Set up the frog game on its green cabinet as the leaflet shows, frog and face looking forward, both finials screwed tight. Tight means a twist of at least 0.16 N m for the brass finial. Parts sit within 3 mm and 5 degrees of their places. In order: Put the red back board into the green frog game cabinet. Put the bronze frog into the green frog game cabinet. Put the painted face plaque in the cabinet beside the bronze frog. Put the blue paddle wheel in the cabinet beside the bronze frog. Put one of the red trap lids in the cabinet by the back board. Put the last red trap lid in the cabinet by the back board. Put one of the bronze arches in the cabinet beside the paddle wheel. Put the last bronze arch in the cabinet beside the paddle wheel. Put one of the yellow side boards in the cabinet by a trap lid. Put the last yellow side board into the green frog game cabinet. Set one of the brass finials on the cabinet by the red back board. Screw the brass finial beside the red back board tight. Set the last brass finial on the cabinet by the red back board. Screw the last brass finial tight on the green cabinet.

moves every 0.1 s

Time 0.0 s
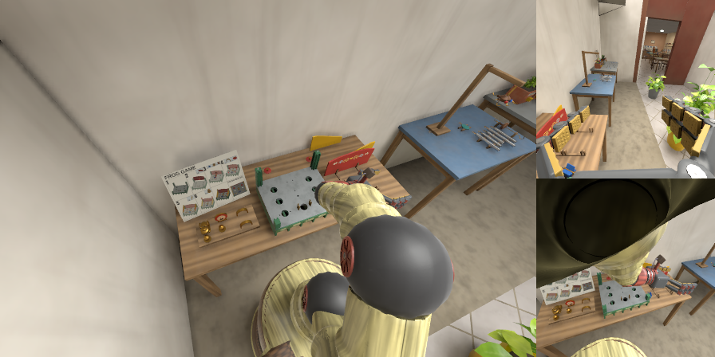C554 R615657357592524530533488406132e541565265

R501499499
B500498501
B500493504
B500486508
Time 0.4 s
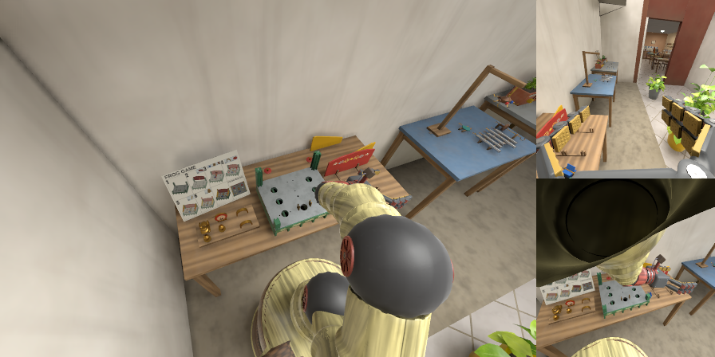C554 R615656357592524530533488406132e542565265

B500478512
B499471516
B499465520
R502499499 B500459523
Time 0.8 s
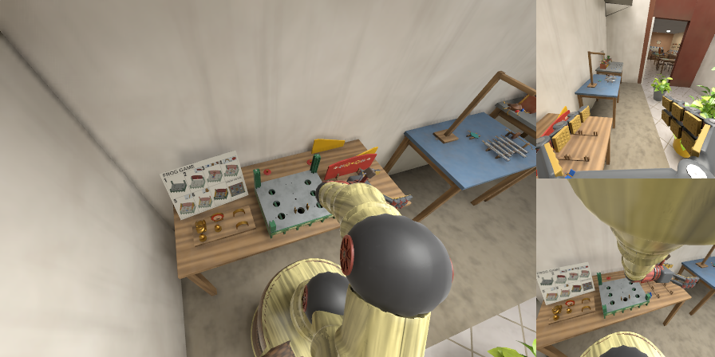C554 R616657357592524530533488406132e542565265

B500454525
B500449528
B500445530
B501443532
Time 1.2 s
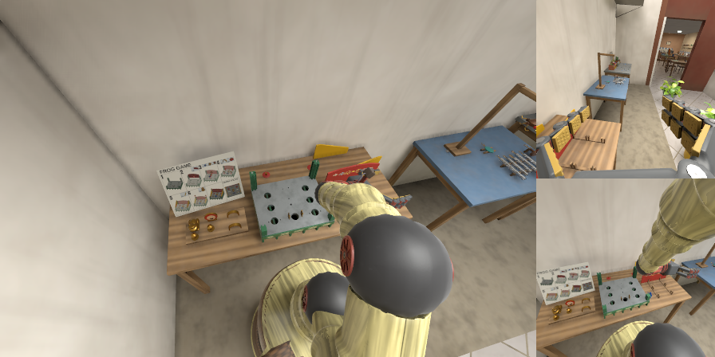C554 R615657357592524530533488406132e539565264

B501441533
B500440533
B500440533
B500441533
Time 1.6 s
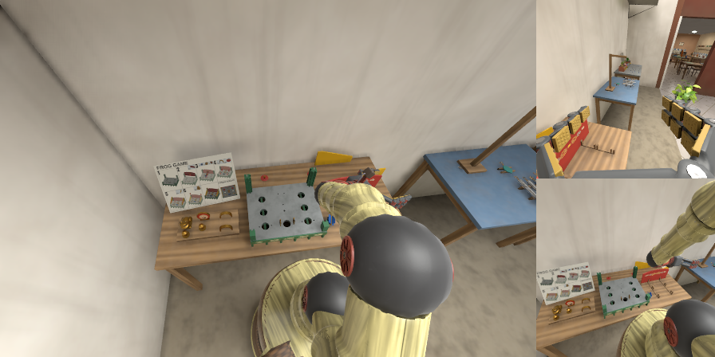C554 R615657357592524530533488406132e538565264

B500443532
B500445530
B500449528
B500454526
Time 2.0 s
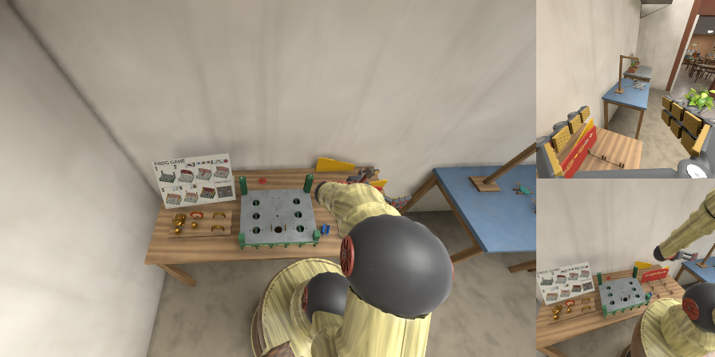C554 R615657357592524530533488406132e538565264

B500459523
B500465519
B500471515
B500478512
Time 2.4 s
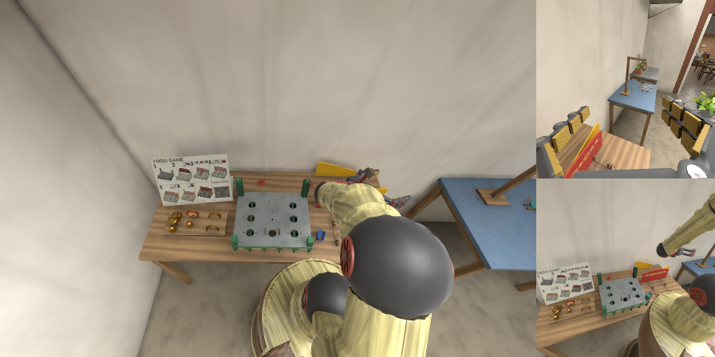C554 R614657357592524530533488406132e539565264

B500486508
B500493504
hold
hold
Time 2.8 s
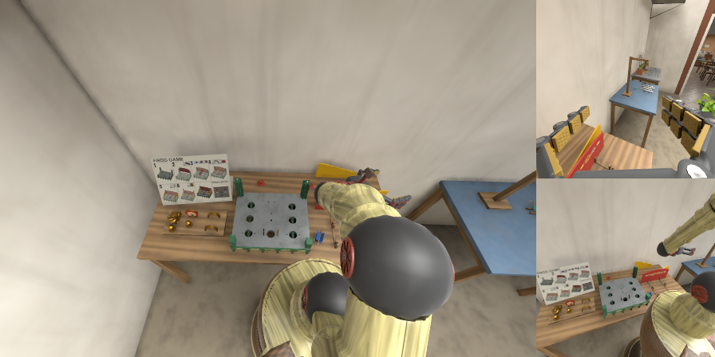C554 R614657357592524530533488406132e541565264

hold
hold
hold
R501500499
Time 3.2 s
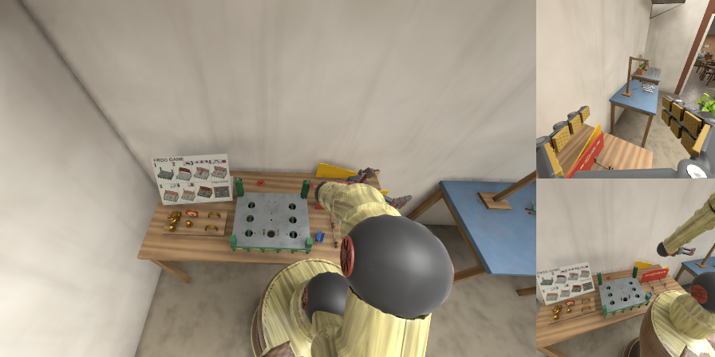C554 R615657357592524530533488406132e541565265

R500504499e500505500
R500509499e500511500
R500513499e500515500
R501516499e500518500
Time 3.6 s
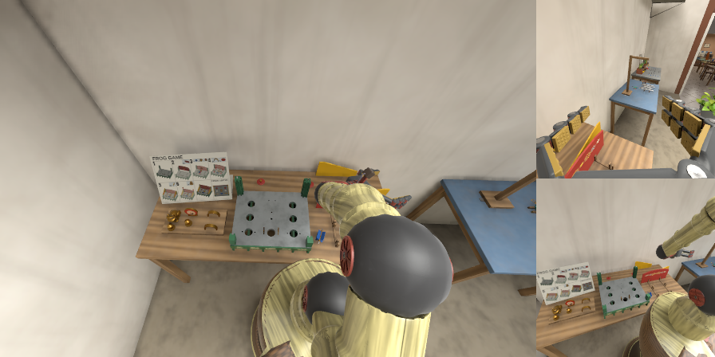C554 R615657357592524530533488406132e541566265

R501521499e500521502
R500526498e501523504
R500523499e500522502
R501521499e500522501
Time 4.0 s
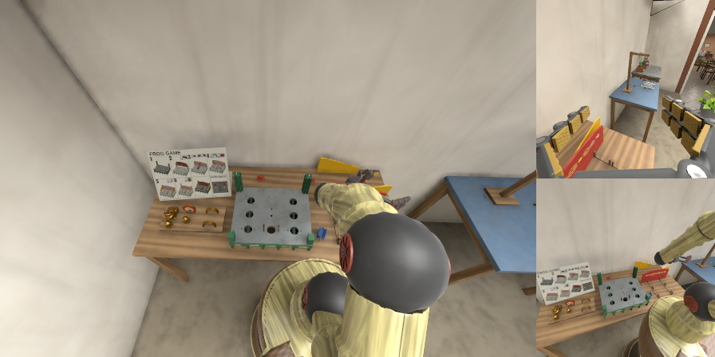C554 R615658357592524530533488406132e542565266

R501519499e500521500
R500520498e500521500
R500518499e500520499
R500519499e500520500
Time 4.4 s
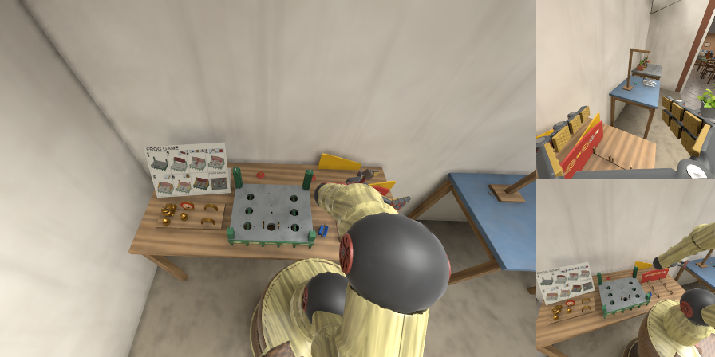C554 R615658357592524530533488406132e542565266

R501519499e500520501
R501519499e500520500
R500517499e500519499
R500517499e500519500
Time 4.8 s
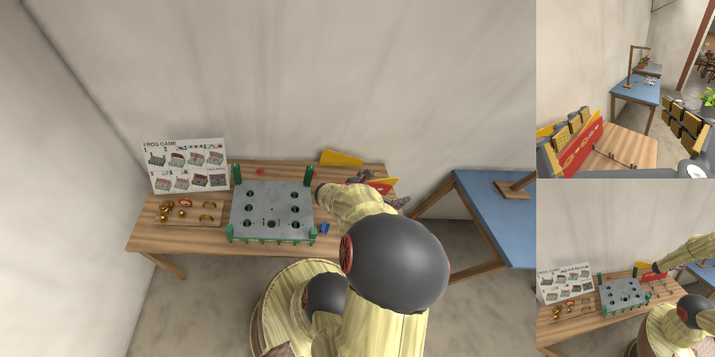C554 R615659357592524530533488406132e542566266

R500517499e500518501
R501516499e500518500
R501516499e500518500
R500517499e500518500
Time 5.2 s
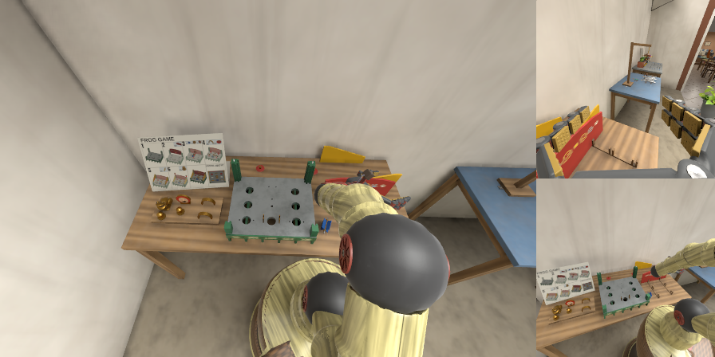C554 R615659357592524530533488406132e542565266

R500517499e500518501
R500516499e500517501
R501515499e500516500
R501514499e500516500
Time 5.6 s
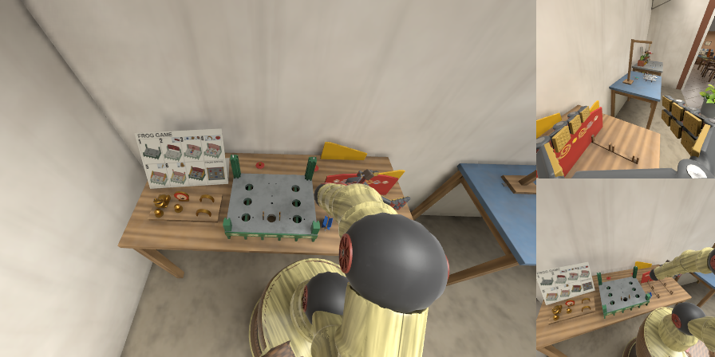C554 R615659357592524530533488406132e542566266

R500514498e500516500
R500514498e500515500
R500514499e500515501
R501513500e500514500
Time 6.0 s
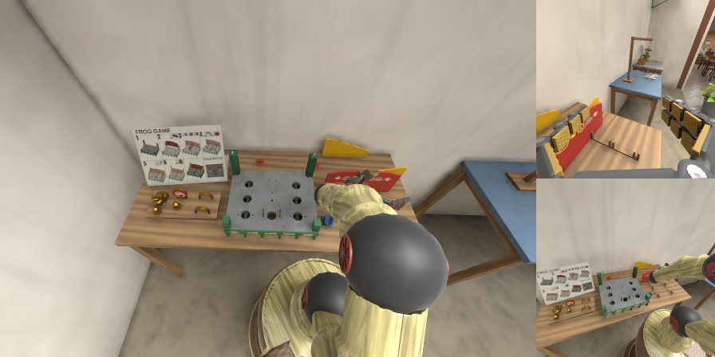C554 R615659357592524530533488406132e542566266

R500513499e500515500
R500513499e499515499
R500514499e500515500
R501513499e500515500
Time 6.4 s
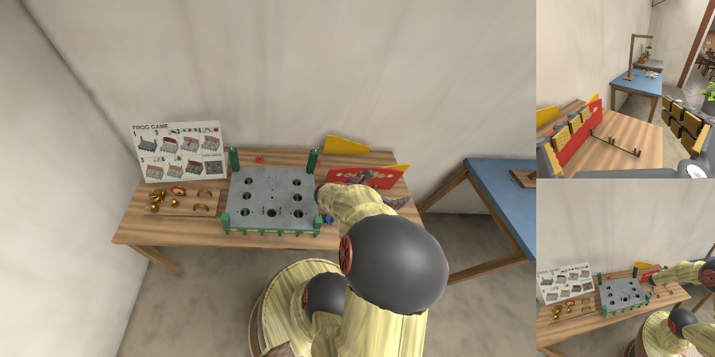C554 R615659357592524530533488406132e542566266

R501511499e499514499
R500508499e499512497
R500504499e499508497
Re500503499
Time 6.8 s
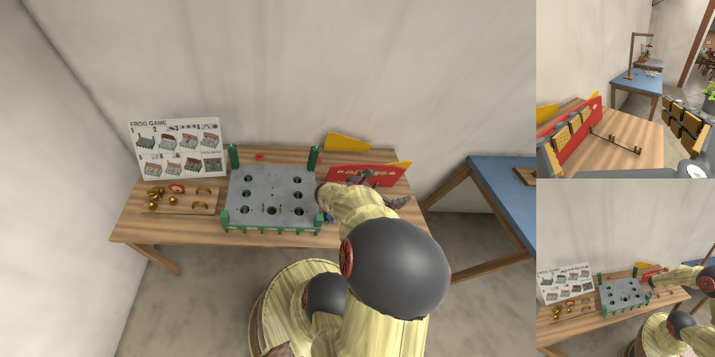C554 R615658357592524530533488406132e541566265

hold
hold
hold
R502492506499501504460
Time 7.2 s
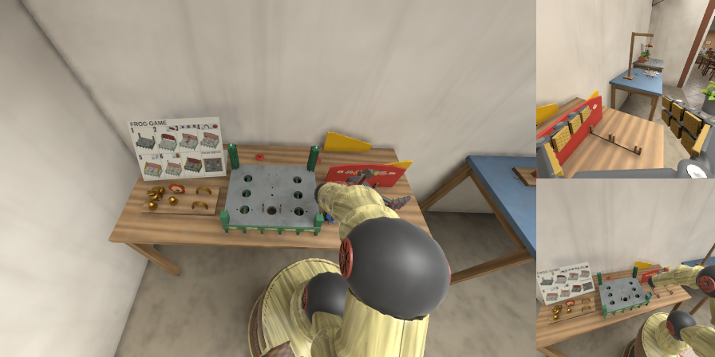C554 R615658357592525530533488406132e541567265

R503485515498503508460
R504486526496506514460
R504493533494508520500
R504498535494508525460
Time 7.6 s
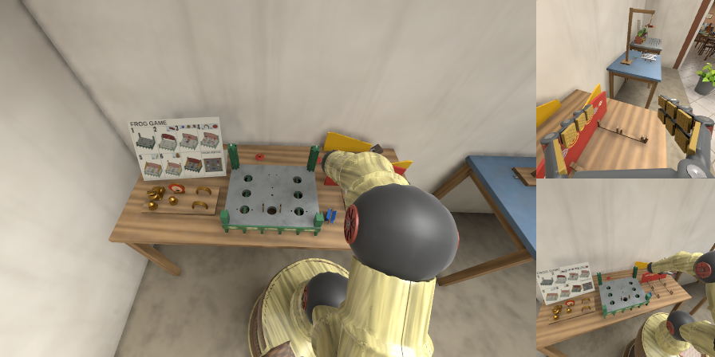C554 R616653369586547518527489404117e543560272

R504501530495509528460
R503501525496509529460
R502502523497509529460
R501503522498509528460
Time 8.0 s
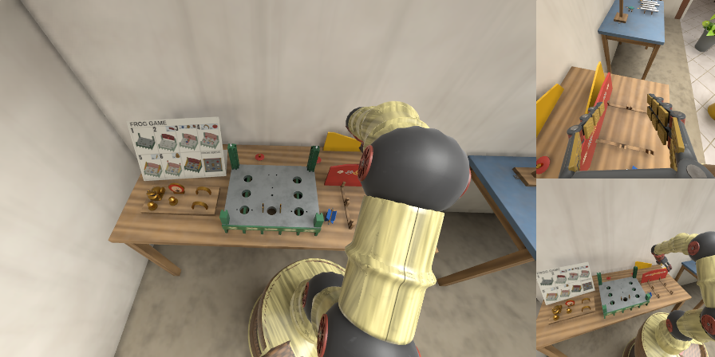C554 R617655381560580504517492402081e548552287

R500505523499510529460
R501507525500510530500
R501509529501510531500
R502515533503509529500
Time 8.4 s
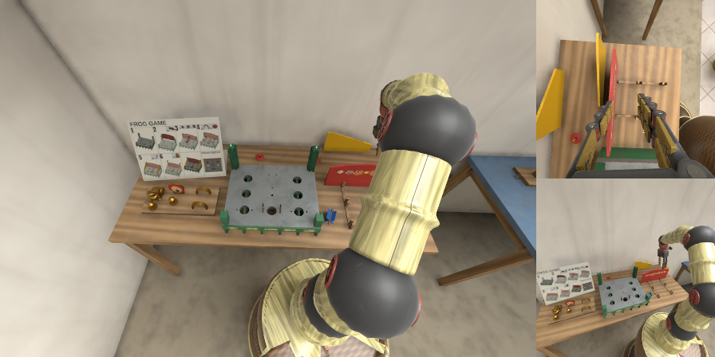C554 R618658391526597498506496400049e560553304

R502520534503508524500
R500523523502506516500
R498520510502503508500
R498511500501501503500
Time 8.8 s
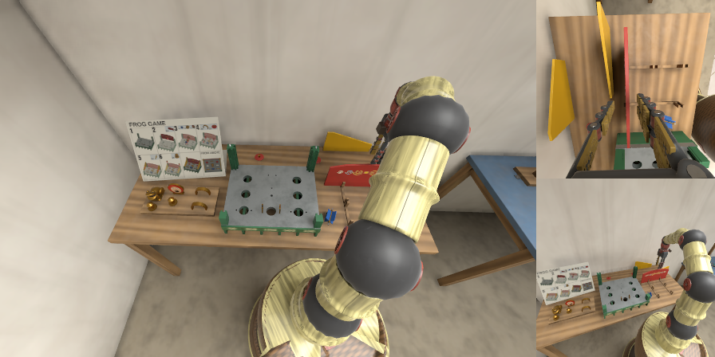C554 R617668402500600499498499400045e570561316

R498502496
R499499497
hold
hold
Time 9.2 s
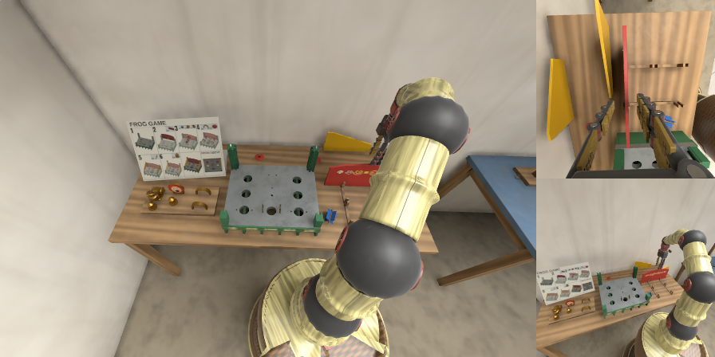C554 R618669402500600500498500400045e571561317

hold
hold
R499497497
R499497497
hold
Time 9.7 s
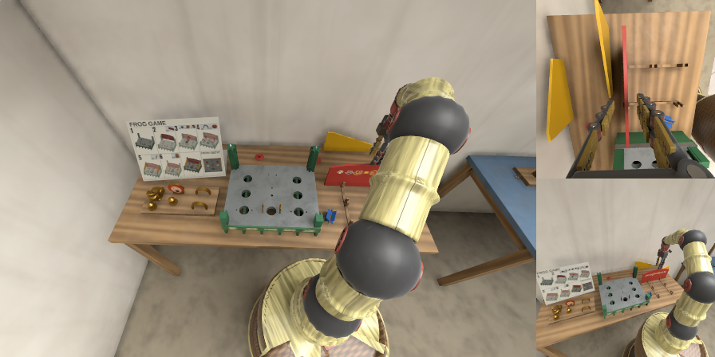C554 R618668402500600500498500400045e570561316

R499498498
hold
R499497499501500500482
R499489498
R499478498
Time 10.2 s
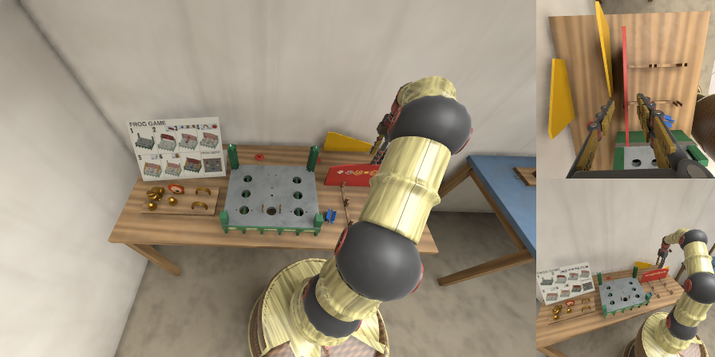C554 R617666401500600500498500400045e570560315

R499467498500501500500
R499460498
R499465498
R499476498500501500500
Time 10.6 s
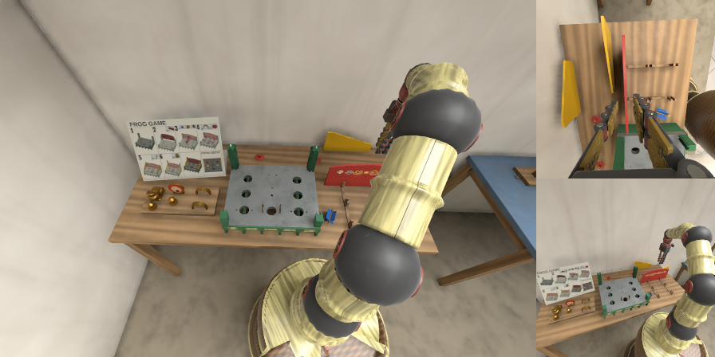C554 R617653401500600501497501400030e568556312

R499488499
R500495499500500500500
hold
hold
hold
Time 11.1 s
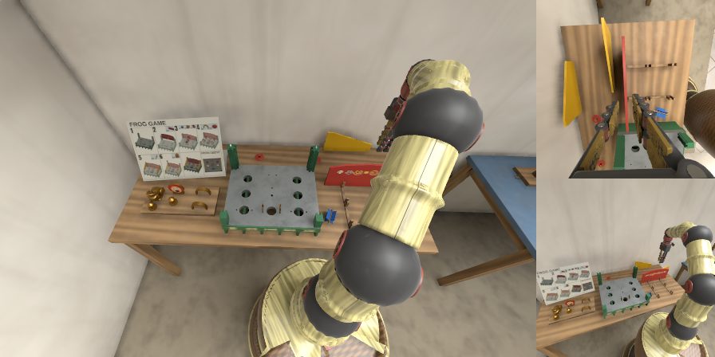C554 R617650401500600501497501400027e568555312

R499506499
R499516499
R500521499
R500521499
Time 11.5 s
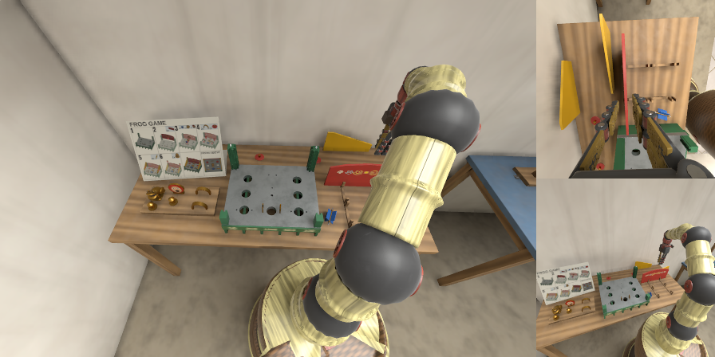C554 R617656401500600500497500400027e569557313

R500520499
R499520498
R499520498
R499521498
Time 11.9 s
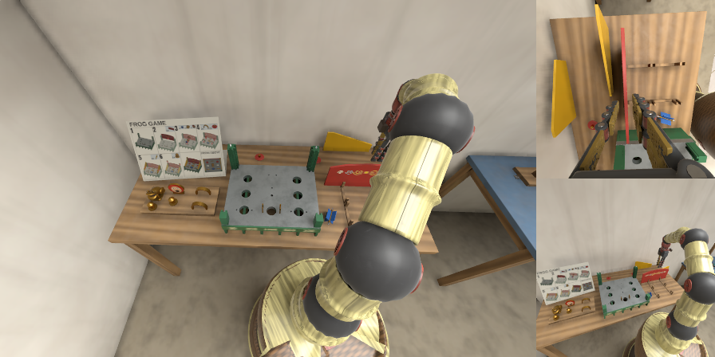C554 R617666401500600500497500400027e570559315

R500520499
R500520499
R499520499
R499520498
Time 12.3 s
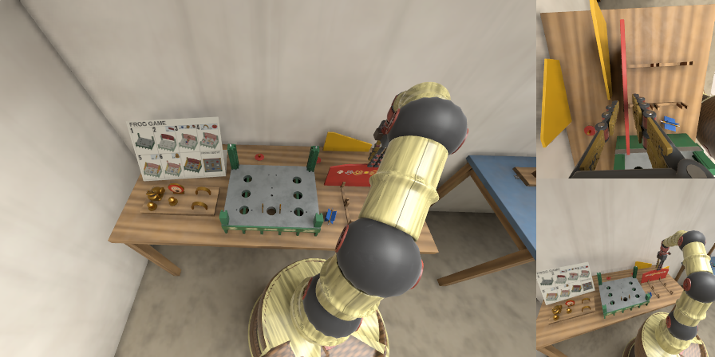C554 R617675401500600500497500400027e571563318

R499520498
R500520498500499500472
R500519499
R500515499
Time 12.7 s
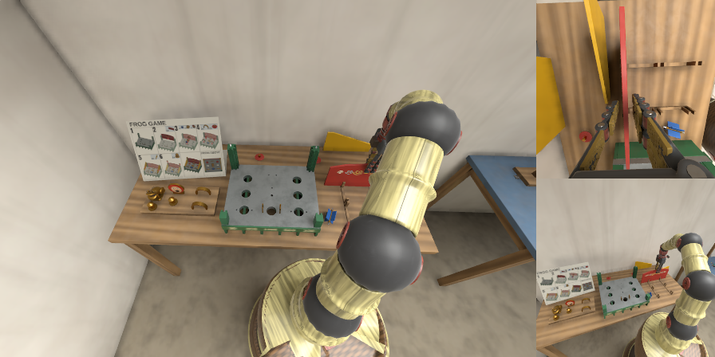C554 R617685401500600500497500400027e573566320

R499508499
hold
hold
hold
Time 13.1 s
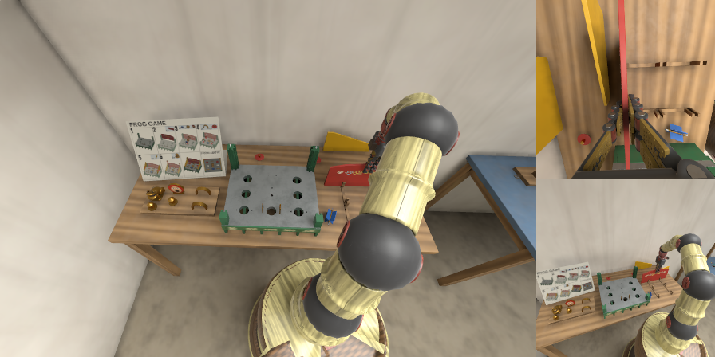C554 R617687401500600500497500400009e573567321

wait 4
R500497499
hold
hold
R500485499
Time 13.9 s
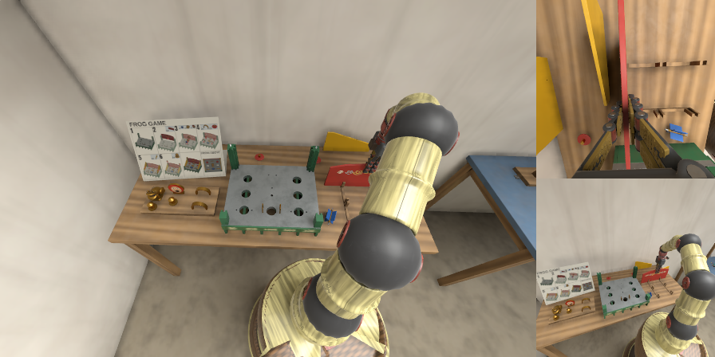C554 R617687401500600500497500400008e573567321

R500474499
R499465499
R496465496
R488466491
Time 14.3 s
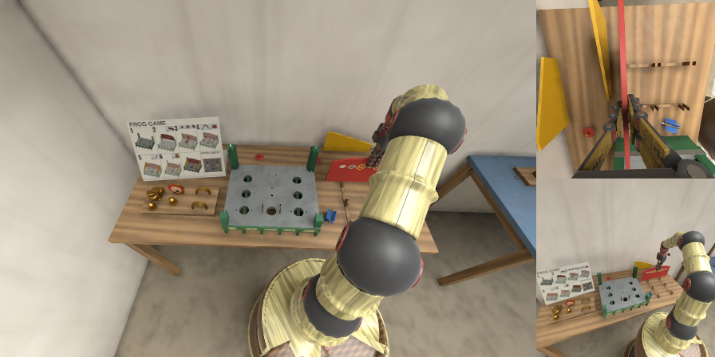C554 R617675401500600500497500400008e571562317

R478469484
R467469478
R458468473
R453469472
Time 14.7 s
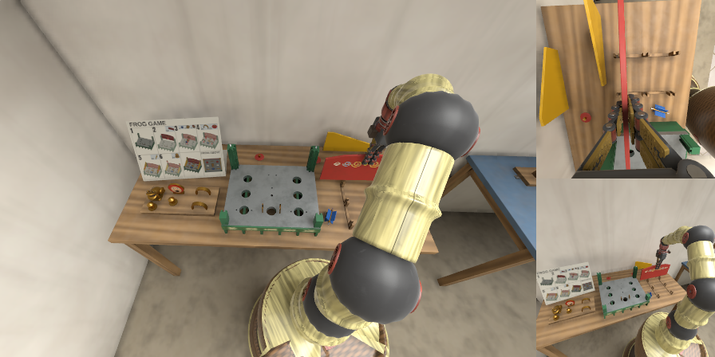C554 R606664394500600501497501400008e561552305

R452470474
R451470477
R449471480
R447471484
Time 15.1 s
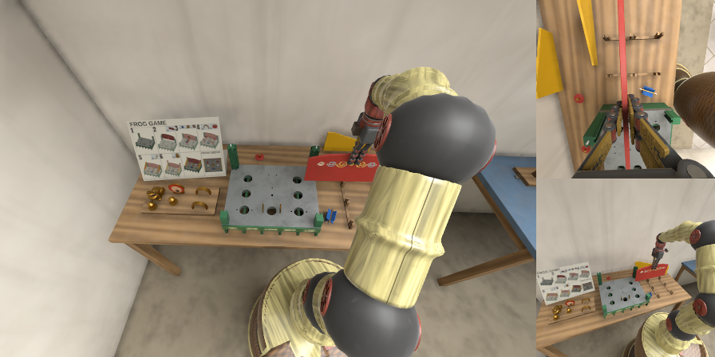C554 R583651383501600501497501400008e551544291

R446470489
R446470495
R445471500
R445472507
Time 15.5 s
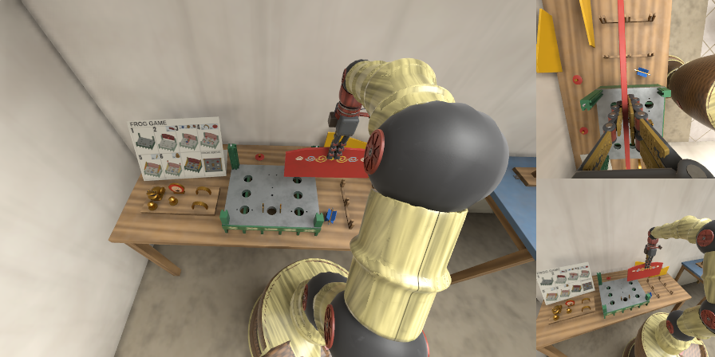C554 R560639381501600500497500400008e544540282

R446473514
R448475521
R450476526e491504523
R452477531e490506530
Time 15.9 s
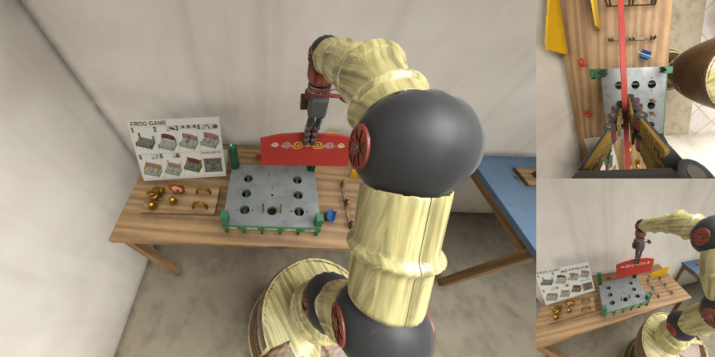C554 R538628389501600500497500400008e541539287

R453479534e488507535
R455482538
R458486540
R464492536
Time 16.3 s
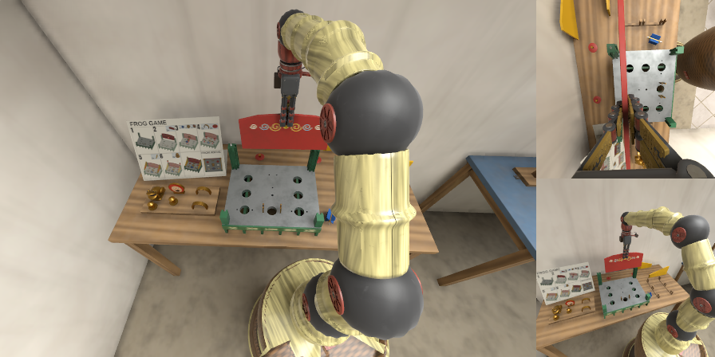C554 R521622402500600499497499400008e535543302

R472498529
R484506517
R494509506
R500506500
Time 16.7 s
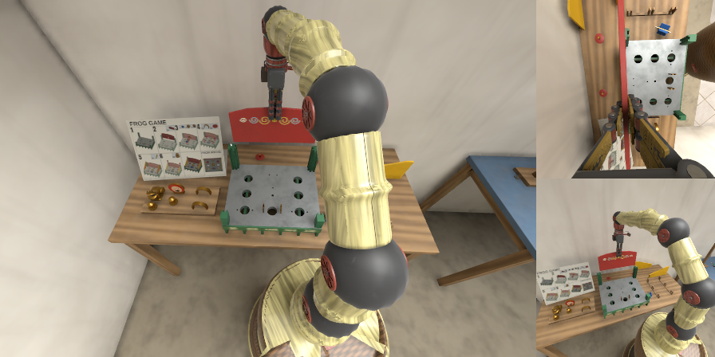C554 R511624412500600500498500400008e532546309

hold
hold
hold
hold
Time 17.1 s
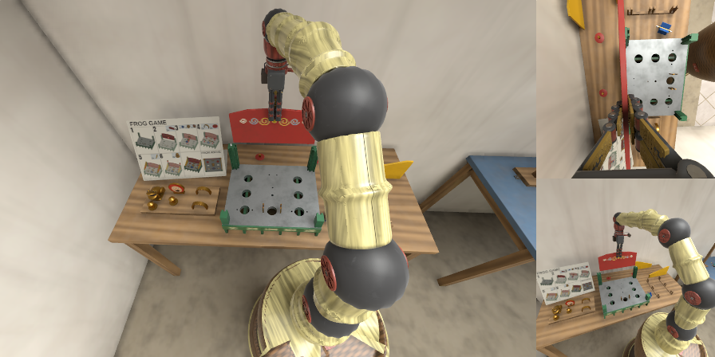C554 R511625413499600500497500400008e532547310

hold
hold
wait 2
R501499498
hold
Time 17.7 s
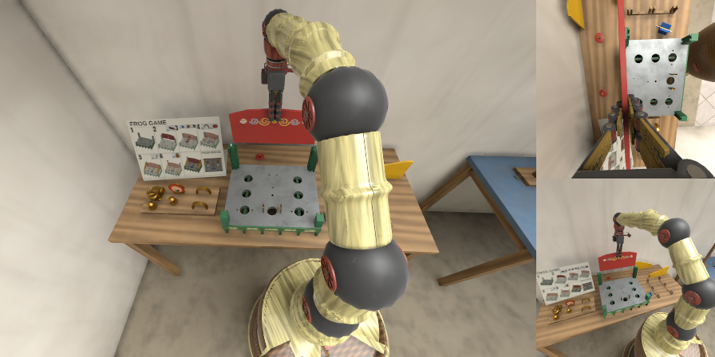C554 R511625413499600500498500400008e532547310

hold
hold
R502503496503500502500
R503508494506500504500
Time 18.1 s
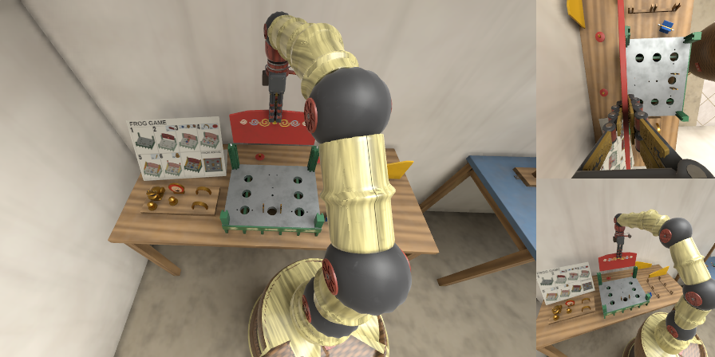C554 R511626412498600502498502400008e533546308

R503507494
R502503497501500501500
R500504500
R499504500
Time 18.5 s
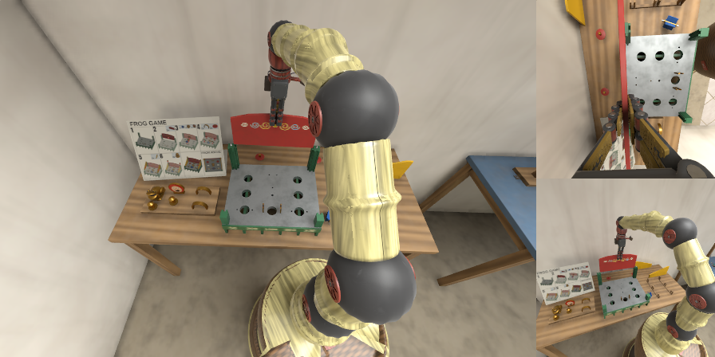C554 R512629412496600505497505400008e533546306

R500501498
R501498497501501501500
R501498497
R500498497500501500500
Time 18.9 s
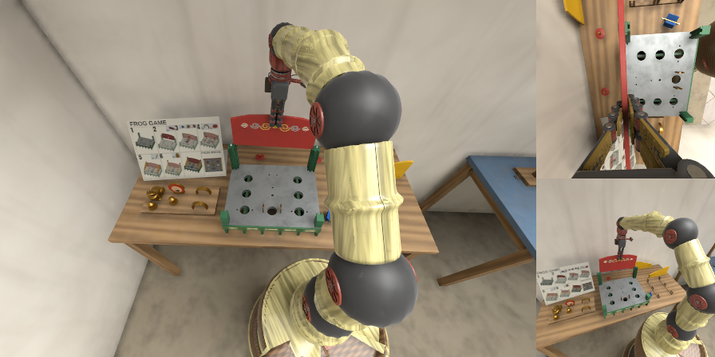C554 R512630411495600506496506400008e534545305

R500500497
R500500498500501500500
R502500499
R503500500499501501500
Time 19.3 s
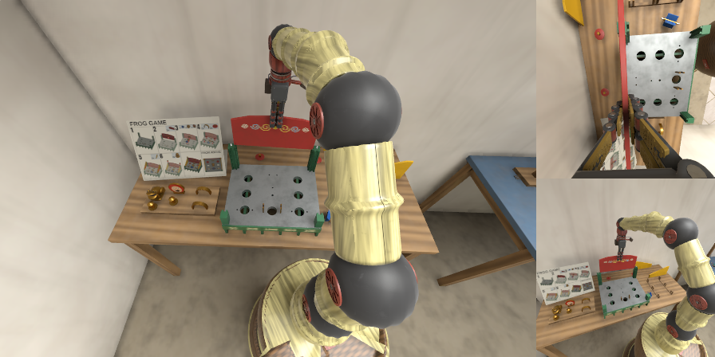C554 R512631411495600506496506400008e534545305

R503502502498500501500
R503502502
R501502501499500499500
R500502499500500498500
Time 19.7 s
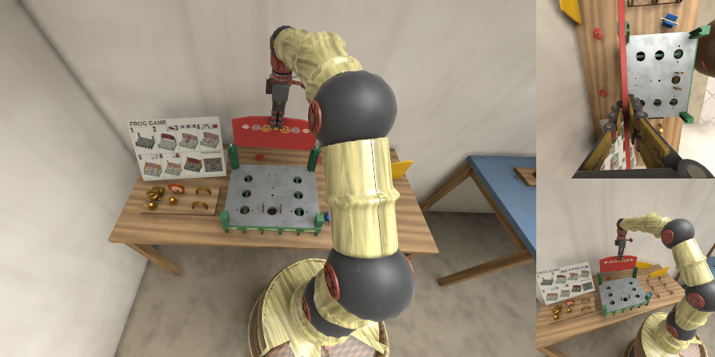C554 R513633412495600503495503400008e534546307

R499501498501499498500
R499500498
R499500497500499499500
R499501497499498499500
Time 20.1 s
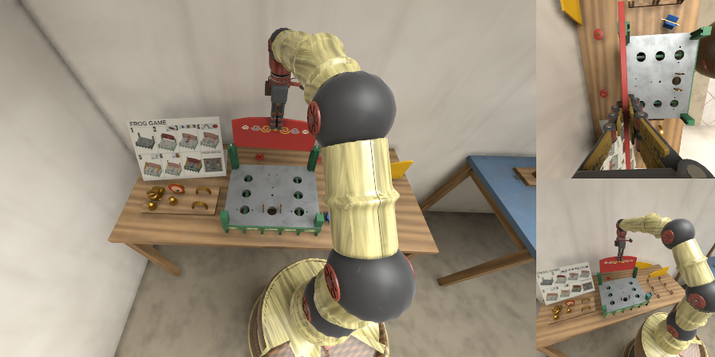C554 R512634412496600504496504400009e533547307

hold
R499499498500499499500
R498500499500499499500
R497502501498500498500
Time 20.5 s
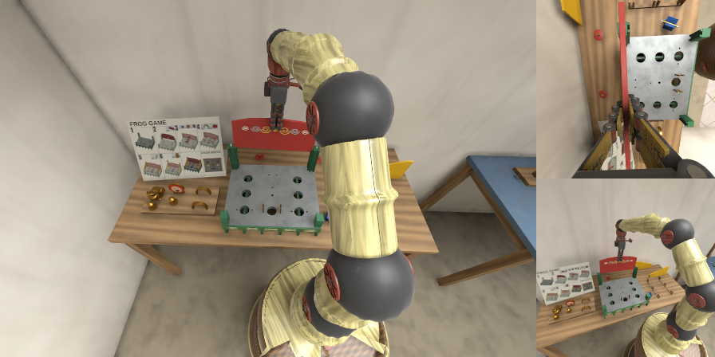C554 R512634412497600503497503400009e533547308

R495503503497500498500
R495505504498500498500
R494504502
hold
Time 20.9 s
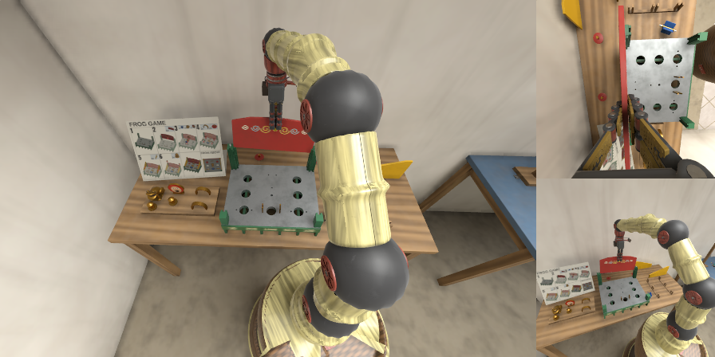C554 R511635414501600501497501400009e530549312

R494502498500500501500
R494502498
R494501498
R494493498
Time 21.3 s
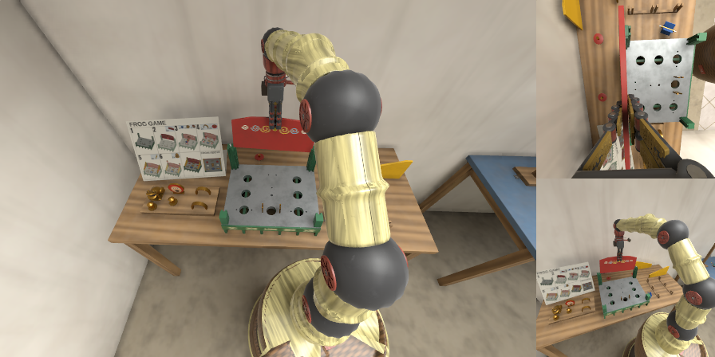C554 R511635414502600501497501400008e530549312

R494483498
R496475498
R499471498500500500500
R502479498501500496500
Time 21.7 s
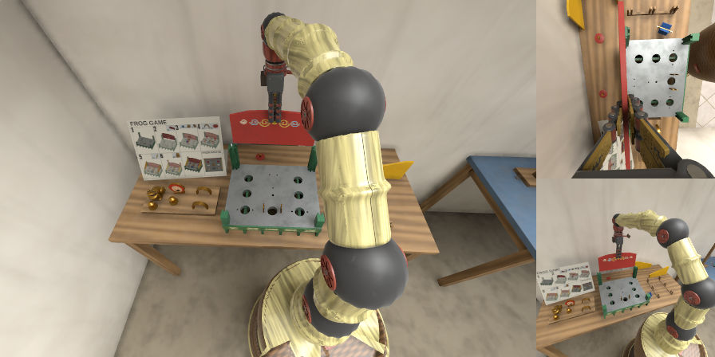C554 R511626413501600500497500400009e532547310

R500491499502500492500
R498497499501500493500
hold
hold
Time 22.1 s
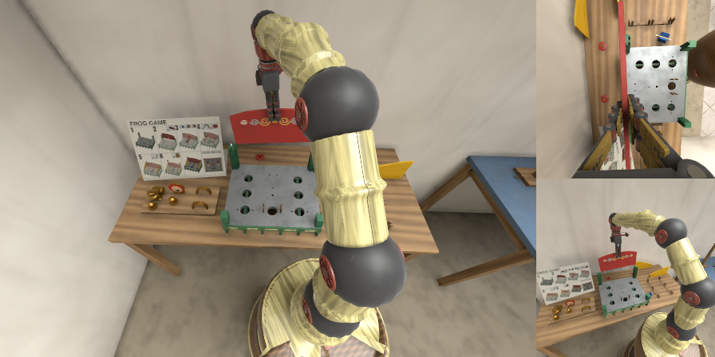C554 R511625413509600501497502400008e530547310

hold
hold
hold
hold
hold
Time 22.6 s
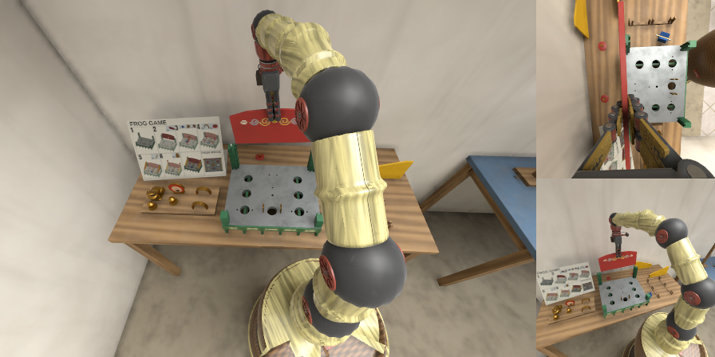C554 R510625413509600501497502400008e529547310

R500503497502500504500
R501508494504501507500
R502508494503501505500
R502504497
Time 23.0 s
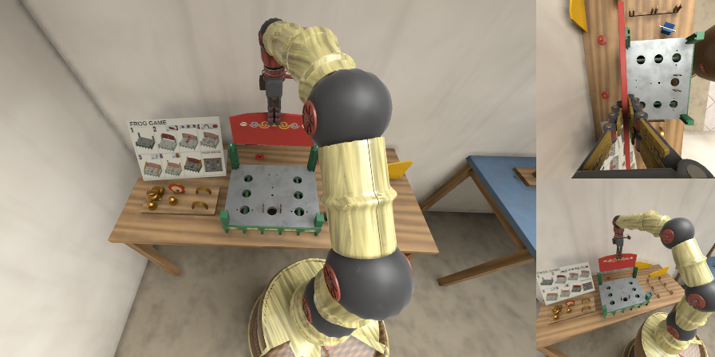C554 R510628412502600505496505400008e531546307

R500503500
R499504500500500500500
hold
R501498497
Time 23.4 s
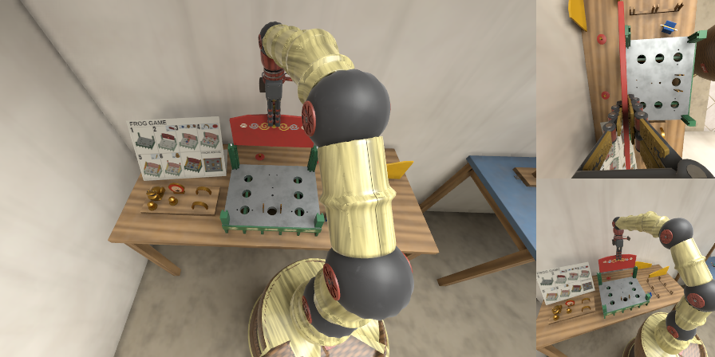C554 R510630412502600505496505400008e532546307

R501498496500501500500
hold
R500500498500501500500
R501500498
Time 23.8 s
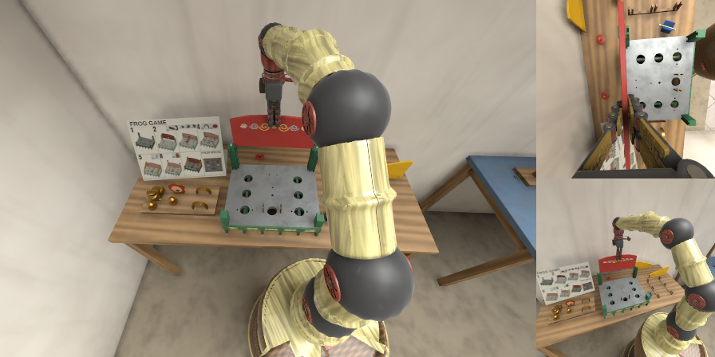C554 R510631411502600505495505400008e532546307

R503500499
R505500500
R505502502499500501500
R503503502
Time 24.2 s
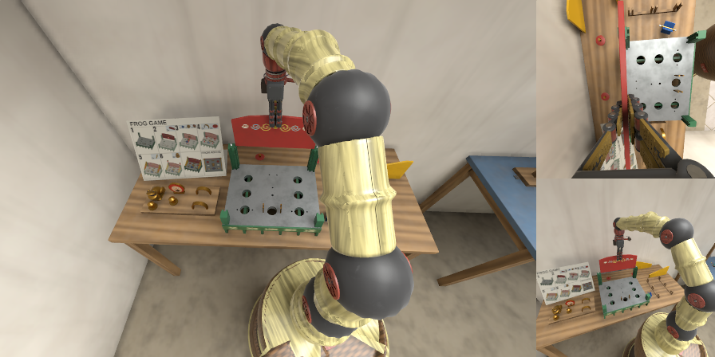C554 R512631412502600505495505400009e532546308

R502505501499499500500
R501507500
R500508499500499499500
R500509498
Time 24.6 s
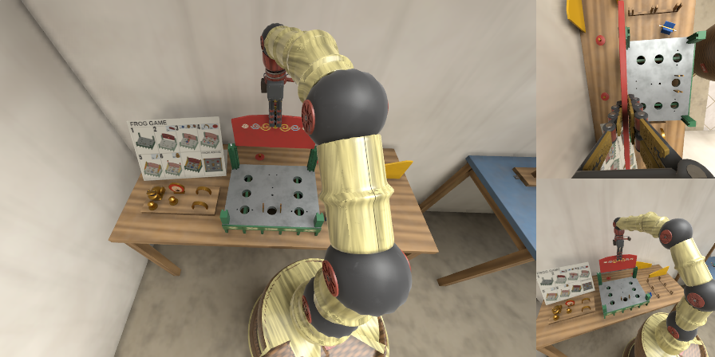C554 R512631413502600504495504400009e531547310

R500509498499499498500
R500510497499498499500
R500510497499498499500
R499511497
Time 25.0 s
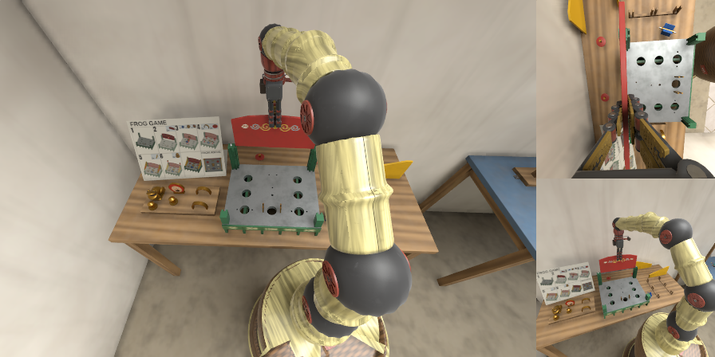C554 R511631413504600504496505400009e531547310

R498512499498498499500
R497514501497499499500
R496515503497499499500
R496515502497499499500
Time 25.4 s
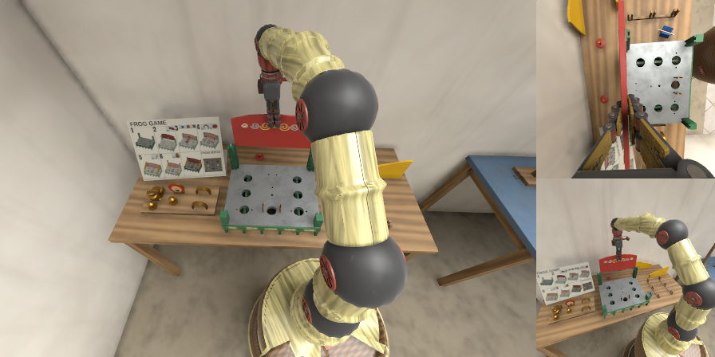C554 R510633414507600502495502400009e529548313

R496513500
hold
hold
R498499498
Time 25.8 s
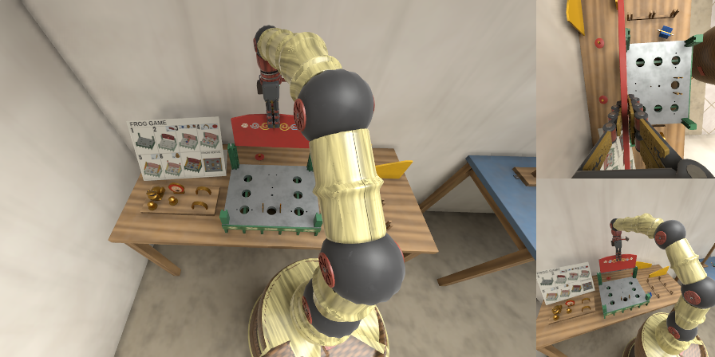C554 R510633415507600501496501400009e529549314

R498489498
R499479498
R501474497501499500500
R501482497
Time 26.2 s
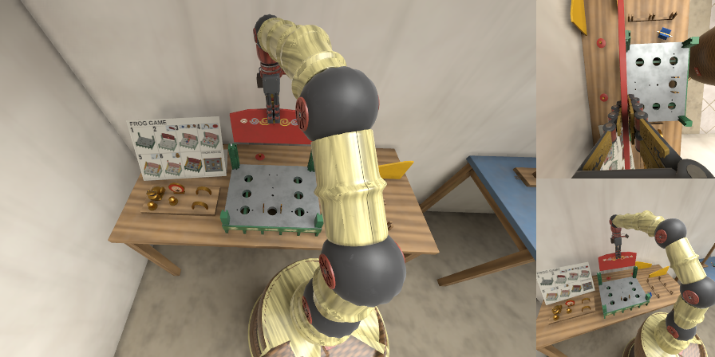C554 R510627413507600501497501400008e530547311

hold
hold
hold
hold
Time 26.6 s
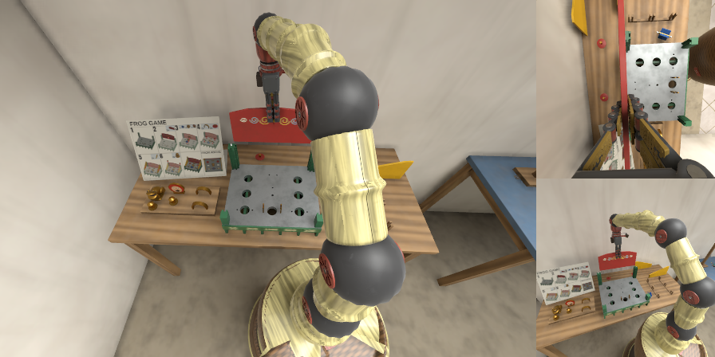C554 R510627413507600501497501400008e530547311

hold
hold
hold
R502503495504500502500
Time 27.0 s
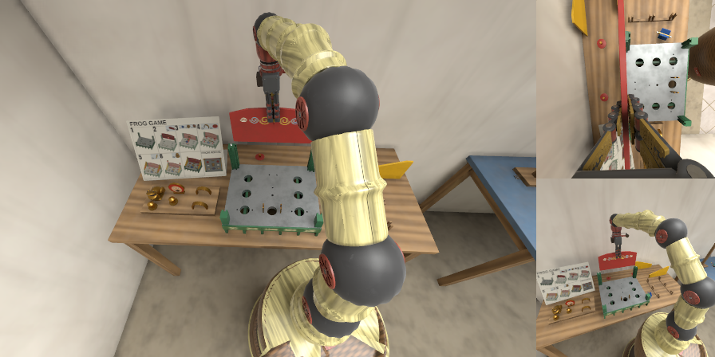C554 R510627413507600502497502400008e530547311

R504507492506500504500
R504506492505500503500
R502503496
R500504500
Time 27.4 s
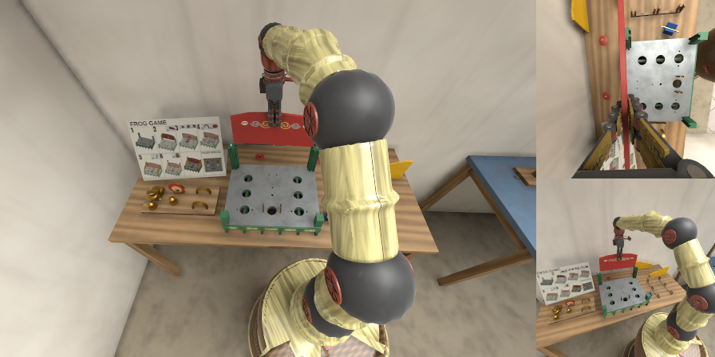C554 R511630412503600507497508400008e531545306

R499504501
R500501499
R501499496
R501498496500501501500
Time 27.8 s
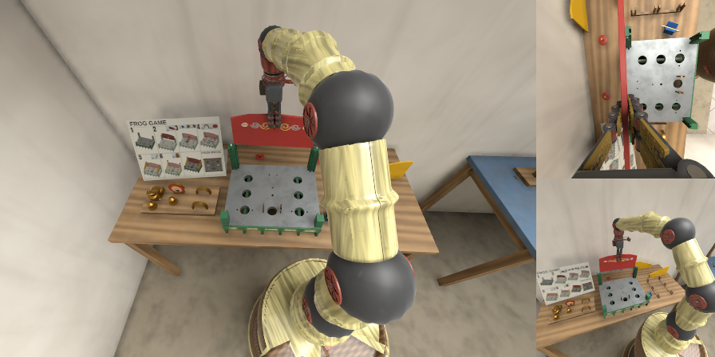C554 R511632411503600507497507400008e532545305

R501498497
R501499498500501500500
R501500498
R501500499
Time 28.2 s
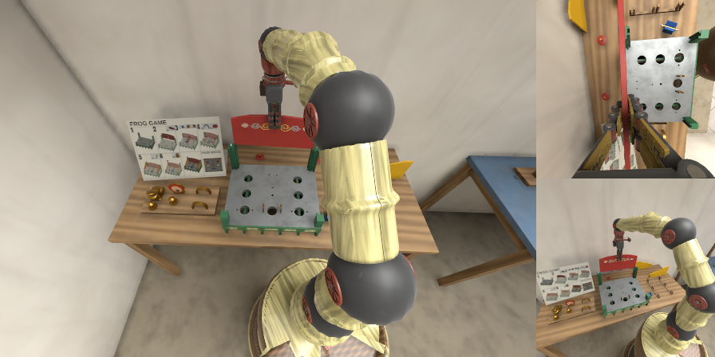C554 R511632411503600507496507400008e532545305

R502501501499500501500
R503502502
R503502502499500500500
R501502501
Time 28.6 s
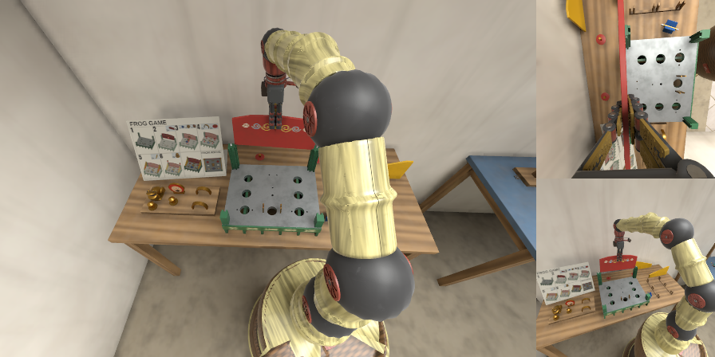C554 R512634412502600505496506400008e532546307

R500503499500500498500
R500502498500499498500
R501500498
R501499498500499499500
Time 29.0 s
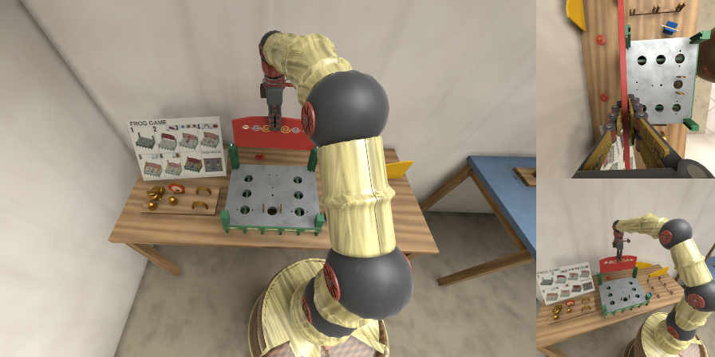C554 R512635412504600505497505400008e532546308

R501499497500499499500
R501500497500499499500
R501500498500499499500
R499501500499499498500
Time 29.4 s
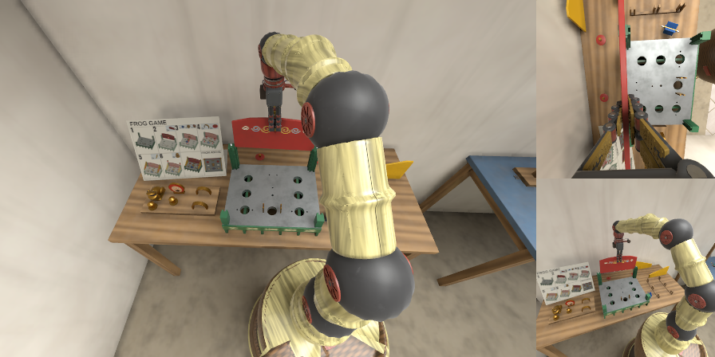C554 R511636411504600505497506400009e531546307

R498502502498500498500
R497503503497500498500
R497501503498500498500
R499499501
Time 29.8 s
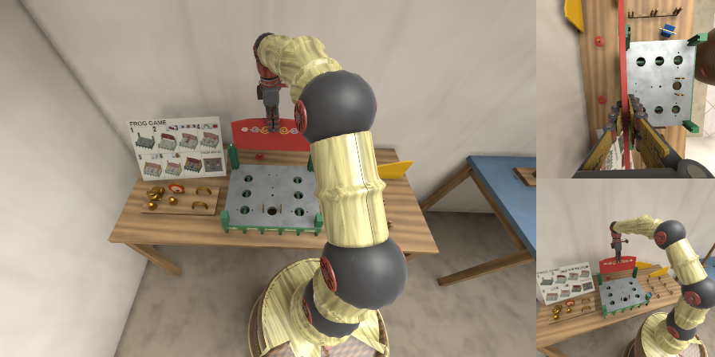C554 R510637413508600502497502400009e529548311

hold
hold
hold
R500509500
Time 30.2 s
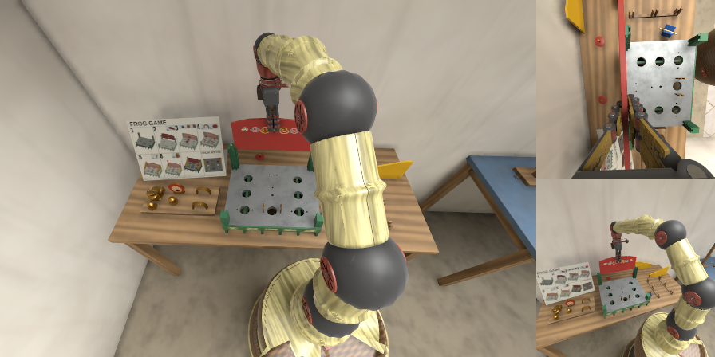C554 R510637413508600502497502400008e529548311

R500521500
R500529499
R501529499
R501529499
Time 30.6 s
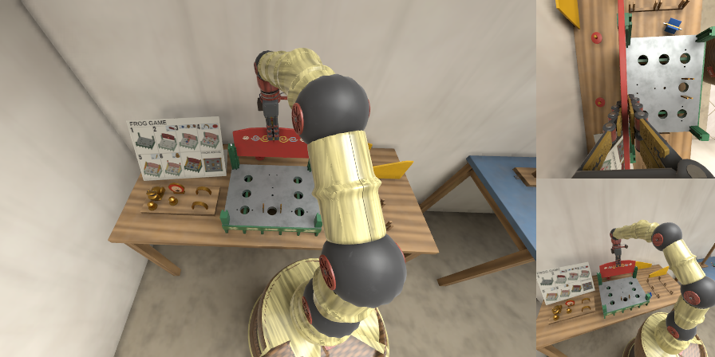C554 R510651413508600502497502400009e529551314

R501529499
R500529499
R500527499500500501500
R501520499
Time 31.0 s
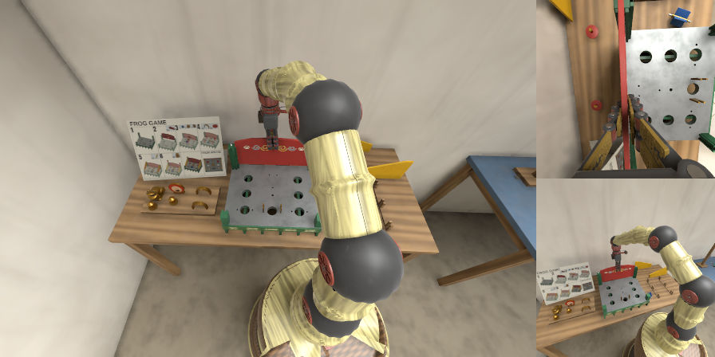C554 R510664413507600501497502400009e528555317

R501512499
R501508499
R501507499
R501503499
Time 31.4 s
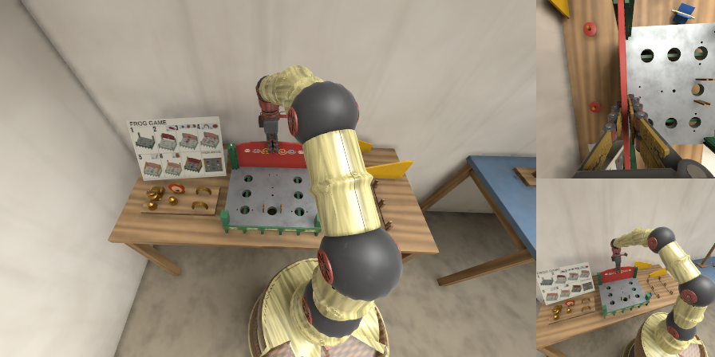C554 R510668413507600502497502400009e528556319

hold
hold
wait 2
R501499499500500500517
Re498507501
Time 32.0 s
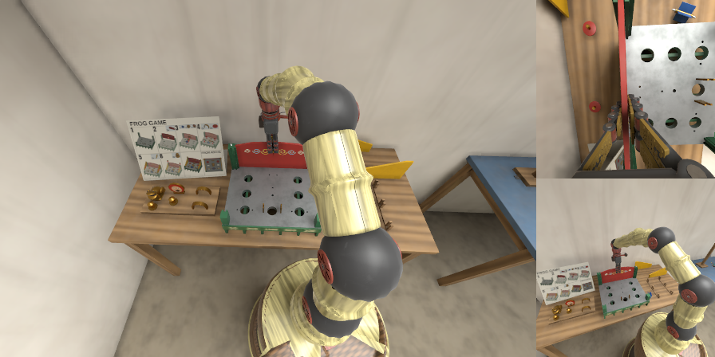C554 R510668413507600502497502400008e528556319

hold
hold
hold
R500499499
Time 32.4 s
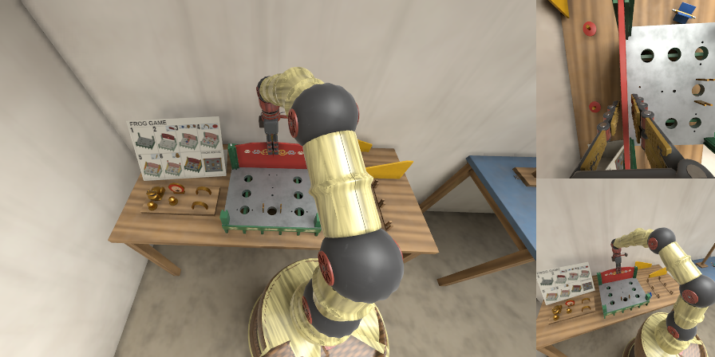C554 R510668413507600502497502400025e528557319

hold
hold
R500492499
R500481499
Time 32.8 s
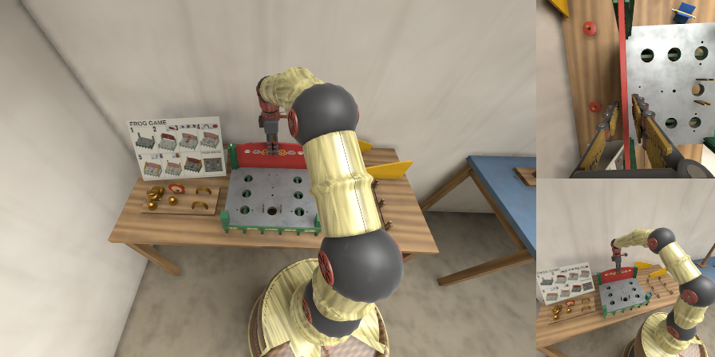C554 R510668413507600501497502400026e528557318

R500467499
R500455499
R500447499
R500444498
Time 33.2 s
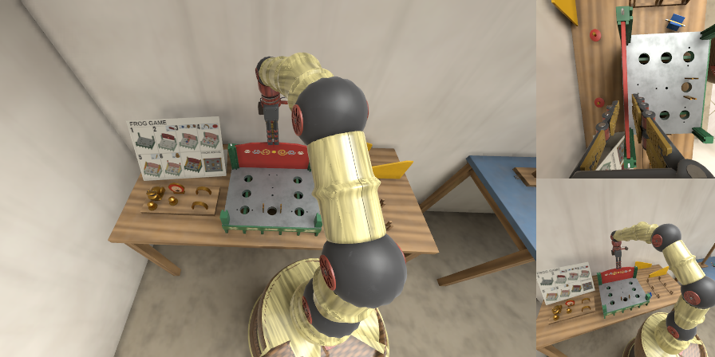C554 R510650413507600502497502400026e529551314

R498451498500500499540
R494465497500499497540
R483482493499497494540
R468495489499496491540
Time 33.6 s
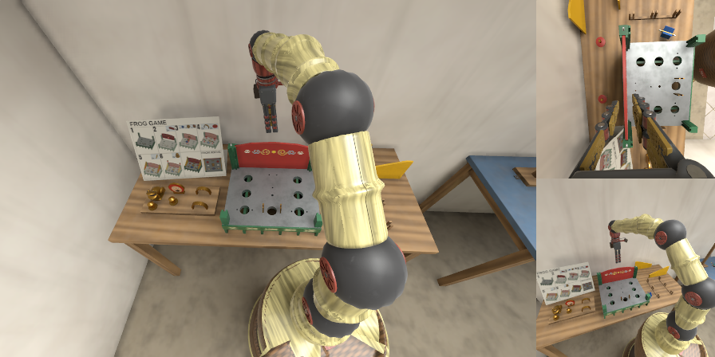C554 R508635412509600502498503400027e527548311

R458503485500495488540
R454507483501493485534
R456509483501492483500
R460510485502492482500
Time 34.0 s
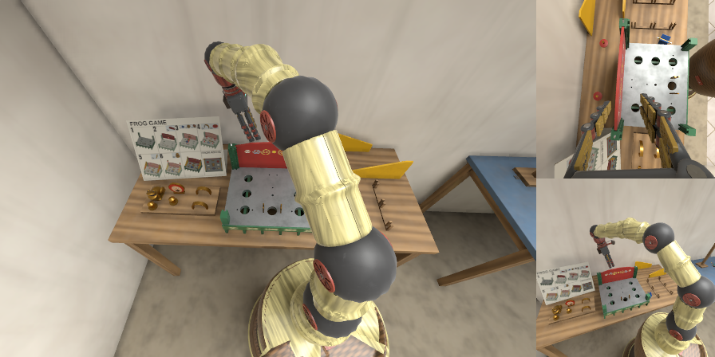C554 R488638406531595505509502400064e515551312

R464510486503491481500
R466509487503490480500
R467510488504489479500
R468510489505488479500
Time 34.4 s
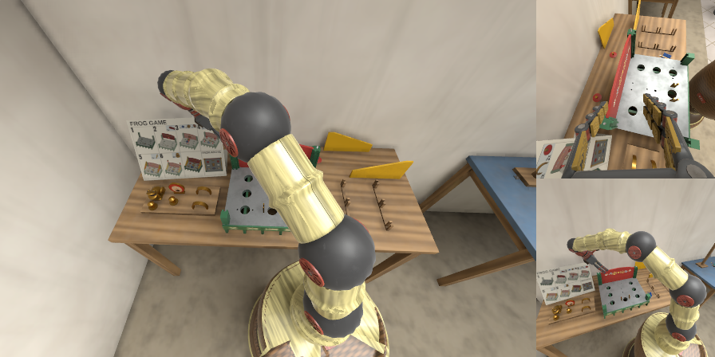C554 R475642401554583514522502402071e499558312

R469509489507487479500
R470509489508487479500
R469510489509486479500
R468511489510484479500
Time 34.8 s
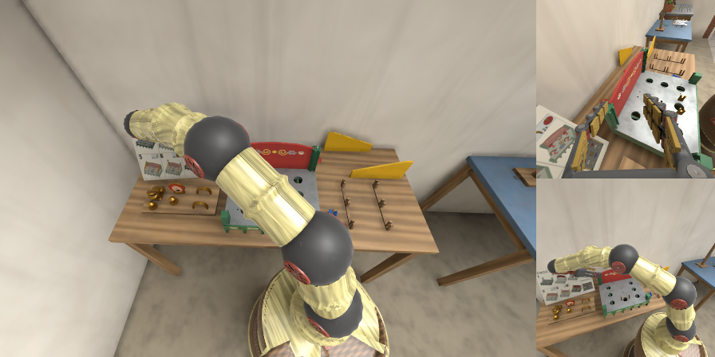C554 R459647396574557537543502410071e484567309

R466512489511482481500
R463513488511481483500
R460515487510479486500
R455517486509476490500
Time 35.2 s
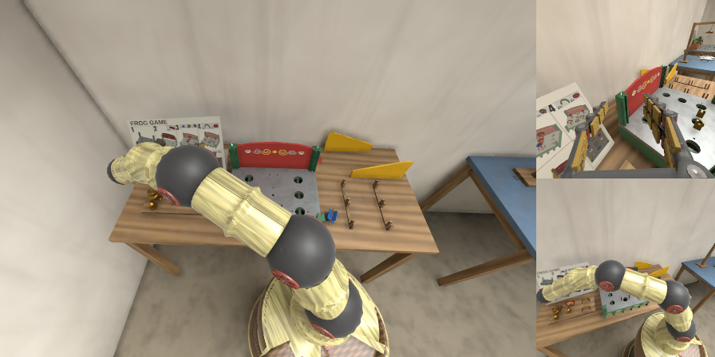C554 R445652391573532561564501423071e471577302

R451519485505474495500
R448521484500473499500
R446523483495474502500
R445525483490476505500
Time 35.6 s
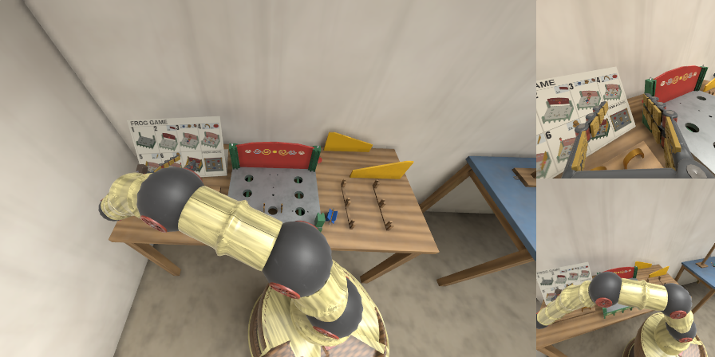C554 R422661385547524585588500452071e467579293

R444526483487478505500
R445526483485481504500
R445528483486484504500
R445528484487487503500
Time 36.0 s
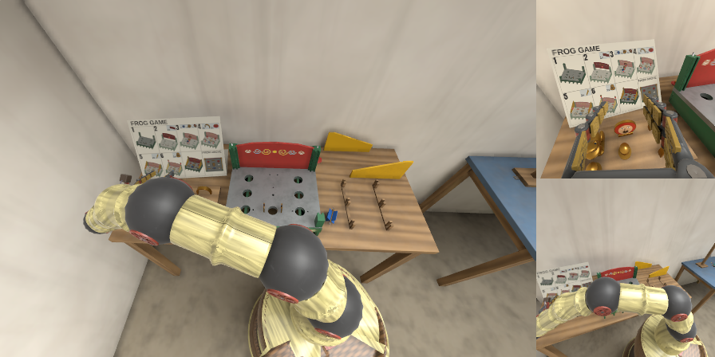C554 R398673378519541589598499480071e463581289

R450530485489489502500
R455529489491491502500
R468527494494493502500
R484522499496496501500
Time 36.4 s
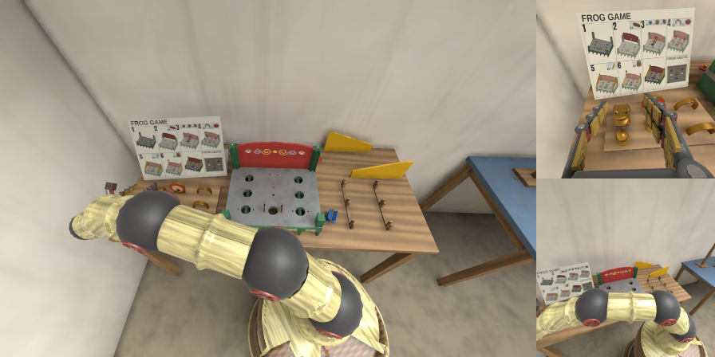C554 R377686372506554584600499493071e455590288

R496513502498498501500
R501504502
hold
hold
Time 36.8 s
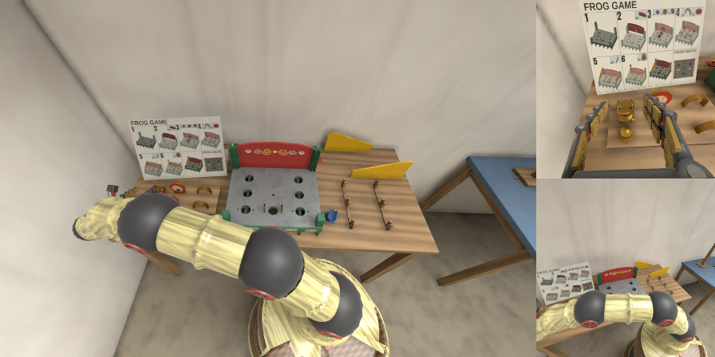C554 R374691372504555583600500496071e454592289

hold
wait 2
R502498500
R503497501
hold
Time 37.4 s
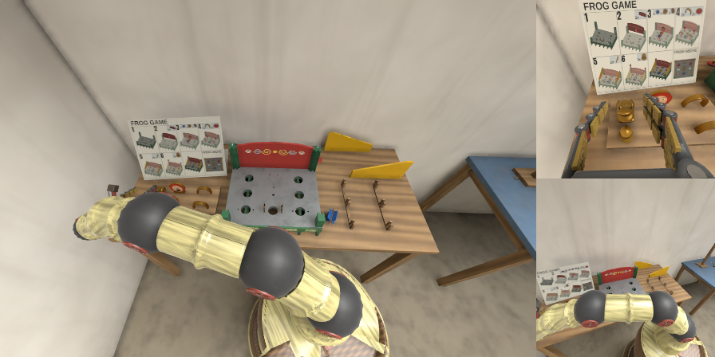C554 R374691372504556583600500496071e454592289

hold
hold
R501509504500499500500
R500520509
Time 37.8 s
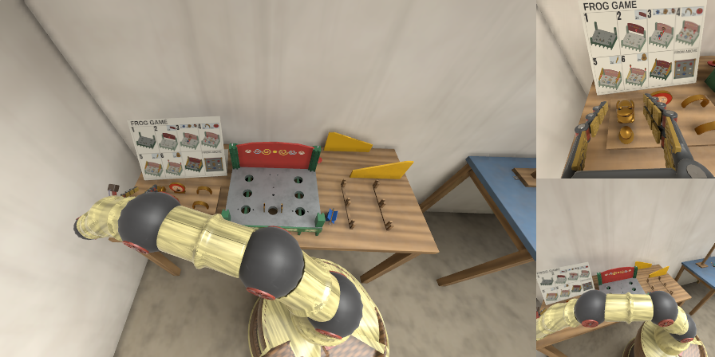C554 R374693373503556583600500496071e454593290

R501527511499499500500
R501526510499499501460
R502521507500500501460
R502515504501500500460
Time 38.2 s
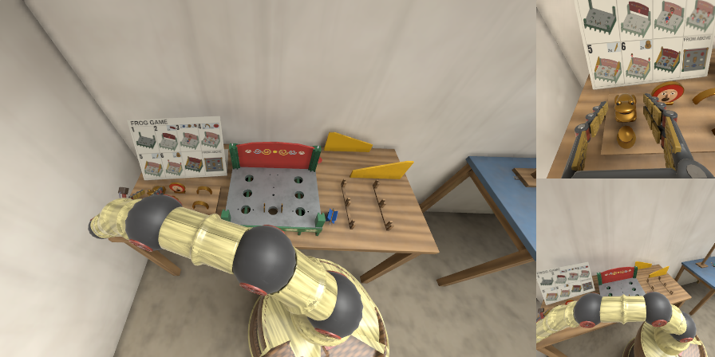C554 R374705377503556583600500497071e452601293

R501506502
hold
R501497500499500501460
R502498499499500501460
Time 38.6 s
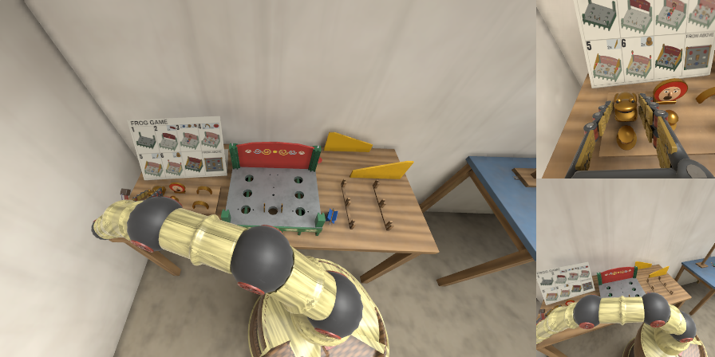C554 R374707378503556583600500497053e451603294

R501498500500500500460
R501498499500500500460
R501498500500500500490
R501498500500500500490
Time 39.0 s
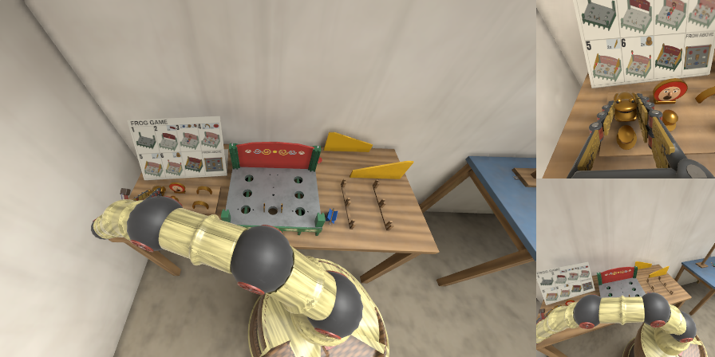C554 R374707378503556583600499497041e451603294

R502498500500500501490
hold
hold
R501486500
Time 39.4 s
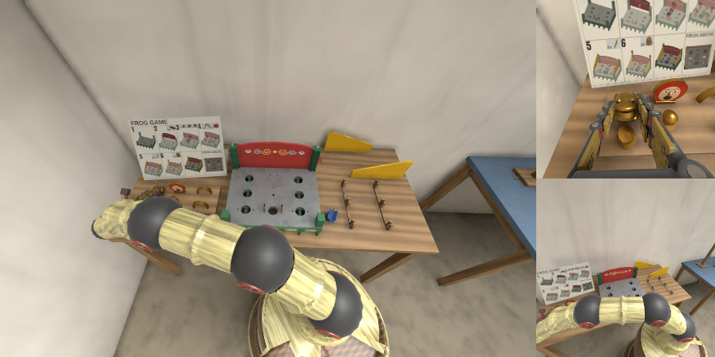C554 R374707378502556583600500497041e451603294

R502473500500500500500
R505455500
R511447498
R522443498
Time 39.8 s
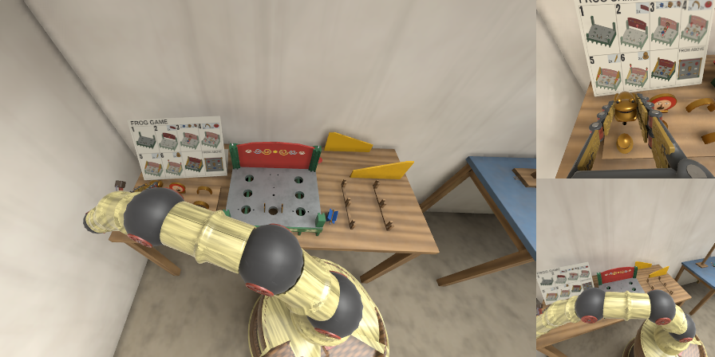C554 R377692378502557582600500498041e457591292

R534446498
R545453498
R552461497
R556469497
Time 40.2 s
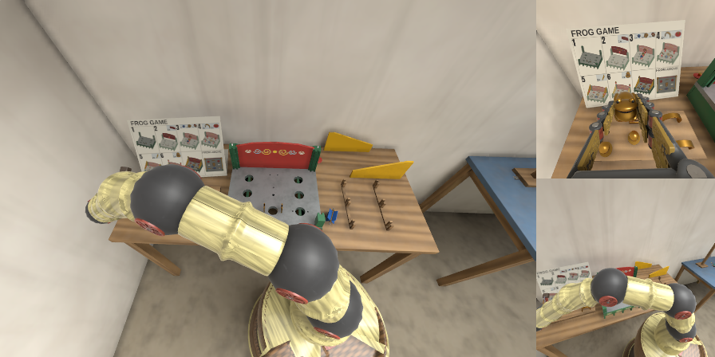C554 R391675377501557582600501498041e472571289

R559475497
R561481497
R562485497
R564489497
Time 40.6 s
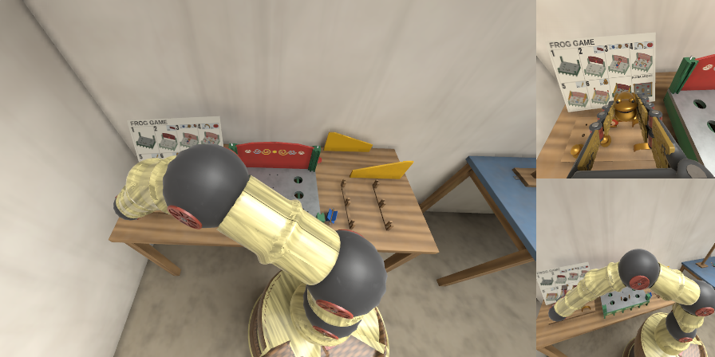C554 R418665376501556583600500498041e490557286

R564491496
R564494496
R563496496
R564499496
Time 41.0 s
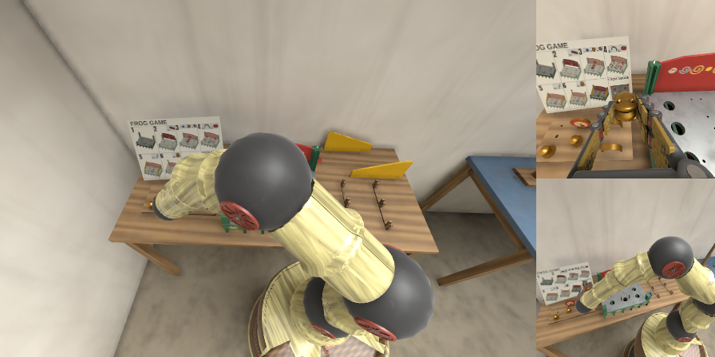C554 R445664374501556583600500498041e507550282

R564501496
R564503496
R563504497
R563506496
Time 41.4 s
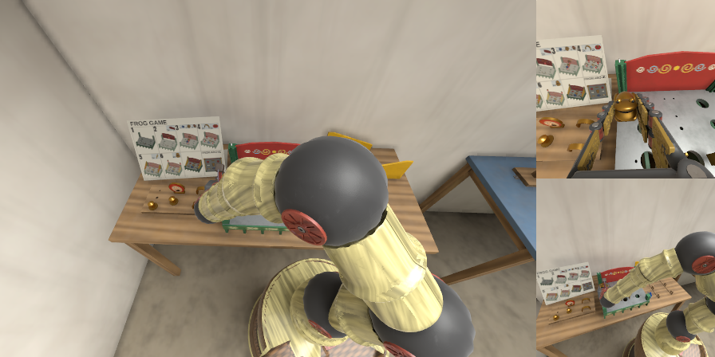C554 R471666373501556583600500498041e524546276

R562508496
R562511496
R560513496
R554516496
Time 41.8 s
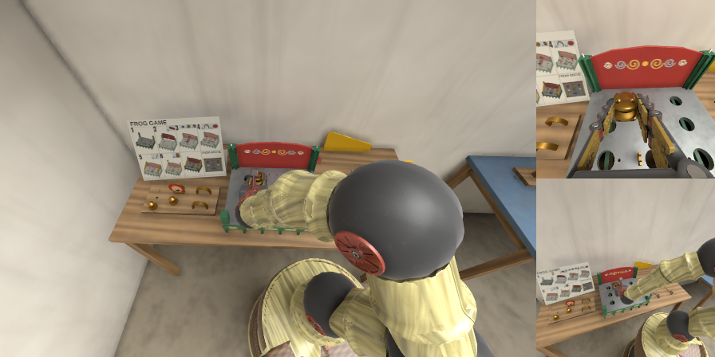C554 R497672372501556583600500498041e536548269

R545519497
R528519498
R513515499
R503507499
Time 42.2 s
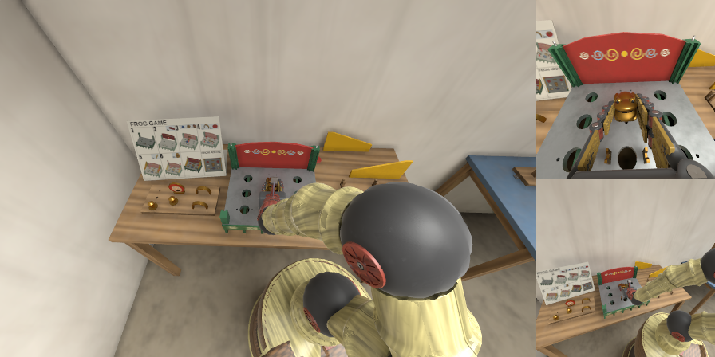C554 R510680372502556583600500497041e538553268

R501501499
hold
hold
hold
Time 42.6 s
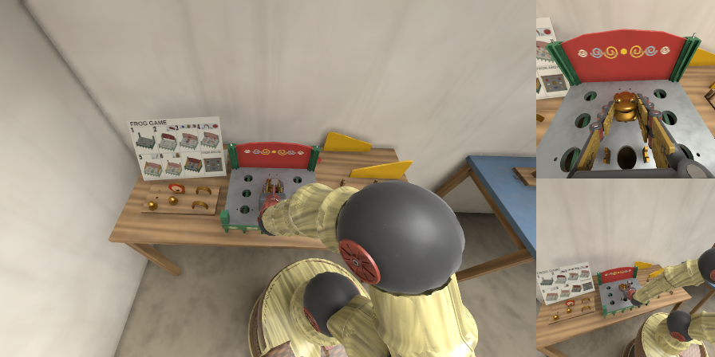C554 R510681371503556583600500497041e538553268

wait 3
R500498499
hold
hold
R501498500
hold
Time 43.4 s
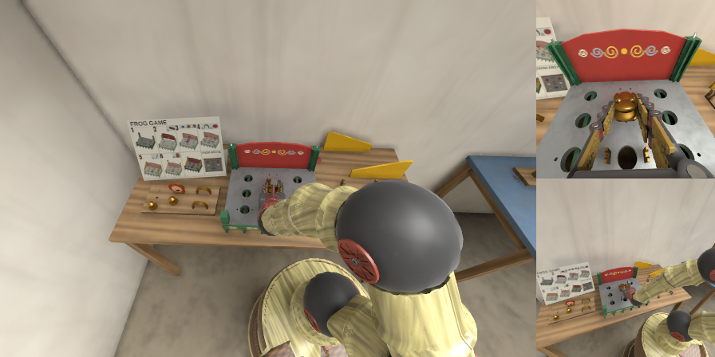C554 R510681372503556583600500497041e538553269

R501499499
R501506499501500500500
R500513499502501499500
R500511499
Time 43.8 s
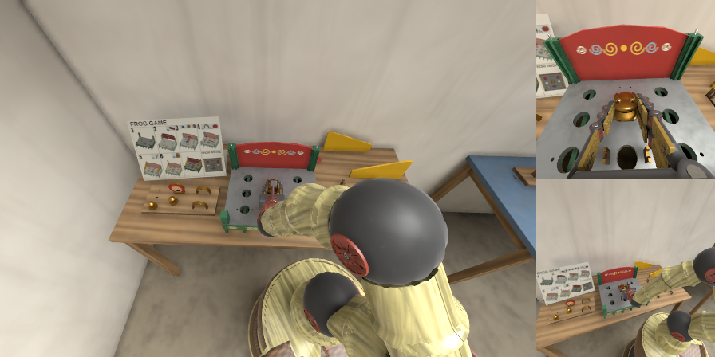C554 R510685372504556583600499496041e536556272

R500504500
R503500499
R504499499
R503498501
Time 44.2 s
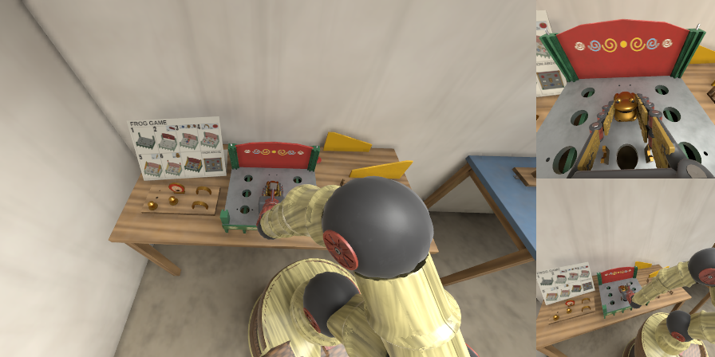C554 R510686372503555583600499496041e535557272

R501498502
R499498501
R498498500
R498497498
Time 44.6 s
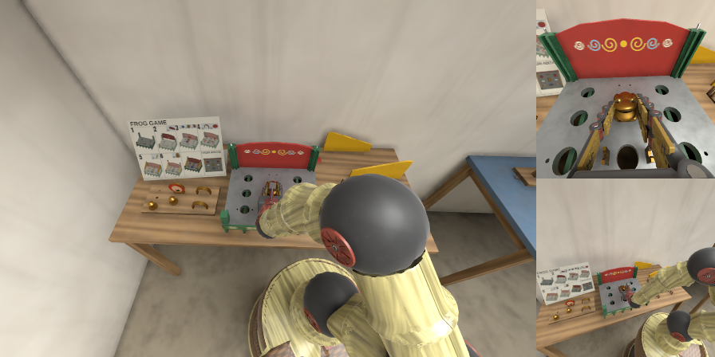C554 R509687372505556583600498495041e534557273

R499497497
R501498496
R503498497
R504498498
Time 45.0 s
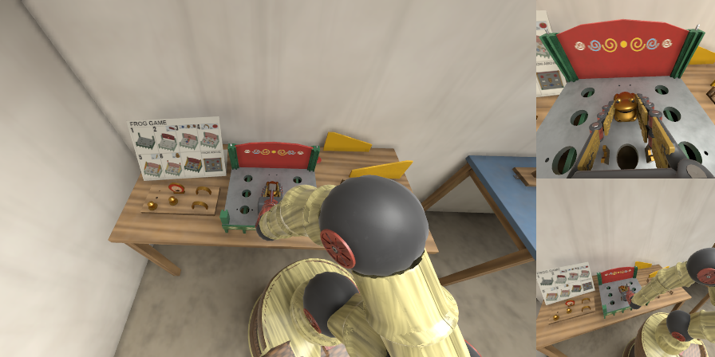C554 R509687371504555584600499496041e535557273

R503498499
R501498500
R499498499
R500500499
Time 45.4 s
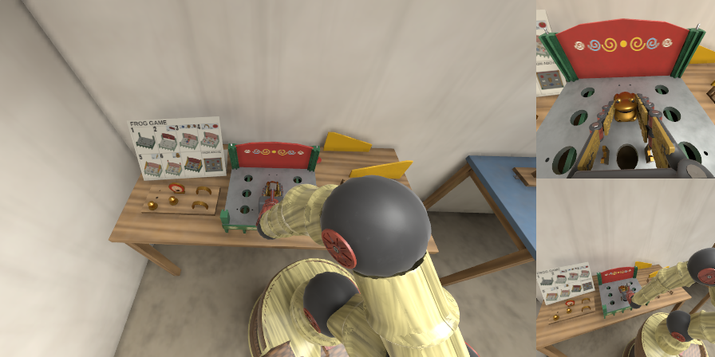C554 R510687372504555583600499496041e535557273

R501501499
R501502500500500501500
R501502500
R501503500
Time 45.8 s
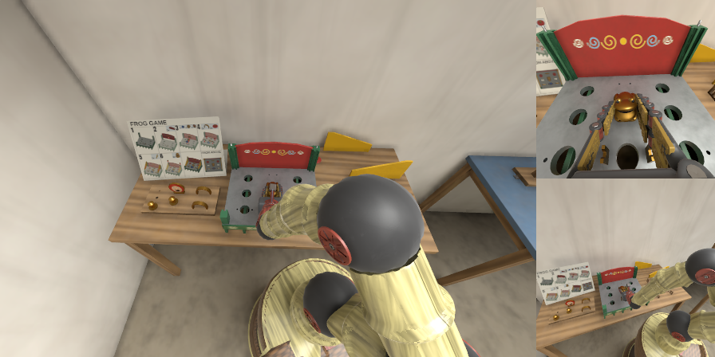C554 R509688372504556583600499496041e534558274

R501503499
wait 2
R501500500
hold
R501498499501500500500
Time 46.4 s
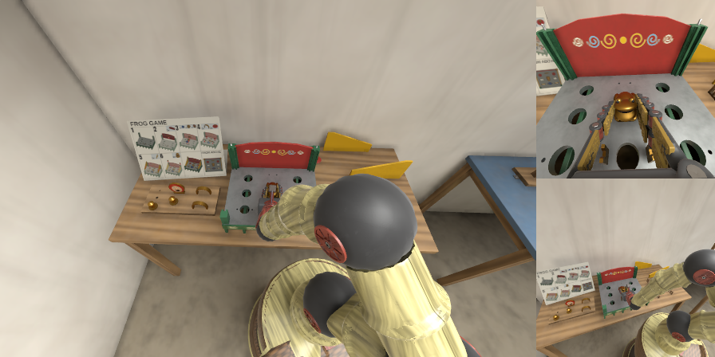C554 R509689372504555584600499496041e533559275

hold
hold
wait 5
R501498499501500500521
R501498499500500500500
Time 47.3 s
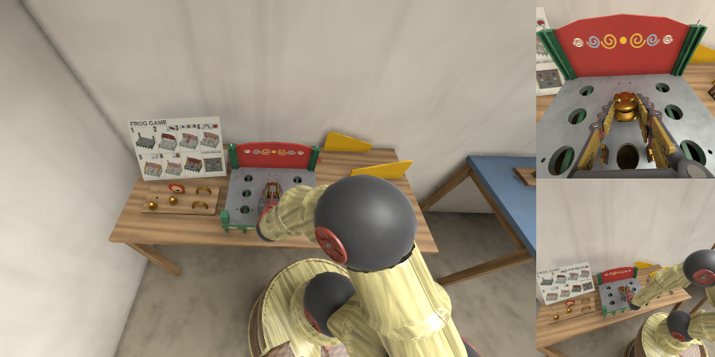C554 R509689372505554584600499495041e533559275

hold
hold
hold
hold
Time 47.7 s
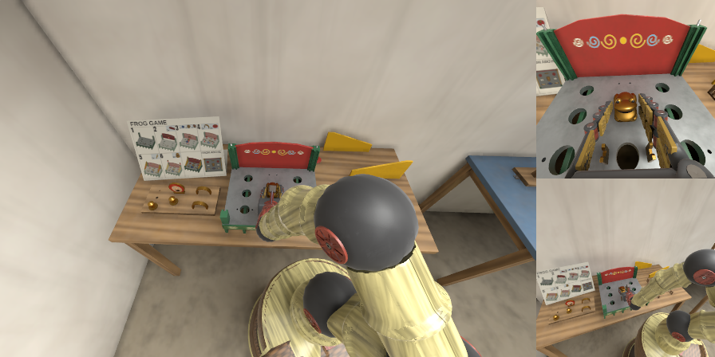C554 R509689372505554584600499495053e533559275

R501499500
hold
hold
R501493497499500500500
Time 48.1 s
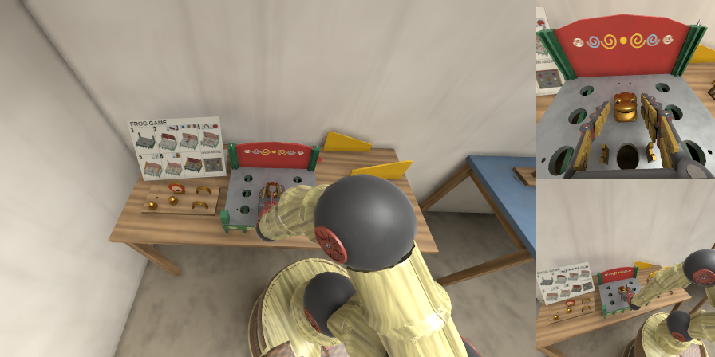C554 R509689372505555584600499495062e533559275

R501483495499500500538
R499472493
R498466490
R486466492
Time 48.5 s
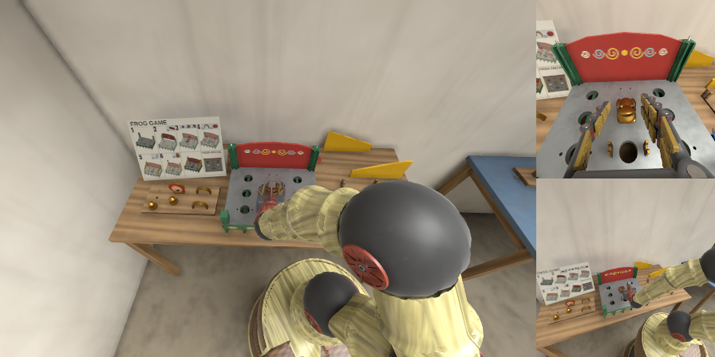C554 R508677368504555583600499496062e538552268

R470471495
R455480499
R444487503
R439493504
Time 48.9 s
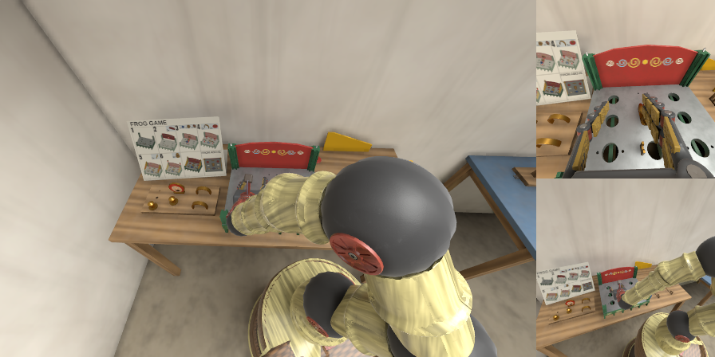C554 R491670368505555583600498495068e532547271

R438497504500499501500
R439500505
R440502506
R440504507
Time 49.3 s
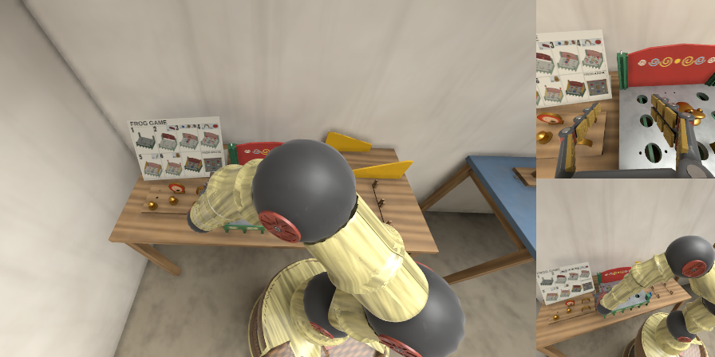C554 R462671370505555583600499495100e515549279

R440505507
R440507508500498501500
R440508508
R441509508
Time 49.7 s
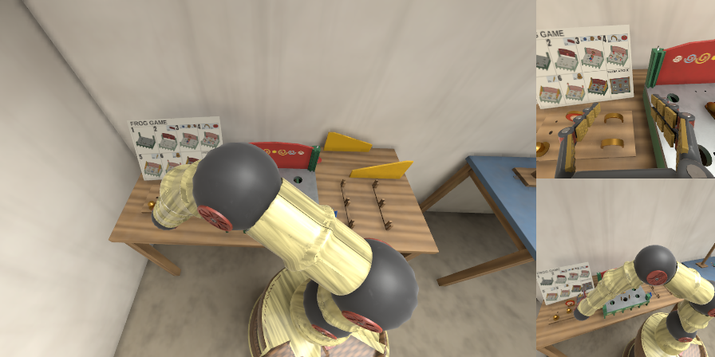C554 R439674373504556583600499496100e497556285

R442511509
R442513510
R442515510501498502500
R447517510
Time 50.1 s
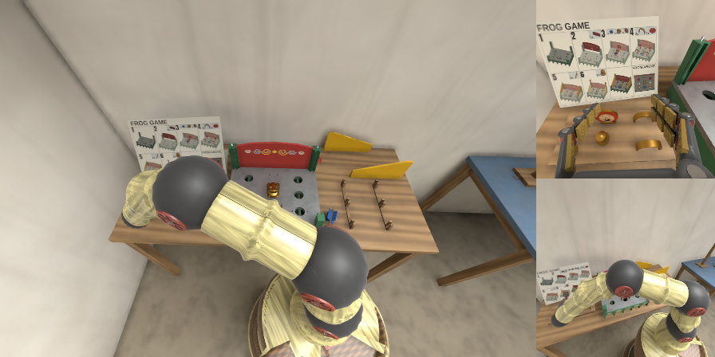C554 R411681377504555583600499496100e479568290

R454520510
R468520510
R484518508
R496511505
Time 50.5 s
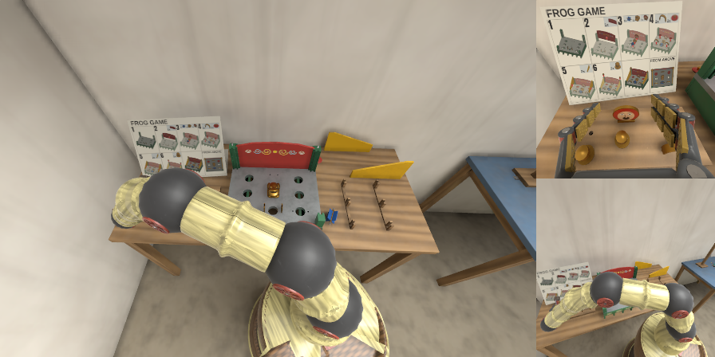C554 R399689381503555583600499496100e468579293

R501503502
hold
R502498500500500500500
hold
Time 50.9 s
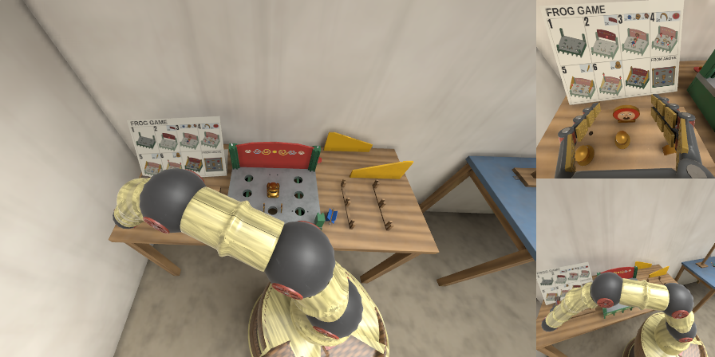C554 R399691381503555583600500497100e467580294

hold
R502500500
R502510504
R502522508
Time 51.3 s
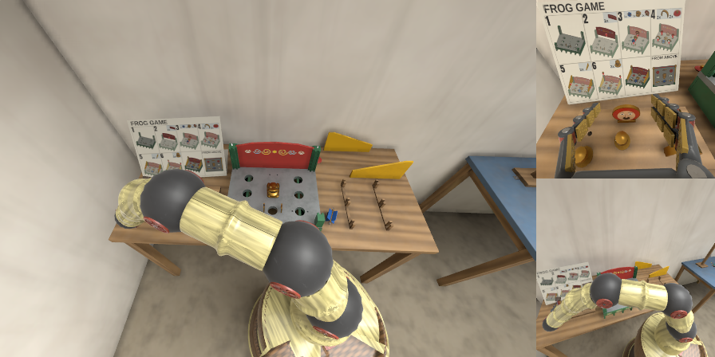C554 R399694383503555583600500497100e467582295

R502532511
R501532511500500500460
R501526508500500500460
R501517505500500501460
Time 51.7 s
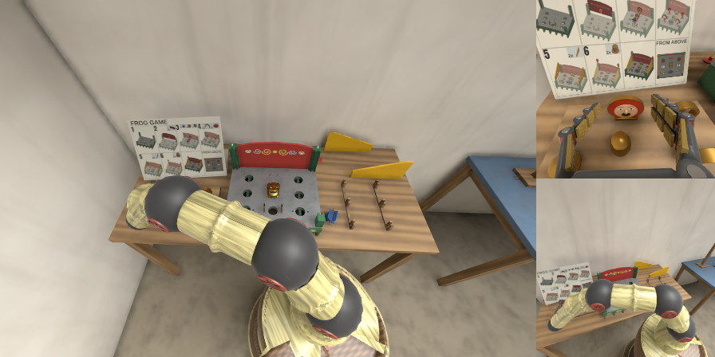C554 R399706387504555583600499496100e463592298

R502507502
R502501500500499500460
R501498500500500500460
R501498500500500500460
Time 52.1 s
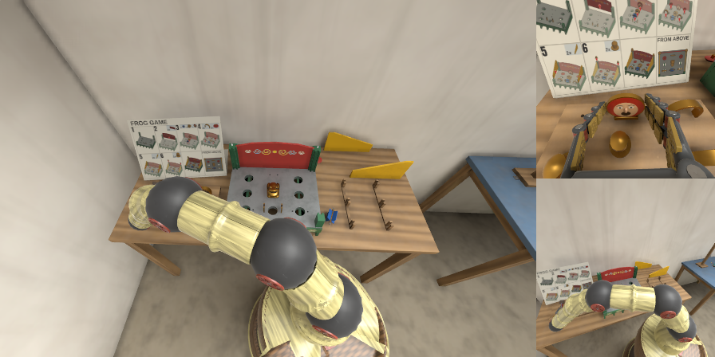C554 R399709387503555583600500496072e462593299

R501498500500500500460
R502498500500500501490
R502498500500500501490
R501498500500500500490
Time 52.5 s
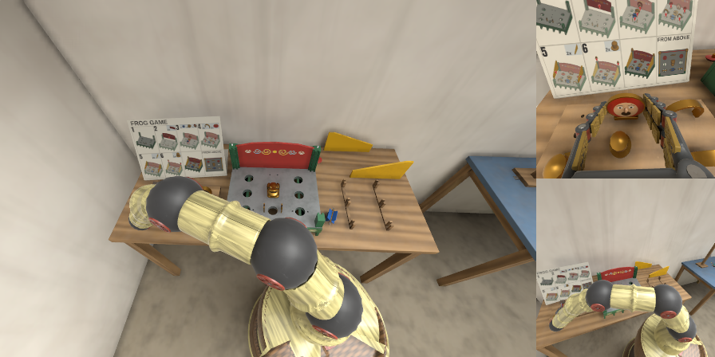C554 R399709388503555583600500497070e462593300

hold
R501498499
R502496499
R502487499
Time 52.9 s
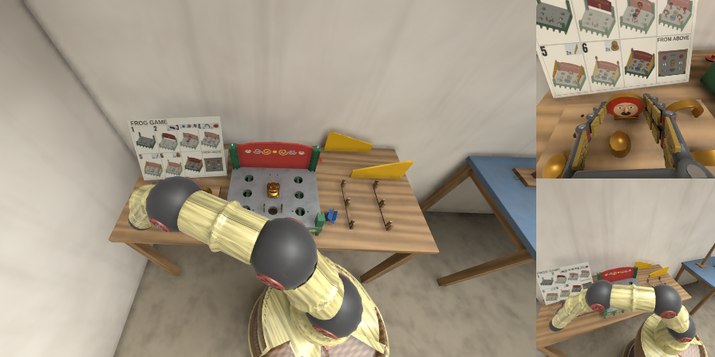C554 R399708387503555583600500497070e462593299

R503475500
R510465501
R521462502
R536464504
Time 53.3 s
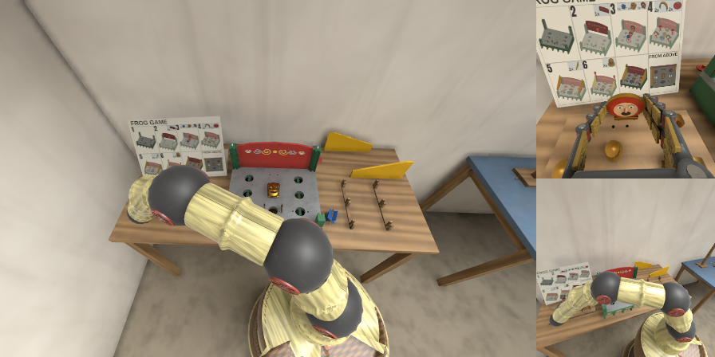C554 R405695388502555583600500497070e468583298

R548468505
R555473506
R556477507
R557481507
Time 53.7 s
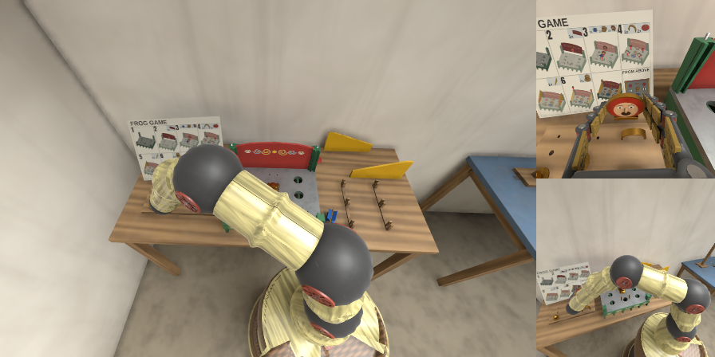C554 R427685391502556583600501497070e484569297

R558484507
R559485507
R560486507
R560488506
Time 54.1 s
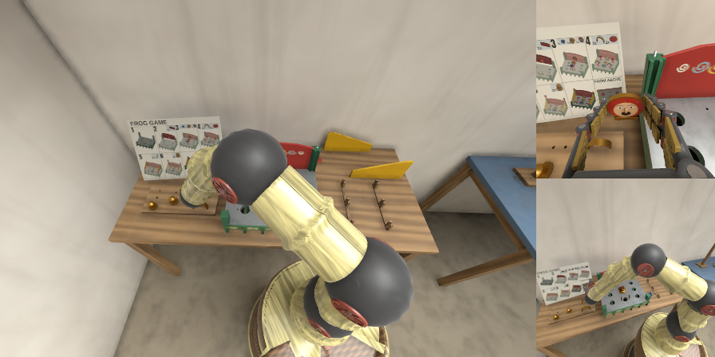C554 R452679394502555583600501497070e500560295

R559489506
R559491507
R560492507500500499500
R560493507
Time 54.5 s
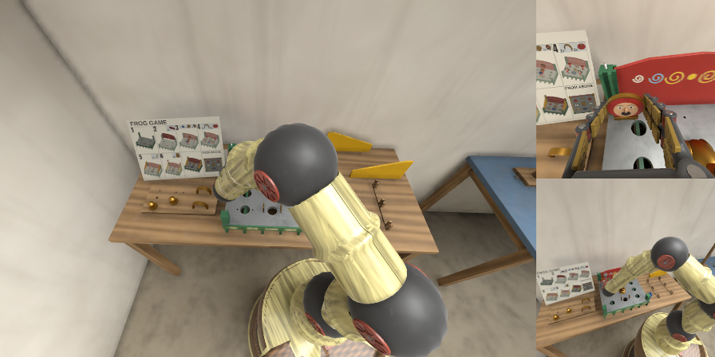C554 R477677397502556583600500498070e515555292

R560495506
R560498506
R558501507
R551505506
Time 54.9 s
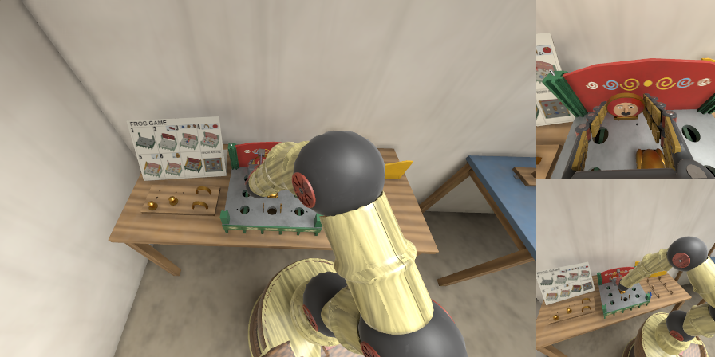C554 R502677401502555583600500498070e527554288

R541510504
R525512502
R510512500
R502507500
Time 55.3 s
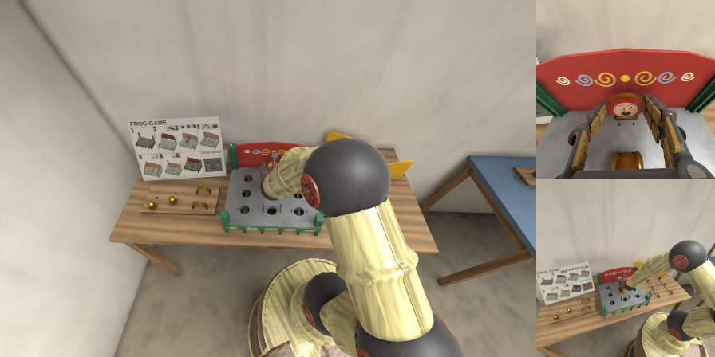C554 R510683402503555583600499497070e531558289

hold
hold
hold
hold
hold
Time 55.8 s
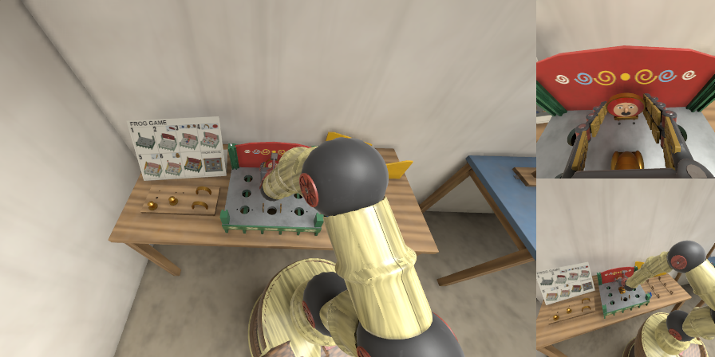C554 R510683402503555583600499497070e531559290

R501506498
R501513497501501501500
R501511497
R501505498
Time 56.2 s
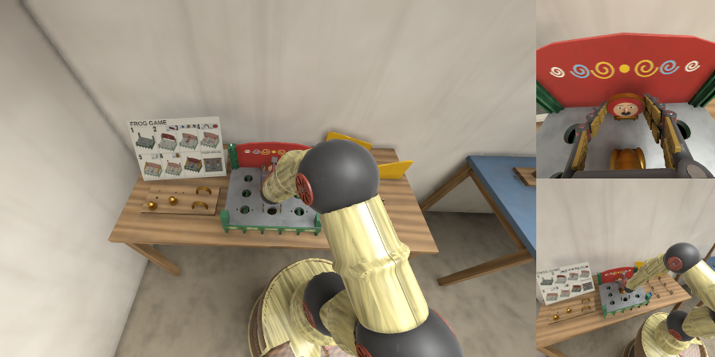C554 R510687401503555584600500496070e530561292

R502499499
R503499499
R502498501
R500499502
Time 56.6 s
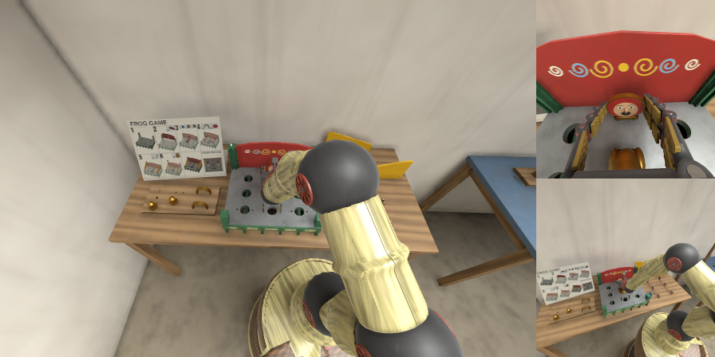C554 R511688402503555584600500496070e530562292

R499499501
R498499499500500500500
R498498497
R499498495
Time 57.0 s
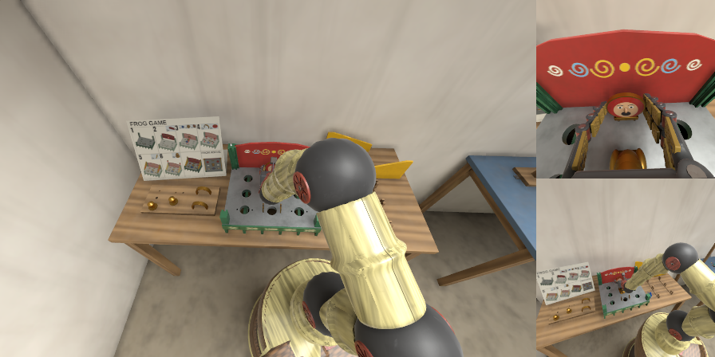C554 R510688402504555584600499496070e529562293

R500498495
R502498497
R503498499
R503498501
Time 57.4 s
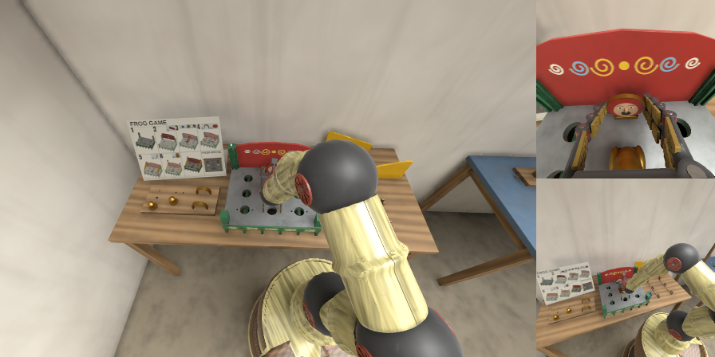C554 R511688401503555584600500496070e530562292

R501498501
R499498501
R499500500
R501501500
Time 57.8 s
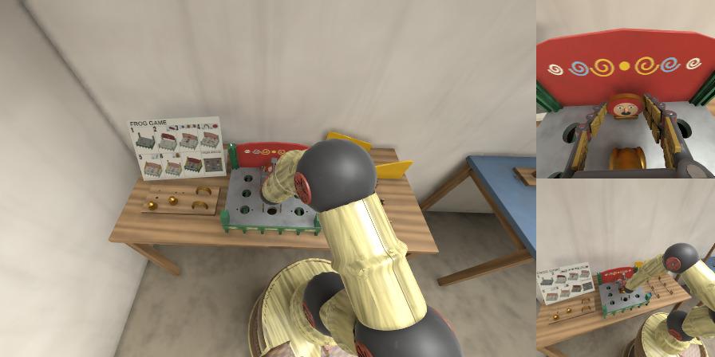C554 R510689401503555583600500496070e529562293

R501502499
R501503499
R501504499
R501503499
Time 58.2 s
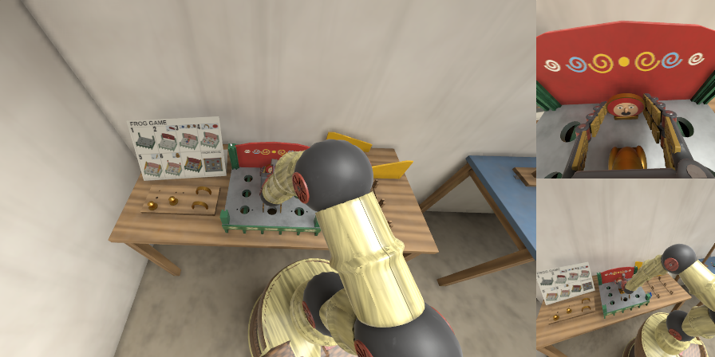C554 R511691401503555583600500496070e529563294

hold
hold
R501500499500500500518
hold
hold
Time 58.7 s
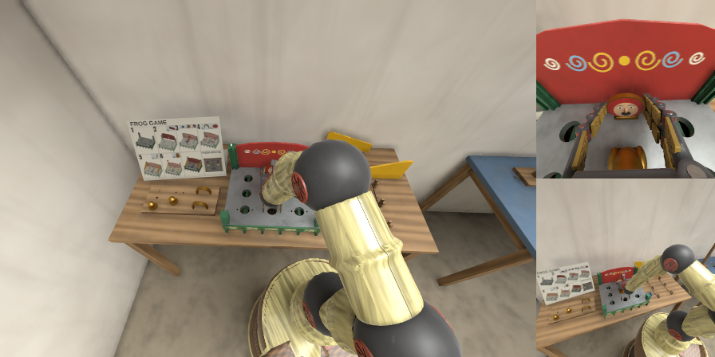C554 R510691402503554584600500496070e529564294

hold
hold
hold
hold
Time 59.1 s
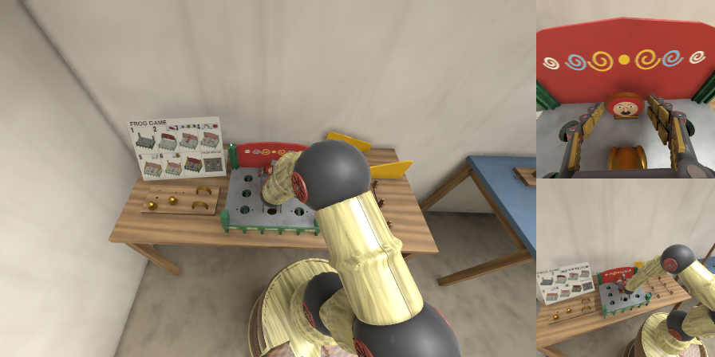C554 R511691401503555584600500496088e529564294

hold
R501493498e503499494
R500483495e505493485
R500473491498500500478
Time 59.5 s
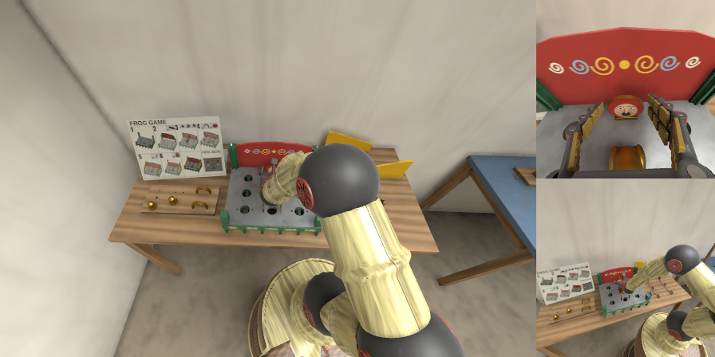C554 R510687400503555583600500496088e530562291

R501466489496501500500
R504471490491503501500
R507480492486506501500
R510488493484508501500
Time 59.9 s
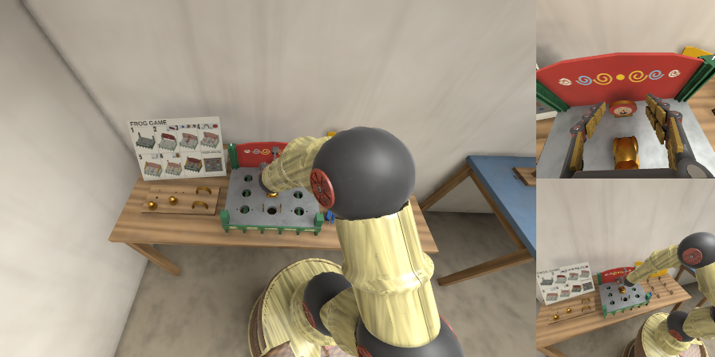C554 R512676396507567574600500491077e532550285

R513493493486508502500
R515495492488509502500
R516496492489510502500
R515497492489510502500
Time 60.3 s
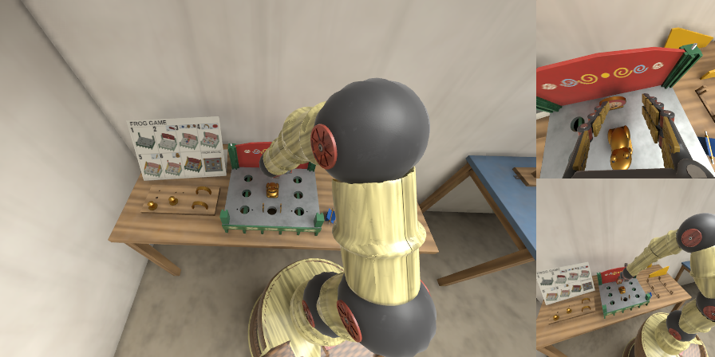C554 R518674393513579560597501478066e531539290

R515498493489511502500
R516499493489512503500
R517500492488514504500
R519500491488518505500
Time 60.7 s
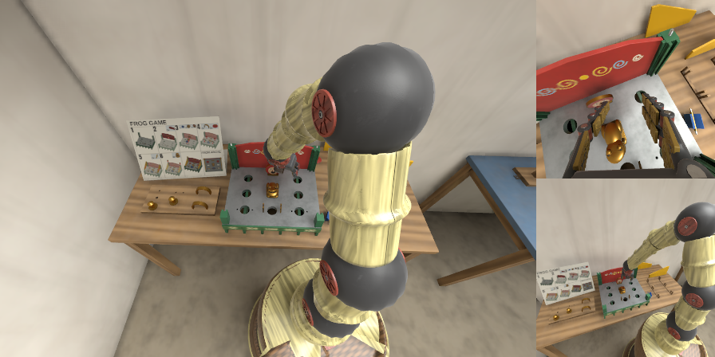C554 R525674389518588543591501459066e532534295

R520500490486523507500
R522501489486527510500
R522501489487531512500
R522502488488534512500
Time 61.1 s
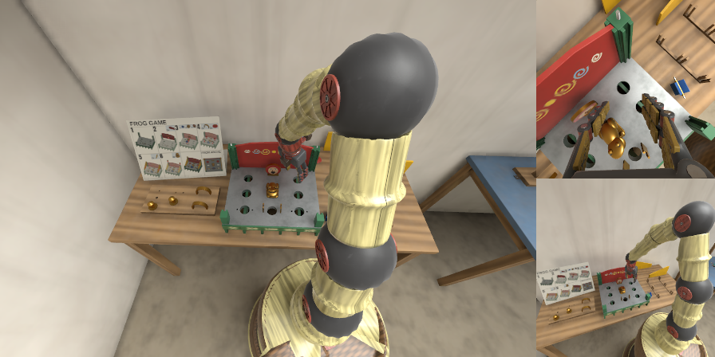C554 R534675385517597518567502426066e534533300

R521501489490535512500
R520502490493536511500
R519502491495537509500
R518502491497537508500
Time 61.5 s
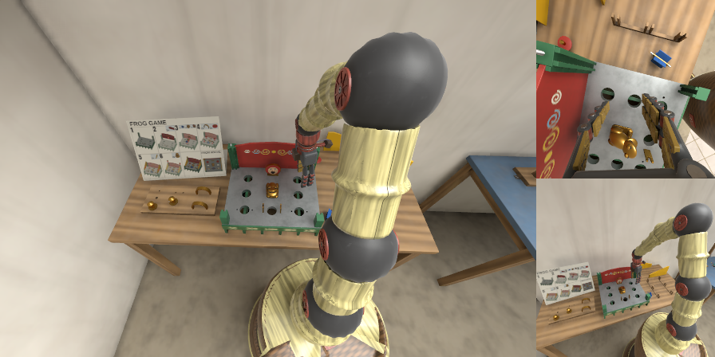C554 R542676381505600502518501402066e539535304

R518502491499538506500
R518502491500538504500
R517502491500538502500
R517502491499538500500
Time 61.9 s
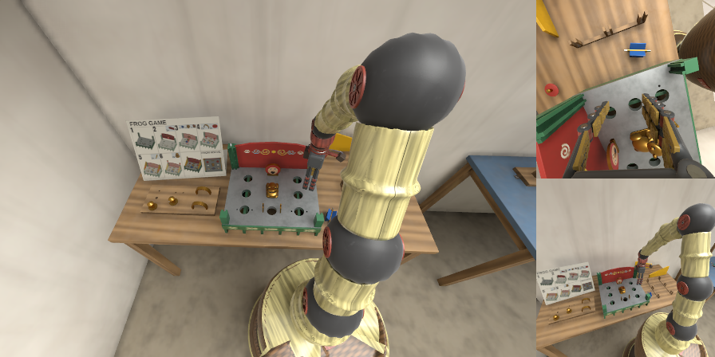C554 R549678378500600500462500408066e544535304

R517503492499538498500
R518503492498537497500
R518503491496537496500
R518504491494537495500
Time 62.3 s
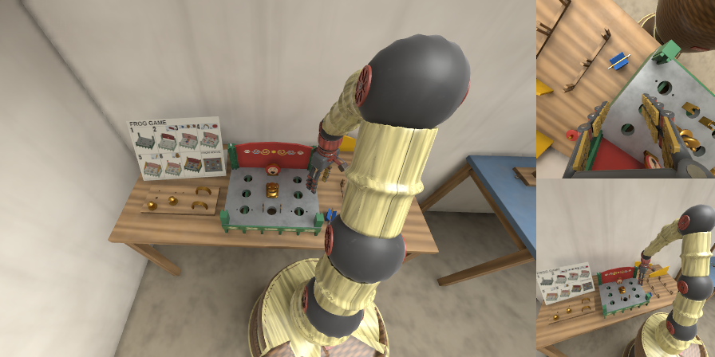C554 R557680375502600495418499442066e546536306

R518505491492537495500
R519506489489536496500
R520506489487536496500
R520508488486536498500
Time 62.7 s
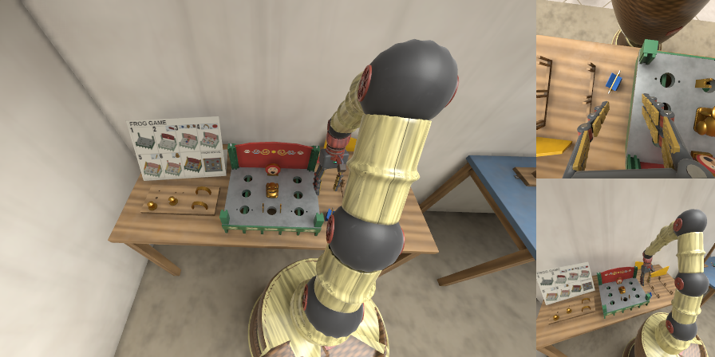C554 R566683371500597477400499494066e550540314

R521509488484535500500
R523512486483533502500
R524516485482531505500
R522522484481528507500
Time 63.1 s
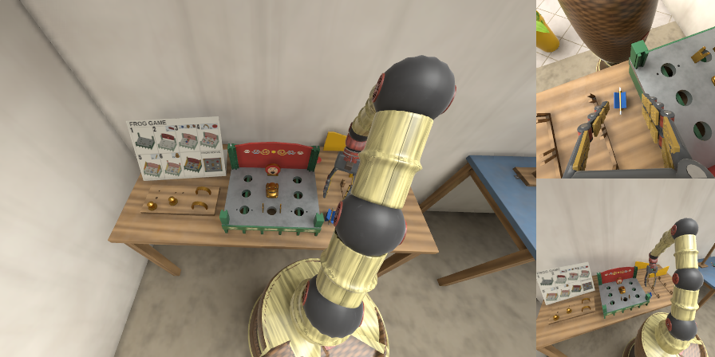C554 R574688366482590459407499537066e563550326

R517527484481524510500
R510527487483518510500
R502522491487510508500
R498513495492504505500
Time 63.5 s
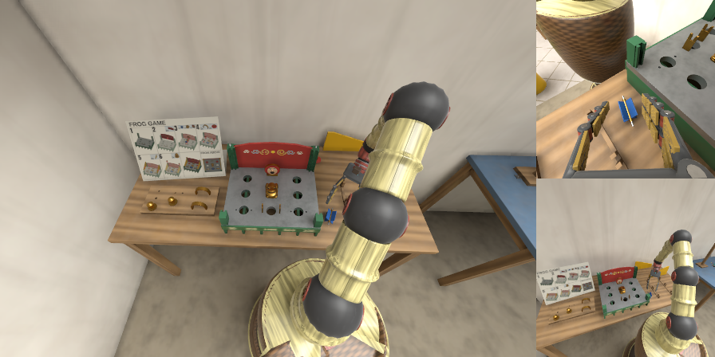C554 R578700361457572445421500562066e578568339

R498505496497501502500
hold
hold
R500498499
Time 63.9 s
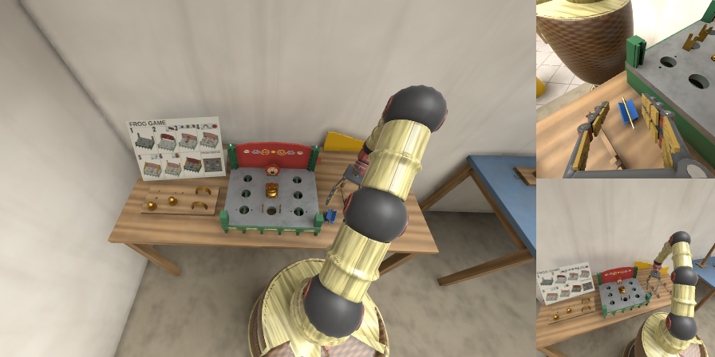C554 R579701360456571445421500562066e580570341

hold
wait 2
R499498499
R498498498
hold
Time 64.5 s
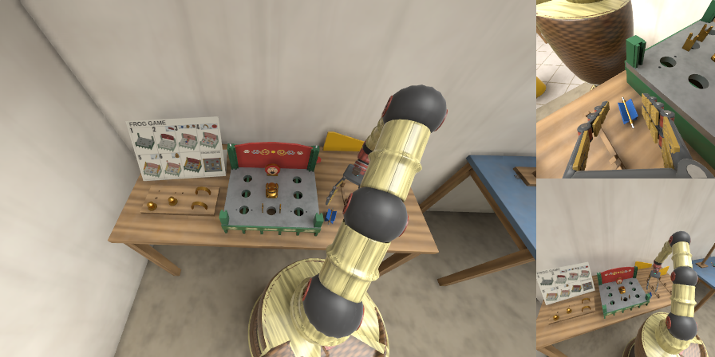C554 R578701360456571445421500562066e579570340

hold
hold
R496505497500492500500
R493512495500484500500
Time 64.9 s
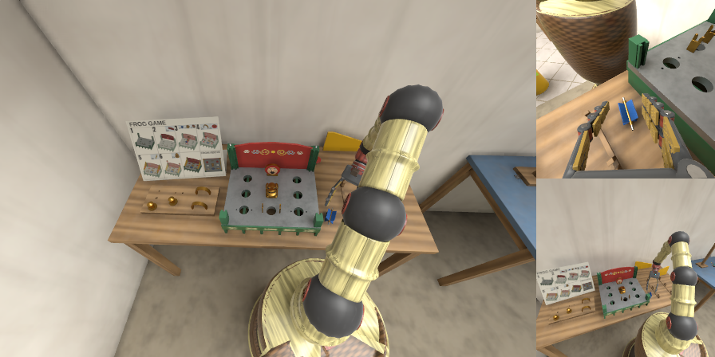C554 R577703360460571441417499555066e578571342

R491521493500481500500
R491526492500482500460
R493526491500489500460
R497522493501496500460
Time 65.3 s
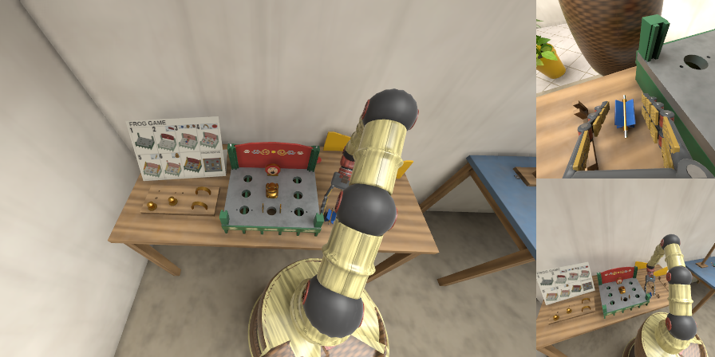C554 R575714357473570434407500537063e573577348

R499512495
R500503498501500500460
R500498499501500499460
R499498499500500500460
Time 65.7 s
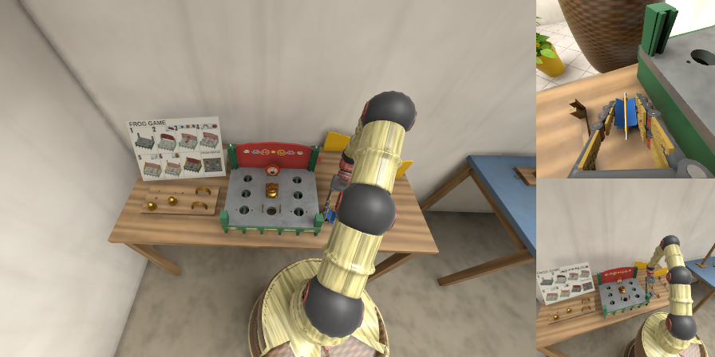C554 R574716356474571435407500537038e573579349

R499498499500500500490
R500498499500500500490
R500498499500500500490
hold
hold
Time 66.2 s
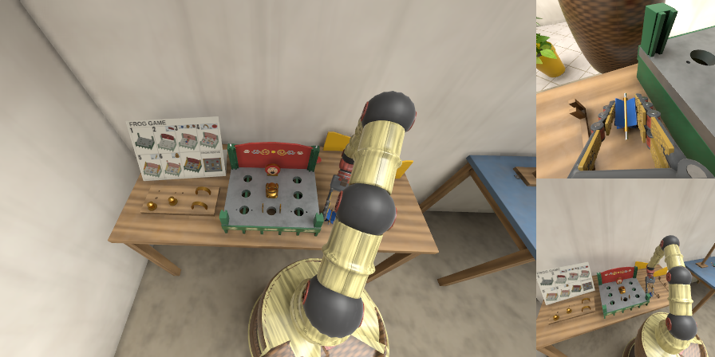C554 R574716356473571434407499537037e573579349

R499486499500501500500
R499471499500502500500
R498455499501505500500
R496446498500508500500
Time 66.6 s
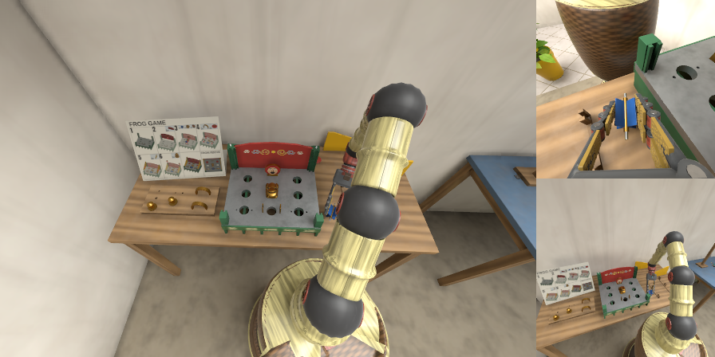C554 R574703356470571437409499542037e572571344

R492440499499512500500
R487440499499515500500
R481441499499519501500
R474444499499524501500
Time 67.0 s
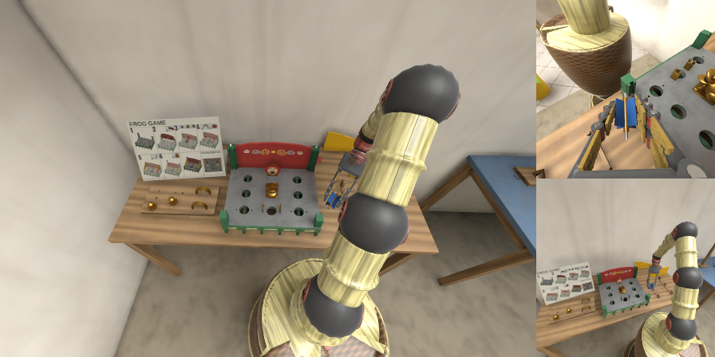C554 R569681356459572444419500559037e569555329

R465450499499528501500
R457457499499529501500
R449468498499530501500
R444480498499531501500
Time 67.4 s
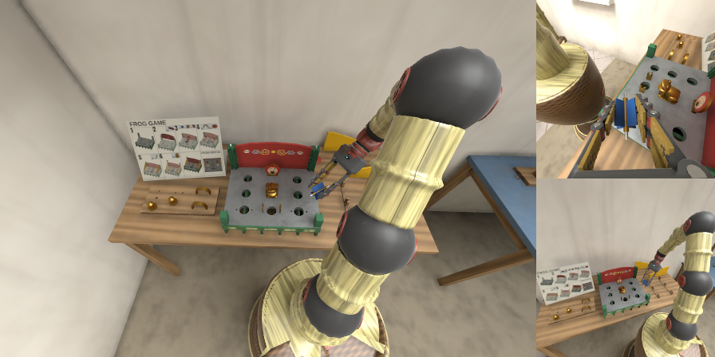C554 R548663356437571468455500589037e563541312

R441494498500529501500e480481471
R440504499500526501500e480486478
R442514499500522501500e482492487
R445523497500519501500e483498496
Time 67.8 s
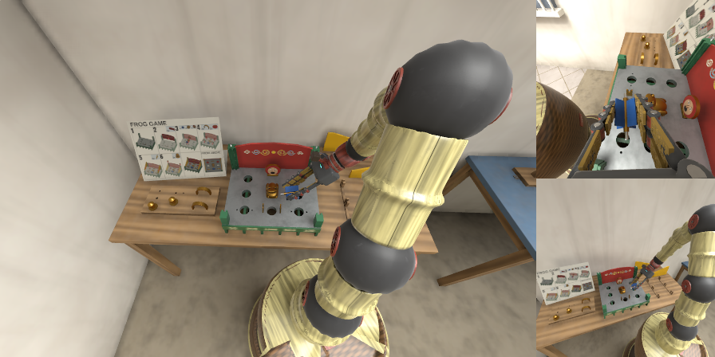C554 R526666356430571489485500599037e554536302

R451530497501515501500e487504508
R459533497501511500500e489509518
R474531497500507500500e494512523
R488525498500504500500e499512522
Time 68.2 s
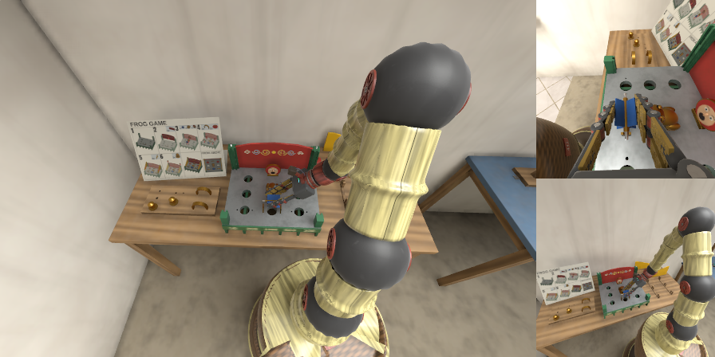C554 R509681355429570501502500600037e550538307

R497514498e501509515
R500504498e500504506
Re500502503
hold
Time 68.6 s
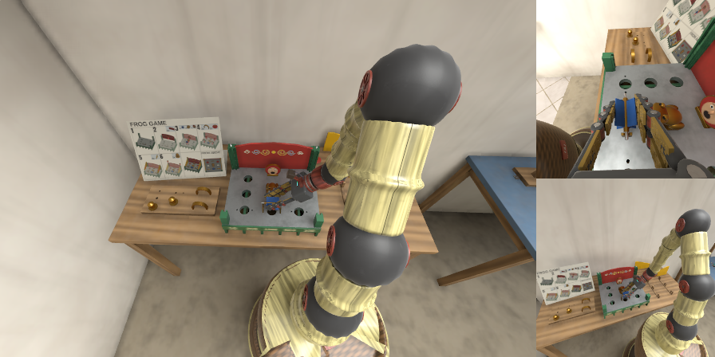C554 R508683355429570502503500600037e550540311

hold
hold
hold
R498508499501501499500e498508502
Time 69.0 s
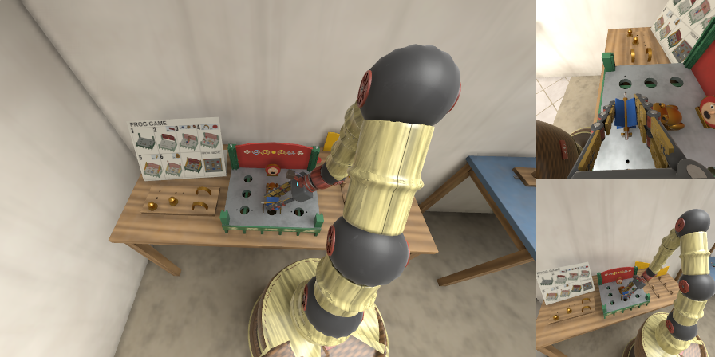C554 R508683355429570502503500600037e550540311

R497516499502501499500
R497514498
R499505500
R501501499
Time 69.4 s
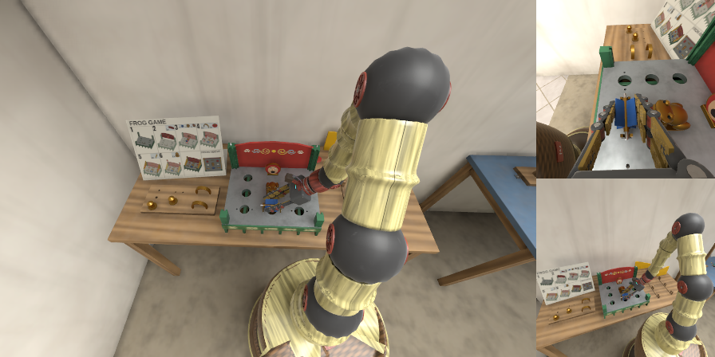C554 R507687355429571504503499600037e550542314

R503500499
R503501499
R503501499
R500501499
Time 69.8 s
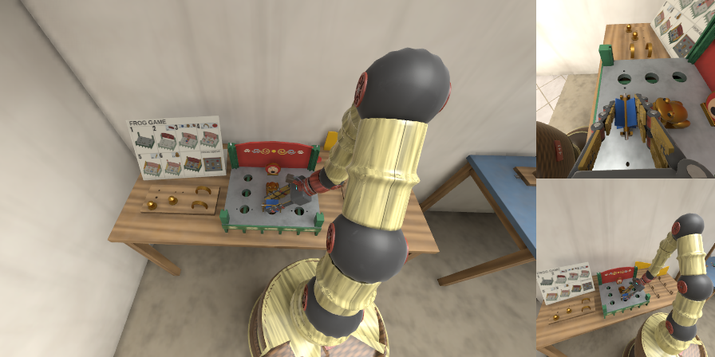C554 R508688355429571504504498600037e550542314

R499502499
R499503499
R500503499
hold
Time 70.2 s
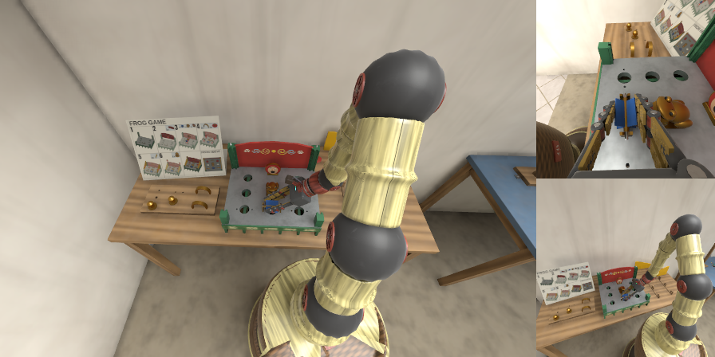C554 R508690355429571504504498600037e550544316

R500499499
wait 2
R500499499500501499514
R500499499500501499510
hold
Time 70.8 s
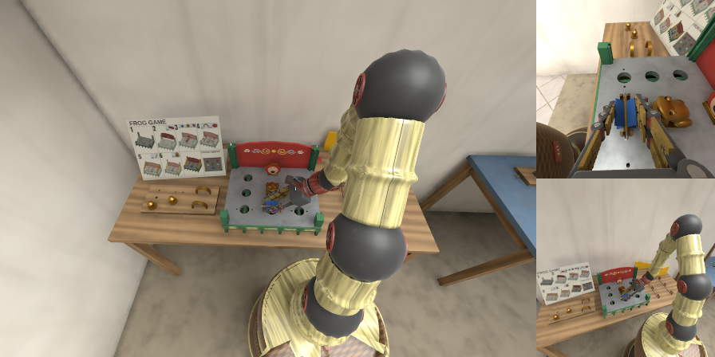C554 R508690355430571504505498600037e550544316

hold
hold
hold
R501492499
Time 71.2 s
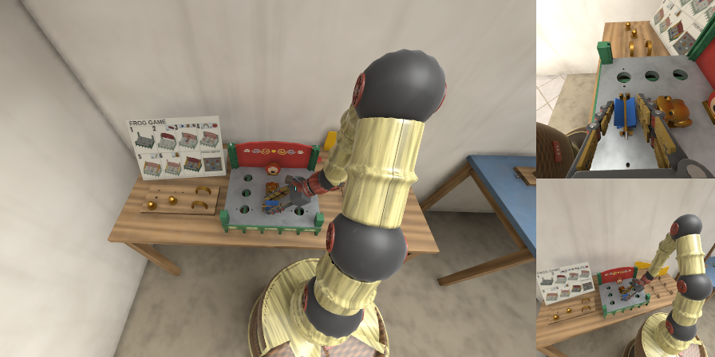C554 R508690355430571504505498600047e550543316

R504481499
R508469501500500501493
R513460506500501501500
R519456516500502502500
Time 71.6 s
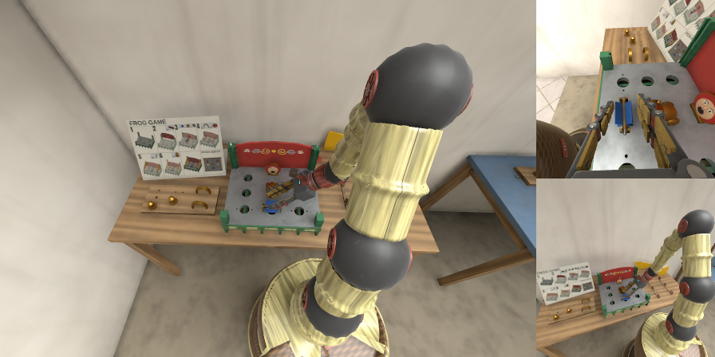C554 R511679357429571505506498600046e550537306

R525457528500503503500
R529460538500504505500
R531464543500505506500
R533469546501507506500
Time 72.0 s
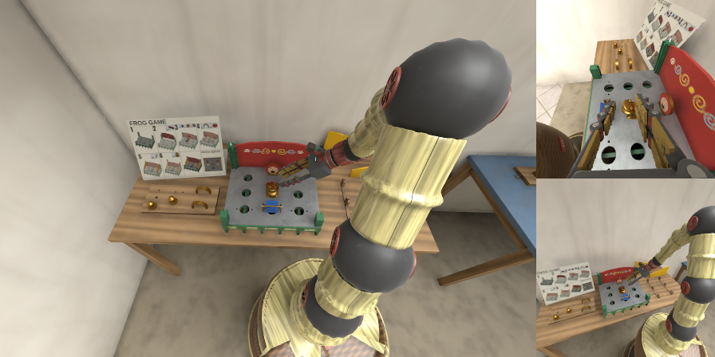C554 R523662372426566510512498599040e554535302

R533473548501509506500
R533476549501510506500
R534480551501511504500
R534485552501513501500
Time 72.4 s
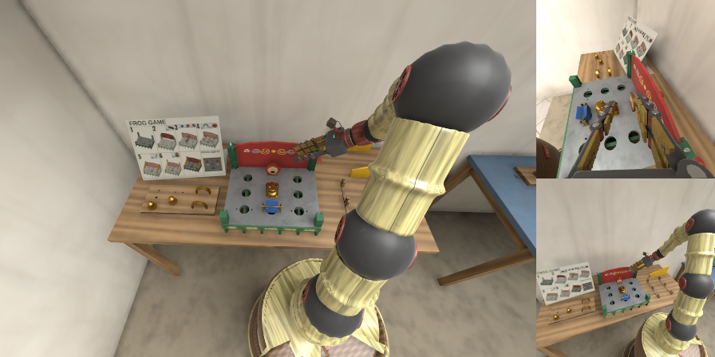C554 R535653390423561519523499597040e560539308

R534490552499514497500
R534495552497514493500
R535501553495514488500
R534511552493514484500
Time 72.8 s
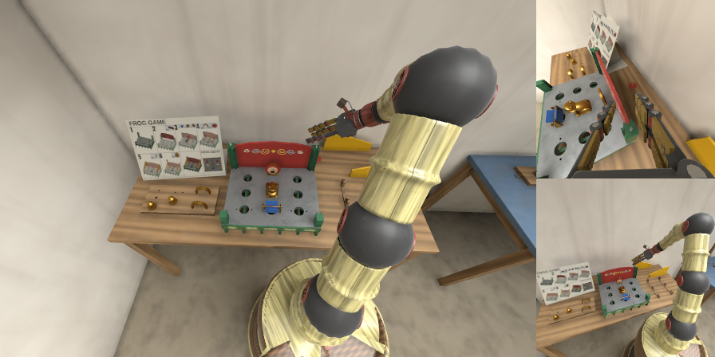C554 R550650412432566530541501591040e563543315

R533519550492513482500
R531529545490512482500
R527538540490511482500
R522548533491509484500
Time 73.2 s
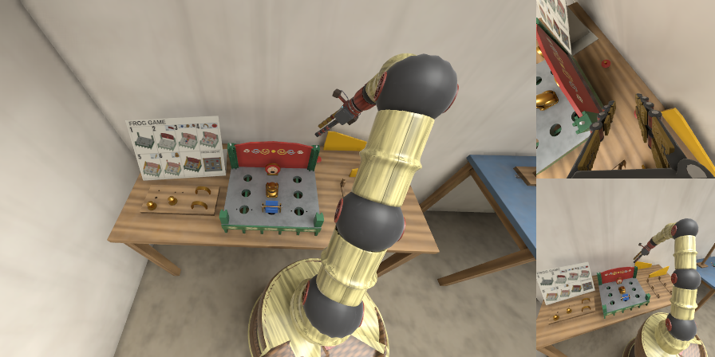C554 R565662435459587528558501582040e563551329

R516554525492508486500
R511558517493506489500
R507559510494505491500
R504553504496504493500
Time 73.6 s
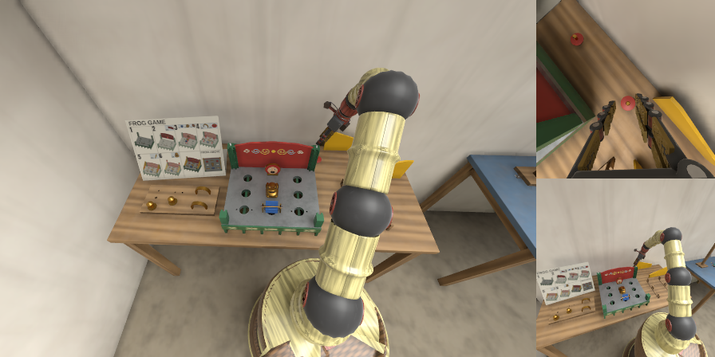C554 R571687443476595519565501576040e563566343

R501541501498502495500
R500524499499501497500
R499510498
hold
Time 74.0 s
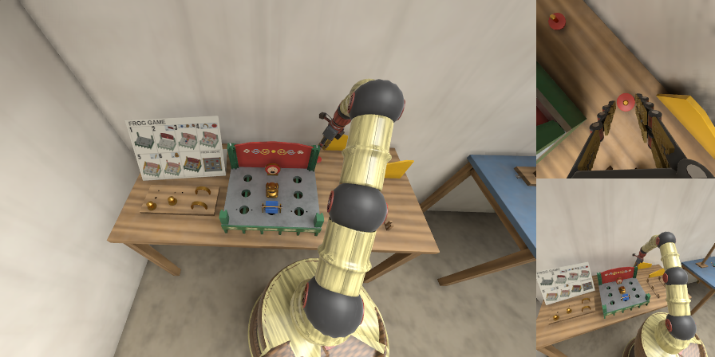C554 R571699444480597517566500575040e563572348

hold
hold
hold
R500509498
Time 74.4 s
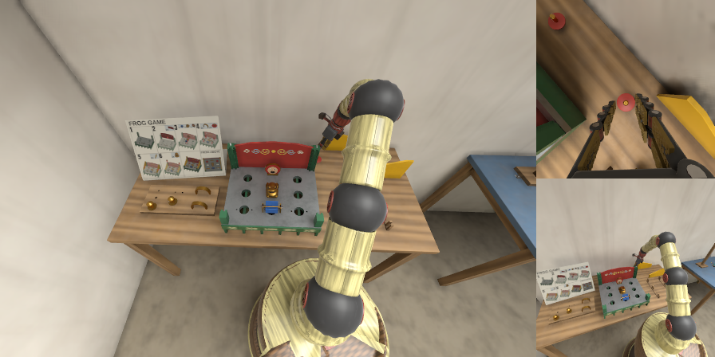C554 R571699444480596517566500575040e563572349

R500520498
R500528497
R500527498501500499460
R500521498
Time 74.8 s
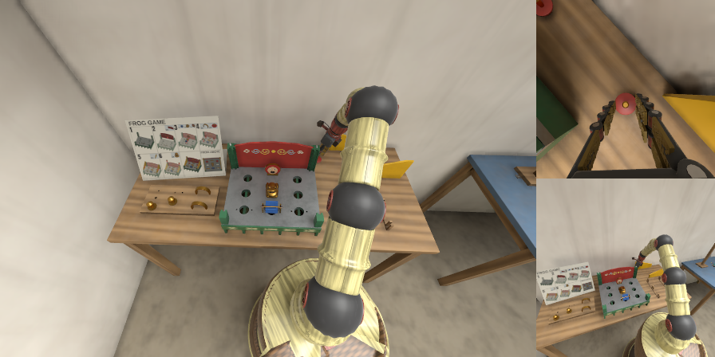C554 R571711443481597518566499575040e564578352

R500515498
R500507499
hold
hold
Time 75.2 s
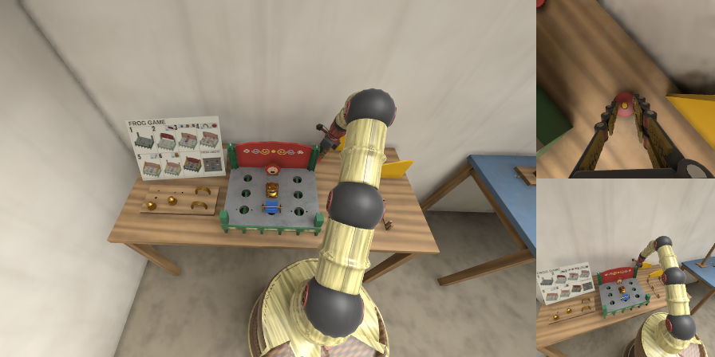C554 R572715444481597518566499575025e564580353

hold
hold
hold
hold
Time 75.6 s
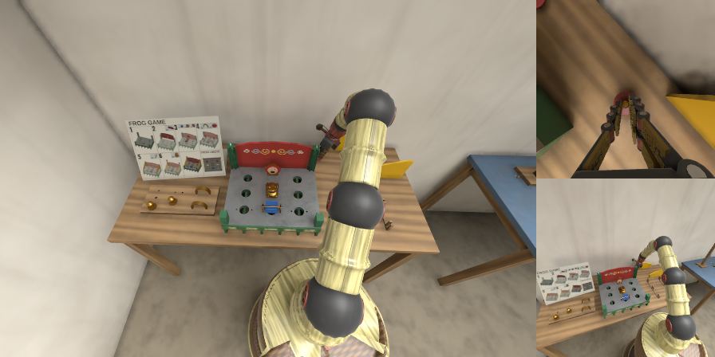C554 R572715444481597518566499575013e564580353

hold
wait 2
R499485498
R499470498
R499453498499500499500
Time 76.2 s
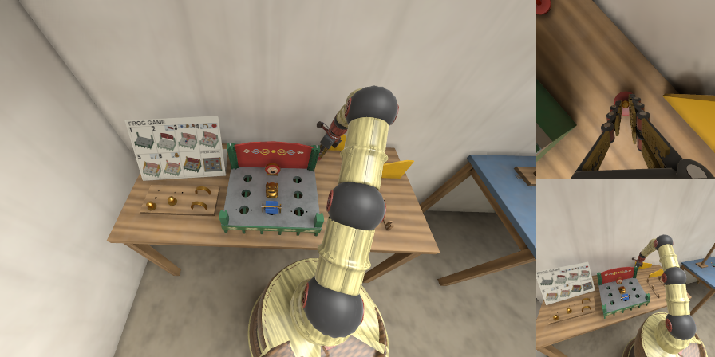C554 R571709443481596519567499575013e564576351

R498445495498500499500
R496438494498500498500
R495437491497500498500
R493437488497500498500
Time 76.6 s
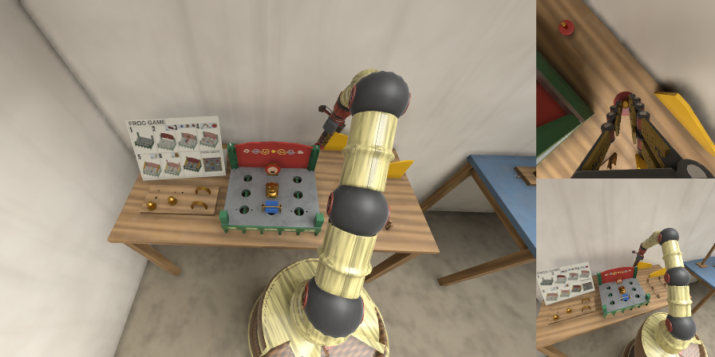C554 R570685441484597516567499574013e560563342

R492439486496500497500
R489440483496500497500
R487441480496500497500
R484443475497500497500
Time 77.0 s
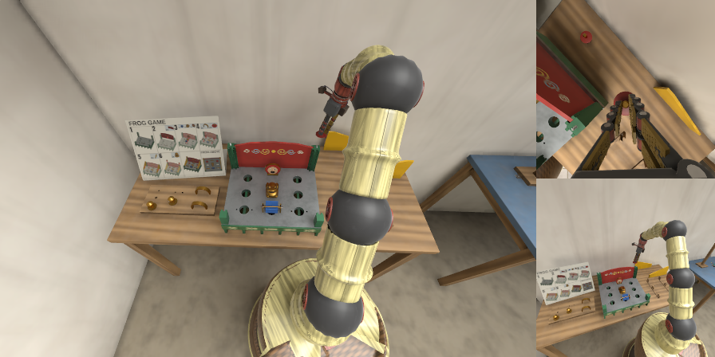C554 R566660435488599512567499574013e555551331

R482446471497500498500
R477452465498500499500
R474459460
R471473456500499501500
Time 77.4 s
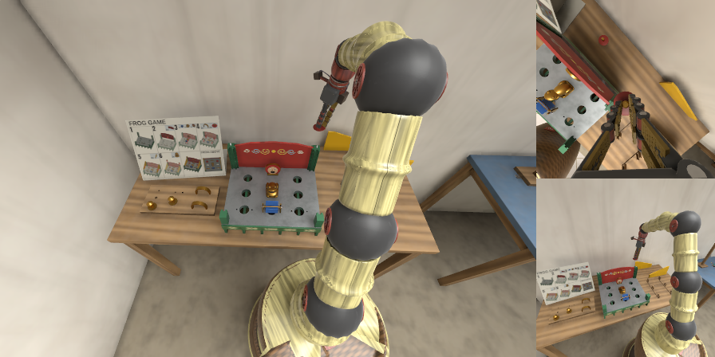C554 R557640421491599511567498574013e549540314

R470490454501499502500
R471512456501500503500
R474529461502500503500
R479544469502500504500
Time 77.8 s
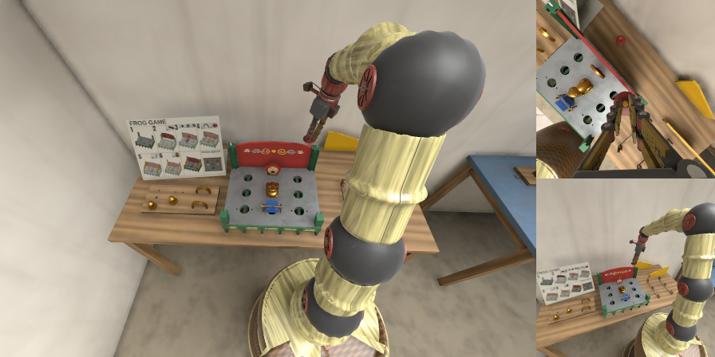C554 R546641406488598513567498574013e545533299

R484551476502500504500
R489556483502500503500e500505516
R493557488502500502500e501508524
R495557491502500502500
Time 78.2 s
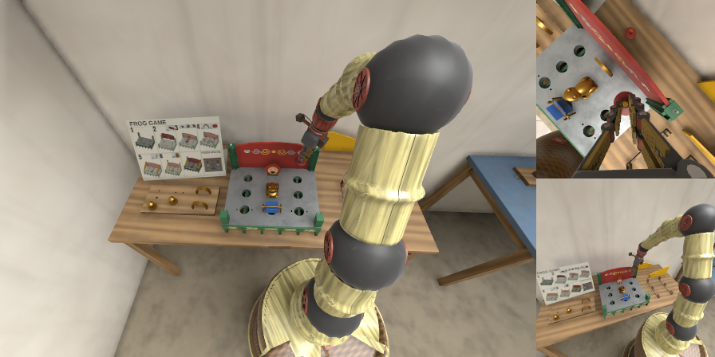C554 R540668396483597516567499575013e545535304

R497556493502500502500
R500544496
R501530498
R500514499
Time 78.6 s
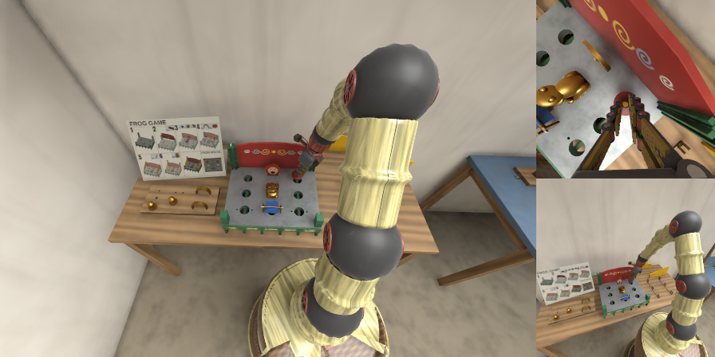C554 R539688394481597517567499575013e546542314

R500503499501500500500
R500498499
hold
hold
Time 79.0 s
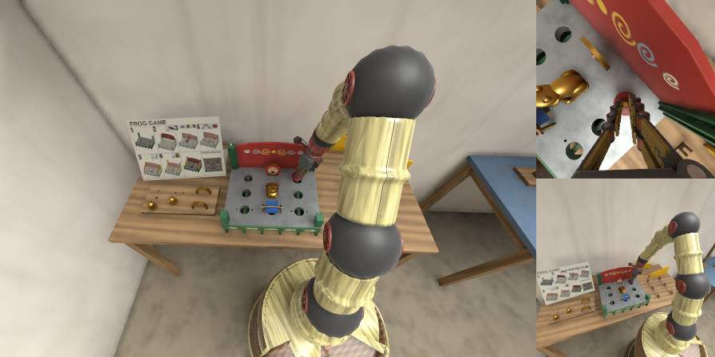C554 R539689395481597518567499575013e546542315

hold
R501505497
R502510496
R502510497
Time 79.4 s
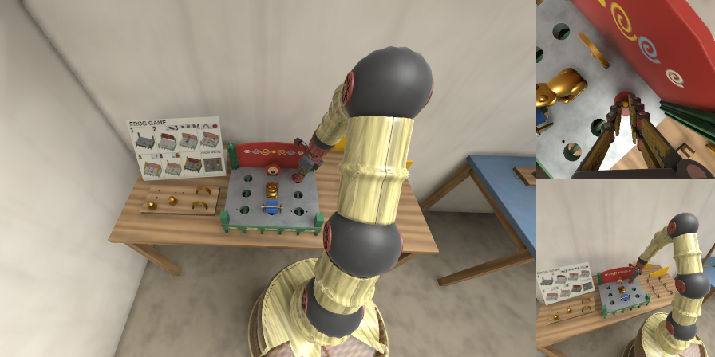C554 R539691394481597518567499575013e546543317

R501505498500500500500
R499503499
R499503499
hold
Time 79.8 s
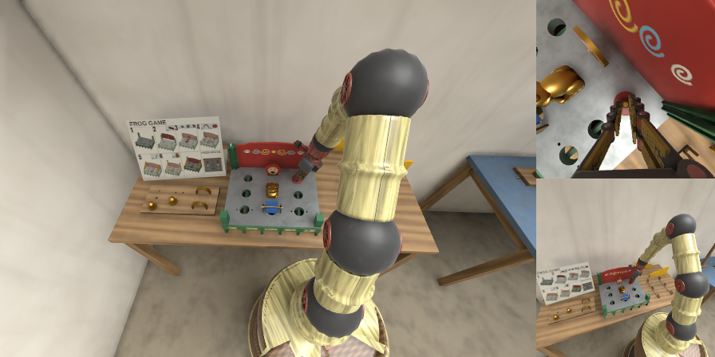C554 R540695394481597518567499575013e547545319

hold
R500499499
hold
R500499499500500500517
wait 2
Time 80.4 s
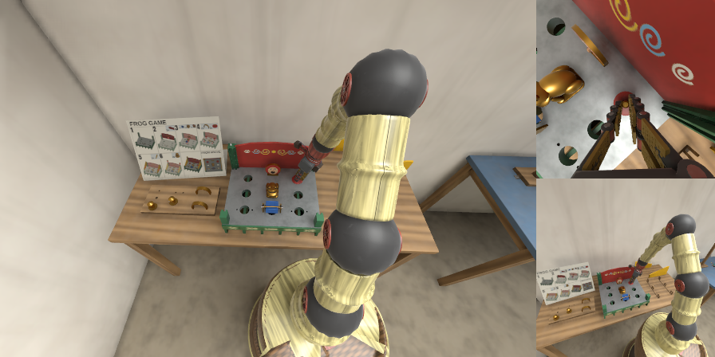C554 R540695394481597518567499575014e547545319

hold
hold
hold
R499497499500500500510
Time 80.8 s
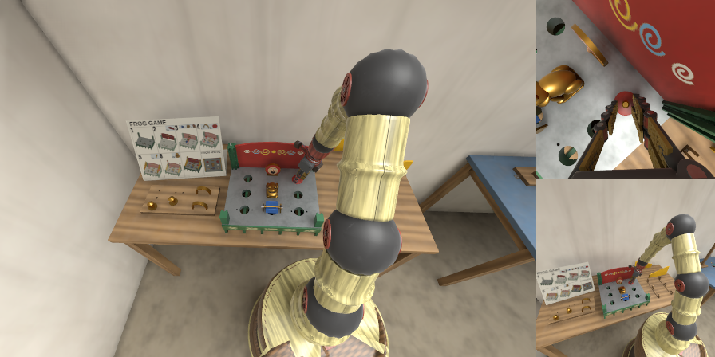C554 R540695394481597518567499575031e547545319

R499487498
R499474497501500500500
R495460493502499502500
R490451488502498503500
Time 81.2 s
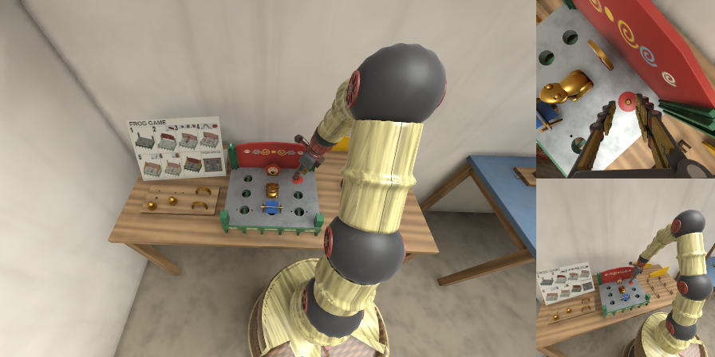C554 R538683392479596519566499575040e546540311

R485444487503498504500
R480442488504498505500
R476443494505497507500
R473445503506496508500
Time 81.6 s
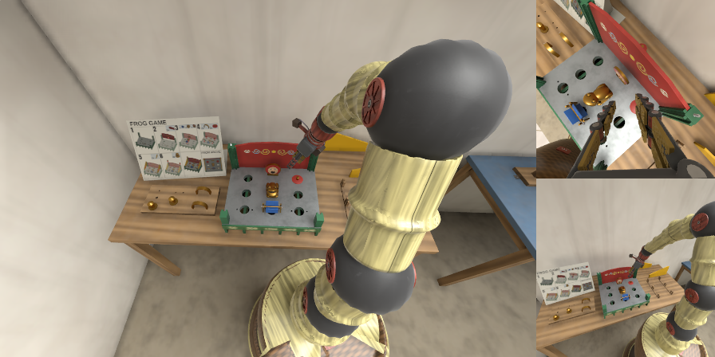C554 R531662389473593524564499577040e544532292

R469450516506495509500
R467456528506495509500
R466469540505494509500
R467480548505494508500
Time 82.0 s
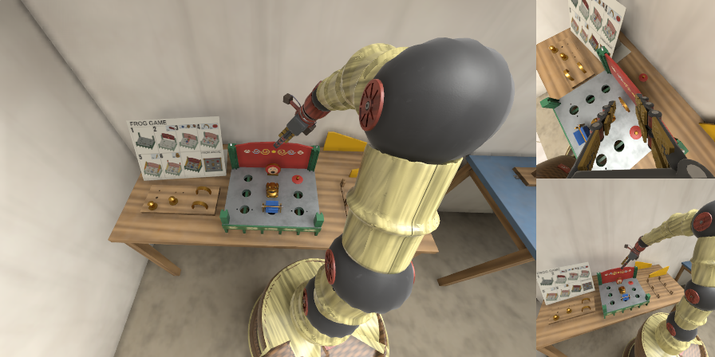C554 R516643403459586530557499582040e542531290

R469492552503493506500
R472501553502493503500
R474511553500493500500
R476520551498494497500
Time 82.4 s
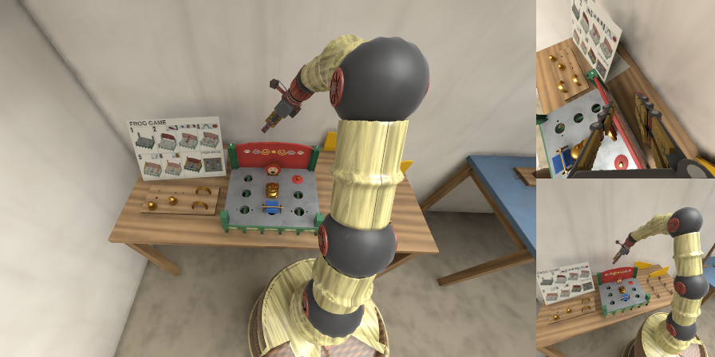C554 R504645425455586525548500588040e540538310

R478531547497494494500
R481539542497495491500
R484546535497496490500
R487551528497496491500
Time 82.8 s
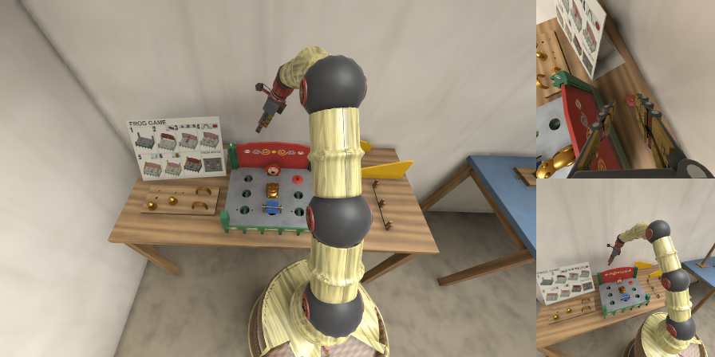C554 R497663441465592516541500591040e533553333

R491556521497497492500
R493559516498497493500
R496559510499498494500
R498556505499499495500
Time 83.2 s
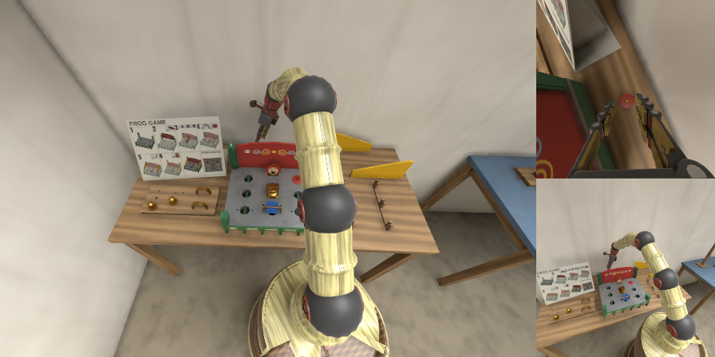C554 R494685447473596510538501593040e528570348

R499545501500499496500
R500533499
R500516499
hold
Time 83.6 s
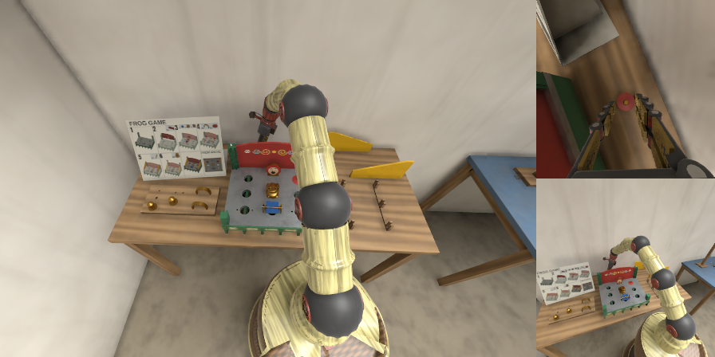C554 R494700448476597510537500593040e526577353

R500499499
hold
hold
hold
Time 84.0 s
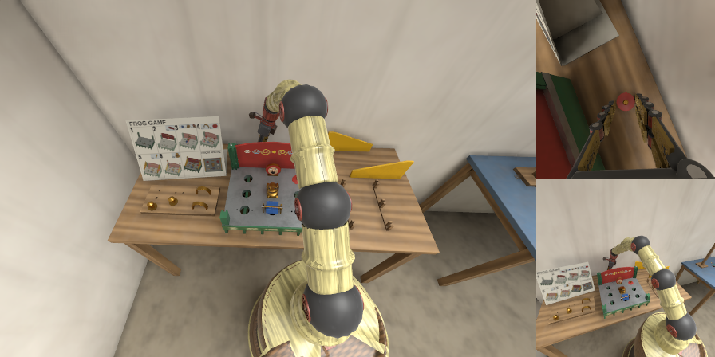C554 R494700448476597510537500593040e526578353

R499509498
R499520498499500500500
R500528498
R500526499500500500460
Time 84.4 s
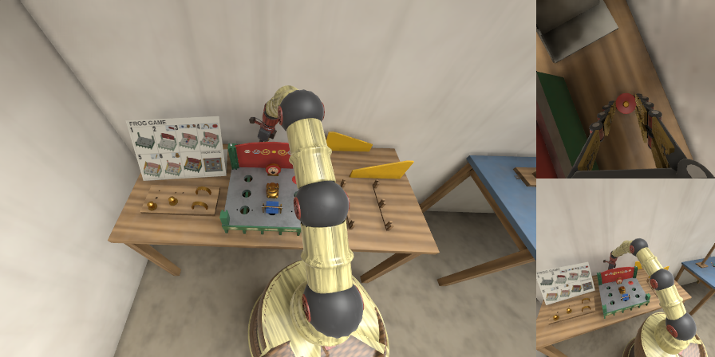C554 R494709448476597509537501593040e525582356

R500521498
R500514499
R500507498
hold
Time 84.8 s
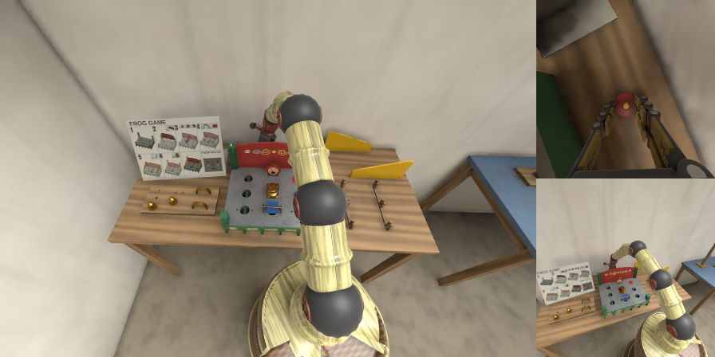C554 R494715448476597509537500593035e525586358

hold
R500498499
hold
hold
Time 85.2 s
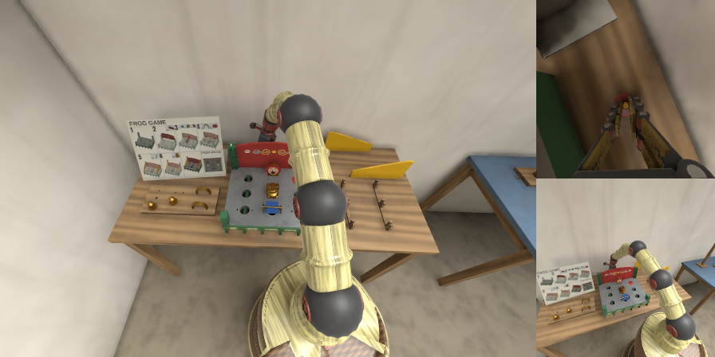C554 R494715448476597509537500593013e525586358

hold
R500485498
R500470498
R499452495
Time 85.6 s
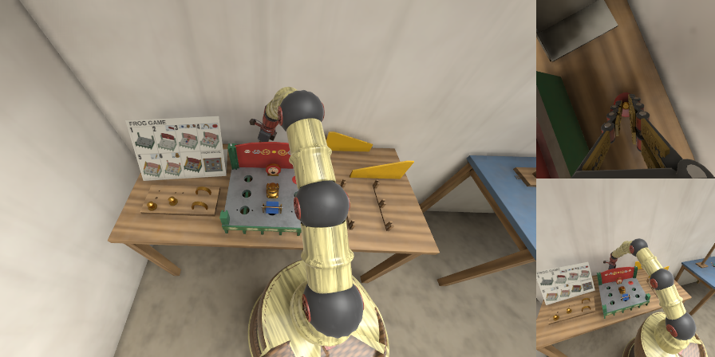C554 R494707448476597510537500593012e525583355

R498443490
R496437486
R495437483
R495438480
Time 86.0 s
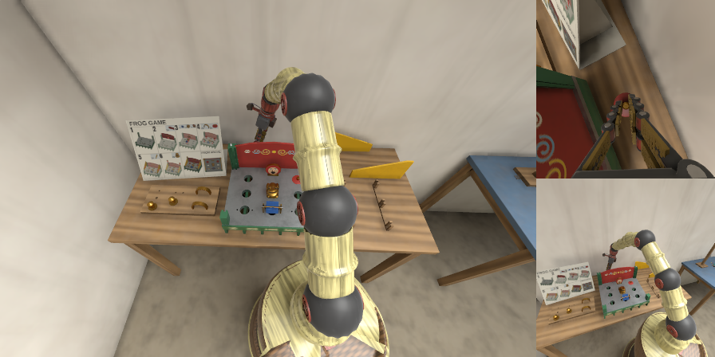C554 R493682442476596510537499593012e526567345

R494439477
R493440475
R493440473
R493442470
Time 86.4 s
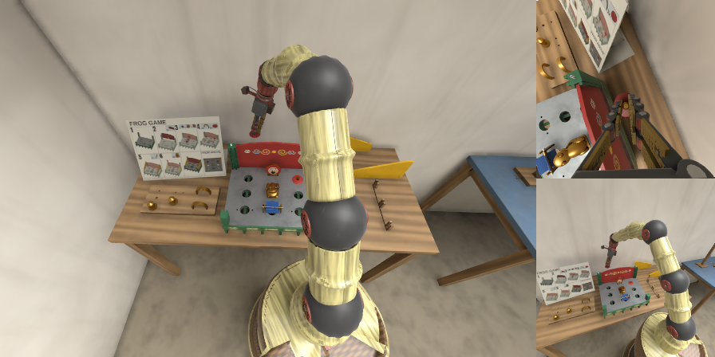C554 R490657432476596510537499593012e527552331

R493444467
R491448462
R490453458
R491468457
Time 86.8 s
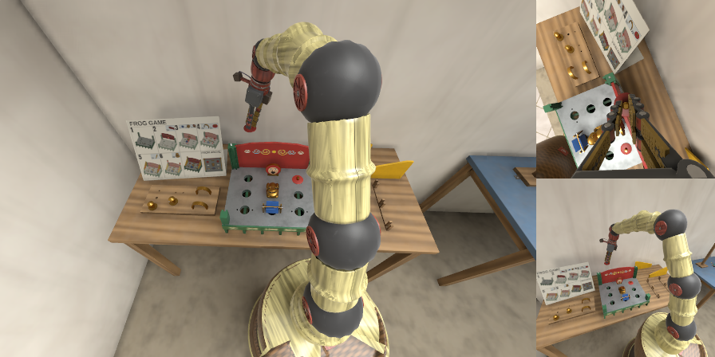C554 R487636416476596510537499593012e528540313

R491486458
R492510463
R493529470
R495547477
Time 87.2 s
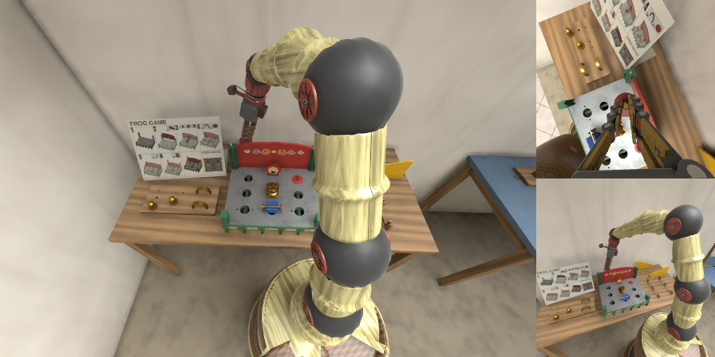C554 R483644402476597510537500593012e529536304

R497555483
R499560487
R500560490
R501559493
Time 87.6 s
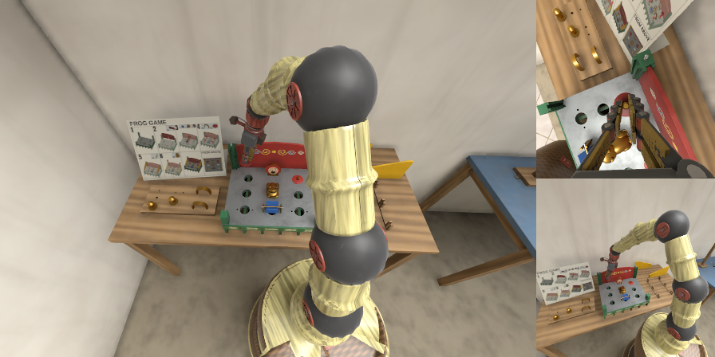C554 R482667397476597509537501593012e526540309

R501555496
R502545497
R501532499
R501515499
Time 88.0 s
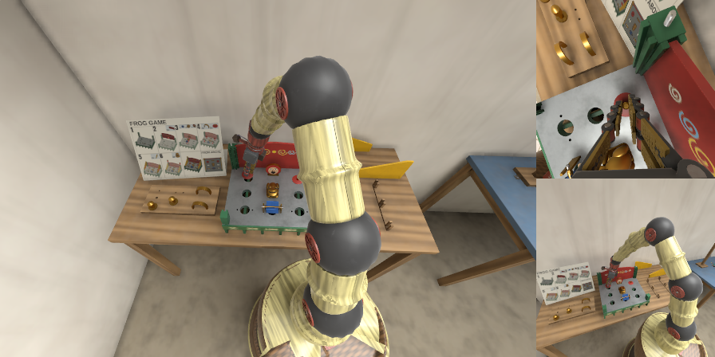C554 R482688396476597509537501593012e523547318

R501503499
hold
hold
hold
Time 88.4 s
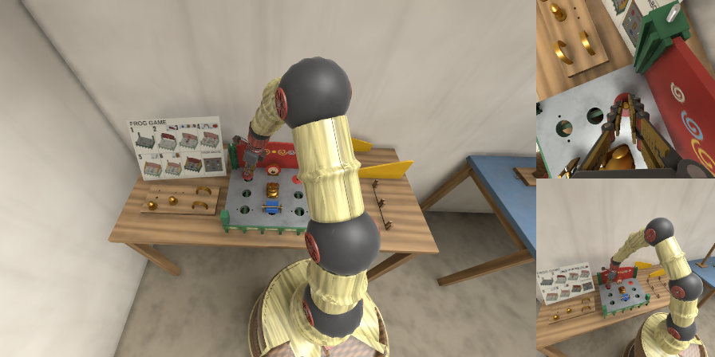C554 R482688396476597509537500593012e523548319

hold
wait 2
R502498500
hold
hold
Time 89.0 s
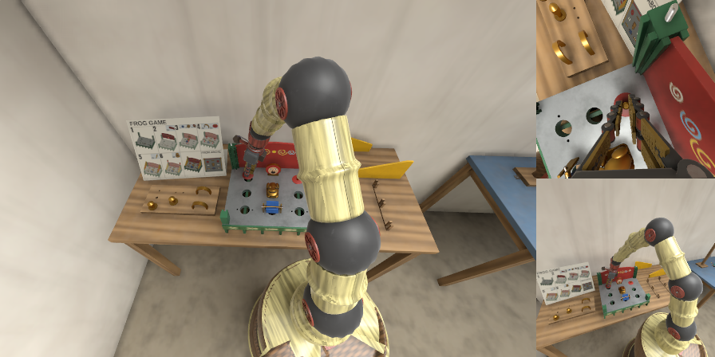C554 R483688396476597509537500593012e523548319

R501499499
hold
R501503499
R501510499501500502500
R501512499
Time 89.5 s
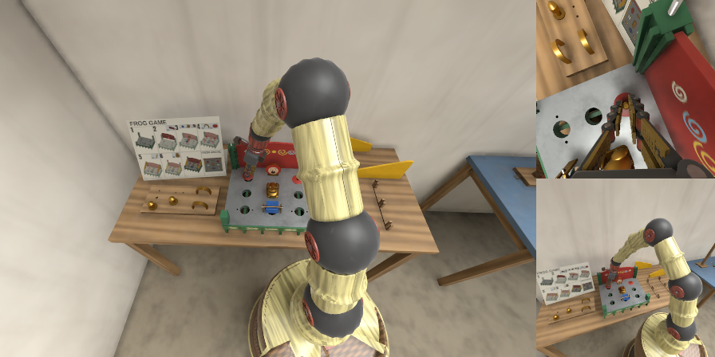C554 R483691397475596510537500593012e523549321

R501508499
R501503499
R501503499
R501503499
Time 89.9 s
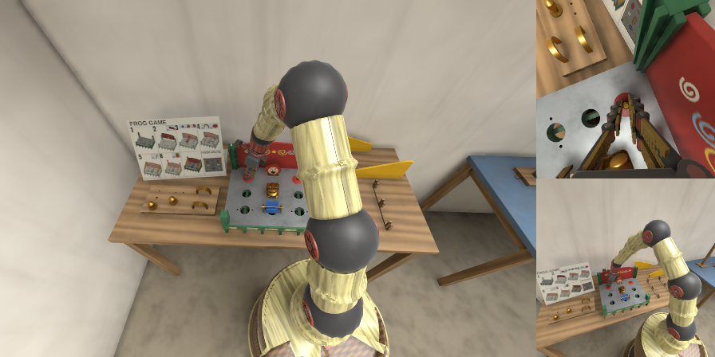C554 R483694396474596510537500593012e522550322

hold
hold
R501500499500500501518
hold
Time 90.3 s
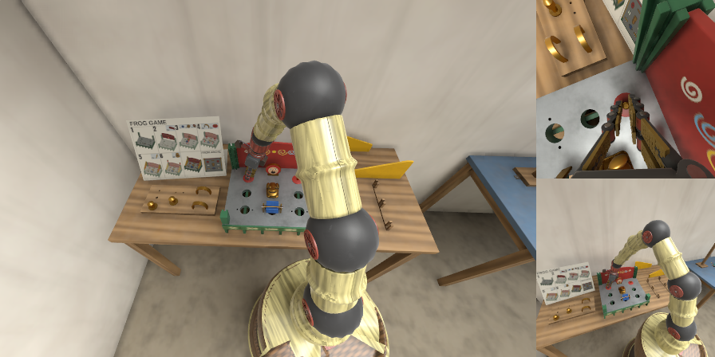C554 R483695397474596510537500593012e522550323

hold
hold
hold
hold
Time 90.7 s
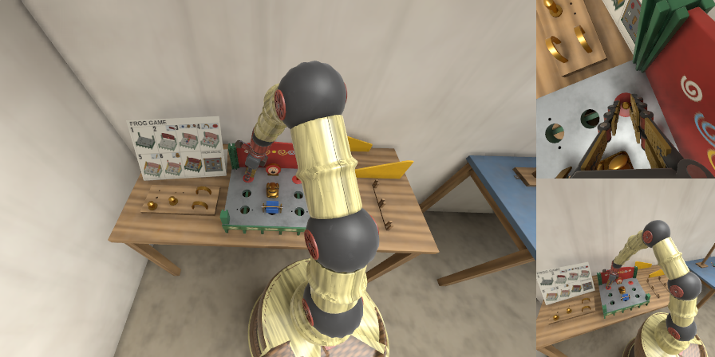C554 R483695397474596510537500593025e522551323

R500499499
hold
R500497499500500500511
R501489499
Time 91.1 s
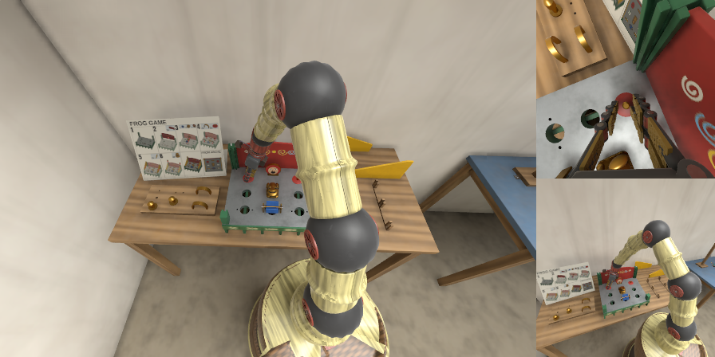C554 R483695396474596510537500593029e522550322

R499480499
R492475498501499502500
R482478495501497504500
R468485492503494508500
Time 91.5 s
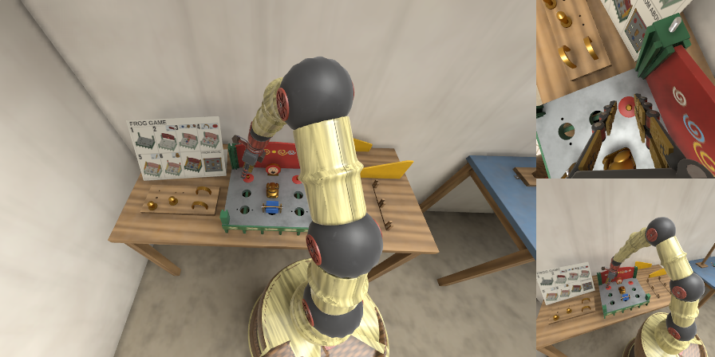C554 R479686395471595510535501594039e523547318

R457491491504490512500
R457496490504488515500
R461499491504488517500
R461502490504488519500
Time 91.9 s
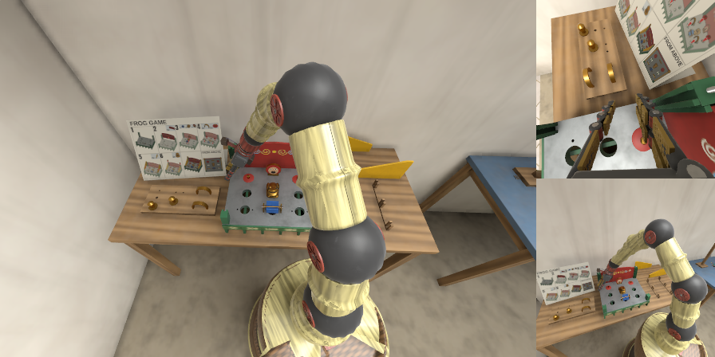C554 R461685391452587510520500598041e521549317

R459505490503487519500
R457511490502489517500
R459517491501491513500
R471520493501495508500
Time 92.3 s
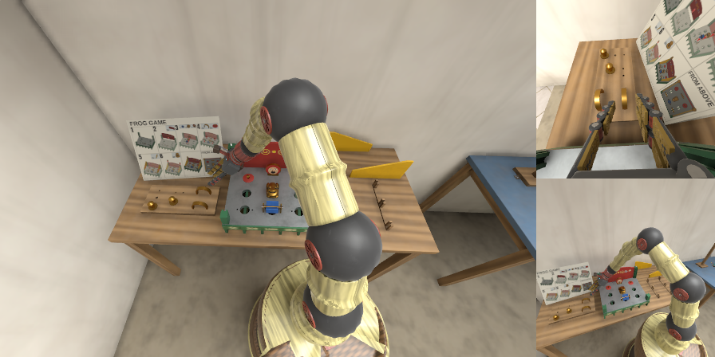C554 R443690388433574502503500600041e516558324

R485518496500498505500
R496510498
hold
hold
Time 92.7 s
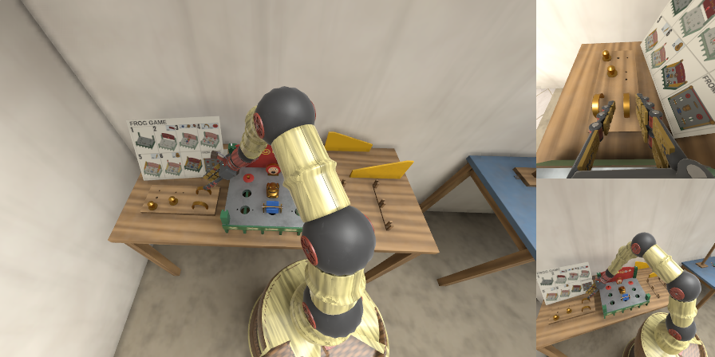C554 R439695387430571501501500600041e514563327

hold
hold
hold
R498509500501501500500
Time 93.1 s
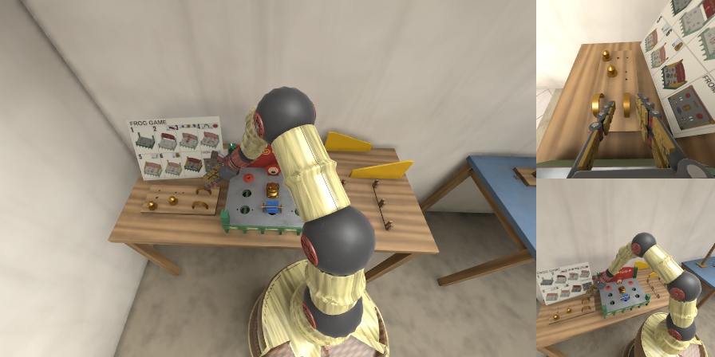C554 R439695387429571501502500600041e513563327

R495520500
R494527499500501500500
R494526501500501501460
R496522499
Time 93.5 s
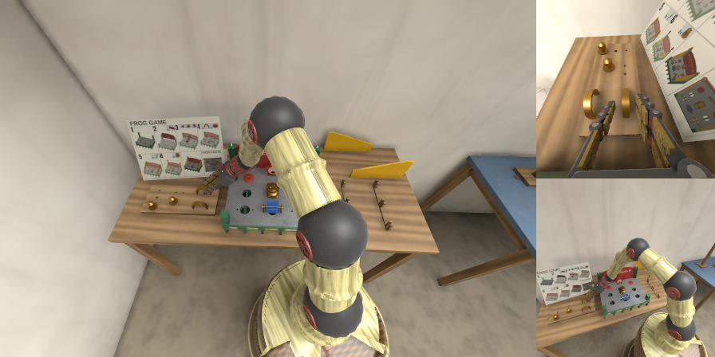C554 R436705387429571502503500600041e510570331

R497514499
R499506499
hold
hold
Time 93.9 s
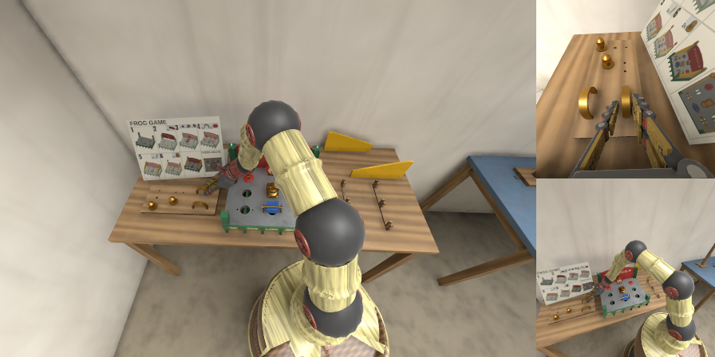C554 R435710387429570502503500600027e509574333

hold
hold
hold
hold
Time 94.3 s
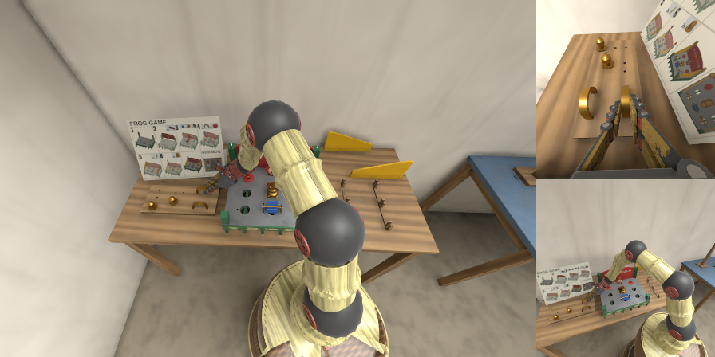C554 R435710387429571502503500600015e509574333

hold
hold
R501487499
R502475499
R508462495
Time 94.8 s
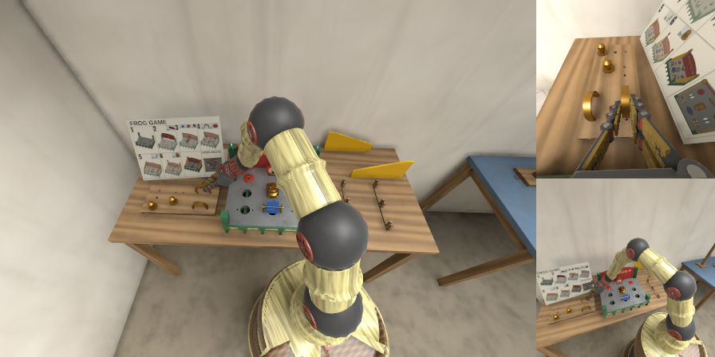C554 R435705387429571503503499600015e510570330

R517457490500500500500
R528456484
R537461478
R544468474
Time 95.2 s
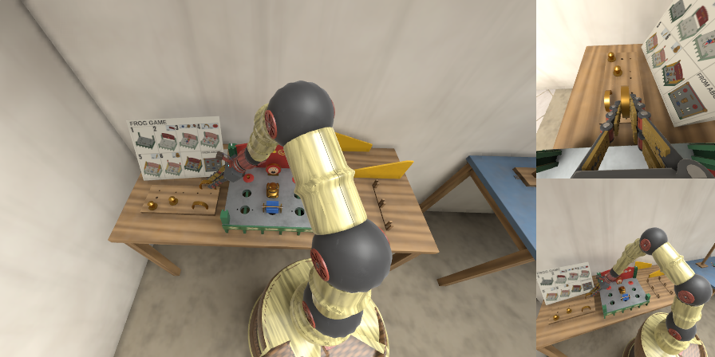C554 R448686379429570504504498600015e519556319

R547474473
R549479471
R550483470
R551488469499499500500
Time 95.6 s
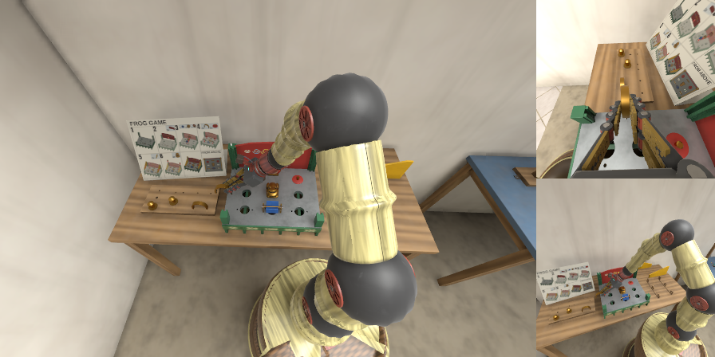C554 R468678367429570504504498600015e530546306

R551494469
R546502473
R538509478
R523515486
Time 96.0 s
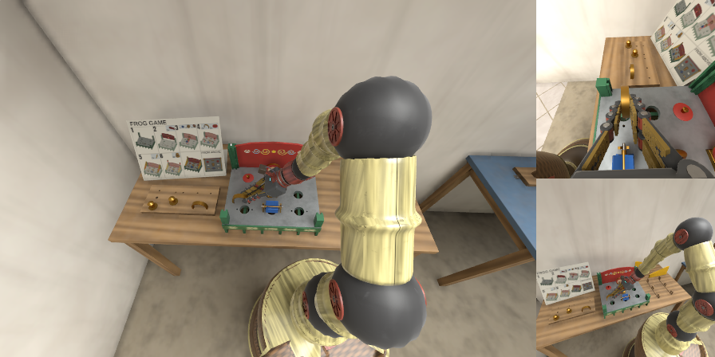C554 R485679358429570503504499600015e538544299

R510517493
R503512497
hold
hold
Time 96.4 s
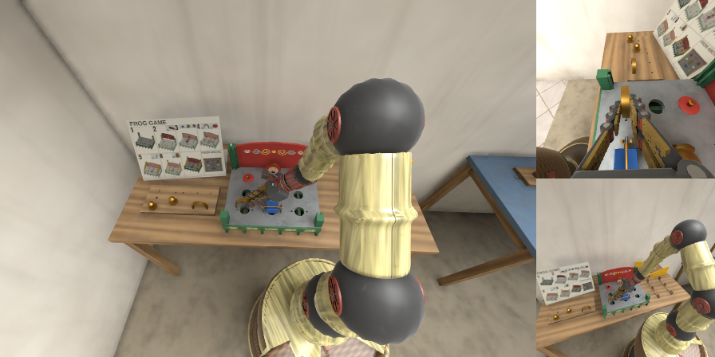C554 R487685356429571503503500600015e539546302

hold
hold
hold
R500506499
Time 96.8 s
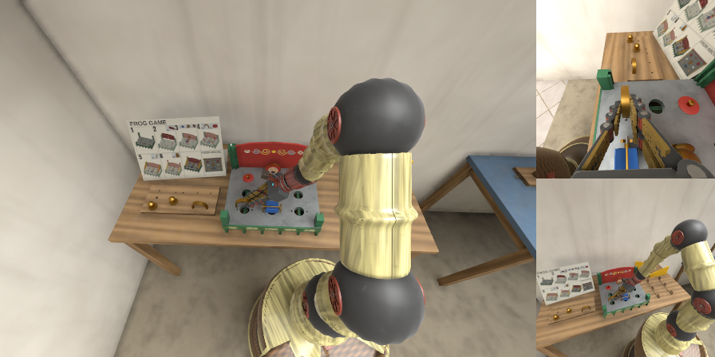C554 R487685356429571503503499600015e539546302

R500512499500499500500
R500510499
R500504499
R499500498
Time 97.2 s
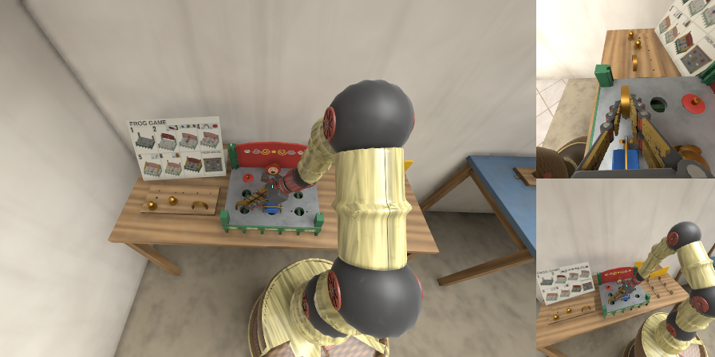C554 R487689356429571502502500600015e539548305

R499499498
R500499498
R501499497
R502499497
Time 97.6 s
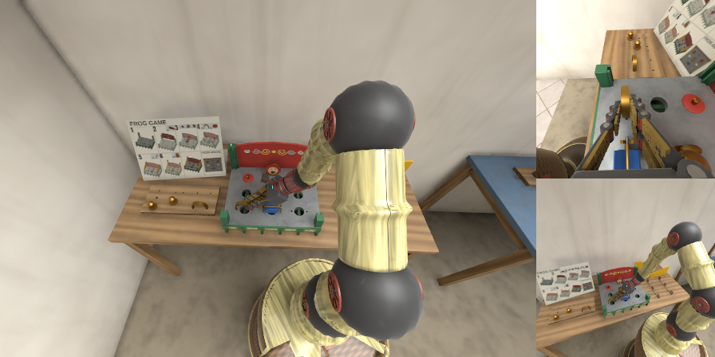C554 R487689356429570503503499600015e539548305

R504499498
R503499500
R502500502
R500500502
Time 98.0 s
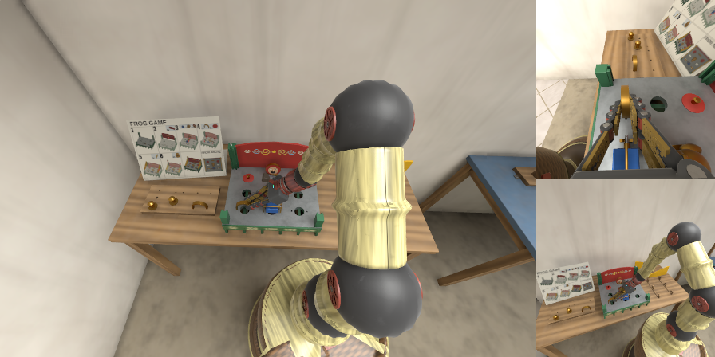C554 R488689356429570502502500600015e539548306

R499500502
R498499500
R498499498
R500498498
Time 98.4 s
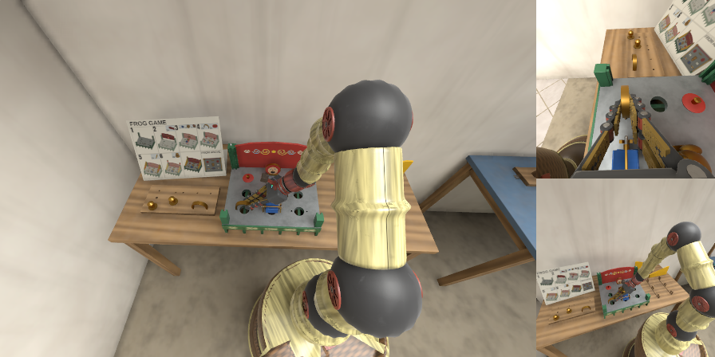C554 R487689356430571502503499600015e538548306

R502499498
R502500498
R501502498
R500503499
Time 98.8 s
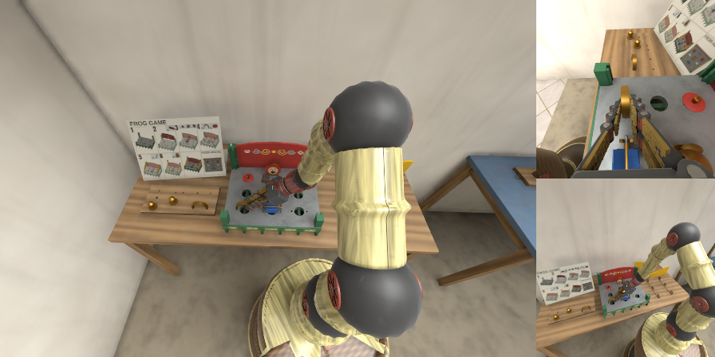C554 R487690356429571503503499600015e539549306

R500503499
R500503499
R501504498
hold
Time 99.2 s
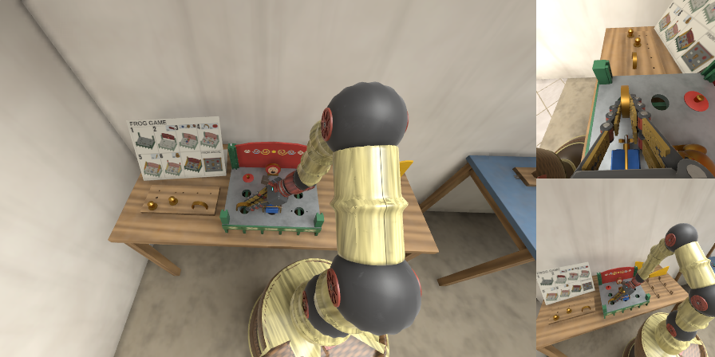C554 R487692356429571503503499600015e539550308

hold
hold
R500498499500500500500
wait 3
R501499499500500500517
hold
hold
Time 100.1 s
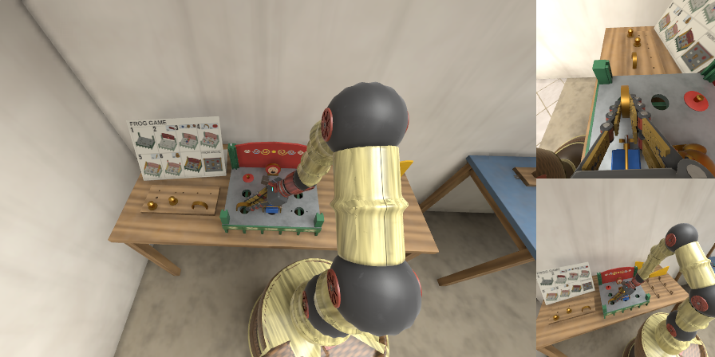C554 R487692356429571503503499600015e539550308

hold
hold
hold
R500498500
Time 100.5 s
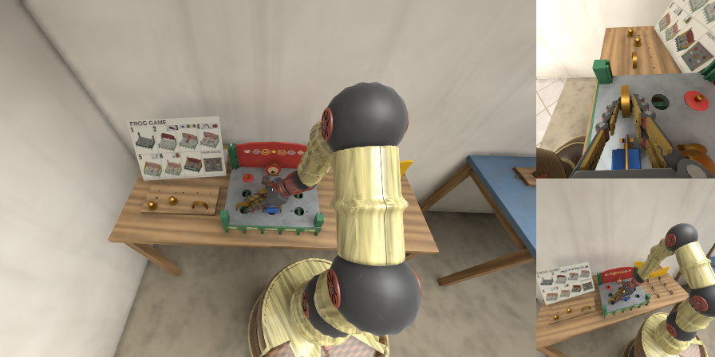C554 R487692356429571503503499600026e539550308

hold
R501495499
R504486498499500500500
R505478499499500500510
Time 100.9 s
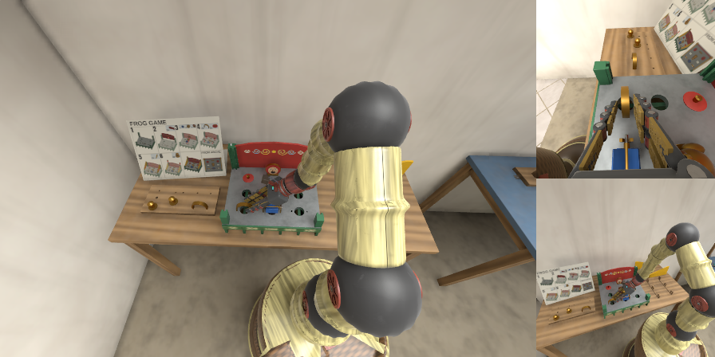C554 R488690356429571502503500600032e539549306

R505474500
R498475501500499499500
R484479504
R469485507500500498500
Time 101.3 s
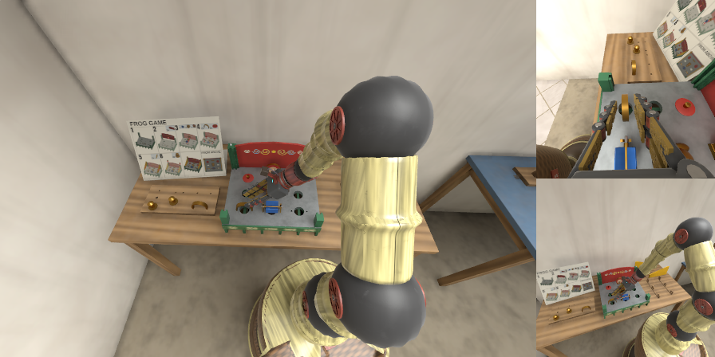C554 R486680357430571502503500600037e538543299

R456492509500500496500
R448497511500500494500
R444501511500500493500
R445505511500500493500
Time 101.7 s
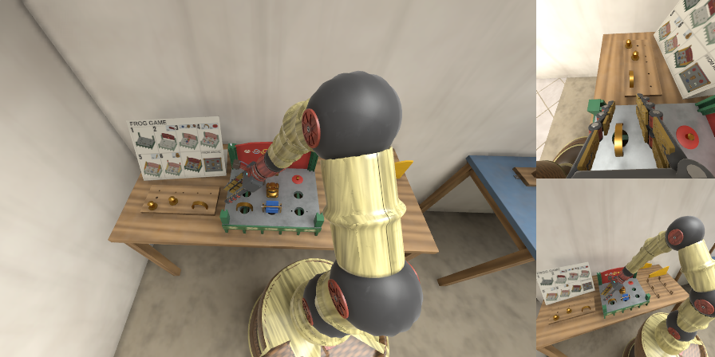C554 R468679361436577502502500600042e529543300

R446509511500500493500
R448514510500500494500
R452518509501500496500
R462521507501501498500
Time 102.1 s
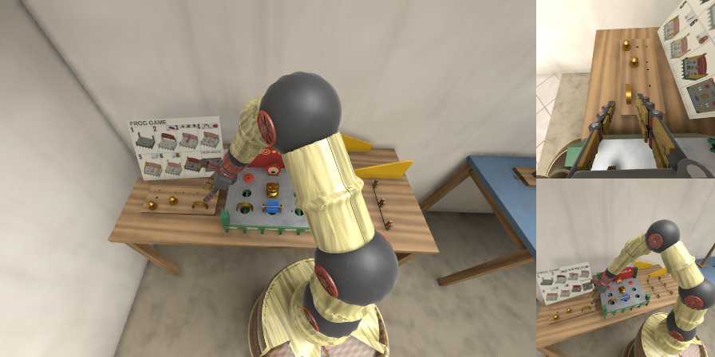C554 R442685366445583501502500600042e515547308

R477521504
R491517501
R499508501
R502501500
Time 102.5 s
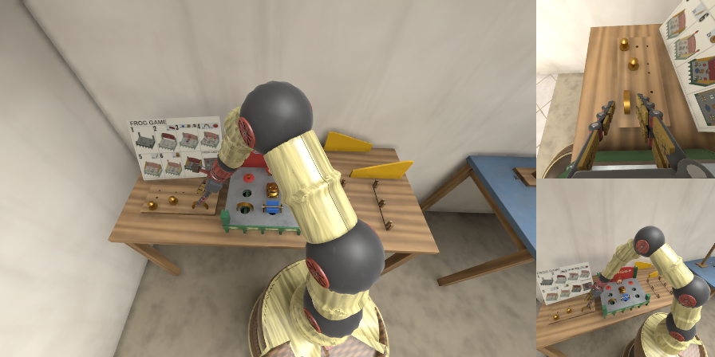C554 R436693367446584501502500600042e509552312

hold
hold
hold
R499509500
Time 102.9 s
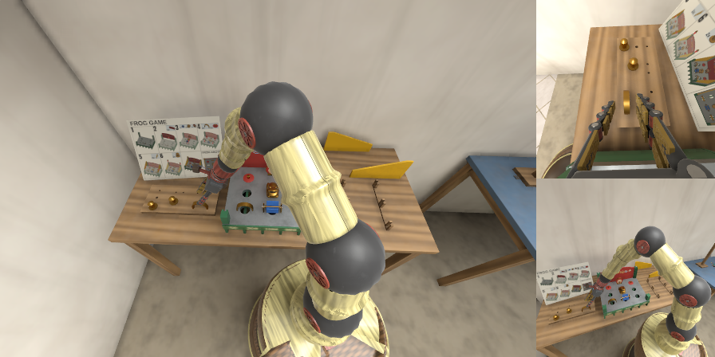C554 R435693367445584502503500600042e509553312

R497520501500500499500
R496527501
R496526500500500500460
R498522499501501501460
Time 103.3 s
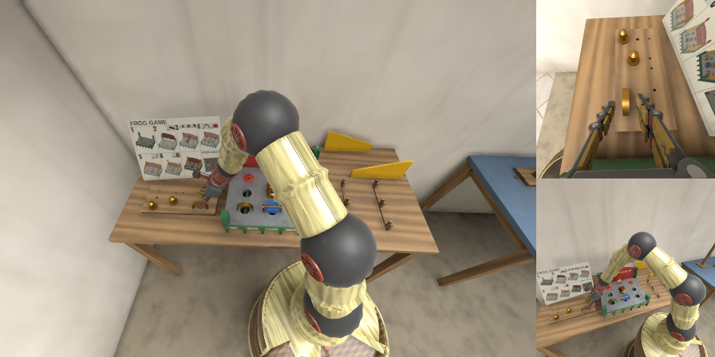C554 R434704367446584501502500600042e505559317

R499515499501501501460
R501506499
R501500500500500500500
R501498500500500500460
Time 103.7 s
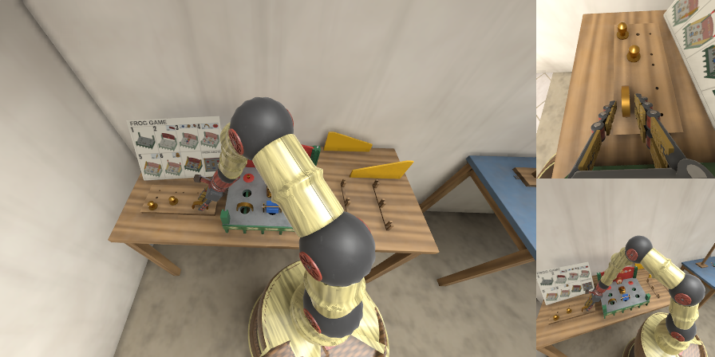C554 R433708367446584502503500600033e503563318

hold
hold
hold
hold
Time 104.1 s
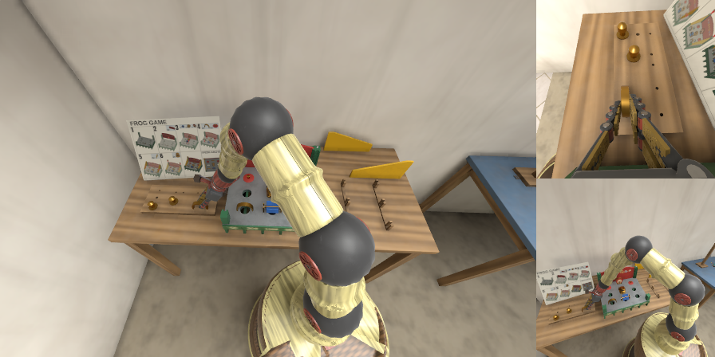C554 R433708367446584502503500600015e503563318

hold
hold
R502487499
R503473499
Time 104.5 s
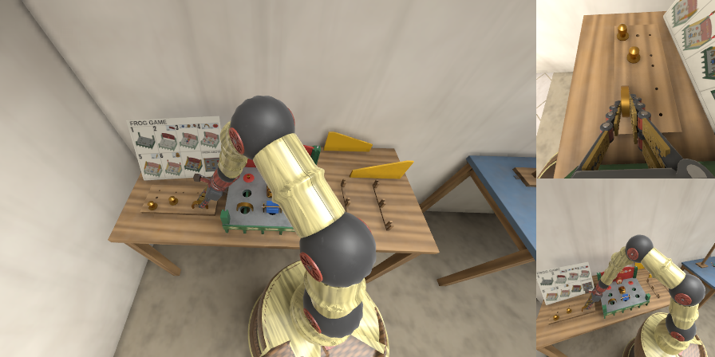C554 R433705367445584502503500600015e504562317

R508458499
R516451497
R529449496
R540452495
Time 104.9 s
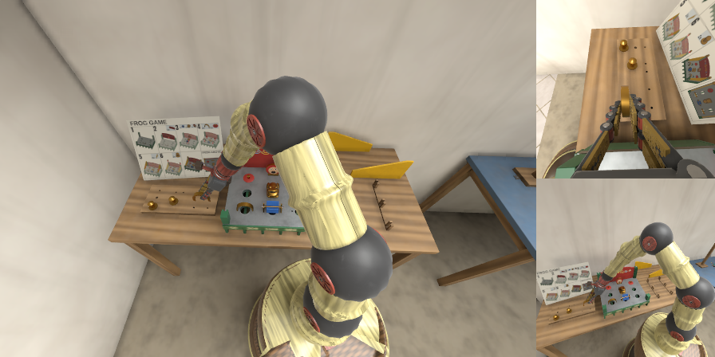C554 R440688366445584503504499600015e513549308

R548458495
R552464494
R556469493
R558472493
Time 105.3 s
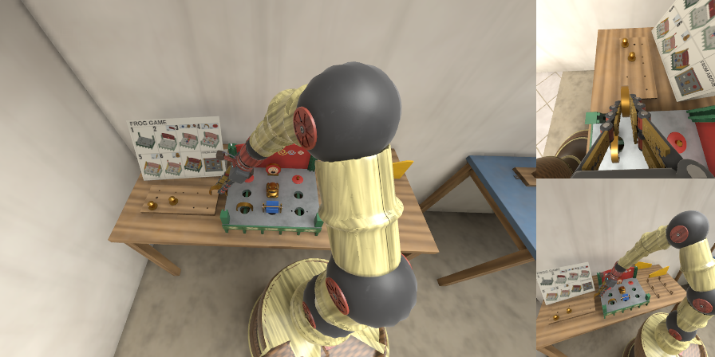C554 R464671364445583503504499600015e527538296

R560476493
R561480492499499499500
R562484492
R562487492
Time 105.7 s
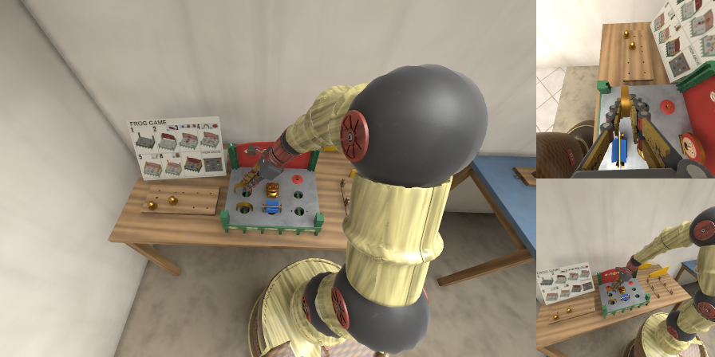C554 R489663361445583502503499600015e538534285

R563490492
R563494492
R564499492
R563503492
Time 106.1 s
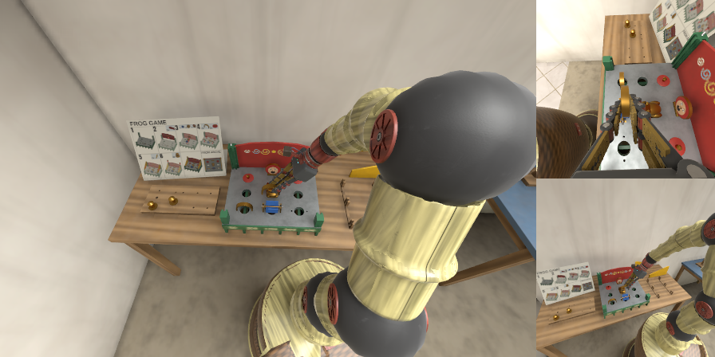C554 R513661358445583502503499600015e543533281

R562510492
R559519492
R550531493
R538539495
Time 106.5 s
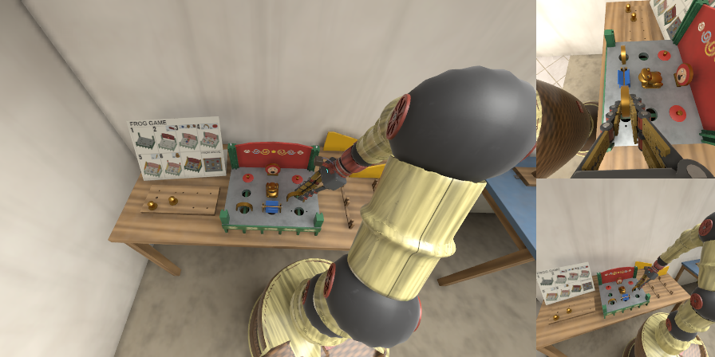C554 R539672355445583502503500600015e550535288

R522538497
R508529498
R501516497
hold
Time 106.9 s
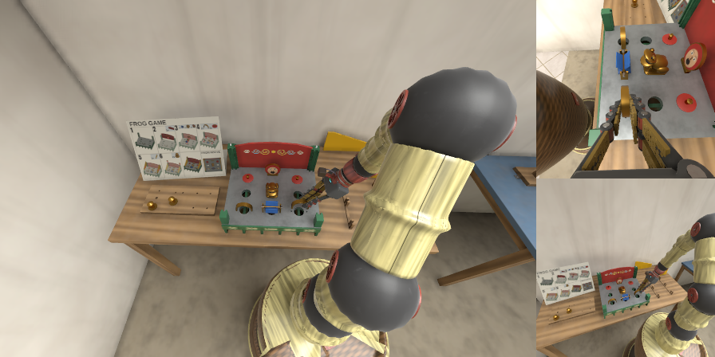C554 R542682354446584501503500600015e556540297

R500499498
hold
hold
hold
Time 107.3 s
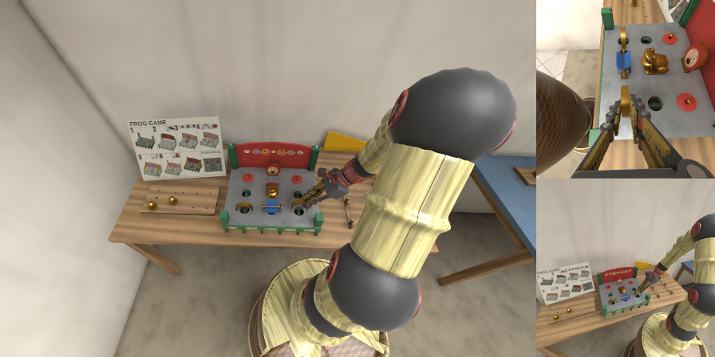C554 R543682355446584502503500600015e556540297

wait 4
R499498499
hold
hold
hold
R500507498501500500500
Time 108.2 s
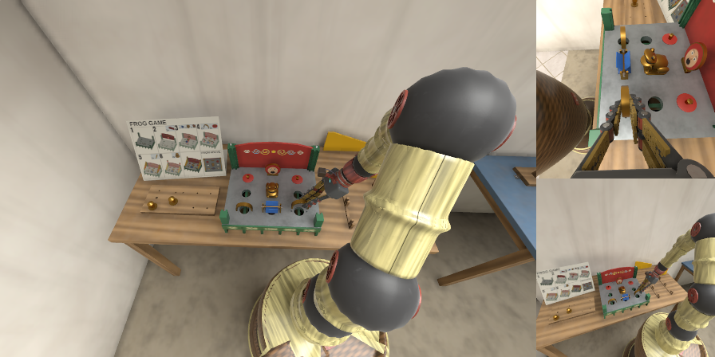C554 R543682355446584502503500600015e556540297

R500514497
R500512497501501501500
R499505499
R498501498
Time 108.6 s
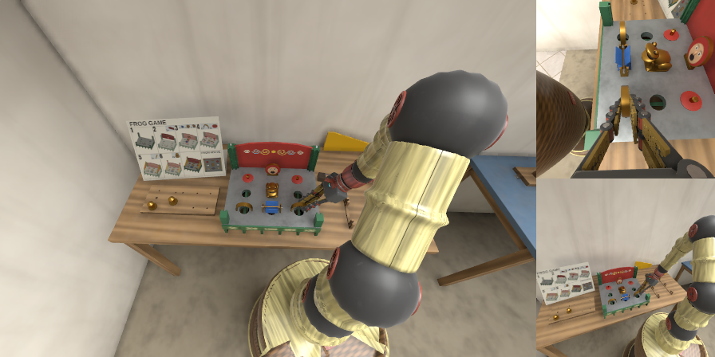C554 R542688354445584503504499600015e557542300

R497499498
R498499497
R499499496
R500499496
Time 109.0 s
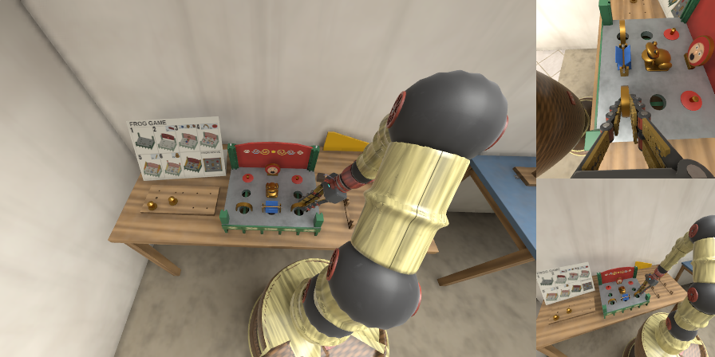C554 R542688354446584504504498600015e557542299

R502499498
R502499499499499500500
R501499501
R499499501
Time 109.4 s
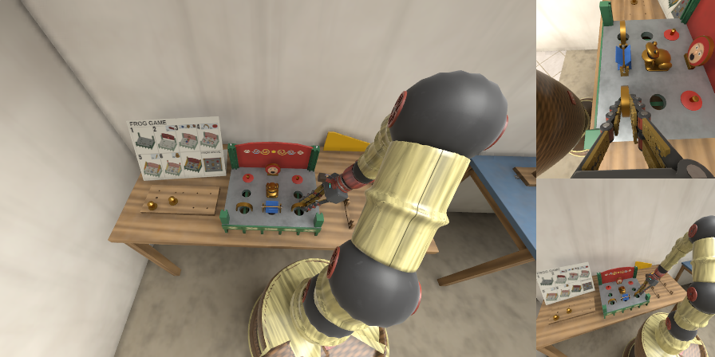C554 R543688354445583503503499600015e558543300

R497499501
R496498499
R497498498
R499498497
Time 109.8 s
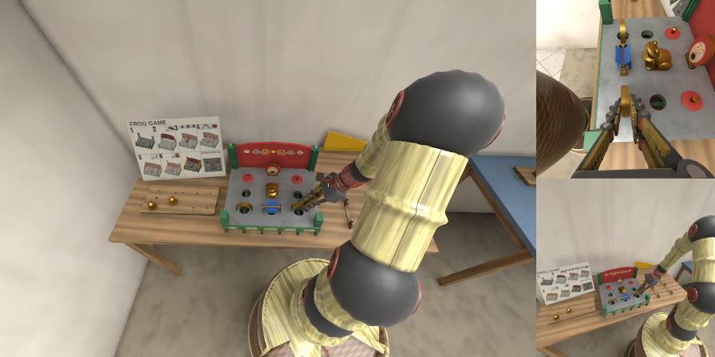C554 R542688354446584503503499600015e557542300

R501499498
R501500498
R500502498
R499503498
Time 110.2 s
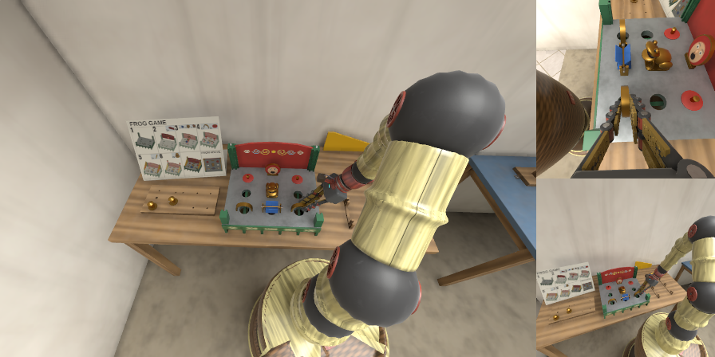C554 R543689354445584503503498600015e558543301

R499503498
R499503498
R499503498
hold
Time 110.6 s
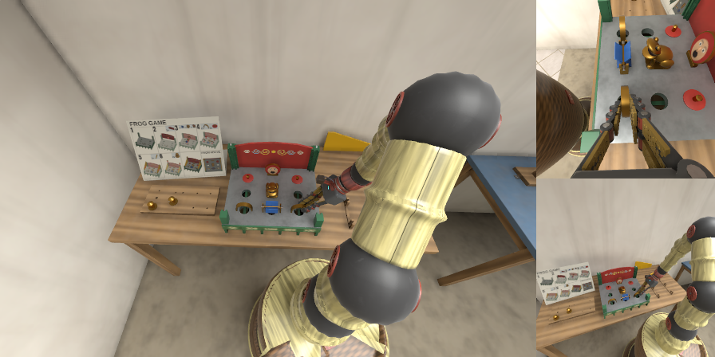C554 R543690354445584503504498600015e558544302

R499500498
hold
hold
R500498499500500500500
hold
hold
hold
R499499499500500500517
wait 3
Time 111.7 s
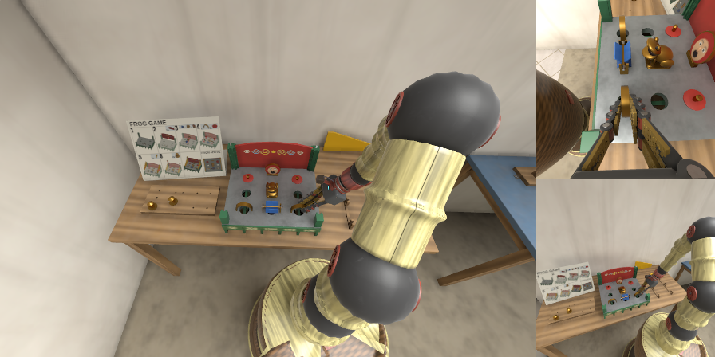C554 R542691354445584503503499600015e558544302

hold
R500498499
hold
hold
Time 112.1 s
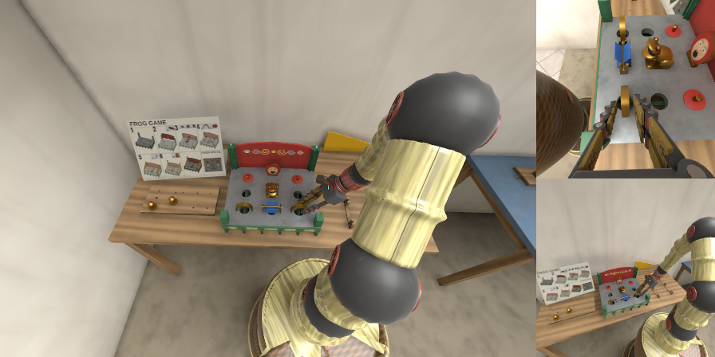C554 R543691354445584503503499600032e558544302

R500495498
R502485498
R504477499
R506473502501498499500
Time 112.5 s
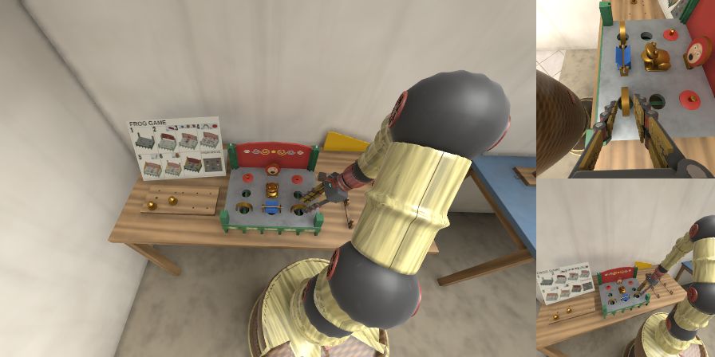C554 R544685354446584503504498600032e557541298

R511475509503495498500
R519478525506491497500
R525482538509486496500
R530486546512481492500
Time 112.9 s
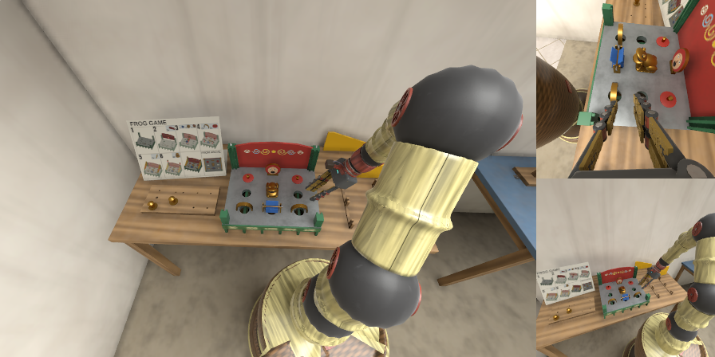C554 R551676365449586504490490599032e557540298

R531489547514476489500
R529490544515472486500
R526492539515469484500
R523494535513468483500
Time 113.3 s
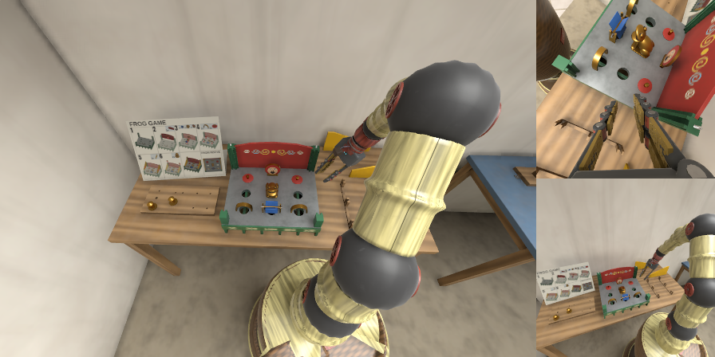C554 R563673383464593504449477583032e558542305

R521495532511467483500
R519495531509466485500
R518496529508465487500
R518497528506464489500
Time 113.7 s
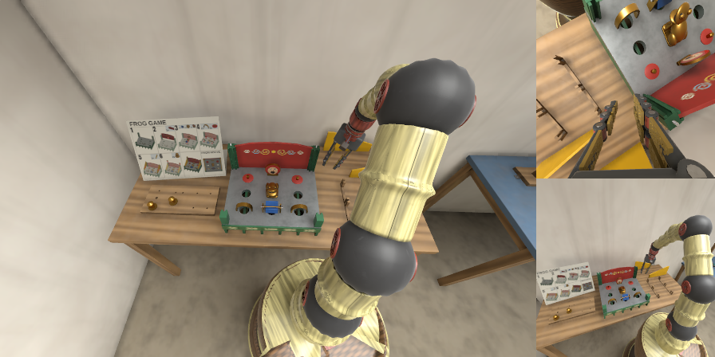C554 R572671397483598504412483544032e557545312

R518496527506463491500
R517497527506462493500
R517497526506463495500
R517497527506463497500
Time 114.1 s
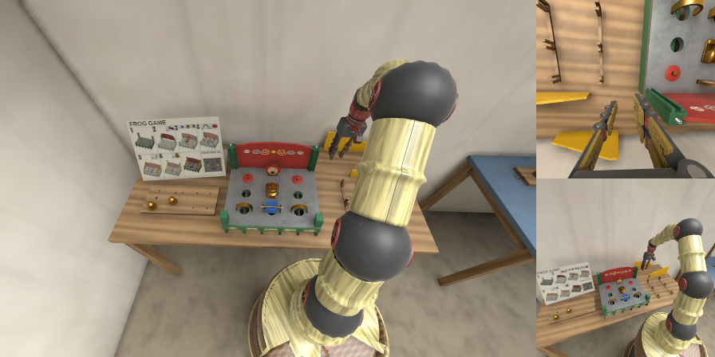C554 R580670409491599505401491489032e559549319

R518497528507463497500
R518498529509463497500
R518498531510463497500
R520498533510463495500
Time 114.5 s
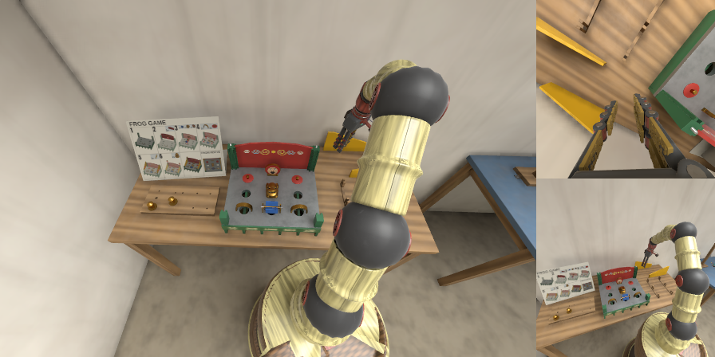C554 R588670423490599511422499438032e563555326

R522499536510464493500
R524500541510465491500
R527501545509467490500
R529503548508470489500
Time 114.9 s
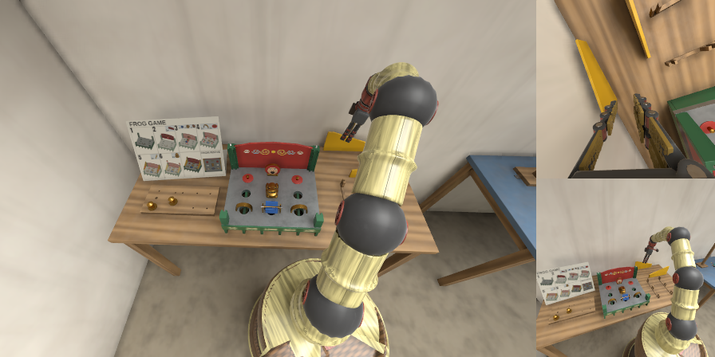C554 R598671440494598519465516408032e568564336

R529506548506475490500
R526510543504482492500
R520513533503488494500
R511514517503494496500
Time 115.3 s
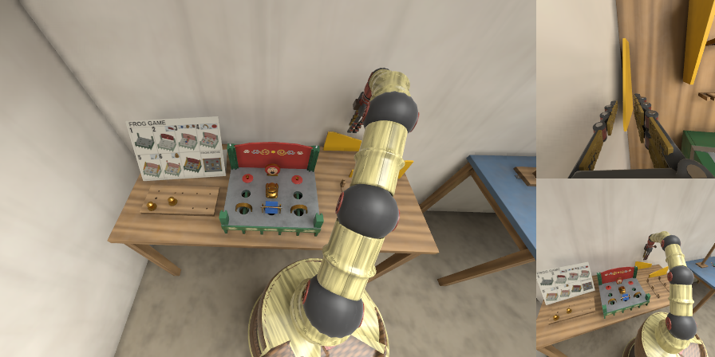C554 R609676458499597523495523403032e573580348

R504511504502497498500
R500504498
hold
hold
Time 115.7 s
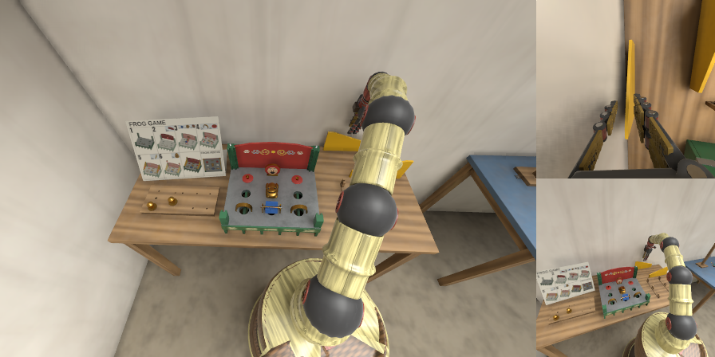C554 R610679460500597524498524403032e574582349

hold
R498507499501501499500
R497514499501502499500
R496518499
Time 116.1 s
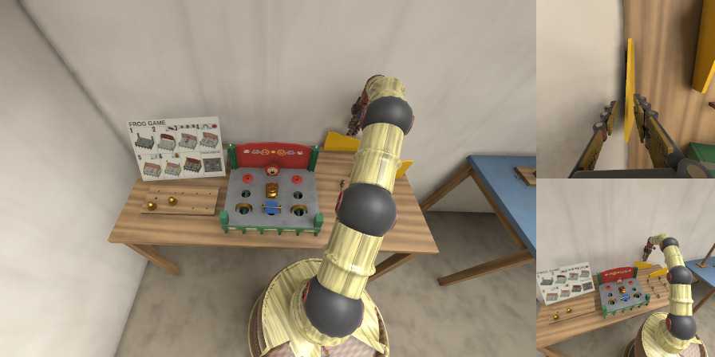C554 R610681460501597525498525403032e573583350

R498518500
R498519499500501500500
R499518498
R499518498
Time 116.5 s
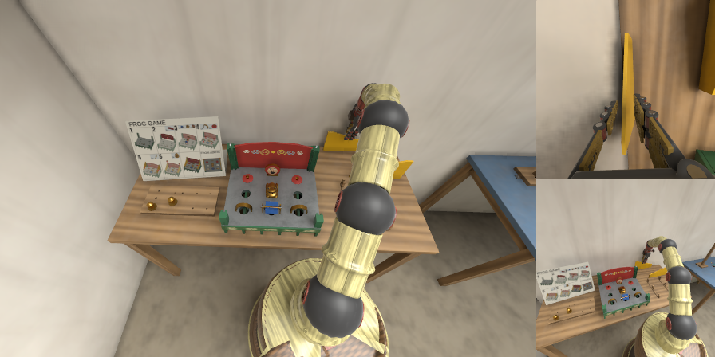C554 R609691461501597525496525403032e574586351

R499519498
R500519499
R500518499
R500517499
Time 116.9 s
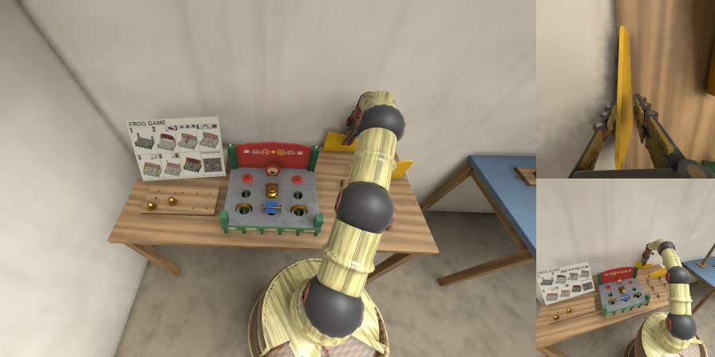C554 R609700461501597525496525403033e574591353

R499519497500500500467
R499526496
R499530495498500500500
R500510500
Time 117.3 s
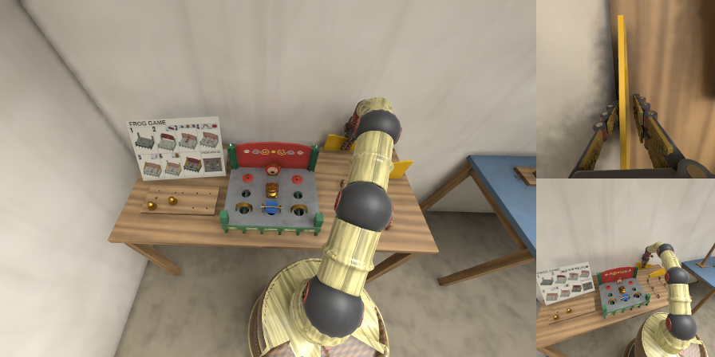C554 R609709461501597524496524403028e575596355

hold
hold
hold
hold
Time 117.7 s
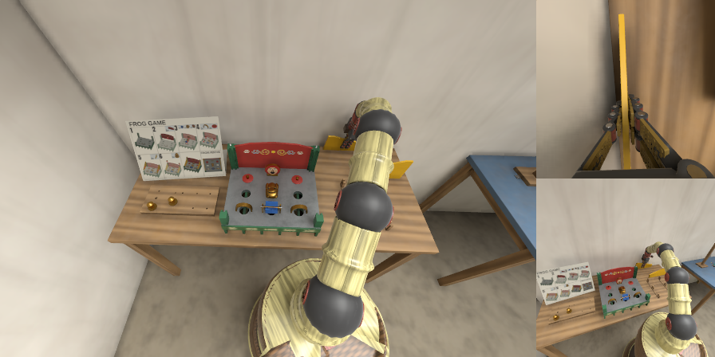C554 R609709460501597525496525403009e575595355

R500498500
hold
hold
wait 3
R499496498
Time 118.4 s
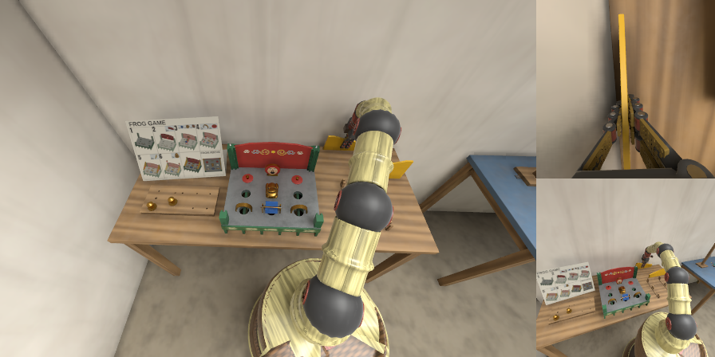C554 R609709461501597525496525403008e575595355

hold
hold
hold
hold
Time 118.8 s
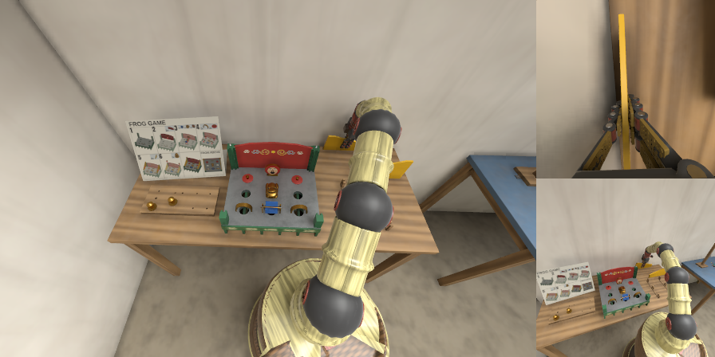C554 R609709460501597525496525403008e575595355

R499486498
R498474495500501500500
R492463486500504500500
R484460476499507500500
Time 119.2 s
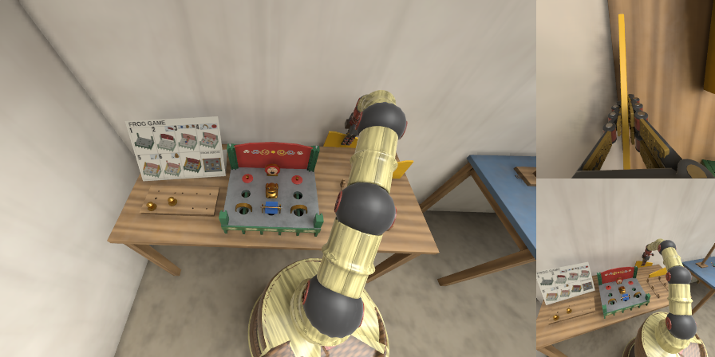C554 R607699456502597525492525404008e573588351

R478457468498511500500
R475457463497514501500
R474458461496519501500
R474459460495523502500
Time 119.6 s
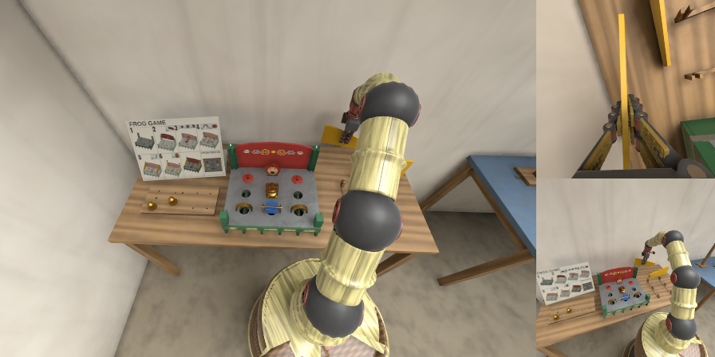C554 R597681442507598521469522407008e565568339

R474462461495526502500
R475464461495528503500
R475467462495529503500
R475468463495530503500
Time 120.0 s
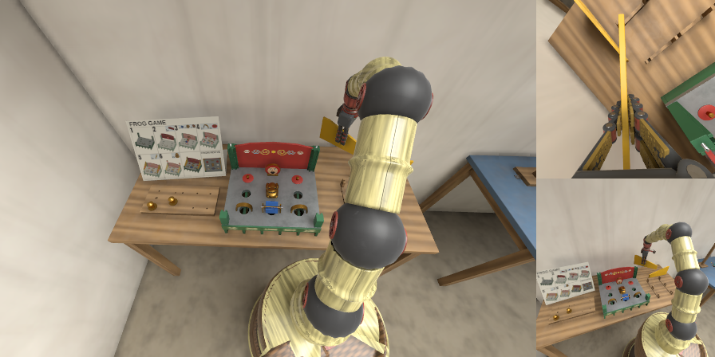C554 R586667426510599512433516427008e557554327

R475469463495530504500
R475469463496530505500
R474469461497530505500
R472469459497529505500
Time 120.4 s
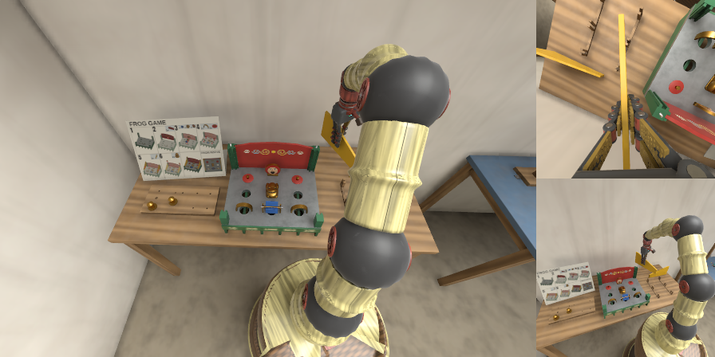C554 R575654410507600504408508462008e552545314

R470468456497526504500
R469469454498523504500
R468473453499520504500
R469478454499516503500
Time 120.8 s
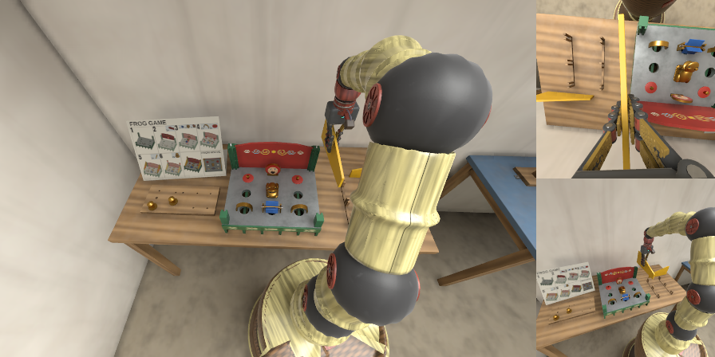C554 R564644393503600502400503491008e547536296

R472489460498511502500
R478500469498507502500
R487511481499504502500
R495516492
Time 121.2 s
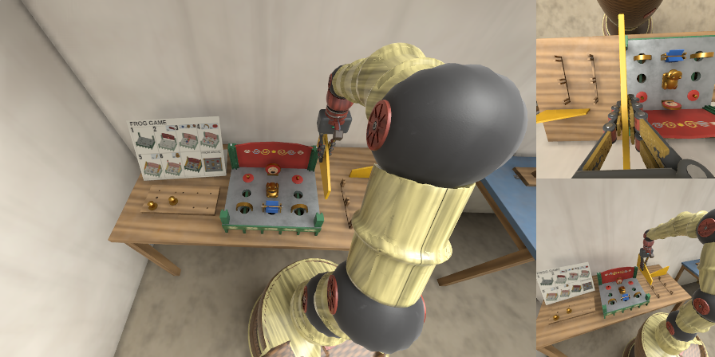C554 R555643381501600501400501503008e544533285

R499512497499501501500
hold
hold
hold
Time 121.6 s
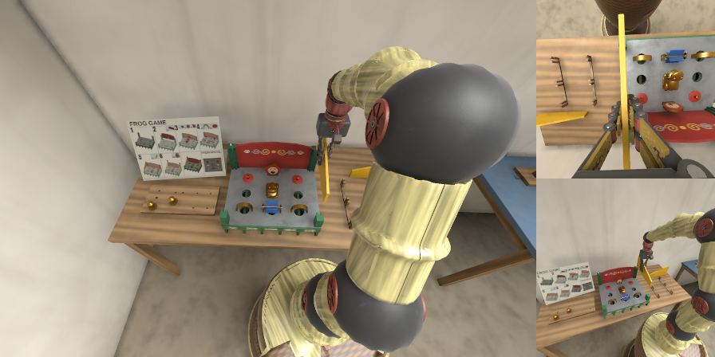C554 R555647380500600500400500503008e544534286

hold
hold
hold
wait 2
R500499499
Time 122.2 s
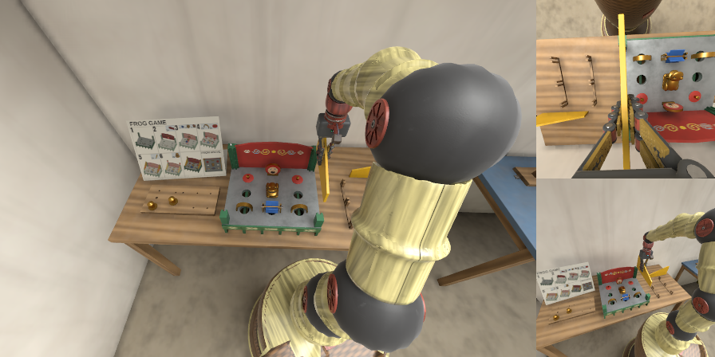C554 R555647380500600500400500503008e544534286

hold
hold
hold
R501503498501500500500
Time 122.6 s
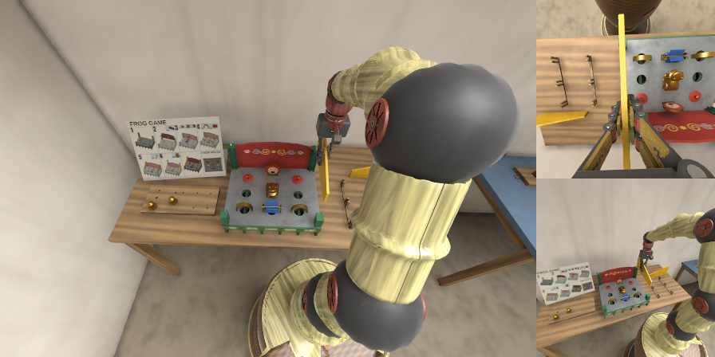C554 R555647380500600500400500503008e544534286

R501507498
R500508498
R500505499
R501503498
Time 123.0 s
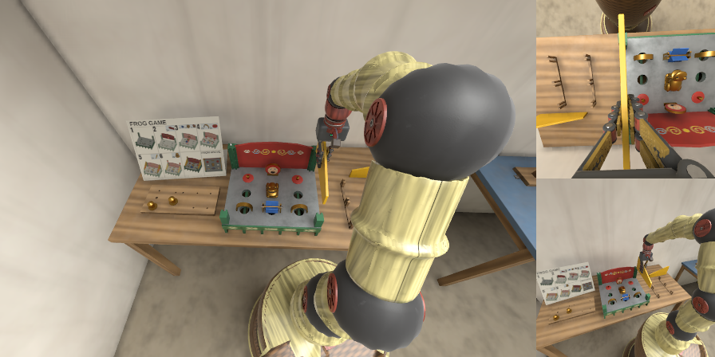C554 R555651380500600501400500503008e544535287

R502500498
R503499498501501500500
R502499499501502500500
R500500499500500500500
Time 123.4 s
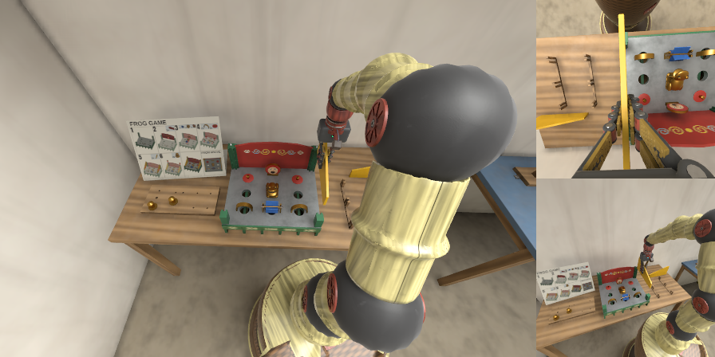C554 R556652380500600501400500505008e544535287

R498500499
R497500500500498500500
R497500500501498500500
R499501501501500500500
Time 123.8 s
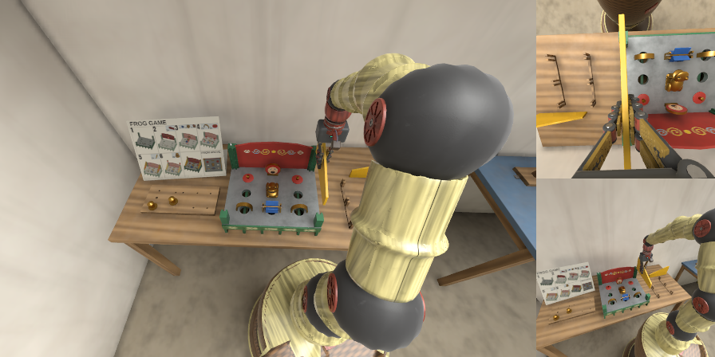C554 R555653381500600502400500503008e544535288

R502502500
R502502500
R500501500
R499500499
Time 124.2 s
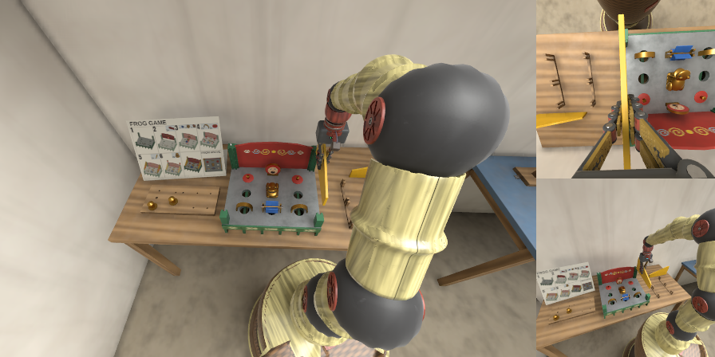C554 R556654381500600502400500504008e544535289

hold
hold
R500498499
R500500499
R500507500501500500500
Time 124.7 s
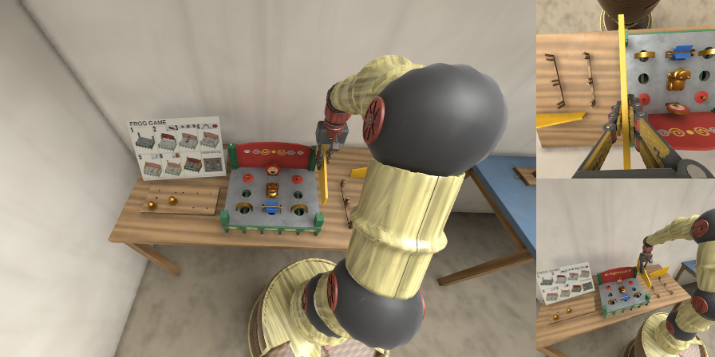C554 R556654381500600502400500504008e544535289

R500515500
R499520499
R499521499501501500500
R499521499
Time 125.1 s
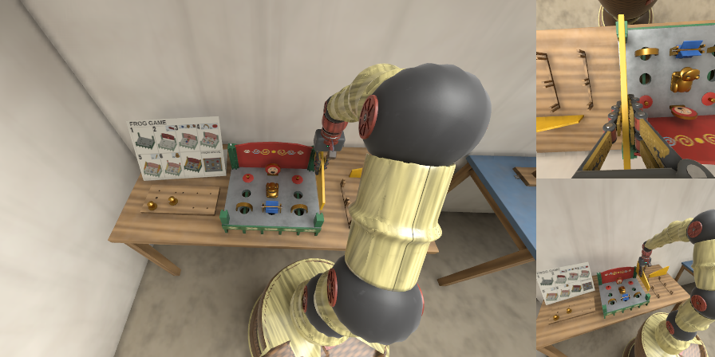C554 R556664381500600503400500504008e545537293

R499520499
R500514499
R500508499
R501503499
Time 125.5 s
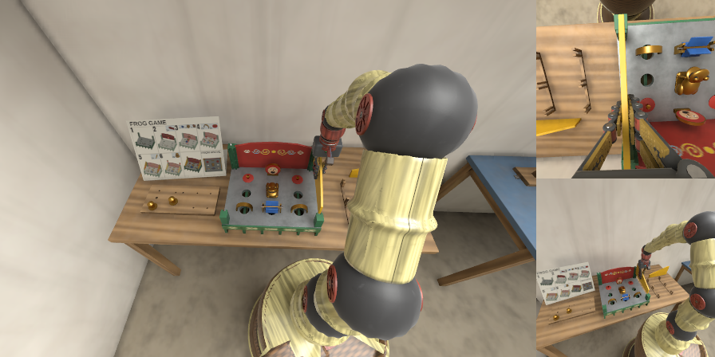C554 R556670381500600503400500504008e545539296

R502501499501499500500
R502500499501498500500
R502500499500498500500
R501500499500499500500
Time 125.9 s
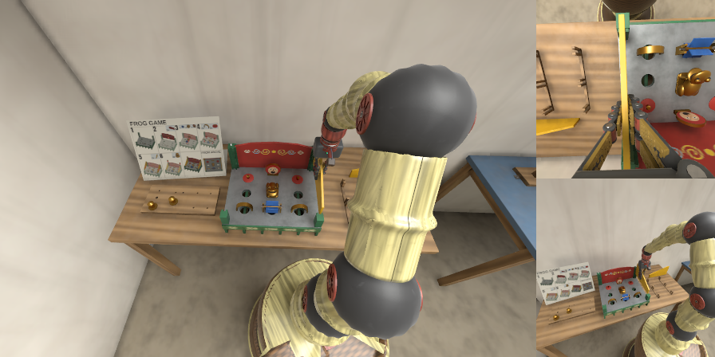C554 R556671382499600503400499503008e546539297

R500500499500501499500
R499500499501502499500
R498501499501502500500
R499502499500501500500
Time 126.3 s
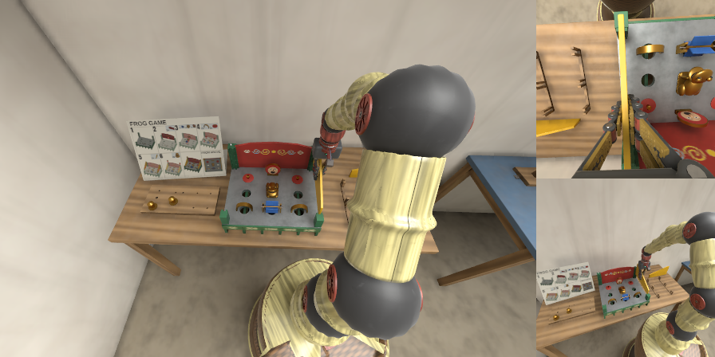C554 R556672382500600503400500504008e545539297

R500504499499499500500
hold
hold
hold
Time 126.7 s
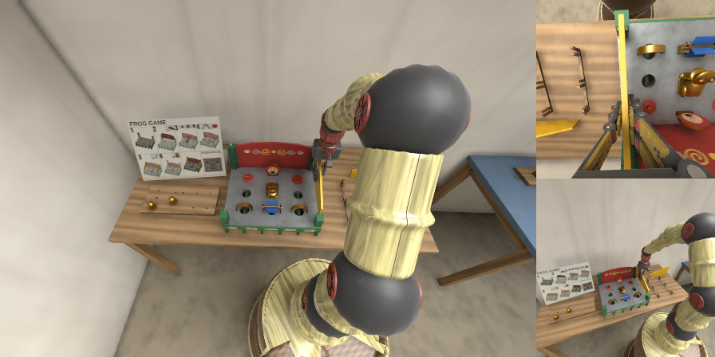C554 R556674381500600503400500503008e546540298

R500498498
R500500499
R500508499499500500500
R500516499
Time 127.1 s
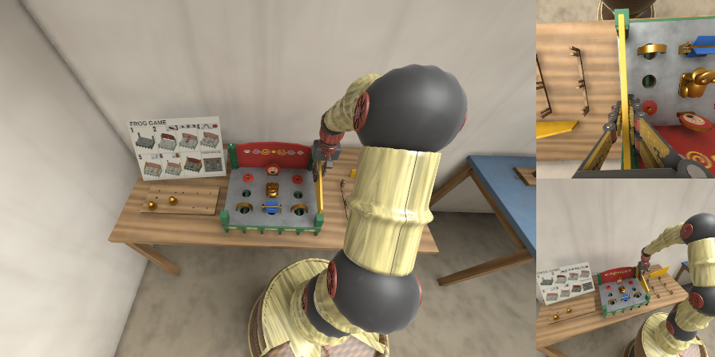C554 R556676382500600502400500503008e546541300

R500520499499500500500
R499518499
R499513498
R500509498500500500500
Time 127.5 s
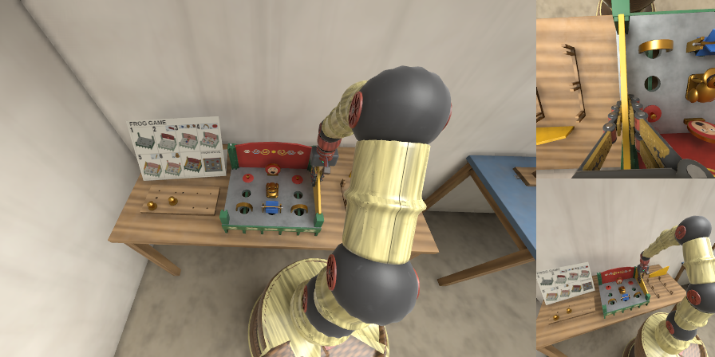C554 R556684381500600501400500503008e546544304

R500506498
R500506498
hold
hold
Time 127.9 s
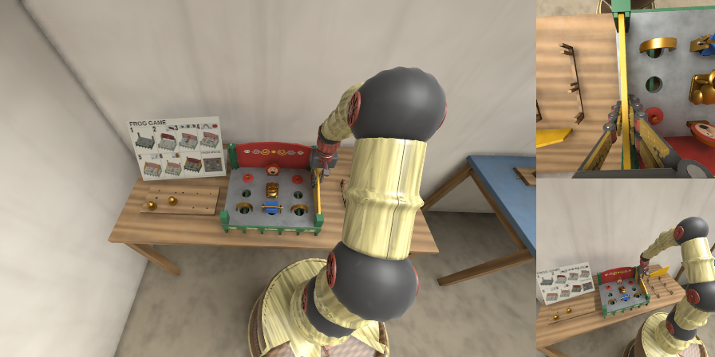C554 R556687381500600501400500503008e547545306

R499498498
hold
R499499498500500500516
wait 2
R500498498
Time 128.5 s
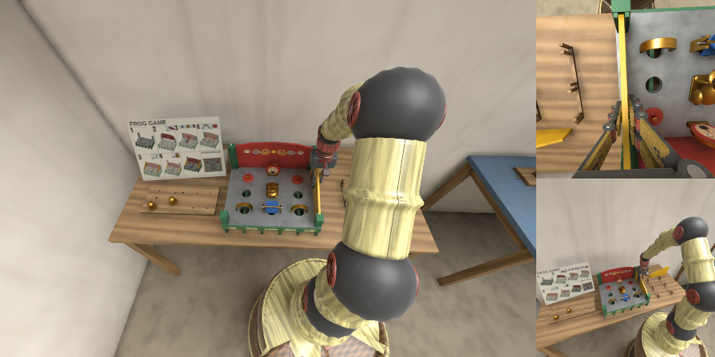C554 R556687381500600500400500503009e546545306

hold
hold
R500497500
R500488499
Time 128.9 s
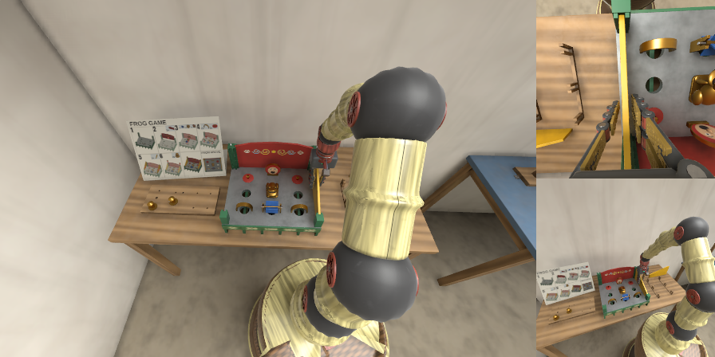C554 R556686381500600501400500503024e547545307

R499476499
R499464499
R500457498500500500509
R500456499
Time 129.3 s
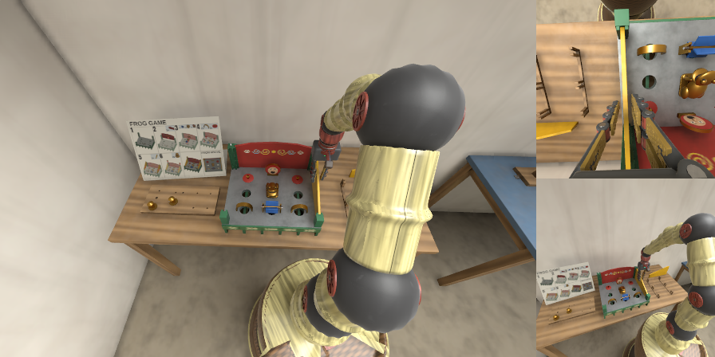C554 R556673381500600501400500503024e546540299

R502460500498500500500
R511470503494497500500
R522480508489494500500
R534490512483491500500
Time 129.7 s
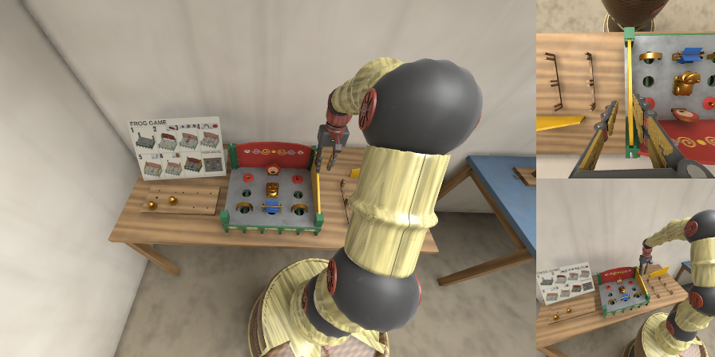C554 R560660383500600493400500499033e547538299

R543495515477489499500
R545499514473486496500
R542501512471483494500
R537501510470482492500
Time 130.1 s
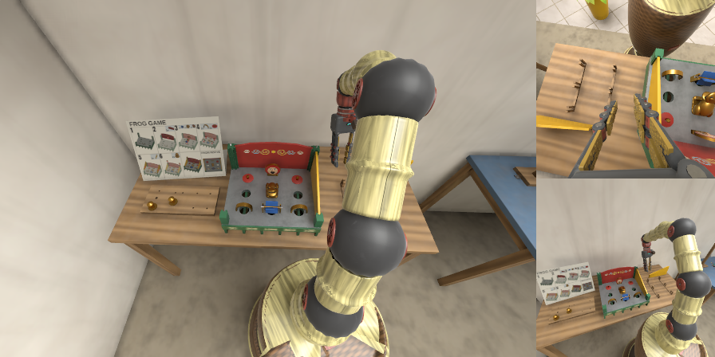C554 R578659389509590458402500479033e553551325

R534501509470481490500
R533502509471479487500
R534502510473477485500
R536503511476474484500
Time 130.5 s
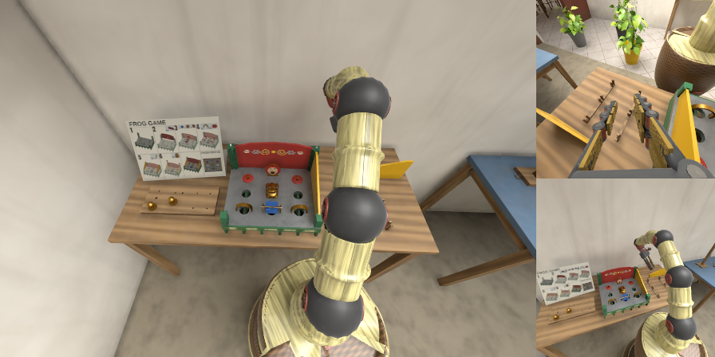C554 R593660393538563432413500451033e553570346

R538504512480471485500
R541505514486468487500
R546506517493465490500
R550509520499464497500
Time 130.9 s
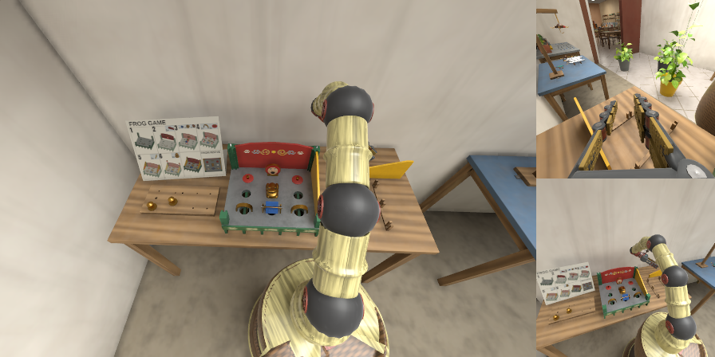C554 R611662400575539447442500418033e550576349

R552513521502465505500
R552516522504469510500
R551519522504474512500
R546522520502480510500
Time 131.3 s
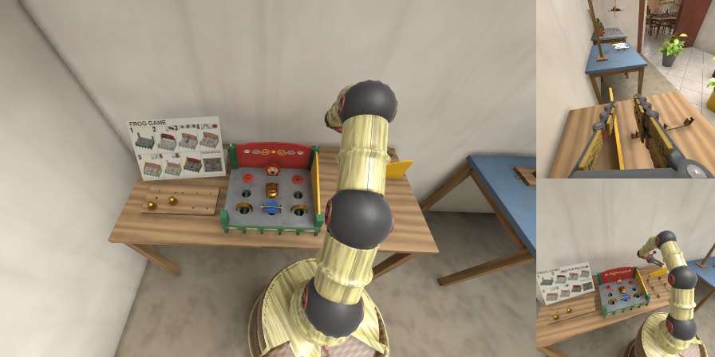C554 R633669410586549485482500402033e557568342

R539525516501486508500
R524524510501491505500
R510519504501495503500
R501510500
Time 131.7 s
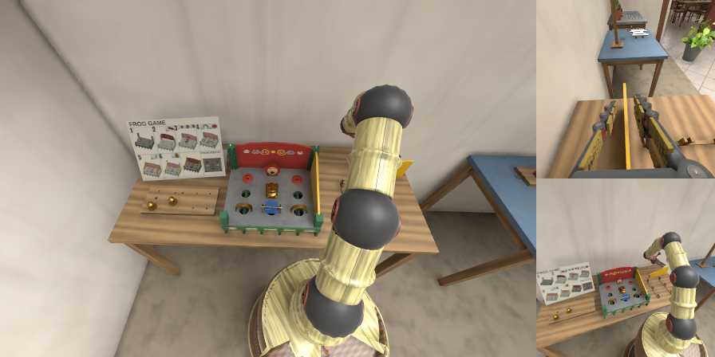C554 R644679415583556496496500400033e564571341

hold
hold
hold
hold
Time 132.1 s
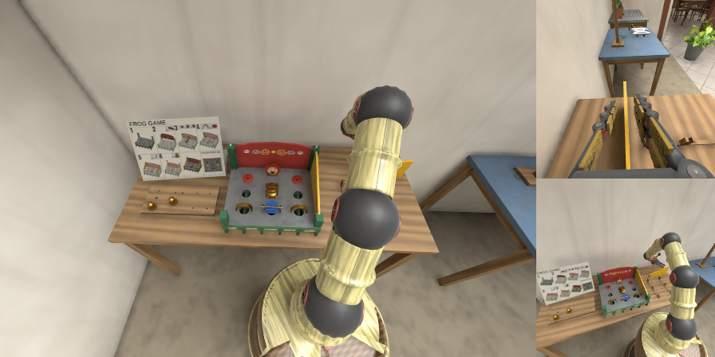C554 R644680415583556497496500400033e564571342

R503512499500499500500
R504527499
R503539499
R501541500
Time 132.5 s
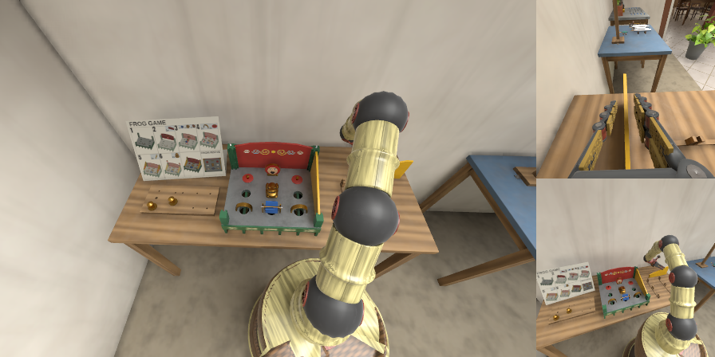C554 R646688415582557498497500400033e566578346

R500541498
R499538498501499500466
R499530498
R500520498
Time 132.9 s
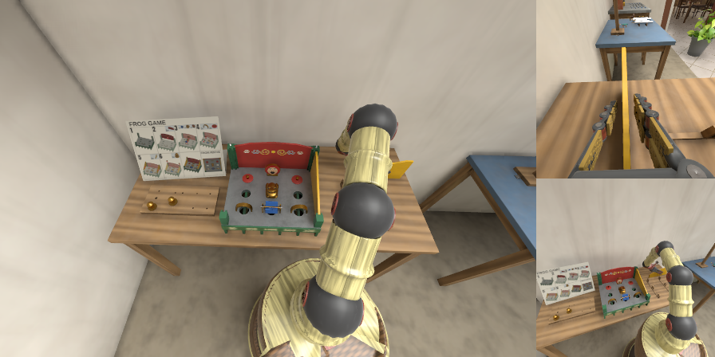C554 R646708415582556498497500400033e568589351

R500509499
hold
R499497499500500500500
hold
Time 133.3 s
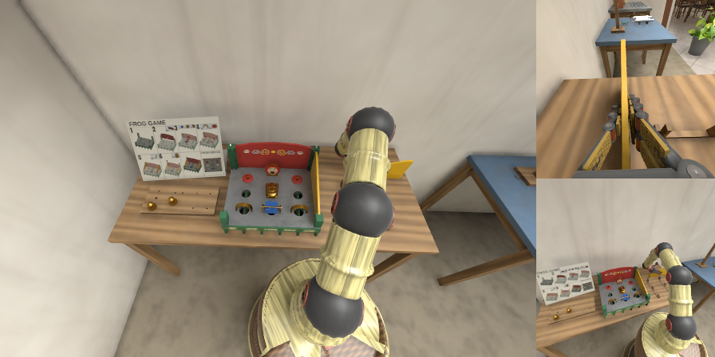C554 R646710415583556498498500400010e568591352

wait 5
R500497499
hold
hold
hold
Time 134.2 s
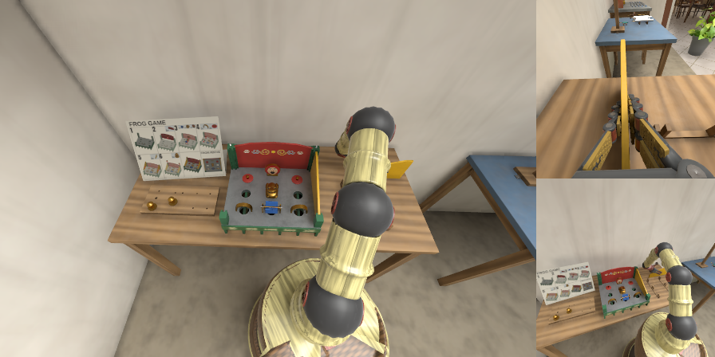C554 R646710415582557498498500400008e568591352

R499484499
R498470498500499500500
R495454498500497500500
R490445496500496500500
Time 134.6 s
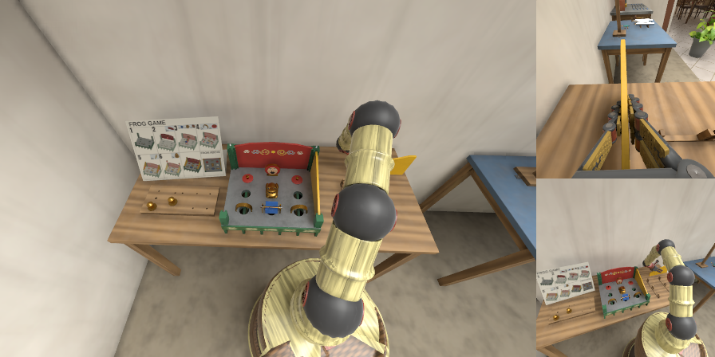C554 R645700415583556500500500400008e567582347

R482440496500495500500
R475441495500494500500
R467445494500493500500
R461450492500492500500
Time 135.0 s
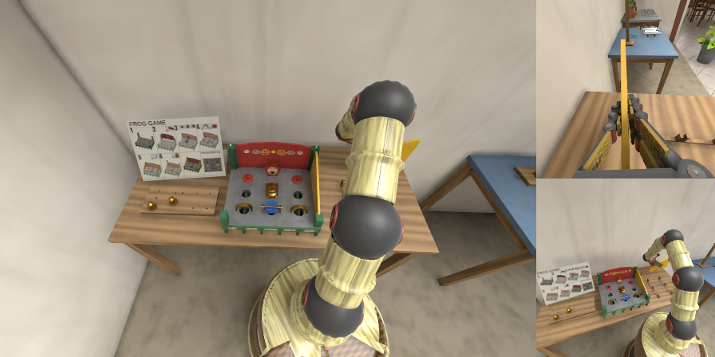C554 R635676413582557509510501400008e559563334

R455455491499491500500
R451459490499489500500
R448464490500487500500
R446468489500486500500
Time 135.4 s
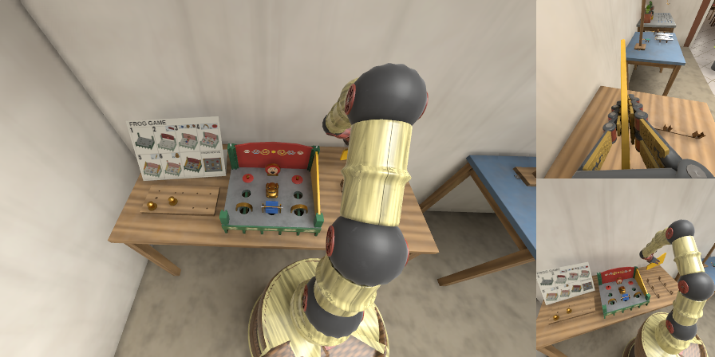C554 R615659409580556522526501404008e549549318

R444472488499485500500
R442475489499483500500
R440478489500481501500
R439480488500480501500
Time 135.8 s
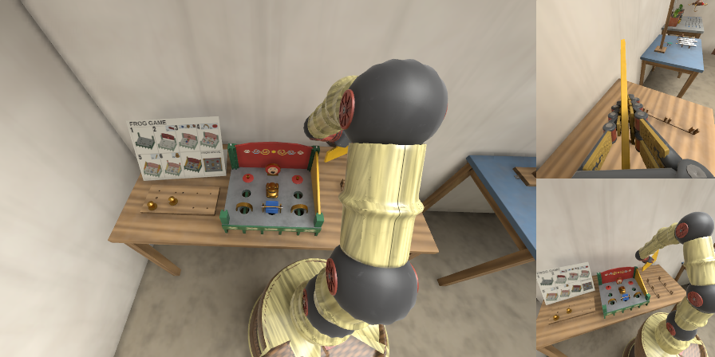C554 R590648405572556541549501413008e541539299

R439483488500479500500
R439485488499479500500
R438487489499479501500
R437488489499479501500
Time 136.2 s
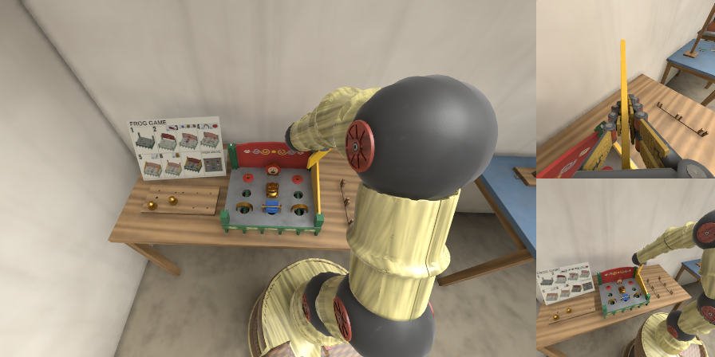C554 R564642400557556561573500432008e538534281

R437490488500479501500
R437492488500479501500e502495475
R437493488500480501500e502496480
R437494488499482501500e502497485
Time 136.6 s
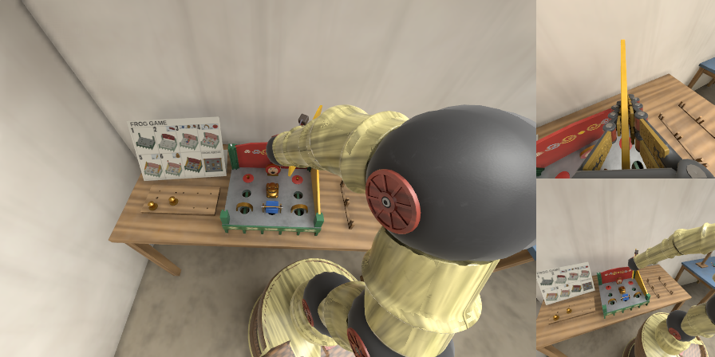C554 R541639396539556573588500453008e539533269

R437497488499483500500e501499490
R437497488500484500500e499500496
R437499488500486501500e497500501
R437500487499487501500
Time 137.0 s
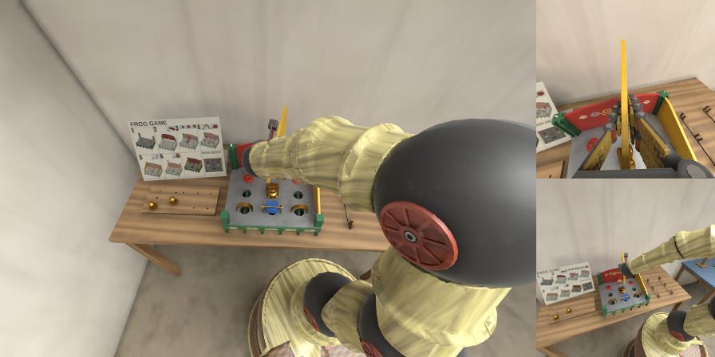C554 R511638390520556581597500476008e539533266

R437502487499488501500
R437503488500490501500
R437505488500492501500
R439508488500493501500
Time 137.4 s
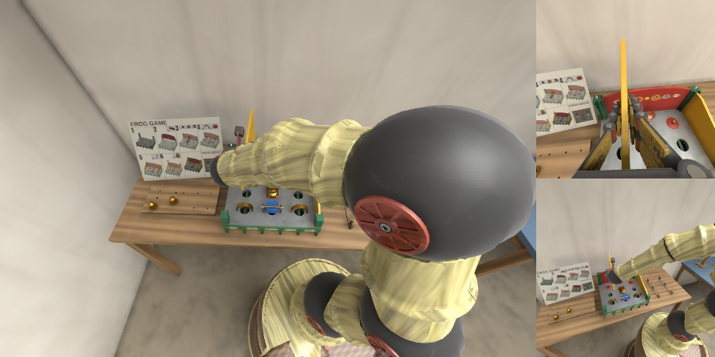C554 R484640384509556582599500490008e533533271

R446511489500494500500
R455514490500494500500
R472515494
R489514497
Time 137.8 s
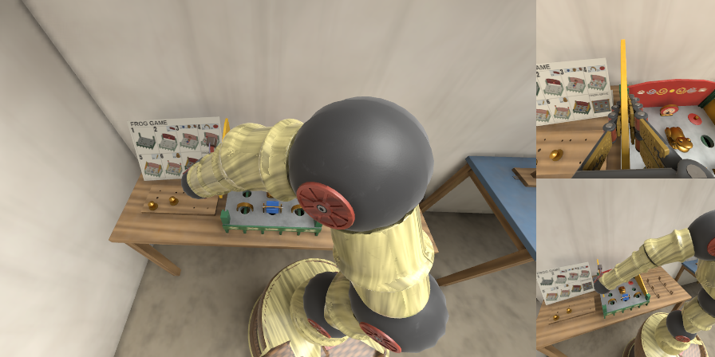C554 R466645380504556583600499496008e524536277

R498508499
R501502499500499501500
hold
hold
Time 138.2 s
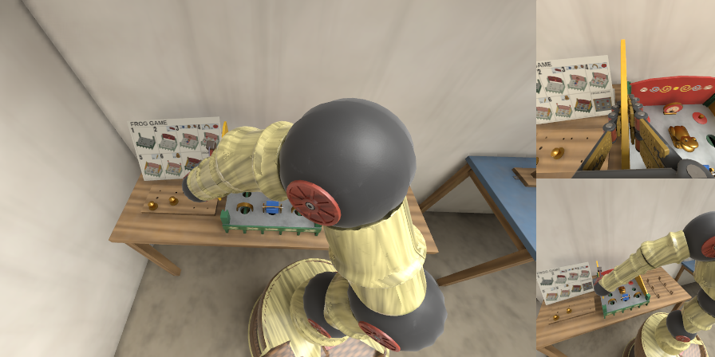C554 R464649380502556583600500498008e522537278

hold
hold
hold
R502498500
R503499500
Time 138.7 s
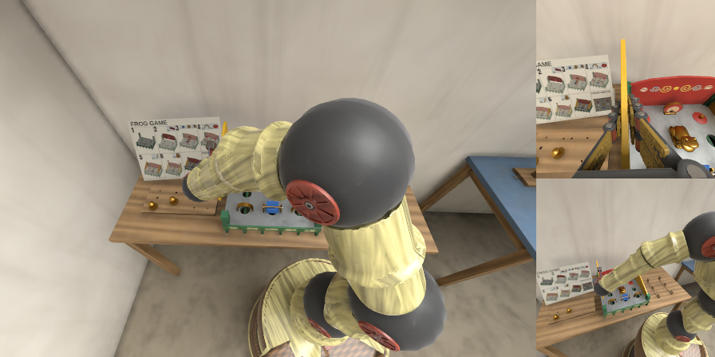C554 R464649380502556583600500498008e522537278

hold
hold
hold
R500503501
R499509503
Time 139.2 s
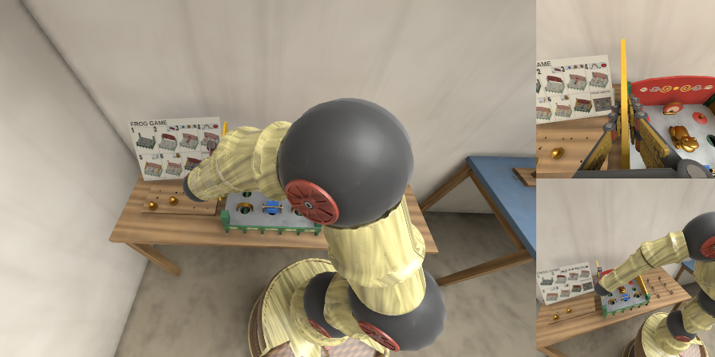C554 R464650381502556583600500498008e522537278

R499510503500499501500
R500505501500499501500
R503501499
R504500498500501500500
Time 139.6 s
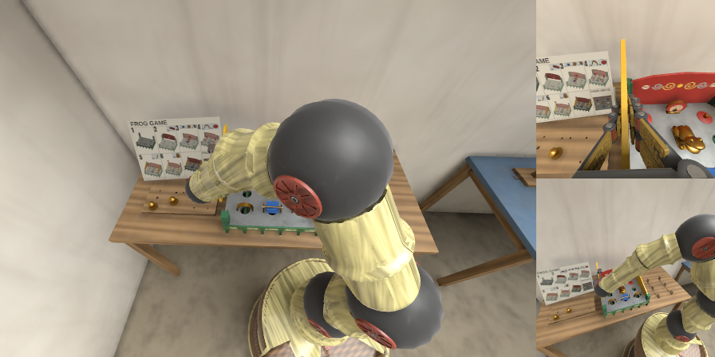C554 R464653381501556583600501498008e520538280

R504500499500502500500
R503500500
hold
R500500500501499500500
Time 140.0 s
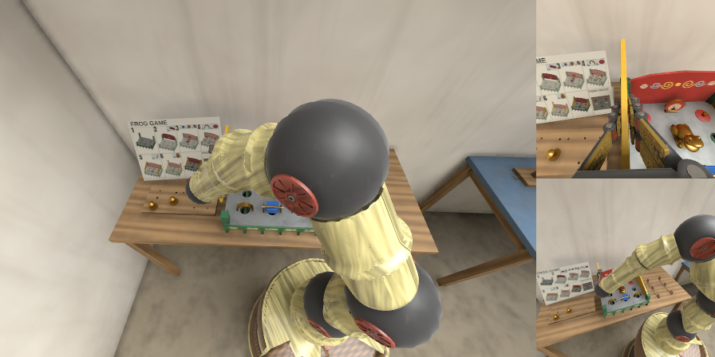C554 R465654381503556582600500496008e520539280

R499500500501498500500
R498500500
R501500501
R504502501500501500500
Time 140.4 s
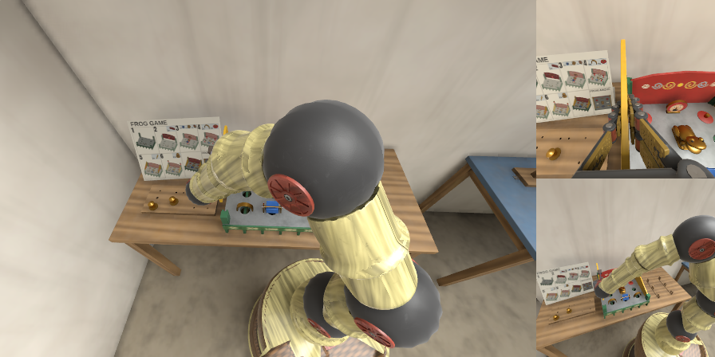C554 R464655382502556583600500498008e519539281

R504502501
R502502500501500500500
R501500500
hold
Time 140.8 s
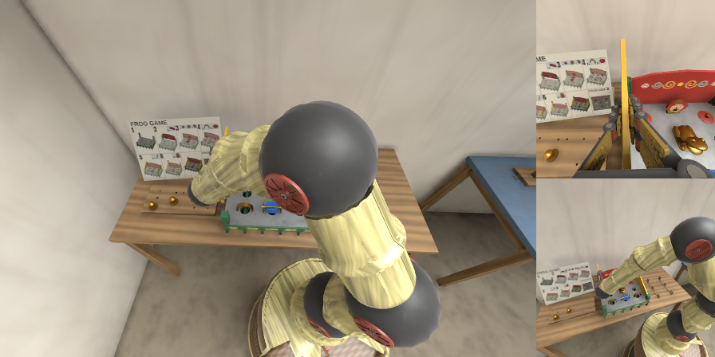C554 R465656382502555583600500498008e518540282

hold
hold
R500507500
R500516501501501500500
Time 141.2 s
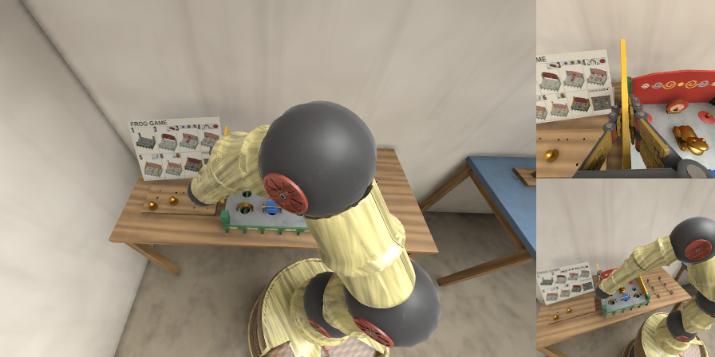C554 R464657382502555583600500498008e517541282

R500521501501502500500
R500521500
R501521500
R502521499
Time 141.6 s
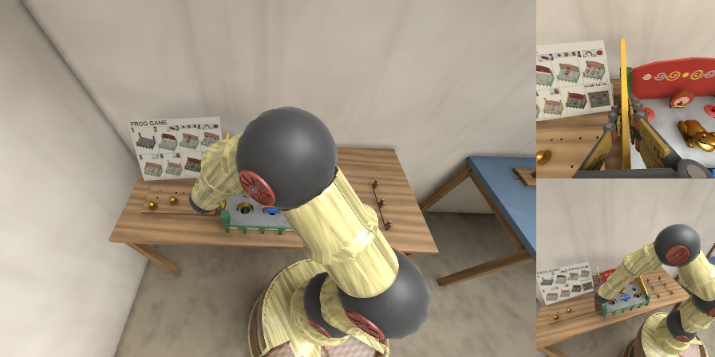C554 R464667383504555584600500496008e511546287

R501514499
R501508499
R503503499
R504501499501498500500
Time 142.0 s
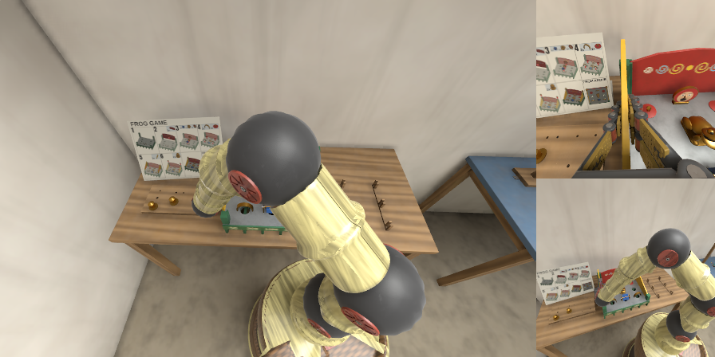C554 R464673383503555584600500496008e508548289

R504500500
R504500500500498500500
R502500499500500500500
R501501499500501500500
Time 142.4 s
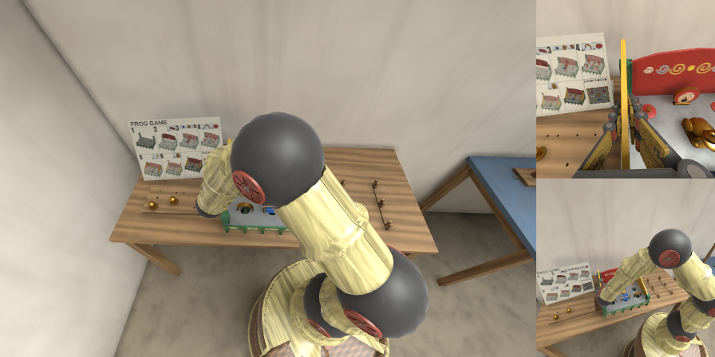C554 R465673383501554584600501498008e509548289

R499501500500502500500
R499501500500502500500
R500502499499501500500
R502503499499499500500
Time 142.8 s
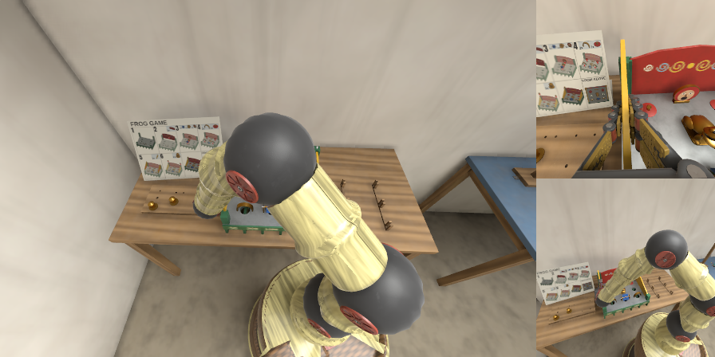C554 R464675383503555584600500496008e507549290

hold
R502499499
hold
hold
R501508499
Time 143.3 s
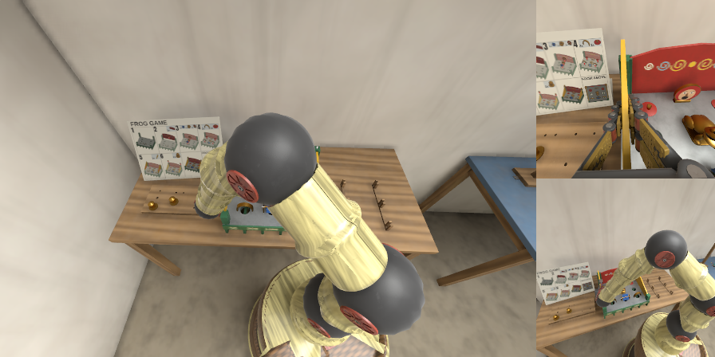C554 R464675383503555583600500497008e507549290

R501517499499500500500
R501521499
R501518499499500501500
R502514498
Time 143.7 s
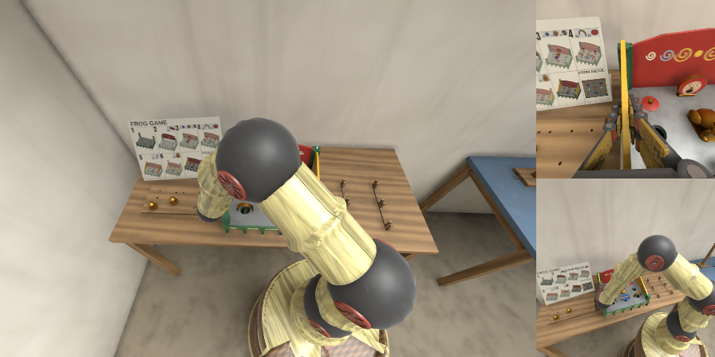C554 R464684383503556583600500496008e503554293

R502509498
R502507498
R501506498
R501503498
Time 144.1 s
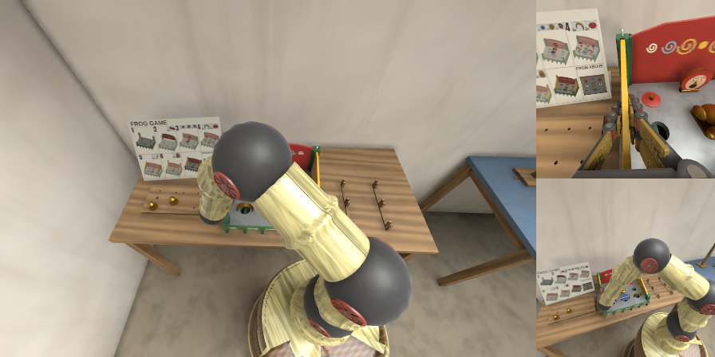C554 R464688383502556583600501497008e501557295

hold
hold
R501499498500500500516
Re495498504
hold
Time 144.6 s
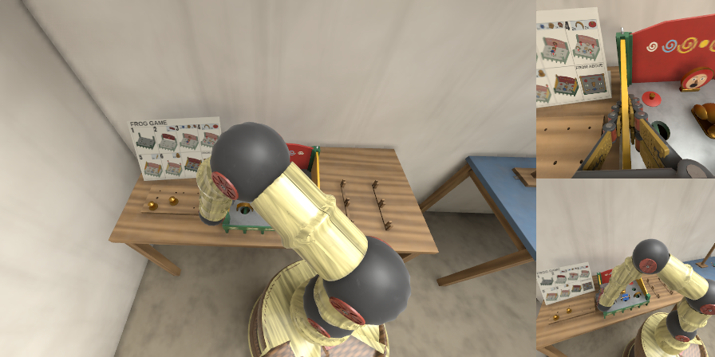C554 R464688383503556583600501496008e500557295

hold
hold
hold
R502497500
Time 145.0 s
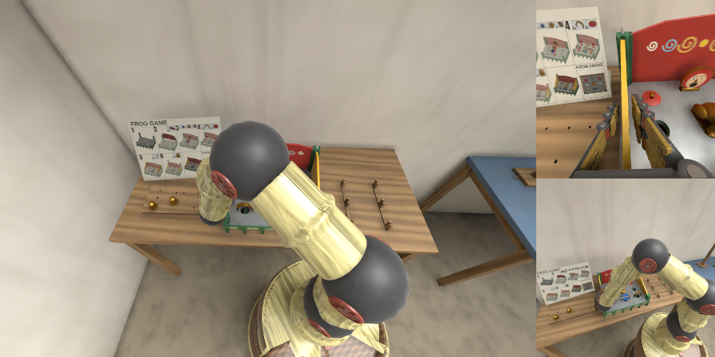C554 R464688382502556583600501497024e500557296

R501487500
R501474500
R501463500
R501456500
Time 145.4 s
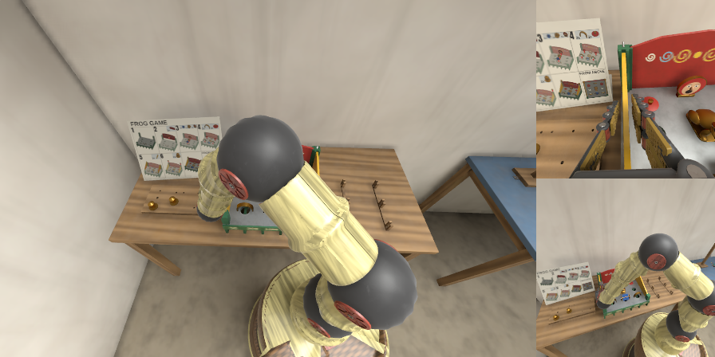C554 R464679382502556583600501497024e505551292

R501454500
R501456500
R501463501
R501472501
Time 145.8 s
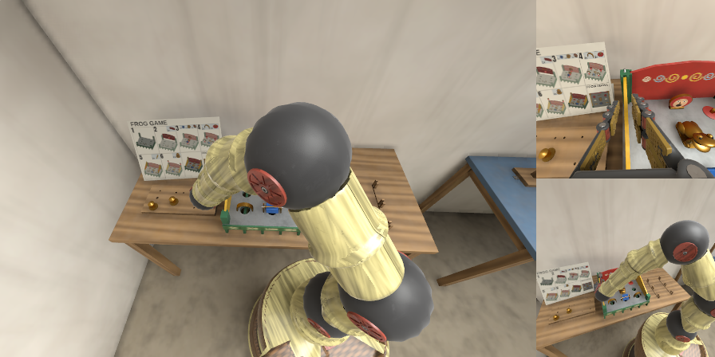C554 R464662383502556583600501497024e514542284

R501484500
hold
hold
R501499500500500500500
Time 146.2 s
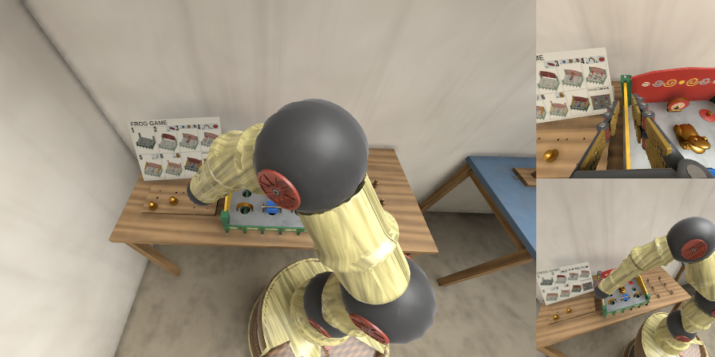C554 R464658383502556583600501497024e516540283

hold
B501501500
B505508500
B512521500
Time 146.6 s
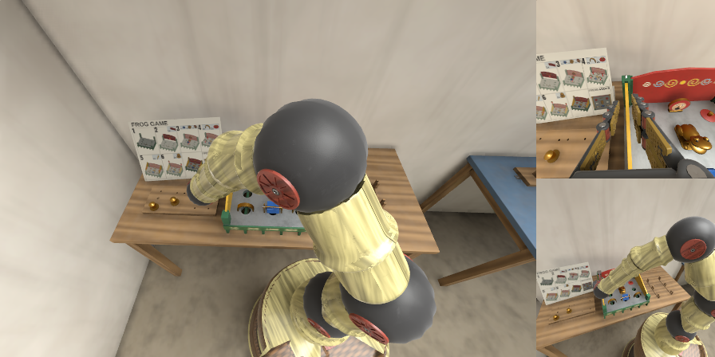C554 R463658383502556583600501497025e515541283

B518531500
R496500499 B519532500
B514524500
B506511500
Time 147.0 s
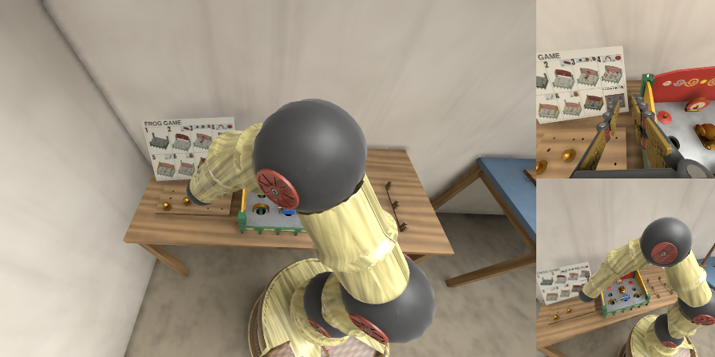C554 R465658383503556583600500497024e519540283

hold
hold
hold
hold
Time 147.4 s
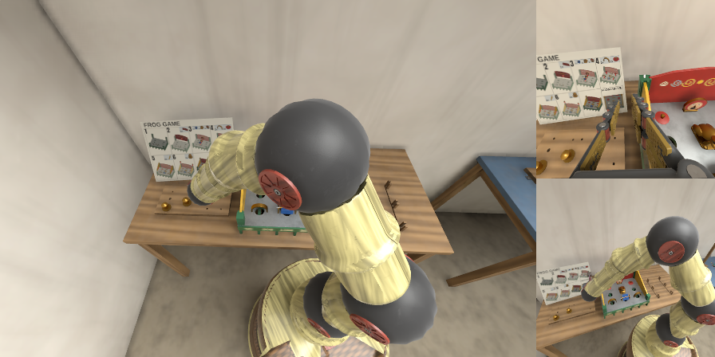C554 R464658383502556583600501497024e516540283

hold
hold
hold
R496493499499500500531
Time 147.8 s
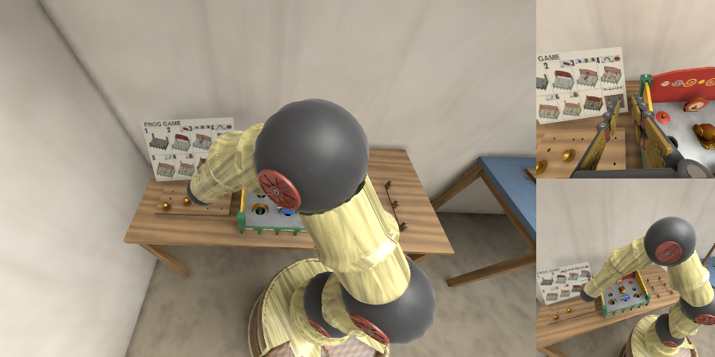C554 R464658383503556583600500497024e516540283

R486491498496500500500
R471498496492500500500
R461509495489500501500
R458516495484500501500
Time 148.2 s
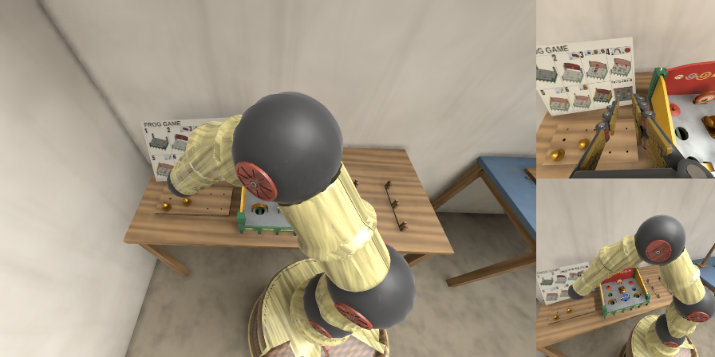C554 R450659381502567574600500496029e511540285

R461519495481500501500
R467518495479500501500
R471518495478500501500
R472518495477499502500
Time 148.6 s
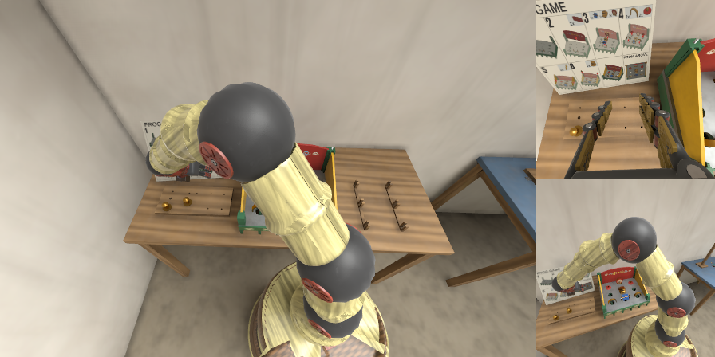C554 R436668379503587550600499496055e501542293

R470521495475499502500
R466526494473500502500
R461533493473500502500
R461538494477499502500
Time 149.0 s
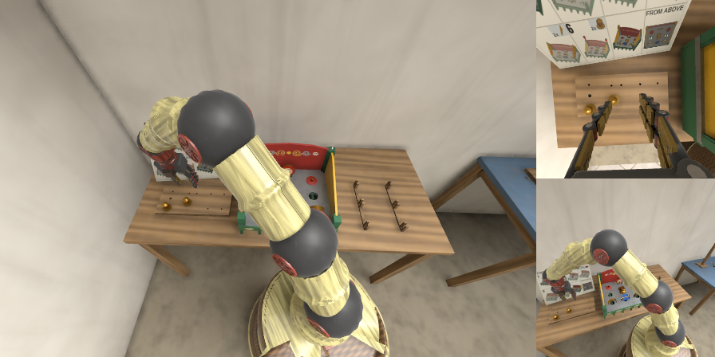C554 R419681376501599514600499496055e488553307

R465540494482499502500
R479535495489500502500
R492526497495500501500
R500513499
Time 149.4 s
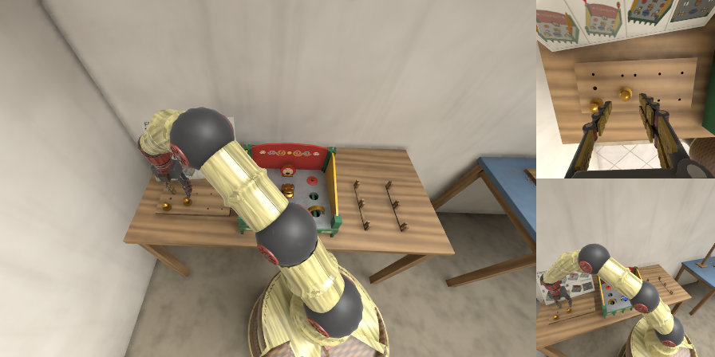C554 R412694374501600500600499497055e479567316

hold
R502498500500500501500
hold
hold
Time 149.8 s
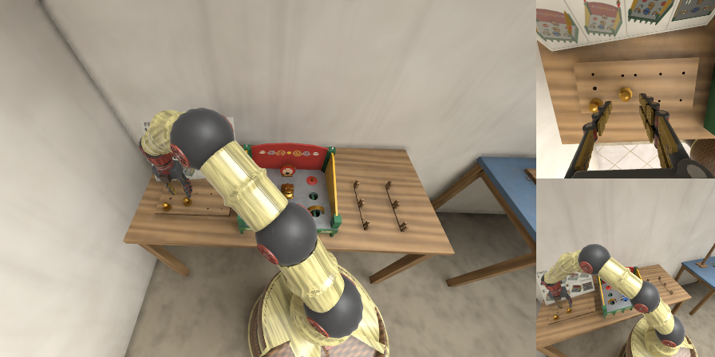C554 R411695374500600500600500497055e478567317

R501510499
R501521499
R501528499
R501526500500500501460
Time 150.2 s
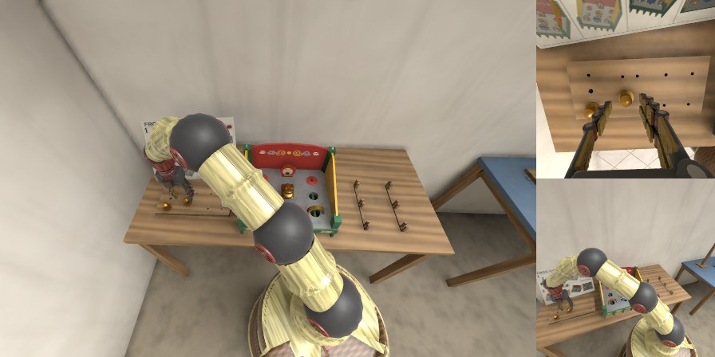C554 R411705374500600500600500497055e475572319

R502522499500500501460
R502515499501500501460
R501506499
R502501499500500500460
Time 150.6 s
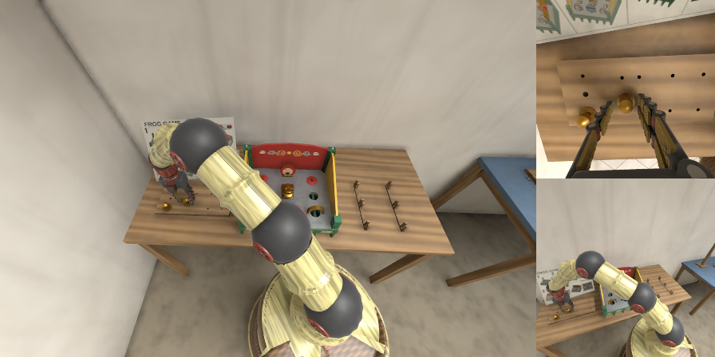C554 R411711374499600500600501497044e474575320

R501498499500500500460
R501498500500500500460
hold
hold
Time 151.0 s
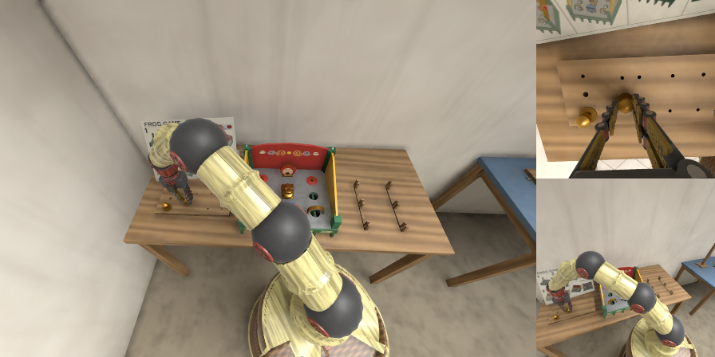C554 R411711374500600500600500497027e474575321

R502498499
hold
hold
R503487500
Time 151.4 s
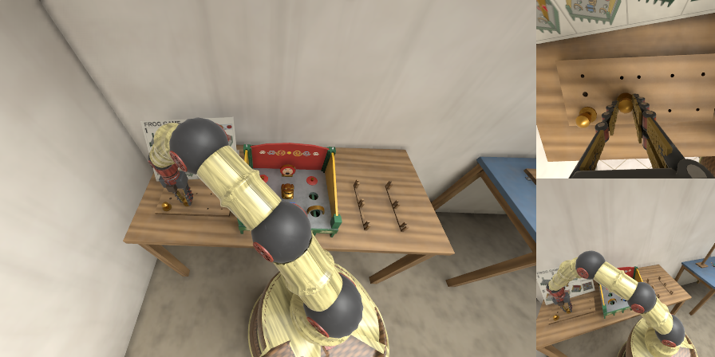C554 R411711374500600500600500497027e474575321

R506475502
R515462507
R526456512
R535454517
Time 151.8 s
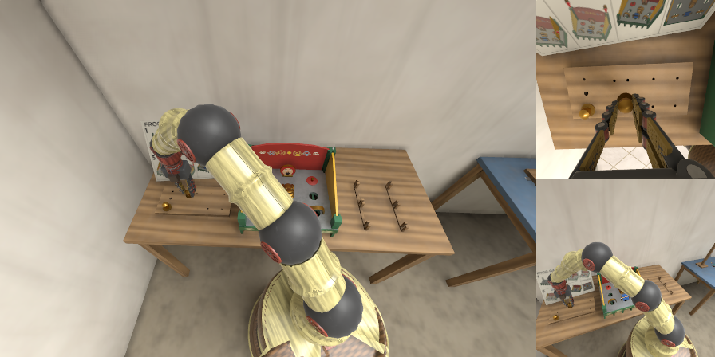C554 R419695378499600501600501497027e481566319

R539455519
R541456519
R542457520
R543458521
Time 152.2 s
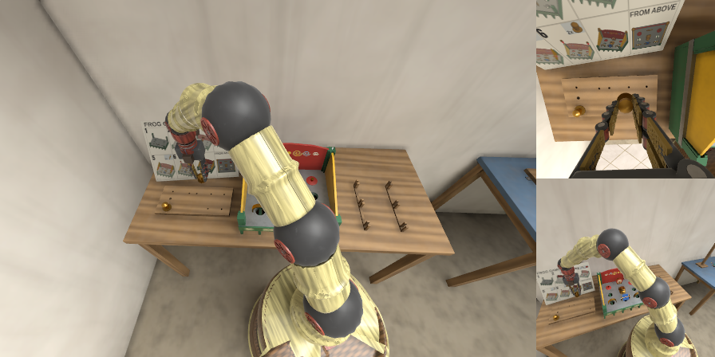C554 R436678386499600500600501497027e494555317

R544459521
R545460521
R546461522
R546462523
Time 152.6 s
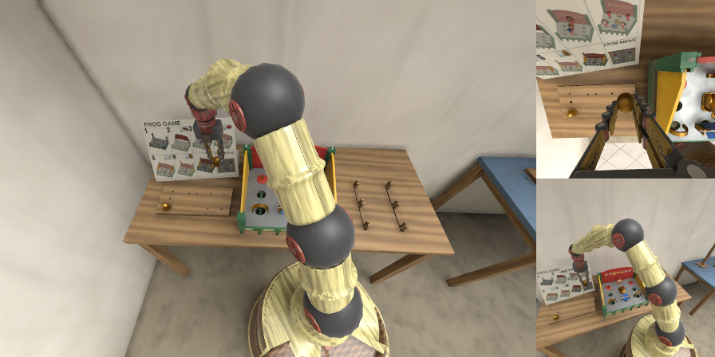C554 R452664394499600500600501497027e506548316

R547463523
R548466523
R547469522
R541478519
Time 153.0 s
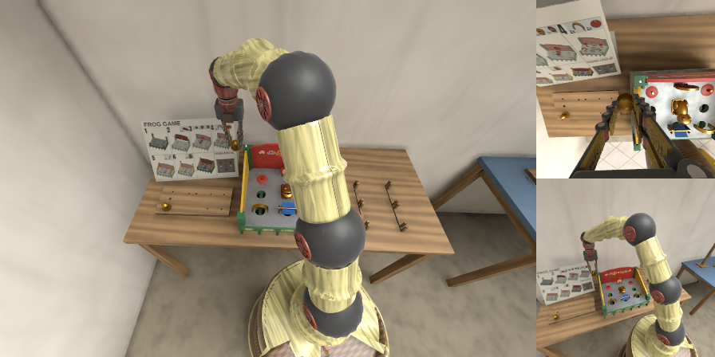C554 R474649405499600500600501497027e516544315

R532488515
R519501509
R509509504
R502508500
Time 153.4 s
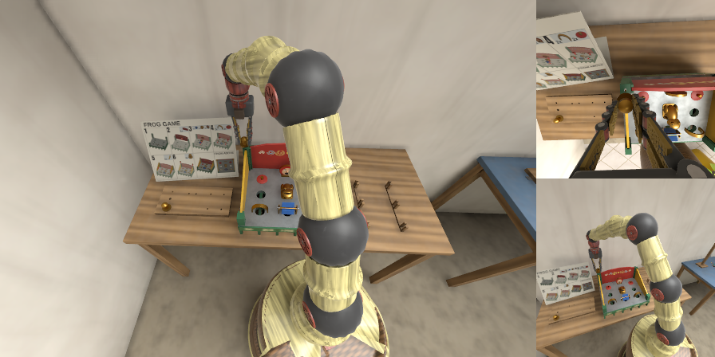C554 R481649408500600500600500497027e519544317

hold
hold
hold
hold
hold
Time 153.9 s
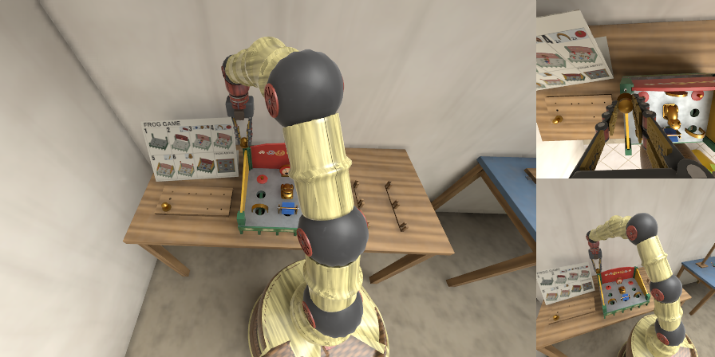C554 R481650408500600500600500497027e519544317

hold
hold
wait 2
R501503504
R501507508
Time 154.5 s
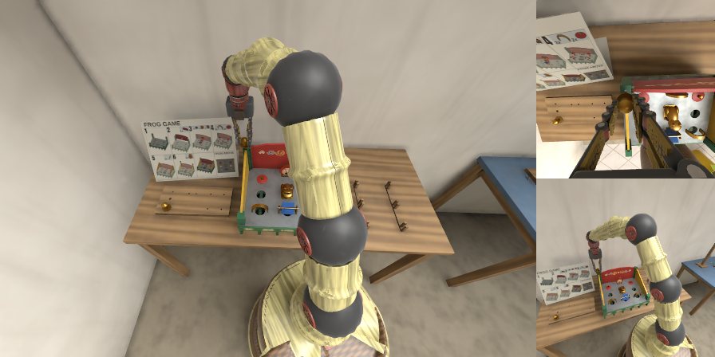C554 R481651409500600501600500497027e518545318

R502509510
R502508510
R502505506501500501500
R501502501
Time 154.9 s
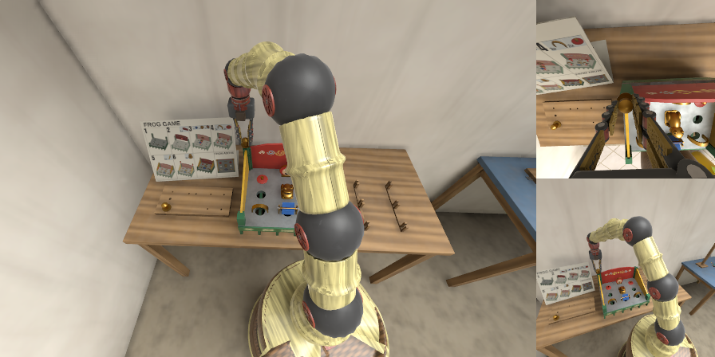C554 R481655413500600500600500497027e518548321

R501499500
R500498501
R499499501
R498499499
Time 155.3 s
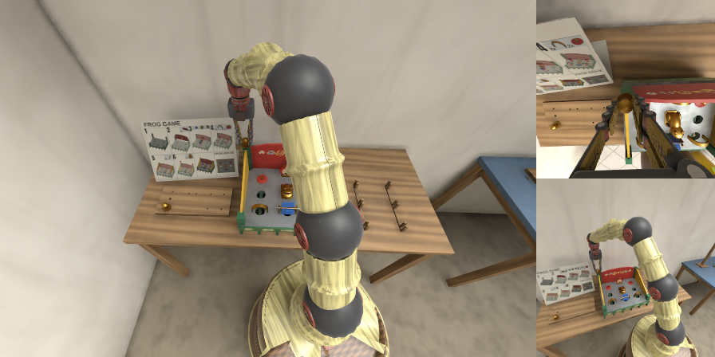C554 R481655414500600500600500497027e517548323

R498499497
R499499495
R501498495
R503498496
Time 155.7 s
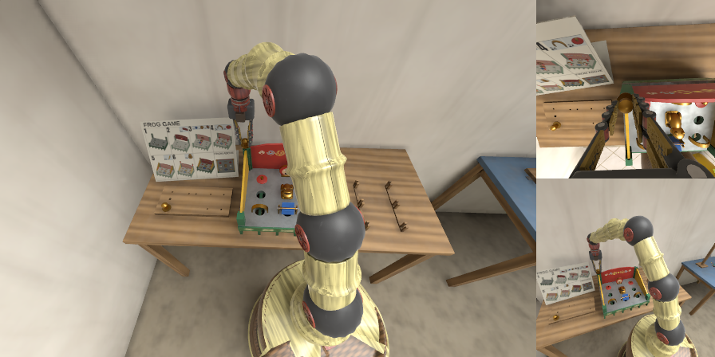C554 R481656413499600502600501497027e518547321

R504498498
R503499501
R501499502
R499499502
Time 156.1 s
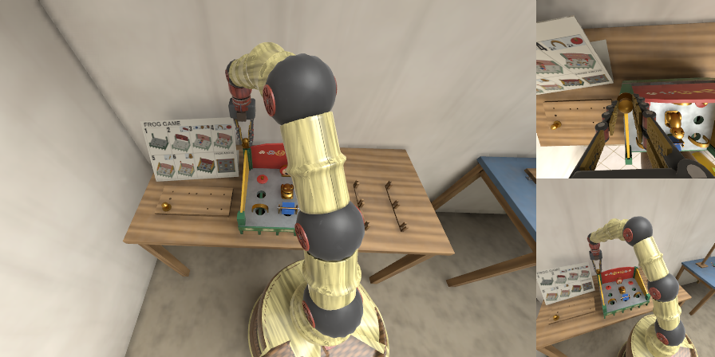C554 R481656413499600500600501497027e518548322

R499498499
R500498497
R500500497
R501501499
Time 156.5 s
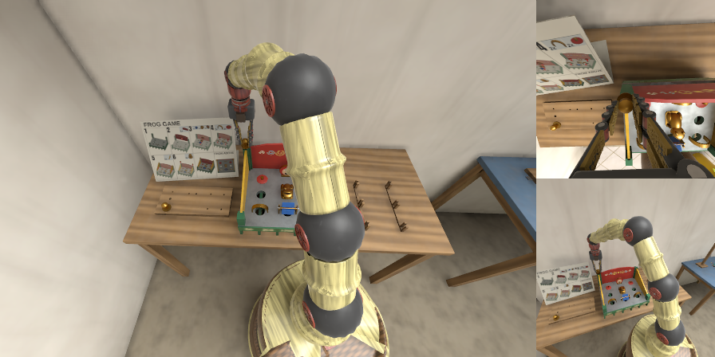C554 R481656413499600501600501497027e518548321

R501501499
R500501499
hold
hold
R500500499500522500500
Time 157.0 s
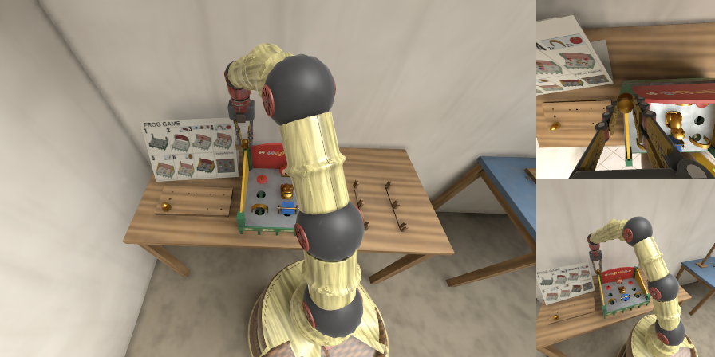C554 R481657413499600501600501497027e517548322

R500500499499545500500
R500500499499554500500
R501500499500554500500
R501500498500554500500
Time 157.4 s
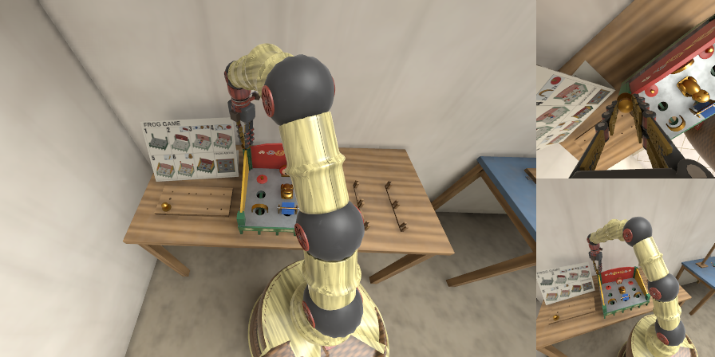C554 R481657413499600501573501432027e517548322

R501500498500555500500
R501500498499555501500
R501500498499554501500
R501500498500554500500
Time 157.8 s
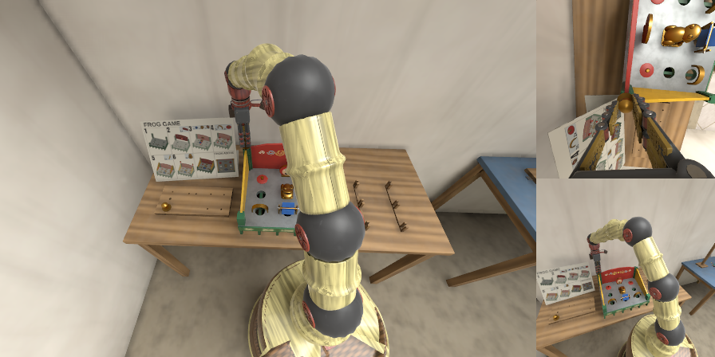C554 R481657413499600501501501400027e518548322

R501499498499554500500
R501499497499554501500
R501499497500554501500
R501499497499554500500
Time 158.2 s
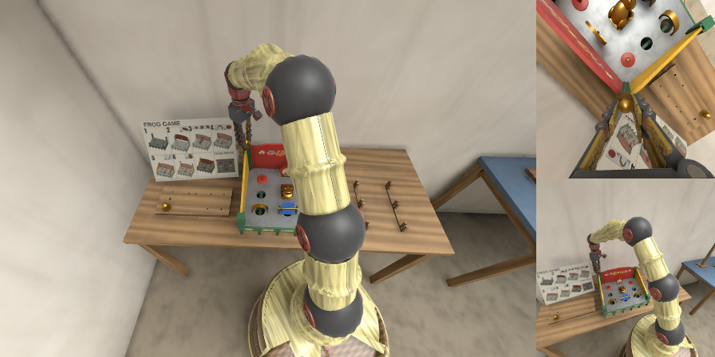C554 R481657413499600502428501430027e518548321

R501499497499554500500
R500499497499554501500
R500499497499555501500
R500499497499555501500
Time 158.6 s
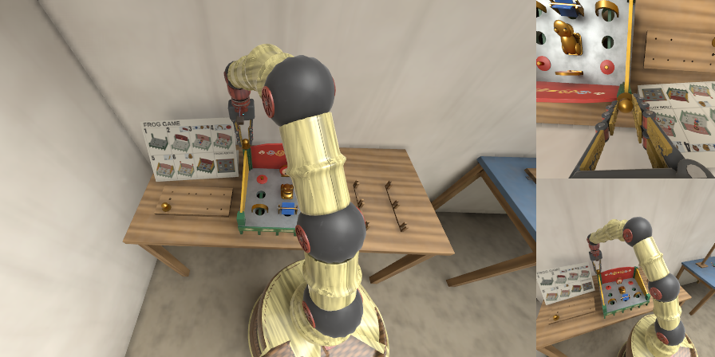C554 R481657413500600501400500504027e517548321

R500499497499554501500
R500499497499554501500
R500499497500554501500
R499499497500554501500
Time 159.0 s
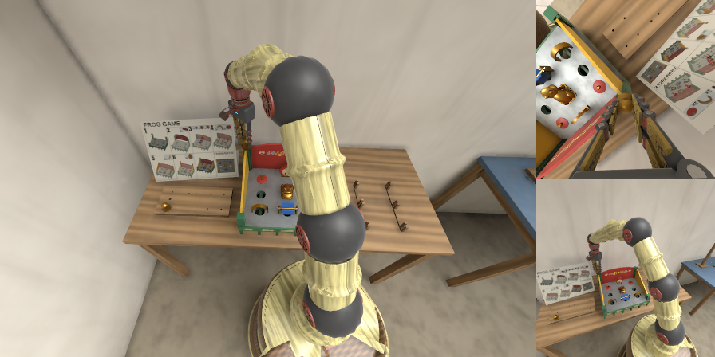C554 R481657413500600501433499575027e517549322

R499499497500554501500
R499499497500554501500
R499499498500554501500
R499499498500554501500
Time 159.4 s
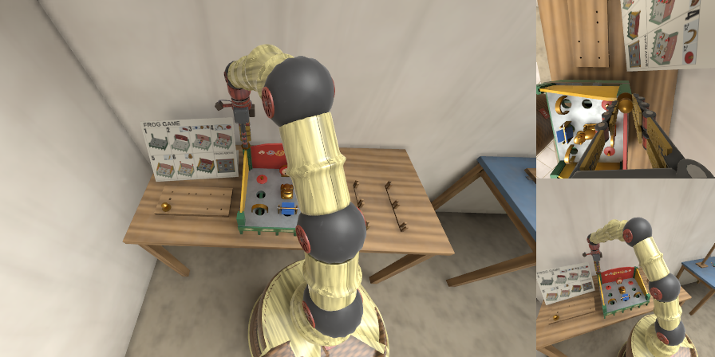C554 R481657413500600500508500600027e517549322

R499499498500554501515
R499499498500554501511
R499499498500551500500
R499499498500532500500
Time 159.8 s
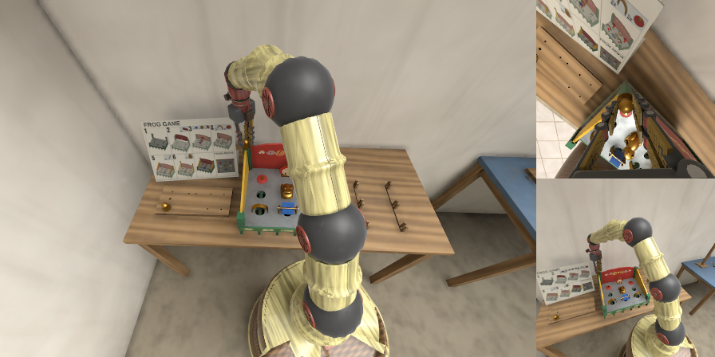C554 R481657413500600501576500565031e517549322

R500499499500512500500
hold
Re498499505
hold
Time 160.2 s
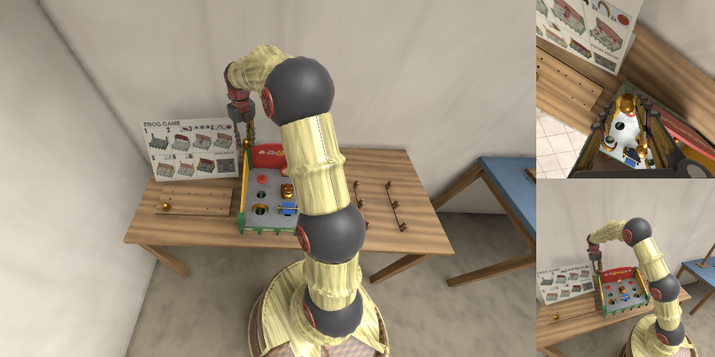C554 R481657413500600500583500556038e517549322

hold
hold
hold
R501498499500477501500
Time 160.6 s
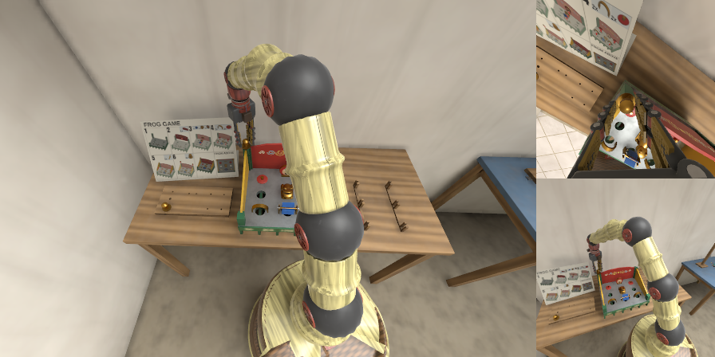C554 R481657413500600500580500560038e517548322

R501498499500453500500
R502498499500444500500
R501499499500444500500
R501499499500444500500
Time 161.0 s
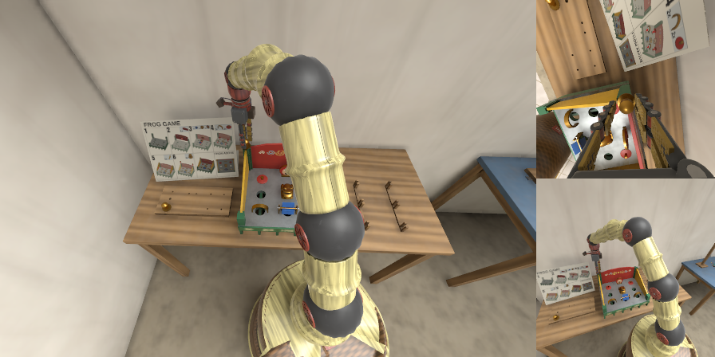C554 R481657413500600500511500599038e517548322

R501498499501444500500
R501498499500445500500
R501498499500445500500
R501499500500444500500
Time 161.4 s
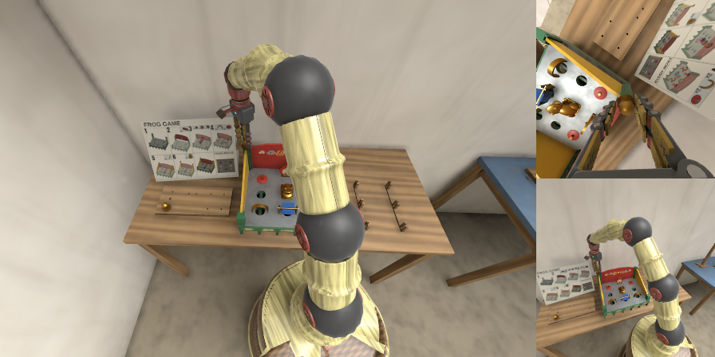C554 R481657413500600501434499575038e517548322

R501499500500444500500
R501498499500444500500
R501498499500444500500
R501498499500444500500
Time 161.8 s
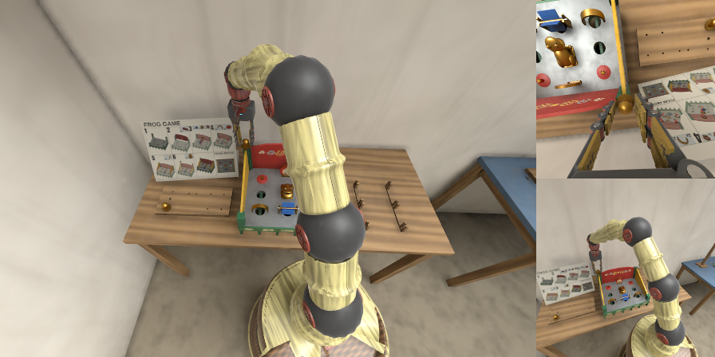C554 R481657413500600500400500501038e518548322

R501499499500444500500
R501499499500444500500
R501498500500444500500
R501498500500445500500
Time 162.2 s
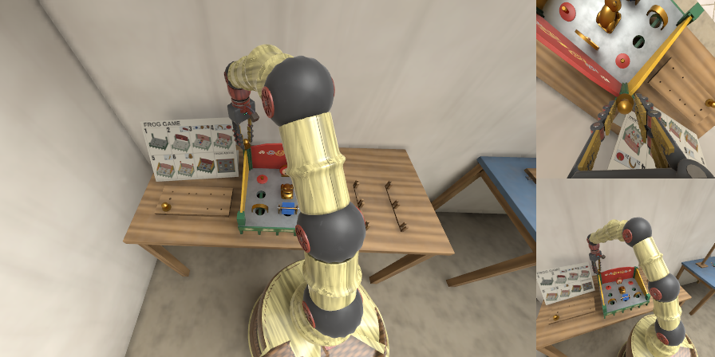C554 R481657413500600500425500434038e517549322

R501499499500445500500
R501499499501444501500
R501498499501444501500
R501497499500444500500
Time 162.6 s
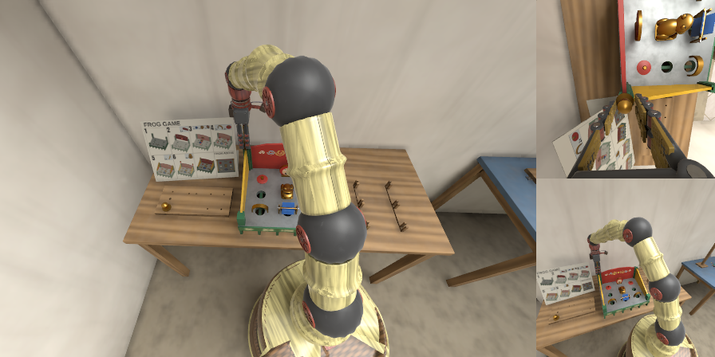C554 R481657413499600500508501400038e518549322

R501498499500444500500
R500499500501444500500
R501499499501444500500
R501498499500444500500
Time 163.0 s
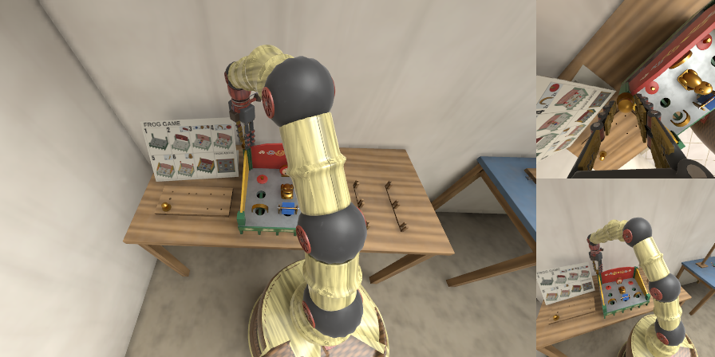C554 R481657413499600500580501439038e518549322

R501498499500445500462
R501498499501445500500
R501498499501448500500
R501498499500467500500
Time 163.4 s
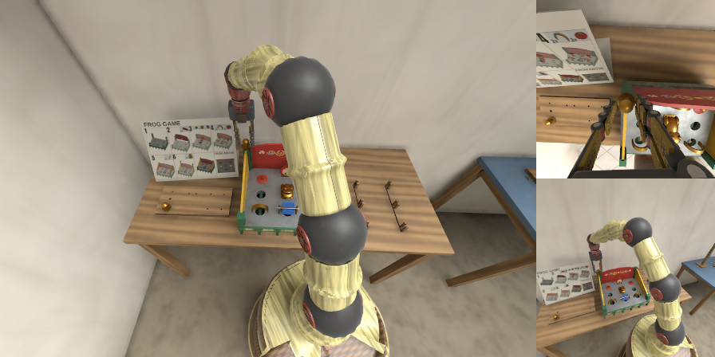C554 R481657413499600501599500512035e518549322

R501499499500488500500
hold
hold
hold
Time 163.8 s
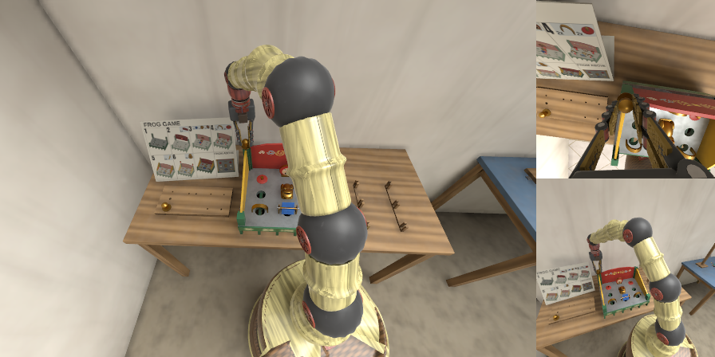C554 R481657413500600501599500516027e517549322

hold
R500499499500523500500
R500499499500546500500
R500499499500555501500
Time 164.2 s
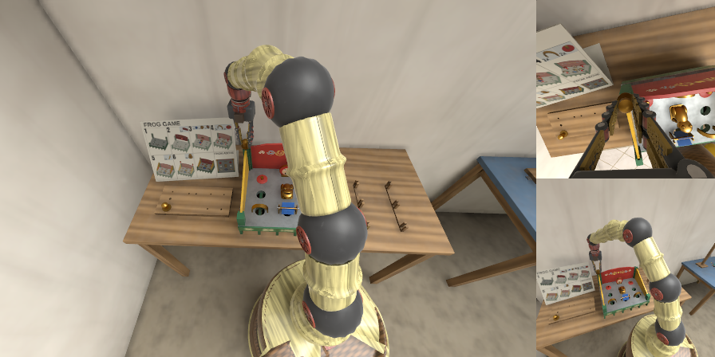C554 R481657413500600501596501473027e517549322

R501499499499556501500
R501499499499556501500
R501499499500556500500
R501499498500556500500
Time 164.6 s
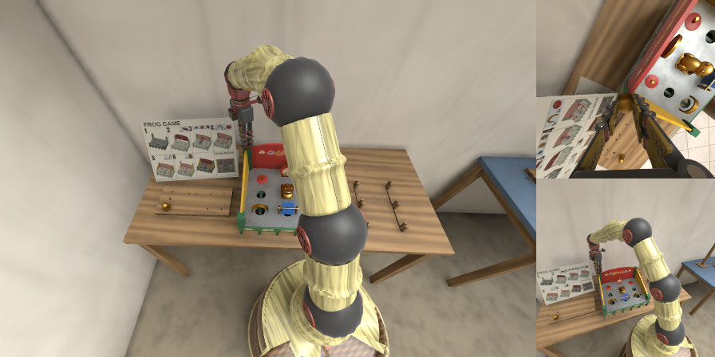C554 R481657413500600501544501410027e518549322

R501499498500556500500
R501499498499556501500
R501499498499556501500
R501499497499556500500
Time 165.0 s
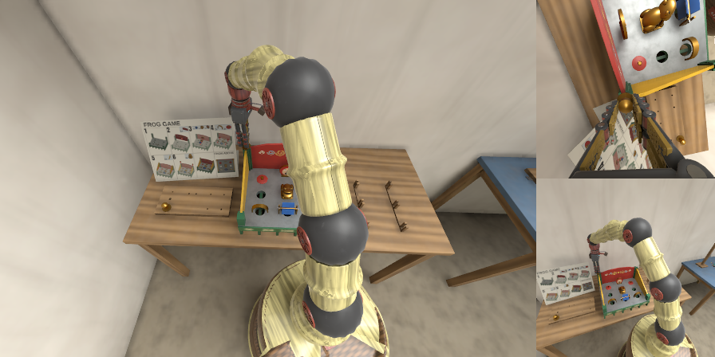C554 R481657413499600501473501404027e518549321

R501498497499556500500
R501498497499556500500
R501498497499556500500
R501498497499556501500
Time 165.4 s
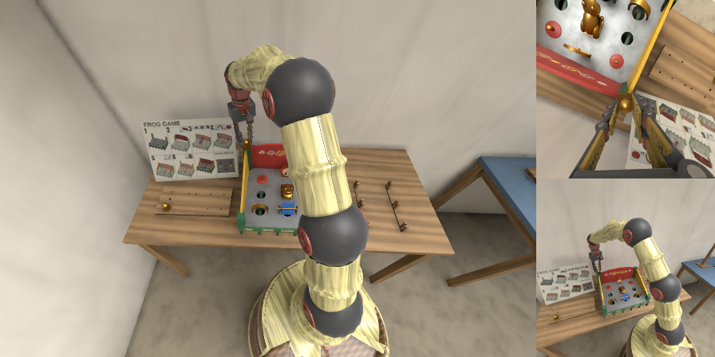C554 R481657413500600501407500464027e518549321

R500498496499556501500
R500498496499556501500
R500498496499556501500
R500498497499556501500
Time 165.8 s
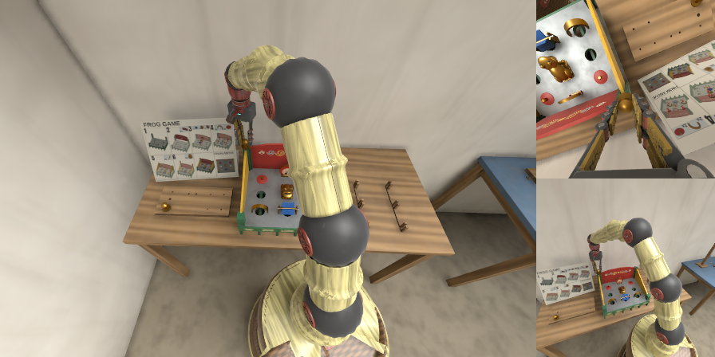C554 R481657413500600501407499536027e518549321

R499498497499556501500
R499498497499556501500
R499498497499556501500
R499498497499556500500
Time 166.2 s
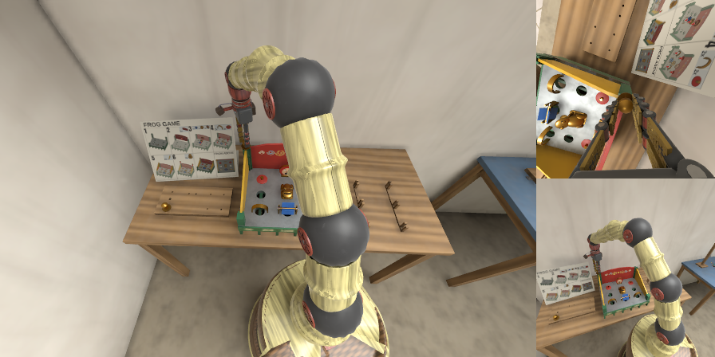C554 R481657413499600501474499597027e518549321

R499498498499556500500
R499498498500555501500
R499498498500555501515
R499498498499556501511
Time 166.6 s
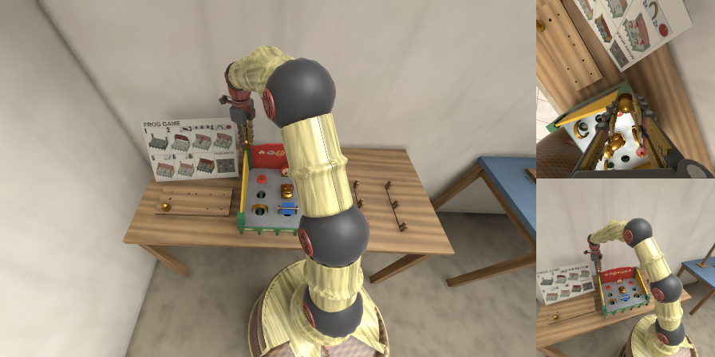C554 R481657413499600501553500585027e518549321

R499498498499553500500
R499498499500533500500
R499498499500512500500
Re497497506
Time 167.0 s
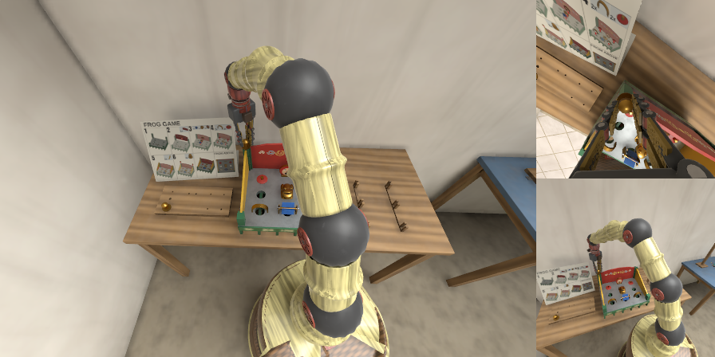C554 R481657413500600500583500556028e517549322

Re498497506
hold
hold
R502498499
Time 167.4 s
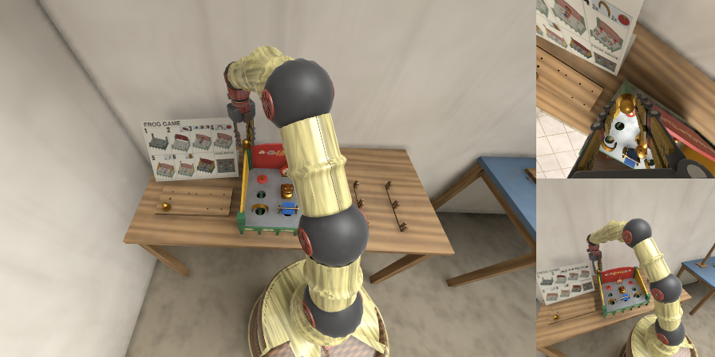C554 R481657413500600500582500557038e517550322

hold
hold
R501498499500477501500
R501498499500454500500
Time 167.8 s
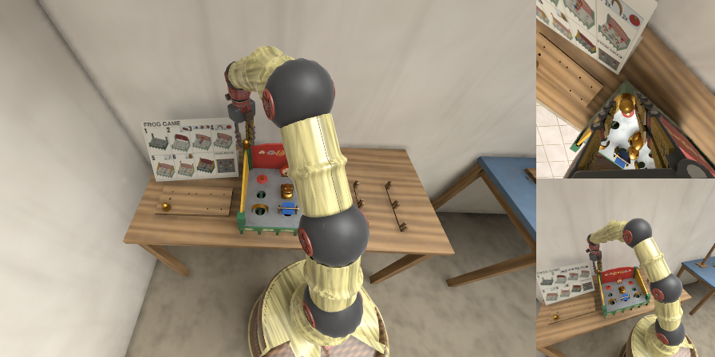C554 R481657413499600500567500574038e518549322

R501498499501444500500
R500498499500444500500
R501498499500444500500
R501499500500444500500
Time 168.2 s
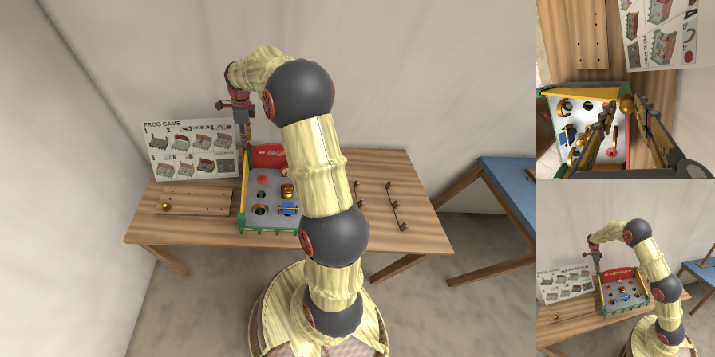C554 R481657413500600501490499599038e518549322

R501499499500444500500
R501498499500444500500
R501498499500445500500
R501498499500445500500
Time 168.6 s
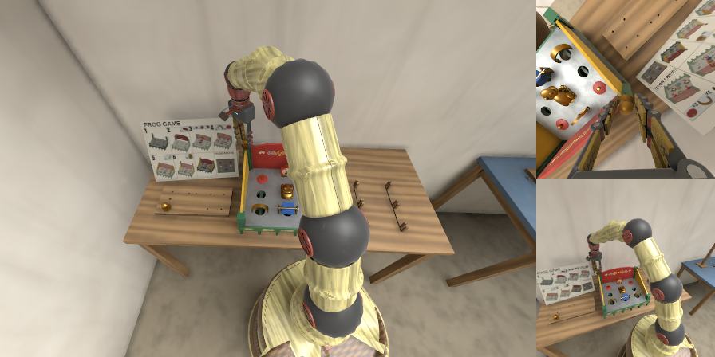C554 R481657413500600500420500560038e518550322

R501498499500444500500
R501498499500444500500
R501499499500444500500
R501499500500444501500
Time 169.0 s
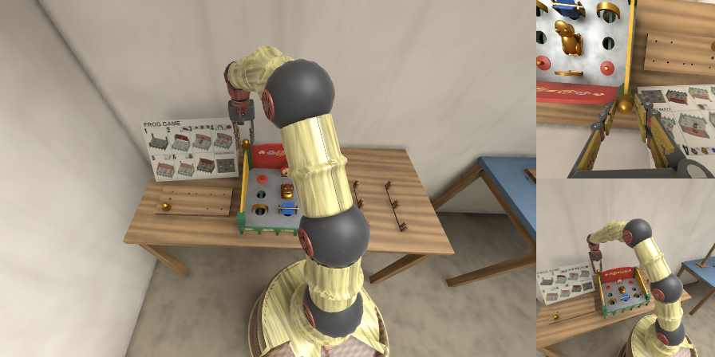C554 R481657413500600500402500480038e518550322

R501498500500444501500
R502498499501445500500
R501498499501445500500
R501498499500444500500
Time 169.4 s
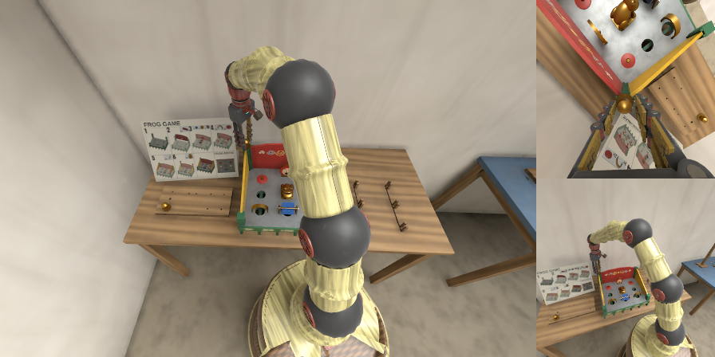C554 R481657413499600501439500420038e518550322

R501499500500444500500
R501499500501444500500
R501498499501444500500
R501498498501444500500
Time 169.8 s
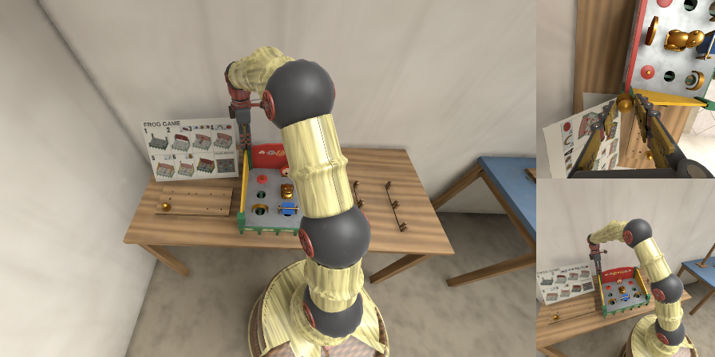C554 R481657413499600501529501404038e518550322

R500498499500444500500
R500499499500445500500
R501499500500445500500
R501498499501444500462
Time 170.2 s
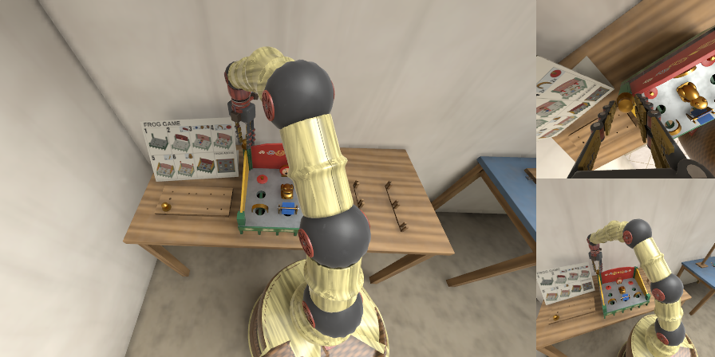C554 R481657413499600500590501456038e518550322

R501498499501444500500
R501498499500448500500
R501499499500467500500
hold
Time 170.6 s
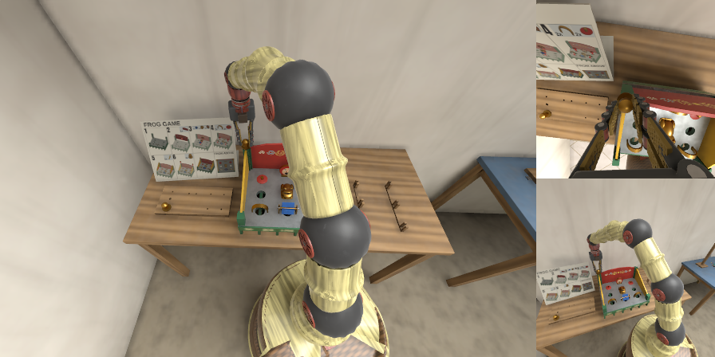C554 R481657413500600501599500516028e518550322

hold
hold
hold
hold
R500499499500523500500
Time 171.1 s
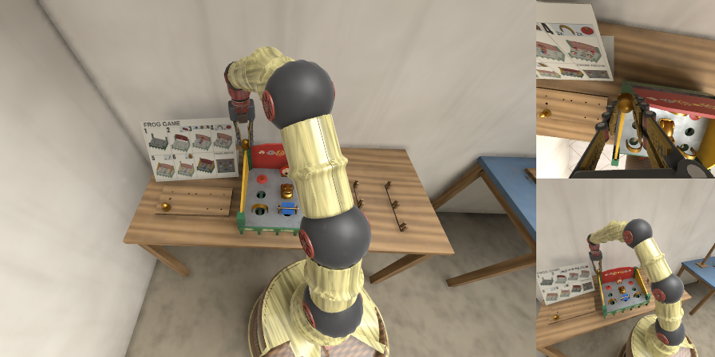C554 R481657413500600501599500515027e517550322

R500499499500546501500
R500498499500555501500
R501498499499556500500
R501498499499556501500
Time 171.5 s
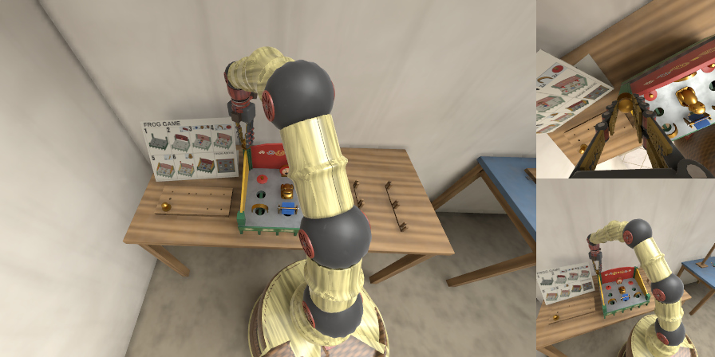C554 R481657413500600501583501444027e518550322

R501498498500556501500
R501498498500556500500
R501498498500556500500
R501498498500556500500
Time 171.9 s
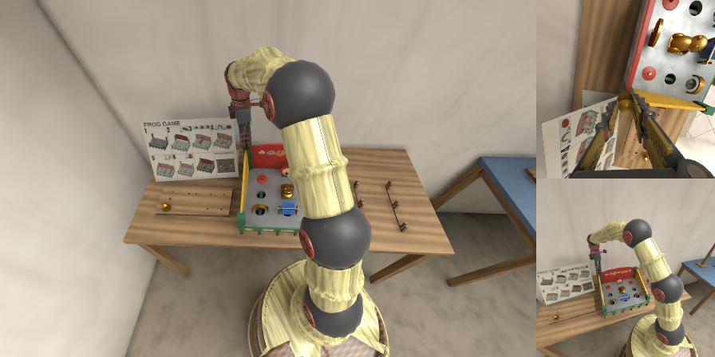C554 R481657413499600501514501401027e518550321

R501498498500556500500
R501498497500556500500
R501498497500556501500
R501498497499556501500
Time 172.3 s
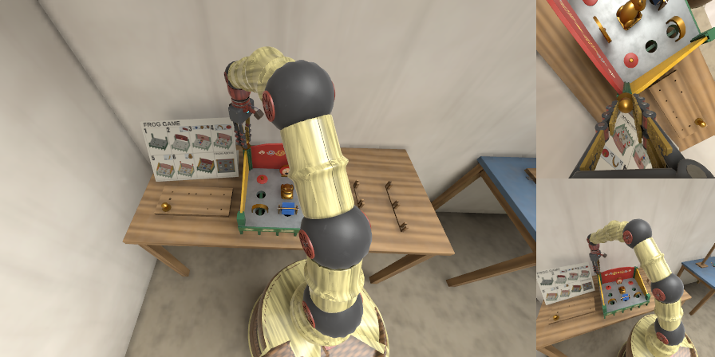C554 R481657413499600501436501423027e518550321

R501498497499555500500
R500498497499555500500
R500498496499556501500
R500498496499556501500
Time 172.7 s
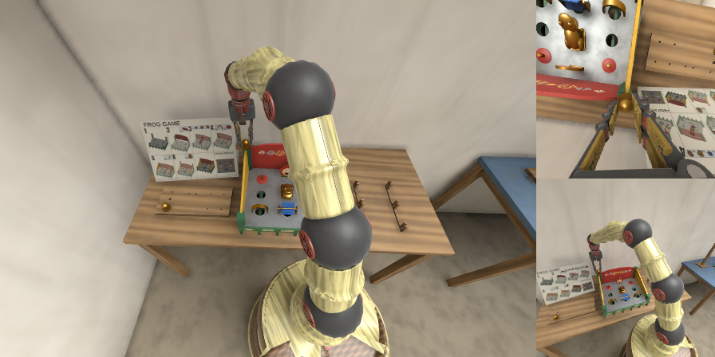C554 R481657413500600501401500484027e518550321

R500498497499556501500
R500498497499556501500
R499498497499556501500
R499498497499556501500
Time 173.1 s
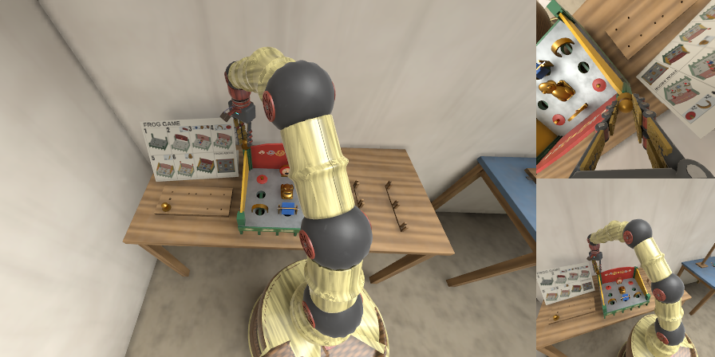C554 R481657413500600501429499571027e518550321

R499498497500556501500
R499498497500556501500
R499498498500556501500
R499498498500555501500
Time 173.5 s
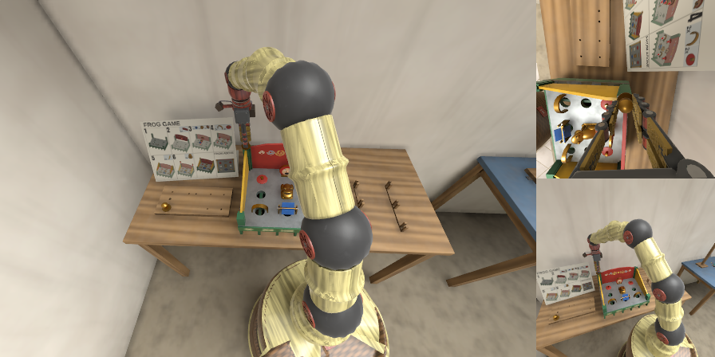C554 R481657413500600501494499600027e518550321

R499498498500555500515
R499498498500556500511
R499498498500552501500
R499498499500533501500
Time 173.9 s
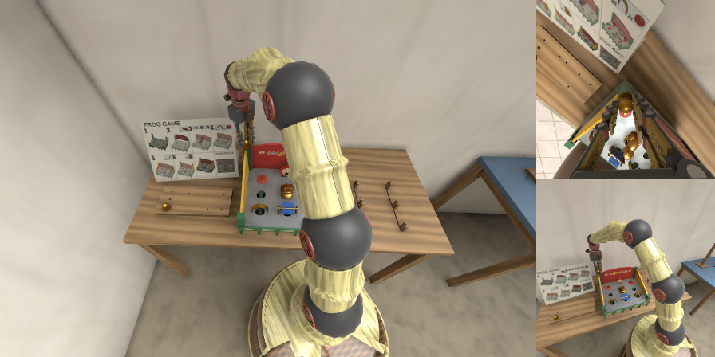C554 R481657413500600501569500572027e518550321

hold
R500498499500502500500
hold
hold
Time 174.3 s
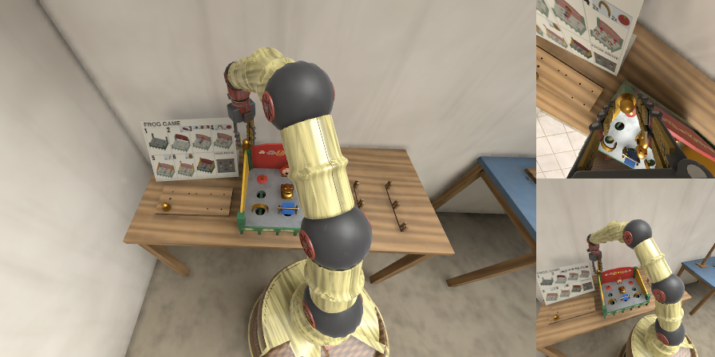C554 R481657413500600501582500557041e518550322

hold
hold
R501498499500477500500
R501498499500454500500
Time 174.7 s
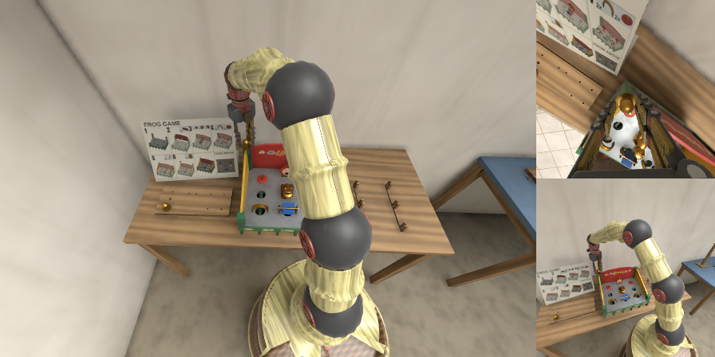C554 R481657413500600501574500567038e518550322

R501498499500444500500
R501498499500444500500
R501498499500444500500
R501499499500444500500
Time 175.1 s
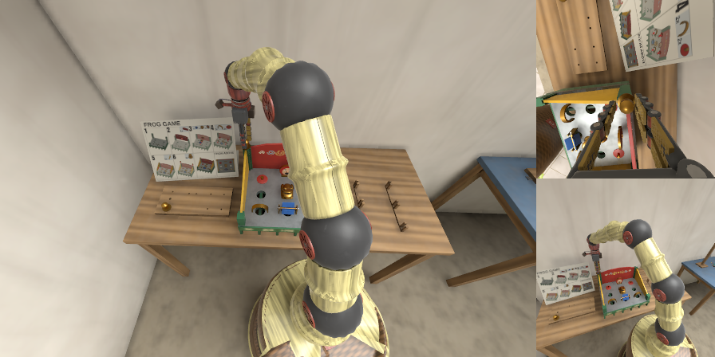C554 R481657413500600501500499600038e518550321

R501499500500444500500
R501498500500445501500
R501498499500445501500
R502498499500444500500
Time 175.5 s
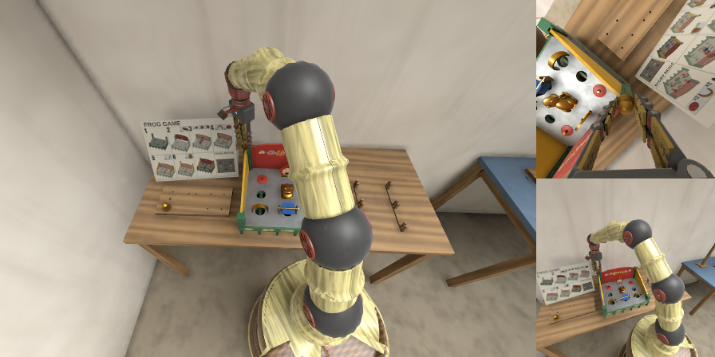C554 R481657413499600500427499568038e518550322

R501498499501444500500
R501499499501444500500
R501499499500444500500
R501498499500444500500
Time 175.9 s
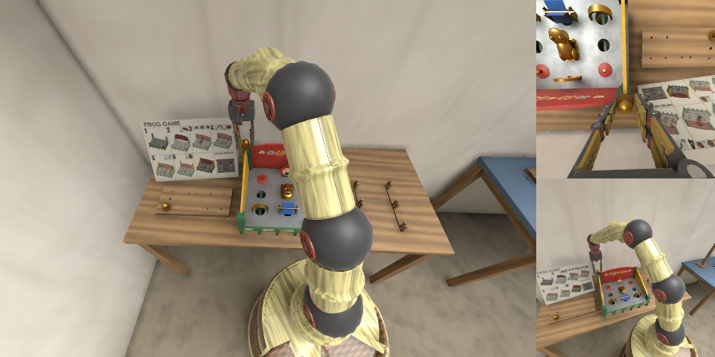C554 R481657413499600500400499491038e518550322

R501498500500445500500
R501498499501445500500
R501499499501444500500
R501498499500444500500
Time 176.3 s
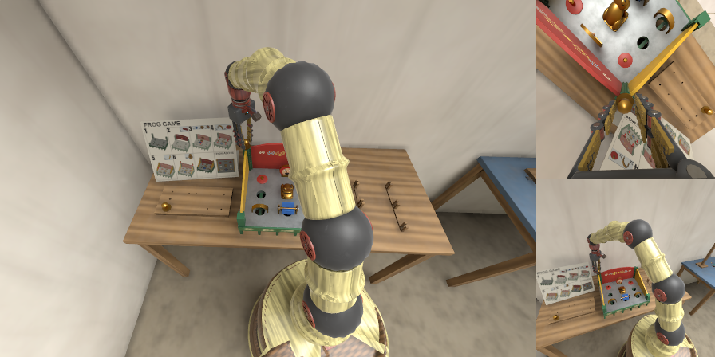C554 R481657413499600501440500420038e518550321

R501498499500444500500
R501499500501444500500
R501499499501444500500
R501498499500444500500
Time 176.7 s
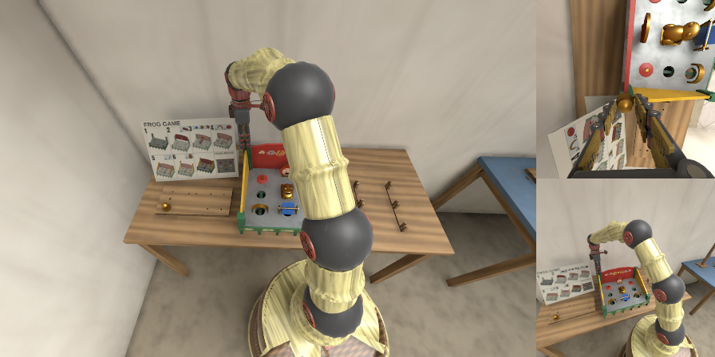C554 R481657413499600501519501402038e518550321

R501498499500445500500
R501499499501445500500
R501499499501444500500
R501498499500444500462
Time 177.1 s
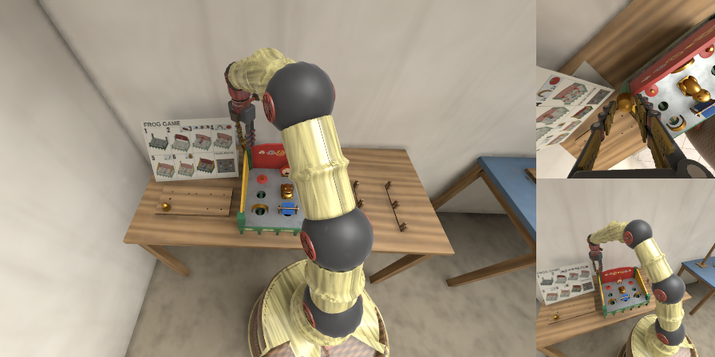C554 R481657413499600501585501448038e518550321

R501498499500444500500
R501498500500448500500
R501498499500468500500
R500498499500488500500
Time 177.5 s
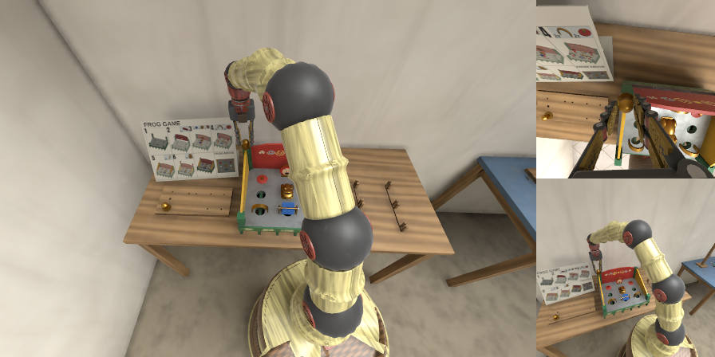C554 R481657413500600500599500514028e518551322

Re498499505
hold
hold
hold
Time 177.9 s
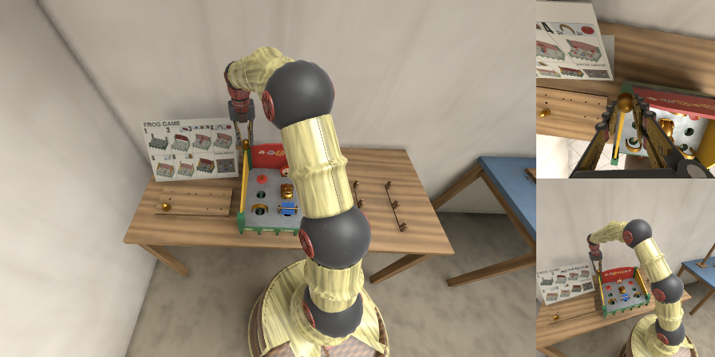C554 R481657413500600500599500516027e517550322

R500499499500524501500
R500499499500547501500
R500499499500556500500
R501499499500556500500
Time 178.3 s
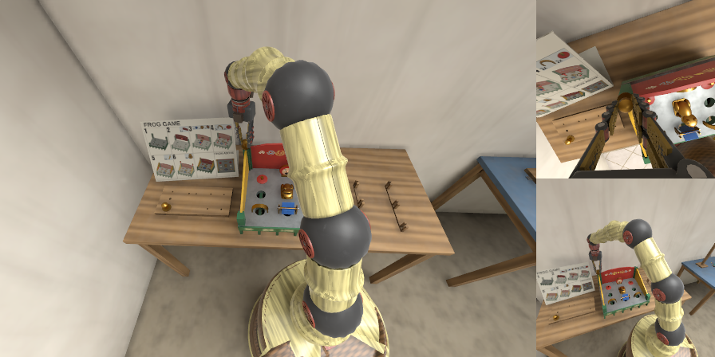C554 R481657413500600501596501472027e517550322

R501499499500556500500
R501498498500556500500
R501498498500556501500
R501498498500556501500
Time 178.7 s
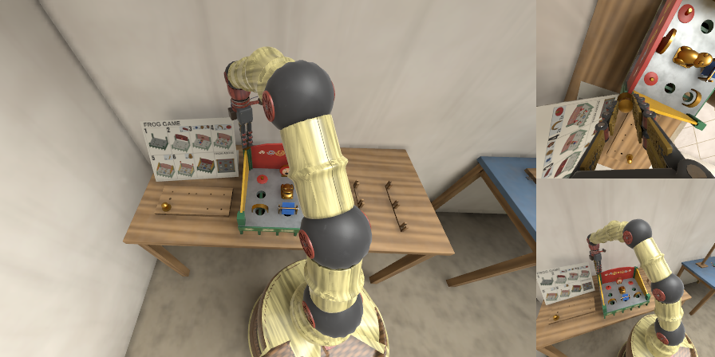C554 R481657413500600501534501406027e518550321

R501498498500556500500
R501498498499556500500
R501498497499556500500
R501498497500556501500
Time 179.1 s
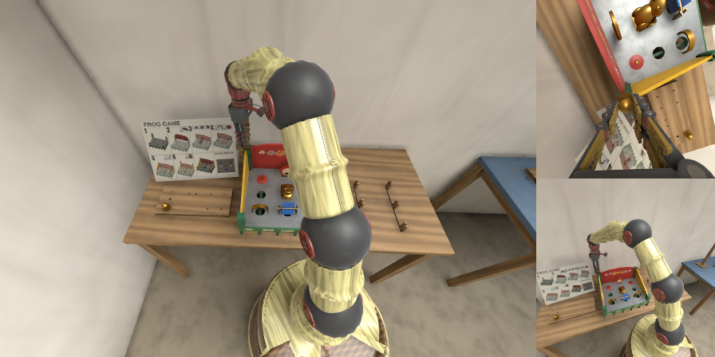C554 R481657413500600501463501407027e518550321

R501498497499556501500
R501498497499556500500
R500498497499556500500
R500498497499556501500
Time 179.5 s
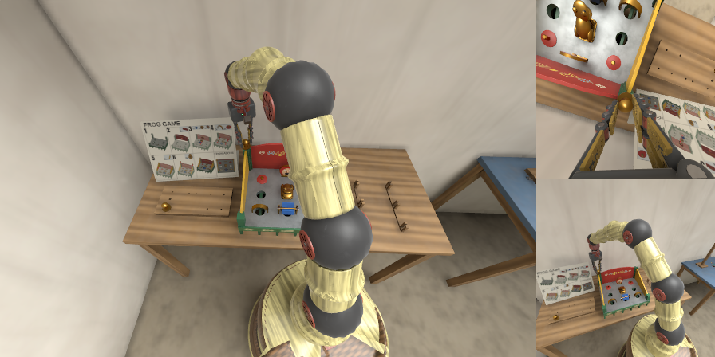C554 R481657413500600501403500475027e518550321

R500498497499556501500
R500498497499556501500
R500498497499555501500
R499498497499555501500
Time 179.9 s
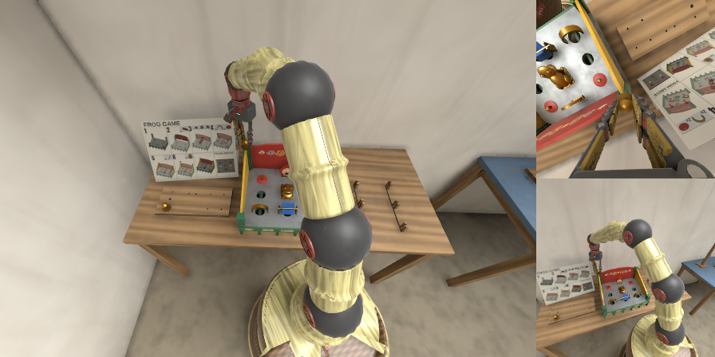C554 R481657413500600501416499555027e518550321

R499498497500556501500
R499498497500556501500
R499498497500556501500
R499498498500556501500
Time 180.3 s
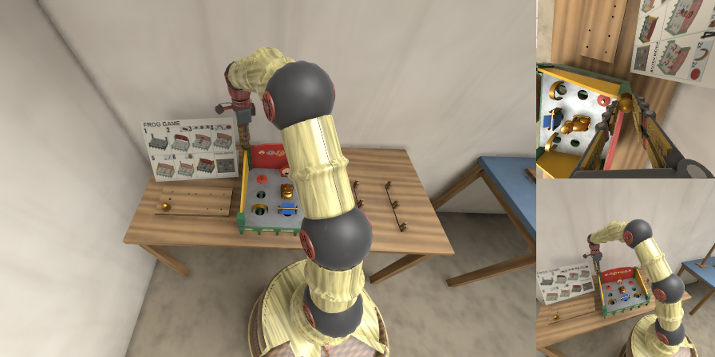C554 R481657413500600501474499596027e518550321

R499498498500556501500
R499498498500556501514
R499498498500556501511
R499498498500552500500
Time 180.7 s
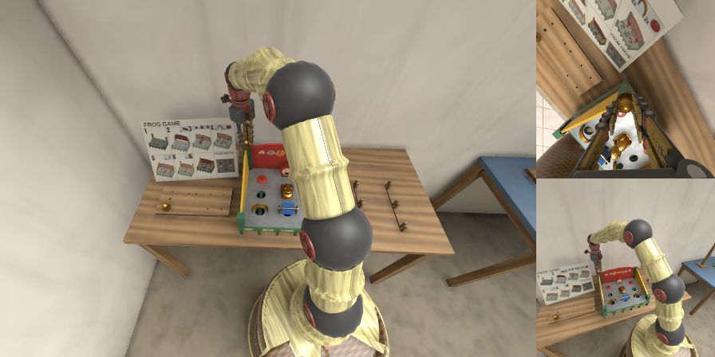C554 R481657413499600501562500578027e518550321

R499498499499533500500
hold
R501498499500502501500
hold
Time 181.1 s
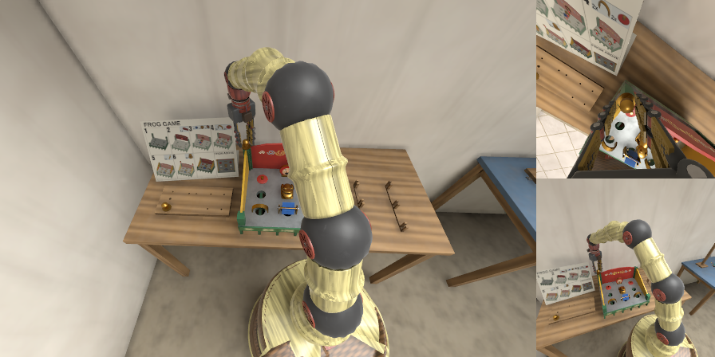C554 R481657413499600500583501556038e518550322

hold
hold
hold
R500498499501476500500
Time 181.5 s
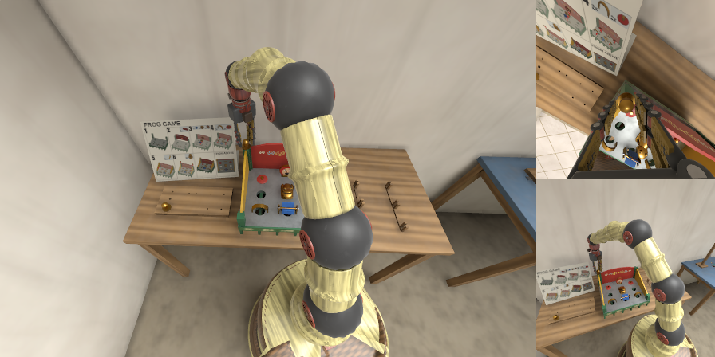C554 R481657413499600500580501559038e518550322

R501498499501453500500
R501498499500445500500
R501498499500444500500
R501498500500444500500
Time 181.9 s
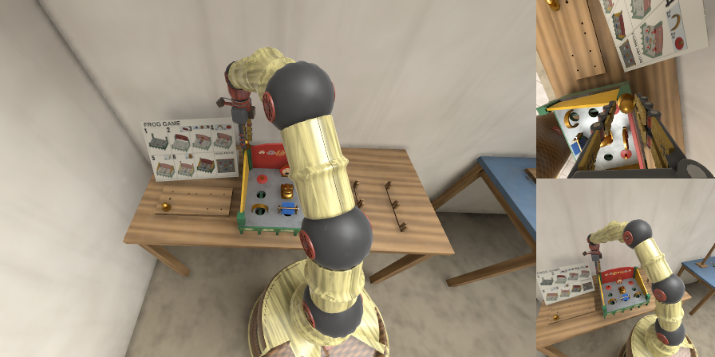C554 R481657413499600500511500599038e518550321

R501498499501444500500
R501499499501444500500
R501498499500444500500
R501498499500444500500
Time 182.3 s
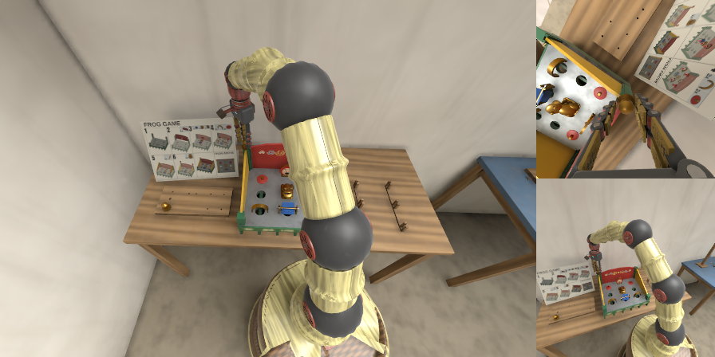C554 R481657413499600500434499575038e518550322

R501499500500444500500
R501499499500444500500
R501498499500444500500
R501498499501444500500
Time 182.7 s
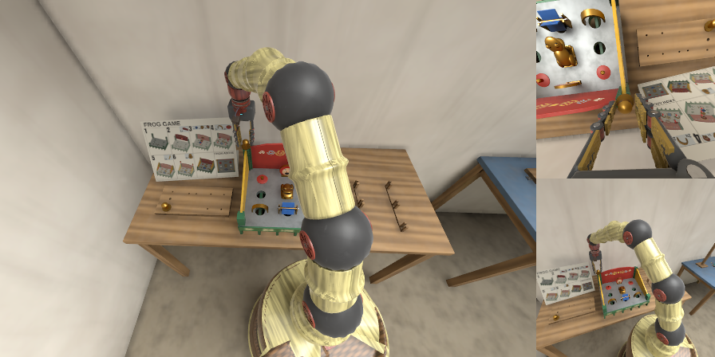C554 R481657413499600500400499501038e518550322

R501498499501444500500
R501499499500444500500
R501499499500444500500
R501499500500444500500
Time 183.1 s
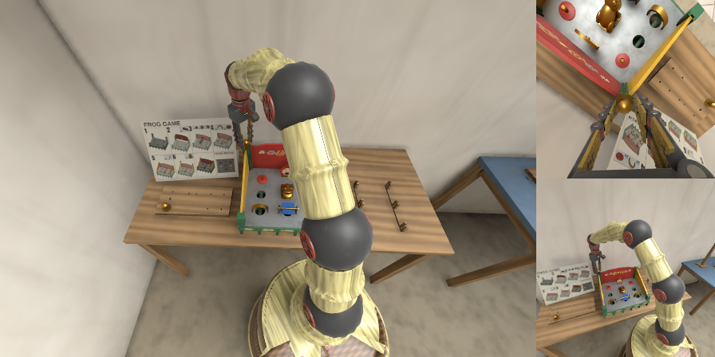C554 R481657413499600500432500426038e518550322

R501498499501444500462
R501498499501444500500
R501498499500448500500
R501498499500467500500
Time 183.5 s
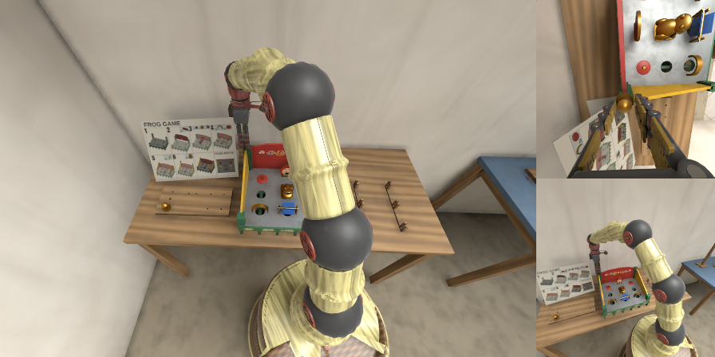C554 R481657413499600500503500400037e518550322

R501499500500488500500
Re497499505
R501498498500500500500
hold
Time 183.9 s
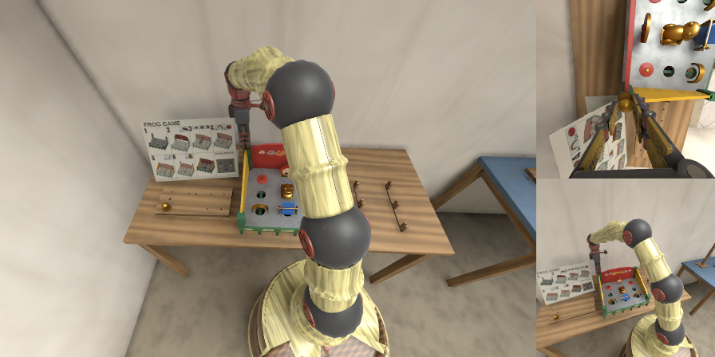C554 R481657413499600501508501400027e518550321

hold
R501498497500522500500
R501498497500543500500
R501498497500551500500
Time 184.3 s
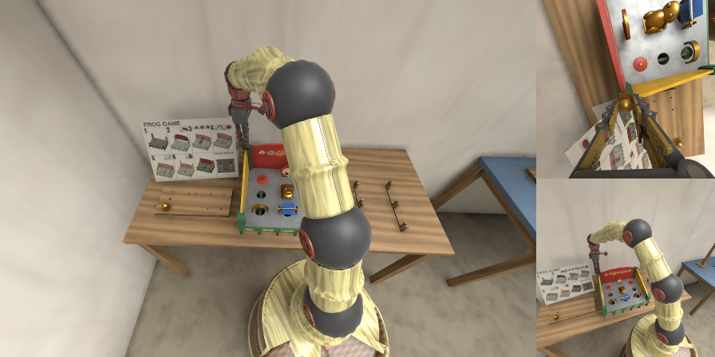C554 R481657413499600501478501402027e518550321

R501498497500552500500
R501498497499552500500
R501498497499552500500
R501498497499552501500
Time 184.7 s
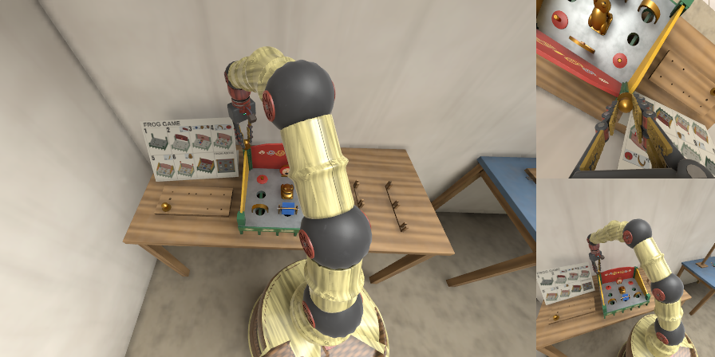C554 R481657413500600501412500452027e518550321

R500498497499552501500
R500498497499552500500
R500498497499552500500
R500498497499552501500
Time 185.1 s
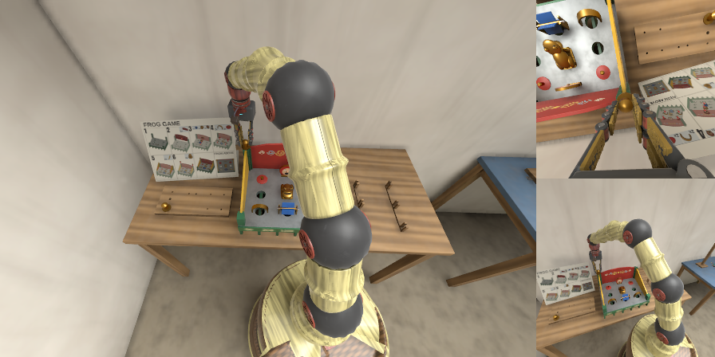C554 R481657413500600501403499526027e518550321

R500498497500552501500
R499498497500552501500
R499498497499551501500
R500498498499545501500
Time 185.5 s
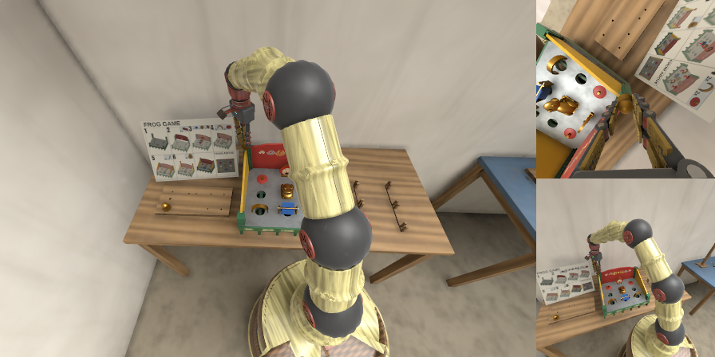C554 R481657413499600501446499584027e518550321

R501498499499539500500
R501498498500536500500
R501498498500535500500
R500498498500534500500
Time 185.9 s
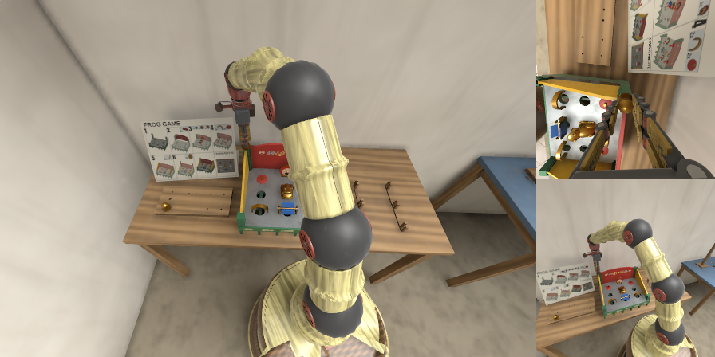C554 R481657413500600501494499600028e518550321

R500498498499532500500
R501498498499520500500
R501498498500508501500
R500498498
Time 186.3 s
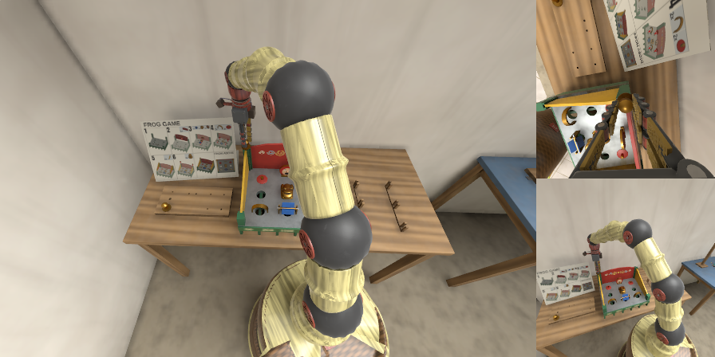C554 R481657413499600501517500599027e518550321

R500498498500501500500
R500498498500501500519
hold
hold
hold
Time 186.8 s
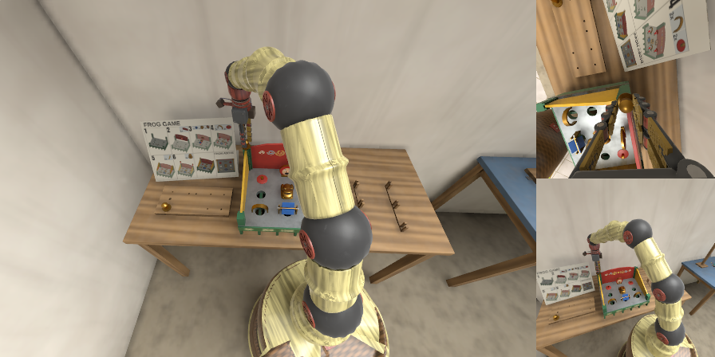C554 R481657413499600501517500598032e518550321

hold
hold
R501497500
R501487499
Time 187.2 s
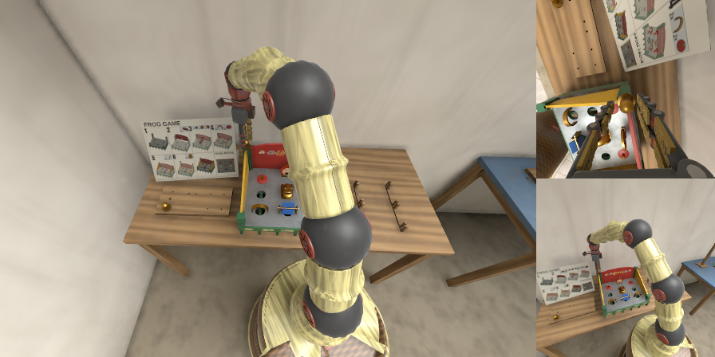C554 R481657413499600500518500598046e518550321

R500477499500500500510
R496474497500498500500
R489479493500496500500
R473489487500491500500
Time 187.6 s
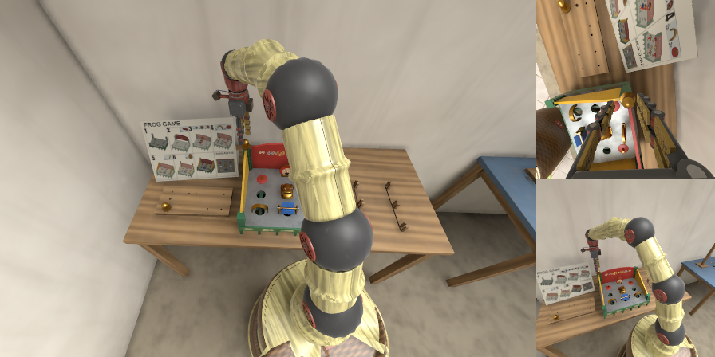C554 R478648412499600501515500599046e518548319

R459498479500486500500
R450507474500480500500
R447510473500473500500
R449513474500467500500
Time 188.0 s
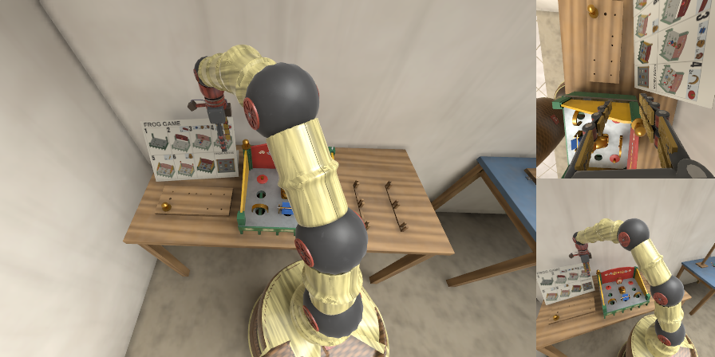C554 R458650402500600500486500599056e510549316

R453513476499464501500
R459513478499462501500
R463513481500461501500
R466512482500461501500
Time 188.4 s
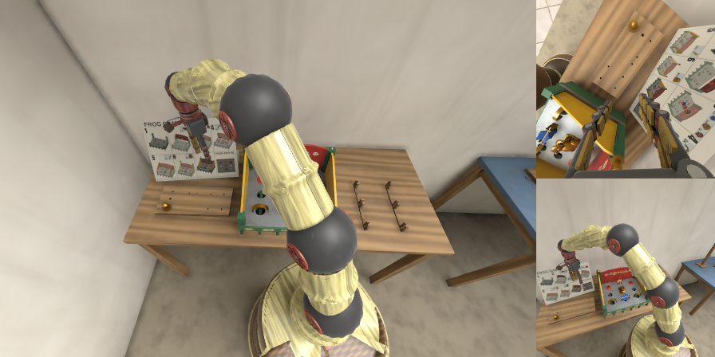C554 R442656394500600500441500581056e501552315

R468513483499462501500
R468514483499462501500
R468514484500462501500
R467515483500461501500
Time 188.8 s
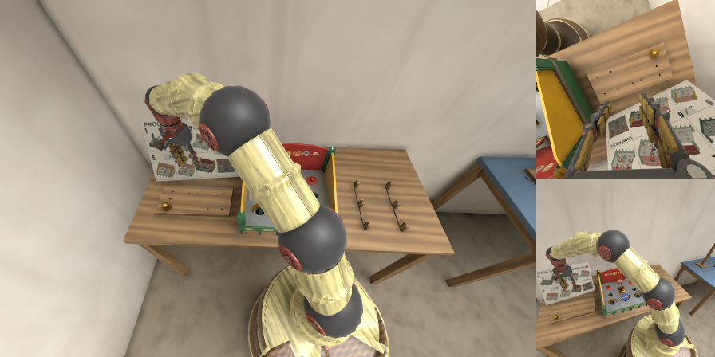C554 R425663386500600500404500528056e493556314

R466516482500461500500
R464519481500462500500
R461522480500463501500
R458527478500465501500
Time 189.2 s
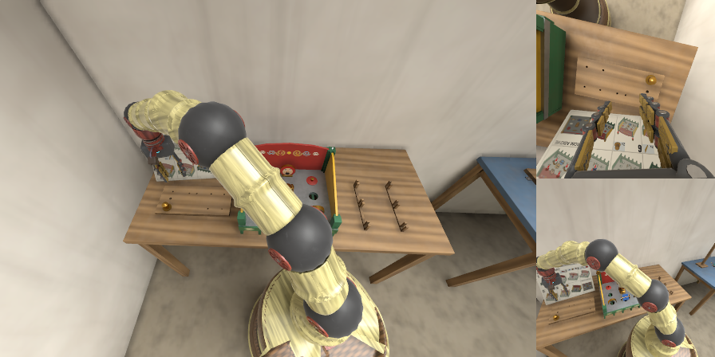C554 R411670379501600500402501478056e482563314

R457531477500469501500
R459536478500475501500
R465539482500481501500
R479536489500487501500
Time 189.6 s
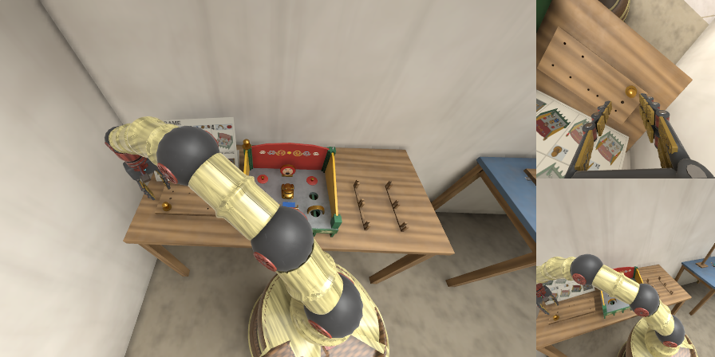C554 R393685370501600500420501439056e469576313

R492528495500493502500
R500514498
R502502499500500501500
hold
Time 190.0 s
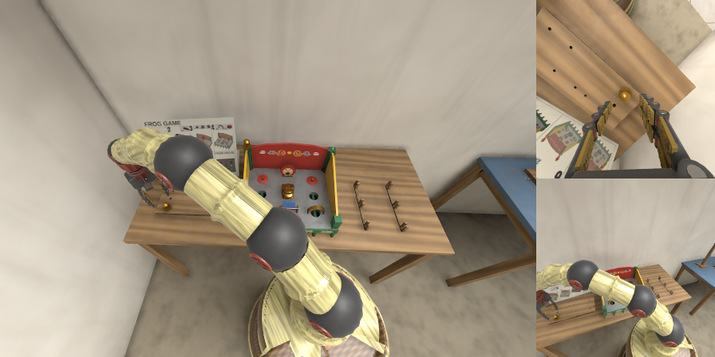C554 R389696367500600500427500432056e467580314

hold
hold
hold
hold
hold
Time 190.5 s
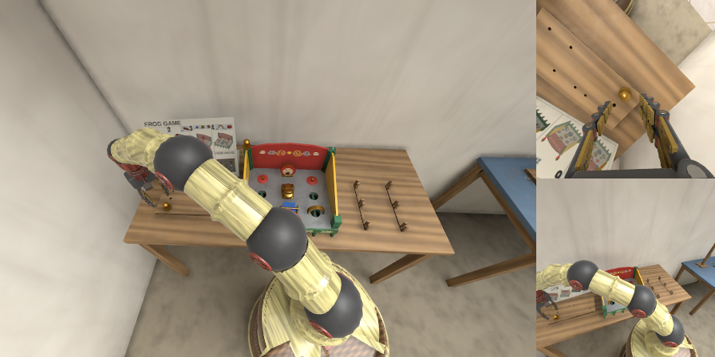C554 R389696368500600500426500432056e467580314

R502498500
hold
R502497500
R502497499
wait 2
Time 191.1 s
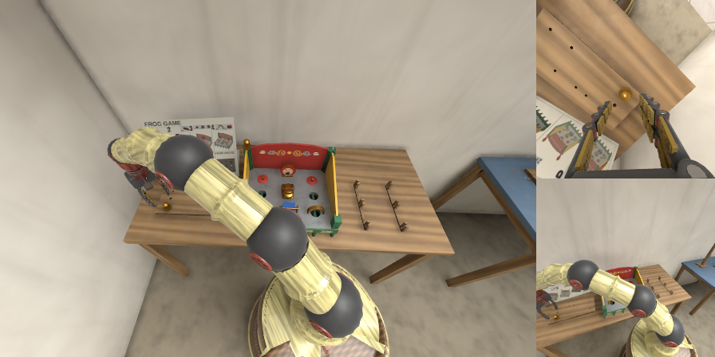C554 R389696368500600500426500432056e467580314

R502509499
R503520499500499501500
R503527499
R502526500501499500460
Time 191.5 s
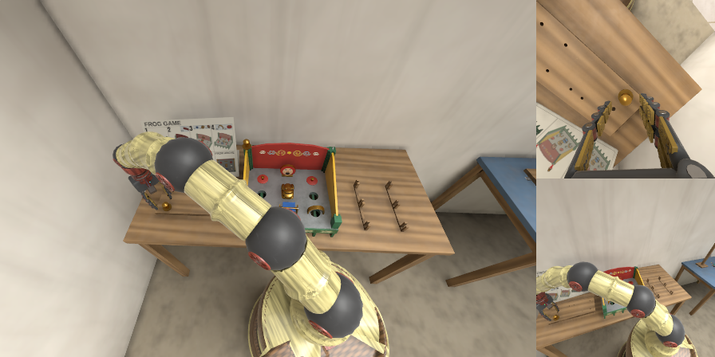C554 R389703368500600500427500432056e466583315

R502522499501500500460
R501515499500500501460
R502506499
R502500500
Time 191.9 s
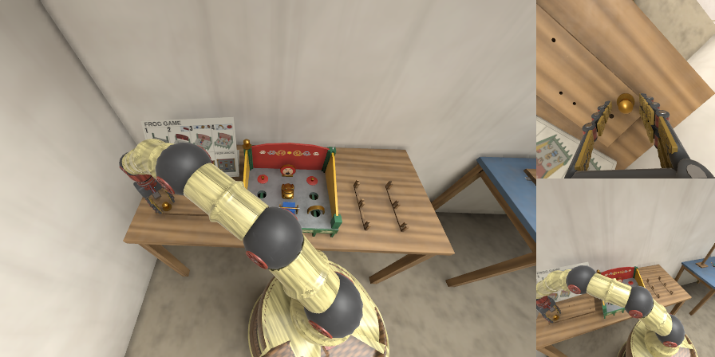C554 R390711367500600500427500431054e464587316

R501497500500500500460
R501498500500500500460
R501498499500500500460
hold
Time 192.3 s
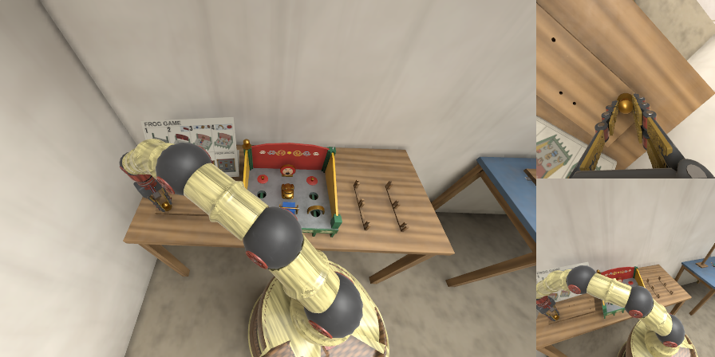C554 R390711368500600500427500431027e464587316

hold
hold
R502484500
R504469501500498500500
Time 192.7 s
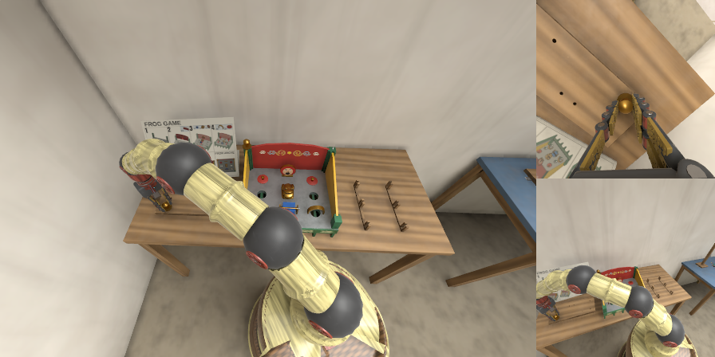C554 R390709367500600500427500431027e465586316

R511452502501496500500
R522446503500495500500
R532444506500493500500
R542449508499491499500
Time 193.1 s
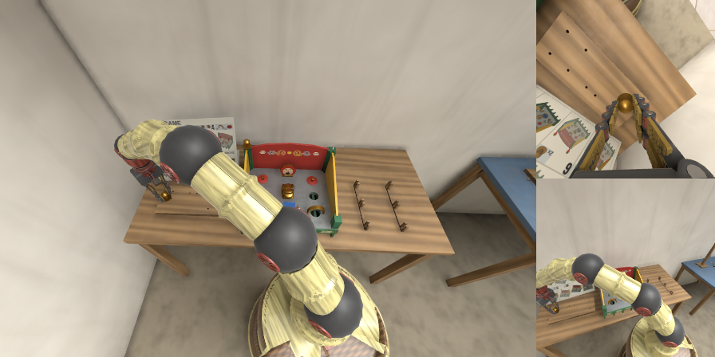C554 R396691369499600501432500427027e474571313

R549456510499490499500
R552461511500489499500
R555465511500487499500
R558468511499484499500
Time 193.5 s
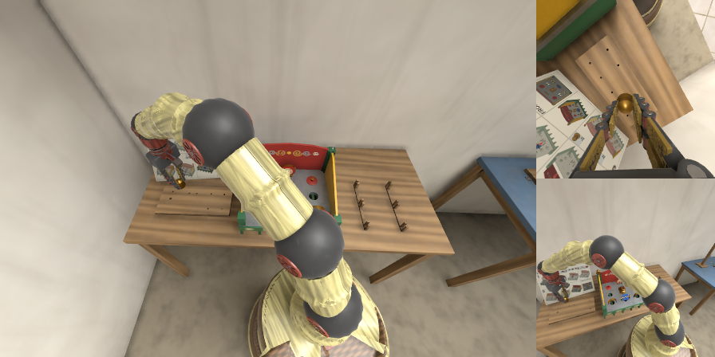C554 R418672374499600501446500416027e490556310

R560472511499482499500
R561474512500480499500
R561476512500478499500
R562478512500477499500
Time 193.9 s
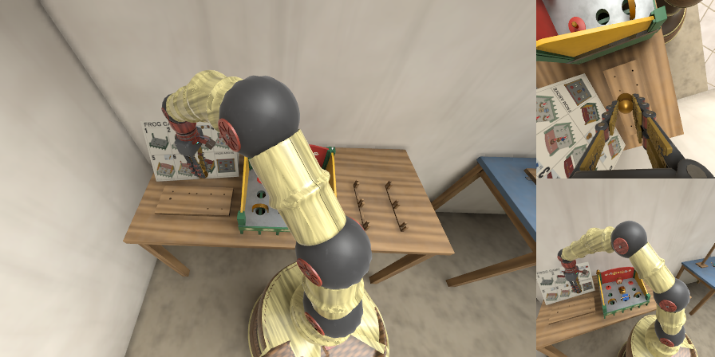C554 R440662378499600501469500405027e505547306

R563480512500476499500
R563481513500475498500
R563483513500474498500
R563484512500474499500
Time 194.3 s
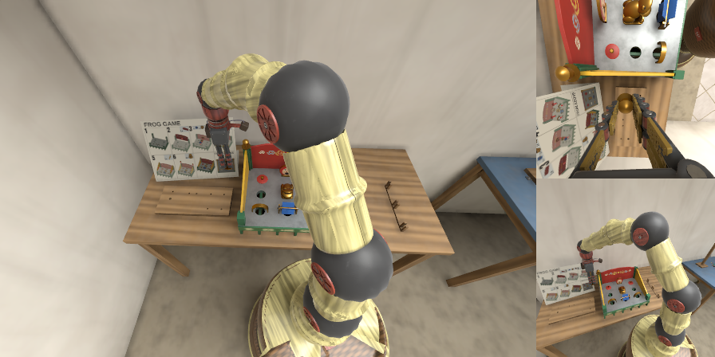C554 R469654385499600501510501400027e518541302

R564485512500474499500
R565486512500474499500
R565488513500475499500
R565489513500477499500
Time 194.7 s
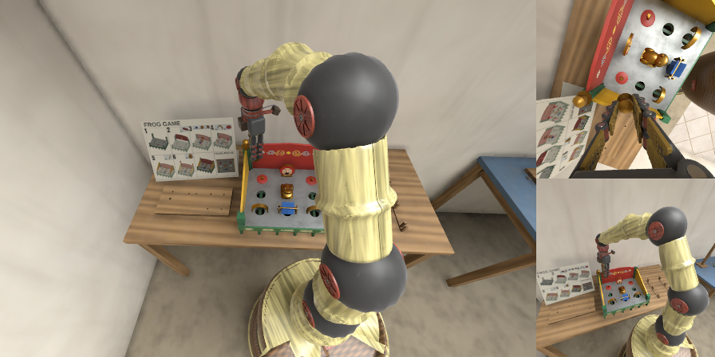C554 R495649390499600500546501411027e529538299

R565490513500479499500
R565491513500481499500
R565492513500483499500
R565493513501485499500
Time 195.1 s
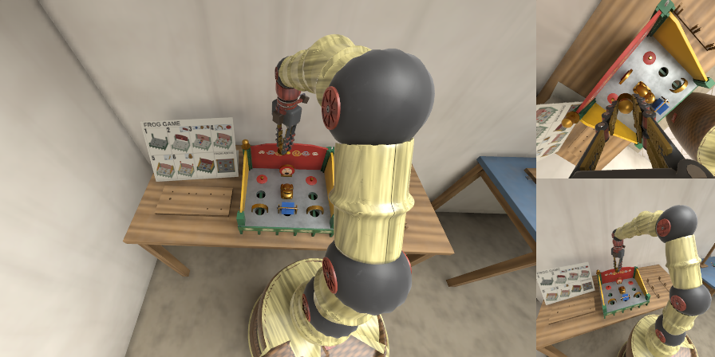C554 R522645396498600500569501428027e536537300

R565495513501487499500
R565496512500488498500
R564498512500490498500
R563501512500492499500
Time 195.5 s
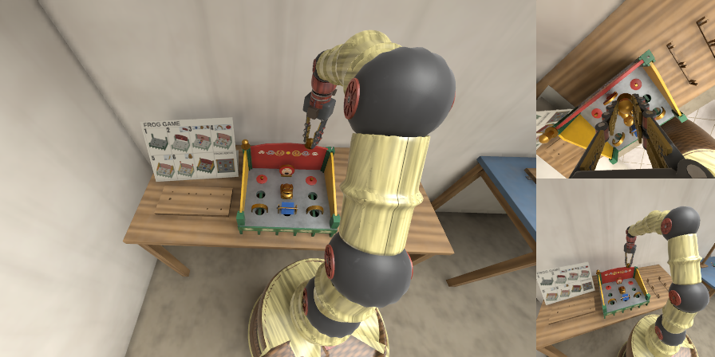C554 R549644401499600500581501441027e544538304

R557505511500493499500
R548508509500495499500
R529511504501497499500
R512512501
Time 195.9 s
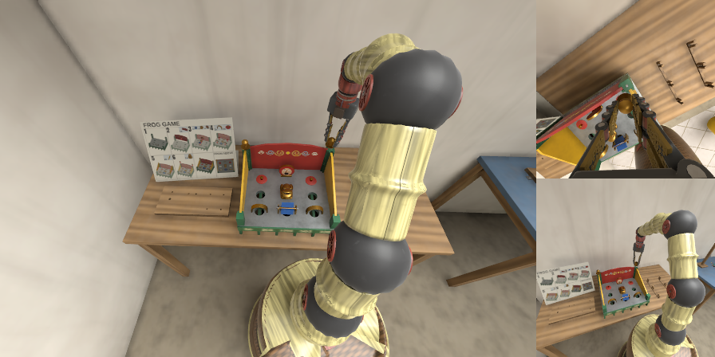C554 R568648405498600500585501447027e550541309

R503507499
hold
hold
hold
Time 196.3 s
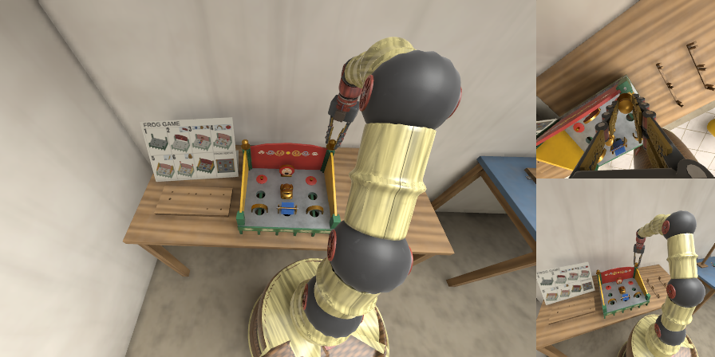C554 R570650406500600500585501447027e551542310

hold
hold
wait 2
R498498498
R497499498
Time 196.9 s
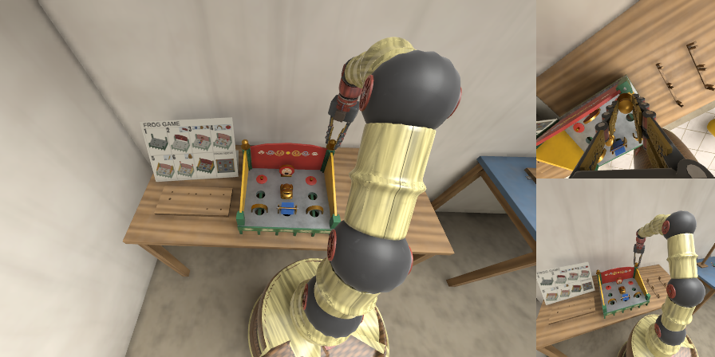C554 R569650406499600500585501447027e551542310

hold
R499498498
hold
hold
R503502504
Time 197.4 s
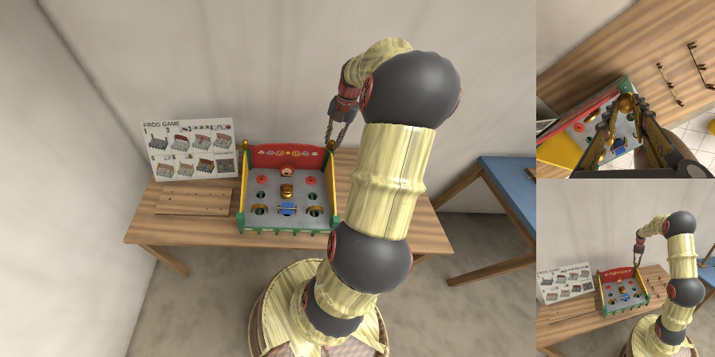C554 R569650405499600500585501447027e550542310

R506508509
R508511511
R507510509
R504505504
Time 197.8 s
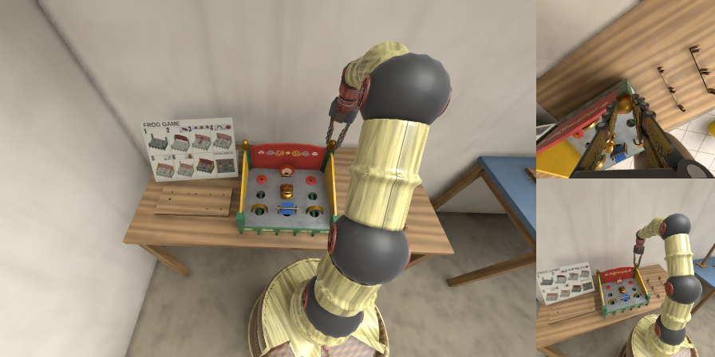C554 R572655410499600500585501447027e552545315

R501502500501500499500
R500502499
R500499501
R499498501
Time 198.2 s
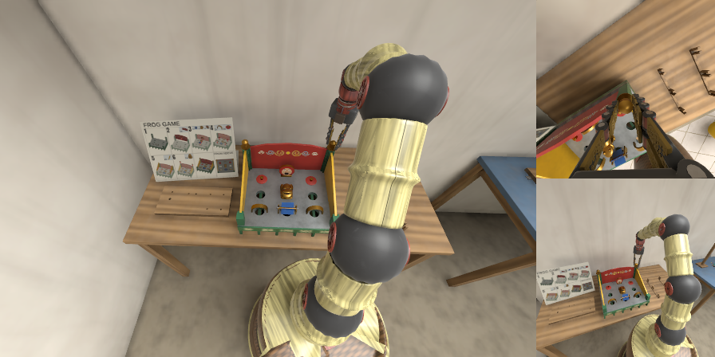C554 R572656411500600500585500447027e552546316

R497498499
R496498498
R496498496
R498498495
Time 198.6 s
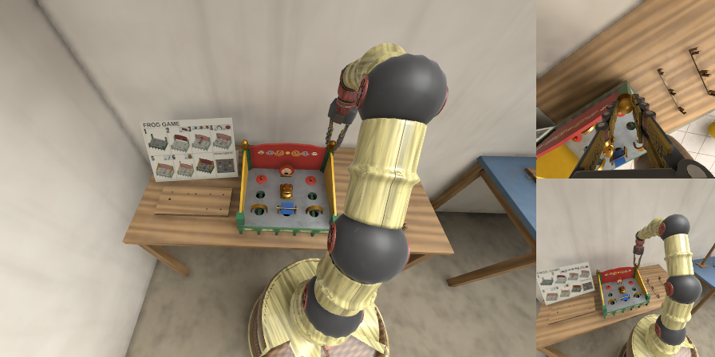C554 R572657411501600501585500447027e551545316

R500497495
R502497496
R502498498
R502498500
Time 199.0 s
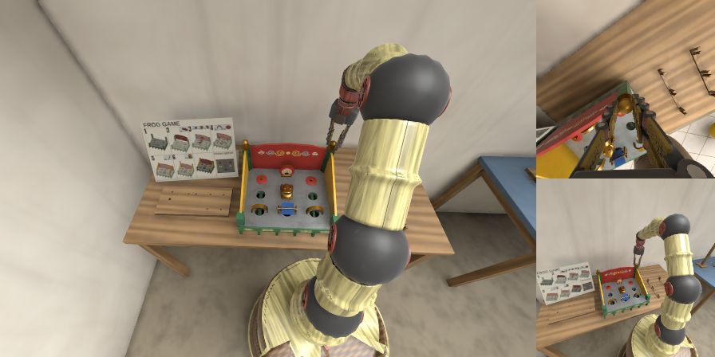C554 R573656410500600501585501447027e553545315

R500498501
R499498499
R498498497
R498499497
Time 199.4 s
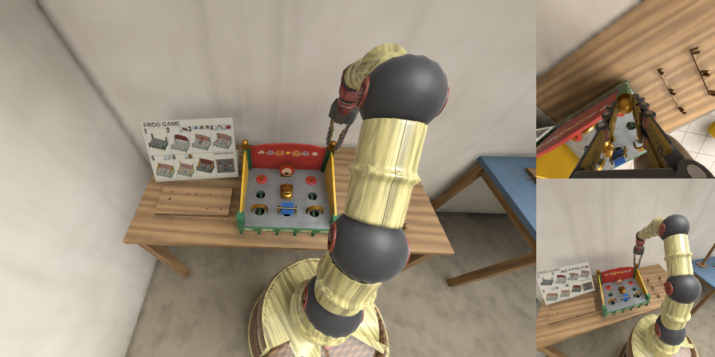C554 R572657411500600501585500447027e552545316

R499500498
R499500498
R499501498
hold
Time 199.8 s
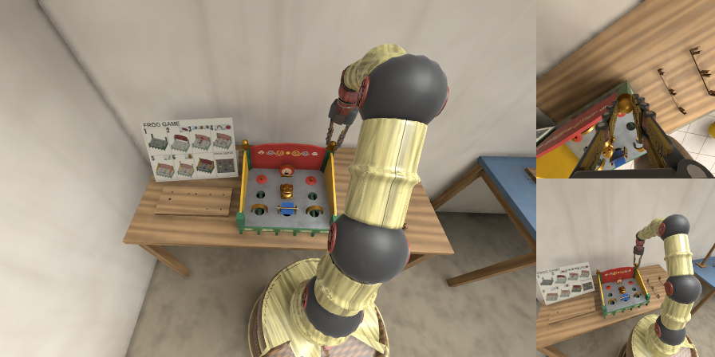C554 R572657411500600501585500447027e552545316

hold
R499501498500522500500
R499501498500545500500
R499501498500554501500
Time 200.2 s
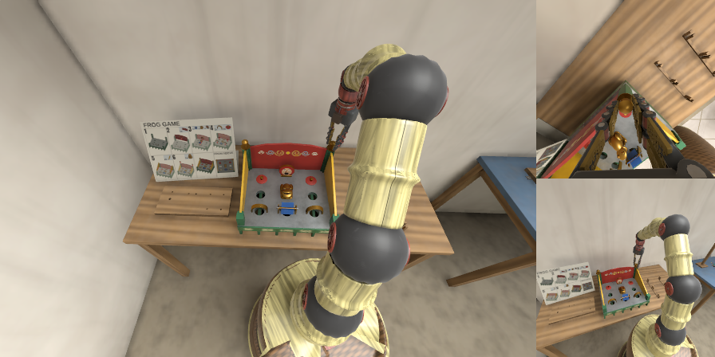C554 R572657411500600501572500430027e552546317

R499501498500555501500
R499501498500556501500
R499501498500556500500
R499501498500555500500
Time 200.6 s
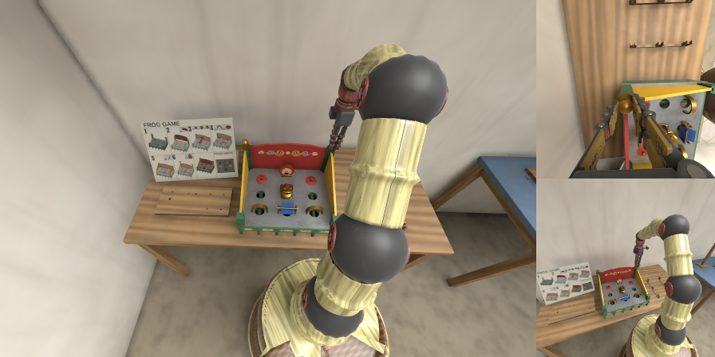C554 R572657411500600501488501401027e552546317

R499501498500555501500
R499501497500555501500
R499501497500556500500
R499501497500556500500
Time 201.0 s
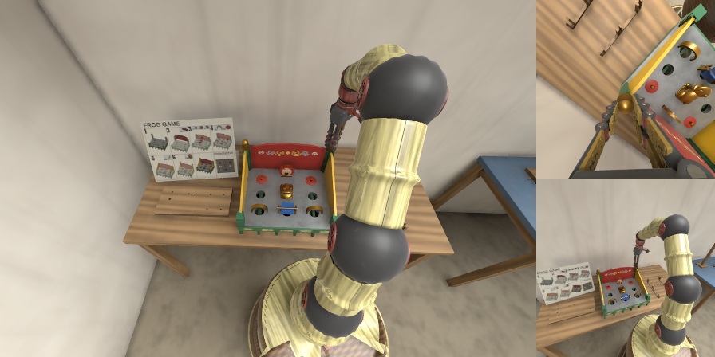C554 R572657411500600501420501440027e552546316

R499501497500555500500
R499501497500555500500
R499501497500555500500
R499501497500556500500
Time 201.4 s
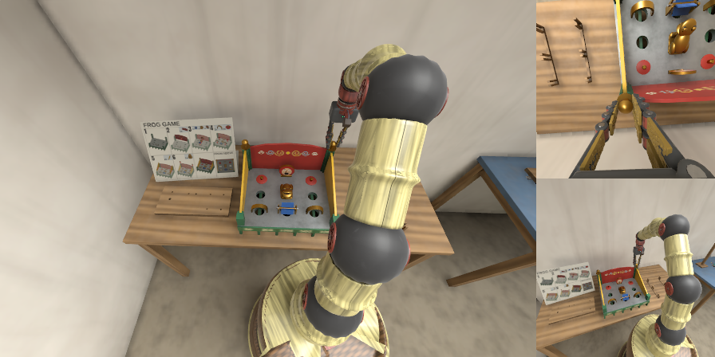C554 R572657411500600501400500507027e552546316

R499501498500556501500
R499501498499555501500
R499500498499555501500
R499500498500555500500
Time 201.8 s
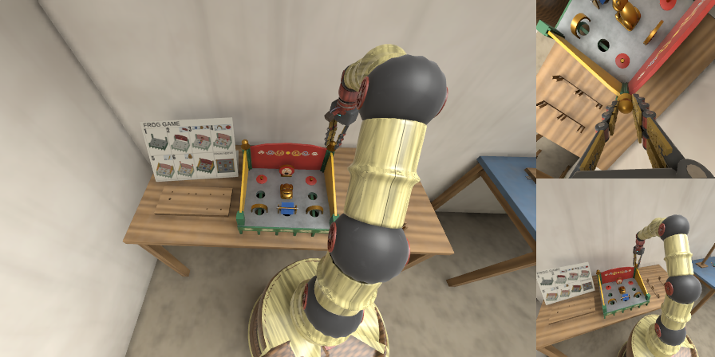C554 R572657411500600500437500578027e552546317

R499500497500556500500
R499500498500556500500
R499500498500555500500
R499500498500555500500
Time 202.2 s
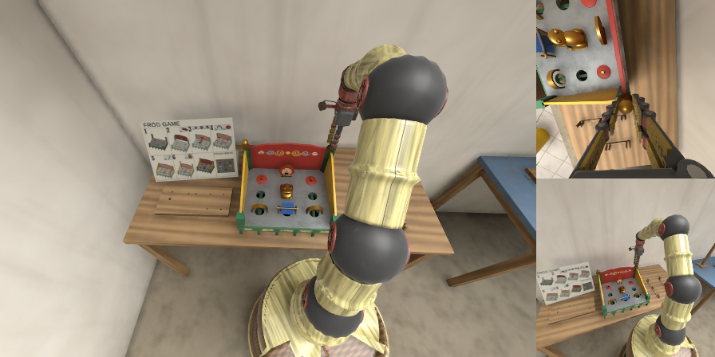C554 R572657411500600501524499597027e552546317

R499500498500553500500
R499500498500540500500
R499500498500526500500
R499500498500519500500
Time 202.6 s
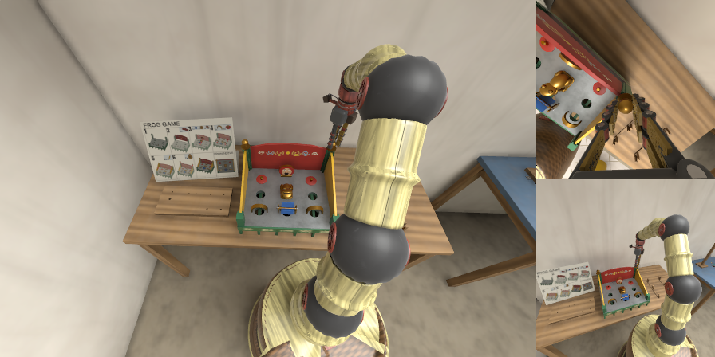C554 R572657411500600501575500566027e552546317

R499500498500518500500
R499500498500518500500
R499501498500518500515
R499500498500519500511
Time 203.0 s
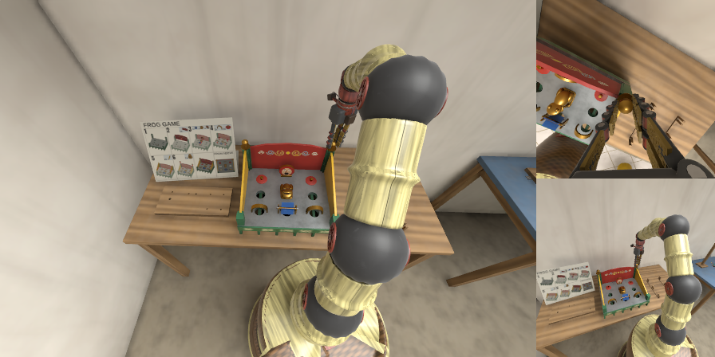C554 R572657411500600501590500544027e552546317

R499500498500519500500
R499500498500518500500
R500499498500518500500
R500498498500518500500
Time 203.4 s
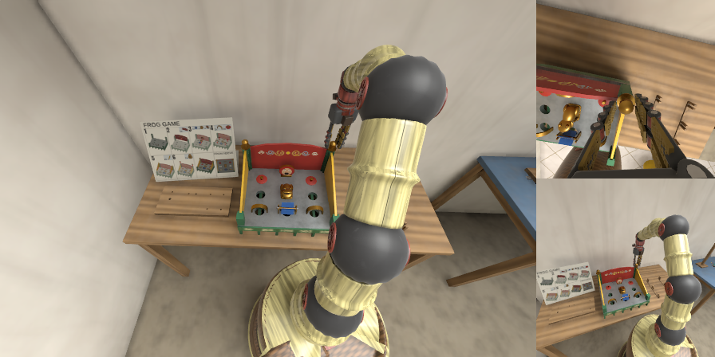C554 R572658411500600500598500518038e552546317

R500498498500516500500
R499498499500510500500
Re500496505
hold
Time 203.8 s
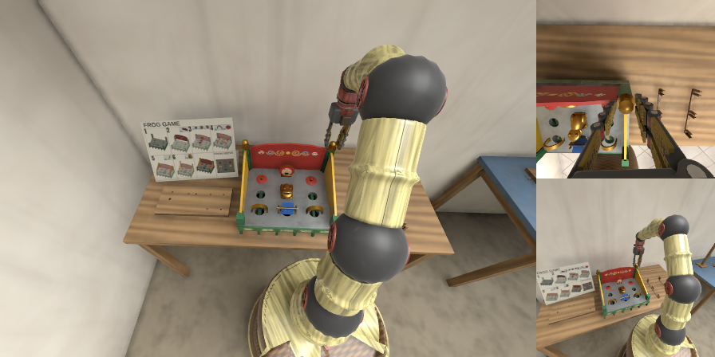C554 R572658411500600500600500502038e552546317

hold
R500498498501477500500
R500498498501454500500
R500498498500445500500
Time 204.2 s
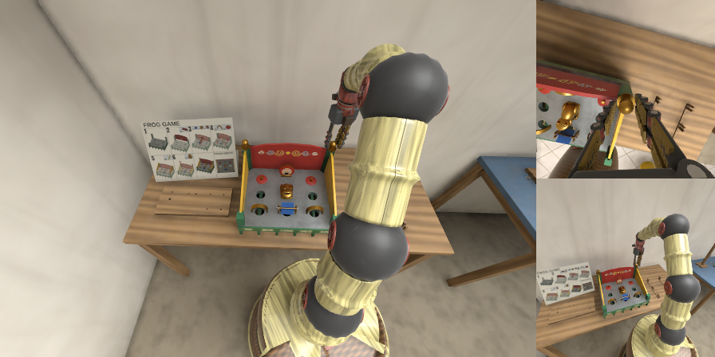C554 R572658410500600501597500525038e552545317

R500498499500444500500
R499498499500444500500
R499498498500444500500
R499498498500445500500
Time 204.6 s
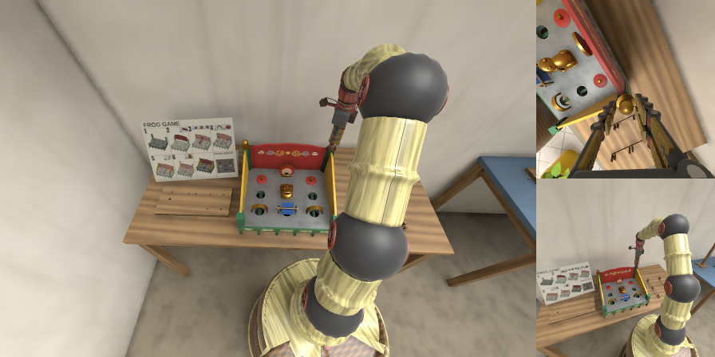C554 R572658411500600500547500588038e552545317

R500498498500445500500
R500498499500444500500
R500498499500444500500
R500498499500444500500
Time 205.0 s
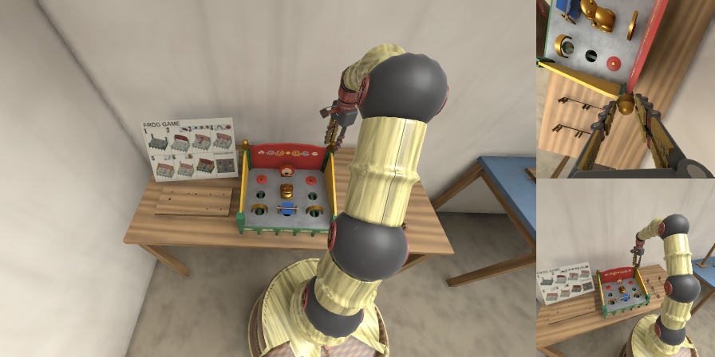C554 R572658411500600500457500590038e552545317

R500498499500444500500
R499498498500445500500
R499498498500445500500
R500498499501444500500
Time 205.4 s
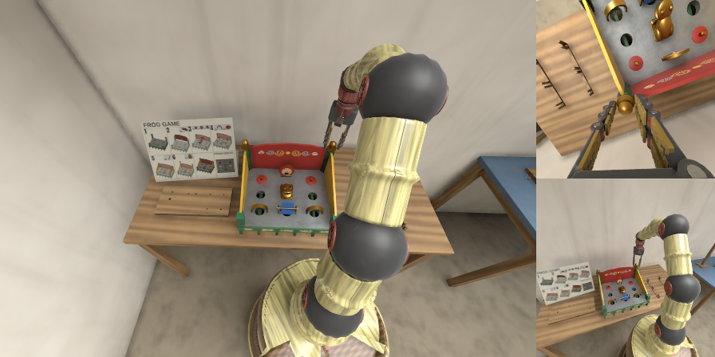C554 R572658410500600500404500529038e552545317

R500498499500444500500
R500499498500444500500
R499499499500444500500
R499498499500445500500
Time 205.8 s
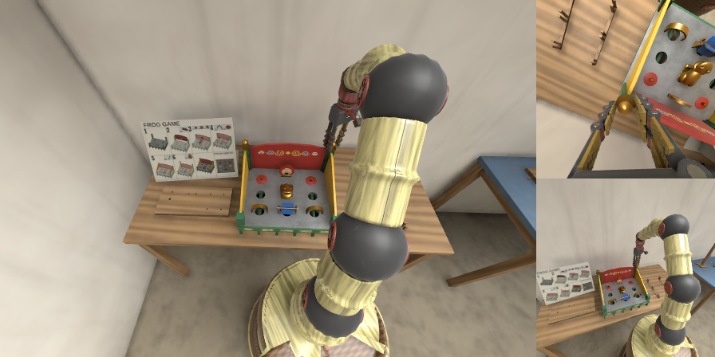C554 R572658411500600500414500448038e552545317

R499498499500445500500
R500498498501444500500
R500498498501444500500
R500498498500444500500
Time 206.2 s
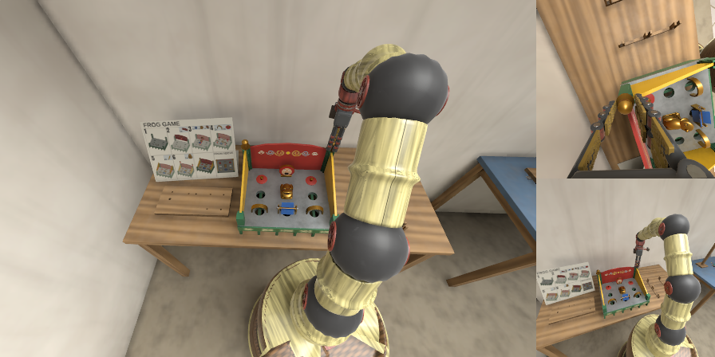C554 R572658411500600501480501402038e552545316

R499499499500444500500
R499499499500445500500
R500498499500445500462
R500498498500444500500
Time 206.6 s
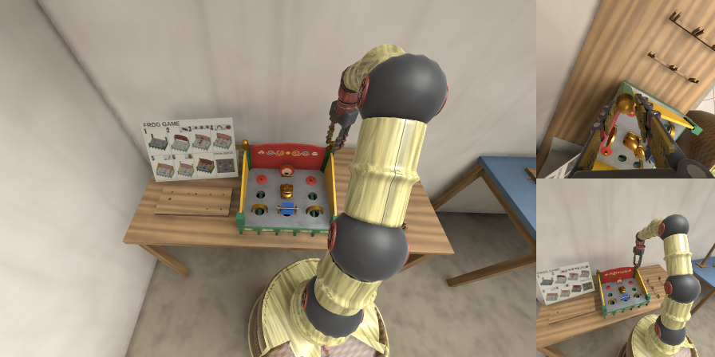C554 R572658411500600500559500419038e552546317

R500498498501448500500
R499498499501467500500
hold
hold
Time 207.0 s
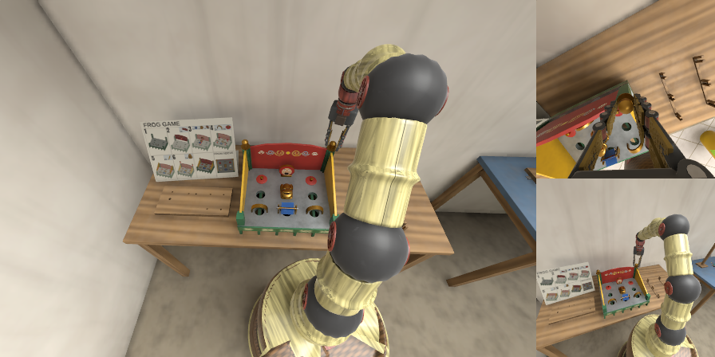C554 R572658411500600501591500458029e552545317

R500498498
R500498498500500500500
hold
hold
hold
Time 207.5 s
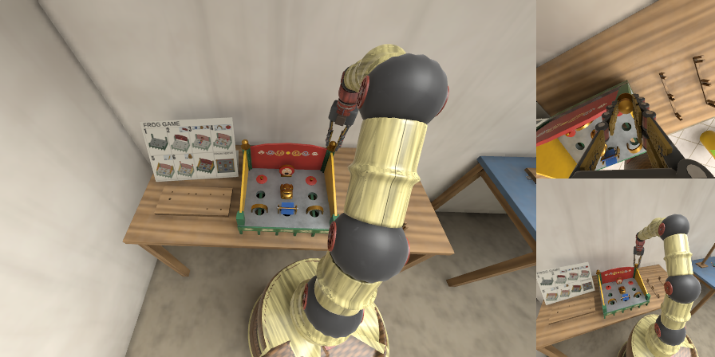C554 R572658410500600501591500458027e553545316

R500498498500523500500
R500498498500546500500
R500498498500555500500
R500498498500556500500
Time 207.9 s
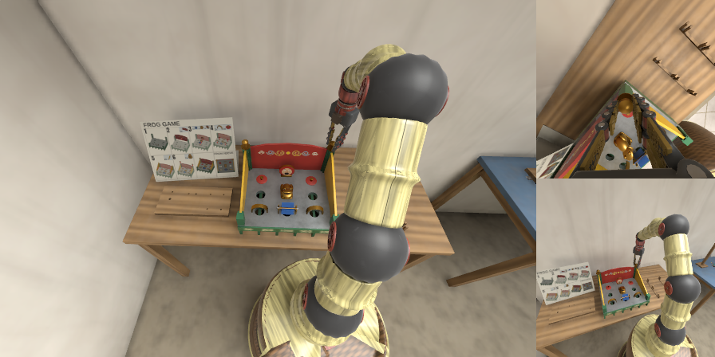C554 R572658410500600501565501424027e553545316

R500498498500557500500
R500498498500557500500
R500498498500556500500
R500498497500556500500
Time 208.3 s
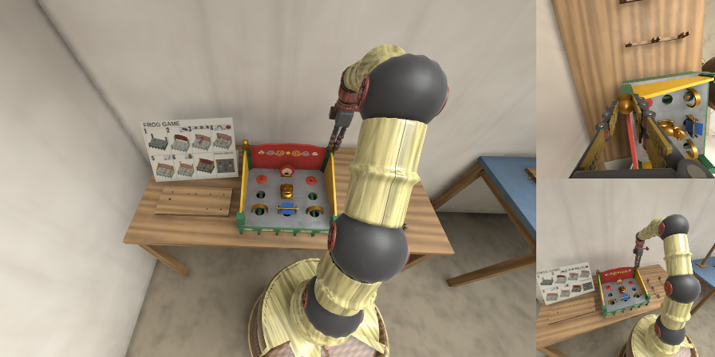C554 R572658411500600501477501403027e553545316

R500498497500556500500
R500498497500556500500
R500498497500557500500
R499498497500557500500
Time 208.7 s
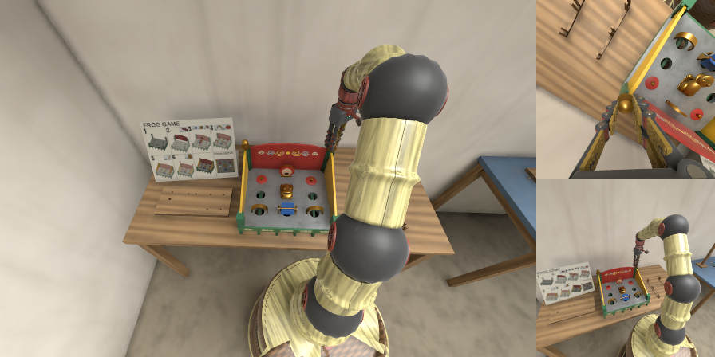C554 R572658411500600501412501452027e552546316

R499498497500556500500
R499498497500556500500
R499498497500556500500
R499498497500556501500
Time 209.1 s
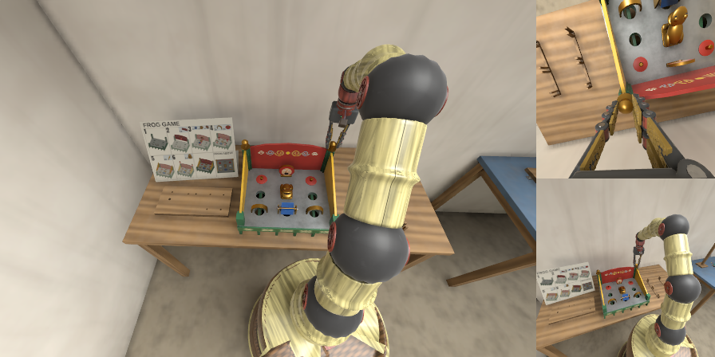C554 R572658411500600501403500523027e552546316

R498498497500557501500
R498498497500557500500
R498497497500556501500
R498497497500556501500
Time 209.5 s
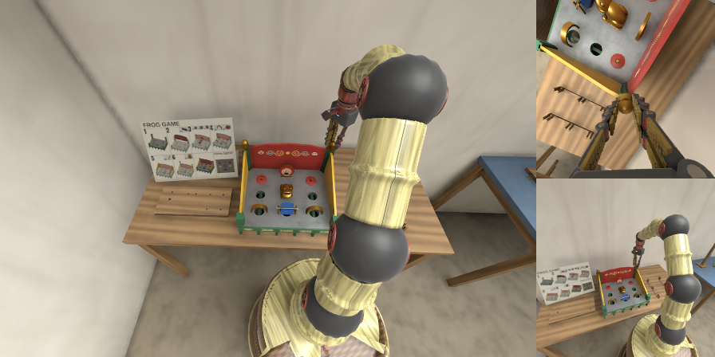C554 R572658410500600501461499592027e552546316

R498497498500556500500
R498497498500556500500
R498497498500556501500
R498497498500557501500
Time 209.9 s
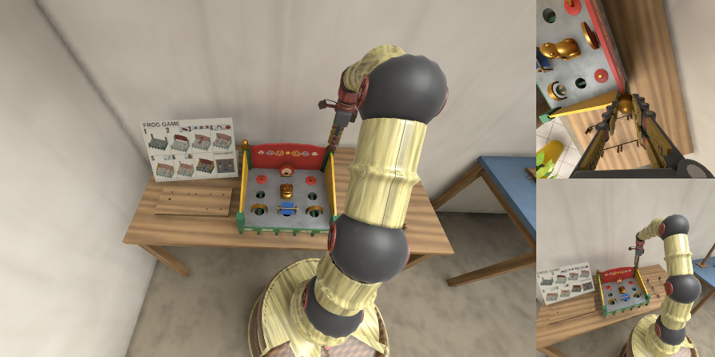C554 R572658410500600500541499591027e552546316

R498497498500557500500
R498497498500556500515
R499497499500556500511
R499497499500553500500
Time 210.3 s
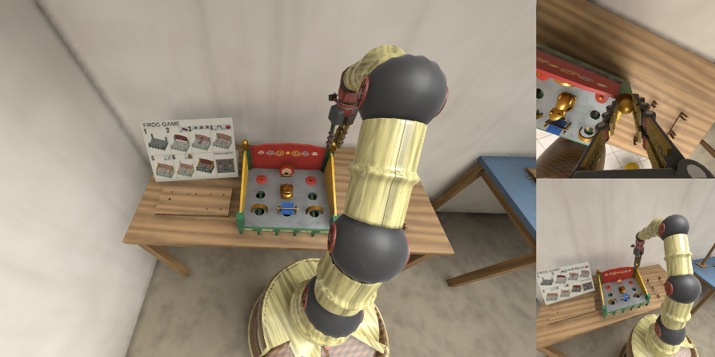C554 R572658410500600500592500540027e552546316

R499497499500533500500
R499498498500512500500
hold
hold
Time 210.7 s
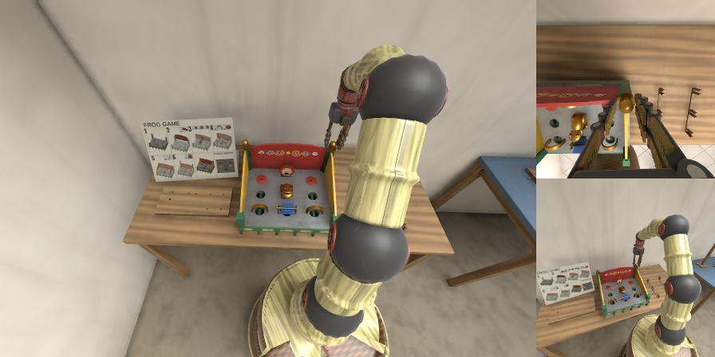C554 R572658410500600500600500501038e552546317

R500498499
hold
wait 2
R499498499501477500500
R499498499501453500500
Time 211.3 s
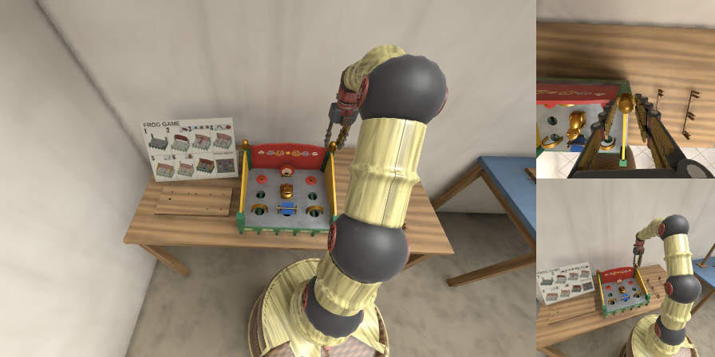C554 R572658411500600500599500514038e552546317

R500498498500444500500
R500498498500444500500
R500498499500444500500
R499498499500445500500
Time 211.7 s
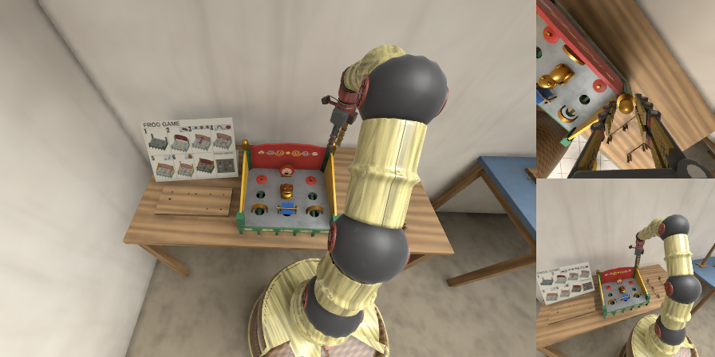C554 R572658411500600501556500583038e552546316

R499498499500445500500
R500499498500444500500
R500499498500444500500
R500498498500444500500
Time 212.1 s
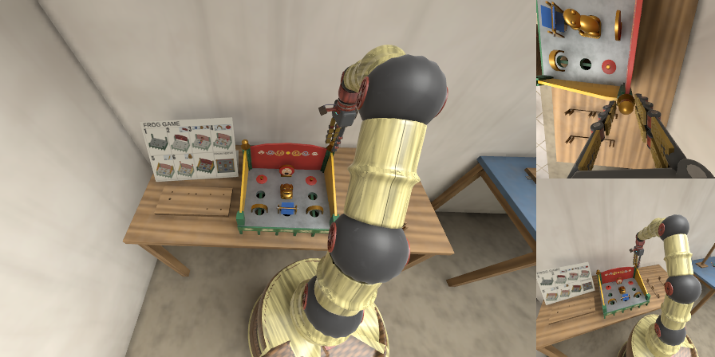C554 R572658411500600500487500599038e552546317

R499498499500444500500
R499498499500444500500
R500498499500444500500
R500498498500444500500
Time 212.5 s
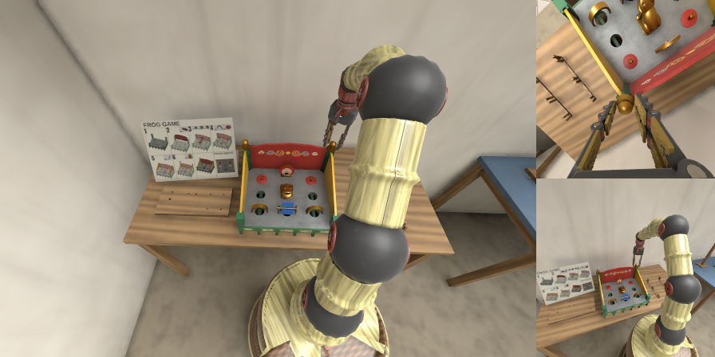C554 R572658411500600500412500548038e552546317

R500498498500445500500
R499498498500445500500
R499498499500444500500
R500499499501444500500
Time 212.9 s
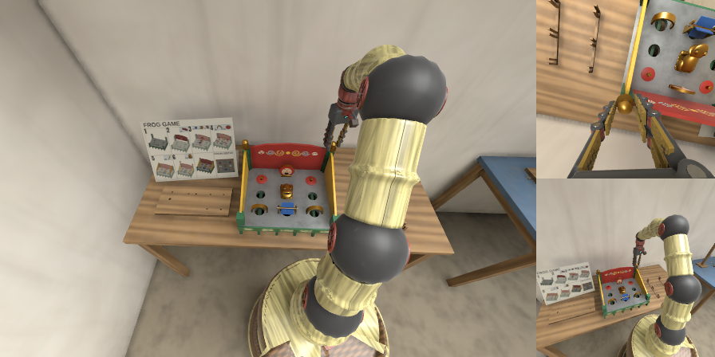C554 R572658411500600500405500468038e552546317

R500499499501444500500
R500498498500444500500
R499497498500444500500
R499498499500444500500
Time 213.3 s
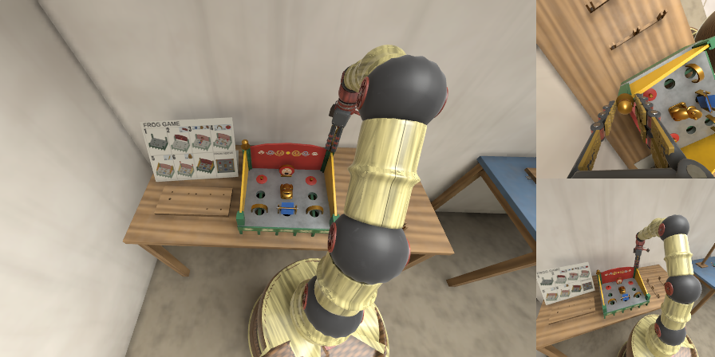C554 R572658411500600500451500413038e552546317

R500499499500444500500
R500498499500444500500
R500498498501445500500
R499498498501445500462
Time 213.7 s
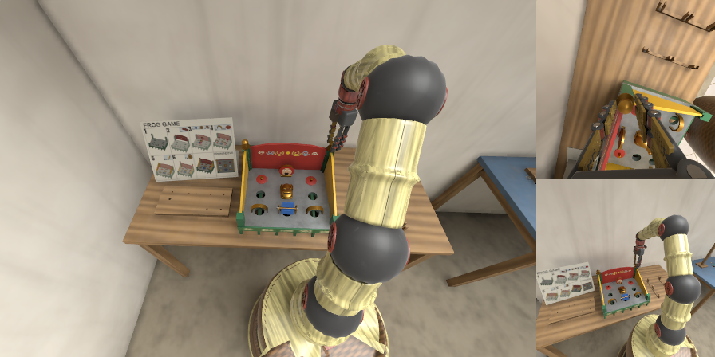C554 R572658411500600500541500409038e552546316

R499498498500444500500
R499498499500448500500
R500499499500467500500
hold
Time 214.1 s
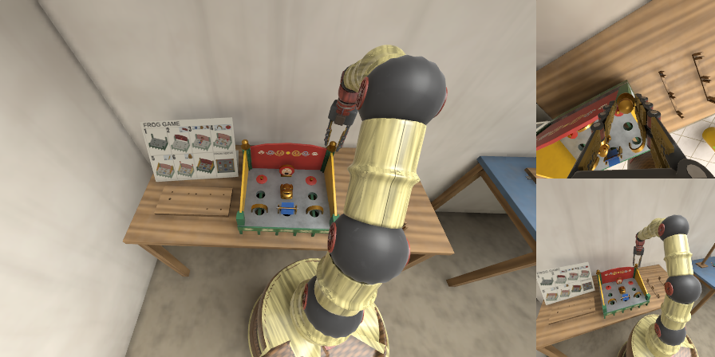C554 R572658411500600500590500457036e552546317

Re500496504
hold
hold
hold
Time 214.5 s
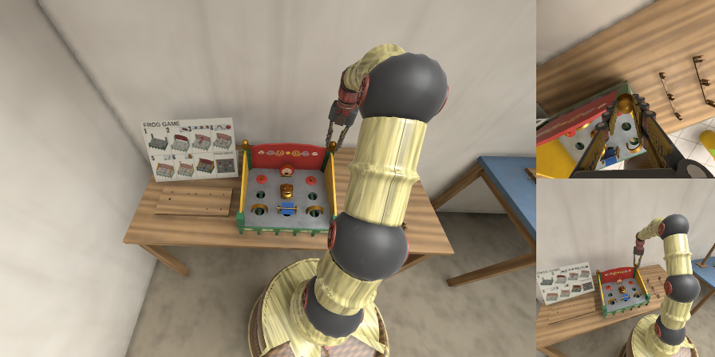C554 R572658411500600500591500458027e552545317

R499497498500523500500
R499497498500546500500
R499497498500555500500
R500497498500555500500
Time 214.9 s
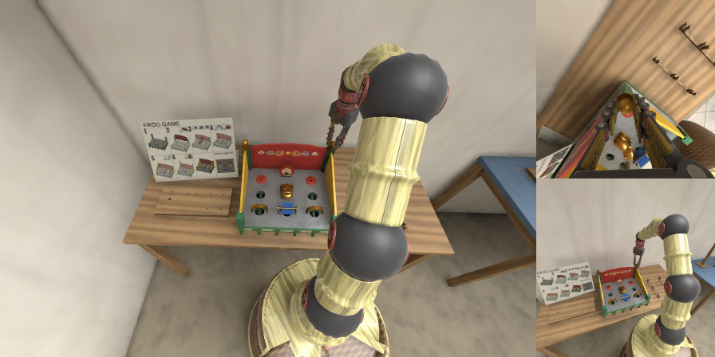C554 R572658410500600500556500417027e552545316

R500497498500556500500
R500497498500556500500
R500497498500556500500
R500497498500556500500
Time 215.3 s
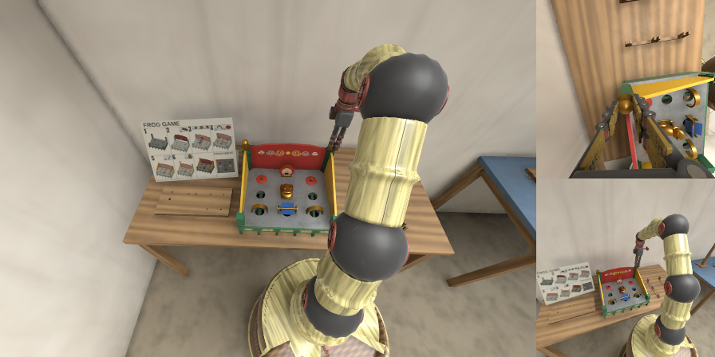C554 R572658410500600501477500403027e553545316

R500497497500556500500
R500497497500556500500
R500497497500556500500
R499497497499556500500
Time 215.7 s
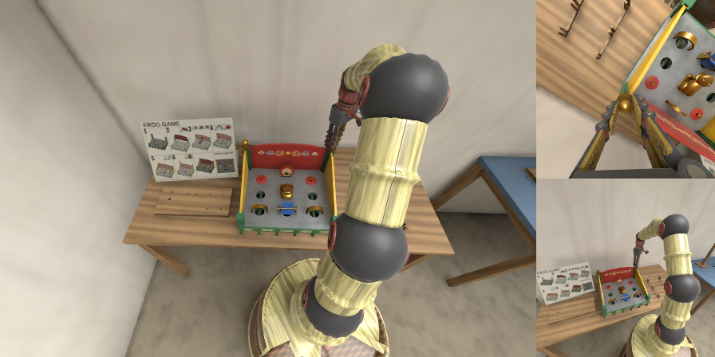C554 R572658410500600501412500452027e552545316

R499497497499556500500
R499497497500556500500
R499497497500556500500
R499497497500556500500
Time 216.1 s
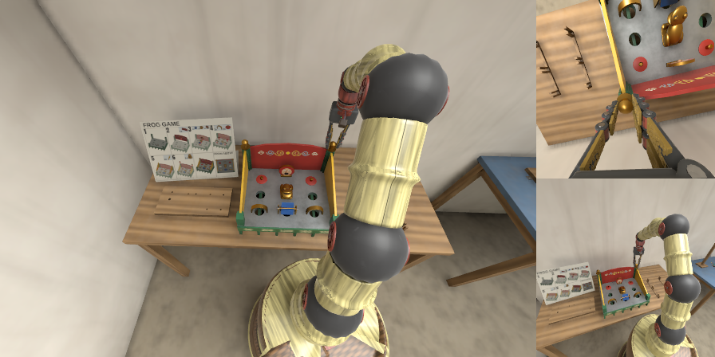C554 R572658410500600501406500533027e552545316

R499497497499555501500
R499497497500555501500
R498497497500556500500
R498497497500556500500
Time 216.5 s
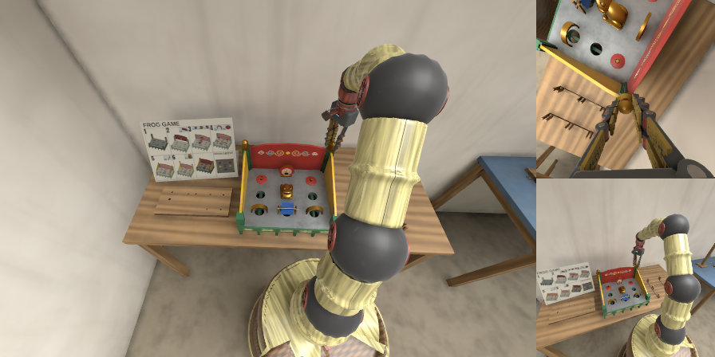C554 R572658410501600501460499592027e552545316

R498497497500556501500
R498497498500556501500
R498497498500556501500
R498497498500556501500
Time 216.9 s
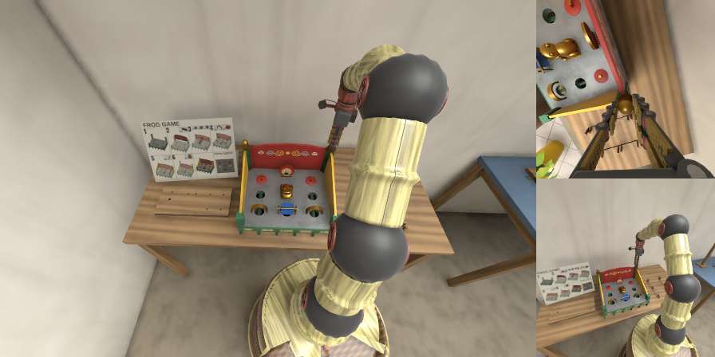C554 R572658410500600501541499591027e552545316

R498497498500556500500
R499497498500556500514
R499497498500556500511
R499497498500552500500
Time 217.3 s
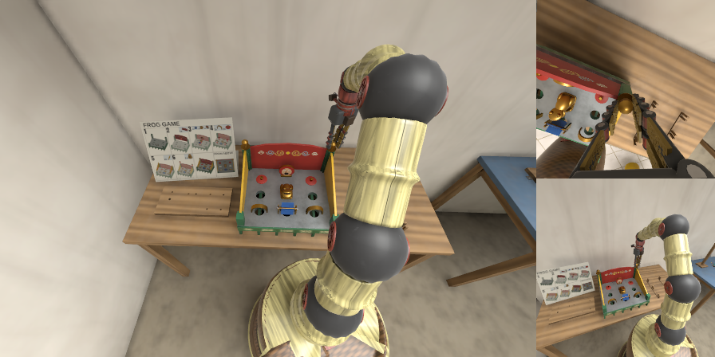C554 R572658410500600500595500530027e552546316

R499497498500533500500
R499497498
hold
hold
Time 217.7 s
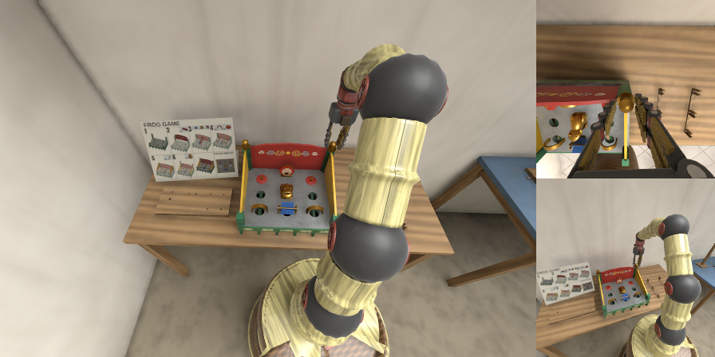C554 R572658410500600500600500502038e552546317

hold
hold
hold
R499498499501477500500
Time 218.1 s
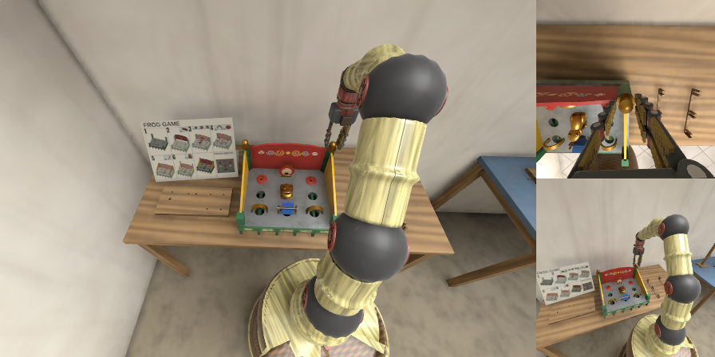C554 R572658410500600500600500502038e552546317

R499498499501454500500
R500498498500445500500
R500498498500444500500
R500498499500444500500
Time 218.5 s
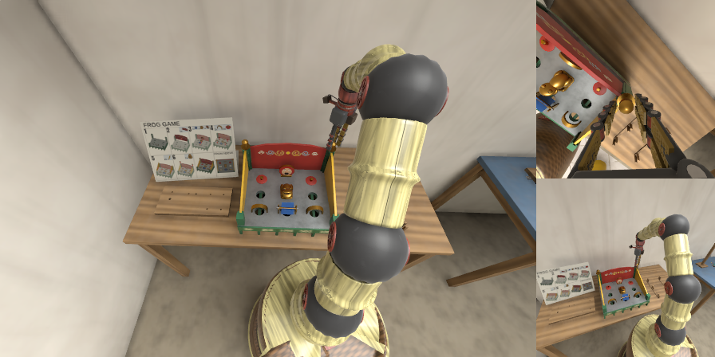C554 R572658411500600501564499577038e552545317

R500498499500445500500
R499498498500445500500
R499498498500444500500
R500498499500444500500
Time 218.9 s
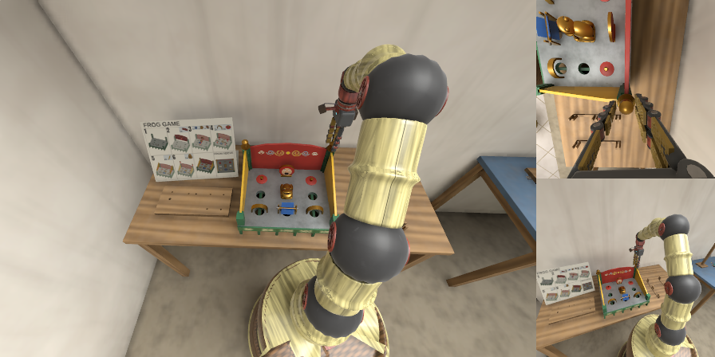C554 R572658410500600501497499600038e552546316

R500498499500444500500
R500498499500444500500
R499498498500444500500
R499498498500445500500
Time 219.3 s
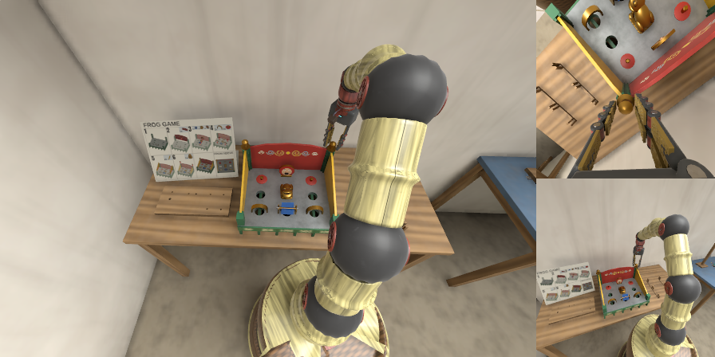C554 R572658410500600500418500557038e552546317

R500498499500445500500
R500498499500444500500
R500499499500444500500
R499499498501444500500
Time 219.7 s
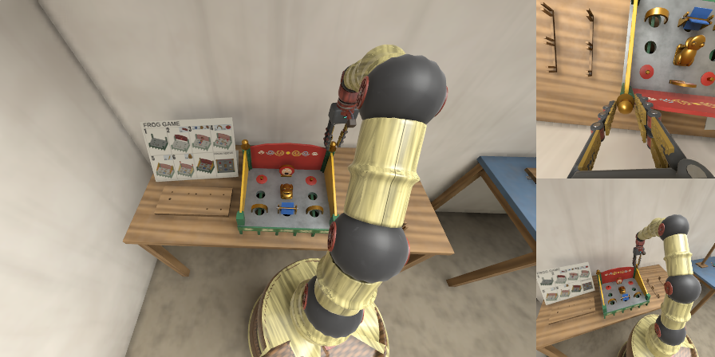C554 R572658411500600500403500478038e552546317

R499498498501444500500
R500497498500444500500
R500498499500445500500
R500499499500445500500
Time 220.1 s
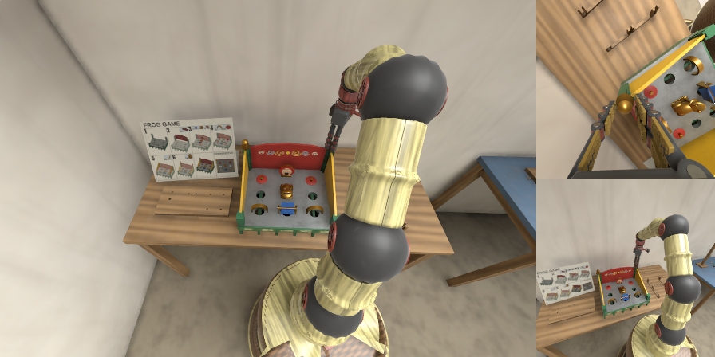C554 R572658411500600500451500413038e553546317

R500499499500444500500
R499498499501444500500
R499498498501444500500
R499498498500444500500
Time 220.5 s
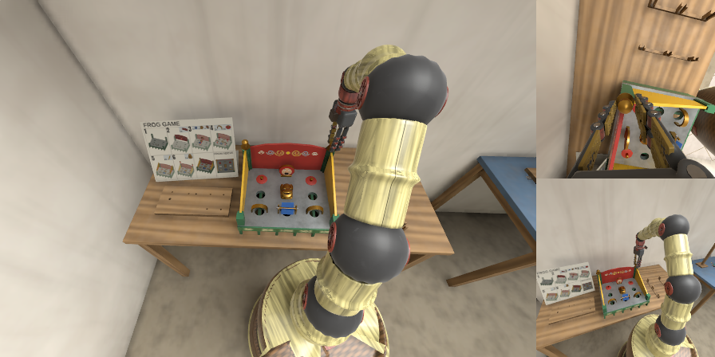C554 R572658410500600500532501405038e552546317

R500498499500445500462
R500498499500445500500
R500498498501448500500
R499498498501467500500
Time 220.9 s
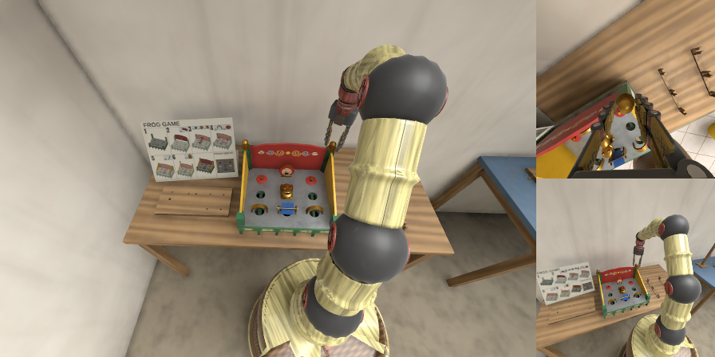C554 R572658410500600501589500454037e552546317

R499498498500488500500
hold
hold
hold
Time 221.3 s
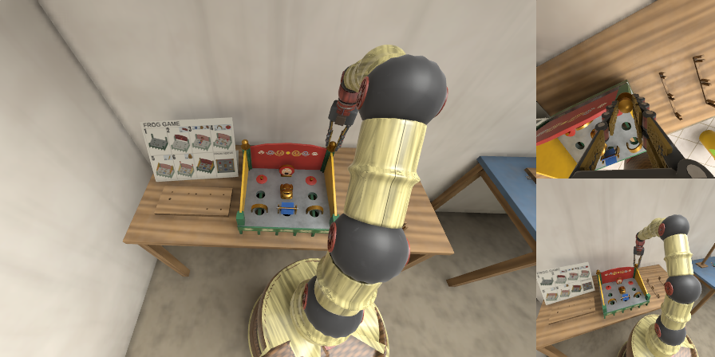C554 R572658411500600500591500458027e552546317

hold
R500498499500523500500
R500498499500546500500
R500498499500556500500
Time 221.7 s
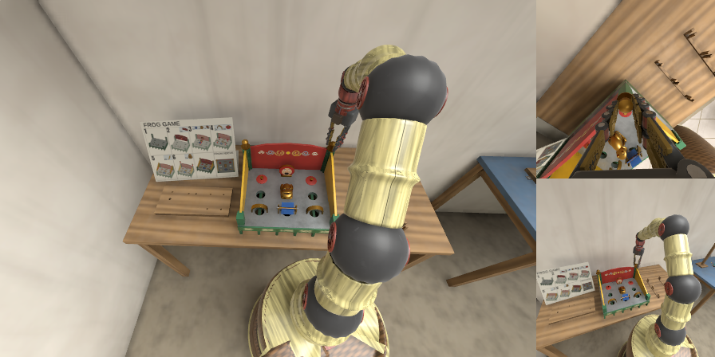C554 R572658411500600500564501423027e553546317

R500498499500556500500
R500498499500556500500
R500498498500556500500
R501498498500556500500
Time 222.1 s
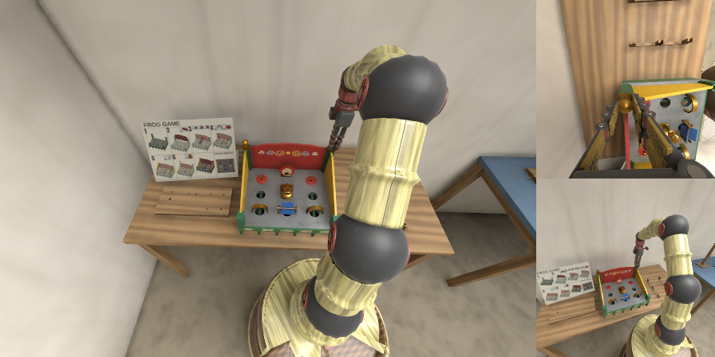C554 R572658411500600501486501401027e553546316

R501498498500556500500
R501498497500556500500
R500498497499556500500
R500498497499556500500
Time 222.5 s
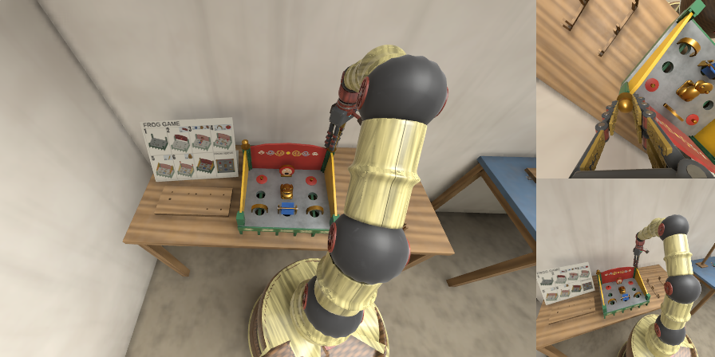C554 R572658411500600501417500444027e553546316

R500498496499555500500
R500498496499556500500
R499498496499556500500
R499498496499556500500
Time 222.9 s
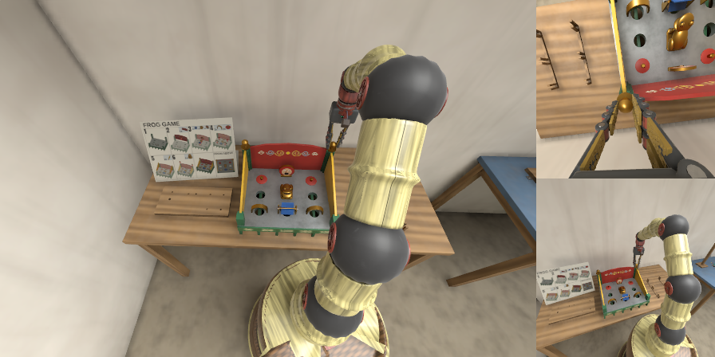C554 R572658411500600501403500523027e552546316

R499498496500556500500
R498498496500556500500
R498498496499556501500
R498498496499556501500
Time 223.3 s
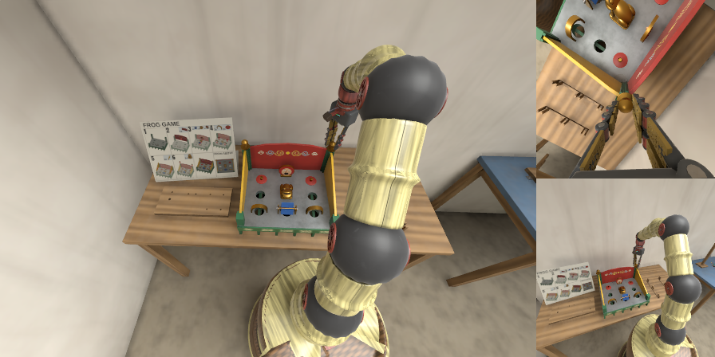C554 R572658411500600501452500588027e552546316

R498498497500556501500
R497498497500555501500
R497498497500555501500
R497497498500556500500
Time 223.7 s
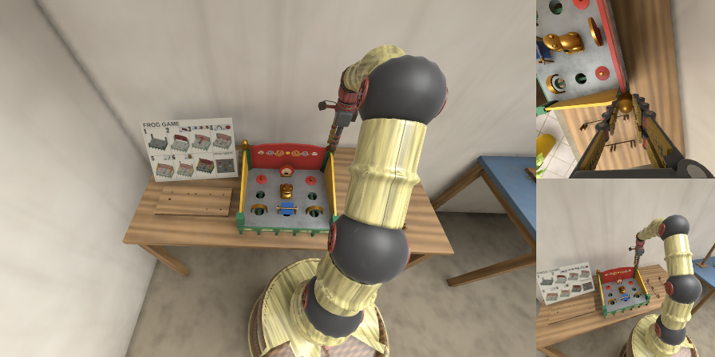C554 R572658410500600501522499598027e552546316

R497497498500556500500
R497497498500556501500
R498497499501556501514
R498497499501556500511
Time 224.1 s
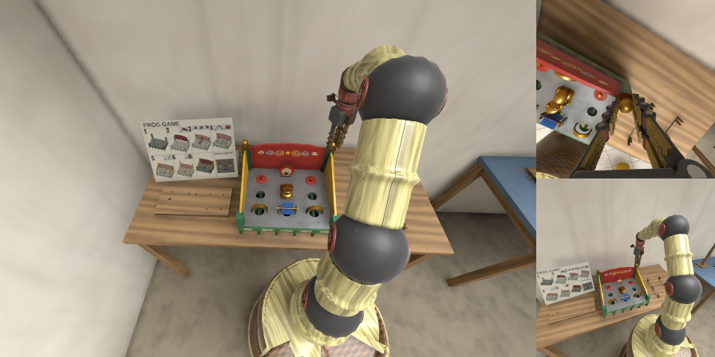C554 R572658410500600500587500549027e552546316

R498497499500552500500
R498497499500533500500
hold
hold
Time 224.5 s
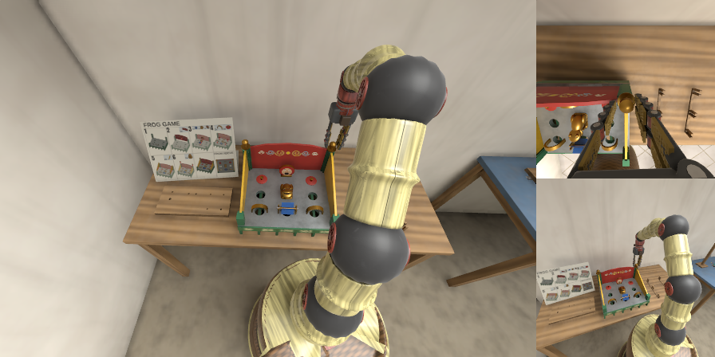C554 R572658410500600500600500501038e552546316

hold
hold
hold
R500499499500477500500
R500498499500454500500
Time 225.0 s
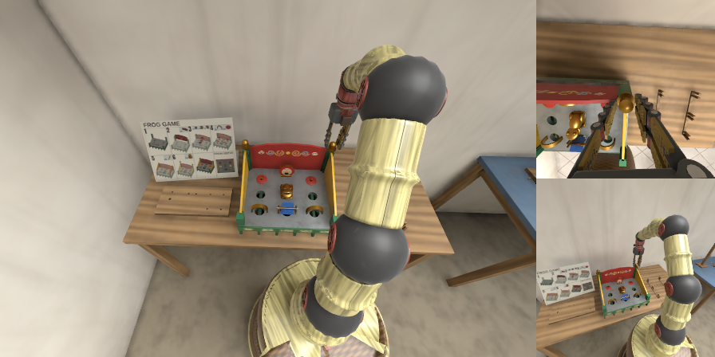C554 R572658411500600500599500514038e552546317

R500498499500446500500
R499498498500445500500
R499498498500444501500
R500498498500444501500
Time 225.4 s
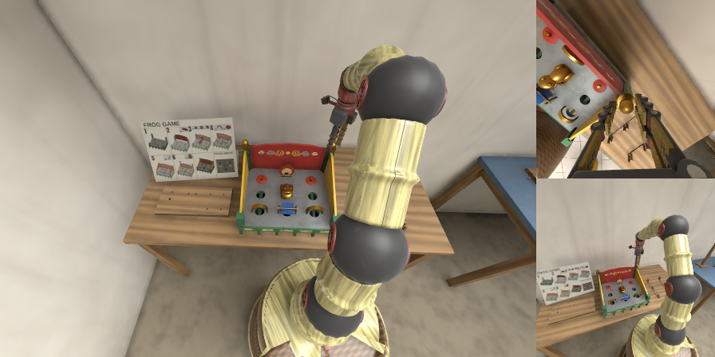C554 R572658411500600500557500582038e552546317

R500498499501445500500
R500498499501445500500
R499498498500445500500
R500498498500445500500
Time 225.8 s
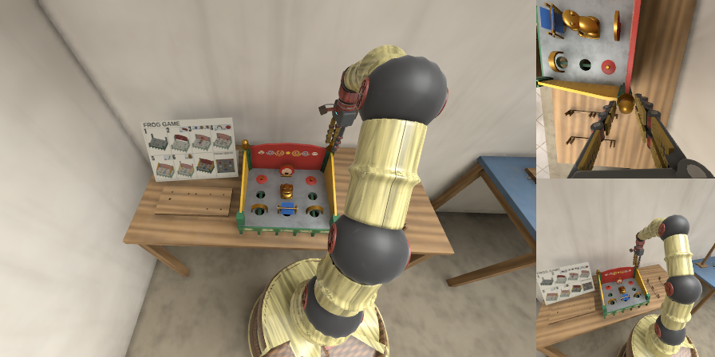C554 R572658411500600501488499599038e552546316

R500498499500444500500
R500498499500444500500
R499498499500445500500
R499498498500445500500
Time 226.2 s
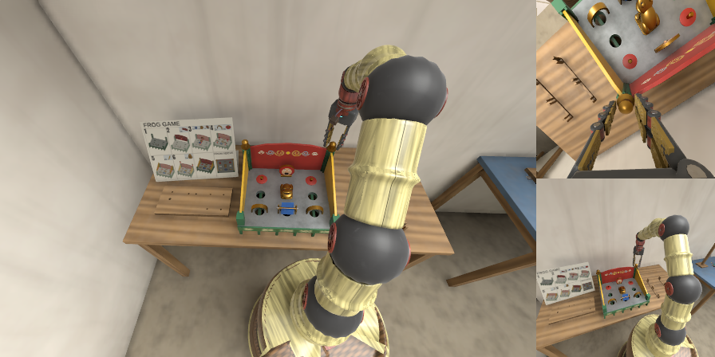C554 R572658411500600500413500550038e552546317

R499498498500445500500
R500499499501445500500
R500499499501444500500
R500498498500444500462
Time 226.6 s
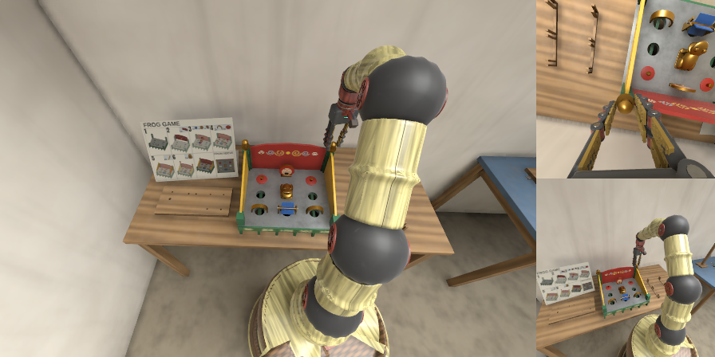C554 R572658411500600501405500470038e553546317

R499497499500445500500
R499498499501449500500
R500498499501468500500
R500498498500488499500
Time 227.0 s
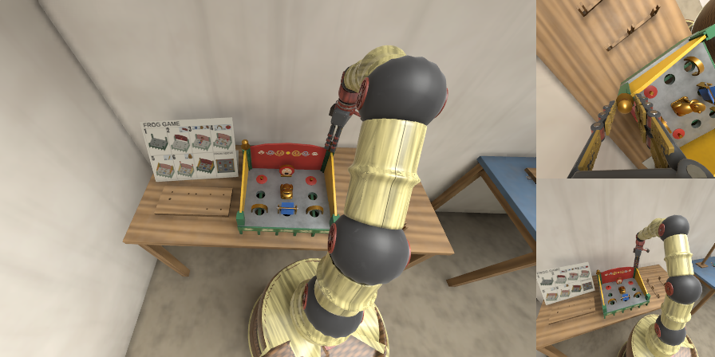C554 R572658411499600501445500416035e553546316

hold
R499499498500500500500
hold
hold
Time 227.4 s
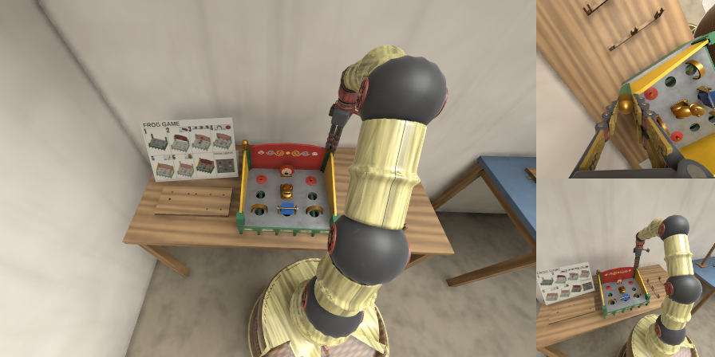C554 R572658411500600501447501415027e552546316

R499498498500521500500
R499498498500542500500
R498498498500550500500
R498498498500551500500
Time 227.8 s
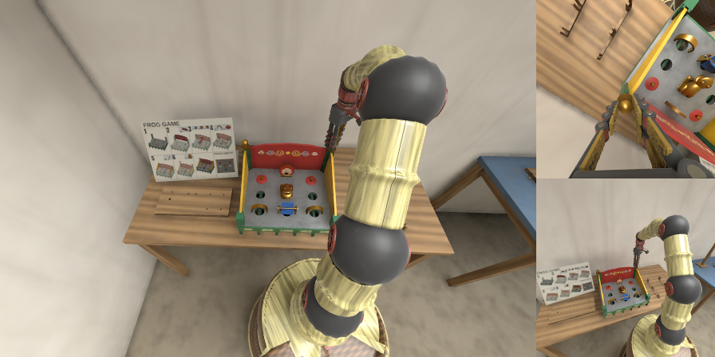C554 R572658411500600501414501449027e552546316

R499498498500551501500
R499498498500551500500
R499498498500551500500
R499498498500550500500
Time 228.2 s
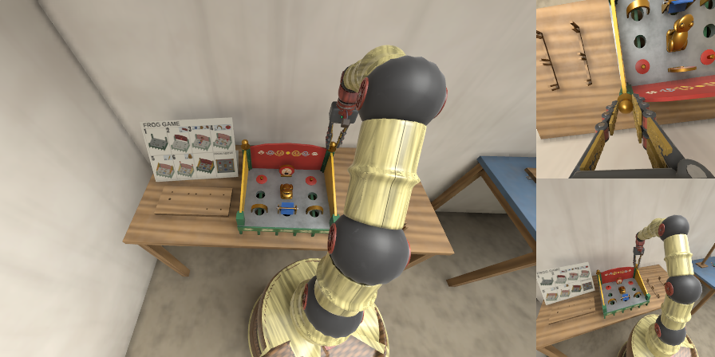C554 R572658411500600500403500522027e552546316

R499498498500550500500
R499498498500550500500
R499498498500551500500
R499498498500551500500
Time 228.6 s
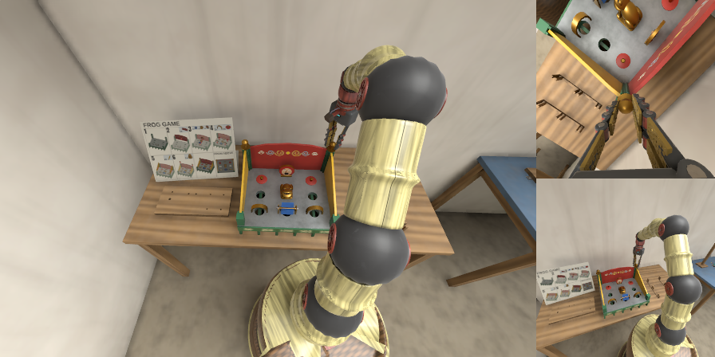C554 R572658411500600500443500582027e552546316

R499498498500550500500
R499498498500549500500
R499498498500543500500
R499498498500537500500
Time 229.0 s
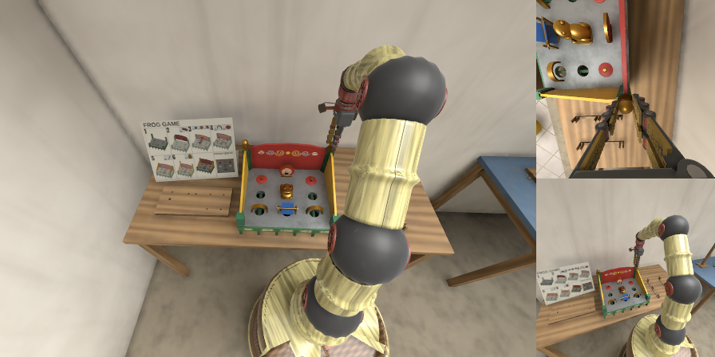C554 R572658411500600500509500600027e552546316

R499498498500534500500
R499498498500534500500
R499498498500534500500
R499498497500532500500
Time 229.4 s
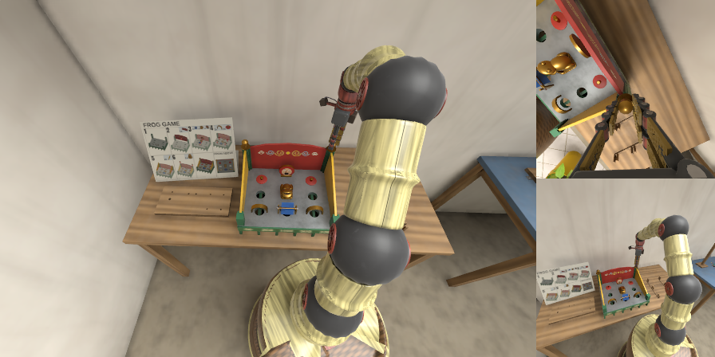C554 R572658411500600501555499583027e552546316

R500498497500520500500
R499497498500508500500
hold
hold
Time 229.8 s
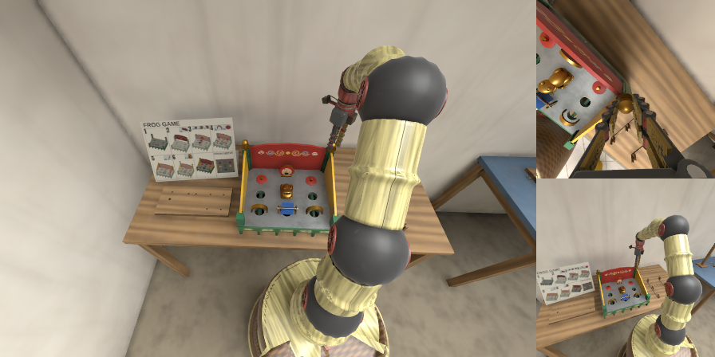C554 R572658410500600501569499572027e552546316

R499497498500501501519
hold
R499497498500500500500
Re502497508
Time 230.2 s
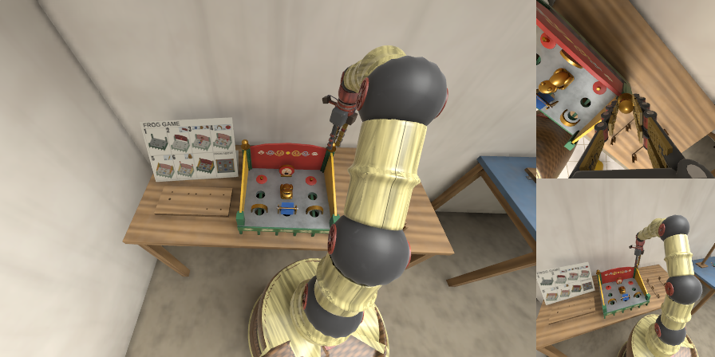C554 R572658410500600501569499572032e552546316

hold
hold
R500498498500500500524
R500488498
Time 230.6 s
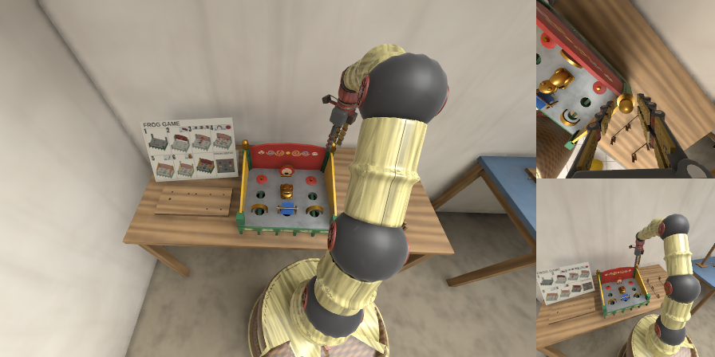C554 R572658410500600501569499572049e552545316

R499478496
R498476490
R496481480
R494484468499500501500
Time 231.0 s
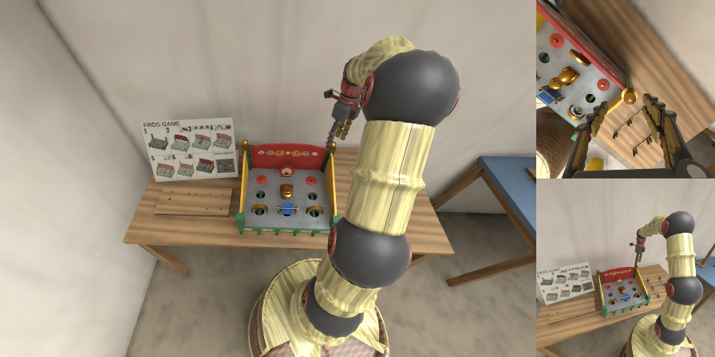C554 R572650406500600501569499572070e551541310

R492485459
R491485455
R492486457
R494489467
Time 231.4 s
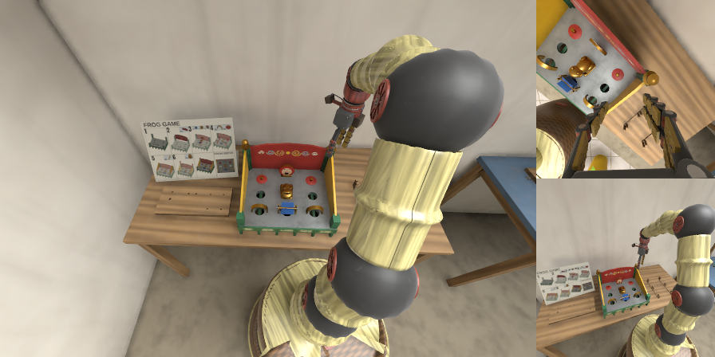C554 R568644389499600501570500572070e548535294

R496494479
R498497491
R499498497
hold
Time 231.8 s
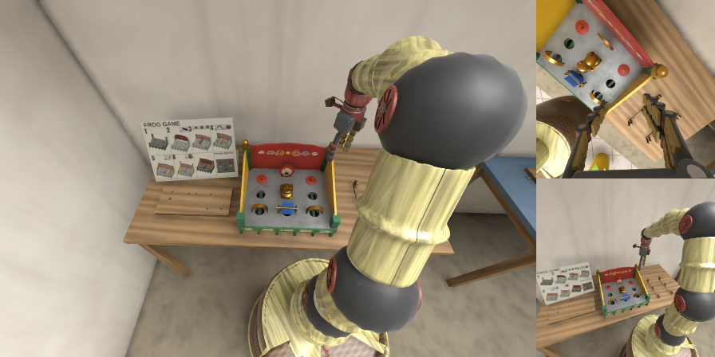C554 R567643384499600500569500572070e547534290

hold
hold
hold
hold
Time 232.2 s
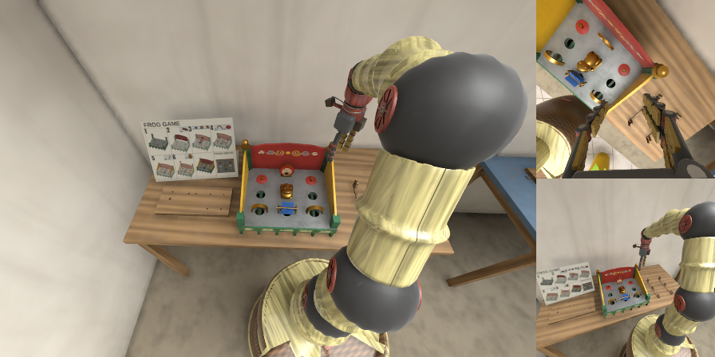C554 R567643384499600500569500572070e547534290

hold
hold
hold
hold
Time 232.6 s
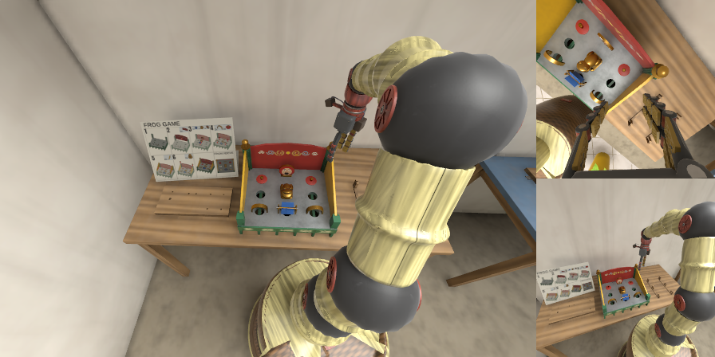C554 R567643384499600500569501572070e547534290

done
